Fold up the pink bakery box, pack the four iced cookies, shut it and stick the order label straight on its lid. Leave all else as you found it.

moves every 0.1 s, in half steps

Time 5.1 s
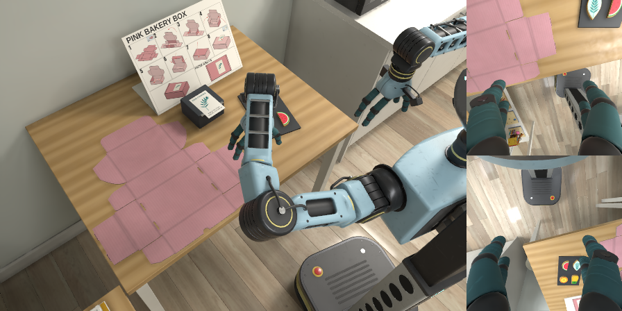C555 R601697428500600500408500461111t519434631i519566631m481566631r481434631e670656458 L513712410500600500592500539111t519566631i519434631m481434631r481566631e515673335

R504500499t500501500i500499500m500499500r500501500 L504498499t500499500i500501500m500501500r500499500
R515500495t500512500i500488500m500488500r500512500 L512498492t500488500i500512500m500512500r500488500
R533500490 L527498480e501512485
R536498489t500511500i500489500m500489500r500511500 L530498477t500489500i500511500m500511500r500489500e504510482
R529498492t500511499i500490499m500490499r500510499 L523498481t500489500i500511500m500511500r500489500
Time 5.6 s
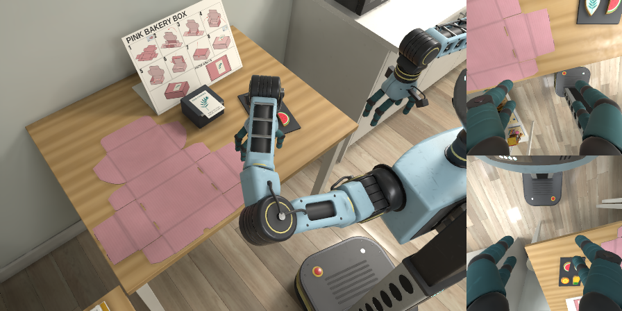C555 R605697427500600500408500461090t519447631i519553632m481553632r481447632e673656459 L516712407500600500592500539091t519553631i519446631m481446631r481554631e515674333

Rt500511500i500489500m500489500r500511500 Lt500489500i500511500m500511500r500489500
Rt500511500i500489500m500489500r500511500 L505500496t500489500i500511500m500511500r500489500
Rt500512500i500489500m500489500r500511500 Lt500489500i500511500m500511500r500489500
Rt500512500i500489500m500489500r500511500 Lt500489500i500511500m500511500r500489500
Rt500512500i500489500m500489500r500511500 Lt500489500i500511500m500511500r500489500
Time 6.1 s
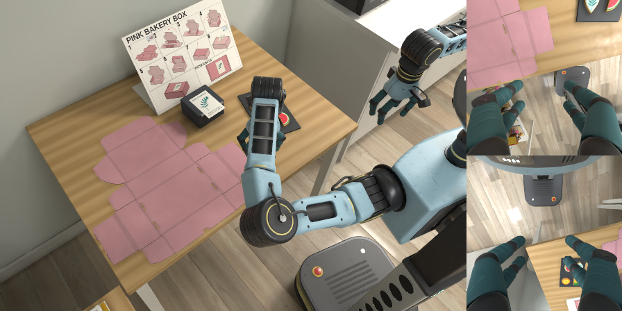C555 R606697427500600500408500461055t519466631i519538631m481538631r481462631e674657459 L516712407500600500592500539057t519535631i519462632m481462632r481538632e515675332

Rt500512500i500488500m500488500r500512500 Lt500488500i500511500m500511500r500489500
R506498498t500505500i500488500m500488500r500512500 L505498496t500489500i500512500m500512500r500488500
R508498497t500505500i500495500m500495500r500505500 L505496496t500494500i500507500m500507500r500493500
Rt500503500i500494500m500494500r500506500 Lt500497499i500506499m500506499r500494499
Rt500506499i500492498m500492498r500508498 Lt500497499i500504499m500504499r500496499
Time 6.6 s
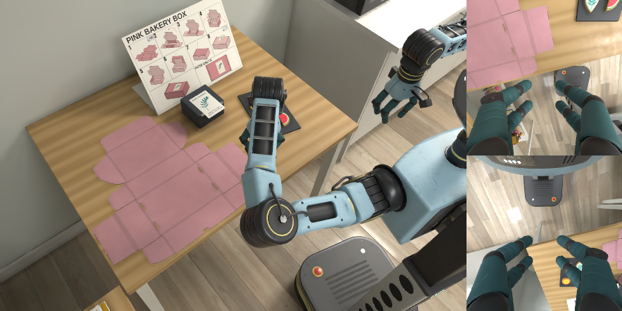C555 R607697426500600500408500461034t519476631i519526632m481526632r481474632e675657459 L517712406500600500592500539033t519524631i519474631m481474631r481526631e515675332

Rt500502500i500497500m500497500r500503500 Lt500493498i500509497m500509497r500491497
Ri500499500m500499500r500501500 L504498499t500499500i500503500m500503500r500497500
Lt500502501i500500501m500500501r500500501
Li500498501m500498501r500502501
R502492499e500492500 L504492499e500492500
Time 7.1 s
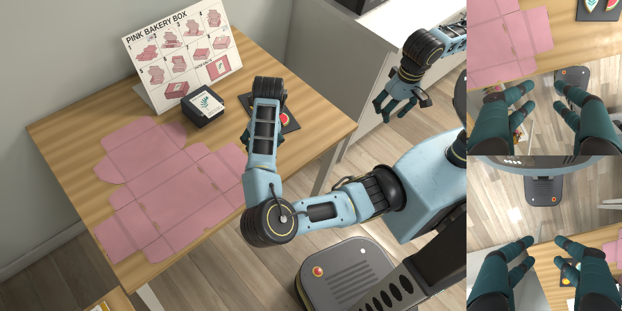C555 R607697426500600500408500461029t519477631i519523631m481523631r481477631e675657459 L517712406500600500592500539029t519523631i519477631m481477631r481523631e515675332

R504478499e500478500 L504478499e500478500
R504458499e499460498 L504458499e500460500
R503442497e499450498 L502440499e503446501
R503438497e497446499 L502438499e503442501
R504440499e497446499 L504440499e501442502
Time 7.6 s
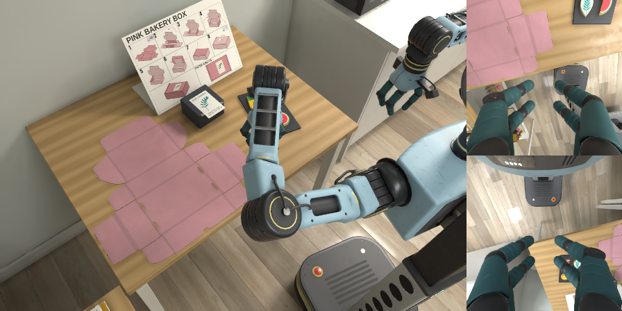C555 R607687426500600500408500461029t519477631i519523631m481523631r481477631e675649458 L517702406500600500592500539029t519523631i519477631m481477631r481523631e515667332

R502444499e498446501 L504444499e500444500
R502446499e498446501 L504444499e500444500
R502450499e499448503 L502448499e498448501
R504462499e501454504 L504460499e497458499
L504478499
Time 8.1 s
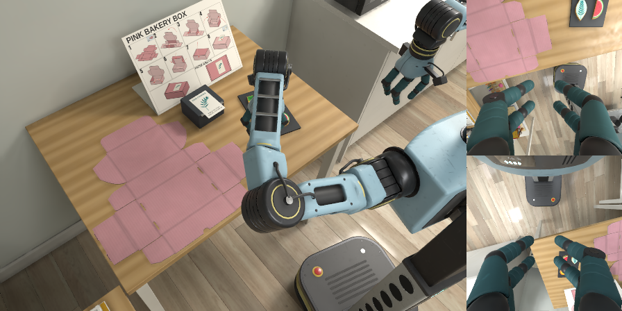C555 R607678426500600500408500461029t519477631i519523631m481523631r481477631e674638458 L517692406500600500592500539029t519523631i519477631m481477631r481523631e515656332

hold
hold
hold
L504498499
L511504502502500495500
L528516513506502481500e493512505
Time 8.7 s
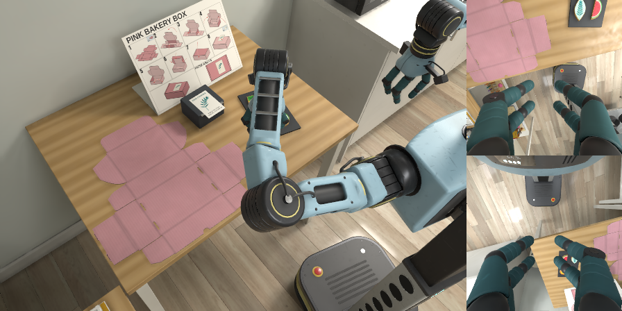C555 R607677426500600500408500461029t519477631i519523631m481523631r481477631e675637459 L518692407502600500592498539029t519523631i519477631m481477631r481523631e515655332

L551530529512504462500e488522508
L578542544518502443500e484534510
L606544560523498422500e479550514
L630536572528492401500e476566517
L642516587530480381500e475580520
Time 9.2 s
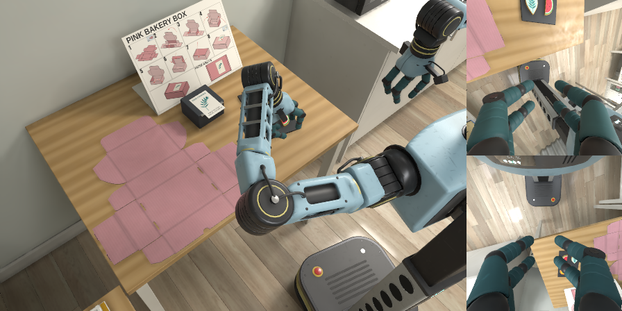C555 R607677426500600500408500461029t519477631i519523631m481523631r481477631e675637459 L538700418548587513579451536030t519523631i519477631m481477631r481523631e512662334

L641490602528466365500e477596523
L619468619519446351500e481608524
L578458635504428339500e489620523
L526472650483410334500e500626523
L475514660456398331500e511630519
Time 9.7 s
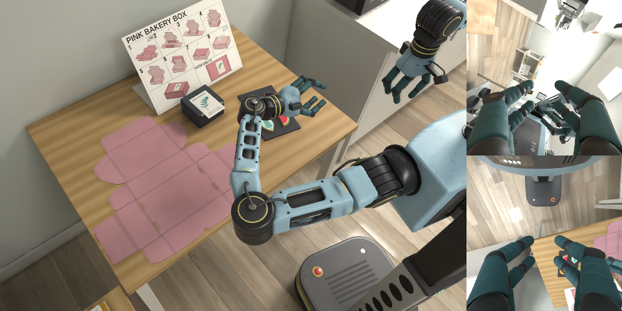C555 R606677426500600500408500461029t519477631i519523631m481523631r481477631e675636459 L557693444586504551477414546030t519523631i519477631m481477631r481523631e508684339

L431572657425394333500e521624518
L400626640402396340500e531616510
L377654608390402359500e532592501
L364660566387410386500
L367650520386424413500e520538484
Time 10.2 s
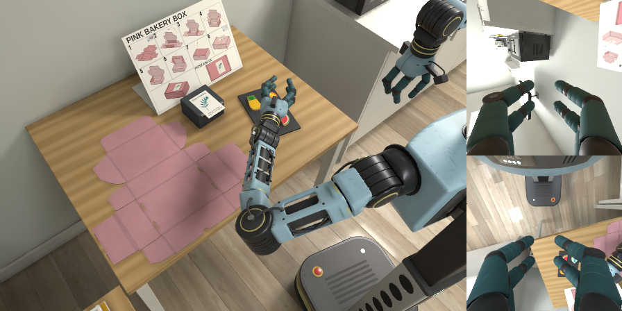C555 R607677426500600500408500461029t519477631i519523631m481523631r481477631e675636459 L533717470523499597403512523030t519523631i519477631m481477631r481523631e513704341

L387634477388440430500e515522482
L426618442391462439500e513514483
L471596413396480442500e511512483
L511570394405498443500e509506484
L541544383414512444500e505502485
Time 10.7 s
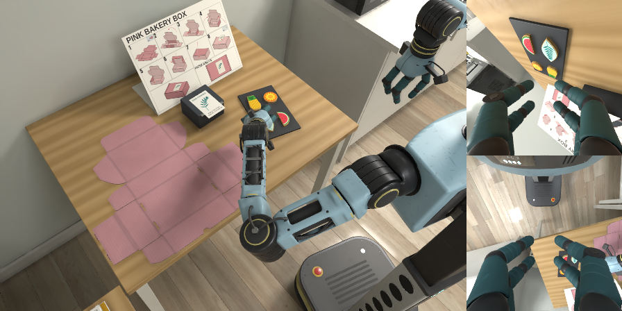C555 R607677426500600500408500461029t519477631i519523631m481523631r481477631e675636459 L521740456516560578417551478030t519523631i519477631m481477631r481523631e515707337

L560516378425524446500e504498488
L569494379437532448500e503498490
L567476385447536453500e503498490
L562464395458538460500e500496494
L552460409466536465500e499496496
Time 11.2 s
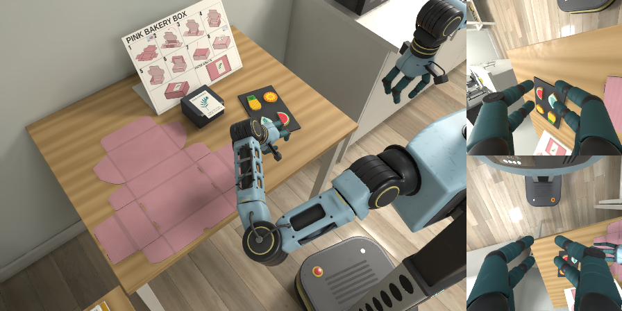C555 R607677426500600500408500461029t519477631i519523631m481523631r481477631e675636459 L534738433552574543431566470030t519523631i519477631m481477631r481523631e517707334

L541462426475530473500
L530470442482524479500
L521478463489516487500
L512488479
hold
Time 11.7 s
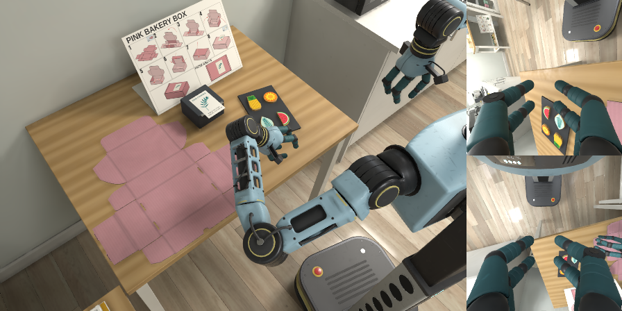C555 R607677426500600500408500461029t519477631i519523631m481523631r481477631e675637459 L539733423565571529435571472030t519523631i519477631m481477631r481523631e517706333

hold
hold
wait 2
R502502499497498503500
R499504503492494507500e504520516
R496510506485490512500e506540530
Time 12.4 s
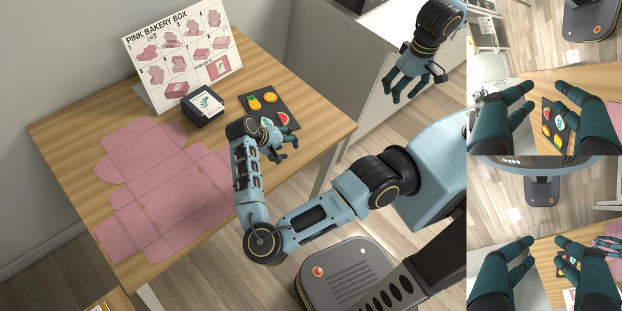C555 R606677426498600497409497459029t519477631i519523631m481523631r481477631e675637459 L539733423565571528435571472030t519523631i519477631m481477631r481523631e517706333

R495516508480486516500e508558540
R492520513473484520500e512578547
R490526519469482526500e520596550
R489530523467482531500e528614549
R490536531464486536500e537630544
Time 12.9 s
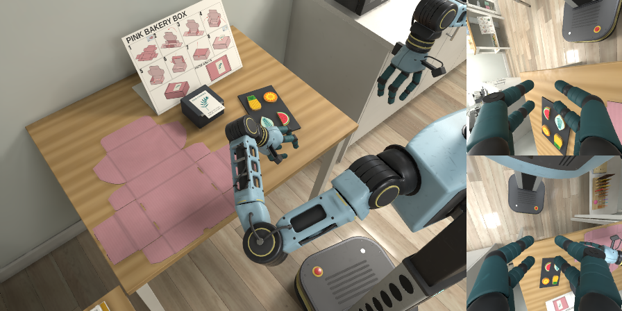C555 R603682430483596477417473452029t519477631i519523631m481523631r481477631e679654469 L539733423565571528435571472030t519523631i519477631m481477631r481523631e517706333

R491542539464490541500e546642534
R494552549466496542500e555652523
R501562555471500542500e563656505
R507572561474506541500e572656487
R515582565480512539500e580648469
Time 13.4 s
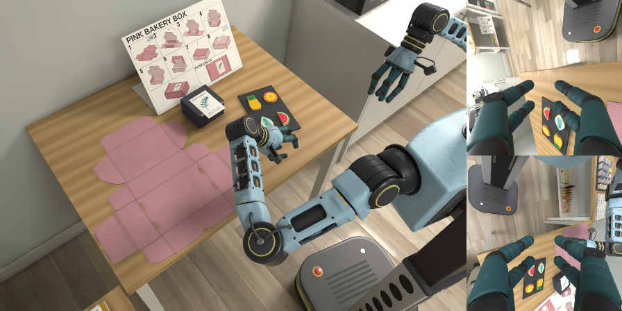C555 R602694440457579456431440460029t519477631i519523631m481523631r481477631e690684473 L539733423565571528435571472030t519523631i519477631m481477631r481523631e517706333

R526592565485518535500e591632452
R536600564491520529500e591616440
R544604558497522520500e590596431
R550606550503522514500e587576428
R555602540507520508500e582556428
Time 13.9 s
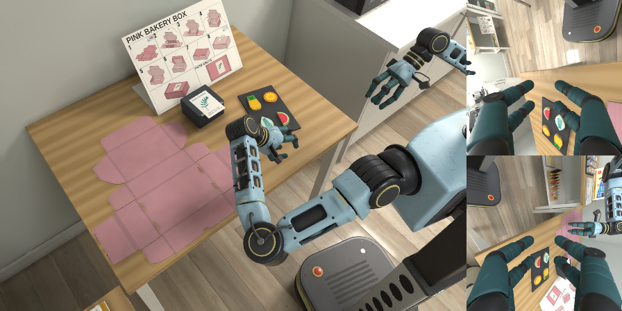C555 R609714453437567461438426473029t519477631i519523631m481523631r481477631e709708461 L539733423565571528435571472030t519523631i519477631m481477631r481523631e517706333

R556596531510516503500e573542431
R555586523510514499500e563526439
R550574514509510497500e551516448
R542560510509508497500e542508457
R534546505507504495500e531506468
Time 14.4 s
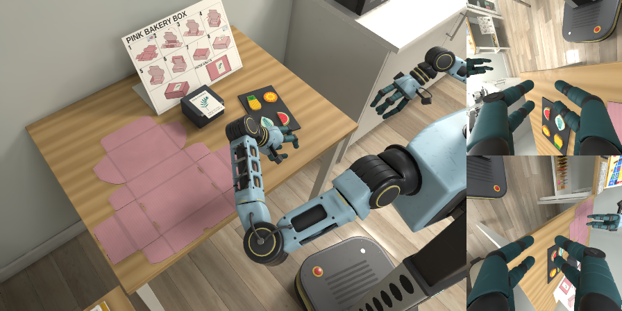C555 R619730458434569470436428473029t519477631i519523631m481523631r481477631e722714448 L539733423565571528435571472030t519523631i519477631m481477631r481523631e517706333

R522530503505502496500
R513516500503502497500
hold
hold
hold
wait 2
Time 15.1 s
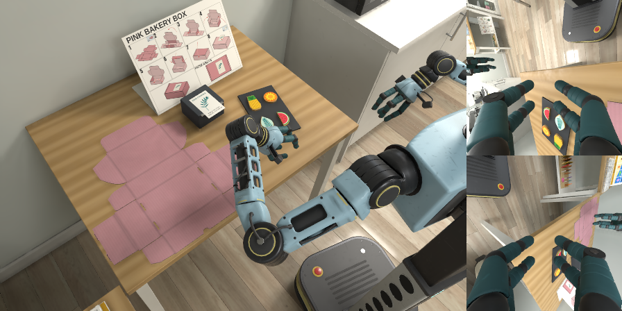C555 R621733458435571472435429473029t519477631i519523631m481523631r481477631e725714445 L539733423565571528435571472030t519523631i519477631m481477631r481523631e517706333

hold
hold
R499500498
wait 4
B500503501
B501510504
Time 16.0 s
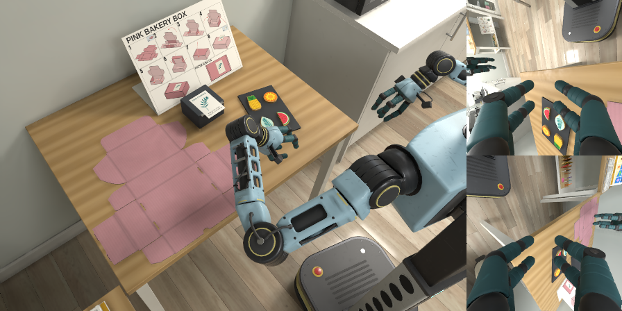C555 R620733458435571472435429473029t519477631i519523631m481523631r481477631e724714445 L539733423565571528435571472030t519523631i519477631m481477631r481523631e516706333

B502520507
B502529510
B502537513
B502544516
B503550518
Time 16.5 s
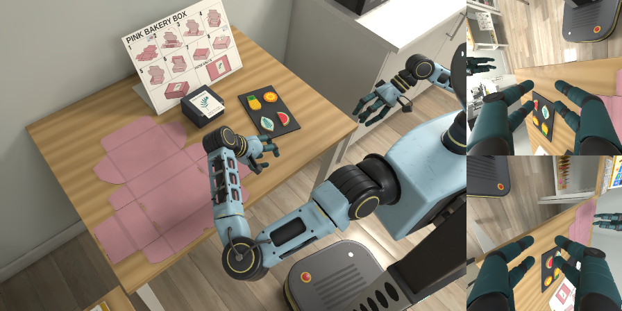C555 R601733452436571469436429470029t519477631i519523631m481523631r481477631e705714443 L521733413564571531436571469030t519523631i519477631m481477631r481523631e502706322

R501498497 B503555520
B503560522
B504563523
B504565524
B503566524
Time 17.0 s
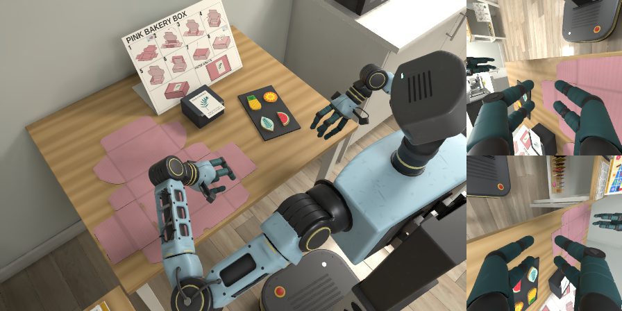C555 R563733437439571464439429465029t519477631i519523631m481523631r481477631e668714437 L487733392561571536439571464030t519523631i519477631m481477631r481523631e476706300

B503566524
B504564523
B504561522
B503557521
B503552519
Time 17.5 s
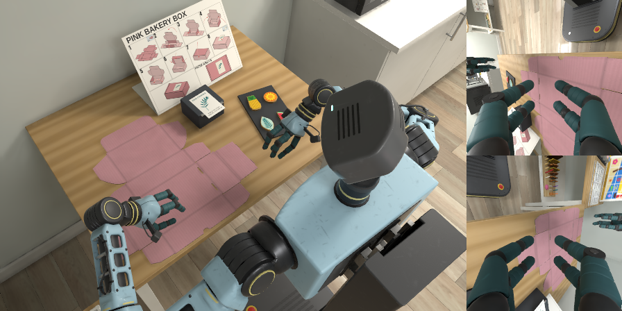C555 R529733420442571460441430460029t519477631i519523631m481523631r481477631e630714427 L456733369558571540442571459030t519523631i519477631m481477631r481523631e451706274

B503545517
B502538514
B502530511
B502522508
B501513505
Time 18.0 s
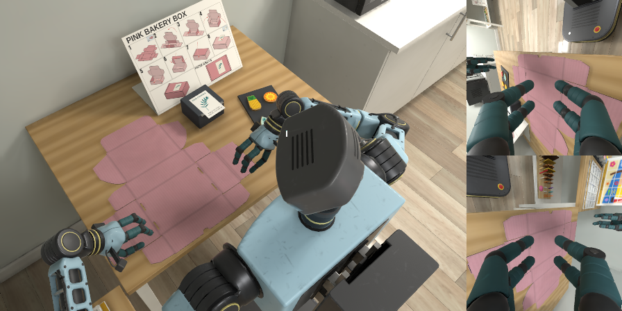C555 R505733406445571457444430457029t519477631i519523631m481523631r481477631e610714421 L435733351556571544445571456030t519523631i519477631m481477631r481523631e437706259

hold
hold
B500500500
E488504
E462514
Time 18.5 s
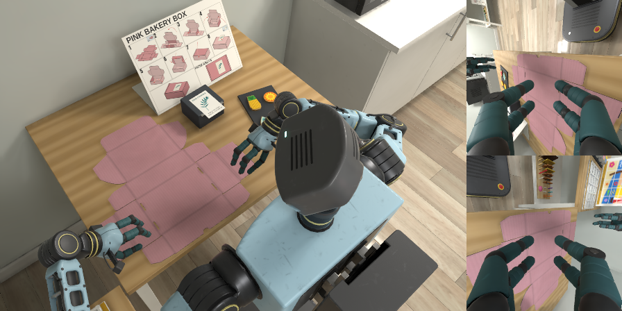C555 R504733405445571456444429457029t519477631i519523631m481523631r481477631e608714420 L435733350555571544445571456030t519523631i519477631m481477631r481523631e436706257

E428527
E400537
E387542
E393540
E418531
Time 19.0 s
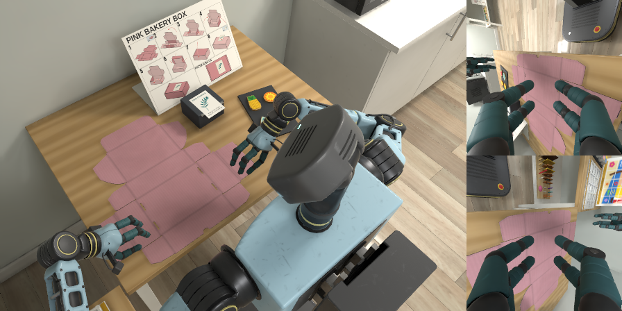C555 R504733405445571456444429457029t519477631i519523631m481523631r481477631e608714420 L434733350555571544445571456030t519523631i519477631m481477631r481523631e436706257

hold
hold
hold
hold
hold
hold
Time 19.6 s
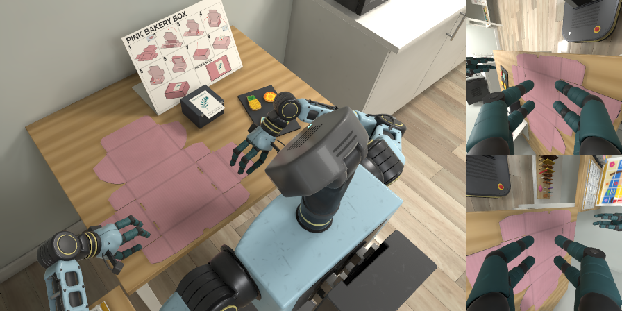C555 R504733405445571456444429457029t519477631i519523631m481523631r481477631e608714420 L434733350555571544445571456030t519523631i519477631m481477631r481523631e436706257

hold
R507532502 L500532497
R513564505 L499564493
R518590508 L498590491
R520598507 L498596491
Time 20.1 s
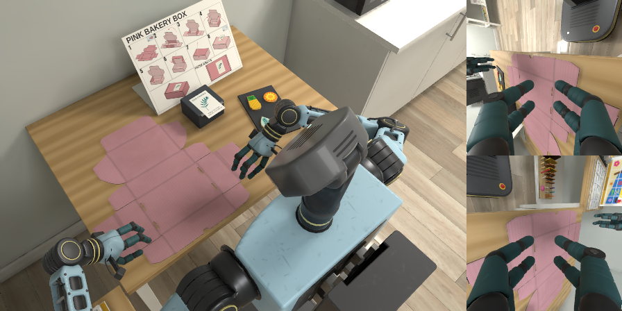C555 R506743406445571456444429457029t519477631i519523631m481523631r481477631e610715418 L434743349556570544445571456030t519523631i519477631m481477631r481523631e438709257

R520594507 L498594491
R518588505 L499586493
R514574503 L499574493
R510560502 L499560496
R506546500 L500548497
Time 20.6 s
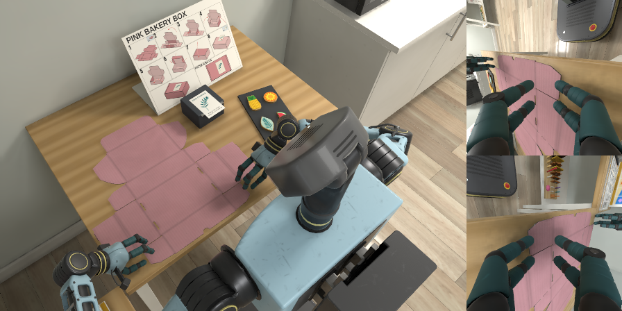C555 R508760407445571456444429457029t519477631i519523631m481523631r481477631e613718413 L433759348556570544445571456030t519523631i519477631m481477631r481523631e441714258

R501536499 L503536500
R496524493 L508524503
R491514490 L514512509
R485504487 L518504511
R484500485 L519500512500502500500
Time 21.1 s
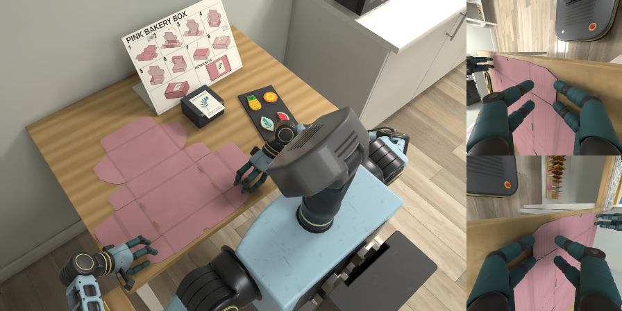C555 R507763406445571456444430456028t519479631i519523631m481523631r481479631e612720412 L435763349555571544444571456028t519521631i519477631m481477631r481522631e442716259

R486492488t500498500 L515492511t500502500r500502501
R491484490t500498500 L512484508t500502500
R491478490 L512478508501500499500e494490497
R492474491 L511474506i500501500m500501500
R492470491t500505499i500495499m500495499r500507499 L514468506500500500500t500492498i500508498m500508498r500489497
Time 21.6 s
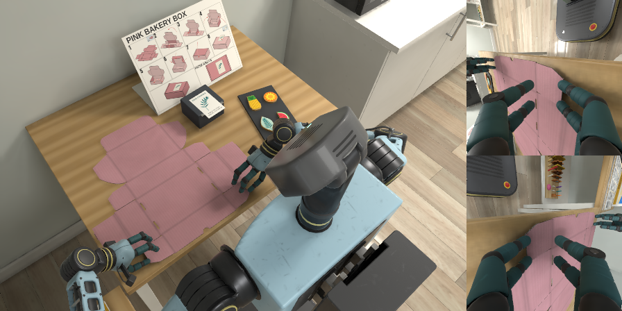C555 R505760405445572457443430456034t519472631i519523631m481523631r481472632e610720413 L436760351555571543444570456034t519528631i519477631m481477631r481528632e441714259

R492468488500500500500t500508498i500491497m500491497r500512497 L515468508499500501500r500487497
R487466485503500497500 L521466511498500504500i500507498m500507498
R480464481506500495500 L525466515495500507500
R474466478508500490500t500506499r500510498 L529468520492500510500t500494499i500503499m500503499r500490498
R471468475510500488500t500506499i500497500m500497500r500510498 L533470521490500512500t500494499i500503499m500503499r500490498
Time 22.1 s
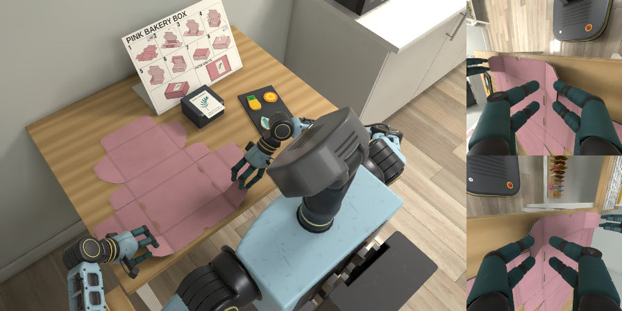C555 R503753403449577461439436453019t519479629i519515628m481515628r481479630e607720416 L438752352550577540439564453018t519520629i519486629m481486629r481520629e438711259

R466472471511500485500t500506499i500496499m500496499r500510498 L536474524488500514500t500494500i500504499m500504499r500490498
R463476469512500484500t500505499i500496499m500496499r500510498 L538476527488500514500t500497500i500502499m500502499
R462480467512498484500t500501501i500499500m500499500r500504500 L541480527488500514500t500502502i500498501m500498501r500499501
R462482467512498486500t500496502i500504501m500504501r500499501 L543482529490500512500t500506502i500495501m500495501r500503501
R462486467509500489500t500494503i500506502m500506502r500495502 L543486529492500510500t500507502i500494502m500494502r500506502
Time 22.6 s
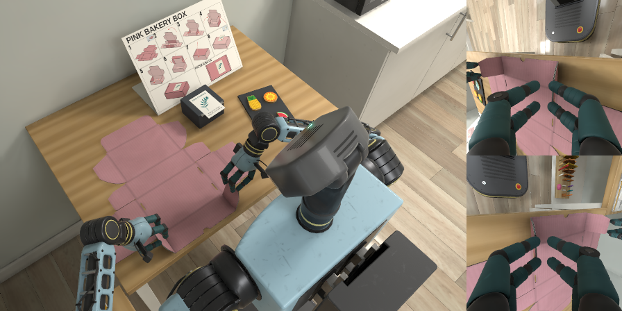C555 R496748397459585468433448447010t519486628i519513628m481513628r481487628e593723420 L445748358541585532433553447013t518515628i519485629m481485629r481514628e433709264

R462490467t500493503i500507502m500507502r500494503 L544490530495500507500t500507502i500495502m500495502r500506502
R462496467500500500500t500493502r500494502 L541496530500500500500i500496501m500496501r500506502
R463502469497500506500i500504501m500504501r500494502 L540502529506500495500t500505502i500497501m500497501
R467510470491500514500t500494502i500503501m500503501 L538510527510500488500t500505502i500497501m500497501r500505502
R470516473485500519500 L536516524515500481500
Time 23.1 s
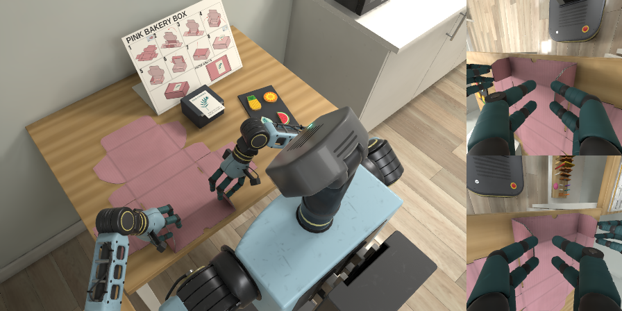C555 R488747391457584467434445448019t519484629i519520630m481520630r481484629e583725419 L453747364543584534434555449020t518517629i519480631m481480631r481516629e433714270

R474524478481500523500i500502501m500502501r500495502 L530524521519500477500r500505501
R478532479479500524500 L527532518521500476500t500506502
R480544481482500522500 L525544518518500478500i500499500m500499500
R480554481488500516500t500493502i500501500m500501500 L525552518512500484500r500506502
R480552481494502511500i500502500m500502500r500495501 L523552517508500490500t500503501i500498500m500498500r500504501
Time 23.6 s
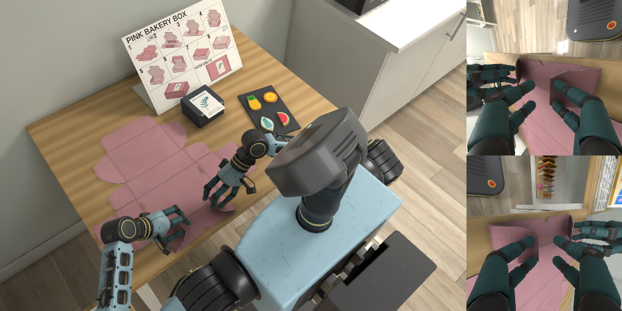C555 R483755387446572457443431455026t519478631i519521631m481521631r481480631e587730414 L459755368555572543443570456027t518522631i519479631m481479631r481521631e438720269

R482548484497502506500t500498500r500495501 L522548512
R489536488r500497500 L517536509
L508520503t500502500
R512486508 L492486491
R530456521 L473456476
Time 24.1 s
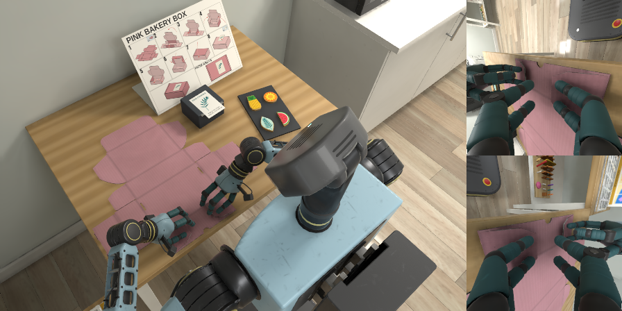C555 R481759386444571457444430457029t519477631i519523631m481523631r481477631e587732411 L460759369556571544444571457030t518524631i519477631m481477631r481523631e441723270

R549440536 L455440462
R560440542 L444440453
R564440547 L441440451
R562440547501498499500 L443438452499500501500t500499500
R548446540506498492500 L451444464492500510500
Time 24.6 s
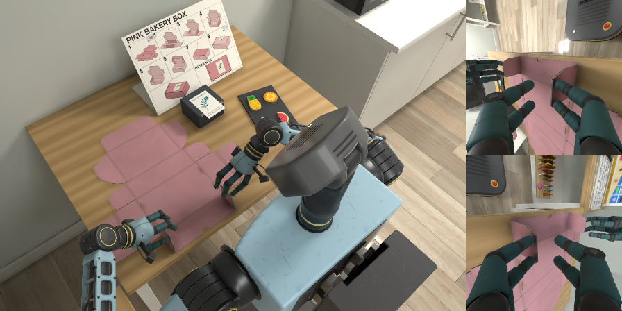C555 R493746395445572457444430456030t519477631i519523631m481523631r481477631e597725416 L448746360555571544444570456030t518524631i519477631m481477631r481523631e437713263

R530454533514498482500 L464452478486500518500
R508468520521500470500 L479466498477500529500
R491478514530500462500 L491478511469500537500
R481486509535500455500 L498486518464500544500
R478488506539500454500 L499488523464500546500
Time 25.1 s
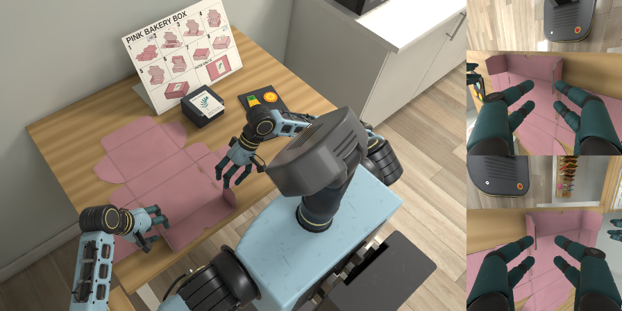C555 R494741399464589471430453446030t519477631i519523631m481523631r481477631e587720423 L444741360537589528430546445030t518523631i519477631m481477631r481523631e430707268

R477488505539500454500 L500488524464500546500
R479488503539500454500e374448525 L503488524464500546500
R479488503539500454500e378426527 L504488526464500549500e473502616
R480490505538500455500e390416522 L503490524467500547500e474484611
R486492505527500467500e422436512 L502492517476500536500e481478580
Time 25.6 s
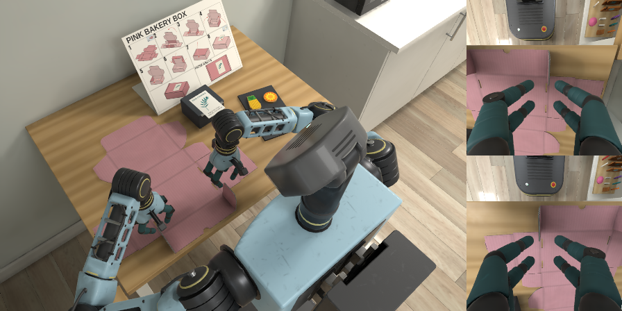C555 R489740401495600496422494438030t519477631i519523631m481523631r481477631e562709429 L444740365505600504421507439030t518523631i519477631m481477631r481523631e424709290

hold
hold
hold
hold
hold
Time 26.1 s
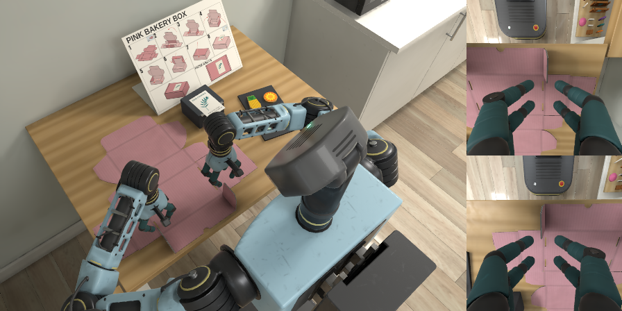C555 R489739401500600500421501438030t519477631i519523631m481523631r481477631e557705429 L444739365500600500421500438030t518523631i519477631m481477631r481523631e423707295

hold
hold
R501500499 L500500500
hold
hold
R503500500
R503500500
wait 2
R504518502e507494505 L500518497e497494494
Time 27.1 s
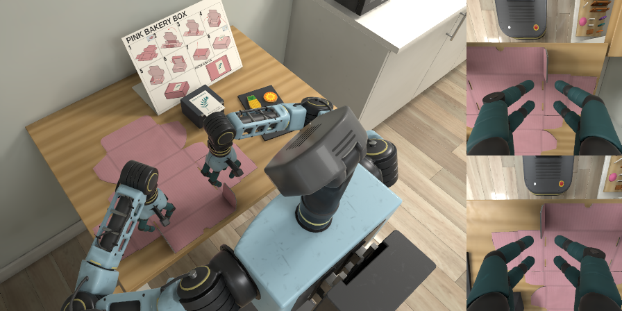C555 R489740401500600500421500438030t519477631i519523631m481523631r481477631e557705429 L443740366500600500421500438030t518523631i519477631m481477631r481523631e423707295

R506536503e514492509 L497536497e496490487
R507548505e517498506 L497548497e496494484
R507550505e515506502 L497550497
R506548503 L499546496
R504544502 L499542496
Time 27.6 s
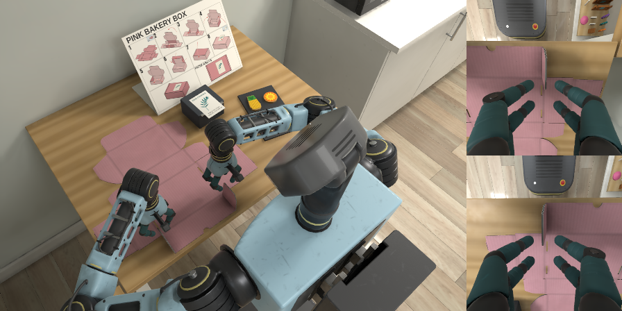C555 R489748402500600500421501438030t519477631i519523631m481523631r481477631e559705430 L442748365500600500421500438030t518523631i519477631m481477631r481523631e423707293

R504538499 L500538497
R504532499 L501532499
R503522500 L501522499
hold
hold
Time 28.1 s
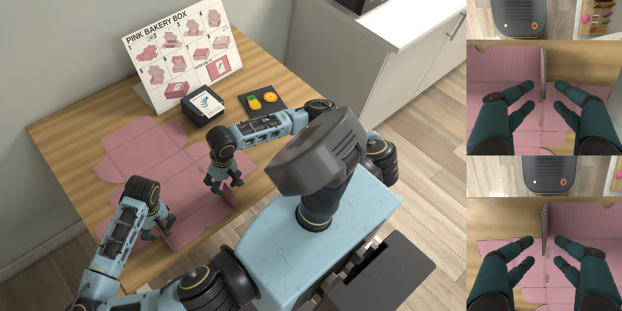C555 R489755402500600500421500438030t519477631i519523631m481523631r481477631e560707429 L442755365500600500421500439030t518523631i519477631m481477631r481523631e424708291

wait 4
R503498497
hold
hold
R503498500
hold
hold
Rt500505500i500495500m500495500r500505500 Lt500495500i500505500m500505500r500495500
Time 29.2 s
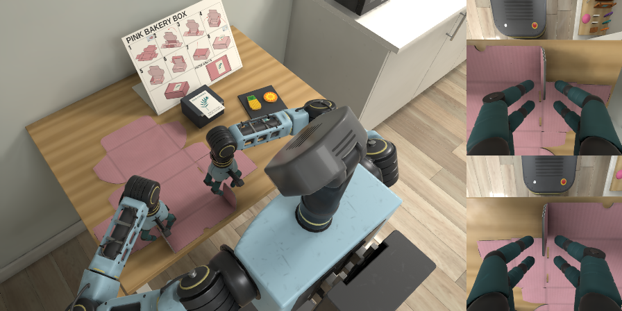C555 R490755402500600500421500438030t519477631i519523631m481523631r481477631e561708429 L442755365500600500421500438030t518523631i519477631m481477631r481523631e424708291

hold
Rt500505500i500495500m500495500 Lt500495500i500505500m500505500
Rt500505500i500495500m500495500r500505500 Lt500495500i500505500m500505500r500495500
Rt500505500i500495500m500495500r500505500 Lt500495500i500505500m500505500r500495500
Rt500505500i500495500m500495500r500505500 Lt500495500i500505500m500505500r500495500
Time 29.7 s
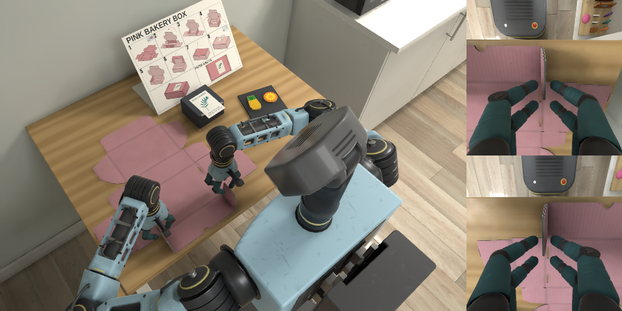C555 R490755402500600500421500438015t519485631i519516631m481516631r481483631e561707429 L442755365500600500421500438015t518515631i519484631m481484631r481516631e424708291

Rt500505500i500495500m500495500r500505500 Lt500495500i500505500m500505500r500495500
Rt500505500i500495500m500495500r500505500 Lt500495500i500505500m500505500r500495500
Rt500505500i500495500m500495500r500505500 Lt500495500i500505500m500505500r500495500
Rt500505500i500495500m500495500r500505500 Lt500495500i500505500m500505500r500495500
Rt500505500i500495500m500495500r500505500 Lt500495500i500505500m500505500r500495500
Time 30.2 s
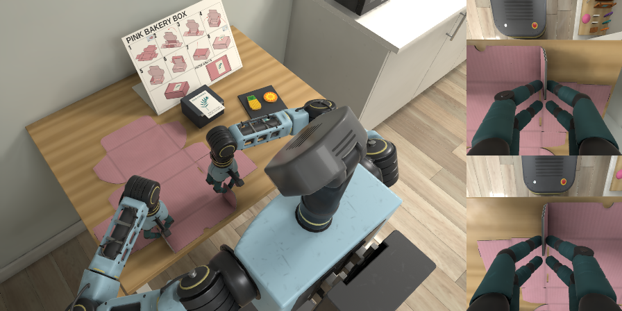C555 R490755402500600500421500438001t519492631i519509631m481509631r481490631e561707429 L442755365500600500421500438001t518508631i519491631m481491631r481509631e424708291

Rt500501500i500499500m500495500r500505500 Lt500499500i500501500m500505500r500495500
Rt500502499i500497498m500498499r500501499 Lt500497499i500505498m500503499r500497499
Rt500506497i500490495m500492496r500507496 L503500500t500492496i500512494m500510495r500490495
Rt500511495i500483492m500485492r500514493 Lt500488493i500519490m500516490r500484490
Rt500513494i500480490m500482490r500518491 Lt500487493i500519490m500517490r500483490
R512498495r500517491 L512498495i500520490m500517491r500483491
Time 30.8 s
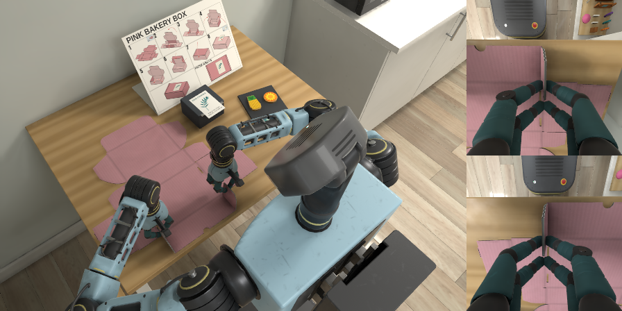C555 R490755402500600500421500438000t519494631i519508631m481505630r481494630e561708429 L442755365500600500421500438000t518506630i519492631m481495630r481506630e424708291

R528498486t500512494 L529498487m500517491
R543498479 L543498479
R552498477 L554498476
R555498474 L555498474
R555500474 L555500474
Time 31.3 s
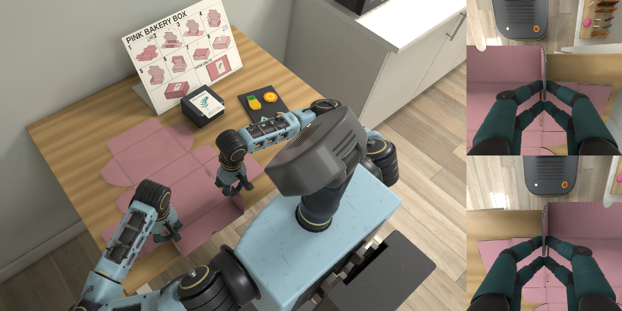C555 R497754399500600500421500438000t519494631i519508631m481505630r481494630e566708430 L450755362500600501421500438000t518506630i519492631m481495630r481506630e424709290

R546500480 L545500478
R529500487
L515500492
hold
hold
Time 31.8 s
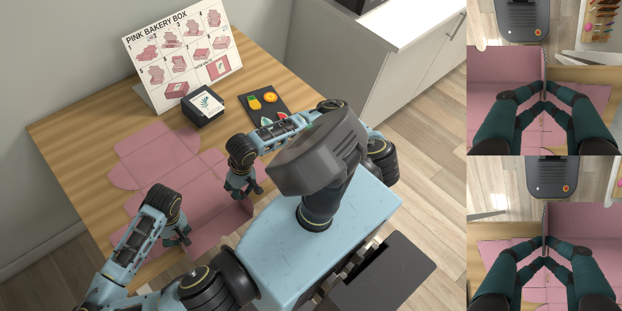C555 R503755396500600500421500438000t519494631i519508631m481505630r481494630e570709430 L455755359500600501421500438000t518506630i519492631m481495630r481506630e425710289

hold
Rt500506497i500490496m500491496r500509496 Lt500494498i500510496m500509496r500491496
Rt501500500i500501500m500499500r500499500 Lt500499500i500499500m500499500r500499500
Rt500498500i500502500m500502500r500498500 Lt500502500i500498500m500498500r500502500
Rt500496500i500504500m500504500r500496500 Lt500504500i500496500m500496500r500504500
Rt500489500i500510500m500511500r500491500 Lt500511500i500490500m500491500r500510500
Rt500484499i500515499m500515500r500486500 Lt500516499i500485499m500486500r500514500
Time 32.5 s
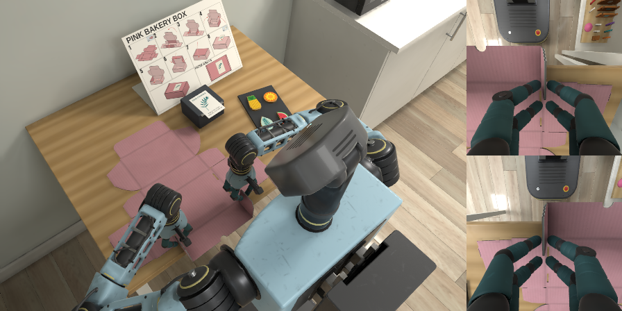C555 R503755396500600500421500438012t519486631i519515631m481512631r481487631e570709430 L455755359500600500421500438012t518514631i519485631m481488631r481512631e425710289

Rt500488500i500511500m500513500 Lt500512500i500489500r500513501
Rr500492500 Lm500491500
Rm500504500 Lr500504500
hold
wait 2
R501492499 L501492499
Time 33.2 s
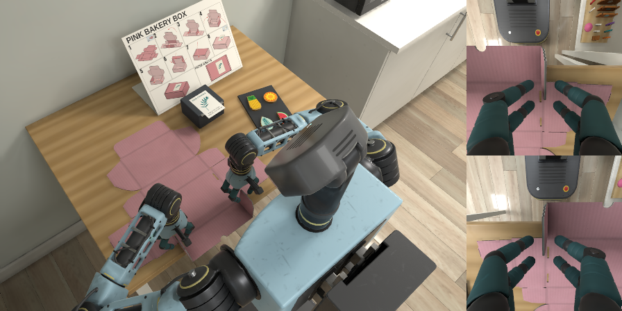C555 R503755396500600500421500438030t519477631i519523631m481523631r481477631e570709430 L455755359500600500421500438030t518523631i519477631m481477631r481523631e425710289

R501480499 L501480499
R503462500499500501500 L500462500
R503444503e495474513 L499444501500500497500
R499440511495500507500e508464517 L491440505505500493500
R497448524491500514500 L478448509509500486500
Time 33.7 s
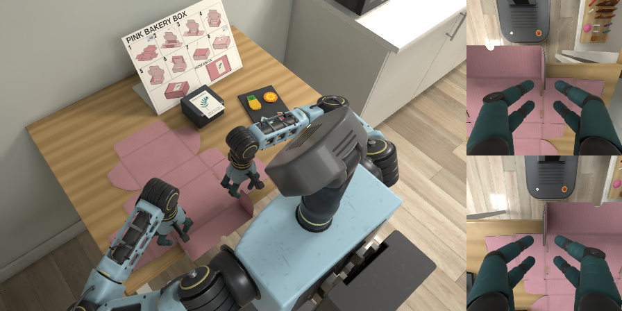C555 R503747397499600499421499438030t519477631i519523631m481523631r481477631e570705432 L455747359501600501421502438030t518523631i519477631m481477631r481523631e424708290

R495464539482500522500 L464464514517500480500
R492482553476500530500 L451482520523500471500
R491496565471500534500 L442494523529498466500
R491502570471500537500 L437500525530500462500
R491504570470500538500 L434502528531498463500
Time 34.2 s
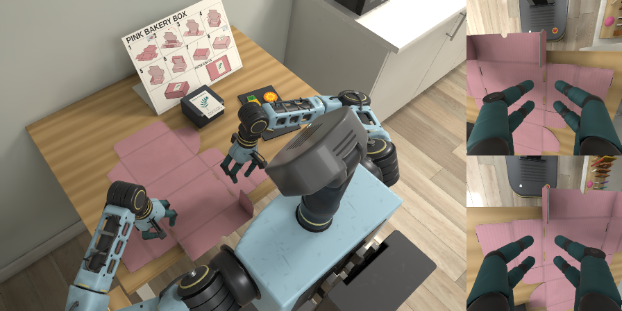C555 R500743407480596483424473440030t519477631i519523631m481523631r481477631e585703433 L446743364522596516424527440030t518523631i519477631m481477631r481523631e423702280

R490504572471500540500 L432502527531498463500
R490504572471500540500 L432504527531498463500
R491506573471502540500 L432504527533498462500
R490508572471502537500 L435508527531500466500
R488510567474502534500 L439510528528498469500
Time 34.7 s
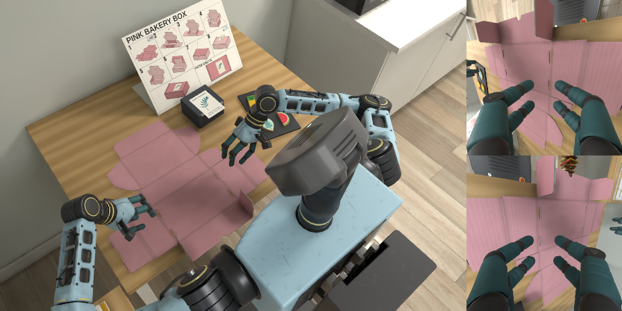C555 R497744421455582464436442449030t519477631i519523631m481523631r481477631e598704430 L432744370546581535436558450030t518523631i519477631m481477631r481523631e425703276

R487514563480502529500 L445514529522500477500
R483518556488502519500 L452518530515498484500
R481524550494502511500 L458524531509500492500
R479528546497500506500 L460528531
R480530543 L463530531
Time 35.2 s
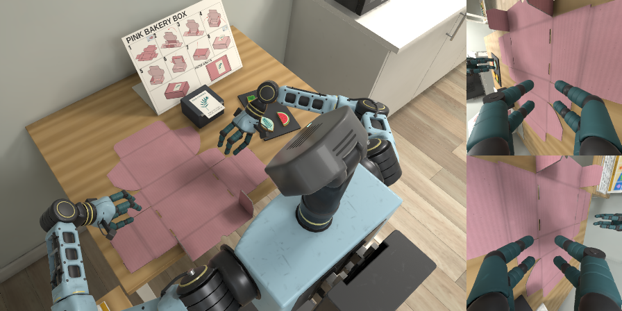C555 R493748433445571456444429456030t519477631i519523631m481523631r481477631e595708429 L422748377556571544444571457030t518523631i519477631m481477631r481523631e425709284

R480530543 L465530529
R480530543 L466530531
R480530543 L466530531
R483524535 L472524526
L484516515
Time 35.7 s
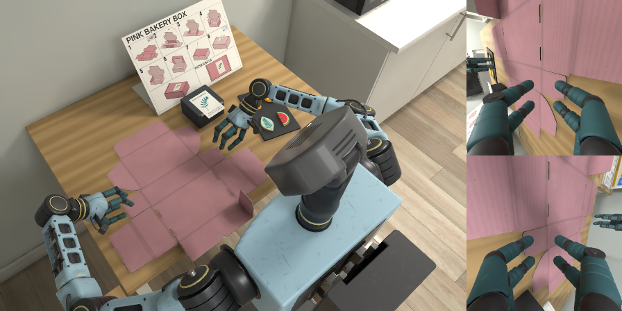C555 R489754442445570456445429456030t519477631i519523631m481523631r481477631e587711429 L414754383556570544444571457030t518523631i519477631m481477631r481523631e426712295

hold
L500500500
hold
hold
hold
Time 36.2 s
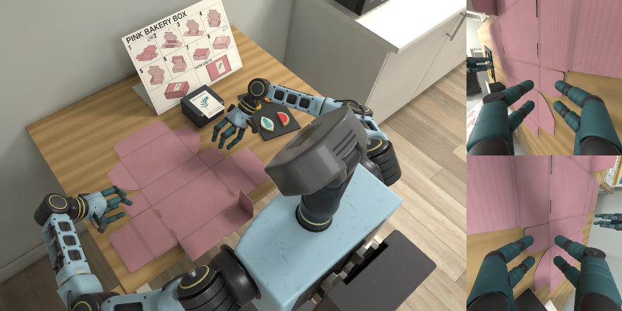C555 R488755443445571456445429456030t519477631i519523631m481523631r481477631e586711429 L413755384555571544444571457030t518523631i519477631m481477631r481523631e426712296

hold
R500518500 L501518499
R500536500 L501536499
R500546500 L501544499
R499540499 L501540499
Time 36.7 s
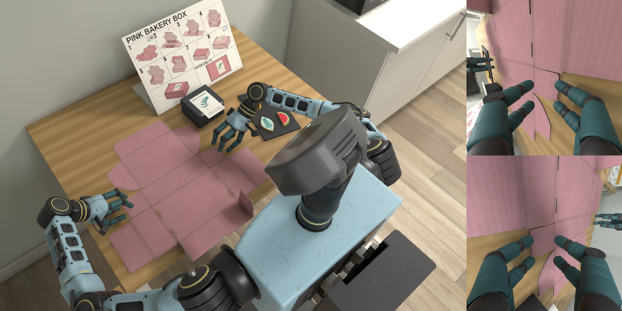C555 R488760443445571456445429456030t519477631i519523631m481523631r481477631e585713429 L413760384556571544444571457030t518523631i519477631m481477631r481523631e426713298

R499530496 L504530502500498500500
R496520493e490502501 L508522503
R492512488 L512512508
R486504488 L517504509
R485500487r500499501 L518500511
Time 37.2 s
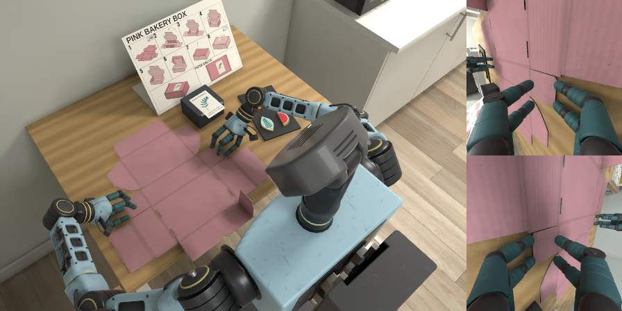C555 R486763442444571456445429456028t519478631i519523631m481523631r481478630e583713428 L415763385555571544444571456028t518522631i519477631m481477631r481522631e427715299

R486494488 L515494511r500502501
R491484490 L512484508t500502501
R492478491 L512476508
R492472491 L511472506
R492468488500500500500t500504499i500495499m500496499r500506499 L511468506500500500500t500497499i500502499m500501500r500497499
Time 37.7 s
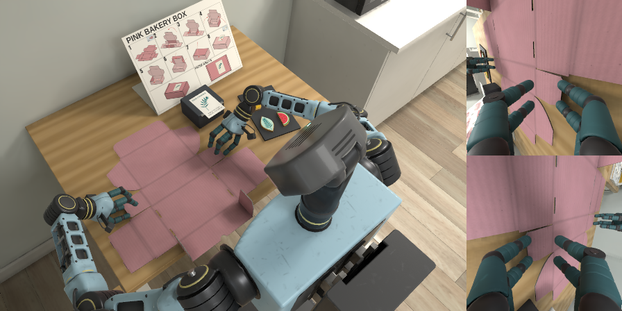C555 R485760441445571457444430456033t519473632i519523631m481523631r481473632e583713429 L416760387555572544444570455034t518527632i519477631m481477631r481527632e427715298

R489466485501500499500t500508498i500491498m500491498r500512497 L515466508499500501500t500492498i500508498m500507498r500489497
R487466482503500494500m500492498 L519466512498500504500t500491498i500509498m500508498r500488497
R481466479506498492500 L525466515495502507500e491484505
R476468476508498490500t500506499i500497499m500497499r500510498 L529468520492502510500i500504499m500504499r500490498
R470470473510498488500t500506499i500497499m500497499r500510498 L533470524490500512500t500493499i500503499m500504499r500489498
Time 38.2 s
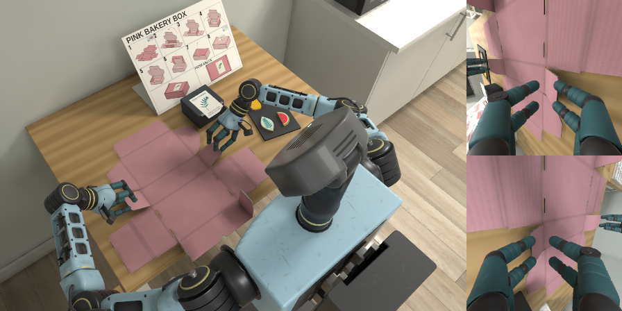C555 R483752439449577461440436452017t519481629i519514629m481514629r481480630e582709431 L418753388550577540440564453018t518520630i519486629m481484629r481520630e425711298

R467472470511500485500t500504500i500499500m500499500r500507499 L537474526488500514500t500494499i500504499m500505499r500490498
R465478467512500484500t500500501i500502500m500502501r500502500 L540478529487500515500t500498500i500501500m500501500r500495499
R463480466512500484500t500496502i500504501m500504501r500498501 L541480530488500516500t500503501i500497501m500498501r500500501
R462484464511500485500t500494502i500505501m500505501r500496502 L542484532489500515500t500506502i500495501m500495501r500504501
R461488466509500489500i500505501m500505501r500495502 L542486532491500511500i500494501m500494502r500505502
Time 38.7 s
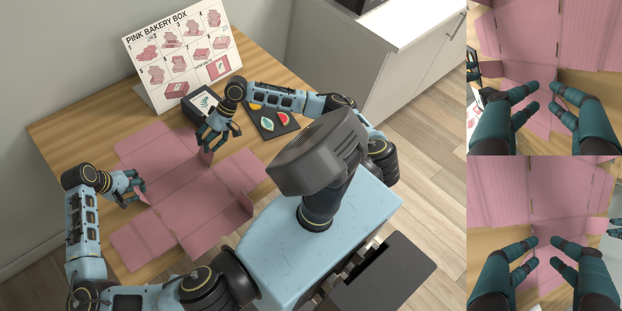C555 R476747434459585468433448447017t519484629i519517630m481517630r481484629e573706432 L425748394541585533433552447015t518515629i519484629m481484629r481515629e424709302

R461494466505500493500m500504501 L542492532t500506502i500495501r500506501
R462500467500500500500t500495502i500503501m500503501 L541498530500500500500i500496501m500496501r500505502
R465506467494500505500r500496502 L540504529506500495500t500505502i500497501
R466512469490500512500i500502501r500495502 L538512527510500488500t500505502r500505502
R470520473485500519500t500495501m500502500 L534520526515500481500i500498500m500498500
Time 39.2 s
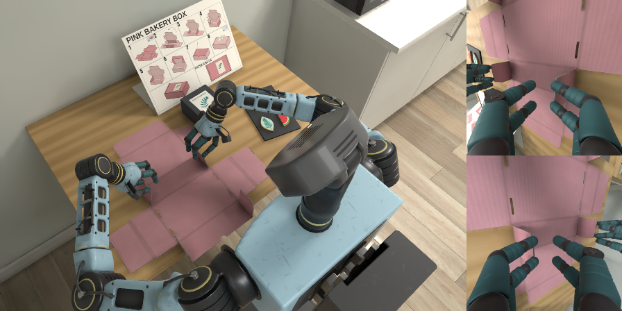C555 R468747428457584466434445448021t518483630i519521631m481520631r481483629e567706431 L433747400543584534434555448021t518517629i519480631m481480630r481517630e425710307

R473526476481500523500 L530526521518500475500
R478536479479500524500 L525534518520500474500i500499500
R480544481481500523500t500494502 L523544517519500477500
R480550481486500518500t500495501i500502500m500501500r500493501e497532481 L523550517515500484500
R478552479t500498501 L525552515t500502501i500498501m500499501r500505501
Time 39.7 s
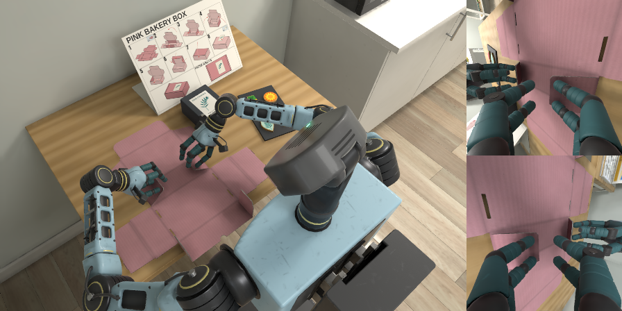C555 R462755423445572456444430456028t518478631i519522631m481522631r481479631e567713428 L438755405555571543444570456026t518521631i519478631m481478630r481521631e429717307

R484548482r500495501 L524548511t500502500
R491538487 L517538509t500502500r500502500
R500512497 L506512500m500499500
R512484508 L491484490
R530460521 L471458475
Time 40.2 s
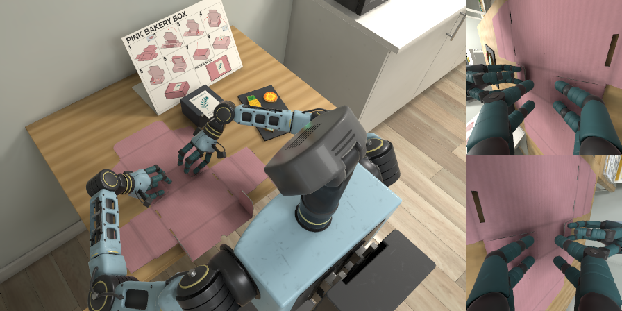C555 R461759422445571456444429456029t518477631i519523631m481523631r481476631e566716426 L440759406556571544444571457030t518523631i519477631m481477631r481523631e431719308

R547444533r500499500 L456444464
R557438542 L447440454
R566440548 L440440449
R570442547r500501500 L440444443
R576450542r500502500 L444448435e479468459
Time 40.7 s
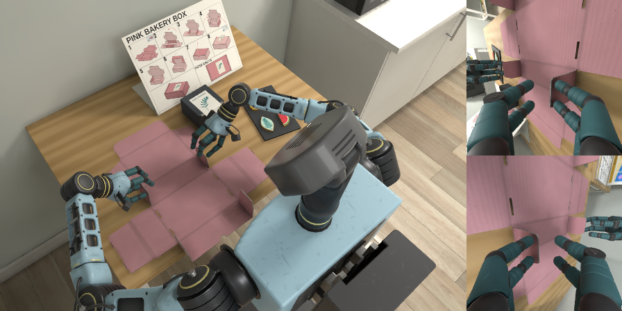C555 R474747431444571457444429456029t518477631i519523631m481523631r481475631e576711430 L428747396555571544444571457030t518523631i519477631m481477631r481523631e427714301

R595468530 L450468416e483470437
R612488519 L458488395
R630506512e614478491 L463508379
R636516506 L466518371
R629522505 L469524377
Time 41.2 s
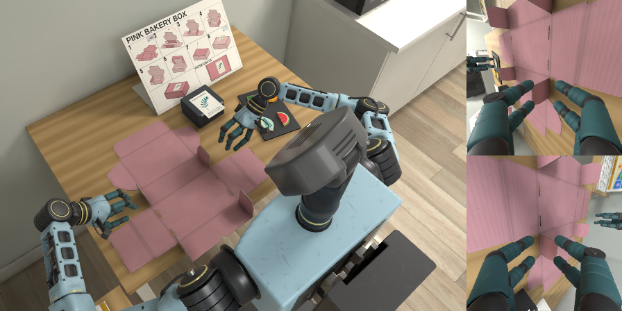C555 R497746435444571457444429456029t518477631i519523631m481523631r481477631e596707429 L419746373555571545444571457030t518523631i519477631m481477631r481523631e425708284

R616526503 L471526388
R596530502 L476530408
R578534502 L481532425
R564536502 L486536440
R555536501 L488536448
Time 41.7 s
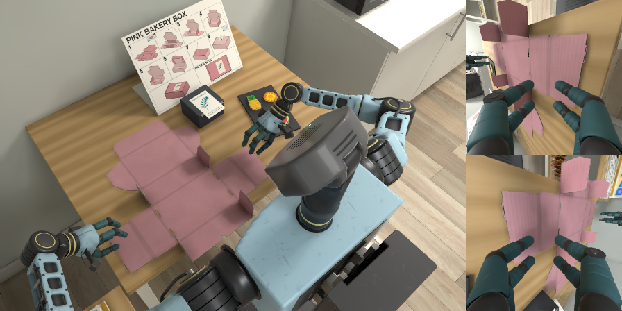C555 R515752436444571457445429456029t518477631i519523631m481523631r481477631e612702425 L414752356555570544444571457030t518523631i519477631m481477631r481523631e427702270

R550536501 L491536451
R547534501 L492534456
R534524499 L494524467
hold
hold
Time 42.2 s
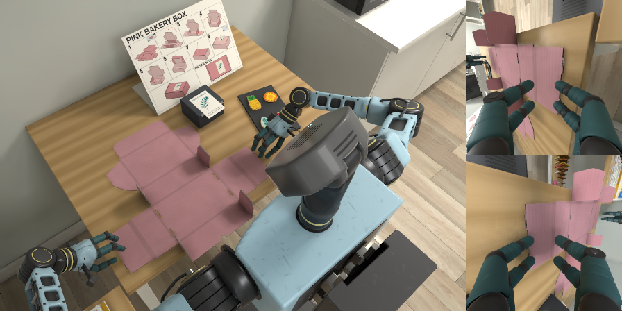C555 R522757436444571456445429456029t518477631i519523631m481523631r481477631e616700422 L412758350556570544444571457030t518523631i519477631m481477631r481523631e428701267

L500500497
hold
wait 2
R501510499 L503510497
R501522499 L503520497
R501532499 L504528499499498499500
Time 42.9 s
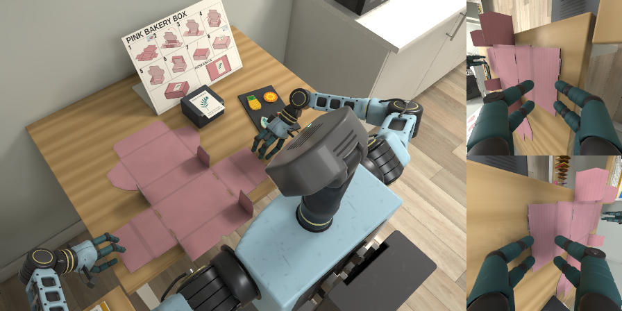C555 R522760436445571456444429456029t518477631i519523631m481523631r481477631e616701422 L412760349556571544444571457030t518523631i519477631m481477631r481523631e428701267

R500532497 L504530499
R496524496 L510522502
R492514491 L513514505
R486506488 L517506509
R484502485 L518502511
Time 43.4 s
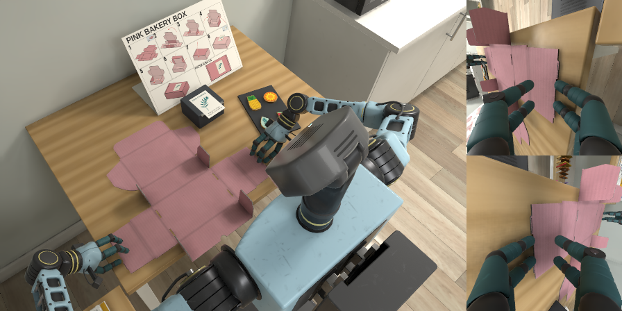C555 R520763435445571456444429456028t518479631i519523631m481523631r481479631e615703422 L414763351555571544445571456029t518522631i519477631m481477631r481522631e429704268

R485496487t500498500r500498500 L516496512
R489488488t500497500r500497500 L514488509
R492480491 L511480506
R493474493 L510474505
R493470493 L510470505500500500500t500497500
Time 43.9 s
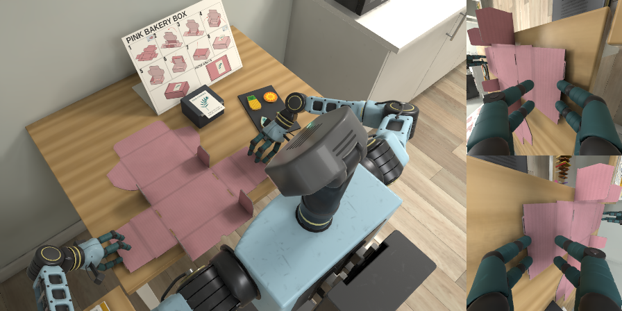C555 R519760434445572457444430456034t518473631i519523631m481523631r481473631e615703422 L416760352555571544445570455033t518526631i519477631m481477631r481526631e428703267

R492468491500500500500t500503500r500504500 L512468508t500496500
R488466487503500497500t500504500 L517466509498500504500t500495500r500496500
R484466485503500494500t500506500r500506500 L519466512497500506500t500494499r500495499
R480464481506500492500t500507499r500507499 L523466517492500510500t500493499r500494499
R476466476509500489500t500508499r500508499 L527466521491500511500t500492499r500493499
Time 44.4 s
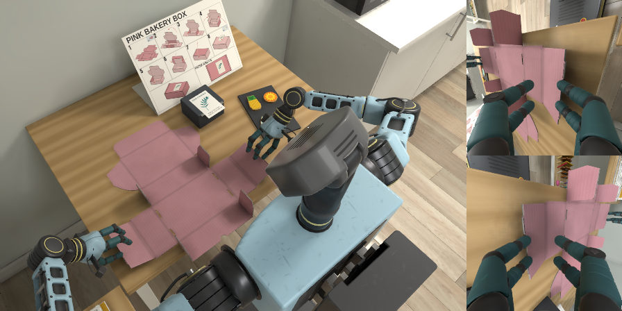C555 R517753432449576460440435453034t518473632i519523631m481523631r481473632e614700423 L418753353551576540441565452033t518526632i519477631m481477631r481526631e427698266

R470468473510500488500t500508499r500509499 L533468524490500512500
R466472469512500486500t500508499r500508499 L536472527489500515500t500492499r500493499
R462476467512500486500r500508499 L540476529489500515500
R459482464512500486500t500505499r500506499e458510519 L542482532491500514500
R458486463509500489500 L544486533491500511500r500499500
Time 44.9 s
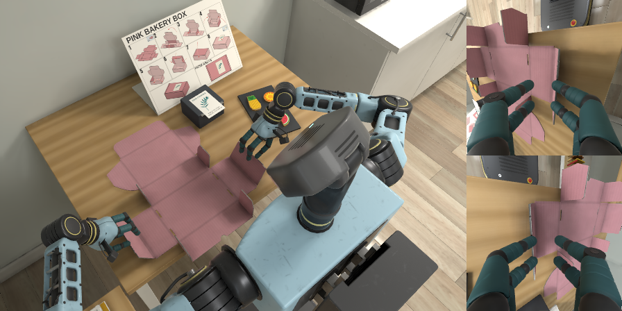C555 R511747427458585467434447448024t518482630i519523631m481523631r481482630e609701427 L424747358542585533434553447025t518518630i519477631m481477631r481518630e426697268

R457490461506500492500t501500500r500501500 L544490533494500508500t501500500r500501501
R459494464t500497501r500498501 L542494532t501502501r500504501
R461500466499500501500t500495501r500496501 L542500532501500499500t500504501r500505501
R462506467493500507500t500494502r500494502 L541506530506500492500t500505501r500507502
R466512469490500512500t500493502r500493502 L537512529511500485500t500506501r500508502
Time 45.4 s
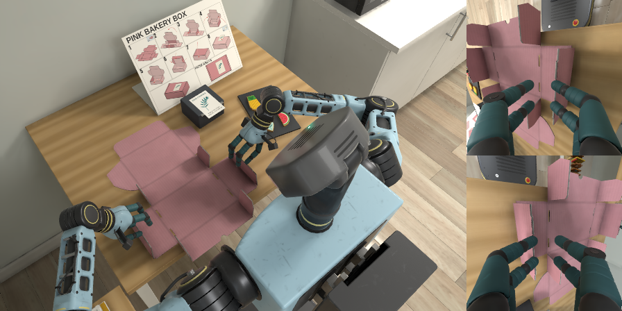C555 R502746421459585468433447448024t519483630i519523631m481523631r481483630e601704429 L432746365541585532433552447024t519518630i519477631m481477631r481518630e426701272

R470518473486500518500t500492502r500492502 L533518524514500482500t500507502r500508502
R477520478486500518500t500491502r500491502 L526520520515498481500t500508502r500509502
R491514490491500511500t500490502r500490502 L512512508509498489500t500509502r500510502
R504504502499500501500t500489502r500489502 L497504497501500499500t500510502r500511502e497492497
R521494514508500490500t500488503 L482492484492500510500t500511502r500512502
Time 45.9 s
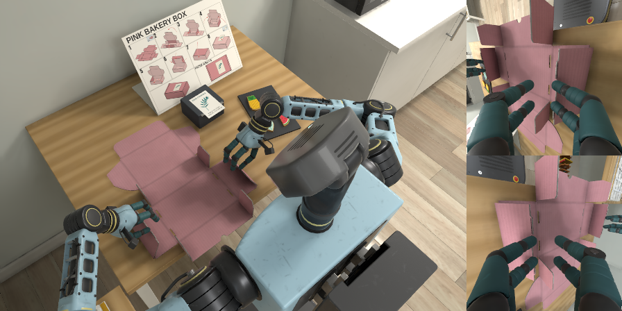C555 R499747418452580463437440451025t519481630i519523631m481523631r481481630e601707428 L435747367547580538438560450025t519519630i519477631m481477631r481519630e426704272

R534488526511500485500t500487503r500488503 L469486474488500514500t500511503r500513503
R545486535511500485500r500488503 L458486465488500514500t500512503r500513503
R552490539t500487502r500488502 L451488458r500512502
R556494544503500497500r500489502 L445494455497500503500
R559498544497498503500 L444498453502500496500
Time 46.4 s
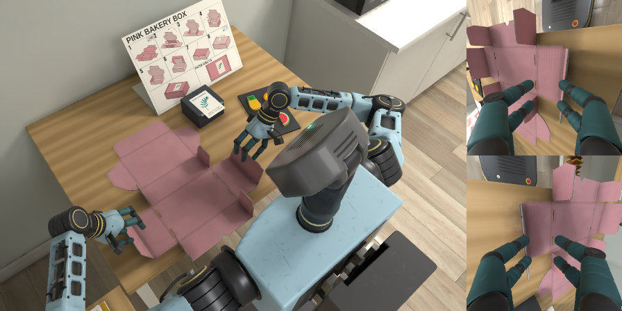C555 R508745426458585467433447448038t519469632i519523631m481523631r481470632e605702428 L426745360542585533434553447037t519530633i519477631m481477631r481530632e425698269

R563510548495500507500t500499500r500499500 L437510449506500495500t500500499r500499500
R567522547495500507500t500507499r500506499 L439522445506500495500t500494499r500493499
R551522535497500506500t500508499r500508499 L455522457504500496500t500493499r500492499
R529514520t500507499r500507499
R511506509 Lt500497499
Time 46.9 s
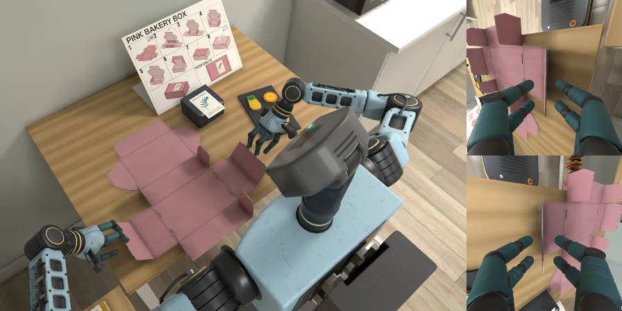C555 R518748433455582465436443449031t519476631i519523631m481523631r481475632e614697425 L416748352545582536436558449031t519524632i519477631m481477631r481524631e426693265

hold
hold
hold
R496514493 L510516505
R486530488 L516532512
R481542485 L522542518
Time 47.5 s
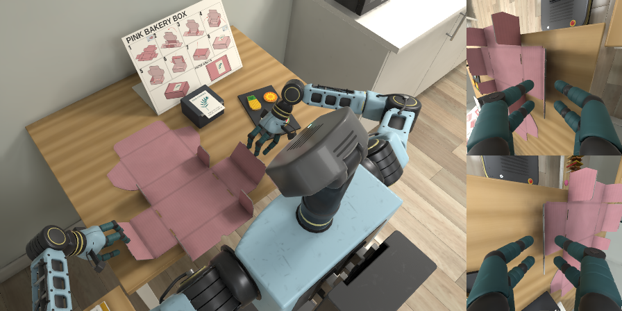C555 R517750432455582465436443449030t519477631i519523631m481523631r481477631e614699425 L417750353545582535436557449030t519523631i519477631m481477631r481524631e426695265

R478544482 L523544519
R478542482 L526542520
R478542479 L527542518
R478542479e479520503 L527540518
R480540481 L526538517
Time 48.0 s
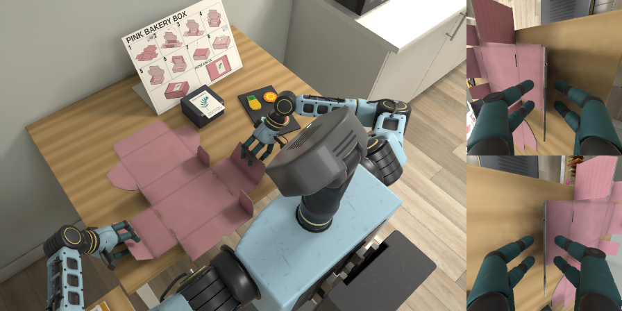C555 R513759429455582464436443449030t519477631i519523631m481523631r481477631e610704425 L422759357545582535436557449030t519523631i519477631m481477631r481524631e427701268

R485528487 L518528511
L511514506
R499504496
hold
hold
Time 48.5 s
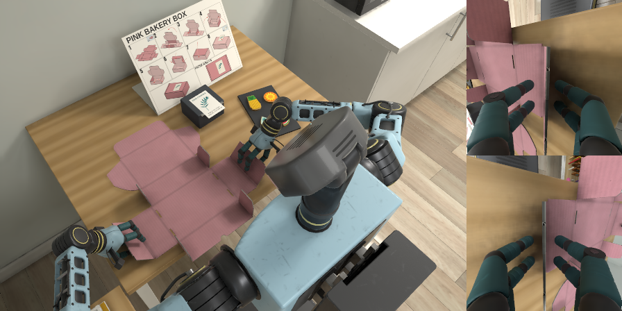C555 R510763427455582465436443449030t519477631i519523631m481523631r481477631e608705425 L424763359545582535436557449030t519523631i519477631m481477631r481524631e428703269

hold
Rt500505500i500495500m500496501r500506500 Lt500496500i500506500m500505500r500494500
hold
Rt500505500i500495500m500496500r500506500 Lt500496500i500506500m500505500r500494500
Rt500505500i500495500m500495500r500506500 Lt500496500i500506500m500505500r500494500
Rt500505500i500495500m500494500r500506500 Lt500496500i500506500m500505500r500494500
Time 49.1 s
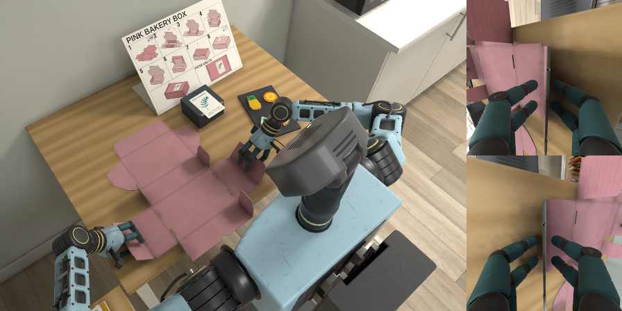C555 R510763427455582465436443449019t519483631i519518631m481519631r481483631e608705425 L424763359545582536436557449018t519518631i519483631m481482631r481517631e428703269

Rt500505500i500495500r500506500 Lt500496500i500506500m500505500r500494500
Rt500505500i500495500m500495500r500506500 Lt500496500i500506500m500505500r500494500
Rt500505500i500495500m500494500r500506500 Lt500496500i500506500m500505500r500494500
Rt500505500i500495500r500506500 Lt500496500i500506500m500505500r500494500
Rt500505500i500495500m500494500r500506500 Lt500496500i500506500m500505500r500494500
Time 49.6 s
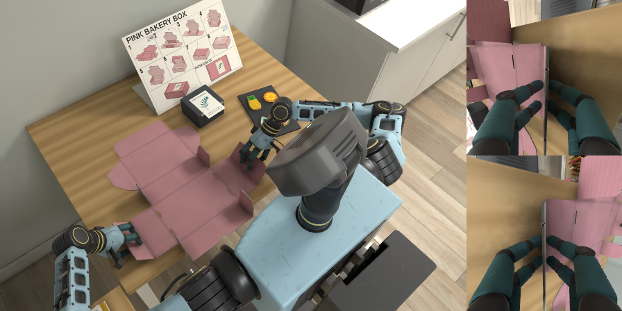C555 R510763427455582465436443449005t519490631i519511631m481511631r481491631e608705425 L424763359545582535436557449005t519512631i519491631m481489631r481510632e428703269

Rt500505500i500495500m500494500 Lt500496500i500501499m500505500r500499499
Rt500501500i500499500m500498500r500503499 L501500499t500496500i500501499m500505500r500499499
Rt500509495i500485492m500485492r500516491 Lt500499500i500503499m500502500r500496499
Rt500518489i500473483m500473482r500529481 Lt500492496i500517492m500513493r500482492
Rt500523485i500465475m500465474r500536473 Lt500483490i500530482m500526483r500470482
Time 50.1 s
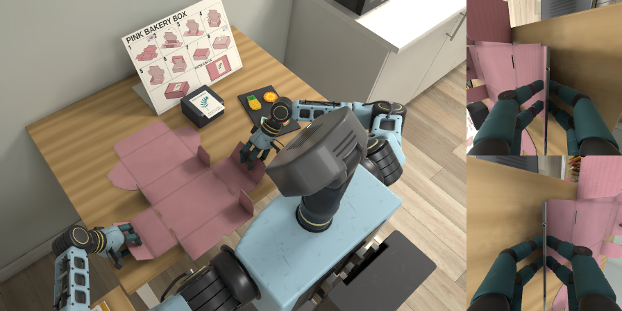C555 R510763427455582465436443449000t519494630i519508631m481507631r481494631e608705425 L424763359545582536436557449000t519508631i519494631m481493631r481508632e428703269

Ri500467476m500466475r500534474 Lt500477486i500537473m500534474r500463473
R497494494t500521487i500467476 L507494502m500533475
R489486488 L514486509t500479487
R482478484501500499500 L521476514497500503500i500535474m500532476
R481472482505500493500 L523470517495500507500
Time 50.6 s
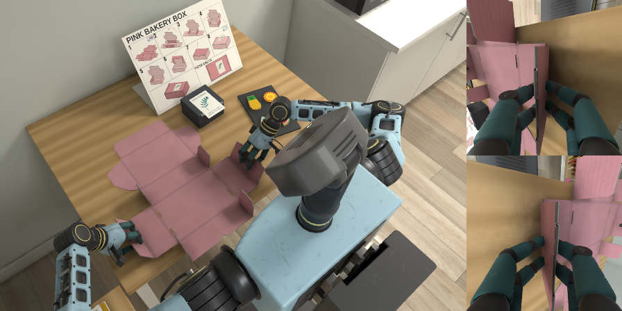C555 R509761426456582465435443449000t519495630i519507631m481507631r481495631e607705426 L425761360544583535436556448000t519507629i519495631m481494630r481507631e427703269

R480466483508500490500 L522466515492500510500
R481460482510500488500 L522462515490500512500
R478456479512498486500 L526456517488500514500t500481489i500536472m500534474r500465475
R474454478514498482500t500519489i500466475m500465474r500532477 L530454518486502518500
R470454473517498480500 L534454523485502519500
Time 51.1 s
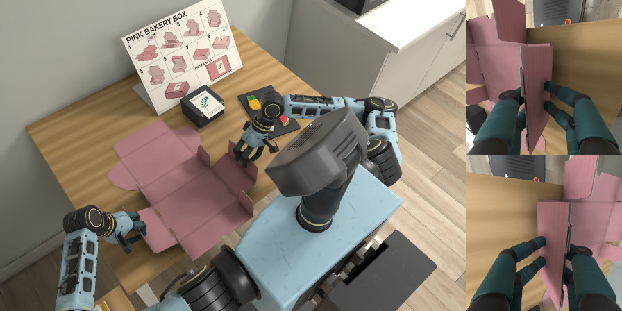C555 R505752423466590473429456444000t519496629i519508631m481508631r481495630e602705429 L429752363534590527430543443000t519506629i519494632m481493631r481506631e426702272

R466456471518500478500 L538456527482502522500
R463460469519500477500 L541460530482502522500
R462464467519500477500 L542466532482502522500
R458470465519498477500 L544470533482502522500
R456474464518498478500 L545476535482502522500
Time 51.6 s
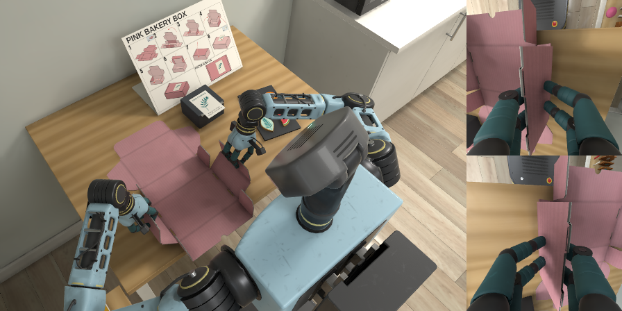C555 R499744418482597486424477440000t519496629i519508631m481508631r481496630e585705433 L436744368518597515424523439000t519506629i519494632m481493631r481506631e424705284

R461480466515500481500 L542482532485502519500
R469488472512500486500 L534488526487500515500t500482490m500535473r500466476
R480494481508500490500t500518490i500465474m500465473 L525492518
L515496511496500504500
R495500494 L507500505499502501500
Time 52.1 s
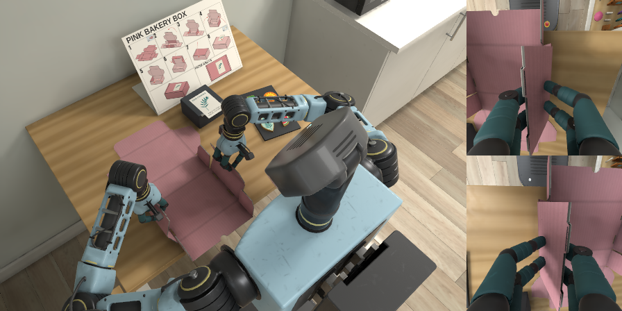C555 R494742414491599493422488439000t519496629i519508631m481508631r481496630e572704433 L441742372509599507423512438000t519506629i519494632m481493631r481506631e423708295

hold
hold
hold
R514508509495500507500t500513493i500472482m500471481r500525485 L491508490505500493500t500487493i500530480m500528481r500473483
R529514520491500511500t500505498i500490495m500489495r500509496 L477514478509500489500t500495498i500511495m500511495r500490496
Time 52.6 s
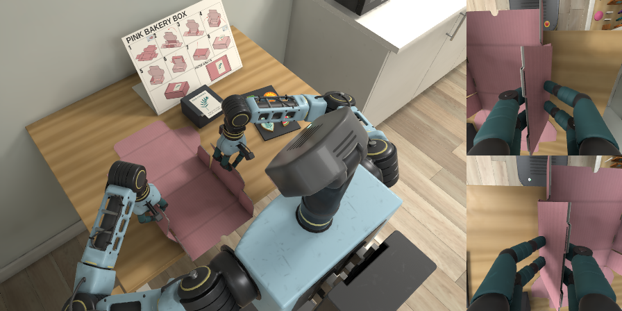C555 R494742415489599492422487439000t519496629i519509631m481509632r481495630e572704433 L440742372510599509423513438000t519506629i519493632m481493631r481506631e423708295

R540520529488500514500t500499500i500501500m500501500r500499500 L466518469511500485500t500501500i500499500m500499500r500501500
R541520530488498514500t500497500i500503500m500503500r500497500 L463520469511502485500t500503500i500497500m500497500r500503500
R537512529494498508500t500495500i500504499m500504499r500495500 L466512469506502492500t500505500i500496499m500496499r500505500
R533502524500500500500t500482501i500514499m500514498r500482500 L470500473500500500500t500517501i500483498m500485499r500517500
R527484518506500495500t500483501i500513499m500513499r500481500 L476484476495500507500t500517501i500484498m500486499r500519499
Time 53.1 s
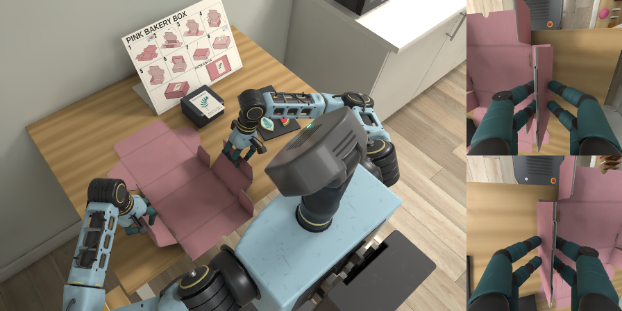C555 R502745420484598487423479439017t519484630i519518631m481518631r481485631e585704433 L433745366516598513424521439018t519517630i519483632m481483631r481516631e423705284

R522468515508500490500t500489502i500509500m500509500r500488501 L481468482492500510500t500510502i500489499m500490500r500512500
R517448509509500489500t500497501i500503500m500503500 L486448488491500511500t500502501i500497500m500497500r500504500
R511436501509500486500 L496436496490500512500r500499500
R504438478509500486500i500499500 L511436509490500512500e486482547
R495452453512500486500e446468512 L527448524488500514500r500499500e486480564
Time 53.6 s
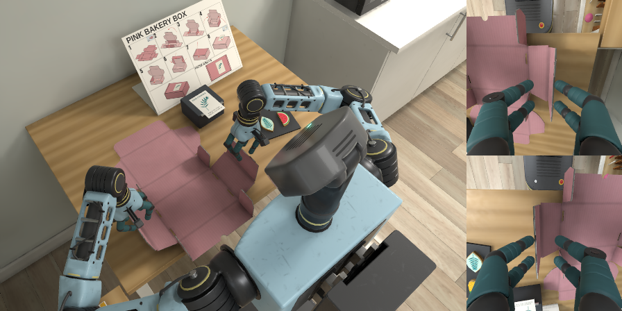C555 R504734420492599493422489438029t519477631i519523631m481523631r481476631e583700435 L431734365508599507422511438030t519523631i519476631m481477631r481524631e421702287

R488474427512500486500e437462511 L545466543488500514500e486478583
R486494413512500486500t500499500e432460508 L559486559488500514500e490476599
R490516412509500489500e439478501 L573510574e497476603
R498532418 L580528582495500507500e506484605
R506546424 L584542589498500504500e519502604
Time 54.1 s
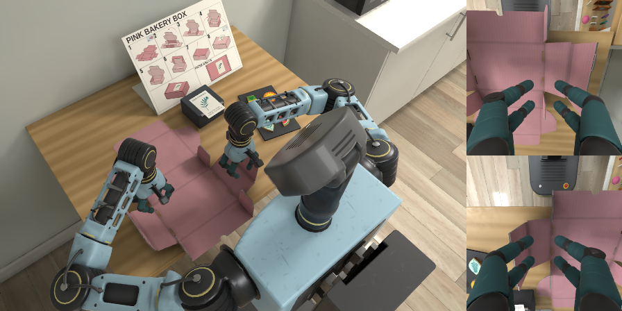C555 R502735404500600501421500438030t519477631i519523631m481523631r481476631e570694436 L444734378501600499422500437030t519523631i519476631m481477631r481523631e420697306

R510552434499500499500 L582548587e529516600
R511538452 L561538564
R507522475 L535522536
hold
hold
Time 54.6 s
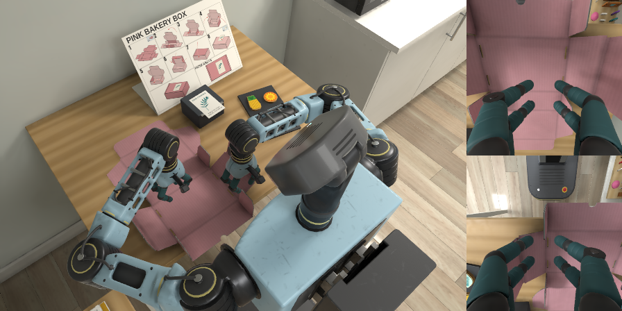C555 R503742397500600500421500438030t519477631i519523631m481523631r481476631e568698435 L453740389500600499422499437030t519523631i519476631m481477631r481523631e424699320

hold
hold
R501508499 L507526502t500512500i500488500m500488500r500512500
R501518499 L511554506t500518500i500483500m500482500r500517500
R503526497 L515574508m500484500
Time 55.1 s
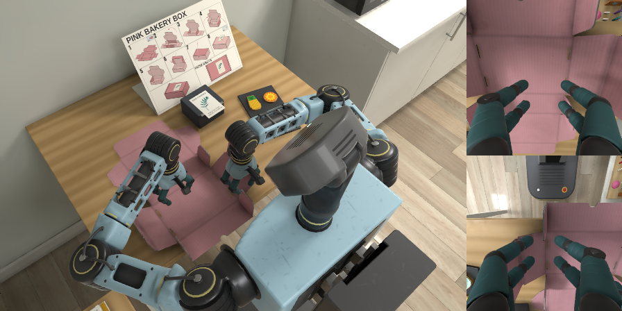C555 R503743397500600500421500438030t519477631i519523631m481523631r481476631e568699434 L454745389500600499422500437054t519536631i519466632m481466631r481534631e425701320

R503530497 L515582508
R502530496 L515580508
R500530497 L515578508
R500530497 L513568505
R501530499 L510560502
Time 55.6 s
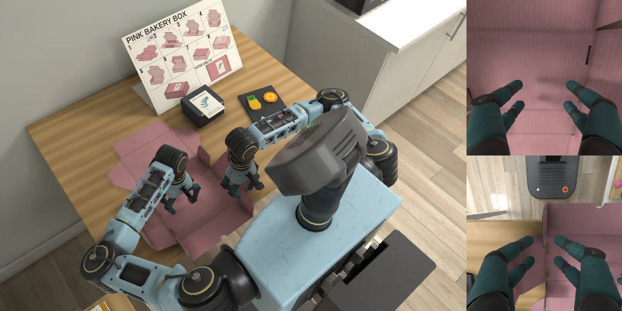C555 R503750396500600500421500438030t519477631i519523631m481523631r481476631e569701434 L457761391500600499422500438064t519541631i519460631m481460631r481540631e428707320

R501530499 L506548500
R501530499 L504538499
R503522497 L501524499
hold
hold
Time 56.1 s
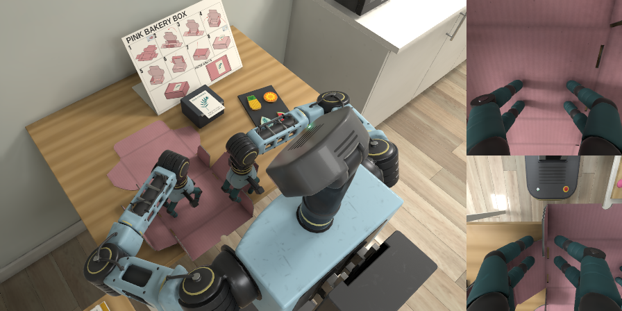C555 R503754396500600500421500438030t519477631i519523631m481523631r481476631e570704433 L457766391500600500422500438064t519541631i519460631m481460631r481540631e429710320

hold
Li500499500r500501501
Lt500500501
Lm500498500
Li500498500
R497500500 L500514497
hold
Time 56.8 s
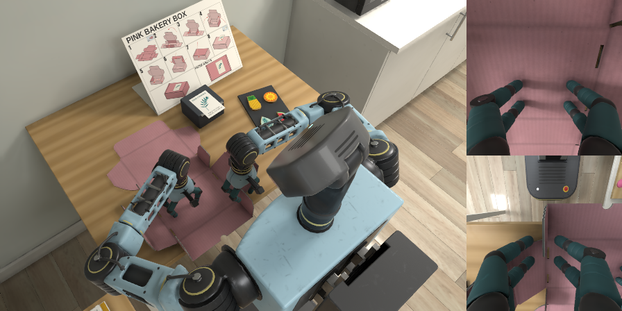C555 R503755396500600500421500438030t519477631i519523631m481523631r481476631e570704433 L457766391500600500422500438064t519541631i519460631m481460631r481540631e429710321

R497500500
hold
Lr500502500
Li500498501m500498501
hold
Rt500505500i500495500m500495500r500506500 Li500497501m500497501
R499500499
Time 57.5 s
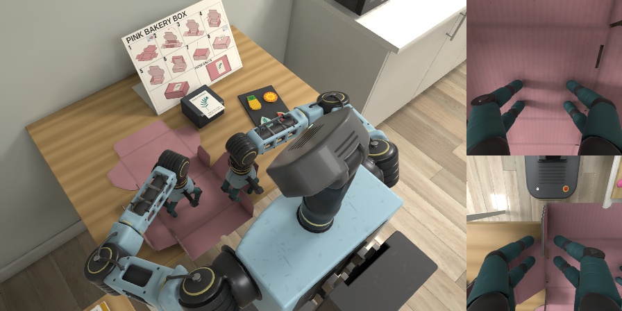C555 R503755396500600500421500438025t519479631i519521631m481521631r481479631e569704433 L457766391500600500422500438064t519540631i519460631m481460631r481540631e429710320

Rt500505500i500495500m500495500r500506500
Rt500505500i500495500m500495500r500506500 Lt499500500r500503500
Rt500505500i500495500m500495500r500506500
Rt500505500i500495500m500495500r500506500
Rt500505500i500495500m500495500r500506500
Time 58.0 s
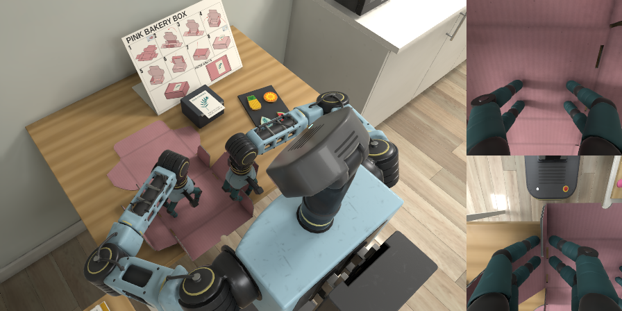C555 R503755396500600500421500438012t519486631i519514631m481515631r481487631e569704433 L457766391500600500422500437064t518540631i519460631m481460631r481540631e429710320

Rt500505500i500495500m500495500r500506500
Rt500505500i500495500m500495500r500506500 Li500496500m500496500
Rt500505500i500495500m500495500r500506500
Rt500505500i500495500m500495500
Rt500501500i500499500m500495500
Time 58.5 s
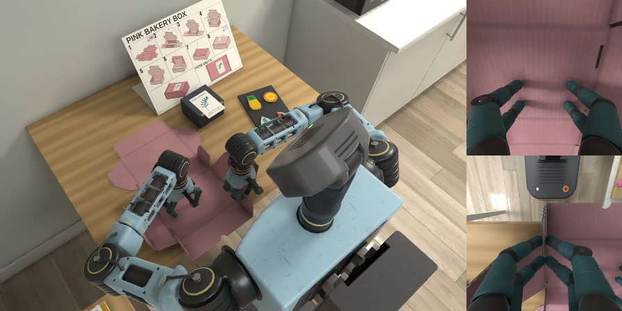C555 R503755396500600500421500438000t519492632i519509632m481508632r481494632e569704433 L457766391500600500422500437064t518540631i519460631m481460631r481540631e429710320

Rt500505497i500493496m500493497r500508496
Rt500514492i500479488m500480488r500521487
Rt500522486i500468478m500470478r500532476 Lt500501500r500503501
Rt500523486i500466476m500467476r500534474
Rm500468476
R499498499 Li500496500
Lr500504500
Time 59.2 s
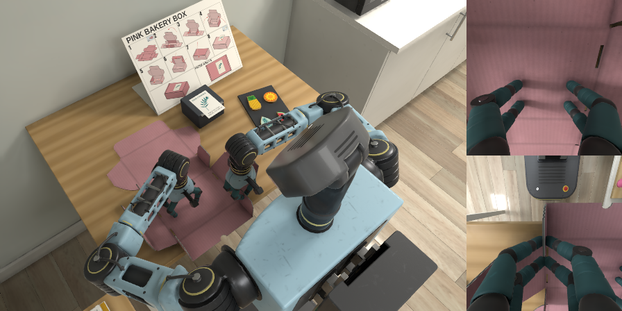C555 R502755396500600500421500438000t519494630i519507630m481506630r481496630e569704433 L457766391500600500422500437064t518541631i519460631m481460631r481540631e429710320

hold
R497498500 Lm500496500
R496498498 Li500495500
Lt501500500
hold
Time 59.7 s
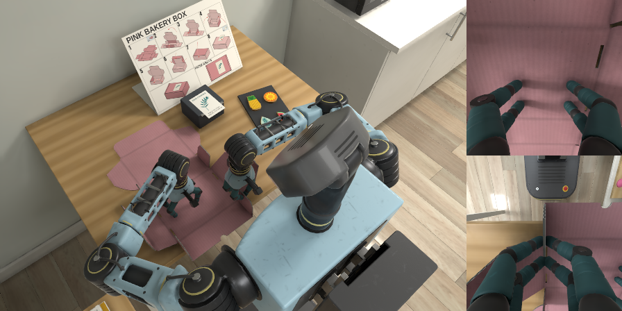C555 R502755396500600500421500438000t519494630i519507630m481506630r481496630e568704433 L457766391500600500422500437065t519541631i519459631m481460631r481540631e429710320

R497498500497500497500
R494500505490500492500
R490500509482500486500 Lt500500501r500504501
R485502516475500482500
R482504522470500476500
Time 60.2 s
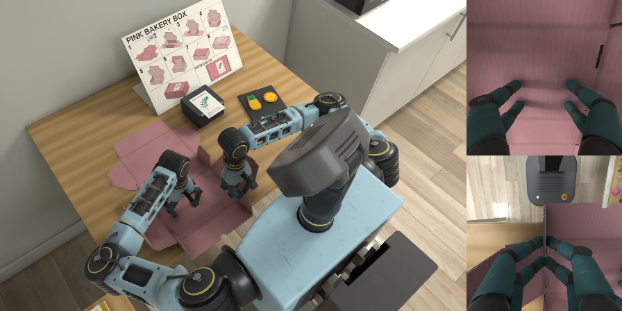C555 R501755397508599490422500438000t519494630i519507630m481506630r481496630e567704432 L457766391500600500422500438067t519541631i519458631m481459631r481541631e429710321

R479506527467500473500 Li500498500
R476508530469500474500
R473510533471500477500 Lr500503500
R473514533481500485500 Li500500501
R471516534492500494500
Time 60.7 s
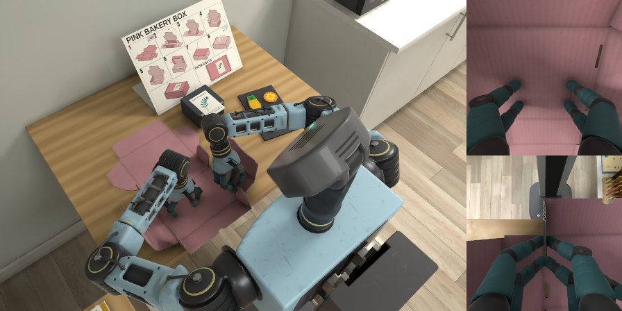C555 R496756402524592470422500438000t519495630i519507630m481506630r481496630e559705430 L457766391499600500422499437067t519541631i519457631m481458631r481541631e429710321

R473520533507500505500 Li500501501
R476522530519500515500 Lm500500501r500501500
R479524527529500523500 Lt500496500i500508500m500508500r500494500
R482528522531500526500 Lt500491499i500514499m500516499r500486499
R485530519533500527500t499521488i500466475 Lt500487498i500520497m500522497r500480497
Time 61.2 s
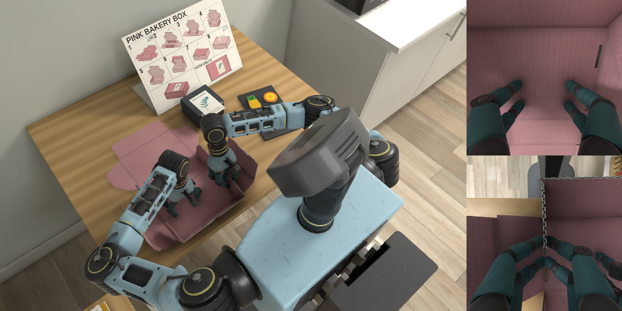C555 R492760408514598483422500438000t519495630i519507630m481506630r481496630e559704430 L457766391500600500422500437059t519537631i519462631m481463631r481538631e429710321

R488532514530502524500 Lt500489499i500517498m500517498r500483498
R491532511527500521500e521502505 Lt500497500i500507500m500506500r500492500
R494530508522500518500e518500505 Lt500502501i500498501m500497501r500501501
R497526506518500514500 Lt500504501i500494501m500493501r500506501
Lt500505501i500492501m500491501r500507501
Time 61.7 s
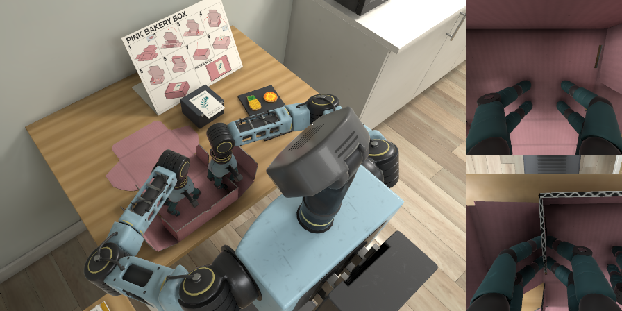C555 R490764411502600498422500438000t518495630i519507630m481506630r481496630e562704431 L457766391500600500422500437044t519532630i519472630m481473630r481528630e429710321

Lt500506501i500491501m500490501r500508501
Li500491501m500491501r500508501
Lt500506501i500492501m500492501r500508501
hold
L500508497t500494500i500505500m500507500r500494500
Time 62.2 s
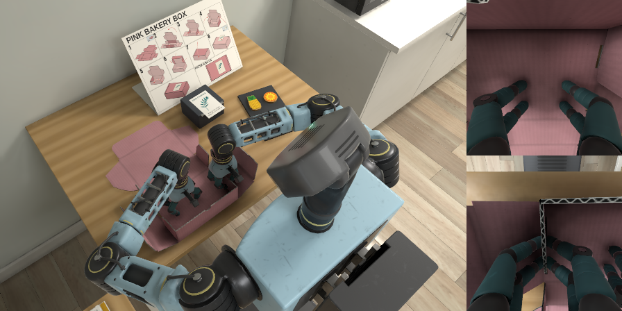C555 R490764411501600499422500438000t518495630i519507630m481506630r481496630e562704431 L458766391500600500422500437051t519533631i519467630m481467630r481533630e429710321

L499476499t500486498i500518497m500520497r500481497
L494440500499500499500t500477494i500532491m500533490r500468490
L478410512496500496500t500474491i500537485m500538484r500463484
L458402519490500492500t500479492i500529486m500529486r500471486
L431412531485498487500t500511505i500484507m500483507r500517507
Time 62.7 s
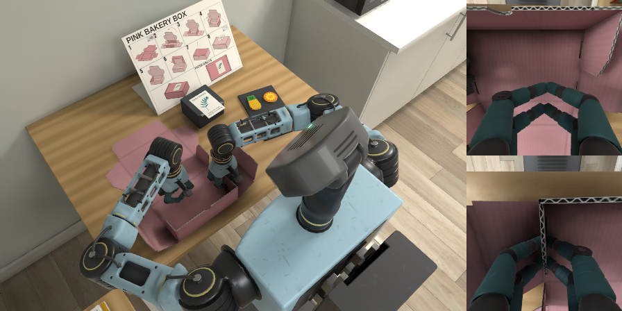C555 R489764411501600499422500438000t518495630i519507630m481506630r481496630e563704431 L453753393503600497422500437000t519509625i519498622m481495624r481506624e428705322

L406426534481498485500m500482508
L408452527481498485500t500513505
L437474514r500509503
hold
hold
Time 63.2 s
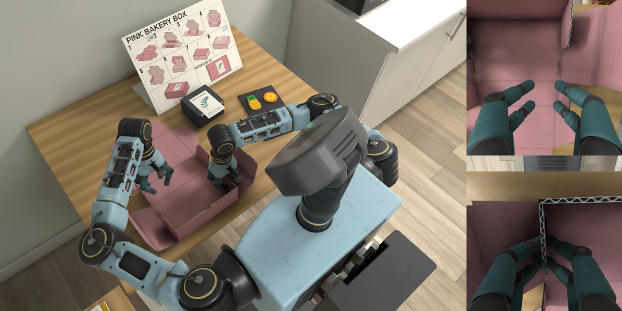C555 R489764411501600499422500438000t518495630i519507630m481506630r481496630e563704431 L440745397511599487423500437028t519523631i519478631m481478631r481523631e428699328

hold
hold
R500500500500500500500 L501500499500500500500
hold
hold
R501502499
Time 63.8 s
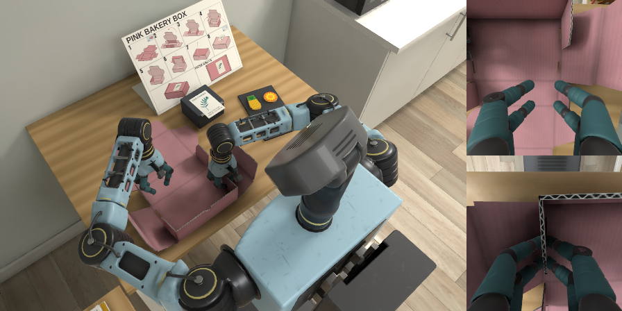C555 R489764411501600498422500438000t518495630i519507630m481506630r481496630e562704431 L440745397511599487423500437029t519523631i519478631m481477631r481523631e428699328

hold
hold
hold
L460500498495500494500
L422502498489500491500
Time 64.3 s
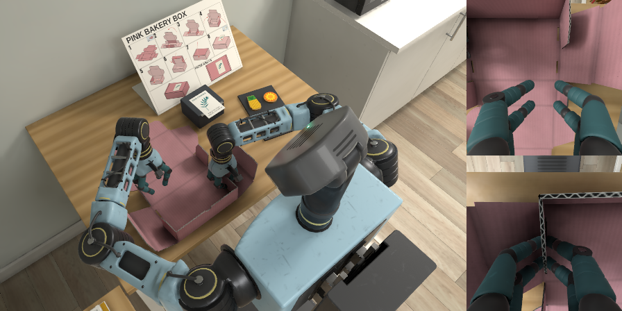C555 R489764411501600498422500438000t518495630i519507630m481506630r481496630e562704431 L437745397512598485423500437029t519523631i519478631m481477631r481523631e428699329

L414512497488500490500
L431528495490500492500
L462540497
L482546498
L494544500
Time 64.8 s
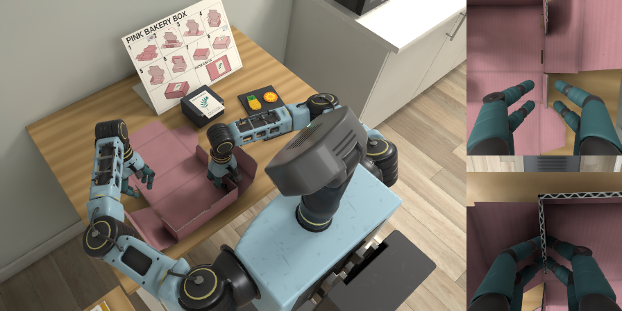C555 R489764411501600498422500438000t518495630i519507630m481506630r481496630e562704431 L426751397517597480423500437029t519523631i519478631m481477631r481523631e430698332

L499540499
Rt500520489i500466474 L501526499
hold
L501504499500500500500
hold
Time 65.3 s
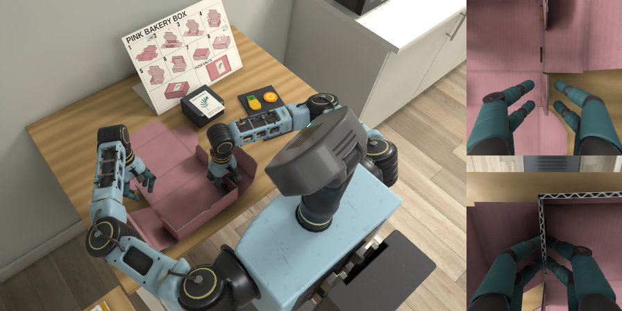C555 R489764411501600498422500438000t518494630i519507630m481506630r481496630e562704431 L425756397517597480423500437029t519523631i519478631m481477631r481523631e431700332

L501500499
hold
L503500500t500496500i500504500m500505500r500495500
L503500503
Lt500496500i500504500m500505500r500495500
Lt500496500i500504500m500505500r500495500
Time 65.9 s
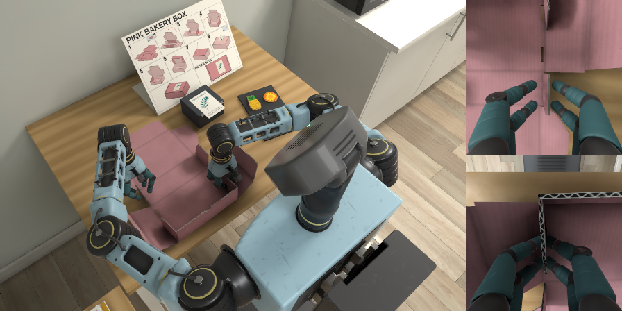C555 R489764411501600498422500438000t518494630i519507630m481506630r481496630e562704431 L426756397517597480423500437021t519519631i519481631m481482631r481518631e431700333

Lt500496500i500504500m500505500r500495500
Lt500496500i500504500m500505500r500495500
Lt500496500i500504500m500505500r500495500
Lt500496500i500504500m500505500r500495500
Lt500496500i500504500m500505500r500495500
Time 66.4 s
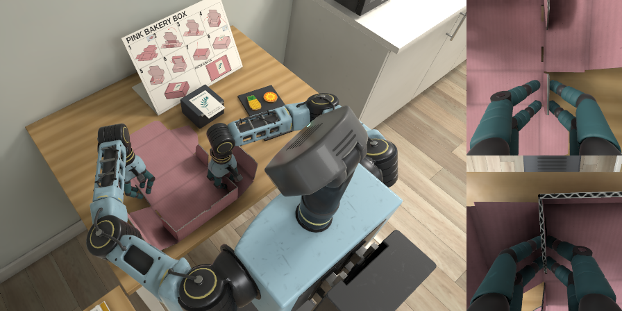C555 R489764411501600498422500438000t518494630i519507630m481506630r481496630e562704431 L426756397517597480423500437009t519512631i519487631m481489631r481511631e431700333

Lt500496500i500504500m500505500r500495500
Rt500519490i500465474m500482489r500521487 Lt500496501i500504501m500505500r500494500
Rm500507499r500494499 Lt500496501i500504501m500505500r500495500
Rm500507500 Lt500495500i500505500m500501499r500500499
Rm500508500 Lt500498499i500502499m500503498r500497498
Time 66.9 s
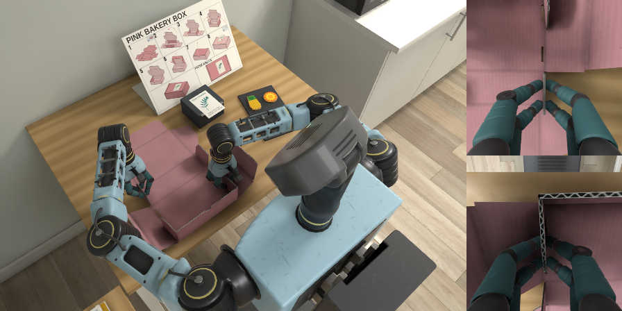C555 R489764411501600498422500438000t519494630i519507630m481511630r481492630e562704431 L426756397517597480423500437000t519508632i519491632m481491632r481508632e431699333

Rm500510502r500492501 Lt500491495i500514493m500516492r500484492
Rm500510501r500491501 Lt500482490i500526484m500529483r500471483
Rm500510501r500491501 Lt500476485i500534475m500537473r500464474
hold
Lt500478486
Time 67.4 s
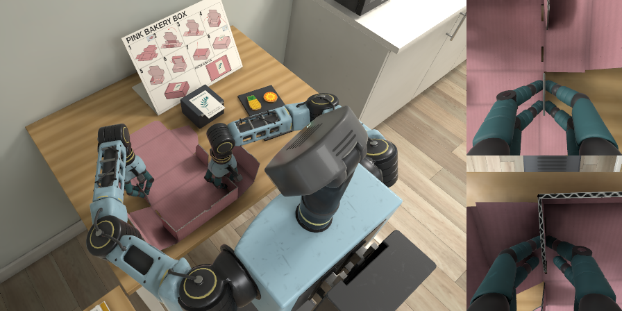C555 R489764411501600498422500438000t519494630i519507630m481523631r481484630e562704431 L426756397517597480423500437000t519506630i519493630m481493631r481506631e431700333

Lr500466475
hold
hold
L503496497504500504500
L506494492511500509500
L510492488519500515500
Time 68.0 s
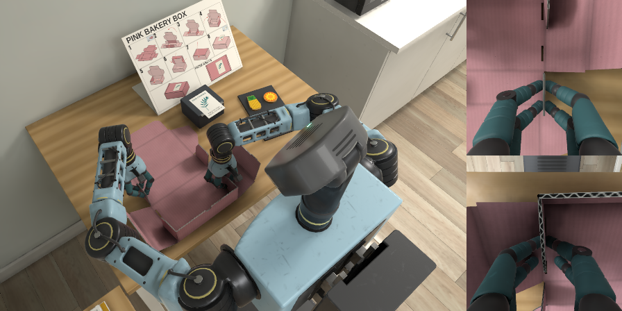C555 R489764411501600498422500438000t519494630i519507630m481524631r481483630e562704431 L426756397514597482423500437000t519506630i519493630m481493631r481506631e430700331

Rm500504500r500489501 L514490482524500521500
L518488478531500526500
Rr500488502 L519488477534500529500
Rr500487501 L522490474537500529500
Rr500486501 L524492476537500529500e478500423
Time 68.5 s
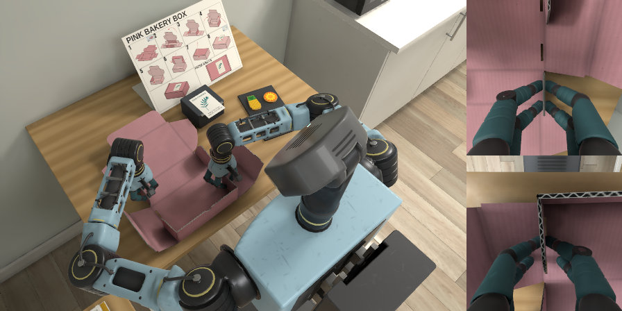C555 R489764411501600498422500438000t519494630i519506630m481528631r481474631e562704431 L428754394497600503423499437000t519505630i519493630m481493631r481506631e424702316

Rr500487501 L524494476538500530500
L524496476538500530500
L522500474537500529500
L524502476534500529500
L522504477534500529500
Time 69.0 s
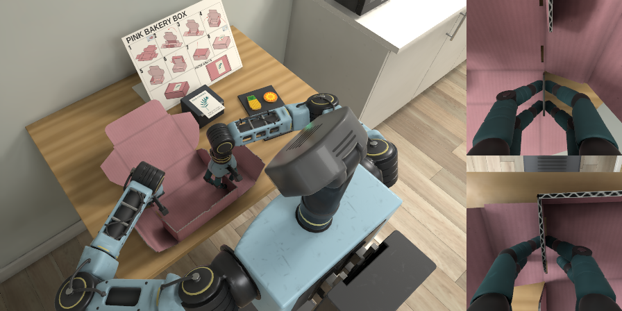C555 R489764411501600498422500438000t519494630i519506630m481528631r481463632e562704431 L432753389476593529423500436000t519506630i519493630m481494631r481506631e421702301

L521506478531500526500
L515506484522502518500
L510504491512502510500
hold
L503504500501500501500
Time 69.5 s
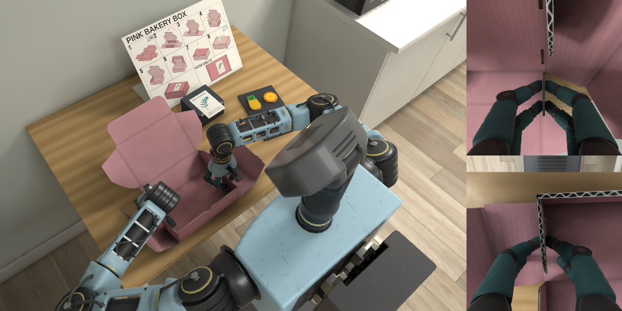C555 R489764411501600498422500438000t519494630i519506630m481528631r481463632e562704431 L434753387466584542423500437000t519505630i519493630m481494631r481506631e422704294

hold
hold
Lt500480489m500501497r500500497
Lm500494499r500506499
Lr500506499
Lm500494499r500506499
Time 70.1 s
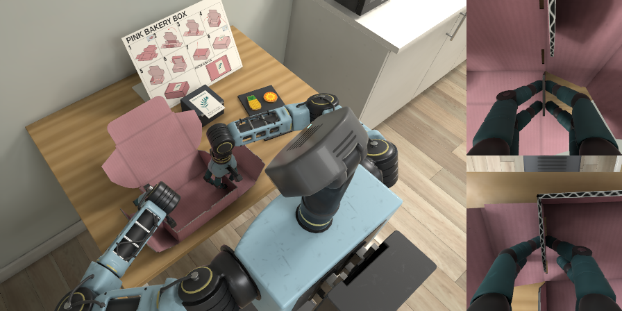C555 R489764411501600498422500438000t519494630i519506630m481528631r481463632e562704431 L434753387466584542423500436000t518506630i519493630m481490630r481510630e422704294

Lm500492500r500508500
L501504499m500490501r500510501
Lr500507502
hold
hold
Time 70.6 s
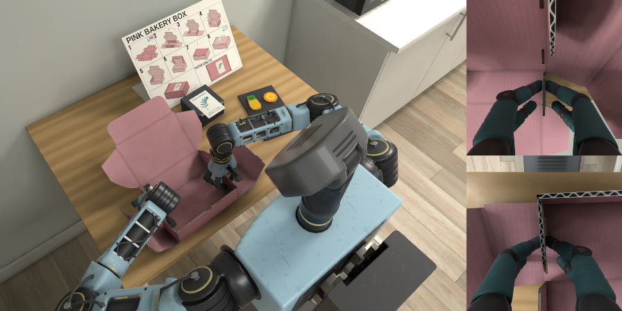C555 R489764411501600498422500438000t519494630i519506630m481528631r481463632e562704431 L434753387465584543423500437000t518506630i519493630m481479631r481520631e422704294

L503508494493500495500
L506512492489500491500
L509518489482500486500
L512524486477500481500
Rr500499500 L512530486473500479500
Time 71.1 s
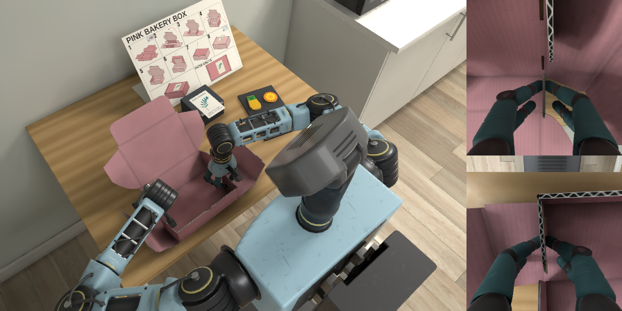C555 R489764411501600498422500438000t519494630i519506630m481528631r481463632e562704431 L435754386470588538423500436000t518506630i519493630m481479631r481521632e422704295

Rr500501500 L512534486471500477500
Rr500502500 L510538488471500477500
Rr500503500 L509538489471500477500
Ri500469479r500504500 L506538492473500479500
L506536495476500479500
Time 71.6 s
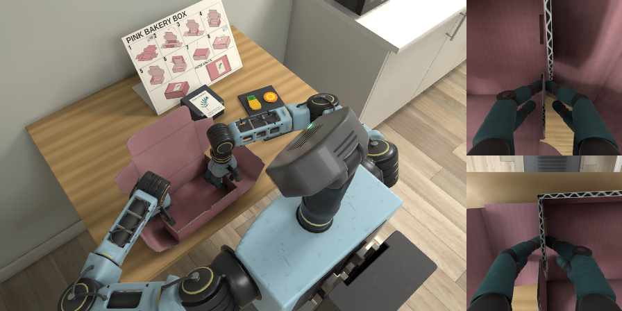C555 R489764411501600498422500438000t518494630i519507630m481528631r481465632e562704431 L438761383485597519423500436000t518506630i519493630m481479631r481521632e422705300

hold
L503516497489500491500
L501510499
hold
hold
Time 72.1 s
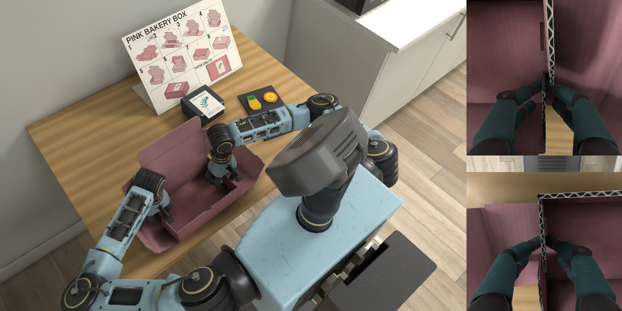C555 R489764411501600498422500438000t518494630i519507630m481528631r481466632e562704431 L438764382491599511423500436000t518506630i519493630m481479631r481521632e423706303

hold
Rm500493501r500512500
Rm500492501r500511500
Rm500491500
Rm500490499
Rm500490499
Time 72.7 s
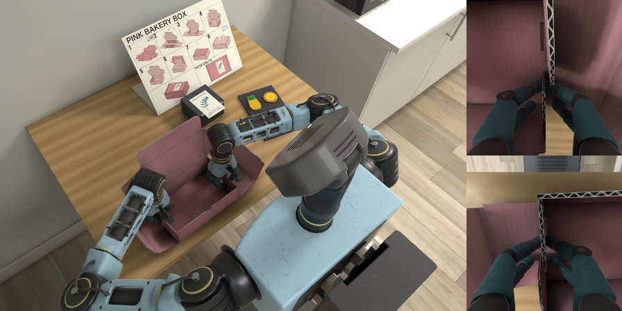C555 R489764411501600498422500438000t518494630i519507630m481519632r481476632e562704431 L438764382491599511423500436000t518506630i519494630m481479631r481521632e423706303

Rm500490499
Rm500490498
hold
hold
Rm500497499r500509500
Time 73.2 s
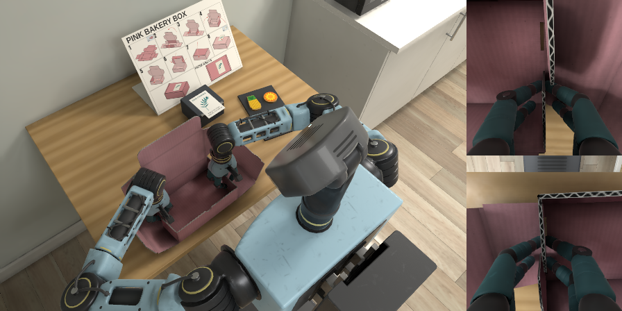C555 R489764411501600498422500438000t518494630i519507630m481507630r481477632e562704431 L438764382491599511423500436000t518506630i519494630m481479631r481521632e423706303

Rr500511499
Rr500511499
Rr500511498
Rr500511497
Rr500513495
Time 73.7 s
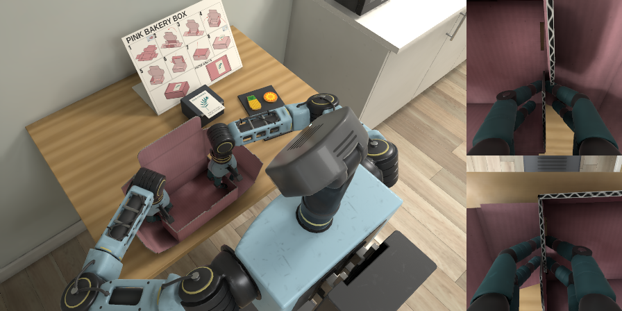C555 R489764411501600498422500438000t518494630i519507630m481506629r481489631e562704431 L438764382491599511423500436000t518506630i519494630m481479631r481521632e423706303

Ri500475485m500498499r500514494
hold
hold
Rm500494498r500505498
Rm500490496r500506496
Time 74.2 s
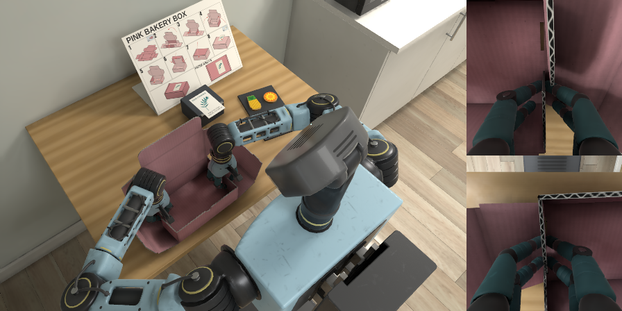C555 R489764411501600498422500438000t518495630i519507631m481508630r481493630e562704431 L438764382491599511423500436000t518506630i519494630m481479631r481521632e423706303

Ri500478488m500488495r500507496 Lt500489495i500518490
Rm500488495r500509495 Lt500501500i500501500
Rm500488494r500512494 Lt500502500i500498500m500498500r500502500
Ri500477487m500487493r500513493 Lt500504500i500496500m500495500r500505500
Lt500514500i500485500m500490500r500511500
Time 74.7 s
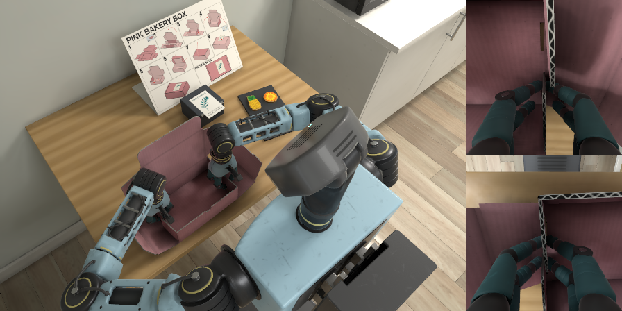C555 R489764411501600498422500438000t518495630i519508631m481506629r481491630e562704431 L439764382491599511423500436002t518509630i519491631m481477631r481521631e423706303

L499502499500500500500t500517500i500484500m500494500r500512500
Rm500499500r500506498 L499500499i500489500m500499500r500512499
Rr500510497 Lt501512501i500495500m500505500r500503500
Rm500497499 Lt501508501r500495500
Rm500495498r500511496 Lt501506501m500504500r500490500
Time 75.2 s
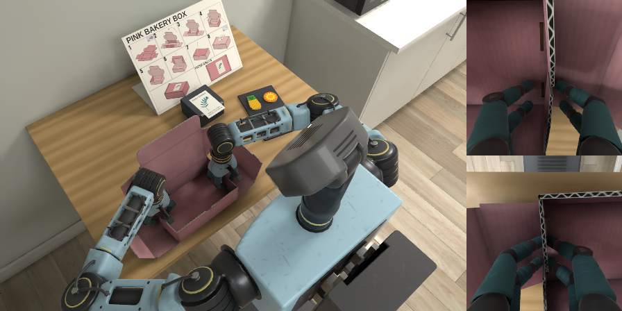C555 R489764411501600498422500438000t518496630i519508631m481508630r481493630e562704431 L438764382491599511423500436032t519525630i519477631m481475631r481532631e423706303

Rm500491496r500512495 L503492497499500499500
Rm500489495r500513493 L506476492497500497500t500502501
L512450484492500494500t500500501
L518422475488498490500t500497500
L518402470488498487500t500495500
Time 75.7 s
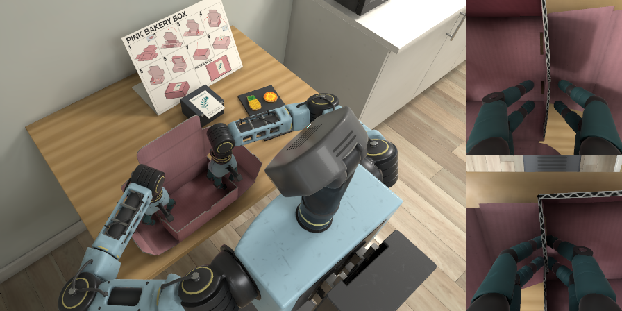C555 R489764411501600498422500438000t518496630i519508631m481508630r481493630e562704431 L440758380494600507423500436034t519527631i519477631m481477631r481524631e422704302

L517392465491498484500
L510390461497500481500e484456474
L502392455505500479500
L491400449514500474500
L479412441521500470500
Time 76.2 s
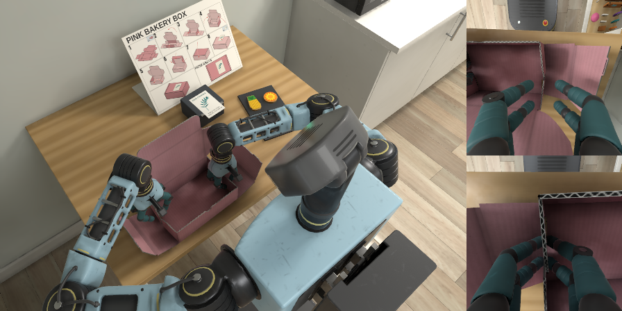C555 R489764411501600498422500438000t518496630i519508631m481507630r481493630e562704431 L442736372507599508424510436030t519523631i519477631m481477631r481523631e419695295

L464428430527502462500
L453442421532502458500
L457456431530500465500
L471472456519500477500
hold
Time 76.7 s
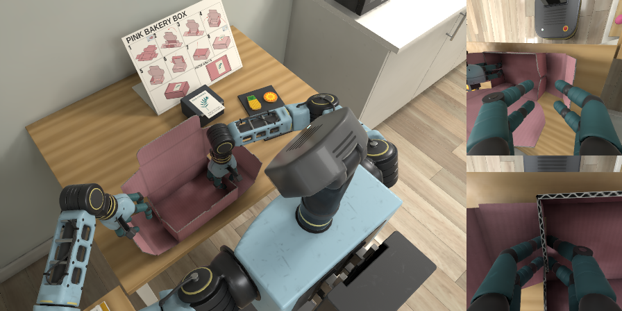C555 R489764411501600499422500438000t518496630i519508631m481507630r481493630e562704431 L434724359531592526430540441030t519523631i519477631m481477631r481523631e423684269

hold
L500498500501500499500
L501498499
hold
hold
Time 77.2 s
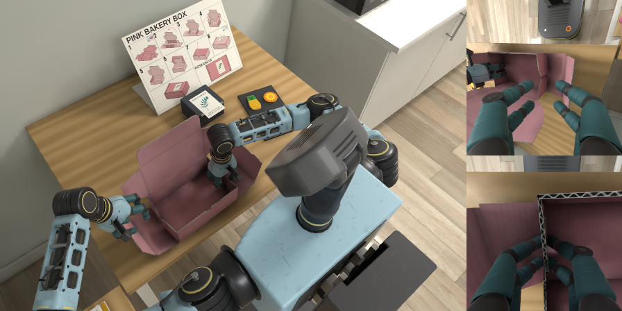C555 R489764411501600498422500438000t518496630i519508631m481507630r481493630e562704431 L434724358533590528431543442030t519523631i519477631m481477631r481523631e423684268

hold
Lt500506502i500494502m500494502r500506502
Lt500520504i500480504m500480504r500520504
Lt500533501i500468502m500466502r500534502
Lt499534498i500466499m500464498r500536498
Lt499524496i500473496m500474496r500526496
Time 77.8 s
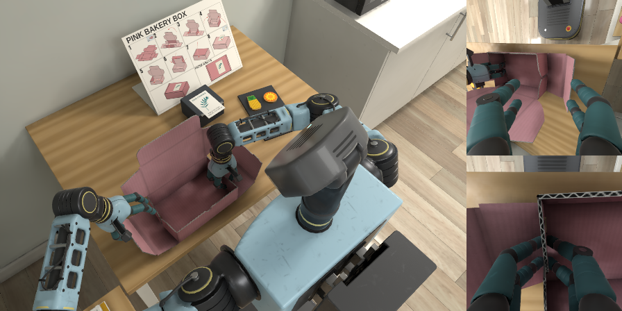C555 R489764411501600498422500438000t518496630i519508631m481507630r481493630e562704431 L434724358533590528431543442088t519554634i519450634m481448634r481552634e423684268

Li500484497
hold
hold
L497504497t500495500i500506500m500506500r500494500
L492508491503500497500t500488500i500512500m500512500r500488500
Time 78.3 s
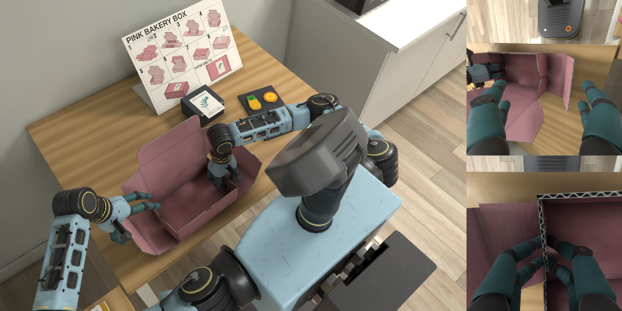C555 R489764411501600498422500438000t518496630i519508631m481507630r481493630e562704431 L433724358533590528431543442109t518563631i519437632m481438631r481562631e423684267

L488512487t500488500m500512500r500488500
L487514485504498496500t500489500i500511500m500511500r500489500
L487514485504498496500t500489500i500511500m500512500r500489500
L485514487504500496500t500489495i500511498m500512494r500489495
L485514487503500494500t500489489i500511493m500511489r500489490
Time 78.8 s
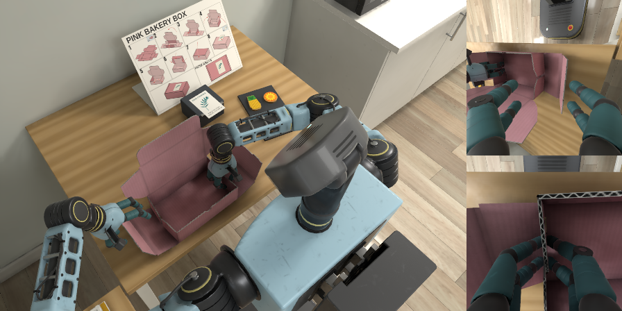C555 R489764411501600498422500438000t518496630i519508631m481507630r481493630e562704431 L430727355535588531433547443072t518543629i519455631m481457629r481544629e425681264

L485516487503500494500t500493490i500513486m500506491r500490488
L488516487503500494500t500495492i500505491m500505492r500494492
L488518487506500495500t500496495i500505492m500505494r500495494
L487522485508500490500t500498499i500502501m500504499r500497500
L487524485512500486500t500492498i500512498m500512497r500488497
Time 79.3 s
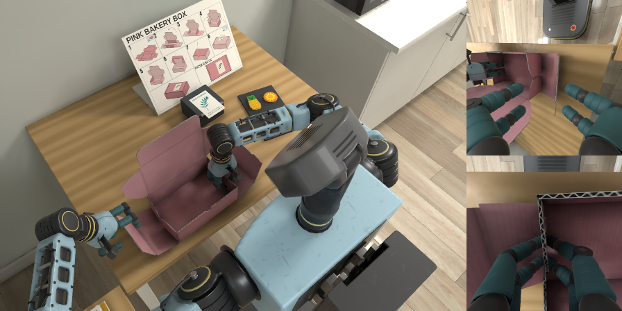C555 R489764411501600498422500438000t518496630i519508631m481507630r481493630e562704431 L427731352540585534435553445054t518535619i519465620m481465619r481534619e427679261

L487528485515500484500t500497499i500504499m500504499r500497499
L485530487516500482500t500494498i500509496m500509497r500491497
L485532487516498482500t500503500i500494500m500495500r500506500
L485534487518498481500i500495499m500495500r500505500
L487534485518500481500t500504500i500494499m500494500r500506500
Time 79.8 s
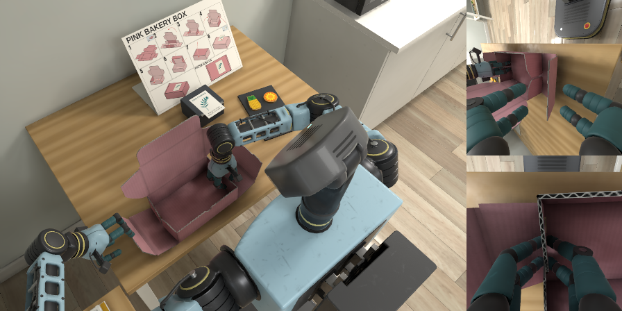C555 R489764411501600498422500438000t518496630i519508631m481507630r481493630e562704431 L424737350551574543443567452050t518533618i519467618m481468618r481532618e428678259

L485534487518500481500
L488536487515500481500
L489538488514500482500
L492544491512500486500
L495548494510500491500
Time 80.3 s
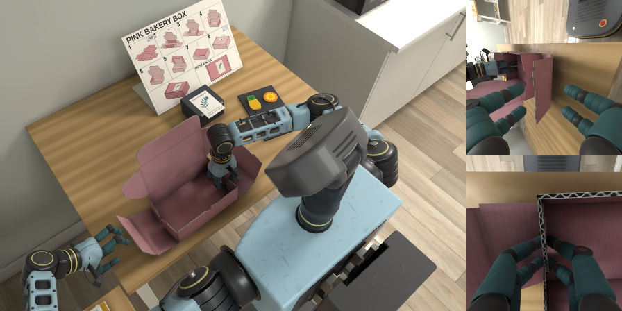C555 R489764411501600498422500438000t518496630i519508631m481507630r481493630e562704431 L421745348560562551453578460052t518534617i519466617m481466617r481534618e427681260

L497556497507500493500
L501558499506500495500
L503558500
L510554505503498497500
L527540521
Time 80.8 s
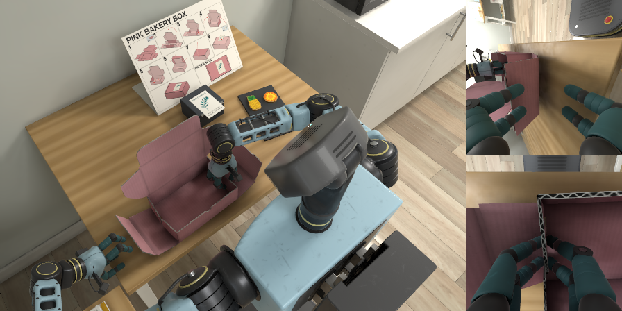C555 R489764411501600498422500438000t518496630i519508631m481507630r481493630e562704431 L421757348562558553456582463052t518534617i519466617m481466617r481534618e426688263

L548522540501500499500
L568506557503500494500
L578494565505500493500
L578480565506500492500
Rm500496499r500503499 L574470560
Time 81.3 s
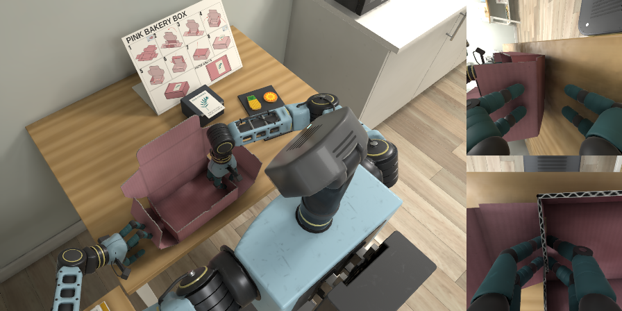C555 R489764411501600499422500438000t518496630i519508631m481507630r481493630e562704431 L435757359565554554459584465052t518534617i519466617m481466617r481534618e425692266

Rm500493498r500505498 L567464556500500500500
Rm500491496r500507496 L563462551495500507500
Rm500488495r500510495 L559464547488500516500
Rm500487493r500512494 L553470544479500524500m500499500e487496525
Rr500513493 L545482538474500531500e484496533
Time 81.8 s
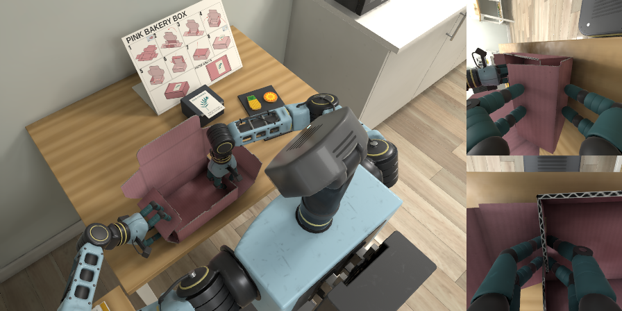C555 R489764411501600498422500438000t518496630i519508631m481506630r481492630e562704431 L447751369559563550452577459052t518534617i519466617m481466617r481534618e424693269

L535494530471500534500
L530506524469500537500
L524514521467500538500
L519520518468498540500
L514526512468498540500
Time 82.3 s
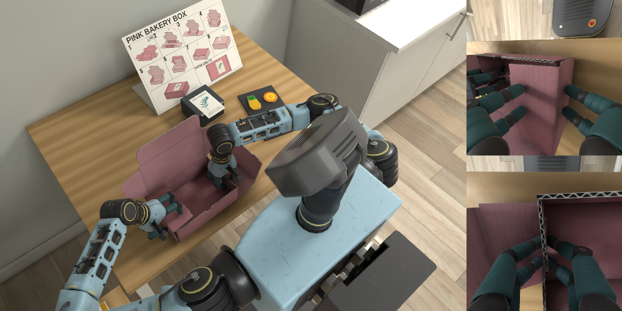C555 R489764411501600498422500438000t518496630i519508631m481506629r481492630e562704431 L452753373540585533435552445052t518534617i519466617m481466617r481534617e421694279

L511530509468498540500
L507532507469500537500
L504524504477500529500
hold
hold
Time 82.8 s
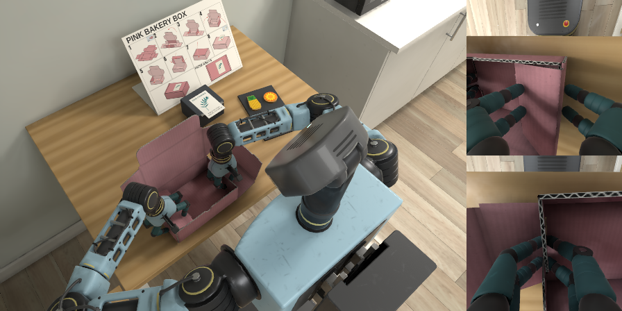C555 R489764411501600498422500438000t518496630i519508631m481506629r481492630e562704431 L452758374521596519427528438052t518534617i519466617m481466617r481534617e420698290

hold
hold
L500504497497500503500t500493495r500494495
L500508497494500505500m500499500
L499512496493500507500t500494495m500500501r500494495
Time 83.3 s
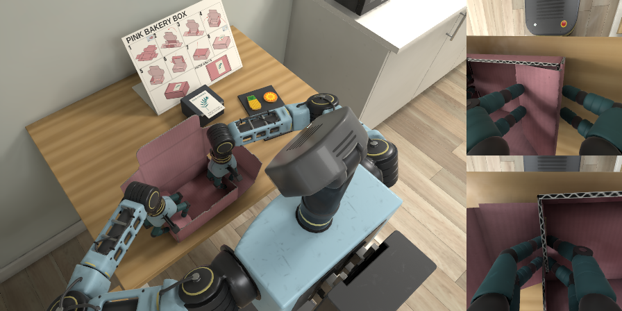C555 R489764411501600498422500438000t518496630i519508631m481506629r481492630e562704431 L452759374520597517426526438047t518529613i519466617m481466617r481530614e420698291

L499512496493500507500t500499500i500501500m500501500r500499500
L499512496494500508500t500498500i500507498m500508498r500495499
L499512496494500508500t500498500m500507498r500496500
L497512497494500508500t500497498i500507497m500507497r500495498
L497512497494500508500t500497498i500504498
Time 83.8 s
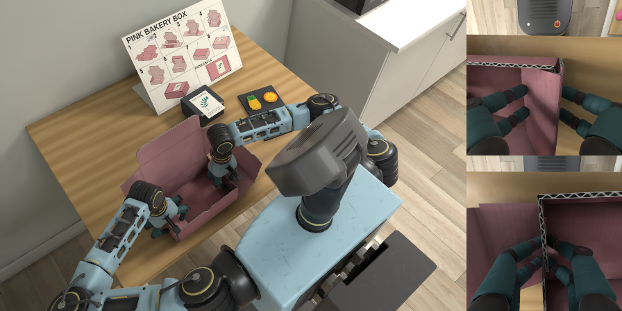C555 R489764411501600498422500438000t518496630i519508631m481506629r481492630e562704431 L451761373514598513425519437038t518526612i519472615m481472615r481526612e420699293

L497514497492500510500t500497498i500505497m500505497r500495497
L497514497492500510500t500497498i500506496m500506496r500495497
L496514496491500508500t500497498i500507495m500507495r500495497
L496514496491500508500t500496496i500509493m500509493r500494495
L495514494492500510500t500496497i500508494r500494496
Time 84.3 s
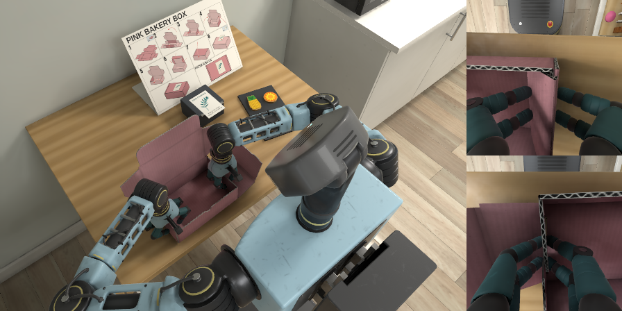C555 R489764411501600498422500438000t518496630i519508631m481506629r481492630e562704431 L450764372508599507424511436026t518521608i519478610m481478610r481519607e420700296

L497514494494500508500t500493497i500509494m500509494r500492496
L496512493494500508500m500508495
L496514493494500508500i500507496r500494498
L497514494i500508496m500508496
L499512496497500503500t500497499i500508496m500508496r500495499
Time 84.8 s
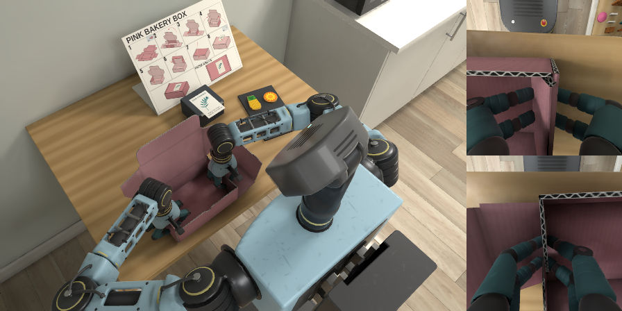C555 R489764411501600498422500438000t518496630i519509631m481506629r481492630e562704431 L449766372503600503424504435018t518516607i519482607m481482607r481515604e421701299

L499510496t500497498m500507496
Lm500507496
Lt500497498i500507496r500496500
Lm500507496r500496500
Lt500497497m500508495r500495499
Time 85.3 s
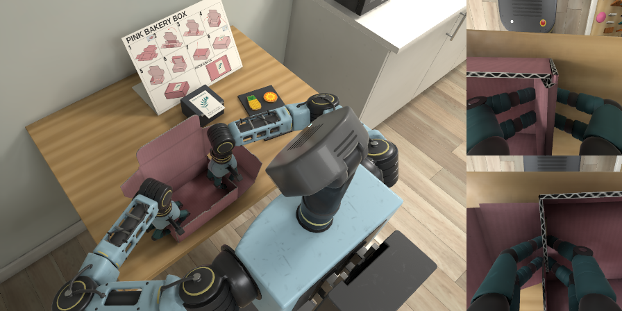C555 R489764411501600498422500438000t518496630i519509631m481506629r481492630e562704431 L449767371502600503424504435014t518514606i519484606m481483607r481513604e421701299

Lt500497497i500508495
Lt500496497r500494499
Lt500496496m500509494
Li500509494r500494498
Lt500496496m500509493r500494498
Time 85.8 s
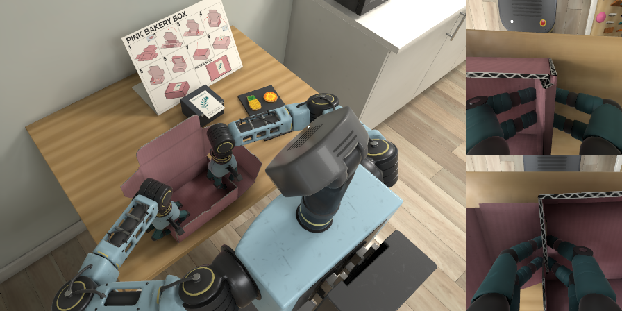C555 R489764411501600498422500438000t518496630i519509631m481506629r481492630e562704431 L449767371502600503424504435012t518514606i519485606m481484606r481512603e421701299

hold
L503506500502500496500t500498498i500504497m500504497r500497499
L503508500505500493500t500501500i500499500m500499500r500501500
L503512500508502490500t500503500i500497500m500497500r500503500
L503516500508502490500t500505500i500495500m500496500r500504501
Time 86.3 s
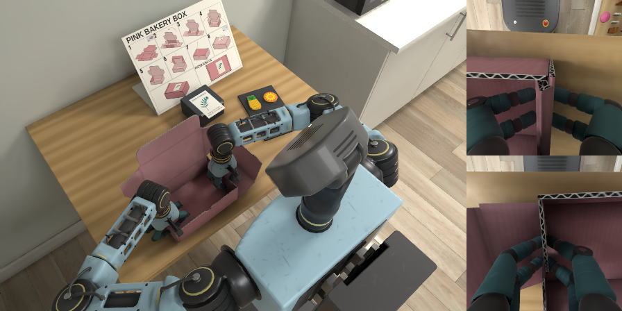C555 R489764411501600498422500438000t518496630i519509631m481506629r481492630e562704431 L449768371506600505424508435017t518516607i519483606m481482606r481515603e421702298

L503520500t500510503i500491504m500491504r500509505
L503522500t500509503i500490505m500490505r500512507
L503522500i500490505m500490505r500510506
L504522502i500493503m500493503r500505503
L506524503499500501500t500501501i500494503m500496502
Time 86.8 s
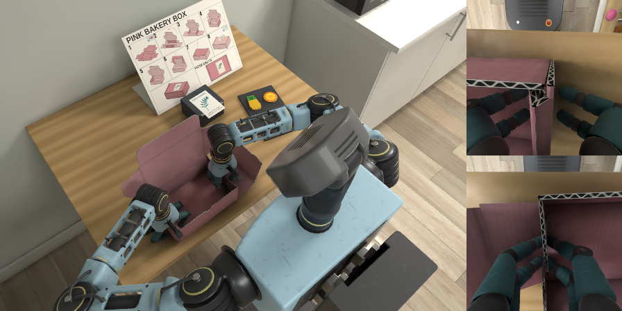C555 R489764411501600499422500438000t518496630i519509631m481506629r481492630e562704431 L449770372508599507424511436036t518525610i519473611m481472612r481525610e421702297

L507526502m500500499
L507528502497500503500i500497501m500501499
L507528502i500501498r500501501
Li500503498m500501499
Li500502497
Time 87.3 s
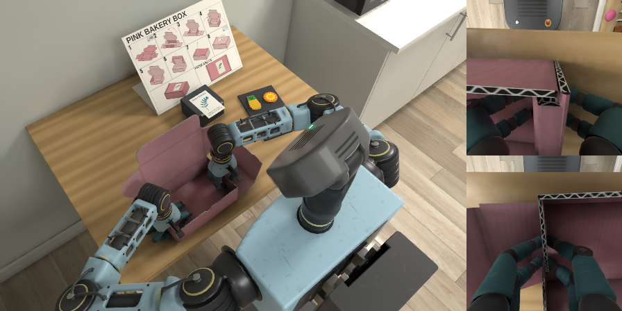C555 R489764411501600499422500438000t518496630i519509631m481506629r481492630e562704431 L450771372507600506424509436036t518526610i519473611m481473611r481526610e421703298

Li500501498
Li500501500
Lt500501500
hold
L501520499t500497499i500503499m500504499r500496499
L499512496496500504500t500496499
L496504493493500507500
L493496490491500508500t500495499i500503499m500506499r500494499
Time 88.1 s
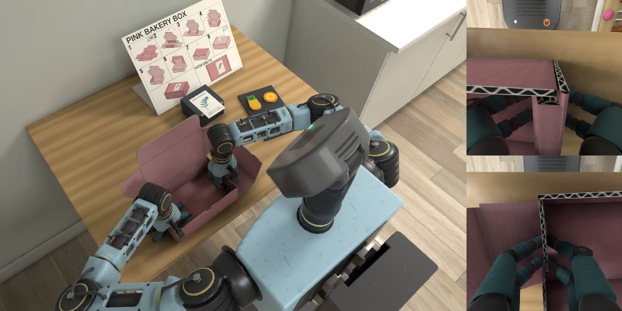C555 R489764411501600498422500438000t518496630i519509631m481506629r481492630e562704431 L450771372505600505424507436030t518523609i519476610m481477610r481523610e421703299

L493490490494500508500t500495499i500503499m500501499
L495490491495500507500t500495500i500501499r500495500
L497492494t500495501r500495500
Lt500495501r500495500
Lt500495500r500495500
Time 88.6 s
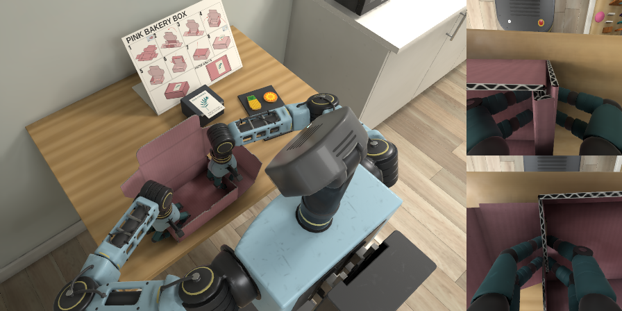C555 R489764411501600498422500438000t518496630i519509631m481506629r481492630e562704431 L448769371501600502424502435022t518515610i519477609m481477609r481516609e421702299

Lt500494500r500495500
Lt500495500r500495500
Lt500500499r500495500
Lt500499499r500499500
L501502501t500497498i500505498m500505498r500497498
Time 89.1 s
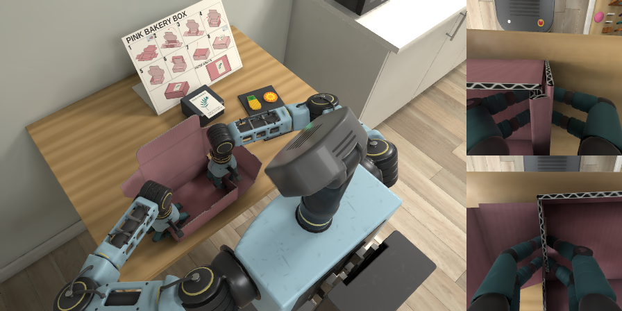C555 R489764411501600498422500438000t518496630i519509631m481506629r481492630e562704431 L448769370501600502424502435018t518511609i519477609m481477609r481510610e421702299

L501506501499500501500t500495497i500508496m500508496r500494495
L503514500t500494496i500509495m500509495r500493494
L503518500497500503500i500506497m500506497
L504518502494500505500t500496499i500504499m500504499r500495498
L504516502492500510500
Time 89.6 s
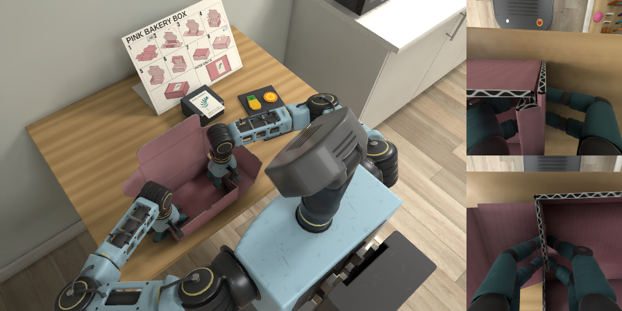C555 R489764411501600499422500438000t518496630i519509631m481506629r481492630e562704431 L448771370500600500424500435005t518506606i519485606m481485606r481506605e421703300

L504518502491500511500
L504520502491500511500t500497499i500503499m500503499r500496498
hold
hold
hold
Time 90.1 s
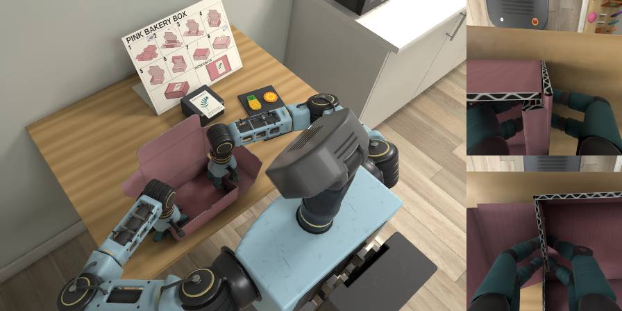C555 R489764411501600499422500438000t518496630i519509631m481506629r481492630e562704431 L447771370496600498424496435004t518505606i519485606m481484606r481505605e422703302

hold
Lt500499501i500502500m500502500r500498500
L507520502t500500501i500500501m500501500r500500501
Li500499501m500500501
L507522502t500501501m500499501r500501501
Li500499501
L507524502i500499501m500499501r500501502
Lt500500501m500499501
Li500499501
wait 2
L506512500t500499500
L506502500
L506494500e498494513
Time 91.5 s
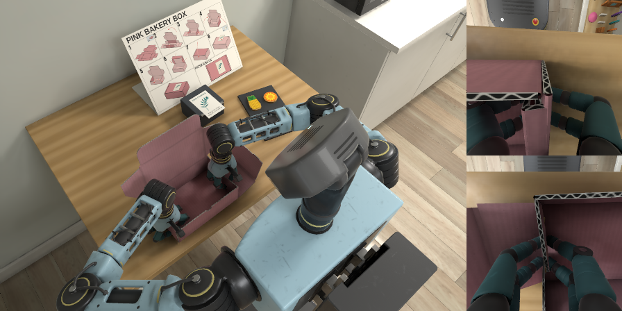C555 R489764411501600499422500438000t518496630i519508631m481506629r481492630e562704431 L447771370496600498424496435008t518507608i519482608m481482608r481507608e422703302

L506490500496500504500r500499500
hold
hold
hold
Li500501500
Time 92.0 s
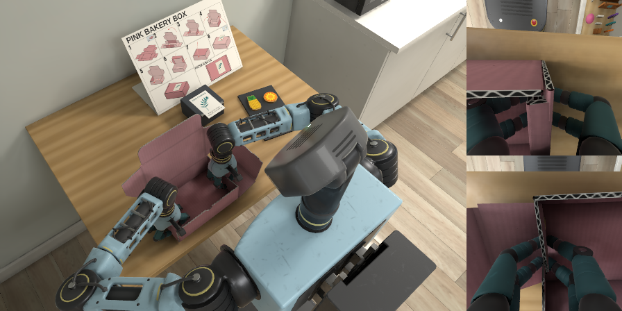C555 R489764411501600498422500438000t518496630i519509631m481506629r481492630e563704431 L448770370495600496424494435008t518507609i519482608m481482608r481507608e421702303

hold
Lm500501500
Rt500509496i500488495m500499500r500502500 L503500503501500499500t500496497i500505497m500505497r500495496
Rt500501500i500501500m500501500r500501500 L503506503503500497500t500492494i500511493m500511493r500489492
Rt500498500i500502500m500502500r500498500 L504510504505500493500t500489491i500516488m500516488r500485486
R504504499t500496500i500504500m500504500r500496500 L505512506506500492500t500490491r500486487
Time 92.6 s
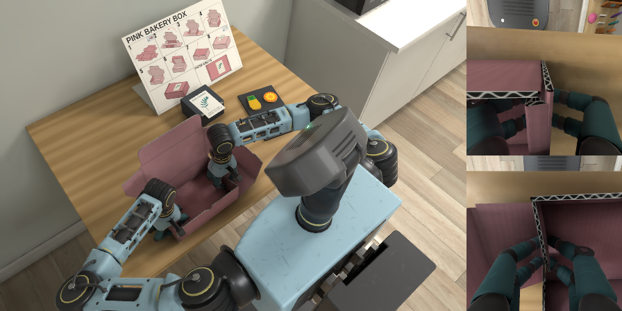C555 R489764411501600499422500438001t518494630i519511631m481508630r481491630e562704431 L448771371497600498424496435003t519505608i519486607m481486607r481505607e421703302

R503494500t500487500i500509499m500511500r500489500 L505510506506500492500
R500476503t500481500i500514499m500515501r500484500 Li500513490m500513490
R495448510500498500500t500486501i500510500m500511501r500490501 Lt500491492
R492420515500496500500t500494501
R493400520499496501500
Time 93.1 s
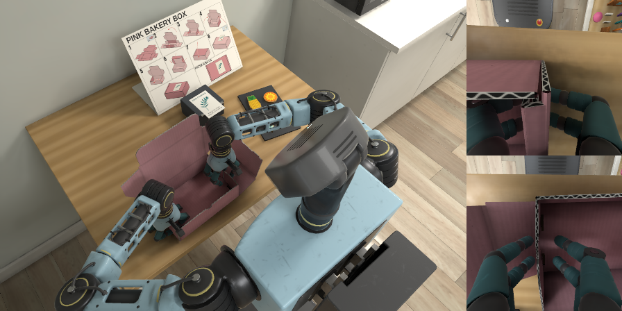C555 R488755412501600499422500437030t518477631i519523631m481522631r481477631e562702432 L448771371500600500424500435003t519505607i519486607m481486607r481505607e421703301

R499390517496496504500m500502500
R512388513492496510500
R526390511487498515500
R543400515482500522500
R559412520475500529500
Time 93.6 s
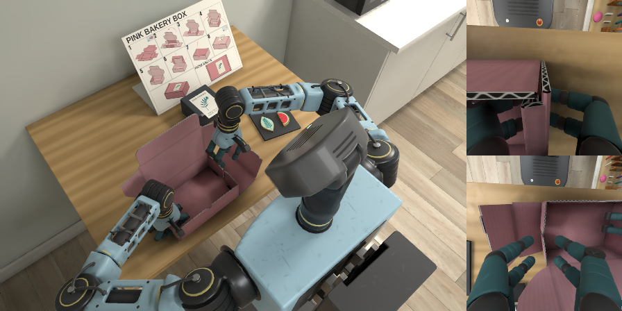C555 R492733415491599491424487436029t518477631i519523631m481523631r481477631e568694436 L448771371500600500424500435003t519505607i519486607m481486607r481505607e421703301

R574428528469500534500e636486506
R585442537463500539500
R575460535469500534500
R551476524479500522500
R524490511
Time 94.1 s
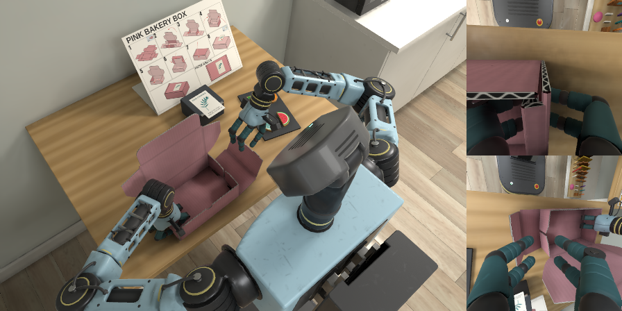C555 R505723421469591473430459441030t518477631i519523631m481523631r481477631e595692435 L448771371500600500424500435003t519505607i519486607m481486607r481505607e421703301

hold
hold
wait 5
R501502499
hold
hold
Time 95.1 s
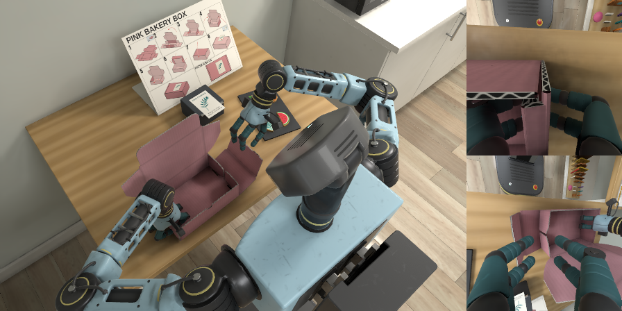C555 R506723421469591471430458442030t518477631i519523631m481523631r481477631e597692434 L448771371500600500424500435003t519505607i519486607m481486607r481505607e421703301

hold
Rr500499500
Rt500494502i500506502m500506502r500493502
Rt500480503i500520503m500520504r500480503
Rt500467502i500533502m500532503r500467502
Rt500467498i500535499m500534499r500464498
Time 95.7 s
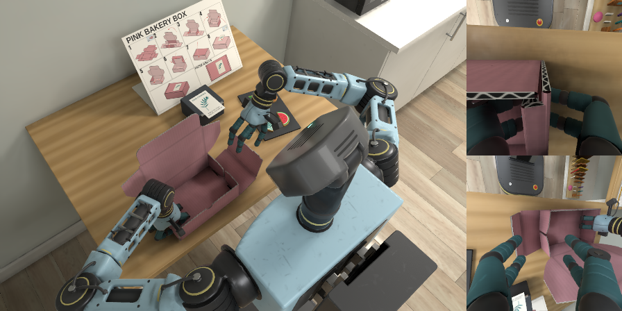C555 R506723421469591471430458442077t518452635i519545635m481545635r481455635e597692434 L448771371500600500424500435003t519505607i519486607m481486607r481505607e421703301

Rt500476496i500527496m500527496r500473496
Ri500515497r500485497
hold
hold
R506504503500500503500t500505500i500494500m500494500r500506500
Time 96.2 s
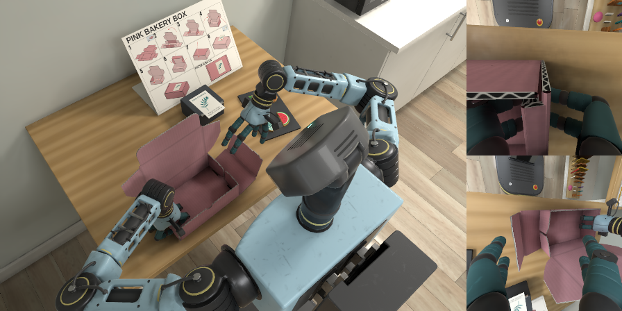C555 R506723421469591472430458442111t518435631i519566631m481566631r481434631e597692434 L448771371500600500424500435003t519505607i519486607m481486607r481505607e421703301

R511510509498500504500t500512500i500488500m500488500r500512500
R518516514497500506500t500512500m500488500 Lm500513491r500486487
R519518515497500506500t500511500i500490499m500489500r500510499
R520518517497500506500t500511499i500490500m500489500r500510500
R518516516497500506500t500512494i500489498m500488496r500511499
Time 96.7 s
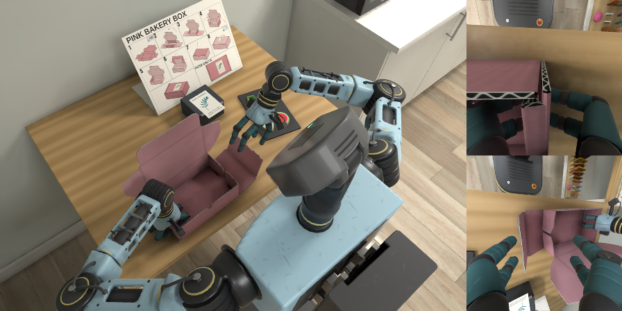C555 R509726424466589470432454443080t518453631i519550631m481549631r481450631e602692433 L448771371500600500424500435003t519505607i519486607m481486607r481505607e421703301

R519518518497500506500t500512488i500489492m500489491r500511492
R518518516497500506500t500506491i500487486m500488486r500512487
R519520515495500507500t500505492i500494491m500495491r500506491
R519520515495500510500i500495492m500495493r500505492
R519524515491500511500t500502499i500498500m500498500r500503500
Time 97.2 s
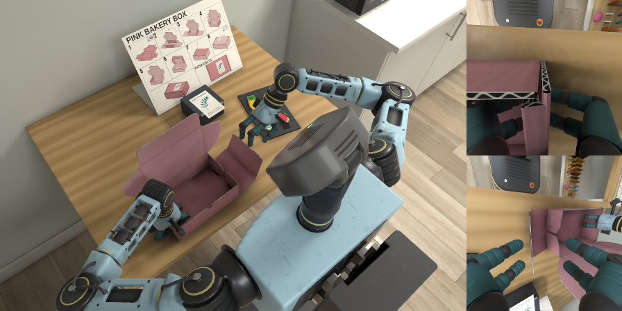C555 R513730427461586467435449444055t518465618i519536619m481536619r481463620e608692430 L448771371500600500424500435003t519505607i519486607m481486607r481505607e421703301

R518526514490500512500t500508498i500489498m500489498r500512498
R516530515487500515500t500502499i500497499m500497499r500503499
R516532515485502519500t500505498i500492497m500492497r500507497
R515534513483502520500t500497500i500504498m500504499r500496498
R516534512483500520500t500497500
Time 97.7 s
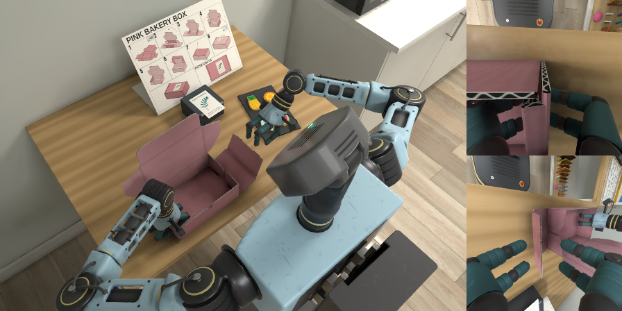C555 R516736430451577459442436450046t518468617i519531617m481530617r481469618e614692426 L448771372500600500424500435003t519505607i519486607m481486607r481505607e421703301

R516534512483500520500
R516534512483500520500m500503500
R515536511485500519500
R514540512485500516500
R511546509488500514500
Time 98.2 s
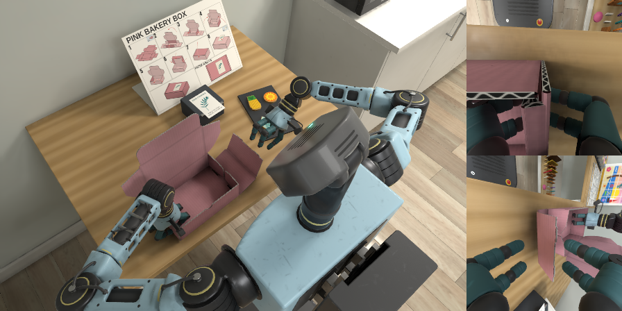C555 R519744432441564450452423458052t518466617i519534617m481534617r481466618e617694424 L448771372500600500424500435003t519505607i519486607m481486607r481505607e421703301

R507552505491500511500
R504556502494500508500
R501558499495502507500
R497558497496502504500
R492554491497500503500
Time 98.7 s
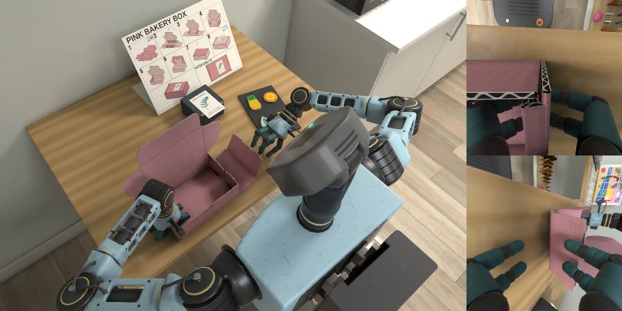C555 R519755433438558447456418462052t518466617i519534617m481534617r481466618e616699423 L448771372500600500424500435003t519505607i519486607m481486607r481505607e421703301

R473538476499500501500e480522505
R452522457499500501500
R433504442497500506500
R422492433495500507500
R425480433494500508500
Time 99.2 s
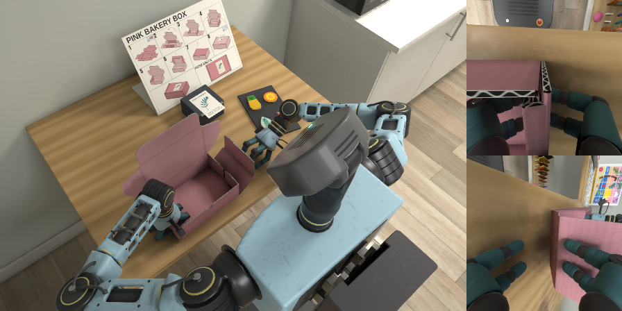C555 R508758423436555446459416464052t518466617i519534617m481534617r481466618e611704424 L448771372500600500424500435003t519505607i519486607m481486607r481505607e421703301

R429470437
R436462442500502500500
R439460445506500495500
R443464449513500485500
R450470454521500476500i500501501e451484529
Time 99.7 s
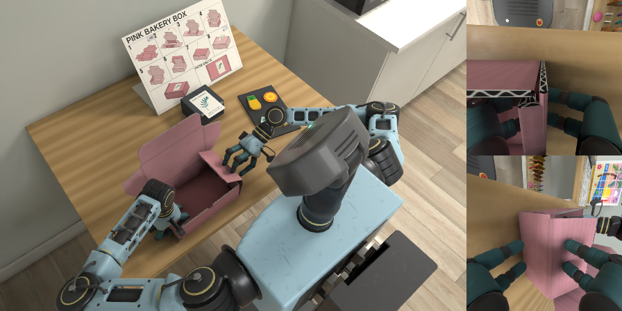C555 R495751412438558447456419462051t518466617i519534617m481534617r481466618e604707426 L448771372500600500424500435003t519505607i519486607m481486607r481505607e421703301

R458482463527500470500e442480531
R467494470531500466500
R473506476531500463500
R477514481533502462500
R481520485534502461500 Lm500513492r500486486
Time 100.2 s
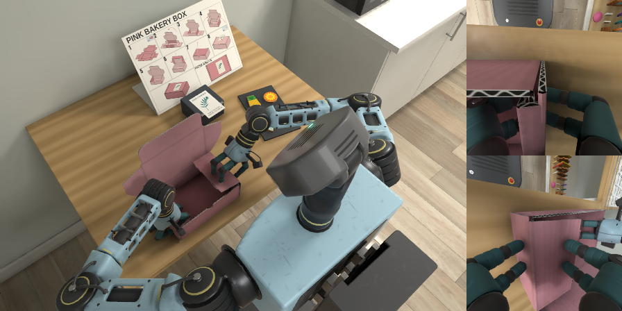C555 R489752407456581462438442447052t518466617i519535617m481534617r481465618e591704432 L448771372500600500424500435003t519505607i519486607m481486607r481505607e421703301

R485524489536502462500
R489530491536500462500r500500499
R492532494533500465500
R495526494524500473500
hold
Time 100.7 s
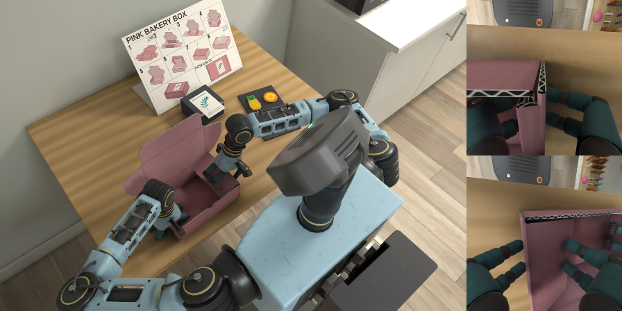C555 R488757406477596482427470438052t518466617i519534617m481534617r481466617e576703434 L448771372500600500424500435003t519505607i519486607m481486607r481505607e421703301

Ri500500499
hold
Rr500499500
hold
R499506496499500499500t500507498i500490497m500490497r500510497
R500508497502500496500t500514495i500480492m500479492r500521492
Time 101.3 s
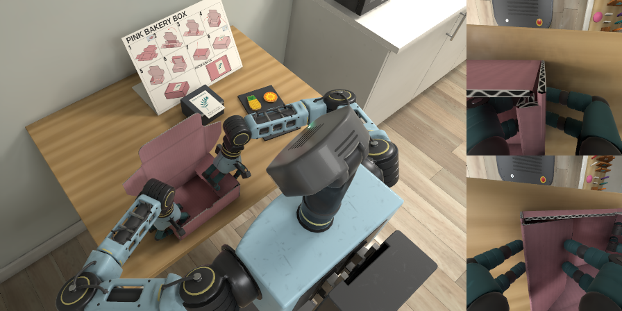C555 R488758406479596483427473438050t518466617i519533616m481533617r481467616e574703434 L448771372500600500424500435003t519505607i519486607m481486607r481505607e421703301

R501512499503500494500t500519492i500473487m500473487r500528487
R500512497505498493500i500480491m500480491
R497514494505498493500t500516487i500487488m500487488r500522482
R496514493505498493500t500512488i500492490m500492489
R497514494505498493500t500510490
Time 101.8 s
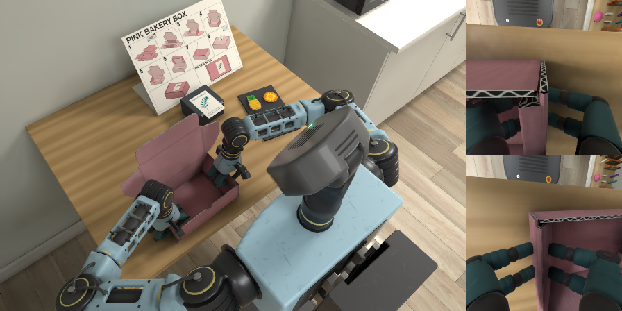C555 R489760408483598487425479437013t518482607i519511605m481511606r481483607e572703434 L448771371500600500424500435003t519505607i519486607m481486607r481505607e421702300

R499514493505498493500t500507494m500494493r500513490
R499514493506498492500i500494495
R500514494506498492500m500494495
R502514496506498492500
R502516496506498492500
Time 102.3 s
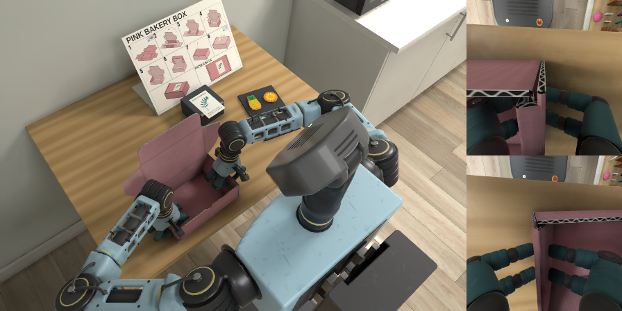C555 R490762408488599491424485436012t518482607i519511603m481511603r481483606e570703433 L448771371500600500424500435003t519505607i519486607m481486607r481505607e421703301

R503518497508498490500i500495497m500495497
R504522499508498490500
R504524499508498490500t500506494i500496498r500511493
R504526499506500492500t500505495i500496498m500495497
R504526499505500493500m500496498r500509495
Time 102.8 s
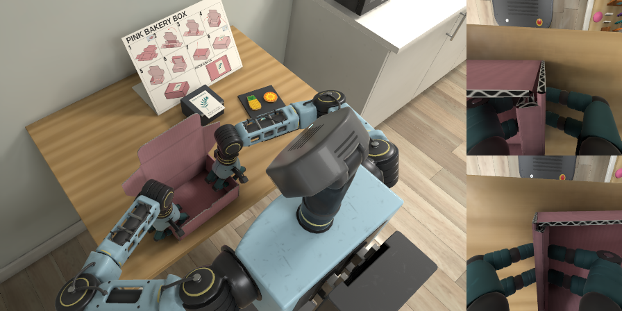C555 R491764409494600497424494436008t518485606i519510602m481510602r481486603e567703433 L448771371500600500424500435003t519505607i519486607m481486607r481505607e421703301

R503526497
Rr500508496
hold
hold
hold
hold
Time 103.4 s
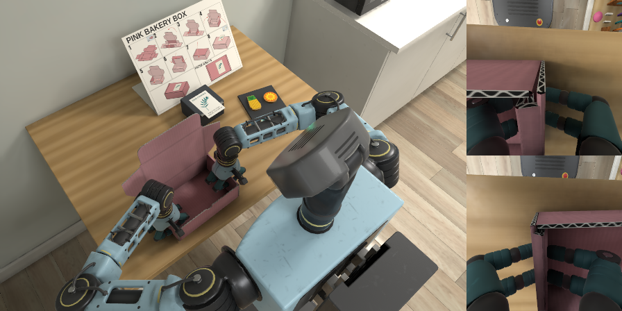C555 R491765409496600499423496436007t518485606i519509602m481509602r481487603e566703433 L448771371500600500424500435003t519505607i519486607m481486607r481505607e421703301

R502522496493498501500t500502497i500499499m500499499r500504498
R502526496491498505500t500501500i500500499m500500499r500501500
R502530496490496507500t500498500i500502500m500502500r500498500
R502528496491498505500t500496500i500504500m500504500r500496500
R502528496493498504500t500491502i500511504m500510504r500492504
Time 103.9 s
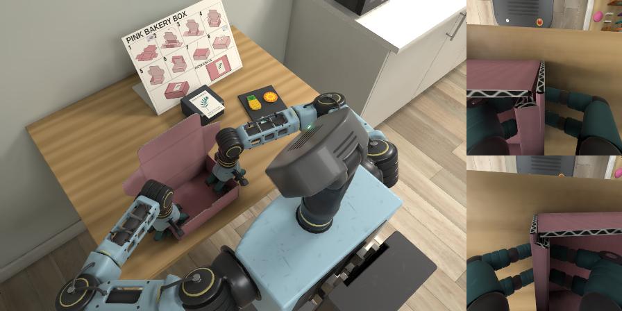C555 R491768409493600495424491436013t518483607i519512602m481512602r481484603e568704432 L448771371500600500424500435003t519505607i519486607m481486607r481505607e421703301

R502526496t500490504i500514507m500514507r500489507
R500522497t500493503i500516508m500516508r500488508
R500522497500500500500i500514507m500514507r500495504
R499524496500500497500i500511504
R499528496i500507502m500502501
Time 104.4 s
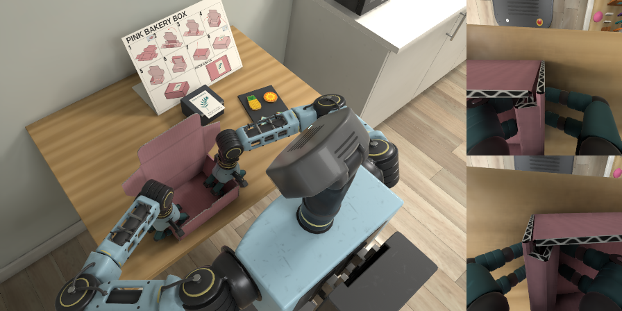C555 R490770408492599494424490436037t518474610i519528612m481528612r481474611e568705432 L448771371500600500424500435003t519505607i519486607m481486607r481505607e421703301

R500528494500500497500i500500499m500499499
R500526494i500499498
Ri500498498m500499499
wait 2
R506514500503500494500t500504499i500496499m500497499r500504499
R508506503506500492500e489492502
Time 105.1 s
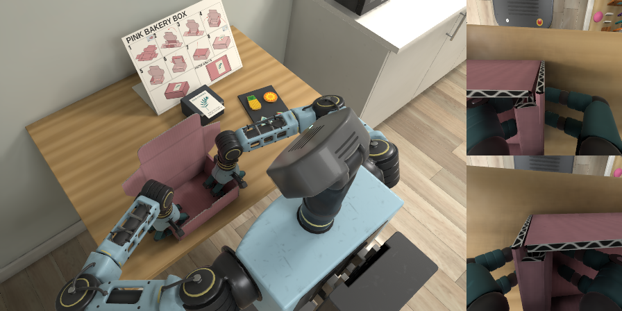C555 R490771408492600495424490436034t518475610i519525610m481526611r481474610e567706432 L448771371500600500424500435003t519505607i519486607m481486607r481505607e421703301

R511498506508500490500m500497499
R512492508508500490500t500505499i500494499m500497499r500505499
R511490506t500505499i500497499m500495499r500506499
R508492503503500494500t500505500i500500499m500494499
R506496500t500505501m500495500r500505500
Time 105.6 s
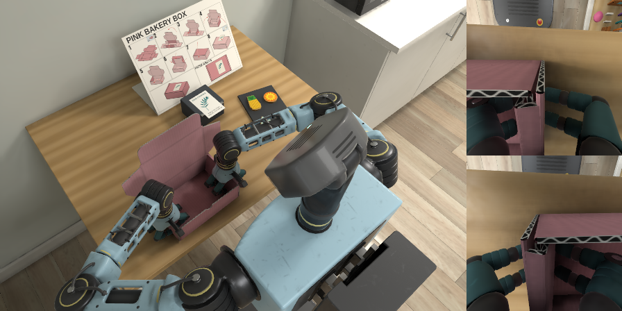C555 R491769409497600499424497435023t518481609i519521609m481521609r481481609e565704432 L448771371500600500424500435003t519505607i519486607m481486607r481505607e421703301

Rt500505501i500501500m500499500r500505500
Rt500505500m500501499r500505500
Rt500500499m500501499r500505500
Rt500502498i500498499m500496498r500501499
Rt500503497i500494497m500492496r500503497
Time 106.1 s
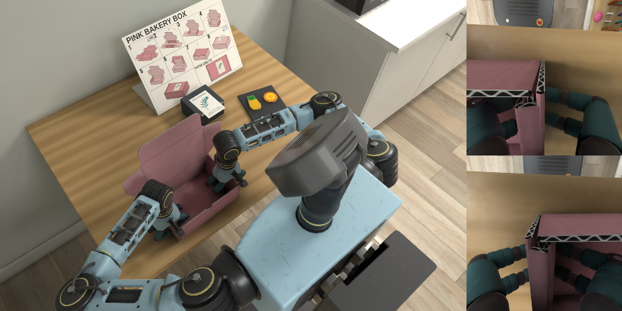C555 R492769409498600499424498435020t518486609i519522609m481521609r481486610e565704432 L448771371500600500424500435003t519505607i519486607m481486607r481505607e421703301

R501502499t500506496i500491495m500489494r500506494
R501506499t500505497m500491495r500507495
R499512499501500499500t500505498i500495498m500495498r500507496
R499518499503500497500m500497500
R497518497505500493500t500504498i500498500m500498501r500506497
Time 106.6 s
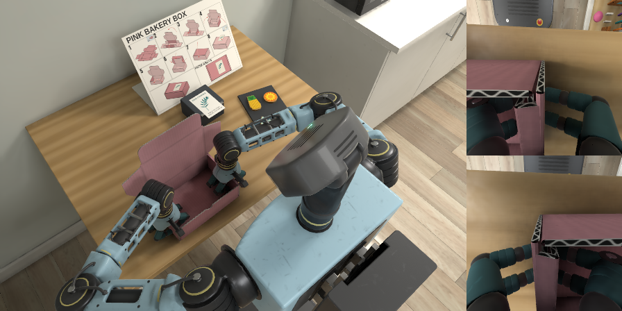C555 R492770410499600500424499435007t518490607i519513605m481511606r481489606e565704432 L448771371500600500424500435003t519505607i519486607m481486607r481505607e421703301

R497520497506500492500t500504499r500506498
R497520497508500490500m500497499
R497522497509500489500
hold
hold
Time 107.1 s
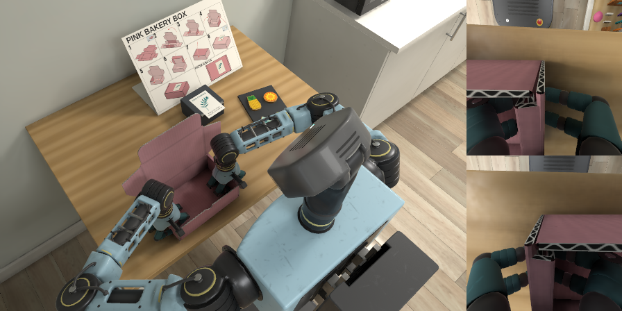C555 R493771410503600504424505435005t518491606i519512605m481511606r481491606e562704431 L448771371500600500424500435003t519505607i519486607m481486607r481505607e421703301

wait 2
Rt500502500i500500501m500498500r500503500
Rt500501501i500502502m500499501r500501501
Rt500500501i500503502m500500501
R497522494m500501501r500500501
R497524494t500500501i500502501r500500501
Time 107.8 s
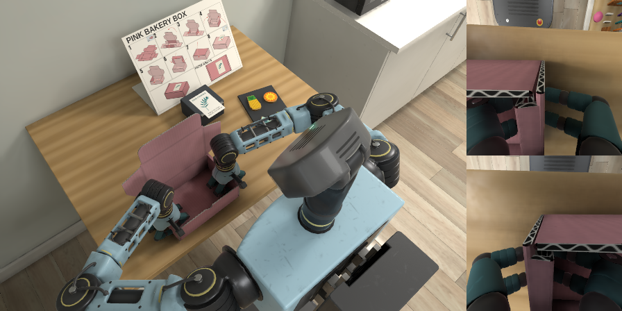C555 R492771410503600504424505435008t518490607i519515607m481512607r481490607e562704431 L448771371500600500424500435003t519505607i519486607m481486607r481505607e421703301

Ri500502501m500501501r500500501
Rm500501501
Rr500500501
hold
hold
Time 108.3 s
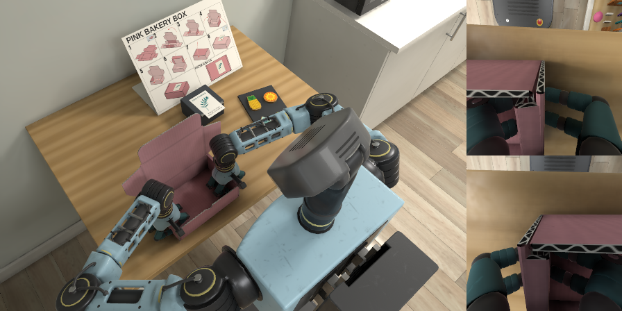C555 R492771410504600504424505435010t518490608i519516608m481513608r481489608e562704431 L448771371500600500424500435003t519505607i519486607m481486607r481505607e421703301

hold
Rm500501500
hold
R499522496
R499518496
R500508497i500501500
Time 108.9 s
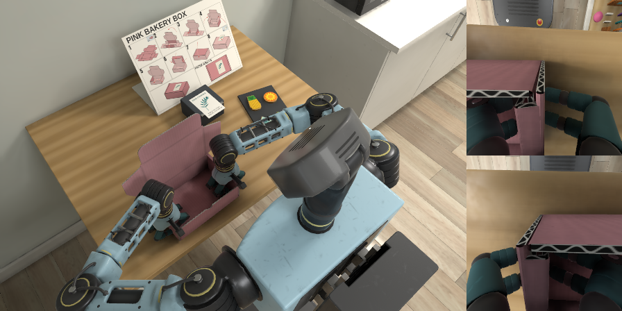C555 R492771410504600504424505435010t518489608i519516608m481514608r481489608e562704431 L448771371500600500424500435003t519505607i519486607m481486607r481505607e421703301

R500498497
R500492497
R500490497501500499500
Rt500501499 Li500513491m500513490r500486487
R500494497t500501499
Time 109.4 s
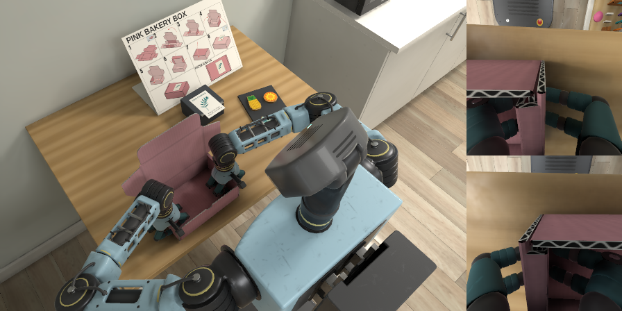C555 R492770410504600504424506435012t519489609i519517608m481514608r481488609e562704432 L448771371500600500424500435003t519505607i519486607m481486607r481505607e421703301

hold
hold
hold
R500500497499500501500 L504504499t500492494i500511493m500511492r500488489
Rt500501500r500501500 L506502500t500497498i500505497m500505497r500495496
R500498497497500503500t500499500i500501500m500501500r500499500 L506500503t500501500i500499500m500499500r500501500
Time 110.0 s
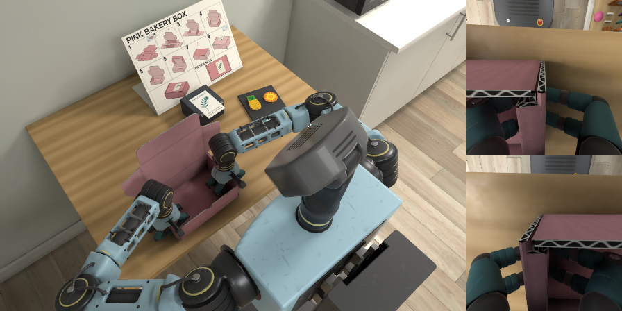C555 R492769410504600504424506435012t519488609i519517608m481514608r481488609e562703432 L448771371500600500424501435003t519505607i519485607m481485607r481505607e421703301

R500498497496500504500t500497500i500503500m500503500r500497500 L506496503t500503500i500497500m500497500r500503500
R500498497496502504500t500495499i500505500m500505500r500495499 L507494505t500504500i500495500m500495500r500504500
R500498497497500506500t500487500i500509504m500510502r500487500 L506492503t500518500i500488504m500488504r500517500
R500492497497500506500t500486499i500506502r500487499 L506486503t500520501i500488506m500488506r500521501
R500484497497500506500t500491500i500503501r500491500 L504478502t500514501i500493503m500493503r500516501
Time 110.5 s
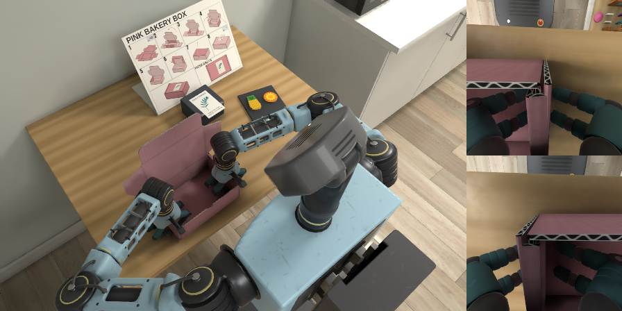C555 R492769410501600502424502435032t519476610i519525610m481522609r481477610e564704432 L449769372500600500424500435029t519521608i519475610m481475610r481519608e421703302

R501460499t500498500r500497500 L503456500t500505501i500499499m500499499r500507501
R501434499r500499500 L503432500t500501501r500501501
R506416500m500501500 L500416497
R511412501 L498410489
R529416508 L487414474
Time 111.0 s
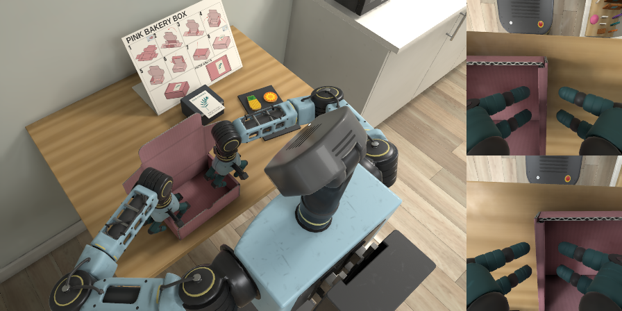C555 R492756410499600500424499435034t519475609i519525610m481525610r481475609e565699434 L449756372500600500424500435034t519525610i519475610m481475609r481525609e420698301

R550424517 L477422454
R575432529499500499500e573462518 L462432432
R595440536e591460514 L453440413
R608444542 L445444401
R613446544 L443446395
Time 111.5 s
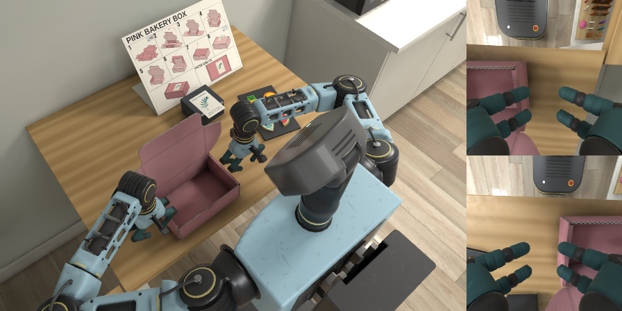C555 R507742415498600500424499435034t519475609i519525610m481525610r481475609e581692437 L441742359500600501424501435034t519525610i519475610m481475609r481525609e419689285

R615448544 L440448392
R615448544 L438448394
R617448545 L438448394
R610452543 L443450398
R579466531 L460464426
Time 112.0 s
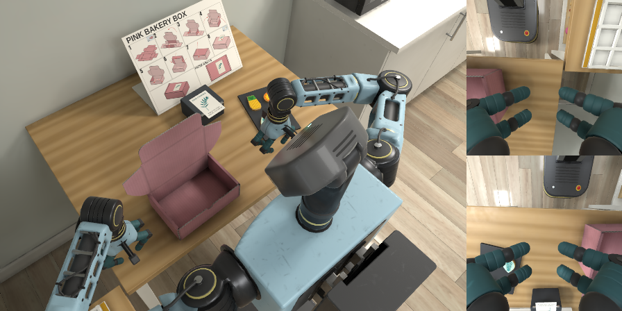C555 R530731424498600500424499435034t519475609i519525610m481525610r481475609e606684432 L428731338500600501424501435034t519525610i519475610m481475609r481525609e427678261

R545482516 L478480458499498501500
L491492484
hold
hold
hold
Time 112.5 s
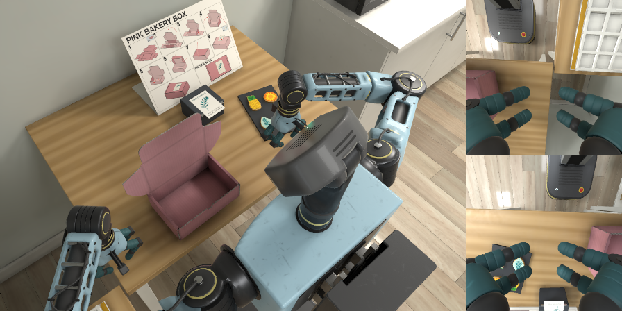C555 R535729427499600500424499435034t519475609i519525610m481525610r481475609e611682430 L425729333500600500424500435034t519525610i519475610m481475609r481525609e430676256

hold
R504498499
R504498499 L503500497
R504498499
hold
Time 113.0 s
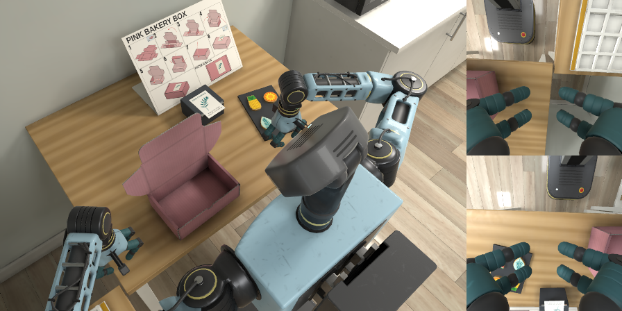C555 R535729426500600500424500435034t519475609i519525610m481525610r481475609e612682430 L425729332500600500424500435034t519525610i519475610m481475609r481525609e430676256

hold
hold
L500498497
hold
Lt500502503i500498503m500498503r500502503
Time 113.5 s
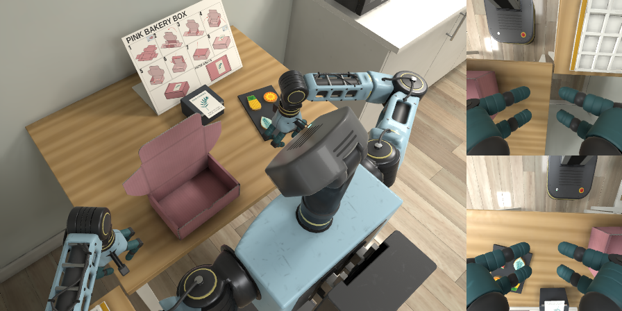C555 R536729426500600500424500435034t519475609i519525610m481525610r481475609e612682429 L425729332500600500424500435034t519525610i519475610m481475609r481525609e430676256

Lt500510512i500490512m500489512r500511512
Lt500523519i500475520m500475520r500525520
Lt500531517i500466518m500466518r500534518
Lt500529509i500470511m500471511r500530511
Lt500518503i500484504m500484504r500516504
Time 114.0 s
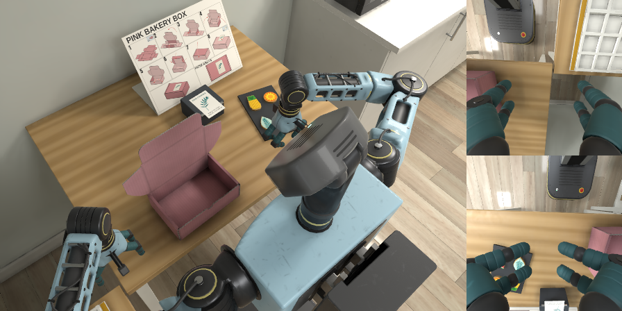C555 R536729426500600500424500435034t519475609i519525610m481525610r481475609e612682429 L425729332500600500424500435105t519561631i519440631m481440631r481560631e430676256

Li500491500m500491500r500509500
Lr500504500
hold
Rt500498503i500502503m500502503r500498503
Rt500490512i500511512m500511512r500489512 Lm500499500
Rt500477519i500526520m500525520r500475520
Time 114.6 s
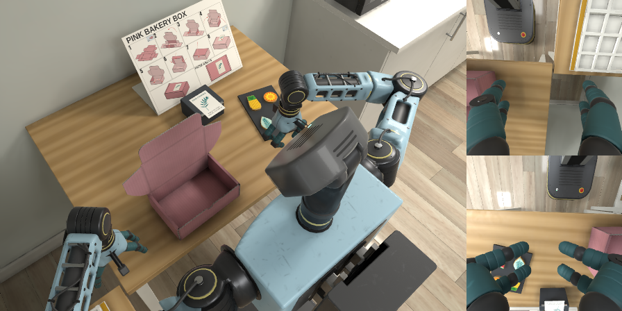C555 R536729426500600500424500435040t519471614i519528613m481528613r481472613e612682429 L425729332500600500424500435111t519566631i519434631m481434631r481566631e430676256

Rt500469518i500534518m500534518r500466518
Rt500471510i500530511m500529511r500471511
Ri500516504m500516504r500484504
Rt500492499i500509500m500509500r500491500
hold
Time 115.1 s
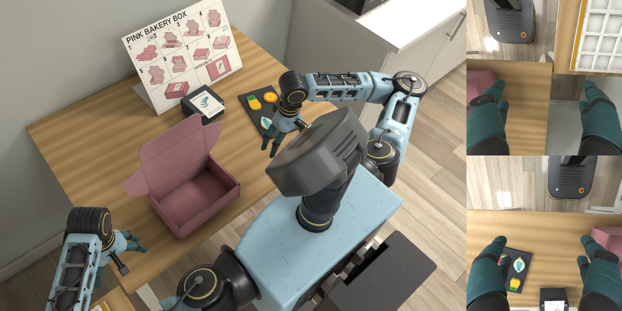C555 R536729426500600500424500435111t519435631i519564632m481563632r481437631e612682429 L425729332500600500424500435111t519566631i519434631m481434631r481566631e430676256

Rt500499500
B503497502
B512490507
B522483512
B525480514
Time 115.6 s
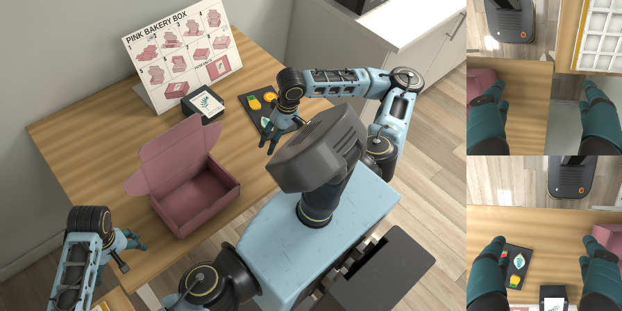C555 R534728431499600501425500434111t519434631i519566631m481566631r481434631e610682437 L425729334500600501426500433111t519566631i519434631m481434631r481566631e431676260

B519485511
hold
hold
hold
L501500492
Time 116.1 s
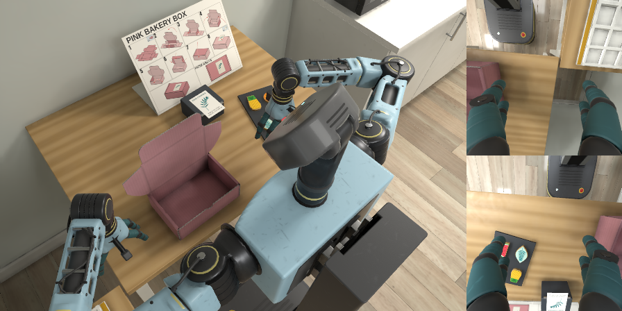C555 R532728437499600500426500432111t519434631i519566631m481566631r481434631e608682444 L425728339500600500427500432111t519566631i519434631m481434631r481566631e433675263

hold
hold
hold
hold
hold
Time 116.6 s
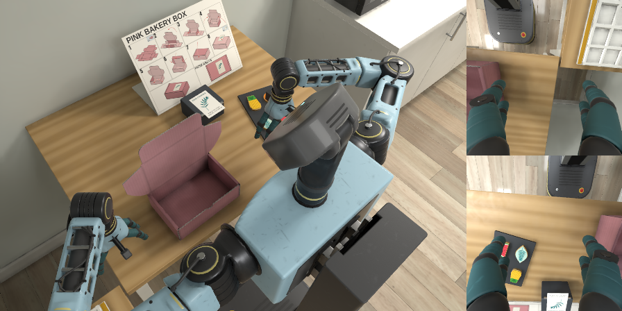C555 R531729439500600500426500432111t519434631i519566631m481566631r481434631e607682444 L425729340500600500427500432111t519566631i519434631m481434631r481566631e433676264

hold
hold
hold
hold
E494501
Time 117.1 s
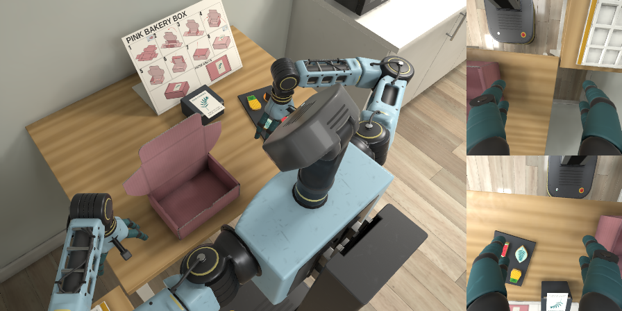C555 R531729438500600500426500432111t519434631i519566631m481566631r481434631e607682444 L425729340500600500427500432111t519566631i519434631m481434631r481566631e433676264

E474505
E449511
E431515
E435514
hold
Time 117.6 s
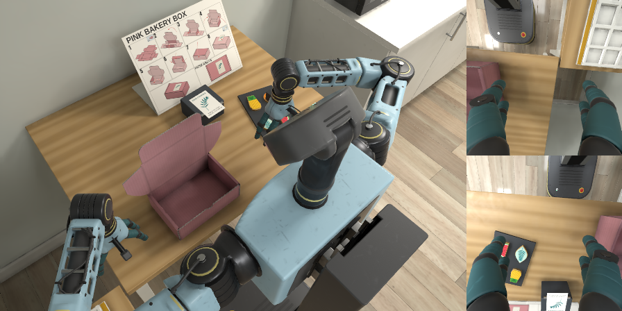C555 R531729438500600500426500432111t519434631i519566631m481566631r481434631e607682444 L425729340500600500427500432111t519566631i519434631m481434631r481566631e433676264

hold
hold
hold
hold
hold
hold
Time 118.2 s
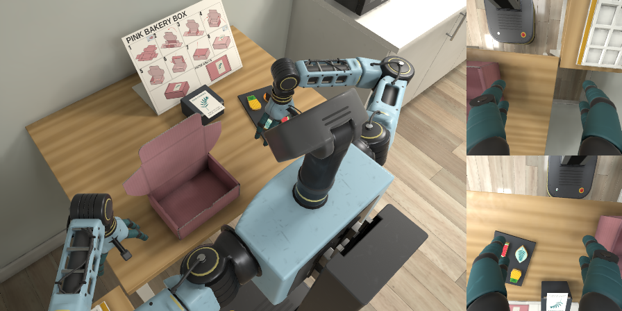C555 R531729438500600500426500432111t519434631i519566631m481566631r481434631e607682444 L425729340500600500427500432111t519566631i519434631m481434631r481566631e433676264

R499518532t500508500i500492500m500492500r500509500 Lt500495500i500505500m500506500r500495500
R497538566t500512500i500488500m500488500r500513500
R494554593i500488500m500489500r500512500 Li500505500m500505500
R495560603t500510500i500489500m500489500r500511500 Lt500496500i500505500m500505500r500496500
R496560606t500510500i500489500m500489500r500512500 Lt500496500i500505500m500505500r500496500
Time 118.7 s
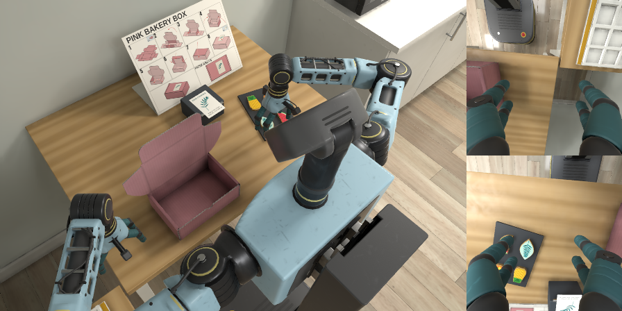C555 R530737453500600499426499432087t519449632i519552631m481552632r481449631e607684444 L425729340500600500427500432102t519559632i519441631m481441631r481560631e433676264

R496560606503498499500t500510500i500489500m500489500r500512500 Lt500496500i500505500m500505500r500496500
R494560605t500510500i500489500m500489500r500512500 Lt500496500i500504500m500505500r500496500
R494558600t500510500i500489500m500489500r500512500 Lt500496500i500504500m500505500r500496500
R498542572t500511500i500489500m500489500r500505500 Li500504500m500505500r500496500
R499522539t500504500i500496500m500496500r500505500 Lt500497500i500504500m500505500r500496500
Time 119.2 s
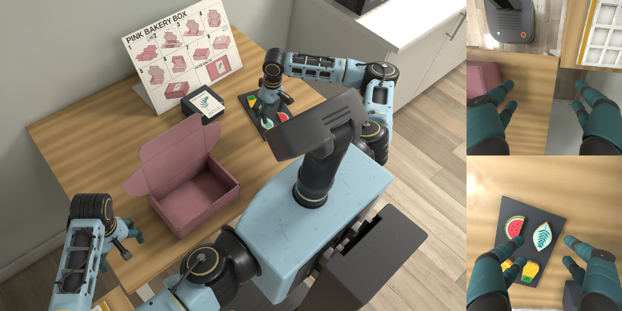C555 R529748472501600499427500432055t519465632i519536631m481536632r481464631e601688446 L425729340500600500427500432090t519553632i519447631m481448631r481554632e433676263

Rt500504500i500495500m500495500r500504500 Lt500497500i500504500m500505500r500496500
Rt500506499i500491499m500491499r500511499 Lt500497500i500504500m500505500r500496500
Rt500502500i500498500m500497500r500502500 Lt500497500i500504500m500505500r500496500
Lt500497500i500504500m500505500r500496500
Rt500498500m500502500 Lt500496500i500505500m500505500r500496500
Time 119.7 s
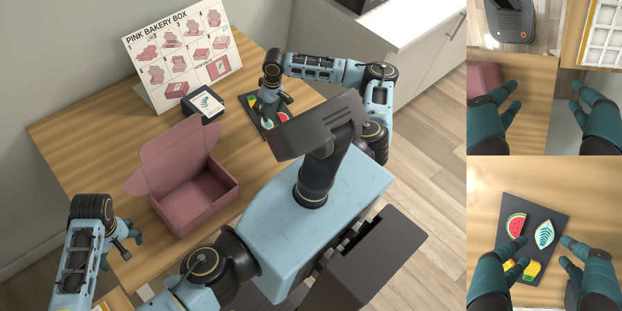C555 R529749473500600500427500432048t519468632i519532631m481532631r481469631e601689446 L425729340500600500427500432080t519549632i519453631m481455631r481549631e433675263

Ri500501500 Lm500505500r500496500
R500498500 L500500500t500496500i500505500m500505500r500496500
Lt500496500i500505500m500505500r500496500
Li500505500m500505500r500496500
R500500500 Lt500496500i500505500m500505500r500496500
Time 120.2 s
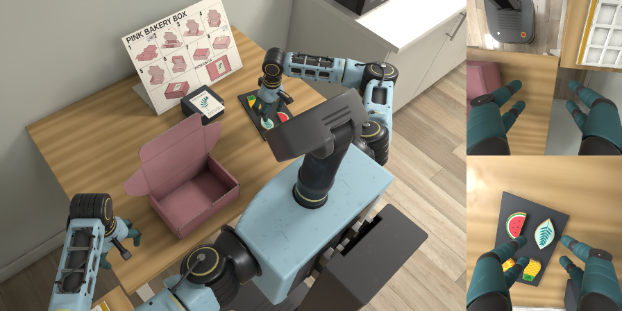C555 R529749473500600500427500432049t519467631i519532631m481532631r481468631e600689447 L425729340500600500427500432068t519543632i519459631m481462631r481543631e433676264

Lt500496500i500505500m500505500r500496500
Lt500496500i500505500m500505500r500496500
Lt500496500i500505500m500505500r500496500
R501498498 Lt500496500i500505500m500505500r500496500
Lt500495500i500505500m500505500r500495500
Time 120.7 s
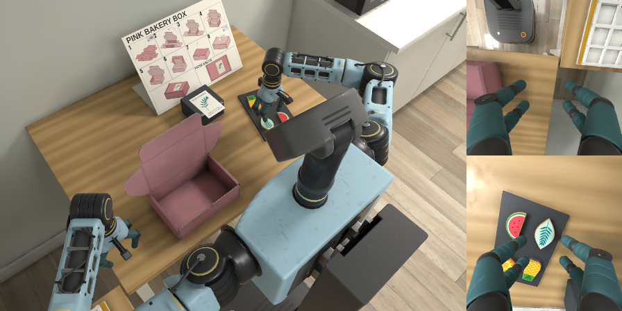C555 R529749473500600500427500432049t519467631i519532631m481532631r481468631e600689447 L425729340500600500427500432055t519537632i519466631m481469631r481538631e433676264

Lt500495500i500505500m500505500r500495500
Lt500495500i500505500m500505500r500495500
Lt500495500i500505500m500505500r500495500
Lt500495500i500505500m500505500r500495500
Lt500494500i500505500m500505500r500495500
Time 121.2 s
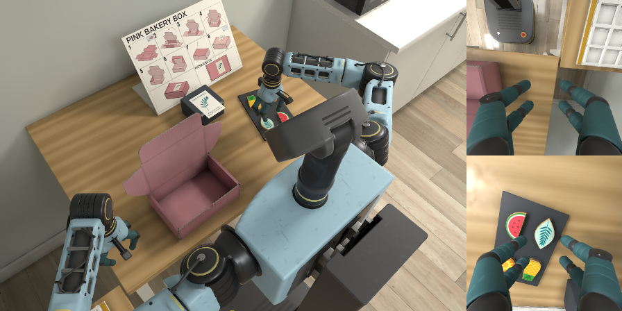C555 R529749473500600500427500432049t519467631i519532631m481532631r481468631e600689447 L425729340500600500427500432040t519530632i519473631m481476631r481531631e433676264

Lt500494500i500506500m500505500r500494500
Lt500494500i500506500m500505500r500494500
Lt500494500i500506500m500505500r500494500
Lt500494500i500506500m500505500r500494500
Lt500494500i500506500m500505500r500494500
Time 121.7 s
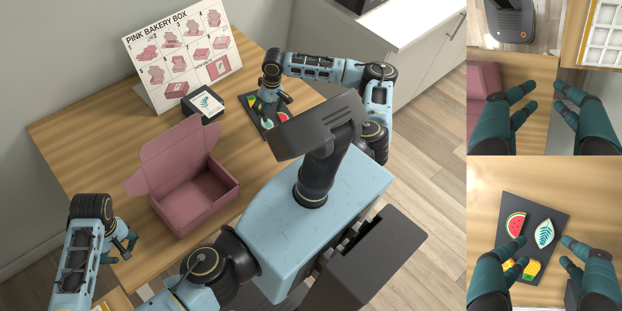C555 R529749473500600500427500432049t519467631i519532631m481532631r481468631e600689447 L425729340500600500427500432023t519520632i519481631m481483631r481523632e433676264

Lt500494500i500506500m500505500r500494500
Lt500494500i500506500m500505500r500494500
Lt500494500i500506500m500505500r500494500
Lt500494500i500506500m500505500r500494500
Lt500494500i500506500m500505500r500494500
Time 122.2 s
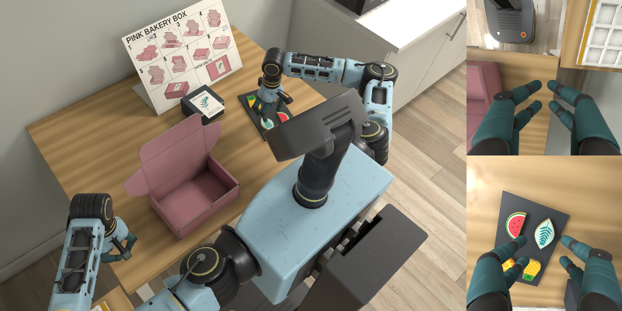C555 R529749473500600500427500432049t519467631i519532631m481532631r481468631e600689447 L425729340500600500427500432005t519511632i519490631m481490631r481514632e433676264

Lt500494500i500506500m500505500r500494500
R501502498500502500500 Lt500494500i500506500m500505500r500494500
R502518497500514500500 Lm500504500r500494500
R505540496499528502500 Lt500497499r500494499
R506554494499536502500 Lt500495498i500507497m500505498r500495498
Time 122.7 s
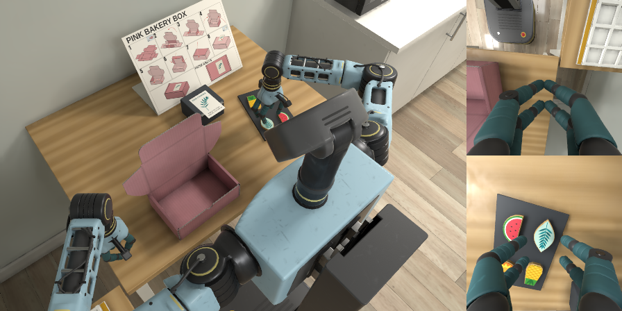C555 R529753473500600500421500439049t519467631i519532631m481532631r481468631e600690446 L425729340500600500427500432000t519506632i519493632m481494632r481508632e433676264

R506556494500536500500 Lt500496498i500506497m500504498r500496498
R504552493500528500500 Lt500496498m500505498
R503546495500518500500 Li500506497r500496498
R502540497502510501500 Lt500495498i500507497m500505498r500495498
R501534498 Lm500506498
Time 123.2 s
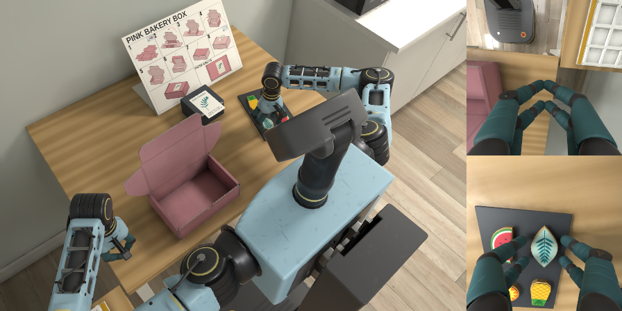C555 R529763472500600500412500452049t519467631i519532631m481532631r481468631e600693446 L425729340500600500427500432000t519506632i519494632m481495631r481508631e433676264

R501522498 Lt500496498m500505498
Li500506497
R503506499
Rt500501500
Ri500501500
Rm500501500
Rt500505500i500495500m500495500r500505500 Lt500497498
hold
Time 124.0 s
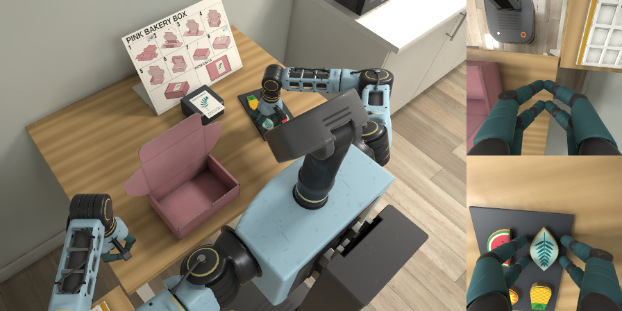C555 R529764472500600500412500453049t519467631i519532631m481532631r481468631e600694446 L424729340500600500427500432000t519506631i519493631m481495631r481508631e432676264

Rt500505500
Rt500505500i500495500m500495500r500505500 Li500505497
Rt500505500i500495500m500495500r500505500 Lr500496498
Rt500505500i500495500m500495500r500505500 Lt500497499
Rt500505500i500495500m500495500r500505500 Li500505498
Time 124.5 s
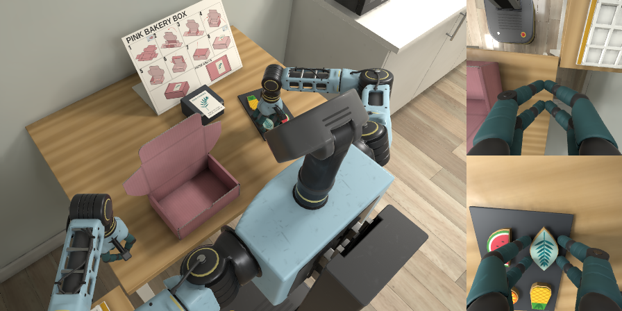C555 R529764472500600500412500453037t519474631i519527631m481527631r481473631e600694446 L424729340500600500427500432000t519506631i519494631m481495631r481508631e432676264

Rt500505500i500495500m500495500r500505500
Rt500505500i500495500m500495500r500505500 Lm500504498
Rt500505500i500495500m500499500r500501500
Rt500502499i500497499m500496499r500504499 Li500505498
Rt500505498i500491497m500491497r500509497 Lt500498499i500504498
Rt500508497i500486496m500485496r500514496 Lm500504498r500496498
Rt500509498i500486496m500485496r500514496
R503498499t500508498
R503484499e501488503
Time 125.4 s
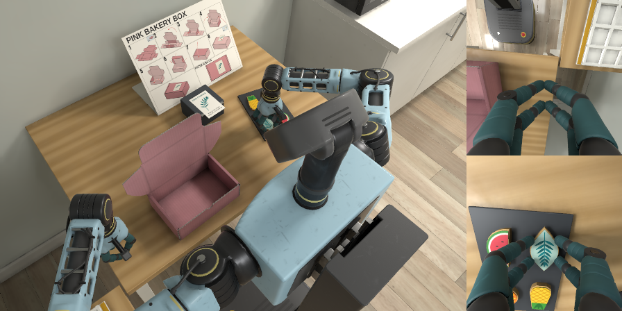C555 R529764472500600500412500453028t519478631i519523631m481524631r481476631e600694446 L424729340500600500427500432000t519506631i519493631m481495631r481508631e432676264

R503460499 Lm500503498
R500428496
R494414480500496500500
R483418452498490499500
R468432423498484499500
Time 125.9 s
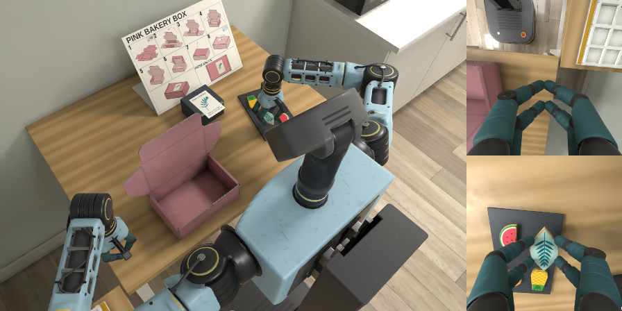C555 R528752470500600500413500451028t519478631i519523631m481524631r481476631e601689446 L425729340500600500427500432000t519506631i519493631m481495631r481508631e433676264

R456446400498480499500
R450456387500476500500
R448460378500476500500
R446464379500476500500e446504516 Lr500497498
R442468381498476499500e428504517
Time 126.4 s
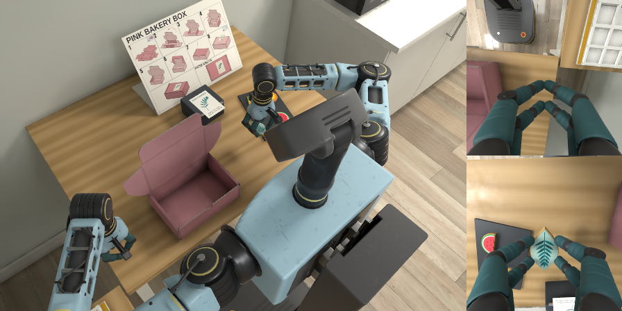C555 R518742448500600501421500438028t519478631i519523631m481524631r481476631e595689448 L425729340500600500427500432000t519506631i519493631m481495631r481508631e433676264

R433474388497476501500e411506515
R424478394497478501500e397510511 Lt500498498
R416486401497480501500e388512506
R407490407499482502500 Li500503498
R400496412500482500500 Lt500498499
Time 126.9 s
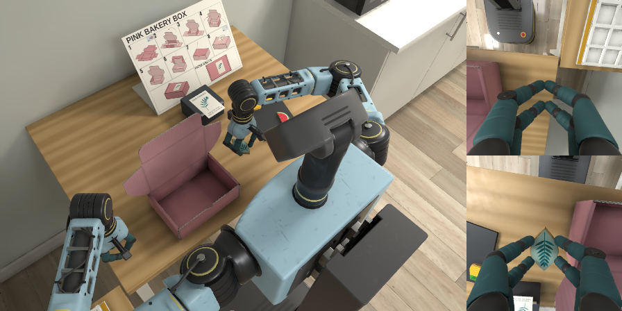C555 R504739428500600500431500428028t519478631i519523631m481524631r481476631e574691451 L424729340500600500427500432000t519507630i519494631m481495630r481508630e432676264

R395498416500482500500
R392500416499484502500
R391500418501484503500
R391502418501484503500
R393502419501484503500
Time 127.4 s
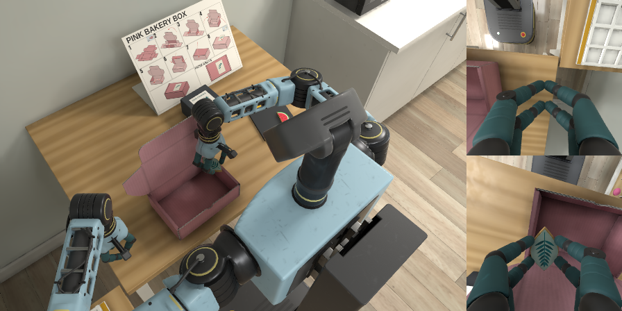C555 R479739410501600500441501419028t519478631i519523631m481524631r481476631e547693443 L424729340500600500427500432000t519507630i519493630m481495630r481508630e433676264

R391502421501484503500e391490430
R391502421500484504500e395482423
R402508430500486504500e411486423
R428524446500488504500e436498437
R455528467e462510455
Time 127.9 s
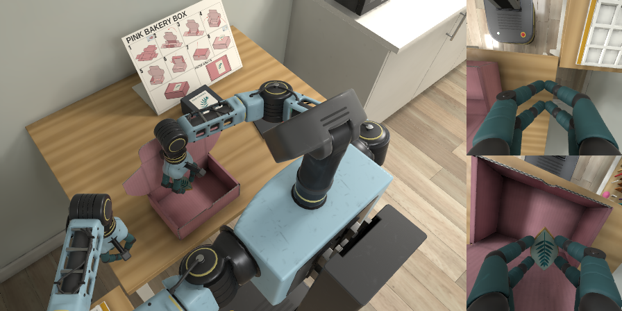C555 R458740394501600500450500414028t519478631i519523631m481524631r481476631e526690429 L424729340500600500427500432000t519507630i519493630m481495630r481508630e432676264

R479524485e481508477
Re494506491
hold
hold
hold
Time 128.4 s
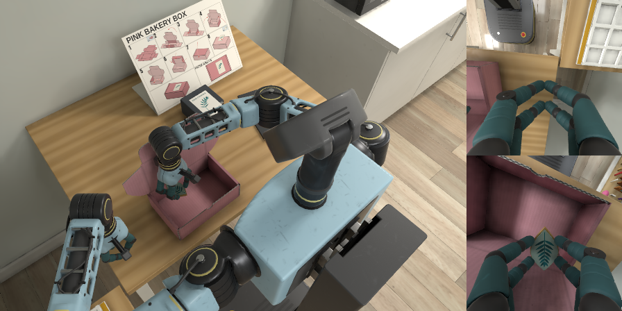C555 R455743392500600500451500413028t519478631i519523631m481524631r481476631e524692426 L424729340500600500427500432000t519507630i519493630m481495630r481508630e432676264

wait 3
R504498500
hold
R504498500
hold
hold
R503528499
R503556499
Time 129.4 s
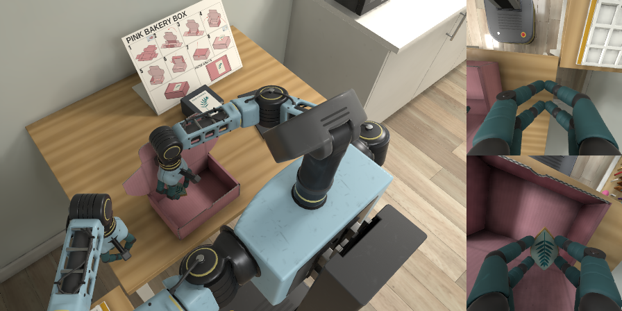C555 R455744393500600500451500413028t519478631i519523631m481524631r481476631e524692426 L424729340500600500427500432000t519507630i519493630m481495630r481508630e432676264

R503580499
R503586499
R503578499
R504566498
R504550500
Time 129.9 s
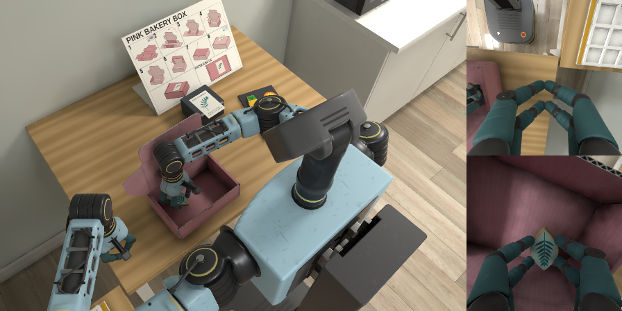C555 R455760393500600500451500413028t519478631i519523631m481524631r481476631e525699424 L424729340500600500427500432000t519507630i519493630m481495630r481508630e432676264

R504540500
R503524499
hold
hold
hold
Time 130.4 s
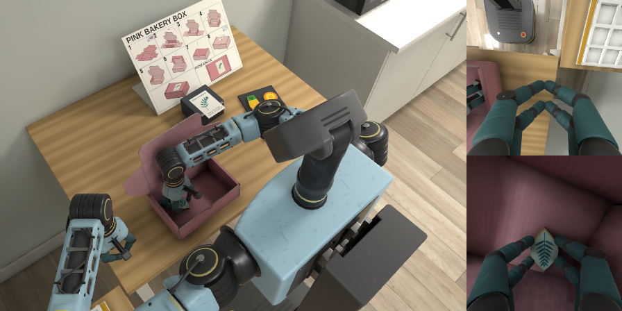C555 R455766392499600500451500413028t519478631i519523631m481524631r481476631e525702423 L424729340500600500427500432000t519507630i519493630m481495630r481508630e432676264

Rt500504499i500494498m500493498r500507498
Rt500501500i500501500m500501500r500501500
Rt500498500i500502500m500502500r500498500
Rt500496500i500504500m500504500r500496500
Rt500491500i500507500m500507500r500492500
Rt500490500i500508500m500508500r500491500
Rt500491500i500508500m500507500r500491500
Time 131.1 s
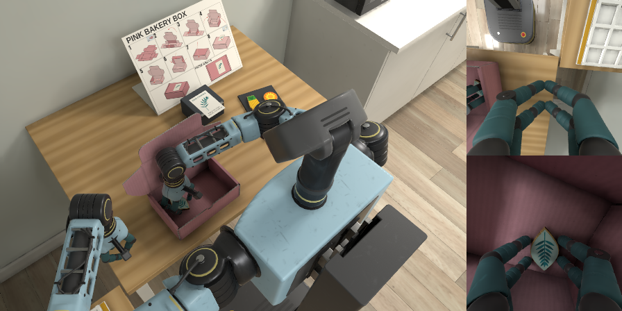C555 R455766392500600500451500413042t519470631i519529631m481530631r481470631e525702423 L424729340500600500427500432000t519507630i519493630m481495630r481508630e432676264

Rt500494500i500504500m500506500
R503492499r500496500
R503480499t500502500i500496500m500496500r500504500
R502456501t500511498i500484497m500483497r500517497
R503428502t500520496i500471492m500470492r500530492
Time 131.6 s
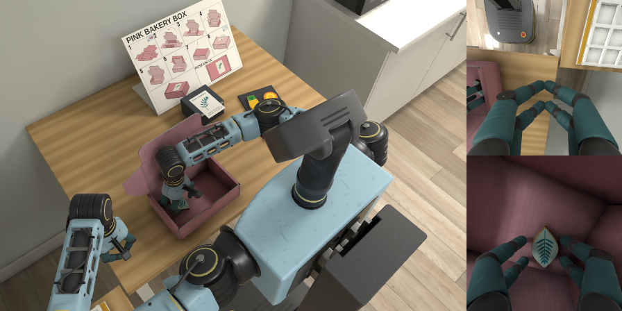C555 R455763392499600500451500413043t519469630i519529630m481529631r481470630e525701423 L424729340500600500427500432000t519507630i519493630m481495630r481508630e432676264

R506404501t500523493i500469488m500468488r500533488
R510388506t500493502i500512502m500511502r500490502e497448520
R525392516500504500500i500522506m500522506r500479506
R548412532501508498500
R574440551499514497500
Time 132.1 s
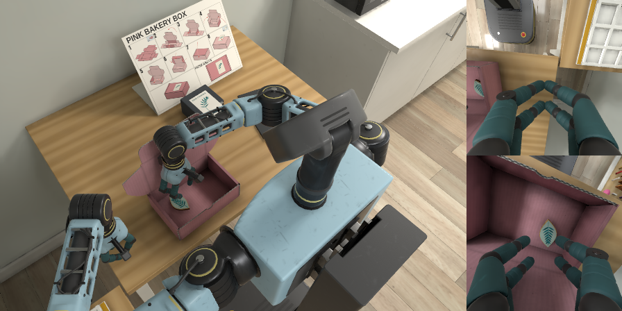C555 R458743395499600500449500414040t519470631i519527630m481527631r481473630e527692429 L424729340500600500427500432000t519507630i519493630m481495630r481508630e432676264

R597466567499518497500
R612484577498520499500
R619494581499522497500
R621498582499522497500e621502563
R621498582499522497500e624494554
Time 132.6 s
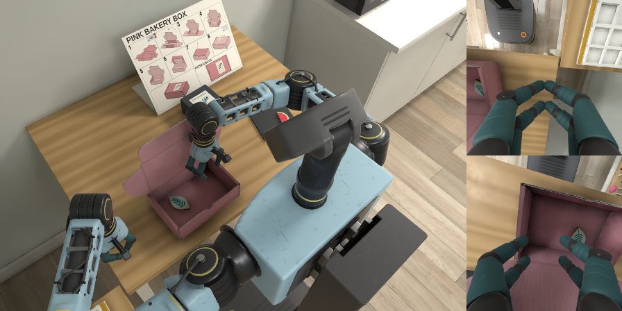C555 R479738410499600500438499422045t519469631i519531631m481531631r481469631e548693444 L424729340500600500427500432000t519507630i519493630m481495630r481508630e433676264

R621498582499522497500e632492545
R623498583499522497500
R619500586499524497500
R617504589499524497500
R611508595499524497500
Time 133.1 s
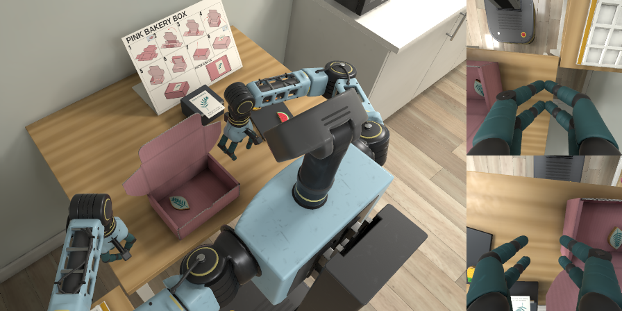C555 R503738427499600500426499433045t519469631i519531631m481531631r481469631e576691451 L424729340500600500427500432000t519507630i519493630m481495630r481508630e433676264

R606512599499524497500
R598516603501524498500
R593520607501526498500
R590522610501526498500
R588524612501526498500
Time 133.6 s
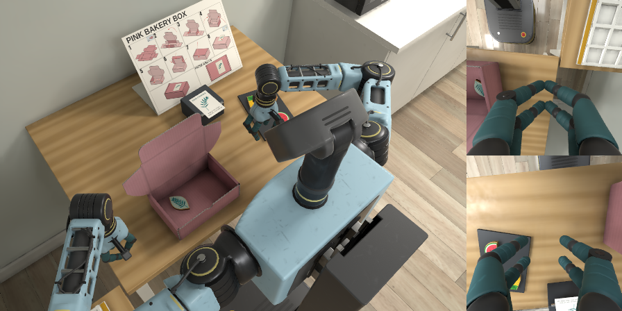C555 R523742448499600499416499447045t519469631i519531631m481531631r481469631e600688447 L425729340500600500427500432000t519507630i519493630m481495630r481508630e433676264

R586524612501526498500
R585526614501526498500
R585526614501526498500
R585526614503526499500
R571522594503522499500
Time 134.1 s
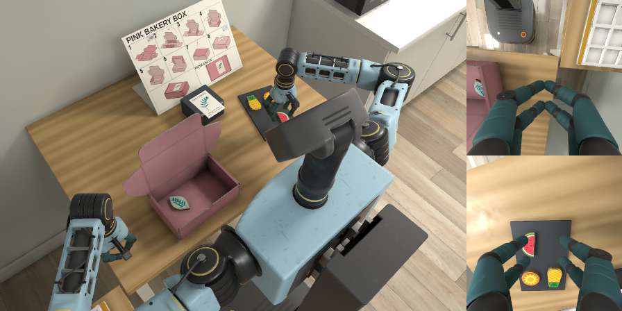C555 R540747472500600499407499463045t519469631i519531631m481531631r481469631e611686442 L425729340500600500427500432000t519507630i519493630m481495630r481508630e433676264

R546512559
hold
hold
hold
hold
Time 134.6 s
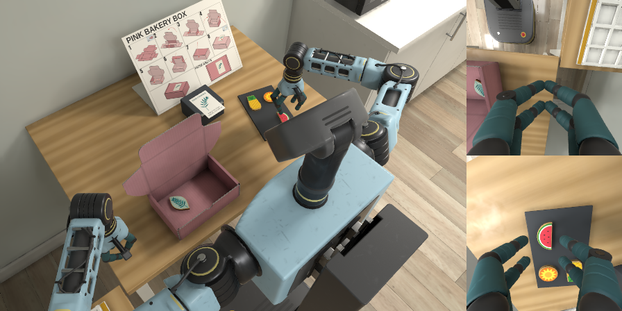C555 R546749480500600500405500469046t519469631i519531631m481531631r481469631e612686441 L425729340500600500427500432000t519507630i519493630m481495630r481508630e433676264

hold
hold
R499500497
R498500496
hold
Li500504499
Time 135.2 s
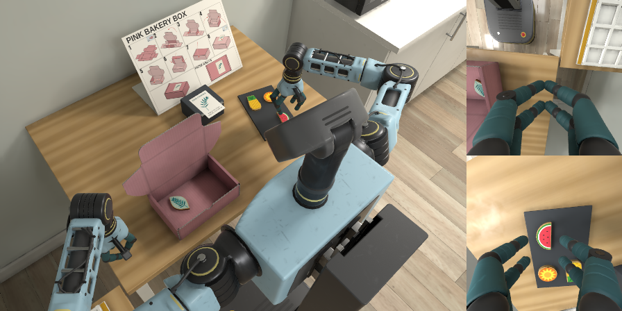C555 R545749479500600500405500469046t519469631i519531631m481531631r481469631e612686441 L425729340500600500427500432000t519507630i519493630m481495630r481508630e433676264

hold
hold
R499520497500496500500
R499540497500490500500
R499556497500488500500e490506505
R498558499500488500500e491510504
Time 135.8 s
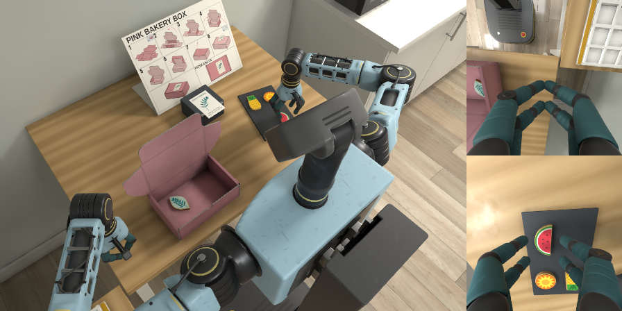C555 R545754479500600500406500465046t519469631i519531631m481531631r481469631e611687442 L425729340500600500427500432000t519507630i519494630m481495630r481508630e433676264

R498552499500490500500e491510504
R499544497 Li500503498
R501538498
R502532497
R501522498
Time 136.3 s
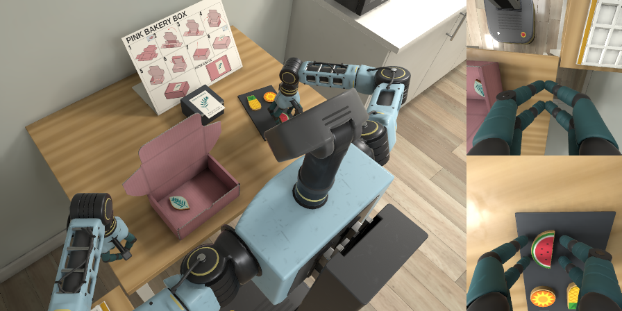C555 R545764479500600499408500461046t519469631i519531631m481531631r481469631e609689442 L425729340500600500427500432000t519507630i519494630m481495630r481508630e433676264

R501512498502500501500
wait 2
Ri500501500
Rm500501500
Rt500505500i500495500m500495500r500505500
hold
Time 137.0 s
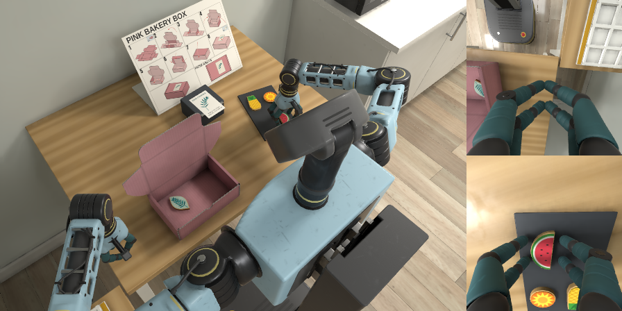C555 R545764479500600500408500461045t519469631i519531631m481531631r481469631e609689442 L424729340500600500427500432000t519507630i519493630m481495630r481508630e432676264

hold
R503506499t500505500i500495500m500495500r500505500
Rt500505500i500495500m500495500r500505500
Rt500505500
Rt500505500i500495500m500495500r500505500
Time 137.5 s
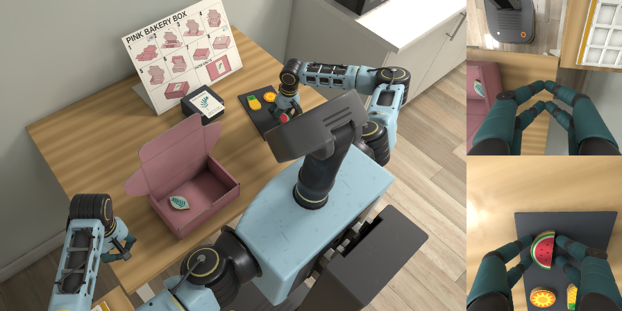C555 R545764479500600500408500461033t519475631i519524631m481525631r481473631e609689442 L424729340500600500427500432000t519507630i519493630m481495630r481508630e432676264

Rt500505500i500495500m500495500r500505500
Rt500505500r500505500
Rt500505500i500501500m500495500r500505500
Rt500499500m500495500r500501500
Rt500502499i500496499m500497499r500504499
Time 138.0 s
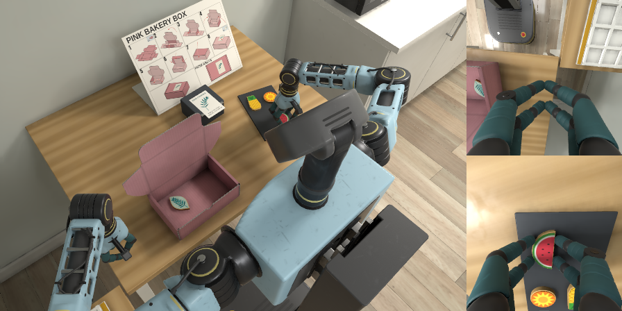C555 R545764479500600500408500461028t519479631i519524631m481521631r481477631e609689442 L425729340500600500427500432000t519507630i519493630m481495630r481508630e432676264

Rt500505498i500489497m500492497r500509497
Rt500509497i500486496m500488496r500514496
R503498499t500509497m500488496r500514496
R503484499
R501458498m500488496
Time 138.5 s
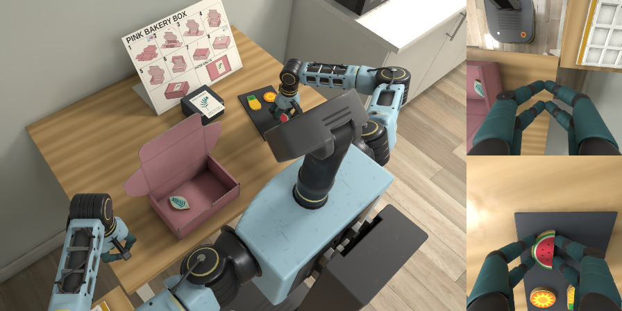C555 R545764479500600500408500461025t519480630i519521631m481520630r481478630e609689442 L424729340500600500427500432000t519507630i519493630m481495630r481508630e432676264

R499426497
R488414481500498500500
R473422457500496500500
R452440430498492499500
R438456410498492499500
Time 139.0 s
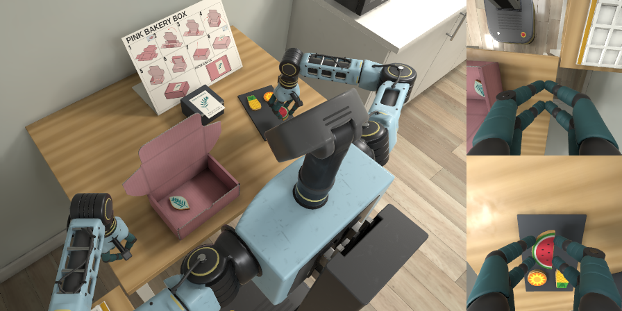C555 R541750474499600500409500459025t519480630i519522631m481520630r481478630e611686442 L425729340500600500427500432000t519507630i519493630m481495630r481508630e433676264

R430464397498490499500
R427468391500490500500
R425470390500490500500e447504524
R425472390499490502500e438506525
R427472391497490501500
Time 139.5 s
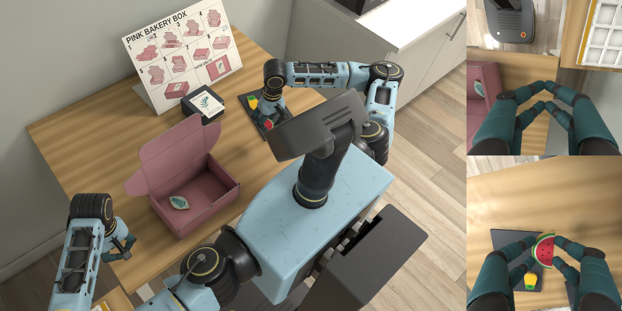C555 R526743453500600501412500453025t519480630i519522631m481520630r481478630e602687446 L425729340500600500427500432000t519507630i519493630m481495630r481508630e432676264

R425474390497490501500
R424478391500490500500
R423482393500488500500
R421486392499488502500
R420492394499488502500
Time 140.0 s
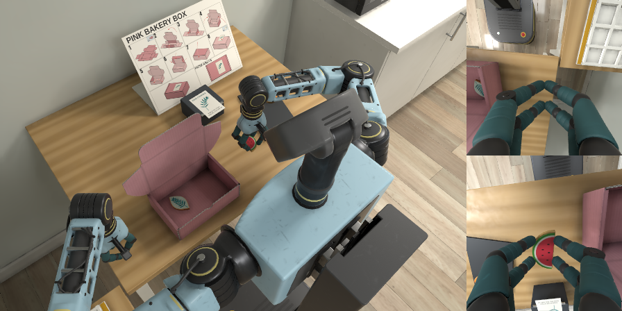C555 R509739431500600500416500446025t519480630i519522631m481520630r481478630e583691450 L424729340500600500427500432000t519507630i519493630m481495630r481508630e432676264

R420496394499490502500
R417500394499490502500
R416500396499490502500e375508477
R416502396499488502500e376502468
R416502396499488502500
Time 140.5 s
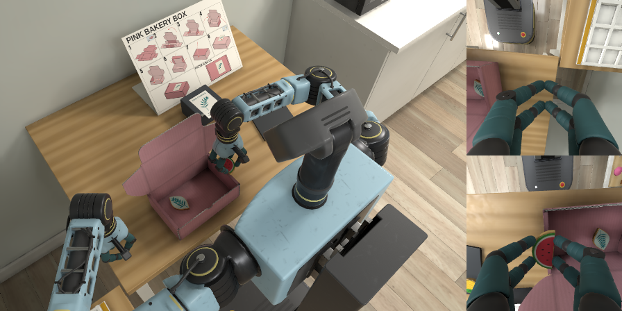C555 R492739409500600500420500440025t519480630i519522631m481520630r481478630e557694447 L424729340500600500427500432000t519507630i519493630m481495630r481508630e433676264

R416502396499488502500
R428510408499490502500
R448526432
R469532459499496502500
R487524483
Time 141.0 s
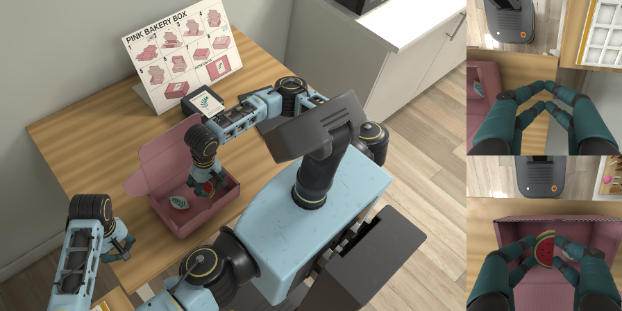C555 R477742392501600500424501435025t519480630i519522631m481520630r481478630e538695438 L424729340500600500427500432000t519507630i519493630m481495630r481508630e432676264

hold
hold
R501500498501500503500
Rt499507498i500487496
hold
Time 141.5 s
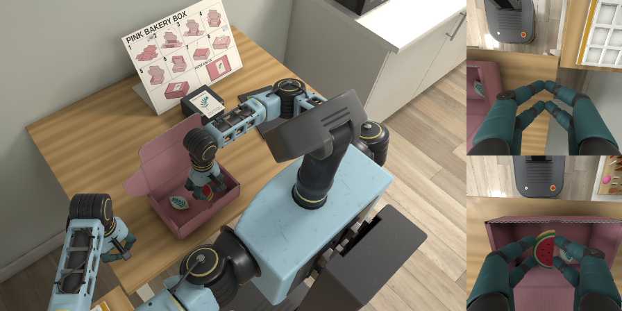C555 R477743392500600500424500435025t519480630i519522631m481520630r481478630e538696437 L424729340500600500427500432000t519507630i519493630m481495630r481508630e433676264

R503504499
R502528501
R500556500
R500576500
R503584499
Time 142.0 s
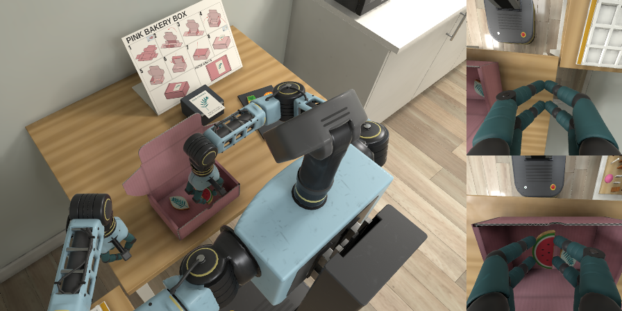C555 R476751392500600500424500435025t518480630i519521631m481520630r481478630e538699437 L424729340500600500427500432000t519507630i519493630m481495630r481508630e433676264

R503578499
R504566500
R503552499
R503540499
R503524499
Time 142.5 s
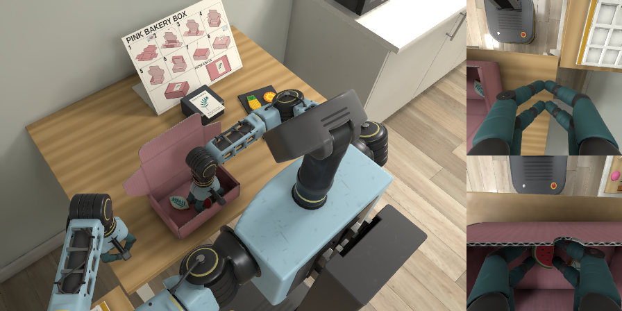C555 R476764392500600500424500435025t518480630i519521631m481520630r481478630e539705435 L424729340500600500427500432000t519507630i519493630m481495630r481508630e433676264

hold
hold
hold
hold
Rt500505499i500490497m500490497r500509497
Rt500502500i500497499m500497499r500503499
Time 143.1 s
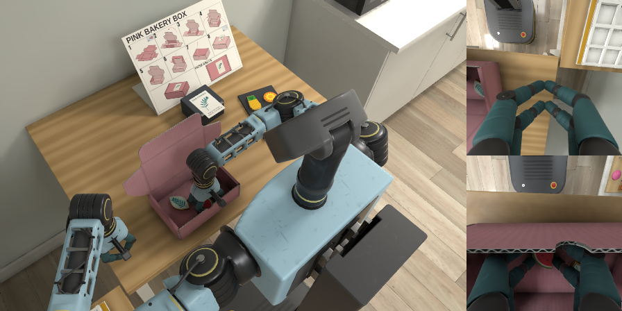C555 R476766392500600500424500435025t518480630i519521631m481520630r481478630e539705435 L424729340500600500427500432000t519507630i519493630m481495630r481508630e432676264

Rt500499500i500501500m500501500r500499500
Rt500497500i500503500m500503500r500497500
Rt500495500i500505500m500505500r500495500
Rt500491500i500509500m500510500r500492500
Ri500509500m500511500
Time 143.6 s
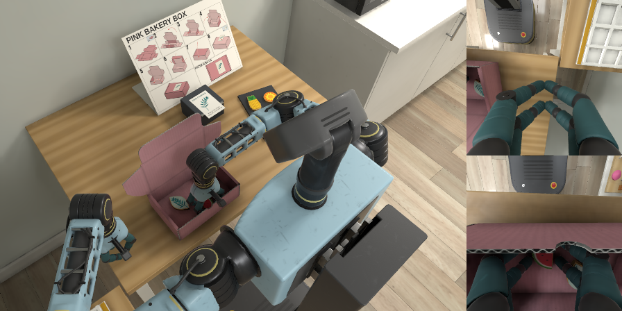C555 R476766392500600500424500435035t519474631i519526631m481525631r481473631e539705435 L424729340500600500427500432000t519507630i519493630m481495630r481508630e432676264

Rt500493500i500508500m500510500r500496500
R503498499t500498500i500503500r500499500
R503490499i500500501m500501501
R503476499t500503500i500495500m500495500r500504500
R503450499t500509499i500486498m500485498r500513498
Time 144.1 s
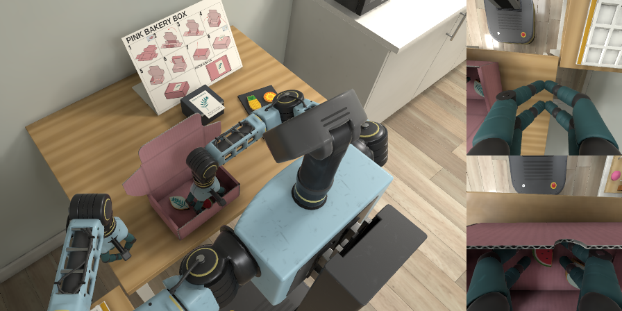C555 R476763391500600500424500435043t519470631i519530631m481531631r481471631e539705435 L424729340500600500427500432000t519507630i519493630m481495630r481508630e432676264

R503426502t500503500i500495500m500496500r500504500
R505402503t500498501i500503501m500502501r500497501e495454516
R509388508t500495501
R521396523
R537416542498502499500i500502500
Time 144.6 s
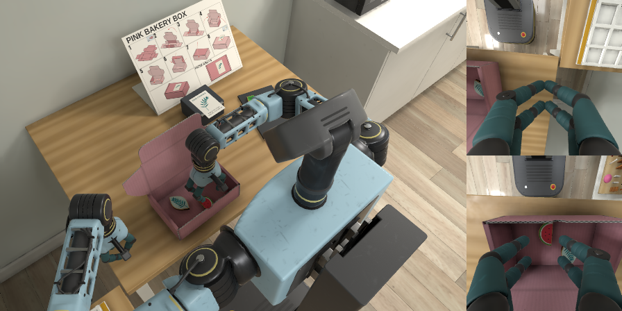C555 R478744394499600500424499435043t519470631i519530631m481530632r481471631e539697438 L424729340500600500427500432000t519507630i519493630m481495630r481508630e433676264

R558446566498506499500
R574470586499508497500
R585486598501508498500
R591494604501508498500
R593496605501508498500
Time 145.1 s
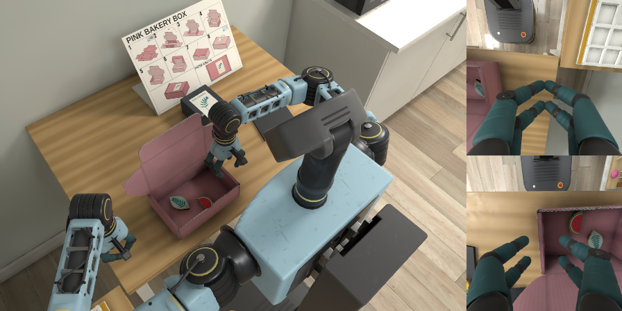C555 R493738411499600500421499439044t519470631i519530631m481530632r481470631e557694447 L424729340500600500427500432000t519507630i519493630m481495630r481508630e433676264

R590498605501508498500
R583500608501508498500
R576502613501508498500
R564506617501508498500
R554510621501508498500
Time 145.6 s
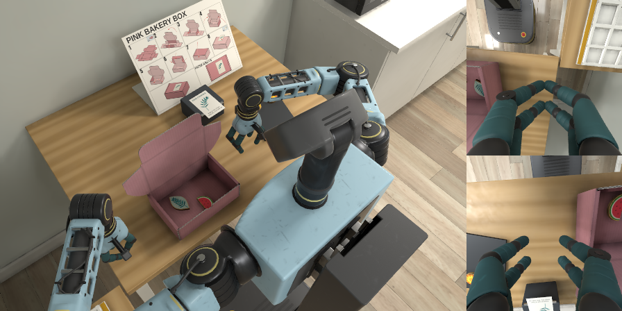C555 R508739434499600500418499443044t519470631i519530631m481530632r481470631e582691450 L424729340500600500427500432000t519507630i519493630m481495630r481508630e433676264

R540514626501508498500e557486495
R530518629e533486497
R521520633501506498500
R518522634500506500500
R515522634502508501500
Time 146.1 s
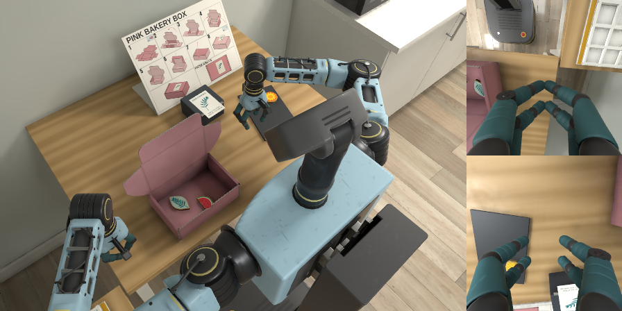C555 R514743461500600498415499447044t519470631i519530631m481530632r481470631e589689450 L424729340500600500427500432000t519507630i519493630m481495630r481508630e433676264

R515522634503508499500
R514522636504508500500
R514522636
R515522634504506500500
R513520626503506499500
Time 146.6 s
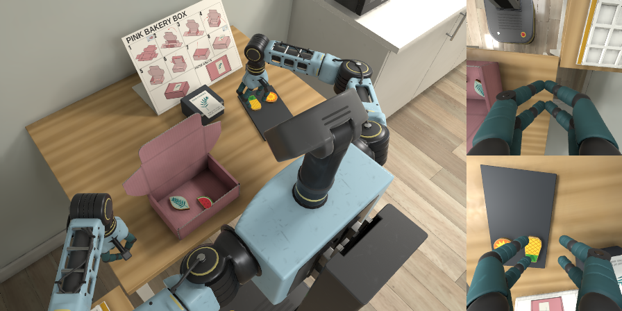C555 R516747489500600498413499451044t519470631i519530631m481530632r481470631e584690450 L425729340500600500427500432000t519507630i519493630m481495630r481508630e433676264

R511514589
R505506548
R504502517
hold
hold
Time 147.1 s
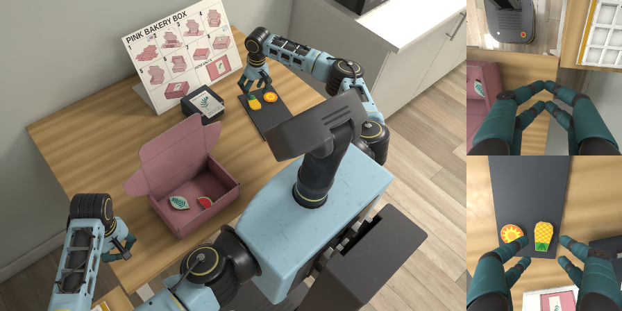C555 R518749498500600499412500452044t519470631i519530631m481530632r481470631e578690451 L425729340500600500427500432000t519507630i519493630m481495630r481508630e433676264

R501500498502500501500
hold
hold
hold
R503520499500506500500t500494500i500506500m500506500r500494500
R502542501500510500500
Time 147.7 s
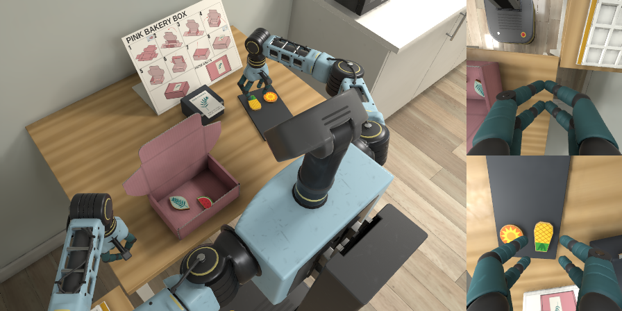C555 R518750498500600500411500454049t519467631i519532631m481533632r481468631e578691451 L425729340500600500427500432000t519507630i519493630m481495630r481508630e433676264

R502556501500512500500
R503556499500512500500
R504552500502510501500
R503544499
R503538499
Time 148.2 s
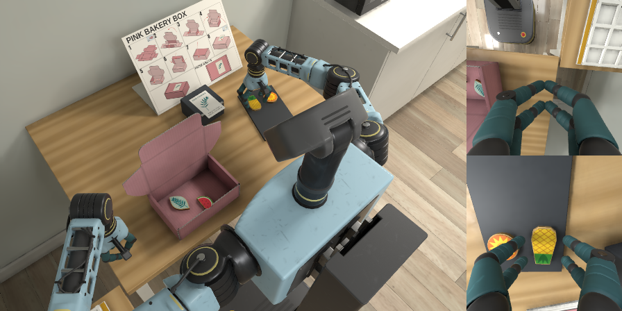C555 R518761498500600500408500460055t519464631i519536631m481536632r481465631e576695450 L425729340500600500427500432000t519507630i519493630m481495630r481508630e433676264

R501532498500502500500e489506498
R501522498
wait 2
R503504499
hold
Rt500501500
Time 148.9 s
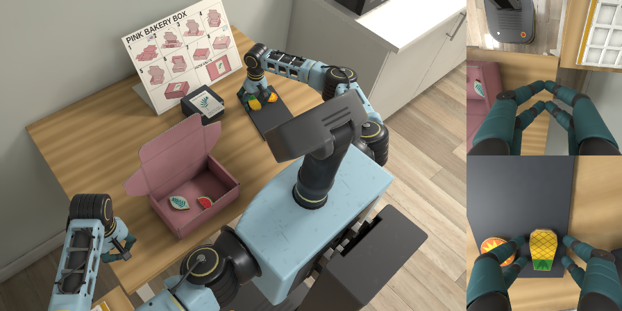C555 R518764498500600500408500461055t519464631i519536631m481536632r481464631e575696450 L424729340500600500427500432000t519507630i519493630m481495630r481508630e433676264

Rt500505500i500495500m500495500r500505500
Li500504499
Rt500505500i500495500
Rt500505500i500500499m500500499r500505500
Rt500505500r500505500
Rt500505500r500501500
Rt500505500
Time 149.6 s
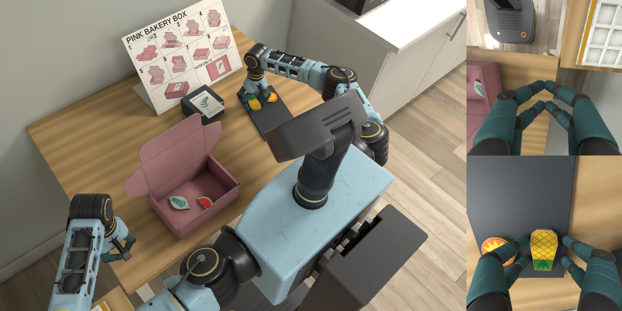C555 R518764498501600500408501461048t519470631i519535631m481536631r481468631e575696450 L425729340500600500427500432000t519507630i519494630m481495630r481508630e433676264

Rt500505500r500499500
Rt500505500i500500501
Rt500501500i500498501m500498500r500502500
Rt500504499i500492500m500492500r500508499
Rt500506499i500489499m500489499r500511499
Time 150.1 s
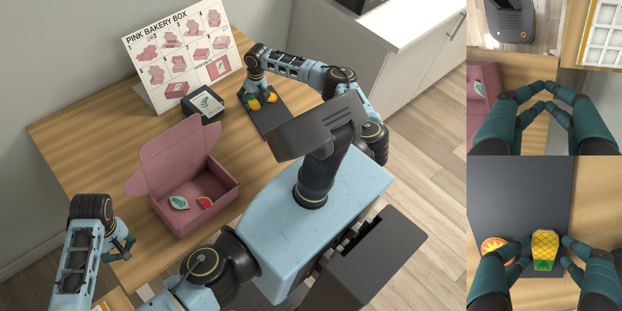C555 R517764498500600500408500461042t519474631i519532631m481533631r481471631e575696450 L424729340500600500427500432000t519507630i519494630m481495630r481508630e433676264

R503496499i500491499m500491499r500509499
R504482500t500503499
R506456499t500507499i500489498m500492499r500506499
R503426495
R501414475 Li500503498
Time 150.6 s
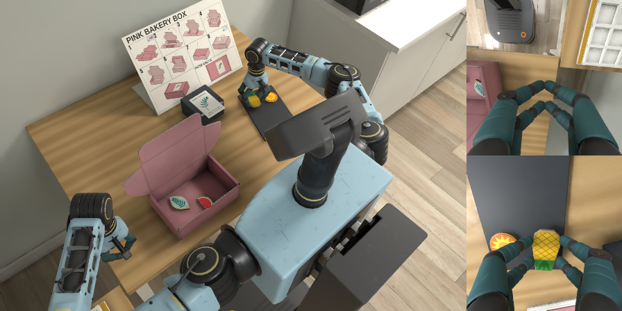C555 R518757498500600500408500461037t519477631i519530631m481525630r481477630e577694450 L425729340500600500427500432000t519507630i519494630m481495630r481508630e433676264

R496422446500498500500t500507499i500487498m500495499r500506499
R493442413t500508498i500486497m500494498r500508498
R490458388500496500500t500509498i500485497m500492498r500509498 Li500503499
R490468372498496499500
R490474364497496501500
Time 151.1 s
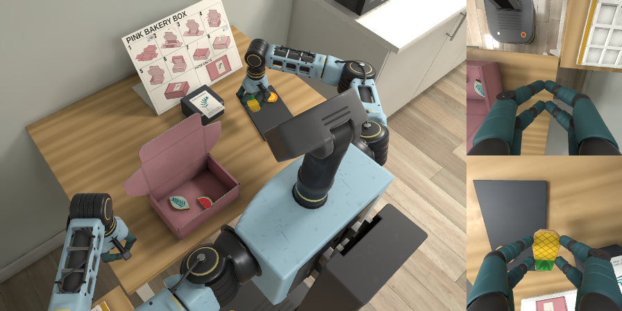C555 R516746479500600501409500459036t519477631i519530631m481524630r481477630e586691450 L425729340500600500427500432000t519507630i519493630m481495630r481508630e433676264

R491476363496496500500e523490498
R490476364497496501500e513492498
R488474363
R488476363498496499500
R484478367497496498500
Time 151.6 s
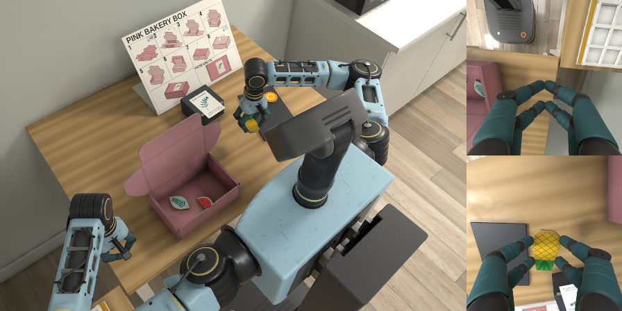C555 R513741451499600501410500457036t519477631i519530631m481524630r481477630e590689450 L425729340500600500427500432000t519507630i519493630m481495630r481508630e433676264

R476480372497494498500
R461482381
R447486389497494501500
R429492399
R413496408499494502500e384508494
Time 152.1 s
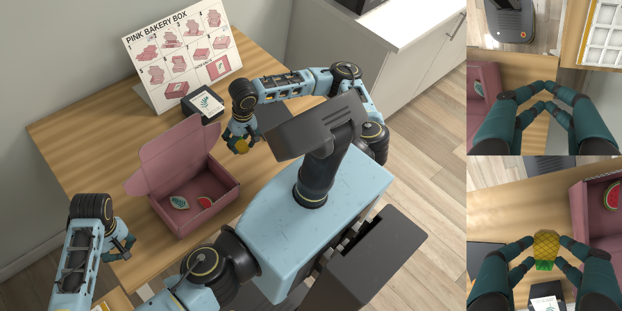C555 R502738428500600500411500454036t519477631i519530631m481524630r481477630e577692450 L424729340500600500427500432000t519507630i519493630m481495630r481508630e432676264

R401500417499494502500 Li500504499
R393500422500494500500
R389502424499494502500
R388502426499494502500
R402512434
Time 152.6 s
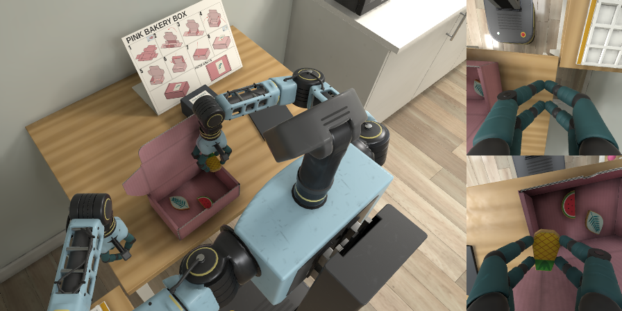C555 R479739413501600500413501450036t519477631i519530631m481524630r481477630e551693445 L424729340500600500427500432000t519507630i519494631m481495630r481508630e433676264

R427526450501496503500
R457532471
R481522486
hold
hold
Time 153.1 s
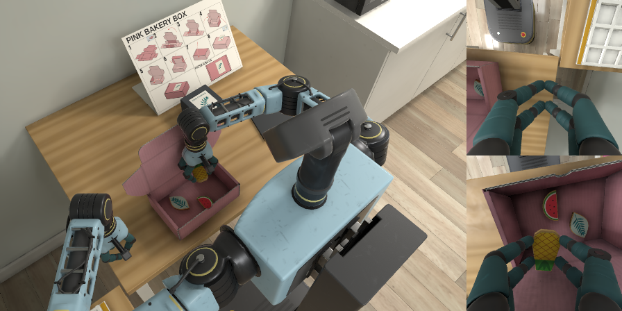C555 R471743408500600500414500449036t519477631i519530631m481524630r481477630e541695440 L424729340500600500427500432000t519507630i519494631m481495630r481508630e433676264

R503500499
hold
Li500503498
hold
R506500501
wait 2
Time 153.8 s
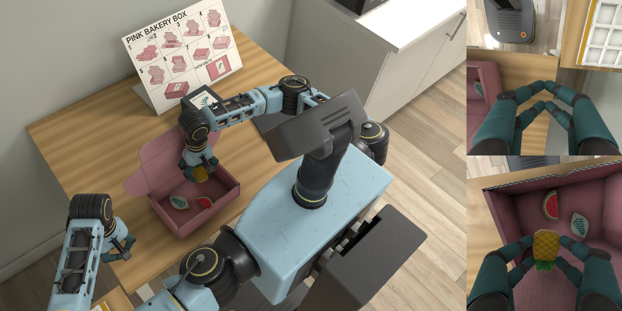C555 R472743408500600500414500449036t519477631i519530631m481524630r481477630e541695440 L424729340500600500427500432000t519507630i519494630m481495630r481508630e433676264

hold
hold
R507526504
R510554506
R510578506
R510586504e510530495
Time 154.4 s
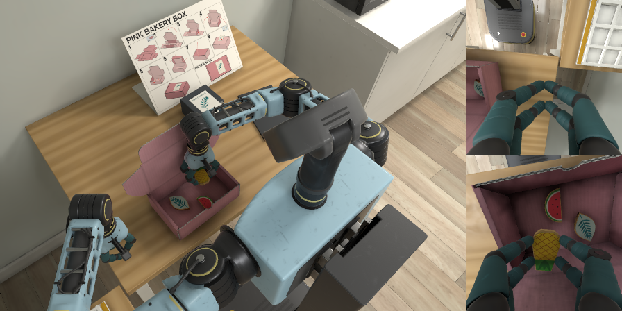C555 R472750408500600500414500449036t519477631i519530631m481524630r481477630e543698440 L424729340500600500427500432000t519507630i519494630m481495630r481508630e433676264

R506580501
R504566500
R503552499
R503540499
R503526499
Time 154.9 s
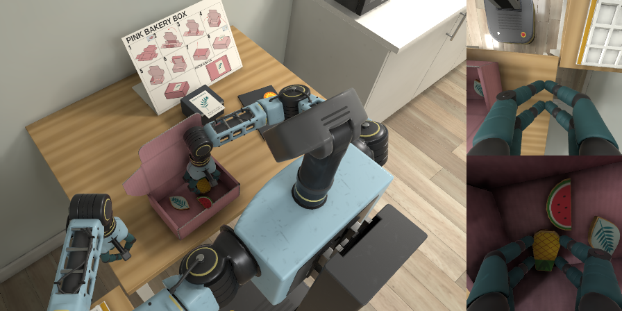C555 R473764409500600500414500449036t519477631i519530631m481524630r481477630e543703438 L424729340500600500427500432000t519507630i519494630m481495630r481508630e433675264

hold
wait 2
Rt500504499i500493499m500497500r500504499
R503500499t500500501i500501500m500499500r500499500
Rt500498500i500502500m500502500r500498500
Rt500496500i500504500m500504500r500496500
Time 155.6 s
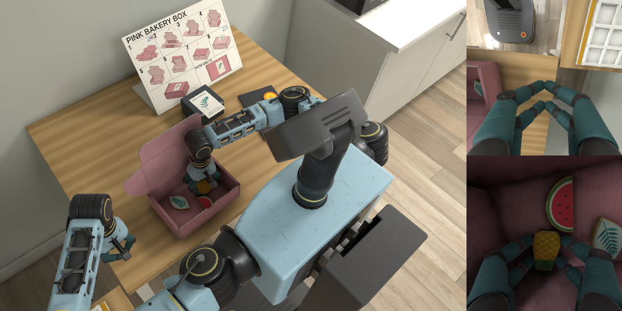C555 R473765409500600500414500449039t518476631i519532631m481525630r481476631e543704438 L424729340500600500427500432000t519507630i519494630m481495630r481508630e433675264

Rt500490500i500507500m500508500r500491500
Rt500489500i500507500m500508500r500489500
Rt500490500i500507500m500505501r500489500
Rt500493500i500505500r500491500
R503494499
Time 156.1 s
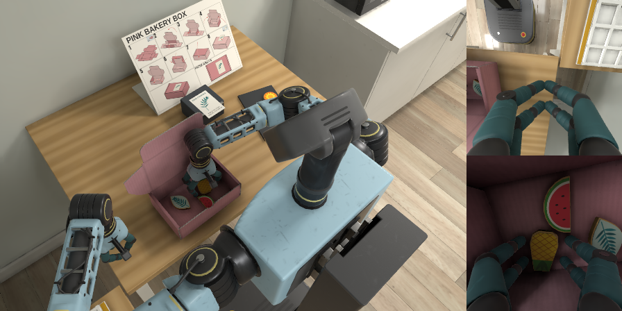C555 R473766409500600500414500449059t518464631i519539631m481533631r481465631e543704438 L424729340500600500427500432000t519507630i519494630m481495630r481508630e433675264

R503484499t500502500i500496500m500497500r500503500
R503462499t500512498i500482498m500484497r500518497
R502434501t500522495i500468493m500471491r500532492
R505408503t500525493i500463488m500467487r500535487
R510390504500498500500t500493502i500508501m500513502r500488502
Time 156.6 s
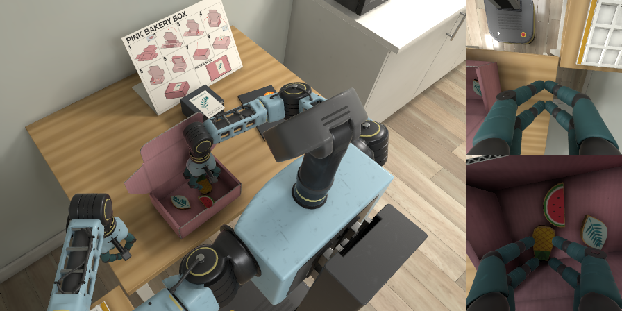C555 R473757409499600500414500449014t519483627i519513626m481509625r481490625e544700439 L424729340500600500427500432000t519507630i519494630m481495630r481508630e433675264

R521390511500492500500i500520505r500477506
R542406524500484500500
R569434541498474499500t500493501e557464538
R593462555499464497500m500505501
R609480568499456497500
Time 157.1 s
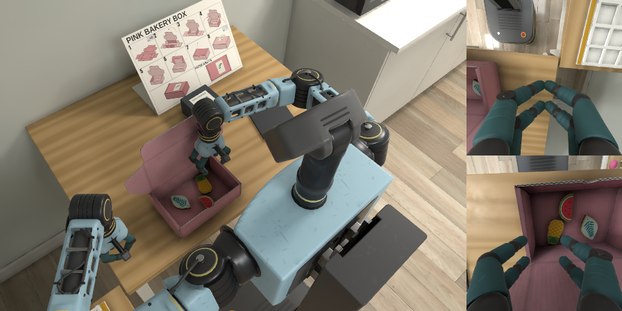C555 R482739414499600500421499438049t518467631i519532631m481532631r481468631e552693446 L424729340500600500427500432000t519507630i519494630m481495630r481508630e433676264

R617492573499454497500
R618496576499452497500
R613500580501454498500
R603502588501456498500
R591506596501460498500
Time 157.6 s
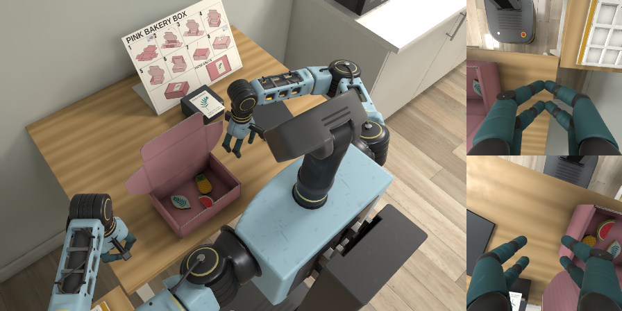C555 R505738430499600500445499416050t518467631i519533631m481533631r481467631e579690451 L424729340500600500427500432000t519507630i519494630m481495630r481508630e433676264

R577508607499462497500
R566512617499466497500
R556516622501468498500
R548518627500470500500
R545518629502472501500e528488494
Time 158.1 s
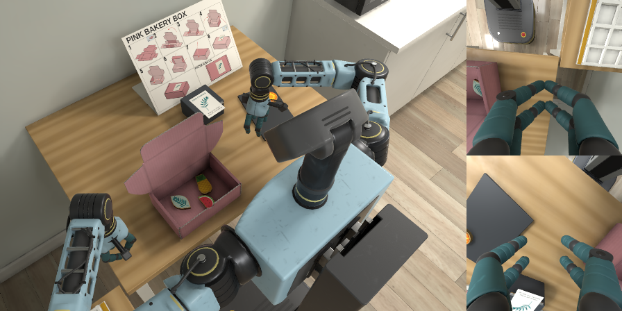C555 R517741451500600499466499406050t518467631i519533631m481533631r481467631e595688449 L424729340500600500427500432000t519507630i519494630m481495630r481508630e433676264

R543520632502472501500
R544520633503472499500
R543520632503472499500
R543518632503472499500
R543518632504472500500
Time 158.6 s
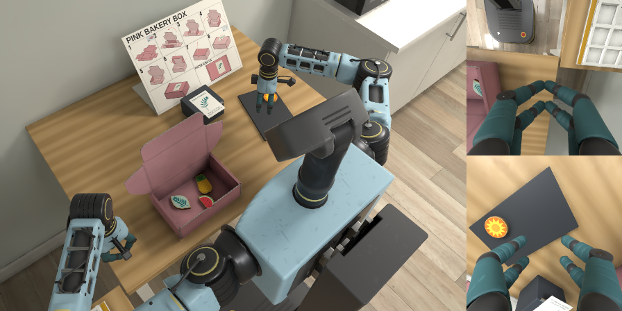C555 R526745478500600498485498401050t518467631i519533631m481533631r481467631e596687448 L425729340500600500427500432000t519507630i519494630m481495630r481508630e433675264

R543518632504472500500
R540518633504472500500
R534516608503478499500
R522510568503486499500
hold
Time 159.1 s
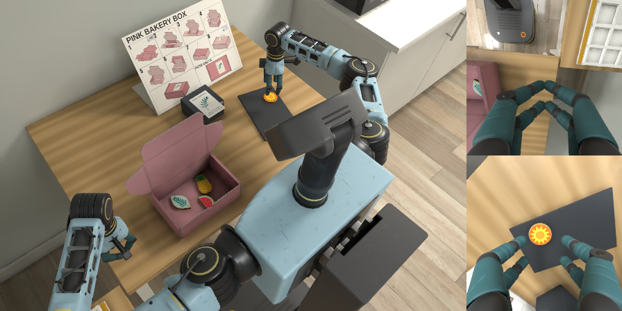C555 R534749505500600498505498400050t518467631i519533631m481533631r481467631e587689450 L425729340500600500427500432000t519507630i519494630m481495630r481508630e433675264

R505500508
hold
hold
hold
hold
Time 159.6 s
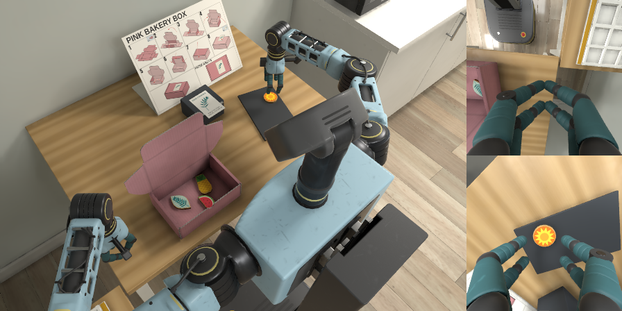C555 R534749506500600500506500400050t518467631i519533631m481533631r481467631e586689450 L425729340500600500427500432000t519507630i519494630m481495630r481508630e433675264

R498500499
hold
hold
R499498497
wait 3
R501512498500516500500t500497500i500504500m500503500r500496500
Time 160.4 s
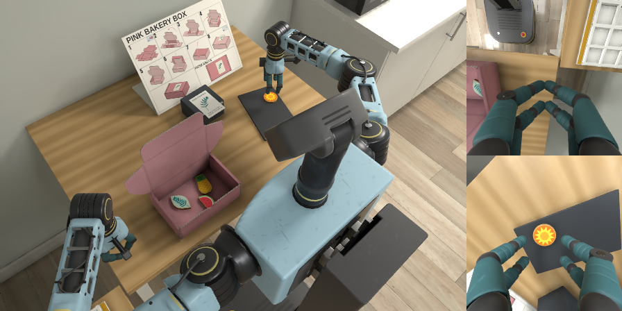C555 R534749506500600500506500400050t518467631i519533631m481533631r481467631e586689450 L425729340500600500427500432000t519507630i519494630m481495630r481508630e433675264

R502526497500532500500
R504538498500544500500t500497500i500503500m500503500
R504540498502548501500
R504540498502546501500e496510500
R502540497502542501500
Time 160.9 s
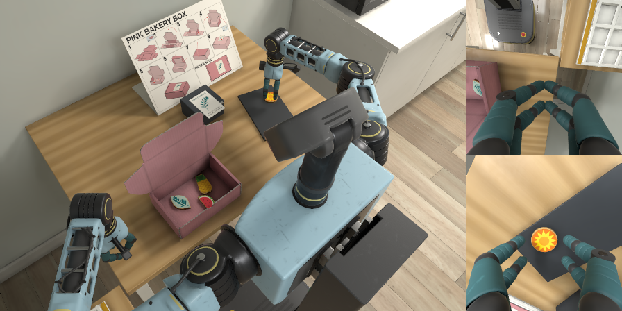C555 R534756506500600500478500402056t518464631i519536631m481536631r481464631e586691450 L425729340500600500427500432000t519507630i519494630m481495630r481508630e433675264

R502538497500532500500
R502536497500522500500
R504536498500512500500
R501532498
R501522498
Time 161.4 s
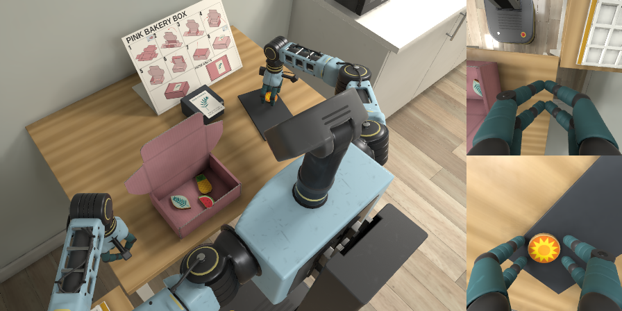C555 R534764506500600500463500407056t518463631i519536631m481536631r481464631e584694450 L425729340500600500427500432000t519507630i519494630m481495630r481508630e433675264

hold
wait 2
Rm500501500
Ri500501500
Rt500505500i500495500m500495500r500505500
hold
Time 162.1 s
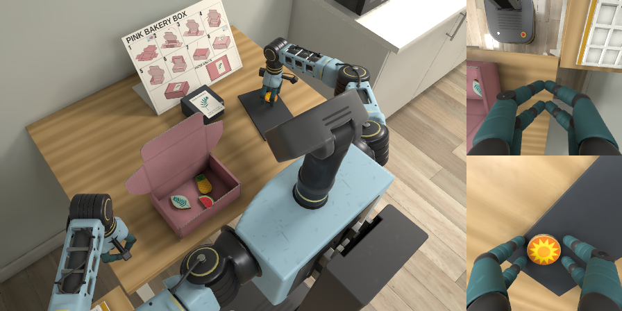C555 R534764506500600500463500407056t518463631i519536631m481536631r481464631e584694450 L425729340500600500427500432000t519507630i519494630m481495630r481508630e433675264

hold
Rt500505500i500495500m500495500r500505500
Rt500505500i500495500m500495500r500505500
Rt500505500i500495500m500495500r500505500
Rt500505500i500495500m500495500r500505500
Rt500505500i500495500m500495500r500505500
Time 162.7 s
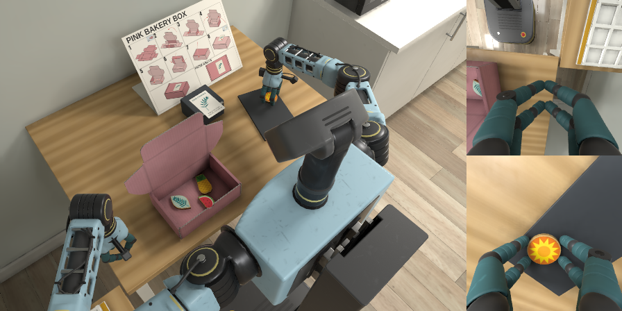C555 R534764506500600500463500407043t518470631i519530631m481530631r481471631e584694450 L424729340500600500427500432000t519507630i519494630m481495630r481508630e433675264

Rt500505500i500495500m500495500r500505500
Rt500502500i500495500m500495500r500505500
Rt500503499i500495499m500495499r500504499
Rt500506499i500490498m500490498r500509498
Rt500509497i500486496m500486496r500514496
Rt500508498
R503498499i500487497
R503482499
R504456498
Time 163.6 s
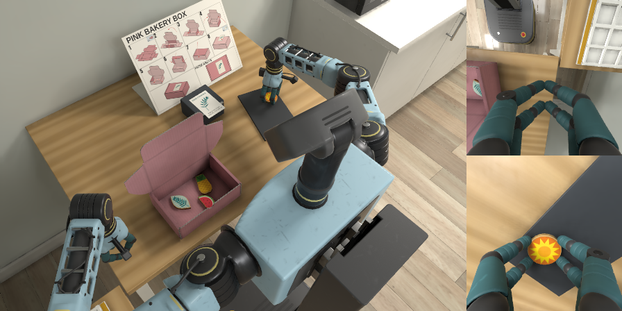C555 R534764506500600500463500407037t519474630i519527631m481527631r481474631e584694450 L424729340500600500427500432000t519507630i519494630m481495630r481508630e433675264

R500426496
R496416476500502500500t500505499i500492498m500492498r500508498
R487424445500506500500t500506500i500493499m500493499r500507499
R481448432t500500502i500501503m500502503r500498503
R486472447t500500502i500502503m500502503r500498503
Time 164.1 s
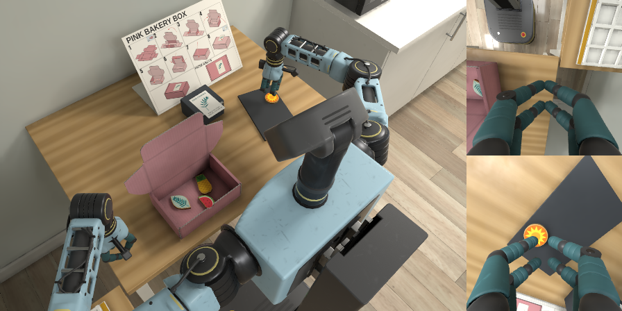C555 R533750500500600501461501408013t519484629i519513628m481513628r481488628e591689449 L425729340500600500427500432000t519507630i519494630m481495630r481508630e433675264

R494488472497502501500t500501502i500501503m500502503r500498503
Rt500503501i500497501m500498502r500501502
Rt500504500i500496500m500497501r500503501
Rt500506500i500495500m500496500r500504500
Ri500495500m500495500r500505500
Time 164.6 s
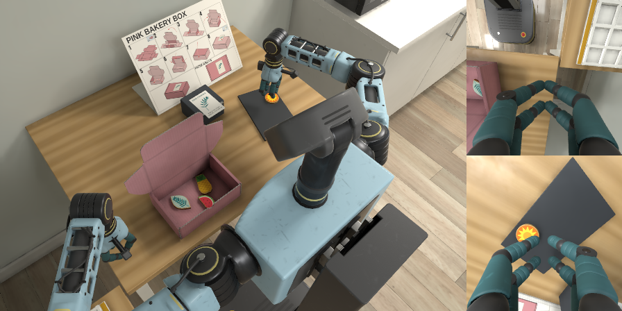C555 R531749497499600500460499408009t519487631i519512631m481513631r481487631e592689449 L425729340500600500427500432000t519507630i519494630m481495630r481508630e433675264

Rt500505500i500495500m500495500r500505500
Rt500505500i500495500m500495500r500505500
R503500502t500491500i500509500m500509500r500491500
R509502512t500478500i500523500m500522500r500478500
R514506523500498500500t500476500i500528500m500527500r500473500
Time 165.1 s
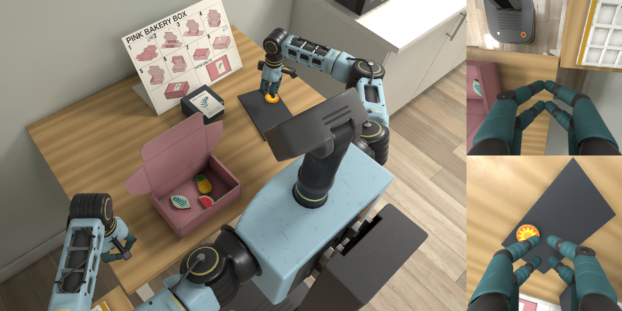C555 R532749497499600500460499408017t519482632i519516631m481517632r481484632e592689449 L425729340500600500427500432000t519507630i519494630m481495630r481508630e433675264

R517508529501496498500t500481500
R519510533
R519510533503496499500
R517508529
R513504520
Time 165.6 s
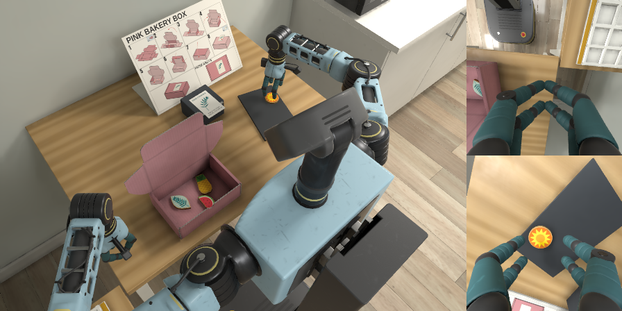C555 R535751504500600500462500407056t519464632i519536631m481536631r481464631e589690450 L425729340500600500427500432000t519507630i519494630m481495630r481508630e433675264

hold
R503500502500500500500
hold
hold
R501516498500484500500
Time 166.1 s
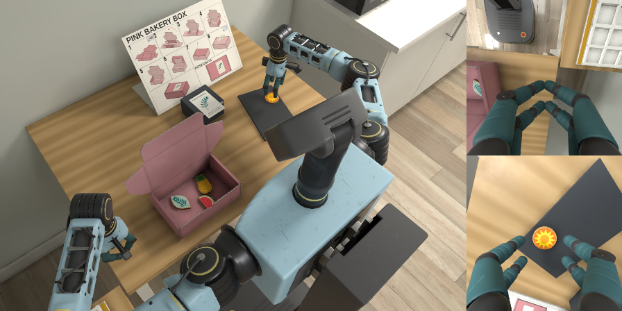C555 R536751505500600500463500407056t519464632i519536631m481536631r481464631e589690450 L425729340500600500427500432000t519507630i519494630m481495630r481508630e433675264

R501532498500470500500
R501542498500462500500
R501544498500464500500
R502542497502472501500
R502538497502482501500
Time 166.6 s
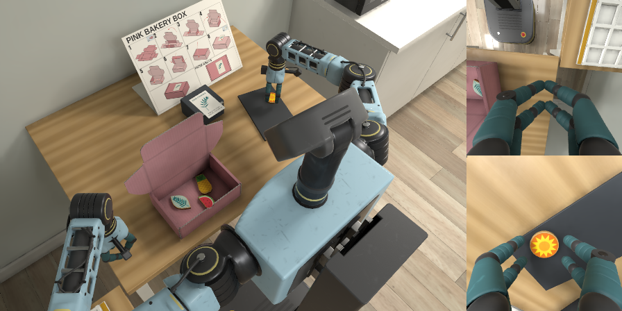C555 R536760505500600500485500401056t519463632i519536631m481536631r481464631e587693449 L425729340500600500427500432000t519507630i519494630m481495630r481508630e433675264

R501536498502490501500
R501532498
R501522498
hold
hold
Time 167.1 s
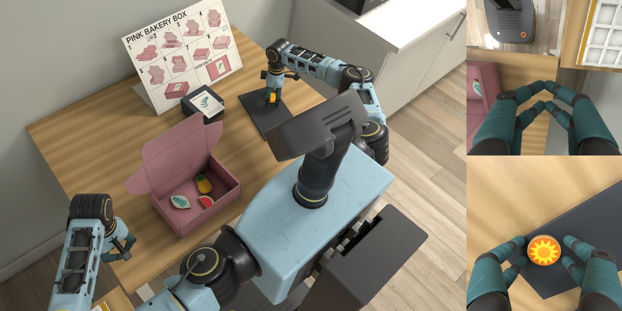C555 R536764505500600500488500401056t519463631i519536631m481536631r481464631e586695449 L425729340500600500427500432000t519507630i519494630m481495630r481508630e433675264

hold
Rt500501499
hold
Rt500505500i500495500m500495500r500505500
Rt500505500
Rt500505500
Rt500505500i500495500m500495500r500505500
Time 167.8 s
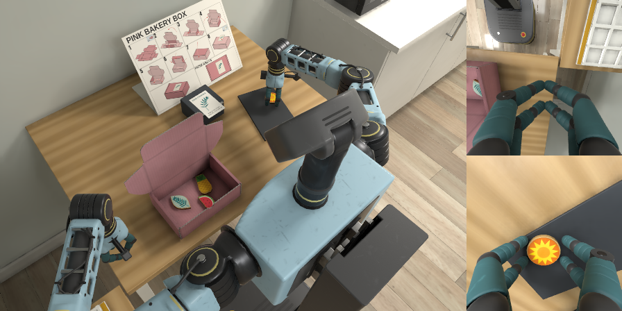C555 R536764505500600500488500401048t519469631i519534631m481533631r481466631e586695449 L424729340500600500427500432000t519507630i519494630m481495630r481508630e433675264

Rt500505500i500495500m500495500r500505500
Rt500505500i500495500m500495500r500505500
Rt500505500i500495500m500495500r500505500
Rt500505500i500495500m500495500r500505500
Rt500499500i500495500m500499500r500505500
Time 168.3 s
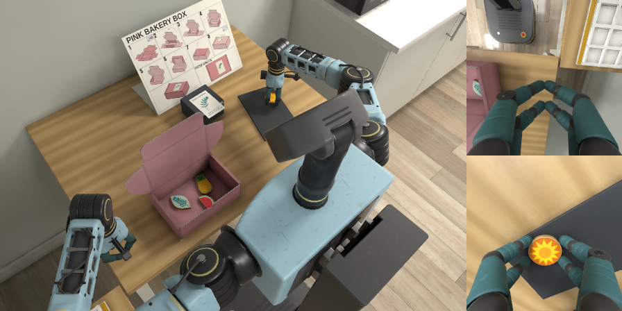C555 R536764505500600500488500401038t519475631i519529631m481530631r481470631e586695449 L424729340500600500427500432000t519507630i519494630m481495630r481508630e432675264

Rt500499500i500499500r500505500
Ri500501500r500505500
Rr500506500
hold
R503506499i500499500m500499500r500501500
Rt500504499i500494499m500494499r500506498
Rt500507498i500489498m500488498r500511497
Rt500509498i500485497m500485497r500515496
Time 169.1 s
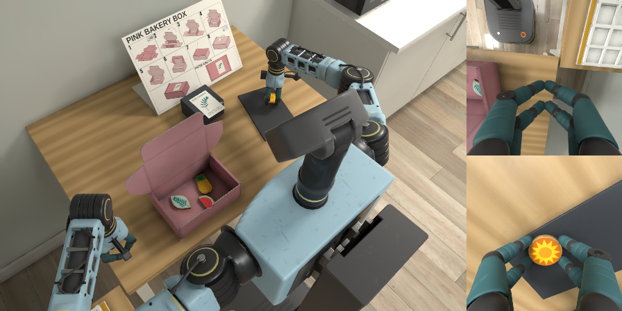C555 R536764505499600500488500401037t519475631i519529631m481530631r481473631e586695449 L424729340500600500427500432000t519507630i519494630m481495630r481508630e433675264

hold
R503496502i500487497
R503482502
R503456499
R501426494m500486497
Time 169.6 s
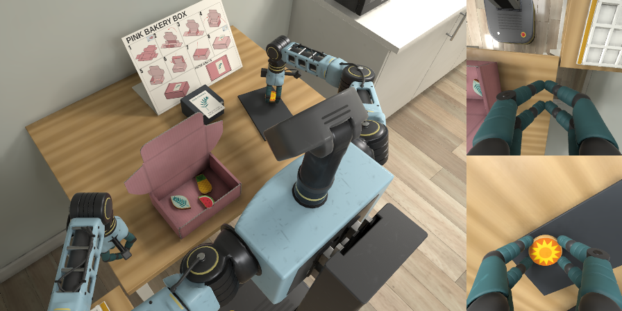C555 R536761506500600500488500401034t519477630i519527631m481529631r481474631e587694449 L424729340500600500427500432000t519507630i519494630m481495630r481508630e433675264

R494414475500504500500
R484424446500508500500e531470500
R474444413498512499500
R465462389498516499500
R462472375498518499500
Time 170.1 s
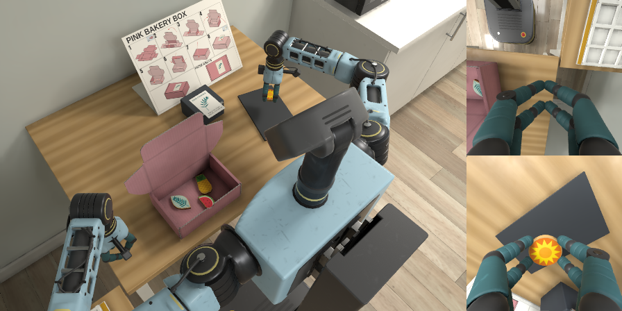C555 R531748492500600501481501402034t519476630i519527631m481529631r481474631e594689449 L425729340500600500427500432000t519507630i519494630m481495630r481508630e433675264

R460476371497518501500
R459478369497518501500
R457480368497518501500
R459480366497520501500
R459478369497520501500
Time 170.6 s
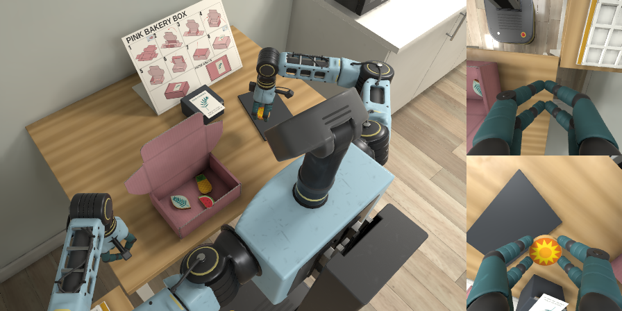C555 R522743465500600501468501405034t519476630i519527631m481529631r481474631e598689448 L425729340500600500427500432000t519507630i519494630m481495630r481508630e433675264

R459478369497520501500e474502507
R459478369496518500500e463504510
R455480371498518499500e448506512
R450484372498518499500e433510513
R443486375497520501500
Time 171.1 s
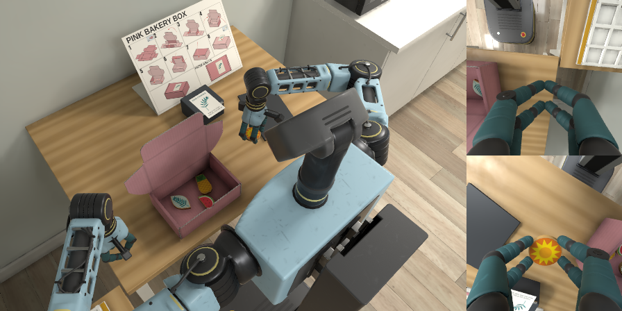C555 R513739440500600501456501410034t519476630i519527631m481529631r481474631e590690449 L425729340500600500427500432000t519507630i519494630m481495630r481508630e433675264

R437490378497520501500
R431494384497520501500
R423496389498520499500
R417500392499520502500
R415500395499520502500
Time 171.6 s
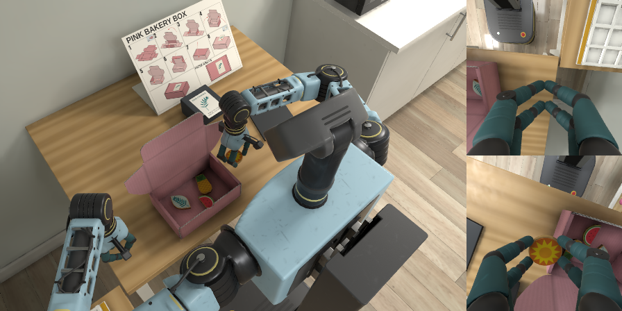C555 R497739417501600501443501418034t519476630i519527631m481529631r481474631e567694450 L424729340500600500427500432000t519507630i519494630m481495630r481508630e432675264

R413502394499520502500
R413502394499520502500
R413502394499520502500
R413502394499520502500e386502436
R413500397501522503500e394494432
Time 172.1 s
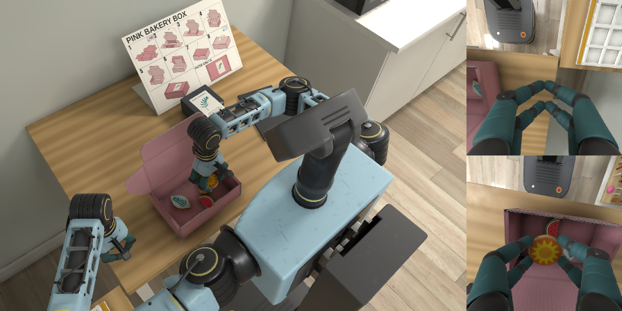C555 R478739395501600500432501427034t519476630i519527631m481529631r481474631e542696440 L424729340500600500427500432000t519507630i519494630m481495630r481508630e433675264

R413502397501522503500
R424510410500518504500
R443526432500514504500
R467530458
R487522480
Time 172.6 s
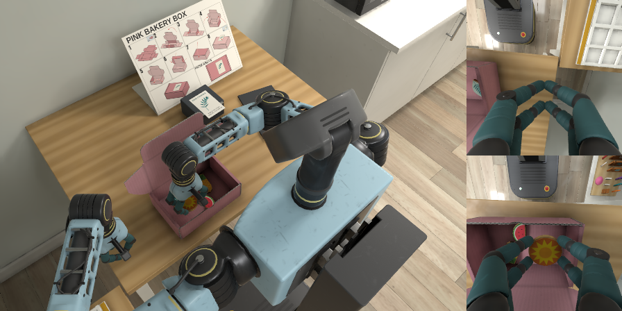C555 R465743380501600501424501435034t519476630i519527631m481529631r481474631e526696426 L424729340500600500427500432000t519507630i519494630m481495630r481508630e432676264

R497510493
R501502498499500502500
hold
hold
R502500501
hold
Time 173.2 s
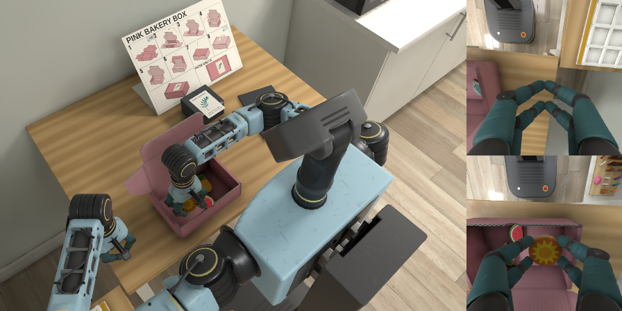C555 R464744379500600500424500435034t519476630i519527631m481529631r481474631e525697425 L424729340500600500427500432000t519507630i519494630m481495630r481508630e432676264

R503516502
R507542504500502500500
R507568504
R508582503
R504582500
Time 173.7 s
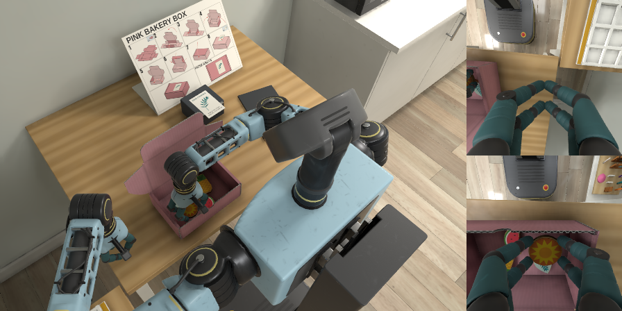C555 R465755380500600500424500435034t519476630i519527631m481529631r481474631e527701425 L424729340500600500427500432000t519507630i519494630m481495630r481508630e432676264

R504572500
R503558499
R503546499
R503532499
hold
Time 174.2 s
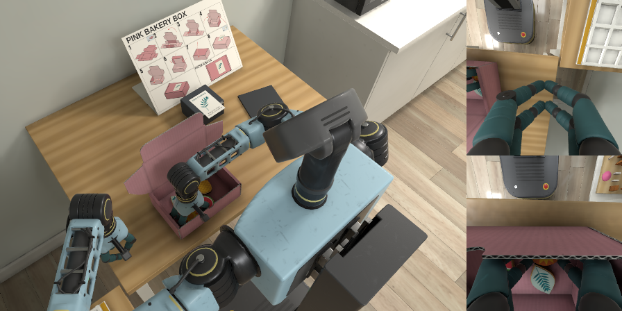C555 R465766380500600500424500436034t519476630i519527631m481529631r481474631e528706424 L424729340500600500427500432000t519507630i519494630m481495630r481508630e432676264

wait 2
Rr500512498
hold
Rt500505499i500491498m500490498r500509498 Lm500502499r500497499
Rt500502499i500497499m500497499r500503499 Lt500503500i500498500m500497500r500502500
Rt500499500i500501500m500501500r500499500 Lt500513501i500487501m500487501r500511501
Rt500497500i500503500m500503500r500497500 Lt500519501i500481501m500481501r500517501
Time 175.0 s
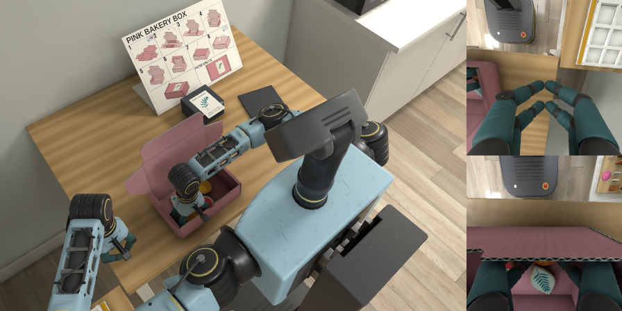C555 R465766380500600500424500436036t519475630i519528630m481529631r481473631e528706424 L424729340500600500427500432004t519511630i519491630m481491631r481511631e432676264

Rt500495500i500505500m500505500r500495500
Rt500490500i500509500m500509500r500492500 Lt500508500m500490500r500509500
Rt500489500i500510500m500510500r500491500 Lt500502500i500497500r500503500
Rt500491501i500509501m500512501r500492501 Lt500499500
Rt499494501i500508501m500510501r500493501 Lm500500499
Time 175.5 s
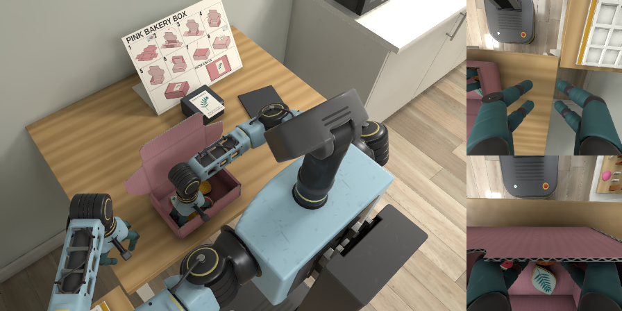C555 R465766380500600500424500436055t519464631i519535631m481535631r481466631e528706424 L424729340500600500427500432034t519525631i519475631m481476631r481524631e432676264

Rm500509501 Li500501500m500501500r500499500
Ri500502500m500503500r500498500
R503498499t500504500i500494500m500494500r500506500 Lt500499500
R503490499t500509499i500487498m500487498r500513498 Li500501500m500501500
R503470499t500511499i500484498m500483498r500516498 Lt500499500i500501500
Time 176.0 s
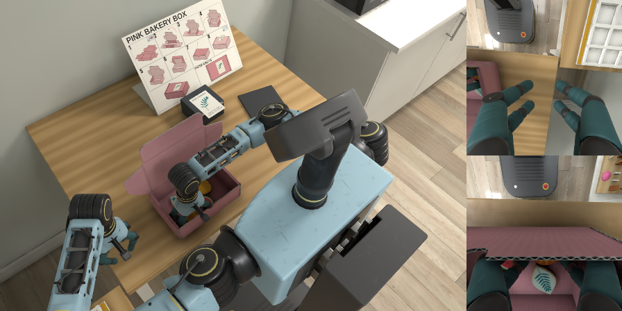C555 R465765380500600500424500436051t518466631i519534631m481533631r481467631e528706424 L424729340500600500427500432031t519524631i519476631m481476631r481524631e432676264

R503446499t501500500i500501500m500501500r500498500
R503422499m500507501
R503402499e488454511
R502390501t500498500
R503390499
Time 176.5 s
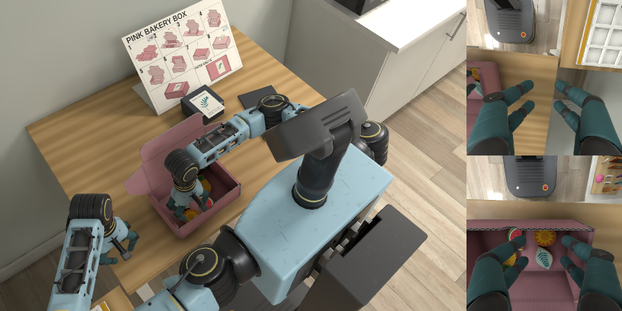C555 R465750380500600500424500436051t519466631i519534631m481534631r481466631e527699426 L424729340500600500427500432030t519523631i519477631m481477631r481524631e432675264

R503418499
hold
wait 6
R504498500 L504498500
hold
hold
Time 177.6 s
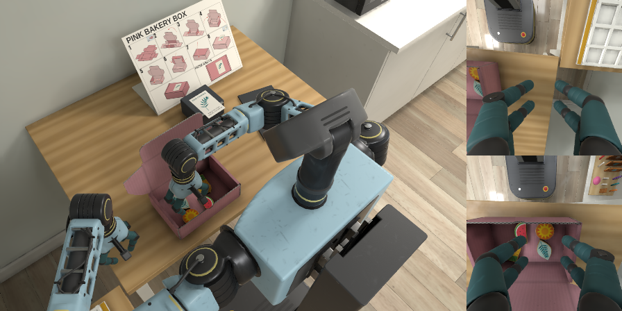C555 R465739380500600500424500435052t519466631i519534631m481534631r481466631e525695426 L425729340500600500427500432030t519523631i519477631m481477631r481524631e432675264

R504500500
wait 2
B496500501
B484501504
B468502509
B455503512
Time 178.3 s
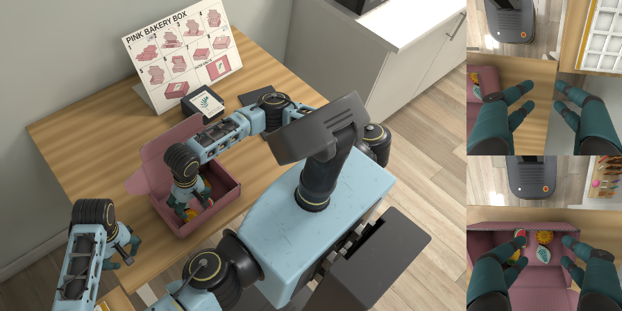C555 R468740375501600499424500435052t519466631i519534631m481534631r481466631e528695421 L428729334500600499428500431030t519523631i519477631m481477631r481524631e438675257

B449503514
B451503513
B459502511
B472502508
hold
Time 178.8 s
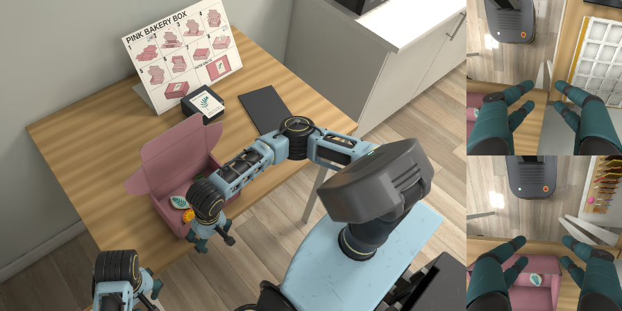C555 R482739351500600500427500431052t519466631i519534631m481534631r481466631e539695402 L443728309500600500431500428030t519523631i519477631m481477631r481524631e454676235

hold
hold
hold
hold
hold
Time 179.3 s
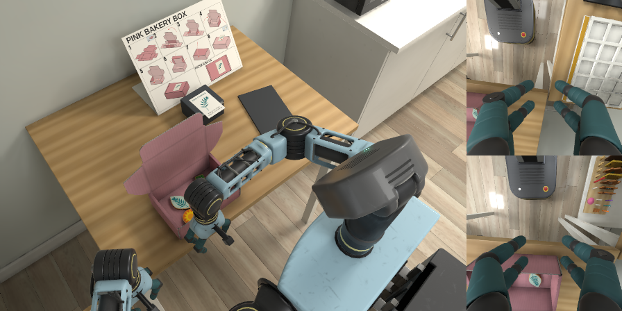C555 R481740352500600500427500431052t519466631i519534631m481534631r481466631e539695402 L442729310500600500431500428030t519523631i519477631m481477631r481524631e455675234

hold
hold
hold
E508493
E527475
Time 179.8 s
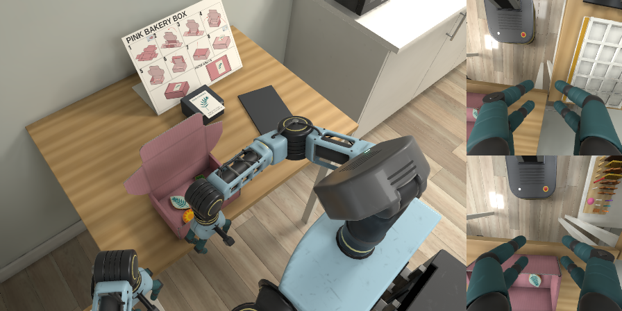C555 R481740352500600500427500431052t519466631i519534631m481534631r481466631e539695402 L443729310500600500431500428030t519523631i519477631m481477631r481524631e455675234

E546458
E549455
E534469
hold
hold
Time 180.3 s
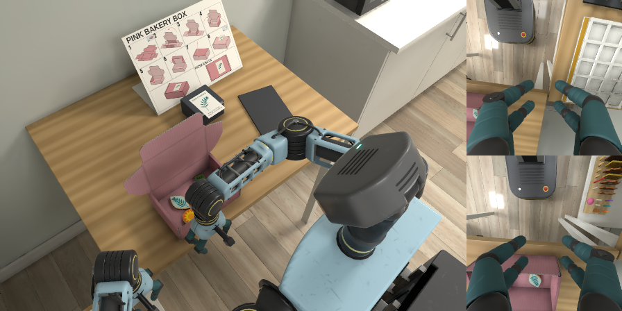C555 R481740352500600500427500431052t519466631i519534631m481534631r481466631e539695402 L443729310500600500431500428030t519523631i519477631m481477631r481524631e455675234

hold
hold
hold
hold
R519488537493516501500t500508500i500492500m500492500r500508500 L510476534506482500500
R536476576484530501500t500503500i500495500m500495500r500505500 L516454570511462500500
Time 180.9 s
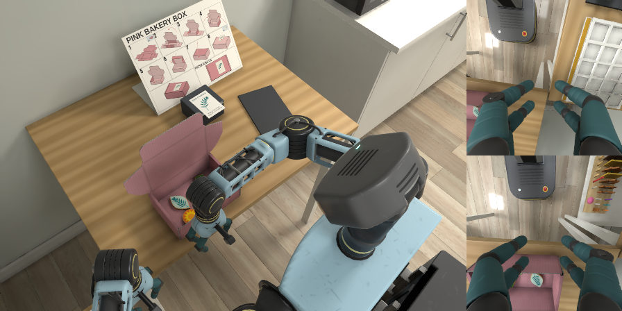C555 R482739354500600498425499434046t519469631i519531631m481532631r481469631e539695403 L443727312500600502434501425030t519523631i519477631m481477631r481524631e454676235

R547468609477542502500t500511498i500482497m500482497r500518497 L521436598516448499500
R552466621473546500500t500505500i500495500m500495500r500505500 L523432610516442499500
R554466622473548500500i500496500m500496500r500504500 L523430610517440501500
R553466618475548499500t500502500i500496500m500496500r500503500 L525430608518440499500
R551466616475548499500t500512497i500481494m500481494r500519494 L525430606520440501500
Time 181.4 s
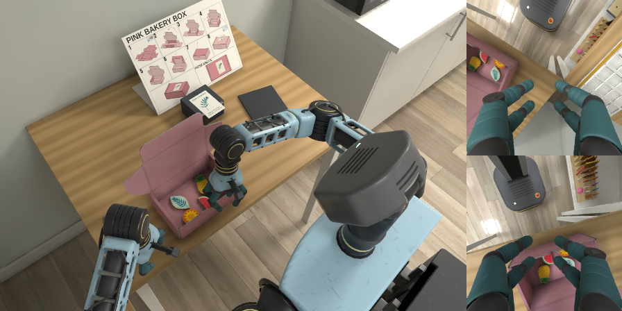C555 R492732378495598481408488463028t519476630i519521630m481521631r481479630e560698419 L447713334497599512470511405030t519523631i519477631m481477631r481524631e443681252

R548466616475548499500t500504499i500495499m500495499r500505499 L525430608520442501500
R544468615473550500500t500499501i500505501m500505501r500495501 L523434610518442499500e471490612
R539468612473550500500i500511503 L522436611518444499500
R532470604473552500500e579494520 L519440614517446501500
R523470598473552500500r500497501e566490515 L517444615517448501500e496468616
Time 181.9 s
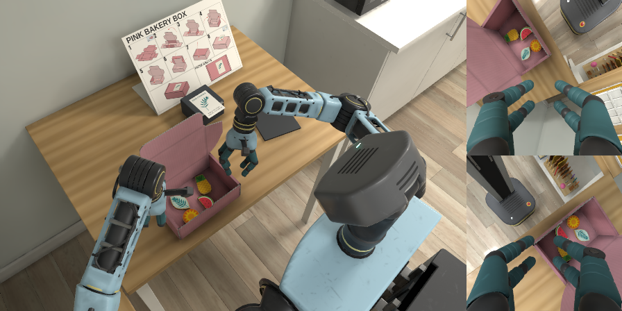C555 R500725401484593465401484501028t519478631i519522631m481522631r481478630e579699426 L451700357491597521510522403030t519523631i519477631m481477631r481524631e438679276

R517472594472554502500 L516450617517450501500e505458608
R510472589472556502500 L512456618517452501500
R504474586469558502500 L507462622515456502500
R500474582469558502500 L503468623514458500500
R496474581469558502500 L501472625513462502500
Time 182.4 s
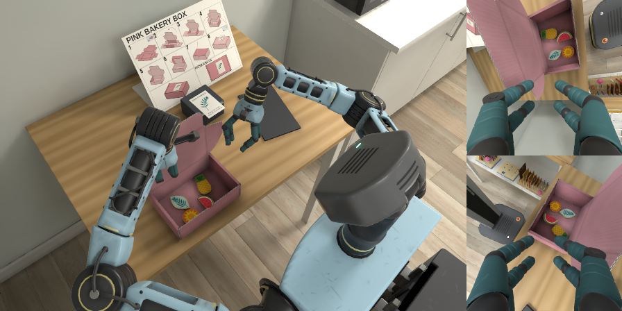C555 R501720419467583456410488543029t519478631i519523631m481523631r481477631e589697427 L452692383483595526540530414030t519523631i519477631m481477631r481524631e441671299

R494474579472558502500 L500476626513462502500
R495476576472558502500 L500476626514464503500
R490476577472556502500 L500480620514466503500
R469480578477542502500 L501484584511476503500
R448486573486528502500 L500492544507486502500
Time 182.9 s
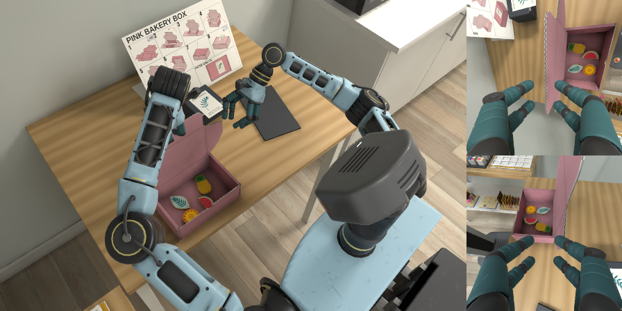C555 R497715436450574455432499574029t519478631i519523631m481523631r481477631e591697427 L453688406477593527559536427030t519523631i519477631m481477631r481524631e452666320

R452494548
R468496522500508500500
hold
hold
hold
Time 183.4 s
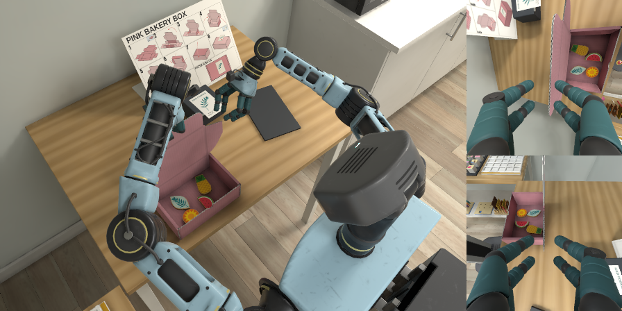C555 R492714441448573456436500577029t519478631i519523631m481523631r481477631e584696427 L452687407476593528560537429030t519523631i519477631m481477631r481524631e453665322

hold
hold
R499500496
R497498494 L497500494
R497498494 L496500493
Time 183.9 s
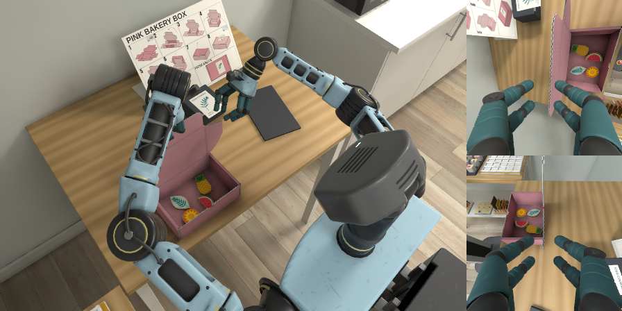C555 R492714441448573456436500577029t519478631i519523631m481523631r481477631e584696427 L452688407476593528560537429030t519523631i519477631m481477631r481524631e453665321

R497498494
hold
hold
hold
L503522497
L507544496e492520494
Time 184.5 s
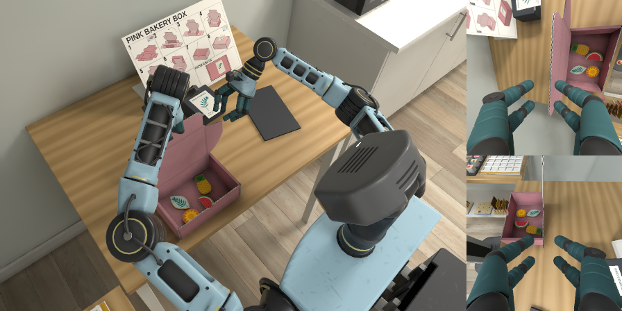C555 R491714441448573456436500577029t519478631i519523631m481523631r481477631e584696427 L452688407476593528560537429030t519523631i519477631m481477631r481524631e452666321

L507558496e489526491
L504554496
L502538496
hold
hold
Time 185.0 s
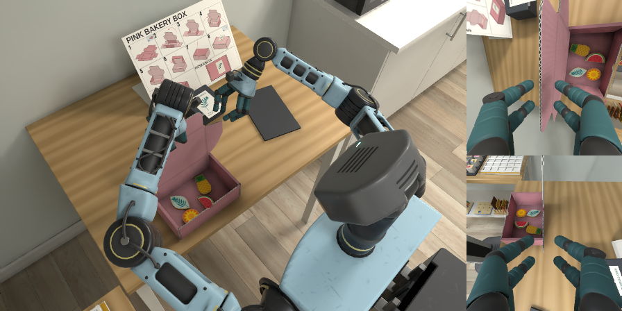C555 R491714441448573456436500577029t519478631i519523631m481523631r481477631e584696427 L452698407476593528560537429030t519523631i519477631m481477631r481524631e451670319

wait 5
L502498496
hold
hold
hold
L500498497t500495500i500505500m500505500r500494500
hold
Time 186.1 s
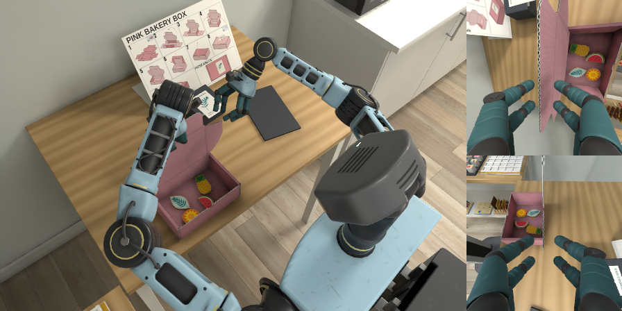C555 R491714441448573456436500577029t519478631i519523631m481523631r481477631e584696427 L453698407476593528560537429026t519521631i519479631m481479631r481521631e451670319

Lt500495500i500505500m500505500r500494500
Lt500495500i500505500m500505500r500494500
Lt500495500i500505500m500505500r500494500
Lt500495500i500505500m500505500r500494500
Lt500495500i500505500m500505500r500494500
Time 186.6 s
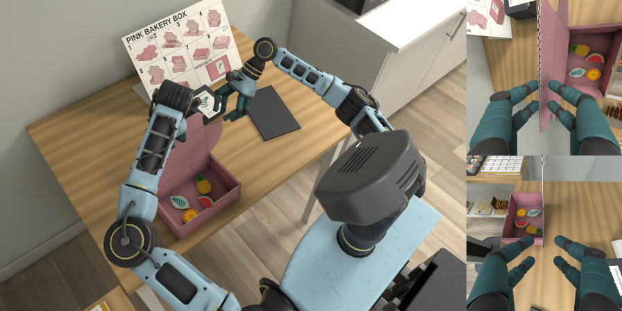C555 R491714441448573456436500577029t519478631i519523631m481523631r481477631e584696427 L453698407476593528560537429011t519513631i519486631m481486631r481513631e451670319

Lt500495500i500505500m500505500r500494500
Lt500495500i500505500m500505500r500494500
Lt500495500i500505500m500505500r500494500
Lt500495500i500505500m500506500r500498500
Lt500497498i500506497m500506497r500494497
Lt500492495i500515492m500515492r500485492
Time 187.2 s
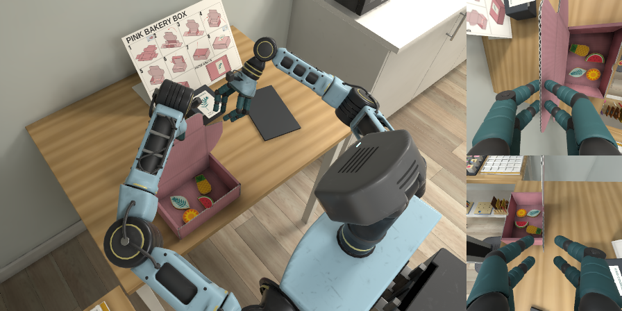C555 R491714441448573457436500577029t519478631i519523631m481523631r481477631e584696427 L453698407476593528560537429001t519507632i519490632m481490632r481508632e451670319

Lt500486492i500522487m500523487r500477486
L504498493504500502500t500486492i500522487m500523487r500476486
L510500485507500504500
L518502475514500512500
L525508465522500518500t500487494r500478487
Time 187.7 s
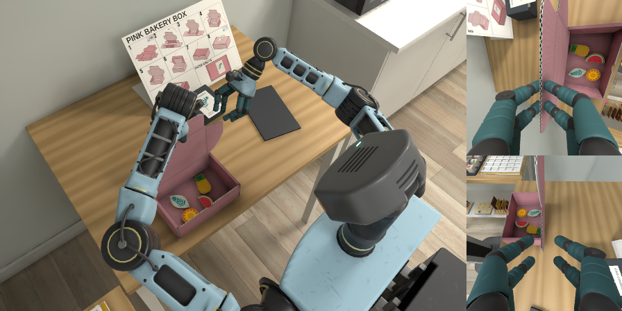C555 R491714441448573456436500577029t519478631i519523631m481523631r481477631e584696427 L454698405474591531559541430000t519506630i519492630m481492631r481506631e449671317

L531516460529500525500m500523487
L536526453537500531500
L537538452545500537500
L536552453551500543500
Re494500500 L531564460554500546500e482546454
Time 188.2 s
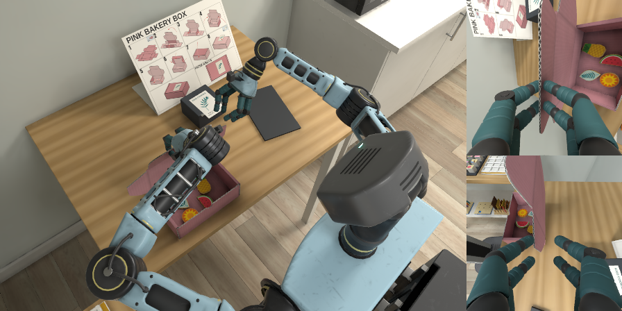C555 R492714440447573457436500577029t519478631i519523631m481523631r481477631e584695427 L461701397454570554545571446000t519505629i519491630m481491631r481505630e443676306

L525574468555500547500e488556467
L516576477558502547500e499562482
L515572481559502549500e506568495
L512568483561502550500t500487492i500521489m500521488r500478486e514568509
L509562489559500549500e519566520
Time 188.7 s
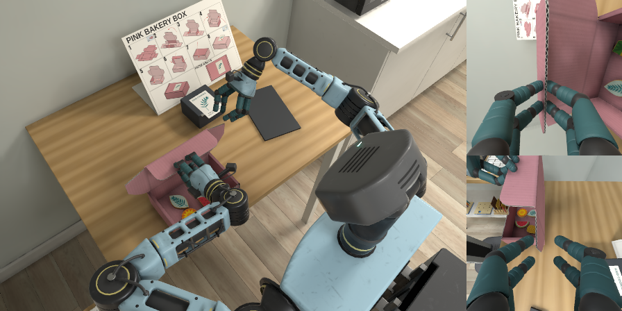C555 R491715441448573456436500577029t519478631i519523631m481523631r481477631e584695427 L464714393437524574515597482000t519506630i519493629m481492630r481506631e442688302

L506556495552500544500e523562525
L501546499544502538500i500519490m500520489r500477485e523550525
L500534500532502528500e519536520
L500522500
L500512500507500507500
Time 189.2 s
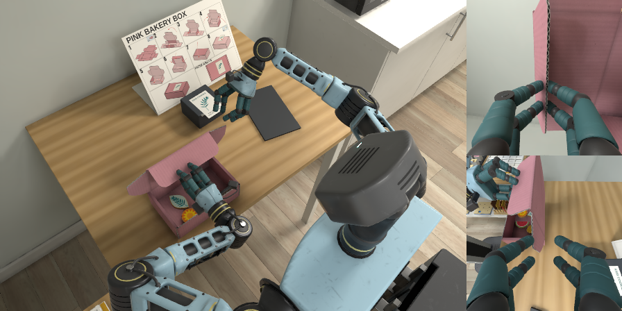C555 R491714441448573457436500577029t519478631i519523631m481523631r481477631e584696427 L464721392437485576491599512000t519506630i519493629m481493630r481506631e446698306

hold
hold
L500504500i500519491m500519490r500476485
L500504500496500498500t500489494i500514493m500515493r500481489
L503496497489500491500t500496498i500505498m500505498r500493497
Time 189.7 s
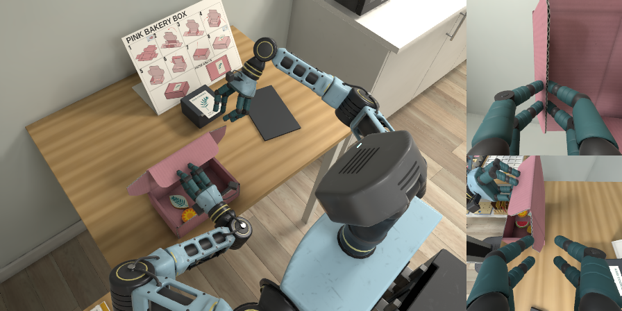C555 R491714441448573457436500577029t519478631i519523631m481523631r481477631e584696427 L464721392437484576490599512000t519506630i519492629m481492630r481506631e446698306

L504488493478500482500t500501500i500499500m500499500r500501500
L510470488464500470500t500503500i500497500m500497500r500503500
L512454483453500462500t500505500i500495500m500495500r500505500e480452475
L515438481442500453500t500515500i500485500m500486500r500517499e480438478
L515424481438500448500t500513501i500483501m500484500r500515500e482430484
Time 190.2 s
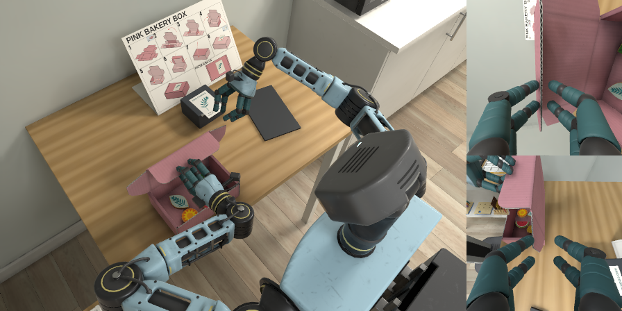C555 R491714441448573456436500577029t519478631i519523631m481523631r481477631e584695427 L466714390437522574514598483019t519517630i519482630m481482631r481516631e443691302

L508420482438502446500i500486501m500486500r500511500e485432484
L495420480442504444500i500496501m500496500r500504500e484436474
L468430472448508436500t500501500i500502500m500502500e483450450
Re496496501 L442442464453512426500t500501500i500504500e481464424
L419454458456514418500
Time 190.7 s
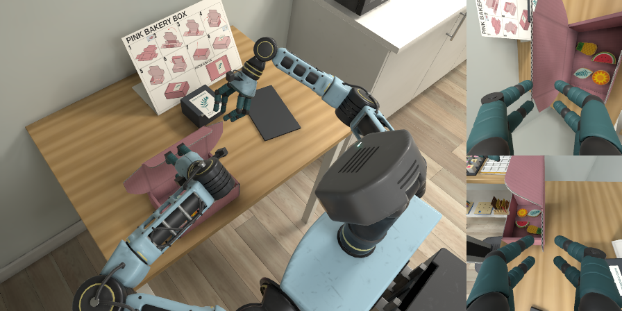C555 R492715441448573456436500577029t519478631i519523631m481523631r481477631e584696427 L463703386457568559546573450031t519523631i519475631m481475631r481523631e439679294

L403460454462514412500
L394474457470516415500
L388490462480518420500
L381510469492520430500
L378528475502518438500
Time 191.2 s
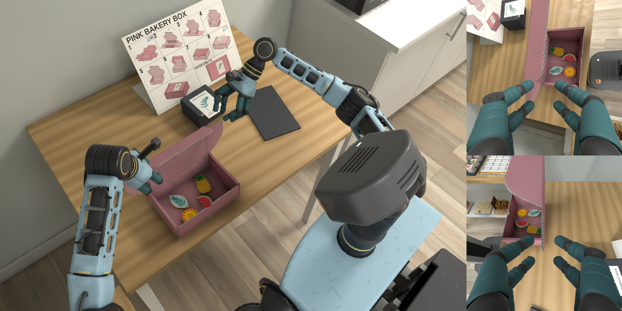C555 R491714441448573457436500577029t519478631i519523631m481523631r481477631e584695427 L440700377515589544567523430030t519523631i519477631m481476631r481523631e438680283

L383544480510516447500
L394554489513516452500
L418568503514514459500
L441572516512512466500
L470556517508506479500
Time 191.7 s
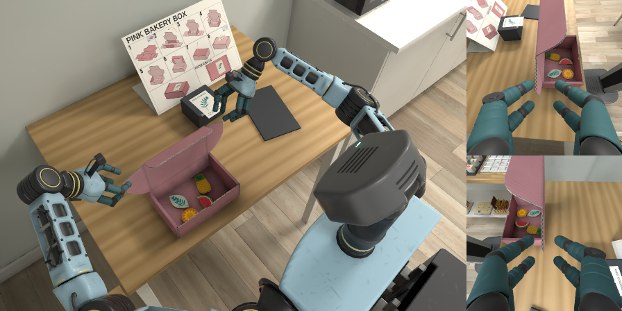C555 R491714441448573457436500577029t519478631i519523631m481523631r481477631e584695427 L422711377547574547564507424030t519523631i519477631m481476631r481523631e439687288

L488532511503502489500
hold
hold
hold
L501500499
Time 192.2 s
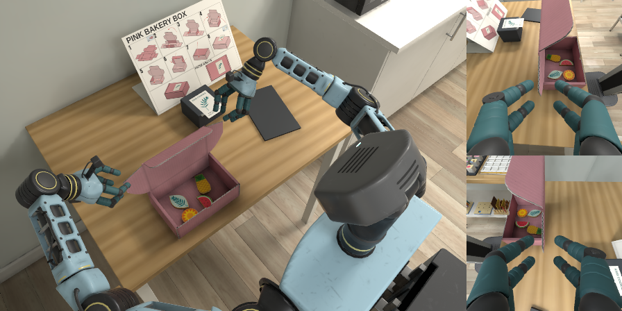C555 R491714441448573457436500577029t519478631i519523631m481523631r481477631e584695427 L421714378550573548564506424030t519523631i519477631m481476631r481523631e439688291

hold
R497508491 L507510507
R488524478501504501500 L513526520497500500500
R481538468503506503500 L522540532496500498500
R477544467504508504500 L524546535494500497500
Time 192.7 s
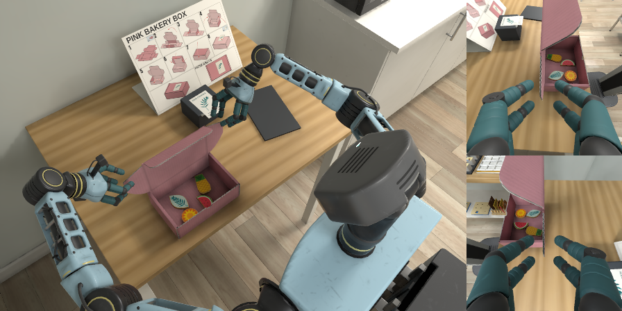C555 R489719438446573458438499578029t519478631i519523631m481523631r481477631e585697427 L423718382550573546564504423030t519523631i519477631m481476631r481523631e440689294

R477542469 L526544533496500498500
R475538474 L526540528
R481528480 L522530518
R488518487
L507506502
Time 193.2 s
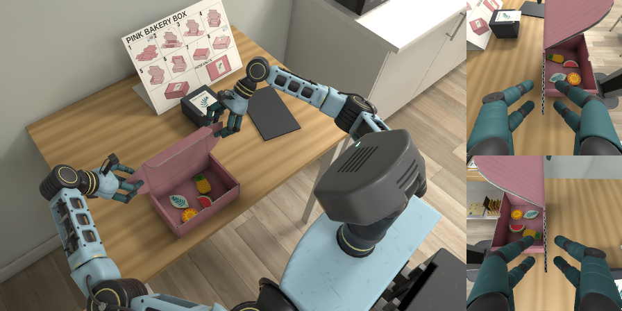C555 R485725434445573460439497579029t519478631i519523631m481523631r481477631e584701426 L427725386551573545564503423030t519523631i519477631m481476631r481523631e441692298

hold
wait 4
R504498499 L504498499
hold
hold
R504498499
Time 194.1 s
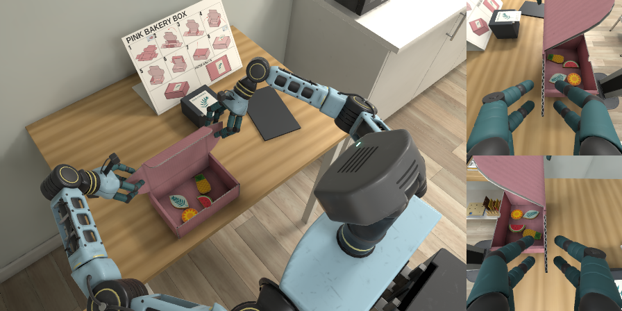C555 R485725434445573460439497579029t519478631i519523631m481523631r481477631e584701426 L427725387551573545564503423030t519523631i519477631m481476631r481523631e441693298

hold
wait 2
Rt500505500i500496500m500496500r500504500 Lt500495500i500505500m500504500r500495500
hold
Rt500505500i500496500m500496500r500504500 Lt500495500m500504500r500495500
Rt500505500i500496500m500496500r500504500 Lt500495500i500505500m500504500r500495500
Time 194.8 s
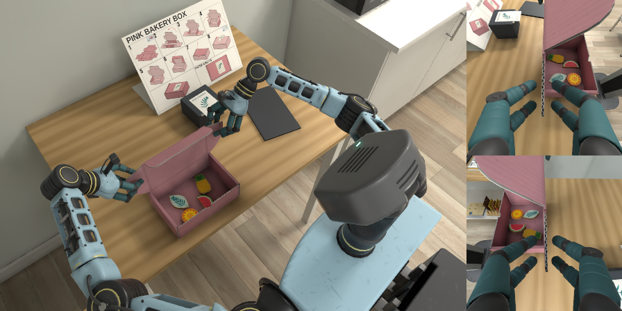C555 R485725434445573460439497579020t519483631i519519631m481519631r481481631e584701426 L427725387551573545564503423020t519518631i519481631m481480631r481518631e441693298

Rt500505500i500496500m500496500r500504500 Lt500495500i500505500m500504500r500495500
Rt500505500i500496500m500496500r500504500 Lt500495500m500504500r500495500
Rt500505500i500496500m500496500r500504500 Lt500495500i500505500m500504500r500495500
Rt500505500i500496500m500496500r500504500 Lt500495500i500505500m500504500r500495500
Rt500505500i500496500m500496500r500504500 Lt500495500i500505500m500504500r500495500
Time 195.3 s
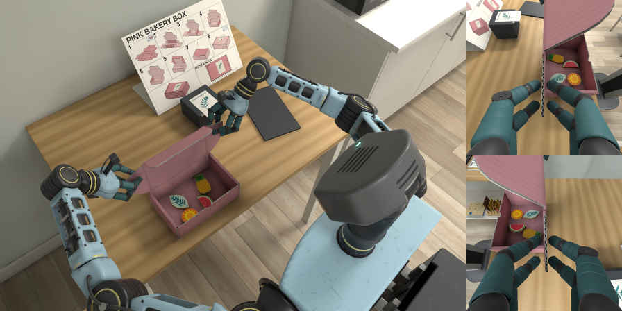C555 R485725434445573460439497579006t519491631i519514631m481513631r481487631e584701426 L427725387551573545564503423005t519510631i519488631m481486631r481511631e441693298

Rt500505500i500496500m500496500r500504500 Lt500495500i500505500m500504500r500495500
Rt500505500i500496500m500496500r500504500 Lt500495500i500505500m500504500r500495500
Ri500496500m500496500r500504500 Li500501500m500504500r500495500
Rt500501500i500499500m500499500r500501500 Lt500500499m500504501
Rt500505497i500493497m500494497r500506497 Lt500498499i500503499m500501500r500498499
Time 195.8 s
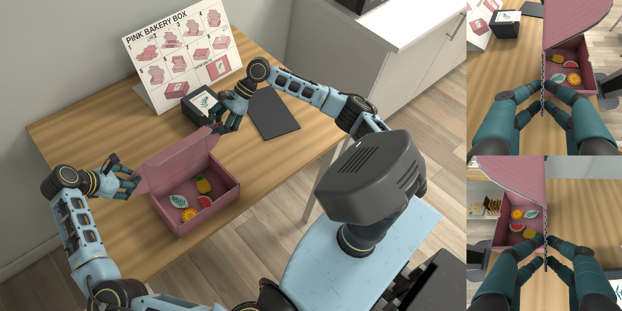C555 R485725434445573460439497579000t519494632i519511631m481510631r481491631e584701426 L427725387551573545564503423001t519507631i519490632m481490632r481506632e441693298

Rt500509495i500488494m500488494r500511495 Lt500494497i500510496m500506497r500493496
Rt500511494i500485492m500485492r500513493 Lt500490496i500515493m500512494r500487493
Ri500486493m500487494r500511495 Lt500489495i500518491m500515492r500484491
Rr500510495
R504498496499510501500 L504498496500492500500r500485492
R509498489499524501500 L510500490500476500500e492506453
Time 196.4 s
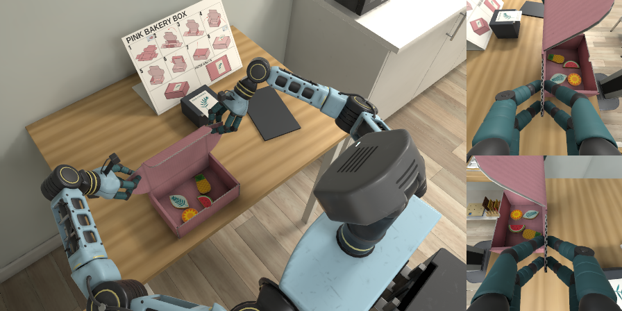C555 R485725434444573461441497581000t519495630i519509630m481508630r481494629e585701426 L427725387550573546566503425000t519505631i519491631m481491630r481505631e441693297

R512498481499542501500 L516500485500456500500
R514500474500558500500 L525500480501442499500
R514498468499566501500 L529500478501432499500
R511500465499572501500e557494499 L533500480503426497500
R507500463497574503500 L536500486503424497500
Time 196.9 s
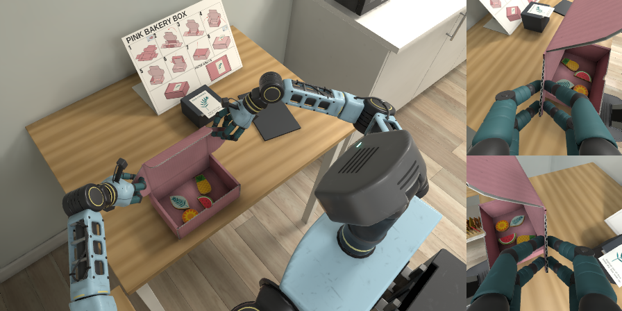C555 R487725429433573488480497598000t519495630i519509630m481509630r481495629e597702425 L431726384525573563592503460000t519505631i519491631m481490631r481504630e440694278

R503500462497574503500 L540502490503424497500m500516492r500487493
R497500462497576503500 L541502494503424497500
R493500463497576503500 L541502500503424497500
R487500466498576504500 L541502506504424496500
R483498467498576504500 L538500511503422497500
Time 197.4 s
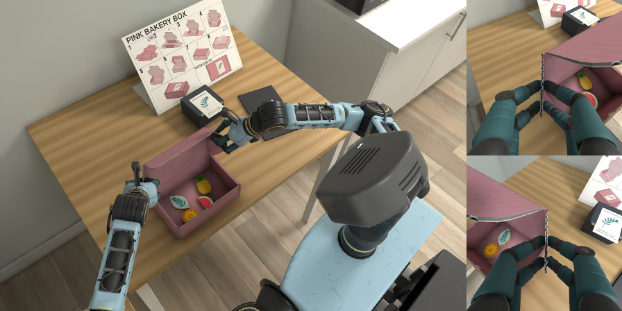C555 R486726423435572524532498595000t519496630i519510630m481509630r481495629e596704425 L438726383489572568599502514000t519504630i519491631m481490630r481504630e440693269

R480498470498574504500 L536500515504424499500
R478500471501572504500 L535502517506428500500e500526568
R483502473504562507500 L532504514508438503500e502524564
R490504471510548510500t500508497m500487494 L531506507512452508500
R501510472515532516500 L528512498518468513500
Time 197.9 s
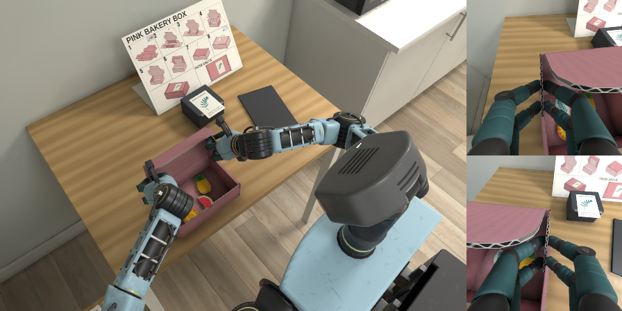C555 R483726418448568551570500571000t519497630i519511630m481508630r481494629e579711421 L443726385459568560583501556000t519503630i519490631m481491630r481505630e440698279

R511516471522516521500e496534479 L527516488523484519500
R518522469527506524500e521550472 L529522481530494524500e519550468
R522526468533502527500e538564462 L529528476534500528500e530566453
R524532467536500530500e548572452 L528534474536500530500e542578445
R524536470539500530500e556572445 L526538473536502532500e550578442
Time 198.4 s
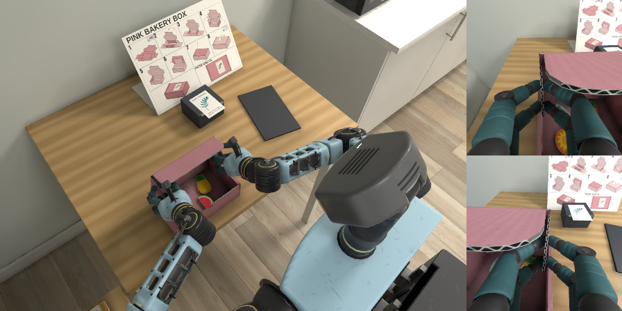C555 R487729413441548565574499567000t519497630i519511631m481508630r481494629e583721414 L447730381447548570580501560000t519503630i519489631m481491630r481505630e445708273

R522538471539496530500e560564444 L523540475534504534500t500493497e554572441
R522540477539494527500e563550450 L521540475533506535500e554560441
R520538481536490521500e561538460 L515538478529510534500e550548445
R519534485533488515500e556526467 L512534481522512532500e551542447
R515526489527488508500i500483492e545516475 L508528485513512526500e547534456
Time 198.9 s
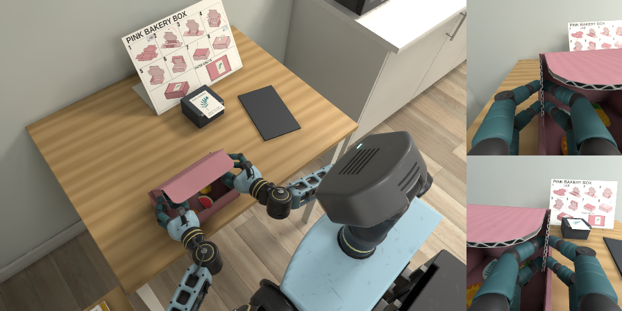C555 R491736409431517571571495570000t519497630i519511631m481508630r481494629e596731405 L450736376443517581582506557000t519504630i519489631m481491630r481505630e455719261

R509516495517492503500 Le532524473
R504508496
L503506497
hold
hold
R500502500501500499500 Lt500495497i500515493m500511495r500489495
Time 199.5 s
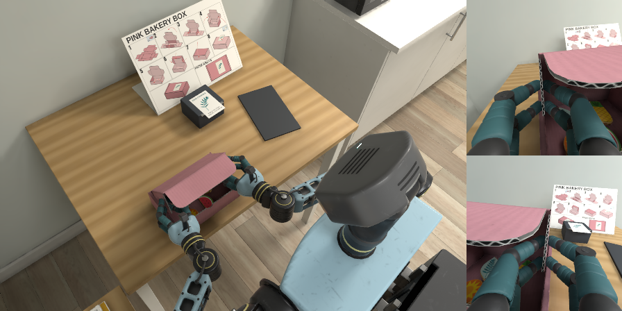C555 R492737409429513570569492572000t519497630i519511631m481508630r481493629e599732403 L451738375445512582583509555000t519503630i519489632m481492630r481506631e459722257

Lt500498499i500505498m500504498r500496498
Lt500501500i500499500m500499500r500501500
Lt500503500i500497500m500497500r500503500
Lt500505500i500496500m500496500r500505500
Lt500519500i500485499m500482500r500517500
Rt499507495i500482491m500489495 Lt500523501i500476498m500471500r500523501
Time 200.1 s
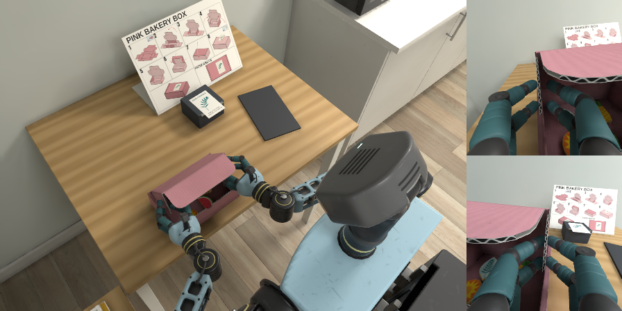C555 R492738409429513570569492572000t519496631i519510630m481508630r481494629e599732403 L451738375445512582583509555020t519516631i519479632m481480631r481516631e459722257

Lt500520500i500481498m500479500r500519500
Lt500511500i500493499m500493500r500512500
Rt500508496i500484492 Li500501500
hold
hold
L503498494e510506493
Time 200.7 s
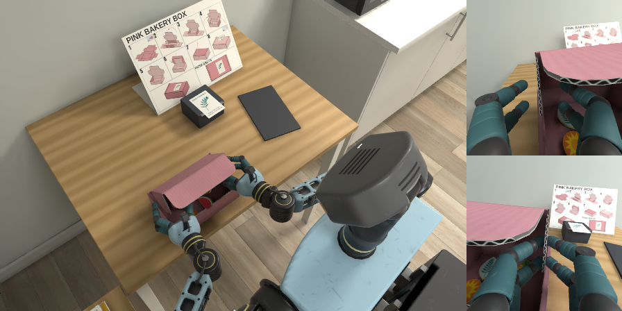C555 R492738409430513570569492572000t519496630i519510630m481508630r481493629e599732403 L451738375444512582583510555047t519531631i519468631m481468631r481531631e459722257

L515496481m500501500e518506478
L525494463e525504463
L527490450500506506500e522488447
L517488445500512514500e515472437
L497486450498526527500e525464422
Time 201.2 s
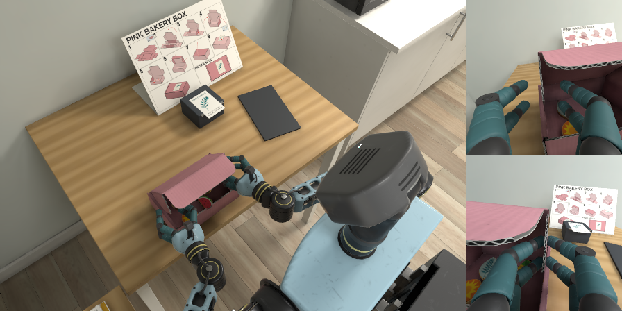C555 R492738409429513570569492572000t519496630i519510630m481508630r481493629e599732403 L454737368446511584584512552046t519531631i519468631m481468631r481531631e462721249

L479484457497538538500e553472410
L467482465496548548500e599504413
L460484466494552555500e660558443
R501500499 L454494466488552558500e673590492
L453504467485550558500e626586527
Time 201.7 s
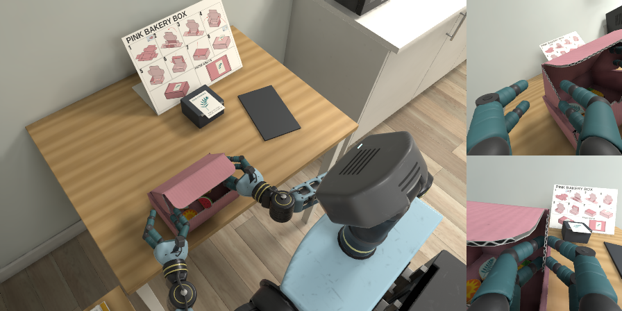C555 R492738409430513570569492572000t519496630i519510630m481508630r481493629e599732403 L450732363471500596589537527046t519531631i519468631m481468631r481531631e482725236

L461500485490550556500e551560548
L472488505494552555500e478532553
L478482518494554555500e433512554
L481480523494554555500
L482480528492556556500
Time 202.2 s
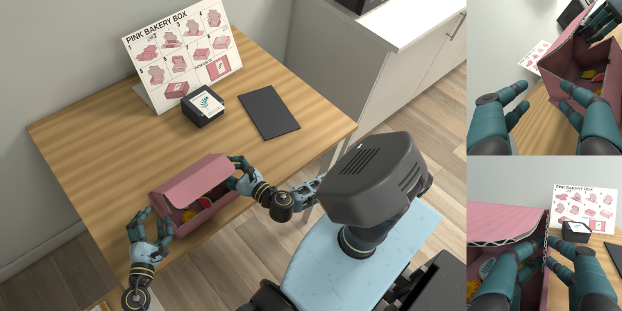C555 R492738409430513570569492572000t519496630i519510630m481508630r481493629e599732403 L443731363511504599567574490046t519531631i519468631m481468631r481531631e482732246

L483480529492554556500
L482480531491554555500
L483480529491554555500
L483480529491554555500
L483480529491554555500
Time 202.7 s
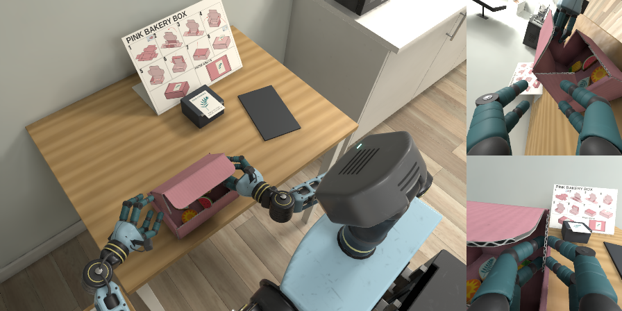C555 R492738409430513570569492571000t519496630i519510630m481508630r481493629e599732403 L441728369544520588525591467046t519531631i519468631m481468631r481531631e462727260

L486480529491550552500
L493482528493546548500
L506488527494536538500
Ri500483492 L520494525495526527500
L533502524
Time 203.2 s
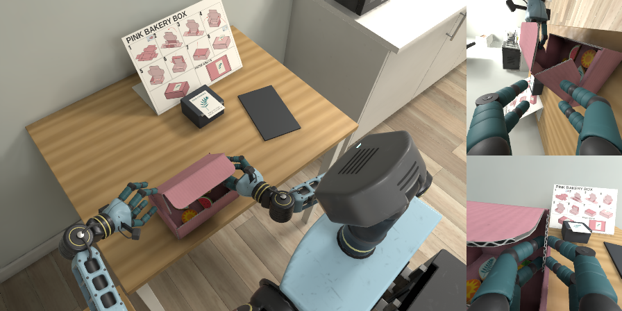C555 R492738409430513570569492571000t519496630i519510630m481508630r481493629e599732403 L440726375559539570485591462046t519531631i519468631m481468631r481531631e452719275

L539504521
L532504514500502503500
Le508510506
hold
hold
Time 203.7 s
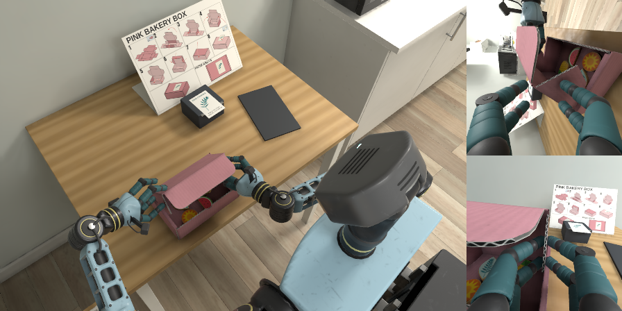C555 R492738409430513570569492571000t519496630i519510630m481508630r481493629e599732403 L445727377560542568481590462046t519531631i519468631m481468631r481531631e452720277

L503500500
hold
Re494494508 Lt500501500
Rt500507497m500490496r500512494e488486519
Re483478529
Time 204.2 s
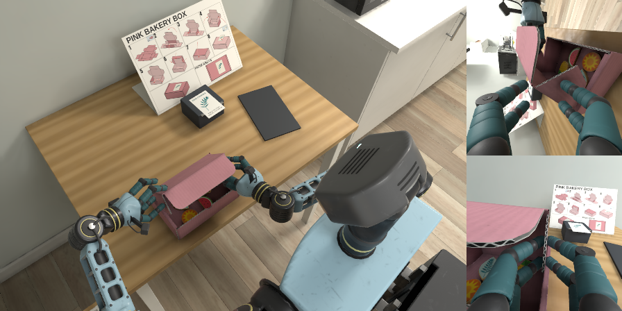C555 R492738408430513570569492571000t519496630i519510630m481508630r481493629e599731404 L445727377560542568481590462047t519532631i519468631m481468631r481531631e452721277

hold
hold
Lt499500501
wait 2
Rt500504498i500491496m500495498r500506497
Rt500499500i500499500m500500499r500499500 Lt500499500
Rt500498500i500502500m500502500r500498500
Rt500496500i500504500m500504500r500496500
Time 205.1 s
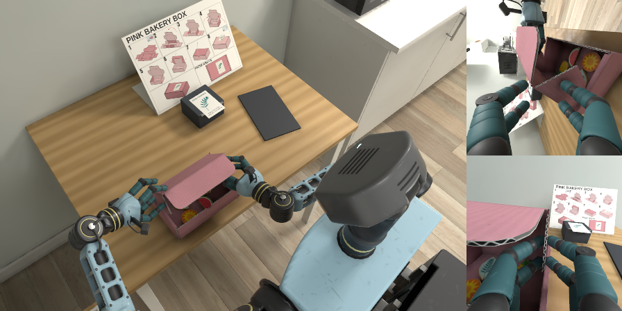C555 R492738408430513570569491572001t519494631i519511631m481509630r481492630e597729407 L445727377560542568481590462047t518532632i519468631m481468631r481531631e452721277

Rt500487500i500511500m500511501r500489501 Lt501499499
Rt500477501i500525500m500524501r500477501
Rt500479500i500520500m500519500r500481501 Li500501500
Ri500510500m500512500
hold
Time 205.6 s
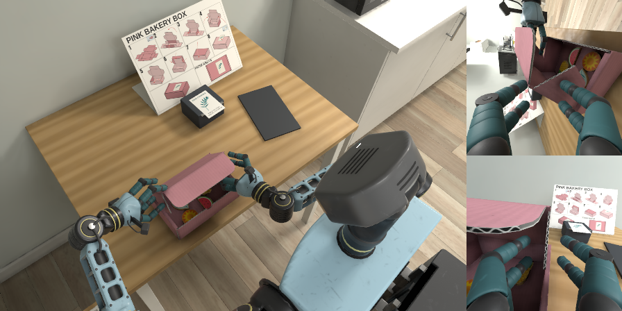C555 R491738408430513570569491572045t519471631i519533631m481530631r481471631e597729407 L445727377560542568481590462047t519531631i519468631m481468631r481531631e453721277

Rt500498500m500502500r500498500
hold
Rr500499500 Li500502500
R510498490e509508489 Lt500501500
R525496477e522516477
R537492466503498500500e538520470
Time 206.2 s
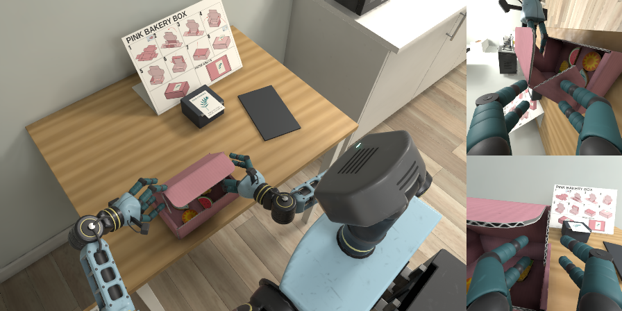C555 R493738406429513570569491572046t519469631i519532631m481531631r481469631e599730405 L445727378560542568481590462047t519532631i519468631m481468631r481531631e453721277

R545488463510494499500e546510476
R545486472526480495500
R539484489546462490500 L504500499
R535490505559450481500 L504502499501500501500
R538502520562446472500 L507504499503500503500i500502500
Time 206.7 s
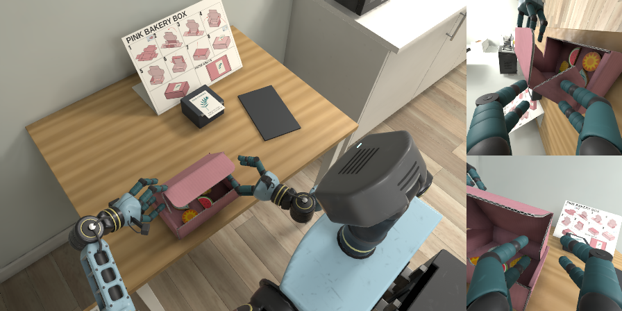C555 R501735403417503555552468579046t519469631i519532631m481531631r481469631e611725407 L445727377560541569481591462048t519532631i519468631m481468631r481531631e453721277

R542516527555450462500 L509506495
R543528534545458455500 L510508493504500504500i500503500
R537534537534466449500 L512512492504500504500
R527536541524476447500 L512516492504500504500
R516528540516484447500 L513520491504500504500
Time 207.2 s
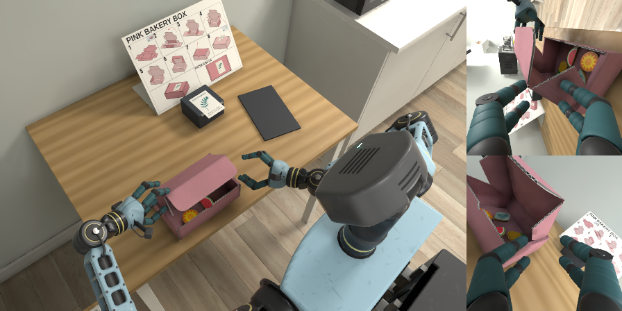C555 R508741409408520534514435575046t519469631i519532631m481532631r481469631e625705415 L447729376559541570479591464048t519532631i519468631m481468631r481531631e454722274

R503518538509490448500 L513522491t500500501i500504500
R493506534505492449500 L512524489
R486494526502492449500 L510526490500500500500
R482482516502492446500 L510528490497500497500t499499500i500504500
R486474505502488443500 L509528492496500496500
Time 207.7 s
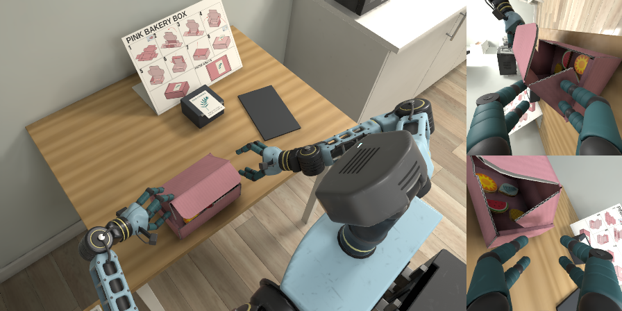C555 R506742416420551531485432572046t519469631i519531631m481532631r481469631e622697420 L449734374559541570479591465047t518532631i519468631m481468631r481531631e456724271

R495470488502478438500e445462535 L507524493496500496500
R507468475504468434500
R518462458507454428500 Li500505499
R532460446508440427500 Lt501500500
R538456438511428427500
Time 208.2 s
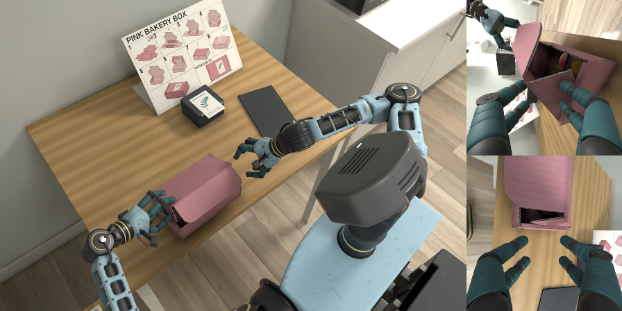C555 R508736410445582516438447558046t519469631i519531631m481532631r481469631e612689426 L449737374559541569480591463047t518531631i519468631m481468631r481531631e456724271

R536456433511416430500
R528458433515410437500 Li500505499
R511462435517406445500
R490468433521406455500e378470507 Li500505499
R466476431525406463500e361470498
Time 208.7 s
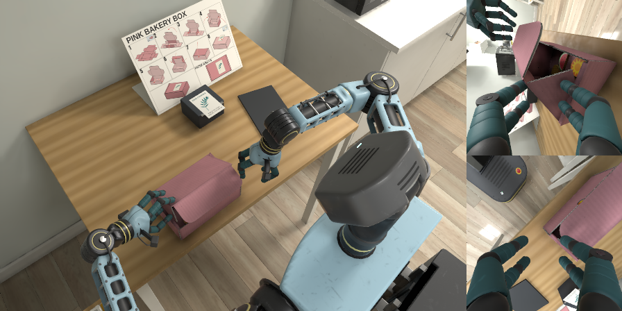C555 R512728396477597503403477499046t519469631i519531631m481532631r481469631e594683430 L449737374559541569480591463047t519532631i519468631m481468631r481531631e456724271

R446486427531412471500e353464486 Le500500503
R432496427533418480500e354466472 Lt500499499i500505499
R426502427534428487500
R425506428534436493500
R438506440527450497500
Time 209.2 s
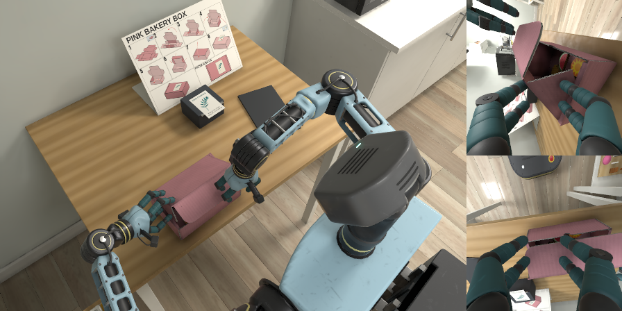C555 R497728382486598516417497445046t519469631i519531631m481532631r481469631e565677425 L449737374559541569480591463046t519531630i519468631m481468631r481531631e456724271

R462504462517470501500 Lt500501501
L501500499i500506500
L503500500499500501500
hold
hold
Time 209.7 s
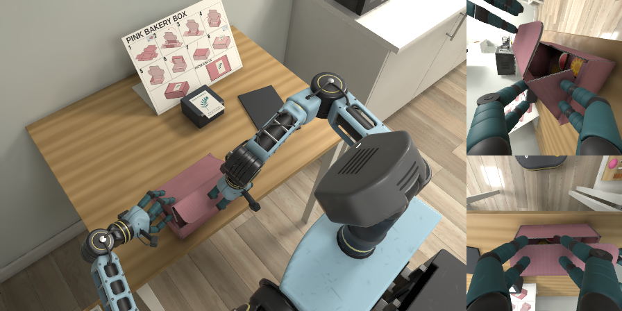C555 R494728378484597520422500437046t519469631i519531631m481532631r481469631e557676421 L449737374559541569480591463046t519532631i519469631m481468631r481531631e456724271

L503500497500500500500
hold
R501500501 Li500504499
R503500503 L503500500
hold
hold
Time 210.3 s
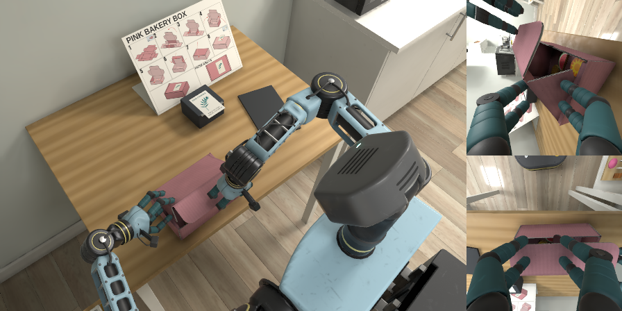C555 R494728379484597520422500437046t519469631i519531631m481532631r481469631e557676421 L449737374559541569481591463046t519532631i519469631m481468631r481531631e456724271

hold
R506506500500498500500 L495510513506514503500
R508512503500496500500 L489520524511526506500
R511520506500494500500 L486526529515532508500
R511526509 L489526527514528506500
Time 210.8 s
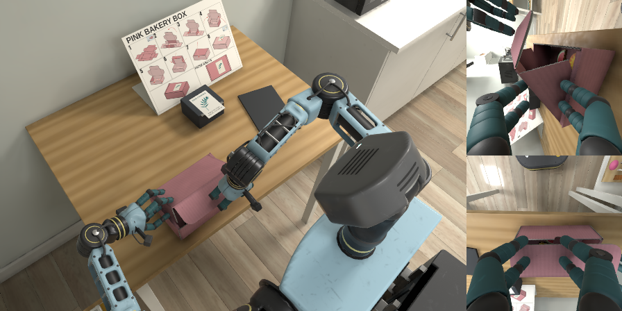C555 R495731379483597520423500436046t519469631i519531631m481532631r481469631e558677422 L447740377567539563474592471047t519532631i519469631m481468631r481531631e455724278

R507534510 L495518518510520505500
R500540511 L500510508
R491542517
R484542523 Li500504500r500503500
R479538528 L503504503499498501500t500504500i500503500
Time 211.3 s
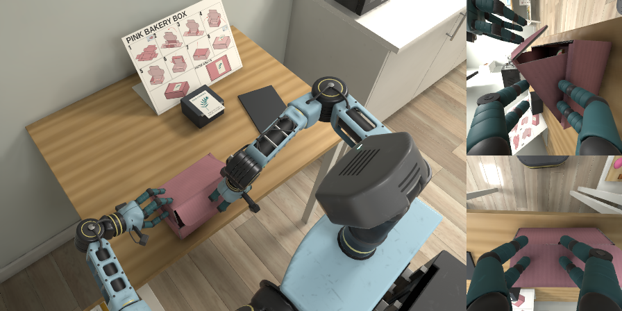C555 R493738382483597520424500435046t519469631i519531631m481531631r481469631e559680422 L447741378571538560471593476041t519528631i519471631m481468631r481528631e454723285

R479534528 L504504504496498504500i500502500r500504500
R485526522 L507504504488498514500t499506500i500500501r500505501
R492518512m500501501 L511504506481500523500i500498500r500506501
R498512504 L512504508473500530500t499507501i500497500r500507501
R501510501 L514504509469500534500t500508501r500508501
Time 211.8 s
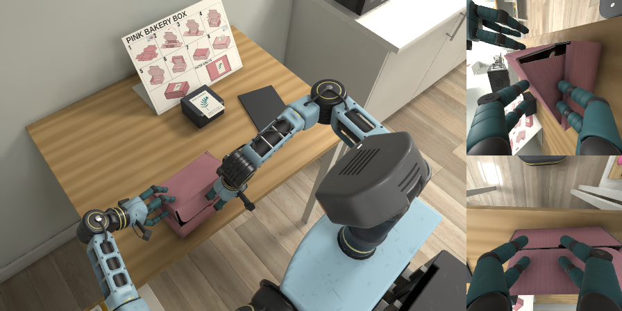C555 R491743385483597520424500435046t519469631i519531631m481531631r481469631e560683422 L448742379565553555459585466042t518528630i519470631m481468631r481528630e453721284

R503510500500500500500 L514506509468500536500t500508501r500509501
R501510499m500501501 L514508509469500537500t500509501
R503512497 L514510509468500539500t500510501r500510501
R504512496 L512512508468498539500
R504512496 L514516509468500539500t501509501r500510501
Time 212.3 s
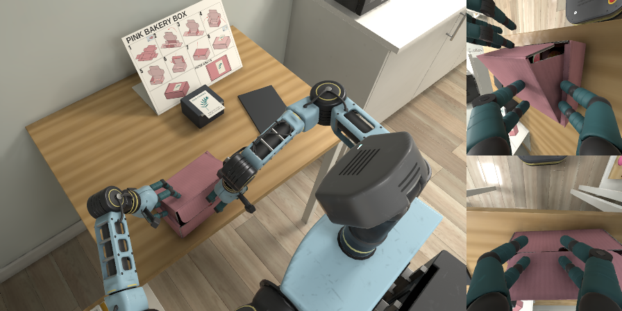C555 R491745385483597520424500435046t519469631i519531631m481531632r481469631e560684422 L449742380548578541441563450056t518534631i519462630m481468631r481532631e449715288

R506510497m500502500 L515518508469500537500i500506501r500508501
R504508499m500502500 L515518508478500529500t500494499i500511500m500507499r500494499
L515518505485500519500t500489499i500516500m500509499r500486498
Lt500489499i500518500m500510499r500485498
Lt500492499i500520500m500508498r500489498
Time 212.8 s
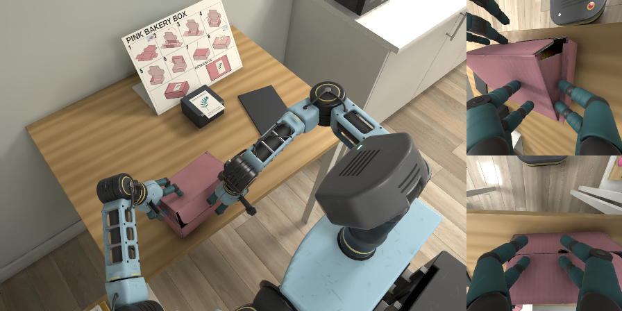C555 R492746384483597519424500435046t519469631i519531631m481531631r481469631e560684422 L449742381539586532435550443053t519527630i519458629m481477630r481525630e448712292

Lt500503501i500513502m500493501r500506501
Rm500502500 Lt500505501i500515502r500508501
R500498506500500500500 L510516502503500503500i500518502r500509501
R500494506500496500500 L507510499513496491500i500520502r500504501
R500490503500494500500 L504504496523494478500i500522502r500501500
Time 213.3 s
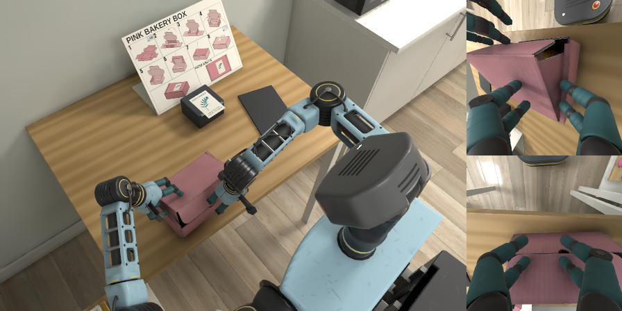C555 R492746384483597519425500434046t519469631i519531631m481532631r481469631e560684422 L450742381543583536438556445055t519531631i519460631m481469631r481532631e448713291

R499486501500494500500 L500498492531494471500i500523501r500499500e517534460
R499486499500494500500 L495496489535494467500i500523499
R499488496 L492498486538496464500
R497490494 L491500487538498462500i500515497
R496490496 L492504488537498463500i500510497
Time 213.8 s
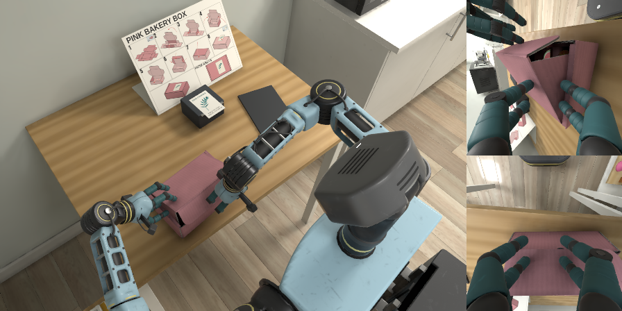C555 R491743384482597518427500431046t519469631i519531631m481532631r481469631e560683422 L448741380560558555457581460037t519531631i519478632m481469631r481532631e451719283

R496492498 L493506490532498467500i500506497r500499500
L496510493526498473500i500502498
R497498503 L497510494519500479500t500501500i500498499
R497500503 L500512497i500496500
R496502507m500501501 L503510500507500493500i500495500r500503501
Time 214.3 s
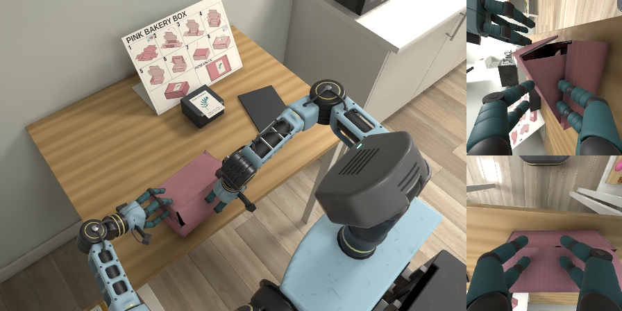C555 R490743384482597518428500431046t519469631i519531631m481531631r481469631e559683422 L447742378567539563471592473034t519527630i519477630m481469631r481527630e455723282

R493504510 Lt500505500i500493500r500504501
R490506512 Li500493500r500506501
R490506512 Lt500508501i500494501r500507502
R491504511 Lt500509501r500508502
Re496492498 Lr500509502
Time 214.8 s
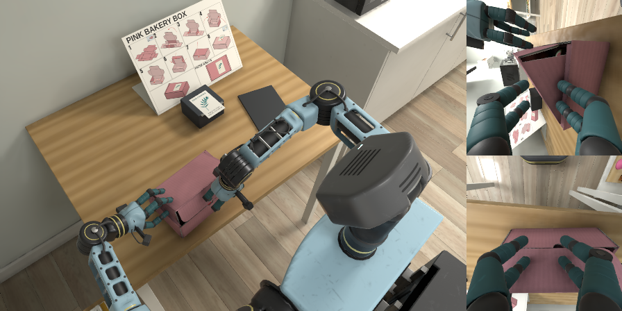C555 R489743385482597518428500431046t519469631i519531631m481531631r481469631e559683422 L447742378567538564472592475041t519527630i519469631m481469631r481527631e455724282

Lt500510501r500510501
Rm500503500 Lt500511501
Lr500511501
Lt500512502r500512501
L504508502497500500500t500512502r500512501
R504504502500498500500m500503500 L507510504491498508500t500513502r500513501
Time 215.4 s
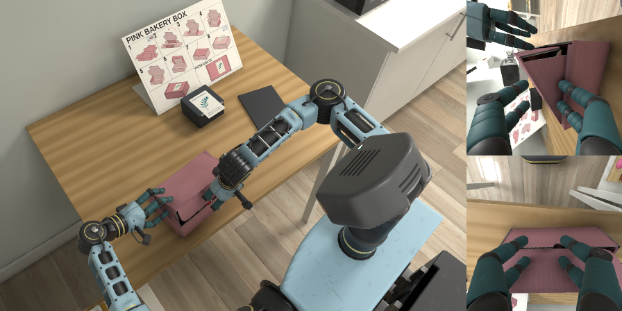C555 R488743386482597518428500431046t519469631i519531631m481531631r481469631e559682422 L447741378567538563472592475043t519529631i519469631m481469631r481529631e455724282

R506506503500496500500 L508510509481494518500
R506508503m500503500 L510510510477494525500t500513501r500513501
L510510510474494527500t500514501r500514501
R503506503m500500501 L510512510475496526500
R500506503500498500500m500499500 L510512510474498525500t499515501r500515501
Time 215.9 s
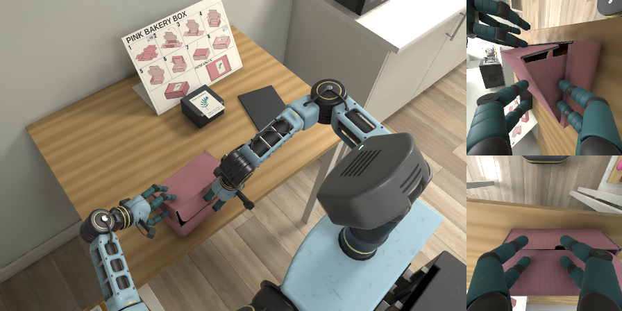C555 R489744386482597518429500430046t519469631i519531631m481533631r481470631e559682422 L448742380558557558459582461044t519529631i519469631m481469631r481529631e452720282

R500508503m500498500r500498501 L510514510474498525500
R499510501 L510514510474500527500t499516501
R500510500 L510514510474498527500r500515501
R500508500 L508516509474500527500r500516500
R501506499 L508518509472500529500t500516500
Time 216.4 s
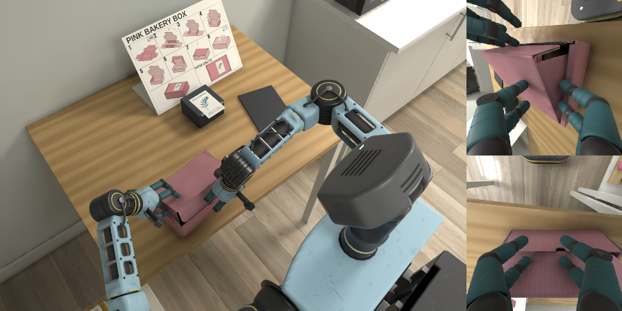C555 R489746386481597519429500430046t519469631i519531631m481532631r481469631e559683422 L450742381546576545446565446046t519531631i519468631m481469631r481531631e449716286

L507518507472500529500
R500502500r500498500 L504518504479498522500
hold
hold
Li500503500
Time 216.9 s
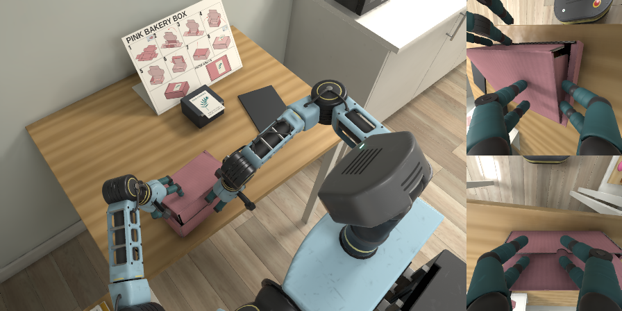C555 R490746386481597518429500429046t519469631i519531631m481532631r481468631e559683422 L451743383536586535439551439050t519533631i519467631m481469631r481533631e448713291

Rr500501500 Lt499513500
Lr500512501
Lt500512500i500504500
hold
R494502497 Lr500511501
R493502496 Lt500511501
Li500505501
hold
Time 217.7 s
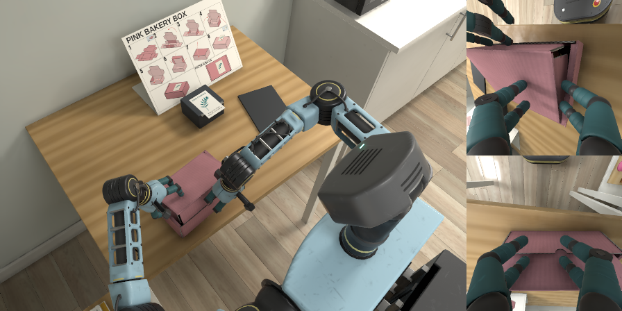C555 R489746385481597518429500429046t519469631i519531631m481532631r481468631e559683422 L451743382536586536439550439049t519532631i519467631m481469631r481532631e448713290

Li500506501r500511501
hold
Li500507500r500510501
R500492497r500501499 Lt500511500i500507499
R506472492 L496514496t500510500
R509452489 Li500508499
R504434493499500499500
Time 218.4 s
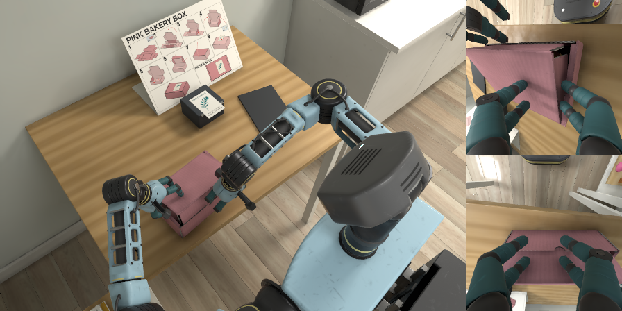C555 R490742385481596518429499429046t519469631i519531631m481532631r481469631e559682422 L451743382536586536438550439049t519532631i519467631m481469631r481532631e448713290

R496432504496500496500 L497512497499500501500
R478444523490500490500r500500501 Lr500509500
R463464543485500484500 L497510497t500509500i500509499
R450482561480500478500
R447498566477500475500 L495504494
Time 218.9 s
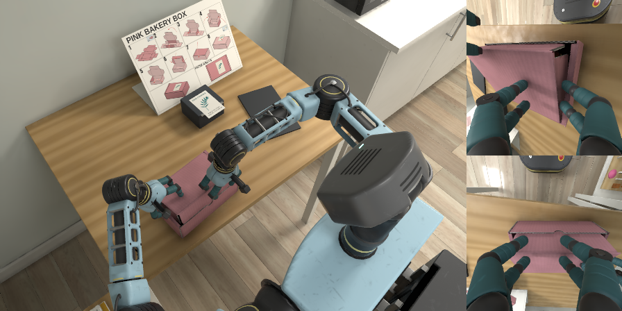C555 R486732390489599511429500429046t519469631i519531631m481532631r481469631e558678422 L451743383536587535438550439049t519533631i519468631m481469631r481533631e448713291

R453510561480500478500 L492490491r500508501
R466522546485500484500 L486472483t500507501r500507501
R484534523 L474454469t500504501i500506499r500505501
R498542507497502497500 L459440453t500496500i500498500r500497500
R506546497 L443436436t500492499i500495500r500493499
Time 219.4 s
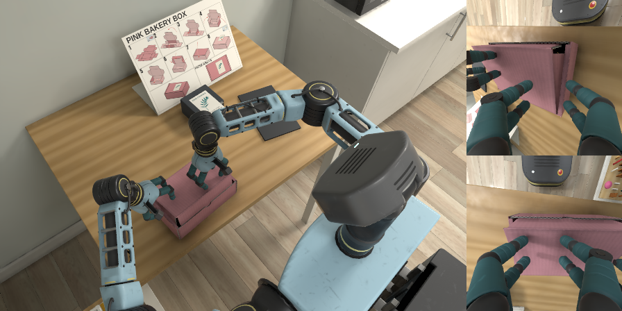C555 R479737398500600500429500429046t519469631i519531631m481532631r481469631e554682419 L446737378535587535438550439048t519539632i519475630m481469631r481539632e446710288

R507544496e501516499 L440444436t500493499i500494501r500492499
R507542496500500500500e501512499 L456462453e491482478
R507538496i500500501 Lt500498500i500497500e497494494
R507538496
R507530496 Li500499500
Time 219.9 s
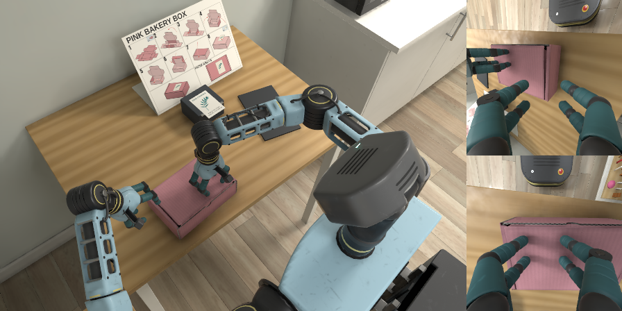C555 R480745398500600499429500430046t519469631i519531631m481532631r481469631e554684419 L438730370535587535438550439046t519532631i519469631m481469631r481532631e444707283

R506520497
R506510497
Rr500499500
hold
hold
Ri500500499r500499500
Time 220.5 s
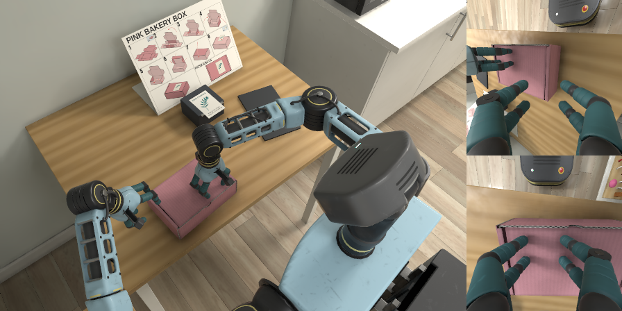C555 R481747397500600500429500430046t519469631i519531631m481531631r481469631e554685419 L438730370535587535438550439047t519532631i519468631m481469631r481532631e444707283

hold
L503500500
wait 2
R504474499t500509500i500491500m500491500r500509500 Lt500495500i500505500m500505500r500495500
R503446500500502500500t500503500i500495500m500495500r500505500
R504424504500506503500t500511498i500483496m500482496r500518496 L503498500t500495500i500505500m500505500r500495500
R507422513500512508500t500520493i500470488m500470488r500530488 L503498500t500495500i500505500m500505500r500495500
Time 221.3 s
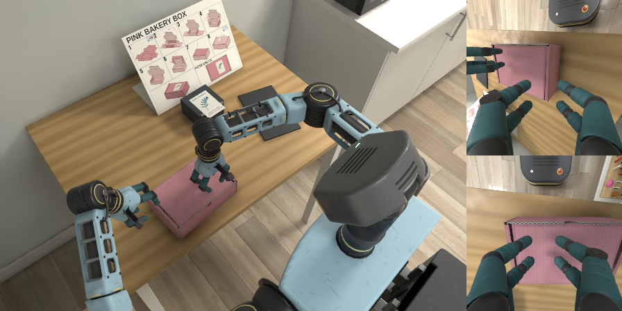C555 R481739398499600500428499431026t519477630i519520629m481520630r481480630e555683419 L437730370535587535438550439037t519526631i519473631m481473631r481527631e444707283

R513432532501524518500t500504501i500497501m500496501r500504501 Lt500495500i500505500m500505500r500495500
R520446550500536530500t500498501i500503502m500502502r500498502 Lt500495500i500505500m500505500r500495500
R524462570501550540500t500493504i500512506m500512506r500488506 Lt500495500i500505500m500505500r500495500
R528474583501558545500m500507502r500493502e608498542 Lt500495500i500505500m500505500r500495500
R531486589500564550500 Lt500495500i500505500m500505500r500495500
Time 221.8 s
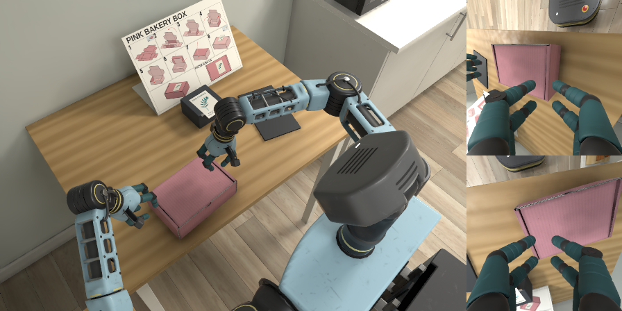C555 R484730410476597505413480456023t519480631i519519631m481519631r481481631e569680426 L438730370535587535438550439022t519519631i519480631m481481631r481520631e444707283

R532492590500566552500 Lt500495500i500505500m500505500r500495500
R532500590501566554500 Lt500495500i500505500m500505500r500495500
R531506589502566552500 Lt500495500i500505500m500505500r500495500
R529514590502566552500 Lt500495500i500505500m500505500r500495500
R528522589502566552500 Lt500495500i500505500m500505500r500495500
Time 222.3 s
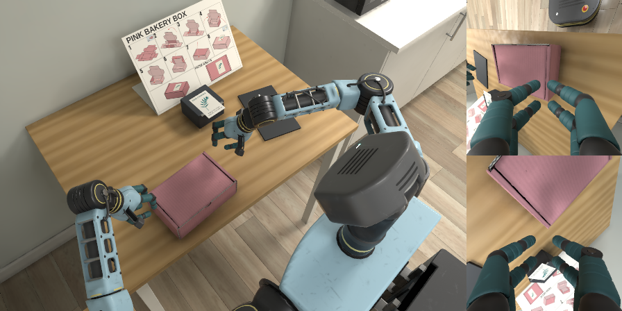C555 R489731430448582525415447498024t519480631i519520631m481520631r481480631e591684430 L438730370535587535438550439007t519511631i519487631m481488631r481513631e444707283

R528530589502566552500 Lt500495500i500505500m500505500r500495500
R530536587502566552500 Lt500495500i500505500m500505500r500495500
R530542587504566554500 Lt500495500i500505500m500505500r500495500
R527548587502564552500 Lt500497500i500505500m500505500r500495500
R517550585504558548500 Lt500496499i500506498m500506498r500494498
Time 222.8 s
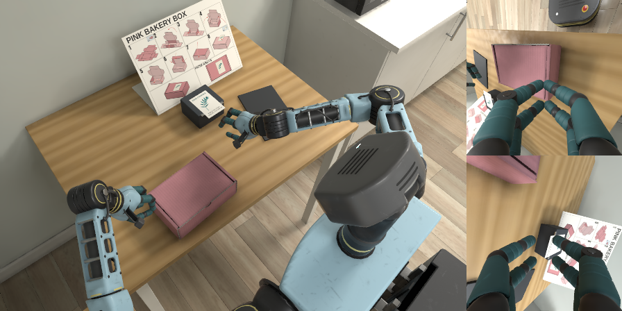C555 R495738449440560552447421530024t519480631i519520631m481520631r481480631e603693428 L438730370535587535438550439000t519506632i519492632m481493632r481507632e444707283

R506550579503550541500 Lt500494497i500510496m500508496r500492496
R485548572502534528500e468538492 Lt500495498i500507497m500506497r500494497
R471544563501520516500
R473530542
hold
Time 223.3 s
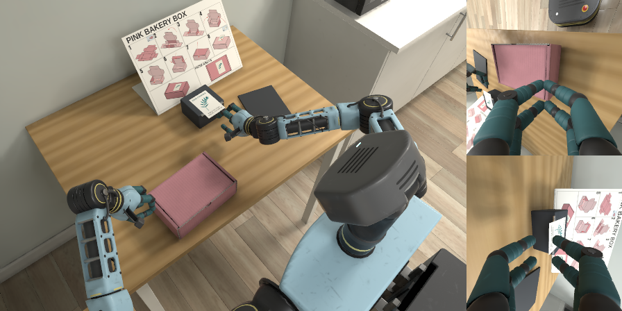C555 R492746462442551564467414538024t519480631i519520631m481520631r481480631e598700426 L438730370535587535438550439000t519505631i519493632m481494631r481506631e444707283

R494506505 Lt500496498i500506497m500505498r500495498
hold
Lt500497498
Li500505497
Lm500504498r500496498
R501498499
R504496499 Li500505498
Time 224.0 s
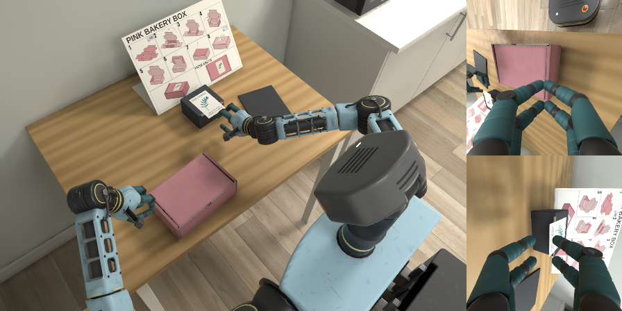C555 R491747463443550564467414538024t519480631i519520631m481520631r481480631e597701426 L438730370535587535438550439000t519505631i519493631m481494631r481507631e444707283

R506496500
Lt500498499
Li500505498
L500498497
hold
Lr500496498
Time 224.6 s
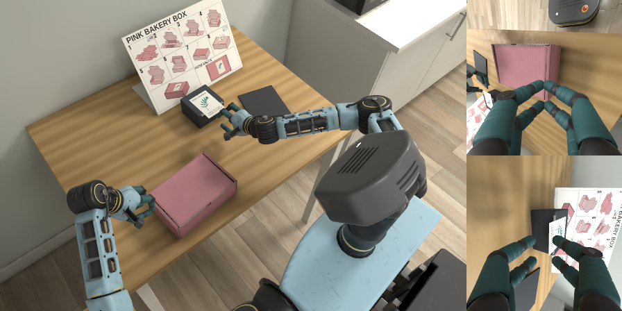C555 R491747463443550564467414538024t519480631i519520631m481520631r481480631e598701426 L437730370535587535438550439000t519505631i519493631m481494631r481507631e444707283

R494502505
R482508522503500500500 Li500504498
R472512534503498500500
R468512538 L501500499
R469510537 Lm500503498
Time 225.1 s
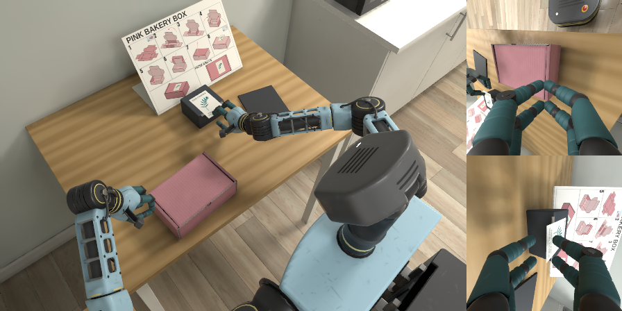C555 R487749469442550565466413537024t519480631i519520631m481520631r481480631e593702426 L437730370535587535438549439000t519505631i519493631m481494631r481507631e444707283

R472506532
R479502522
R490500512 Lt500498499r500497498
hold
hold
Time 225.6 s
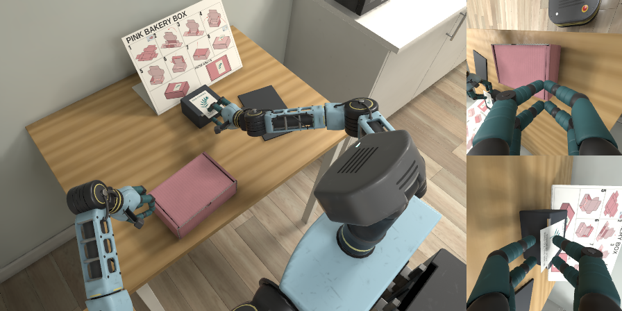C555 R483750473442550564466413537024t519480631i519520631m481520631r481480631e589703425 L437730370535587535438550439000t519505631i519493631m481494630r481507630e444707283

hold
Rt500506500i500494500m500496501r500504501
hold
Rt500506500i500494500m500495500r500505500
Rt500506500i500494500m500494500r500506500
Rt500506500i500494500m500494500r500506500
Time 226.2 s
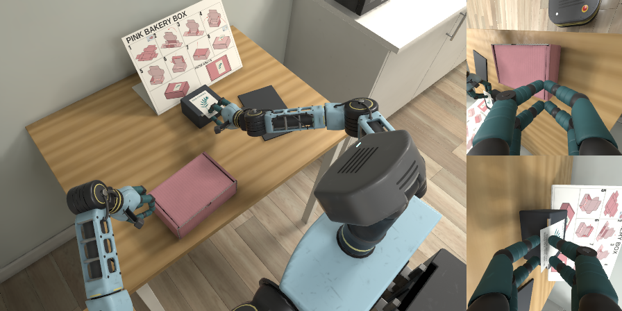C555 R483750473442550565466413537008t519488631i519513631m481514631r481486631e589703425 L437730370535587535438550439000t519505631i519493631m481494630r481507630e444707283

Rt500506500i500494500m500494500r500506500
Rt500506500i500494500m500494500r500506500
Rt500505500i500494500m500494500r500506500
Ri500499500m500494500r500506500 Lt500499499
R500500500t500507497i500490495m500491496r500508496
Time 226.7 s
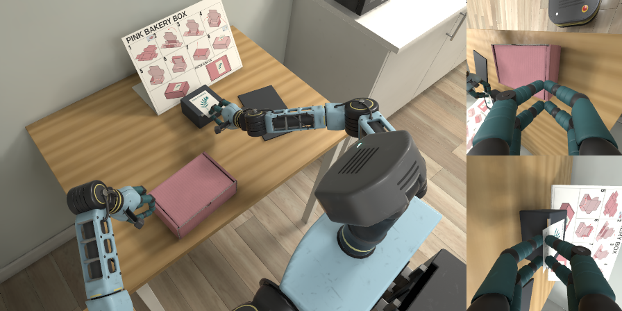C555 R483750473442550565467413537000t519493632i519509632m481508632r481492632e589703425 L438730370535587535438550439000t519506631i519493631m481494630r481507630e444707283

Rt500512493i500481489m500483490r500516490
Rt500516490i500474484m500476485r500523485 Lt500498499
Ri500475486m500477486r500522487 L506500503500504500500
R501494499i500476486m500478487r500521488 L526508528498518504500
R503486497t500514492r500520488 L549518558494536508500
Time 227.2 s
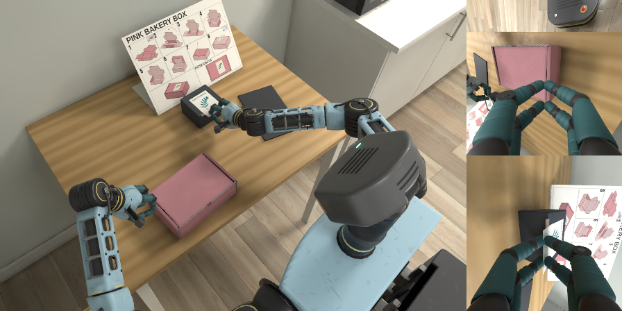C555 R483749473442549565467413536000t519495630i519507631m481506630r481495630e589703425 L439731372536587533435549442000t519506630i519493630m481494630r481507630e444707284

R507474493i500477487 L566524583492548512500
R513462485499500499500e514476509 L572524586492552512500
R525442474497500497500t500513493r500519489 L556514560495538510500
R531426463497500497500 L533506529
R529422451497500497500 L512500508500508503500
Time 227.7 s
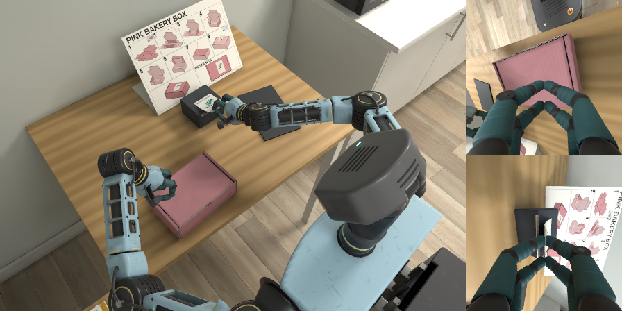C555 R487739469443551564466414538000t519496630i519507631m481506630r481496629e593698427 L450735385538591518419542460000t519506630i519493630m481494630r481507630e447705302

R519428438497500497500 L503500500
R508438421497500497500
R498452404496498496500
R487460386e476492503
R479468375497498497500
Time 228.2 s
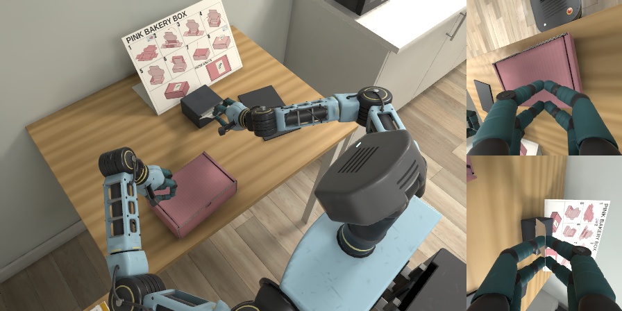C555 R487728451443553563464415539000t519496630i519507631m481506630r481496629e595695428 L450735385538591518418542461000t519506630i519493630m481494630r481507630e447705303

R475476368i500476486m500478487r500518490
R475482365497498497500
R475486365
R476490366e421514486
R476496369499498499500
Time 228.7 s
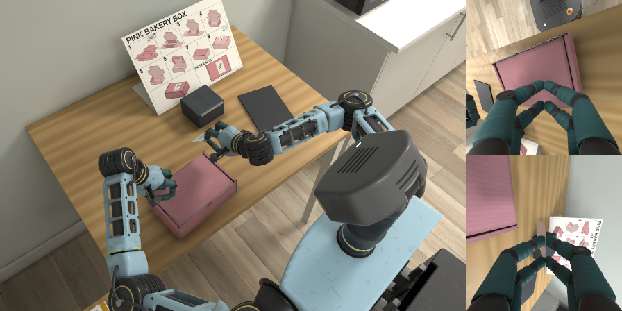C555 R482726424443555561462417540000t519496630i519507631m481506630r481496629e582697427 L450735385538591518418542461000t519506630i519493630m481494630r481507630e447705303

R477500373
R477504379499498499500
R479506383497498497500e416520463
R480508385e418518459
R482508393e424518456
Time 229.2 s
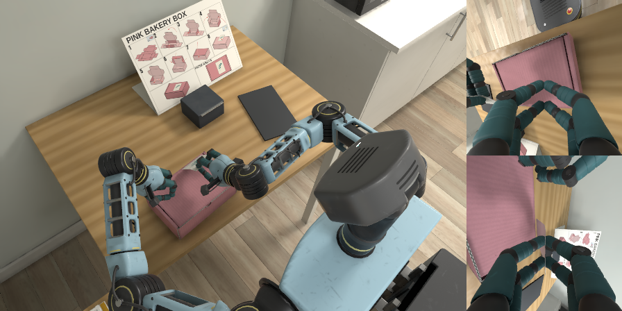C555 R477727400443557560460418540000t519496630i519507631m481506630r481496629e565701420 L450735385538591518418542461000t519506630i519493630m481494630r481507630e447705303

R488506423e445510467
R494504459e472506482
Rt499512494m500478486r500517490
hold
hold
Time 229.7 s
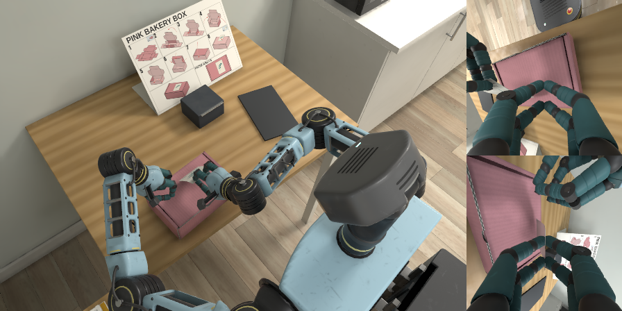C555 R475728393443557560460418541000t519496630i519507631m481506630r481495629e558702416 L450735385538591518418542461000t519506630i519493630m481494630r481507630e447705303

hold
R501498499
R501500499 L504498502
R501514499497500500500 L519498523
R503530500496500498500 L534498548
R504540499494500497500 L545500560
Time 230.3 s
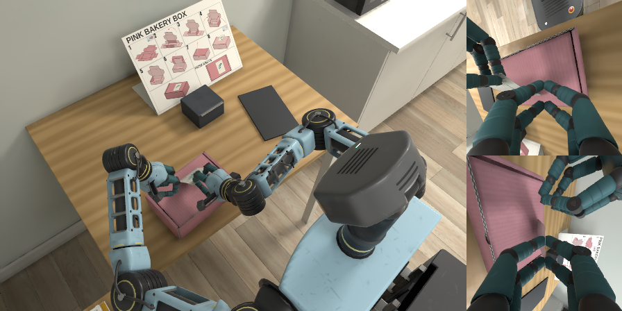C555 R475731393444558559460419542000t519496630i519506631m481506630r481495629e558703416 L453735390538591518418542461000t519506630i519493630m481494630r481507630e448704306

R504542499 L549504561500500500500
R507542496494500497500 L546512550
R507542493494498497500 L544518538
R509542492495498494500 L540522528
R509538492495500494500 L537524525
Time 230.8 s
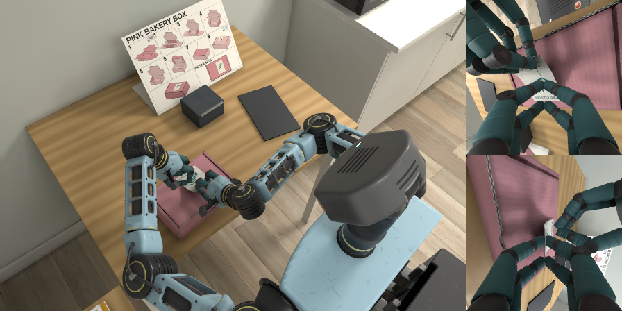C555 R476740392445562557457421545000t519496630i519506631m481506630r481495629e560707415 L462738399538591518418542461000t519506630i519493630m481494630r481507630e453704315

R509532492495500494500e503508497 L535526522
R506528492t500511494i500476485m500478486r500517491e501506499 L529528519
R506518495 L522528512
R504512496499500499500 L515528508
L510528502
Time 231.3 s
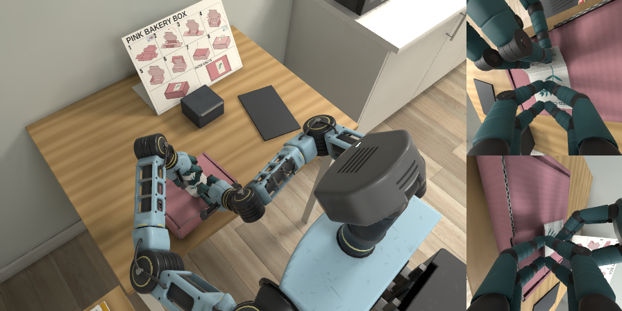C555 R477745391447564555456423546000t519496630i519506631m481506630r481495629e560709414 L466744402538591518418542461000t519506630i519493630m481494630r481507630e456706317

L508530500
L507530499
L506530500
L506522500t500495498i500507497m500508497r500493498
Lt500490496i500517492m500517492r500486494
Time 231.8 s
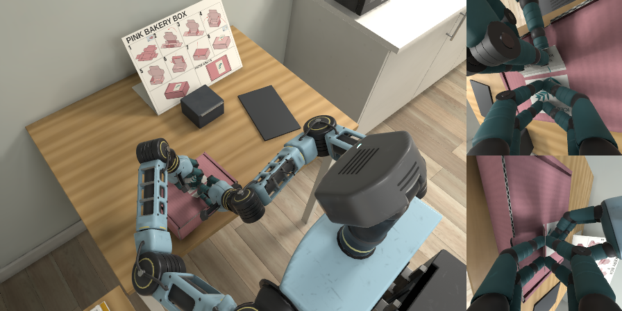C555 R477745391447564555455423546000t519496630i519506631m481506630r481495630e561709414 L467748402538591519418542461000t518503629i519492631m481492631r481503628e457708317

Lt500486493i500524486m500525486r500481489
Lr500482490
Lt500488494i500525486
hold
R501496499t500506498i500487494m500488494r500509496
R501494499t501500500i500501500m500501500r500501500
R501492499t500498500i500502500m500502500r500498500 Lt500487495i500526486m500526486r500482491
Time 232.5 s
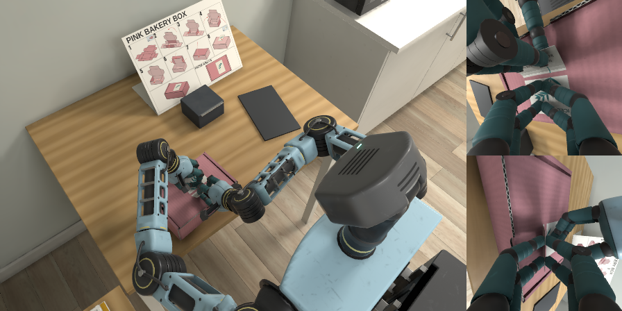C555 R477745391447564555455423547000t519495630i519508631m481507631r481494630e561709414 L467748403538591519418542461000t518502628i519492631m481492631r481501627e457708317

R501492499t500496500i500504500m500504500r500496500
R503492497t500490500i500509500m500509500r500490500
R503492497t500488500i500509500r500488500 Lt500488494
R504492496497502503500t500489500r500489500 Lm500527485
R506494497493508507500t500493500r500492500
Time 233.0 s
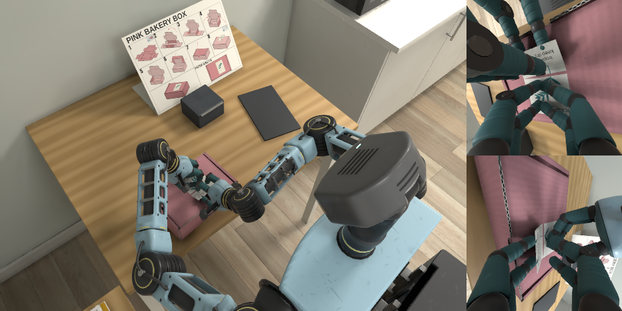C555 R477744391447564555456423547020t519480631i519517631m481516631r481480631e560709414 L467748403538591519418542461000t518500629i519491632m481491632r481500628e457708317

R509494497488512511500t500496500m500502501
R509496497484516515500t500503499i500495499m500496499r500505499 L506512500m500527484
R510496496482518516500t500510497i500487495m500488495r500515495
R510496496484520518500t500516495i500479491m500479491r500523491
R510496496485518516500t500515495i500480491m500481491r500522491
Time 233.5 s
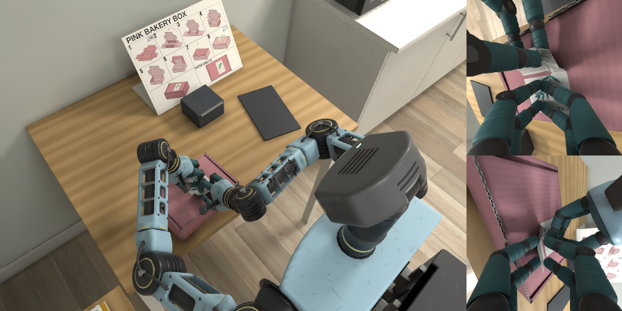C555 R478744391447565555471425559000t519487629i519503626m481504626r481490628e562712414 L467748403538590519418543461000t519500629i519490632m481491632r481500628e457708317

R512496495488516514500t500508497i500491496m500491496r500512495
R512494495490512510500t500504499i500500501m500497500r500505499
R513494491493510507500t500502500i500504503m500500501r500500501
R515494489t500500501i500506503m500502501r500497501
R515494486t500500501i500506503m500503501r500496501
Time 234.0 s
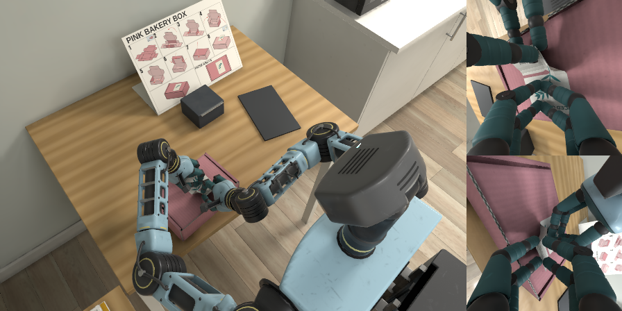C555 R480744390447565555479427565004t519485631i519506628m481506628r481488631e563714413 L467748403538590519418543461000t519500629i519490632m481491632r481500628e457708317

R516494485t500499500i500505502m500505502r500497500e499498501
R516494482499500501500i500504502m500505502r500498500
R516494482i500504501m500504502r500498500
R516496482m500503501r500498500
R519496479t500501500r500499500
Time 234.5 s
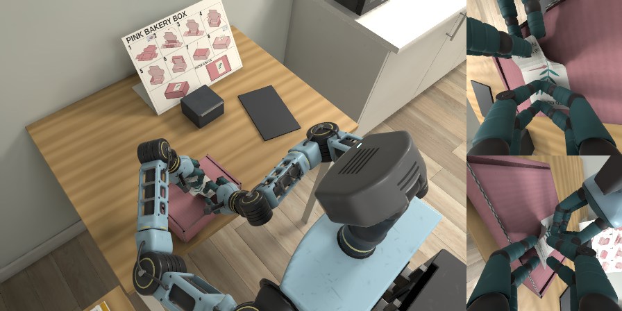C555 R482743388447564555480427566012t519483631i519511630m481511630r481485631e564714413 L468748403538590519418543461000t519500629i519490632m481491632r481500628e457708317

R521494478t500500499i500507501m500507501r500497500
R518494481t500500499r500498500
R512496486
hold
hold
hold
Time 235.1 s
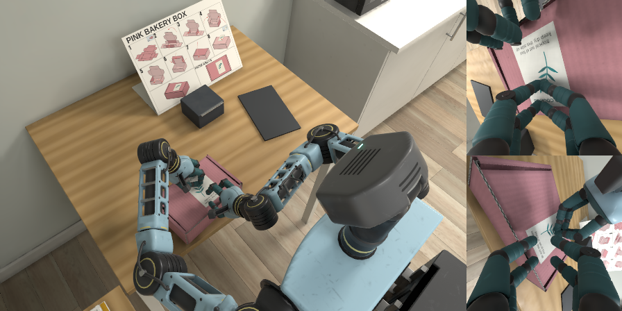C555 R485743385447564555480427566019t519482631i519518631m481518631r481483631e564715412 L468748403538590519418543461000t519500629i519490632m481491632r481500628e457708317

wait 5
R517496503505490490500 L500500500
R534490507511478482500 L500488500
R548484510515470475500 L500476500
R552480512514468474500e535462538 L503468497
R553478519509472472500 L512466489
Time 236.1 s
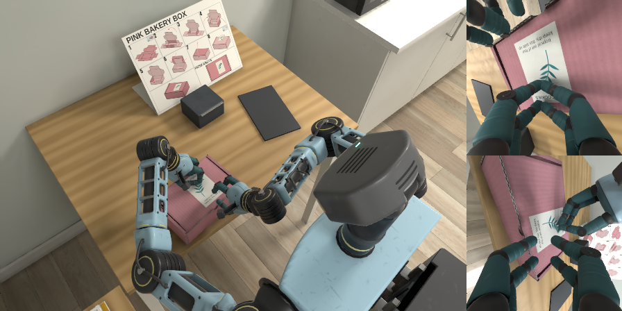C555 R491741387447567552463427557019t519482631i519518631m481518631r481483631e568712416 L467746403538591518418542461000t518501630i519491632m481491632r481501628e456707318

R553478530505476473500 L520472481500498500500
R548478548497484476500 L534484469
R546478564491490478500 L542492460500496500500e494528467
R546478575487496480500 L548498455500496500500
R544476579485500481500 L550502454499496499500t500491494i500523487m500523487r500487492
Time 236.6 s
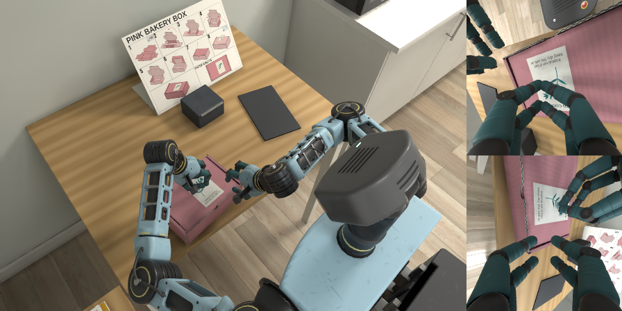C555 R501737397453577544445436553019t519482631i519518631m481518631r481483631e582704424 L474742397537591520419542459000t518501630i519491632m481491632r481501628e455710312

R541478585482500481500 L544506459499496499500t500497498i500513494m500513494r500496498
R539480589482500481500e576452517 L535512467t500501500i500506497m500507497r500502500
R538482593481500480500 L521520478t500501500m500506497r500502500
R535482596481502480500 L513528488
R532484593481502480500 L507530493
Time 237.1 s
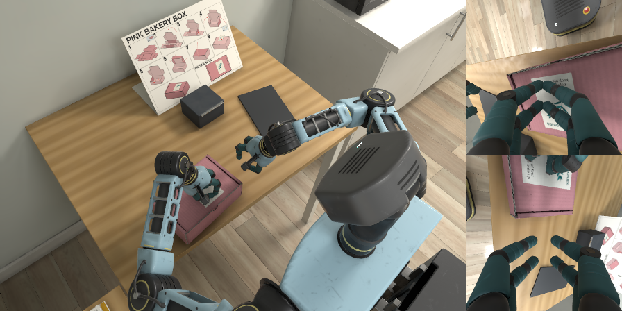C555 R509733415465588533437452561019t519482631i519518631m481518631r481483631e598695428 L480745391537591520420542457000t518504630i519492631m481492631r481505629e454714306

R528486583484500482500 L503530494i500505498
R521490560488500487500 L502522496
R513494534 Lm500504498
R507498516 Lt500494497i500514493m500513493r500492496
Lt500489494i500522487m500522487r500484491
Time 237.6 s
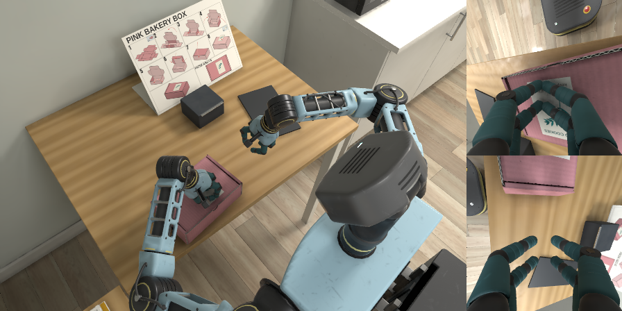C555 R513732427473593525433463564019t519482631i519518631m481518631r481483631e602692428 L480748391537591520420542457000t518503629i519491631m481492631r481503628e455716306

Lt500487493i500525485m500525486r500482490
Lt500488494
Li500525486r500482491
Lt500488494
Lm500525486
Li500526486r500482491
R501498499 Lt500487494m500526485
hold
Li500526485
R501498499
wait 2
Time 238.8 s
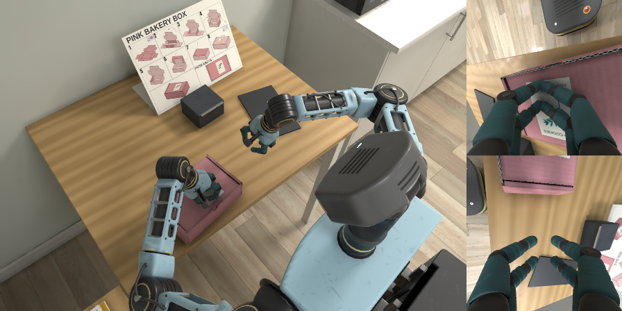C555 R513731427473593526433463564019t519482631i519518631m481518631r481483631e603692428 L480748391537591520420542457000t518501629i519492632m481492632r481501628e455716305

L503484500t500491495i500523487m500523487r500486492
L501462499t500505500i500507495m500507495r500502499
L497442494t500520502i500487499m500487499r500520502
L489434483t500524502i500480500m500480500r500525503
L472438464t500520502i500480501
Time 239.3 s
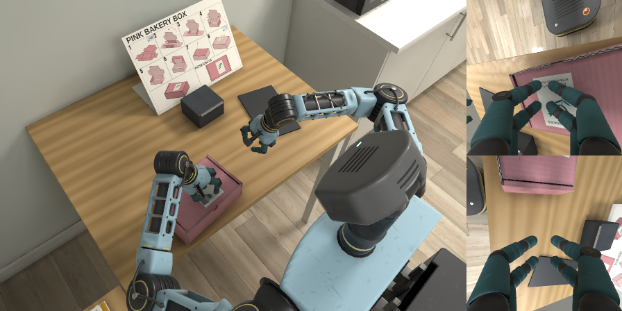C555 R514732427473593526433463564019t519482631i519518631m481518631r481483631e603692428 L480741390537591520420542457017t518518631i519484631m481484631r481515630e453713306

L455444446
L436454426
L424460412
L414464402
L413464398e466468408
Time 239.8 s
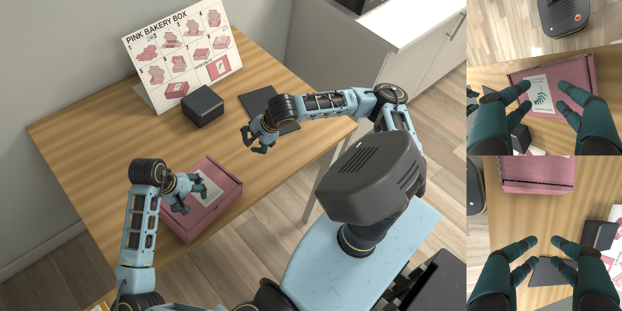C555 R513731427473593526433463564019t519482631i519518631m481518631r481483631e603692428 L467731376537591520420542457039t518528632i519472631m481472631r481527631e447710294

L413464398e471462407
L418466404
L440476430
hold
R501500499
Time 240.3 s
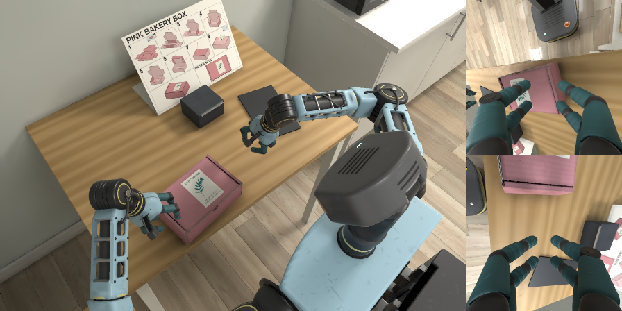C555 R513731427473593526433463564019t519482631i519518631m481518631r481483631e603691428 L452726360537591520420542457040t518528632i519472631m481472631r481527631e443704278

L499498496
hold
hold
hold
hold
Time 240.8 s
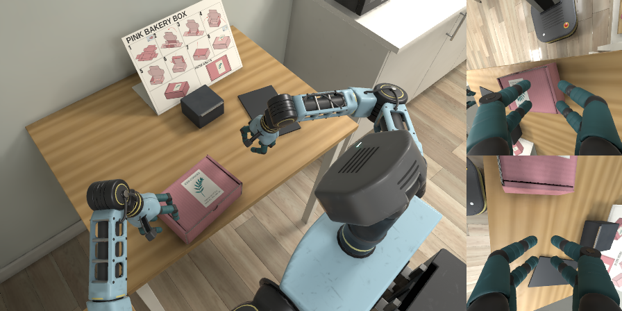C555 R513732427473593526433463564019t519482631i519518631m481518631r481483631e603692428 L452726359537591520420542457040t518528632i519472631m481472631r481527631e442703278

hold
hold
hold
hold
hold
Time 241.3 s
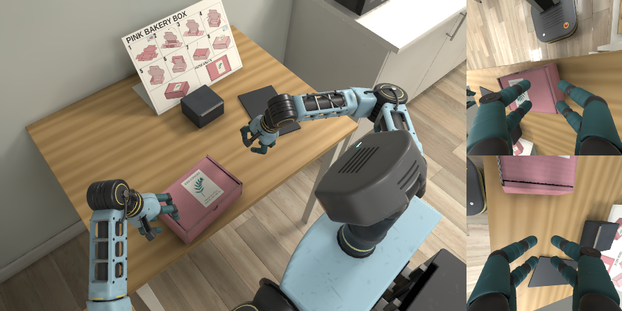C555 R513732427473593526433463564019t519482631i519518631m481518631r481483631e603692428 L452726360537591520420542457040t518528632i519472631m481472631r481527631e442703278

done
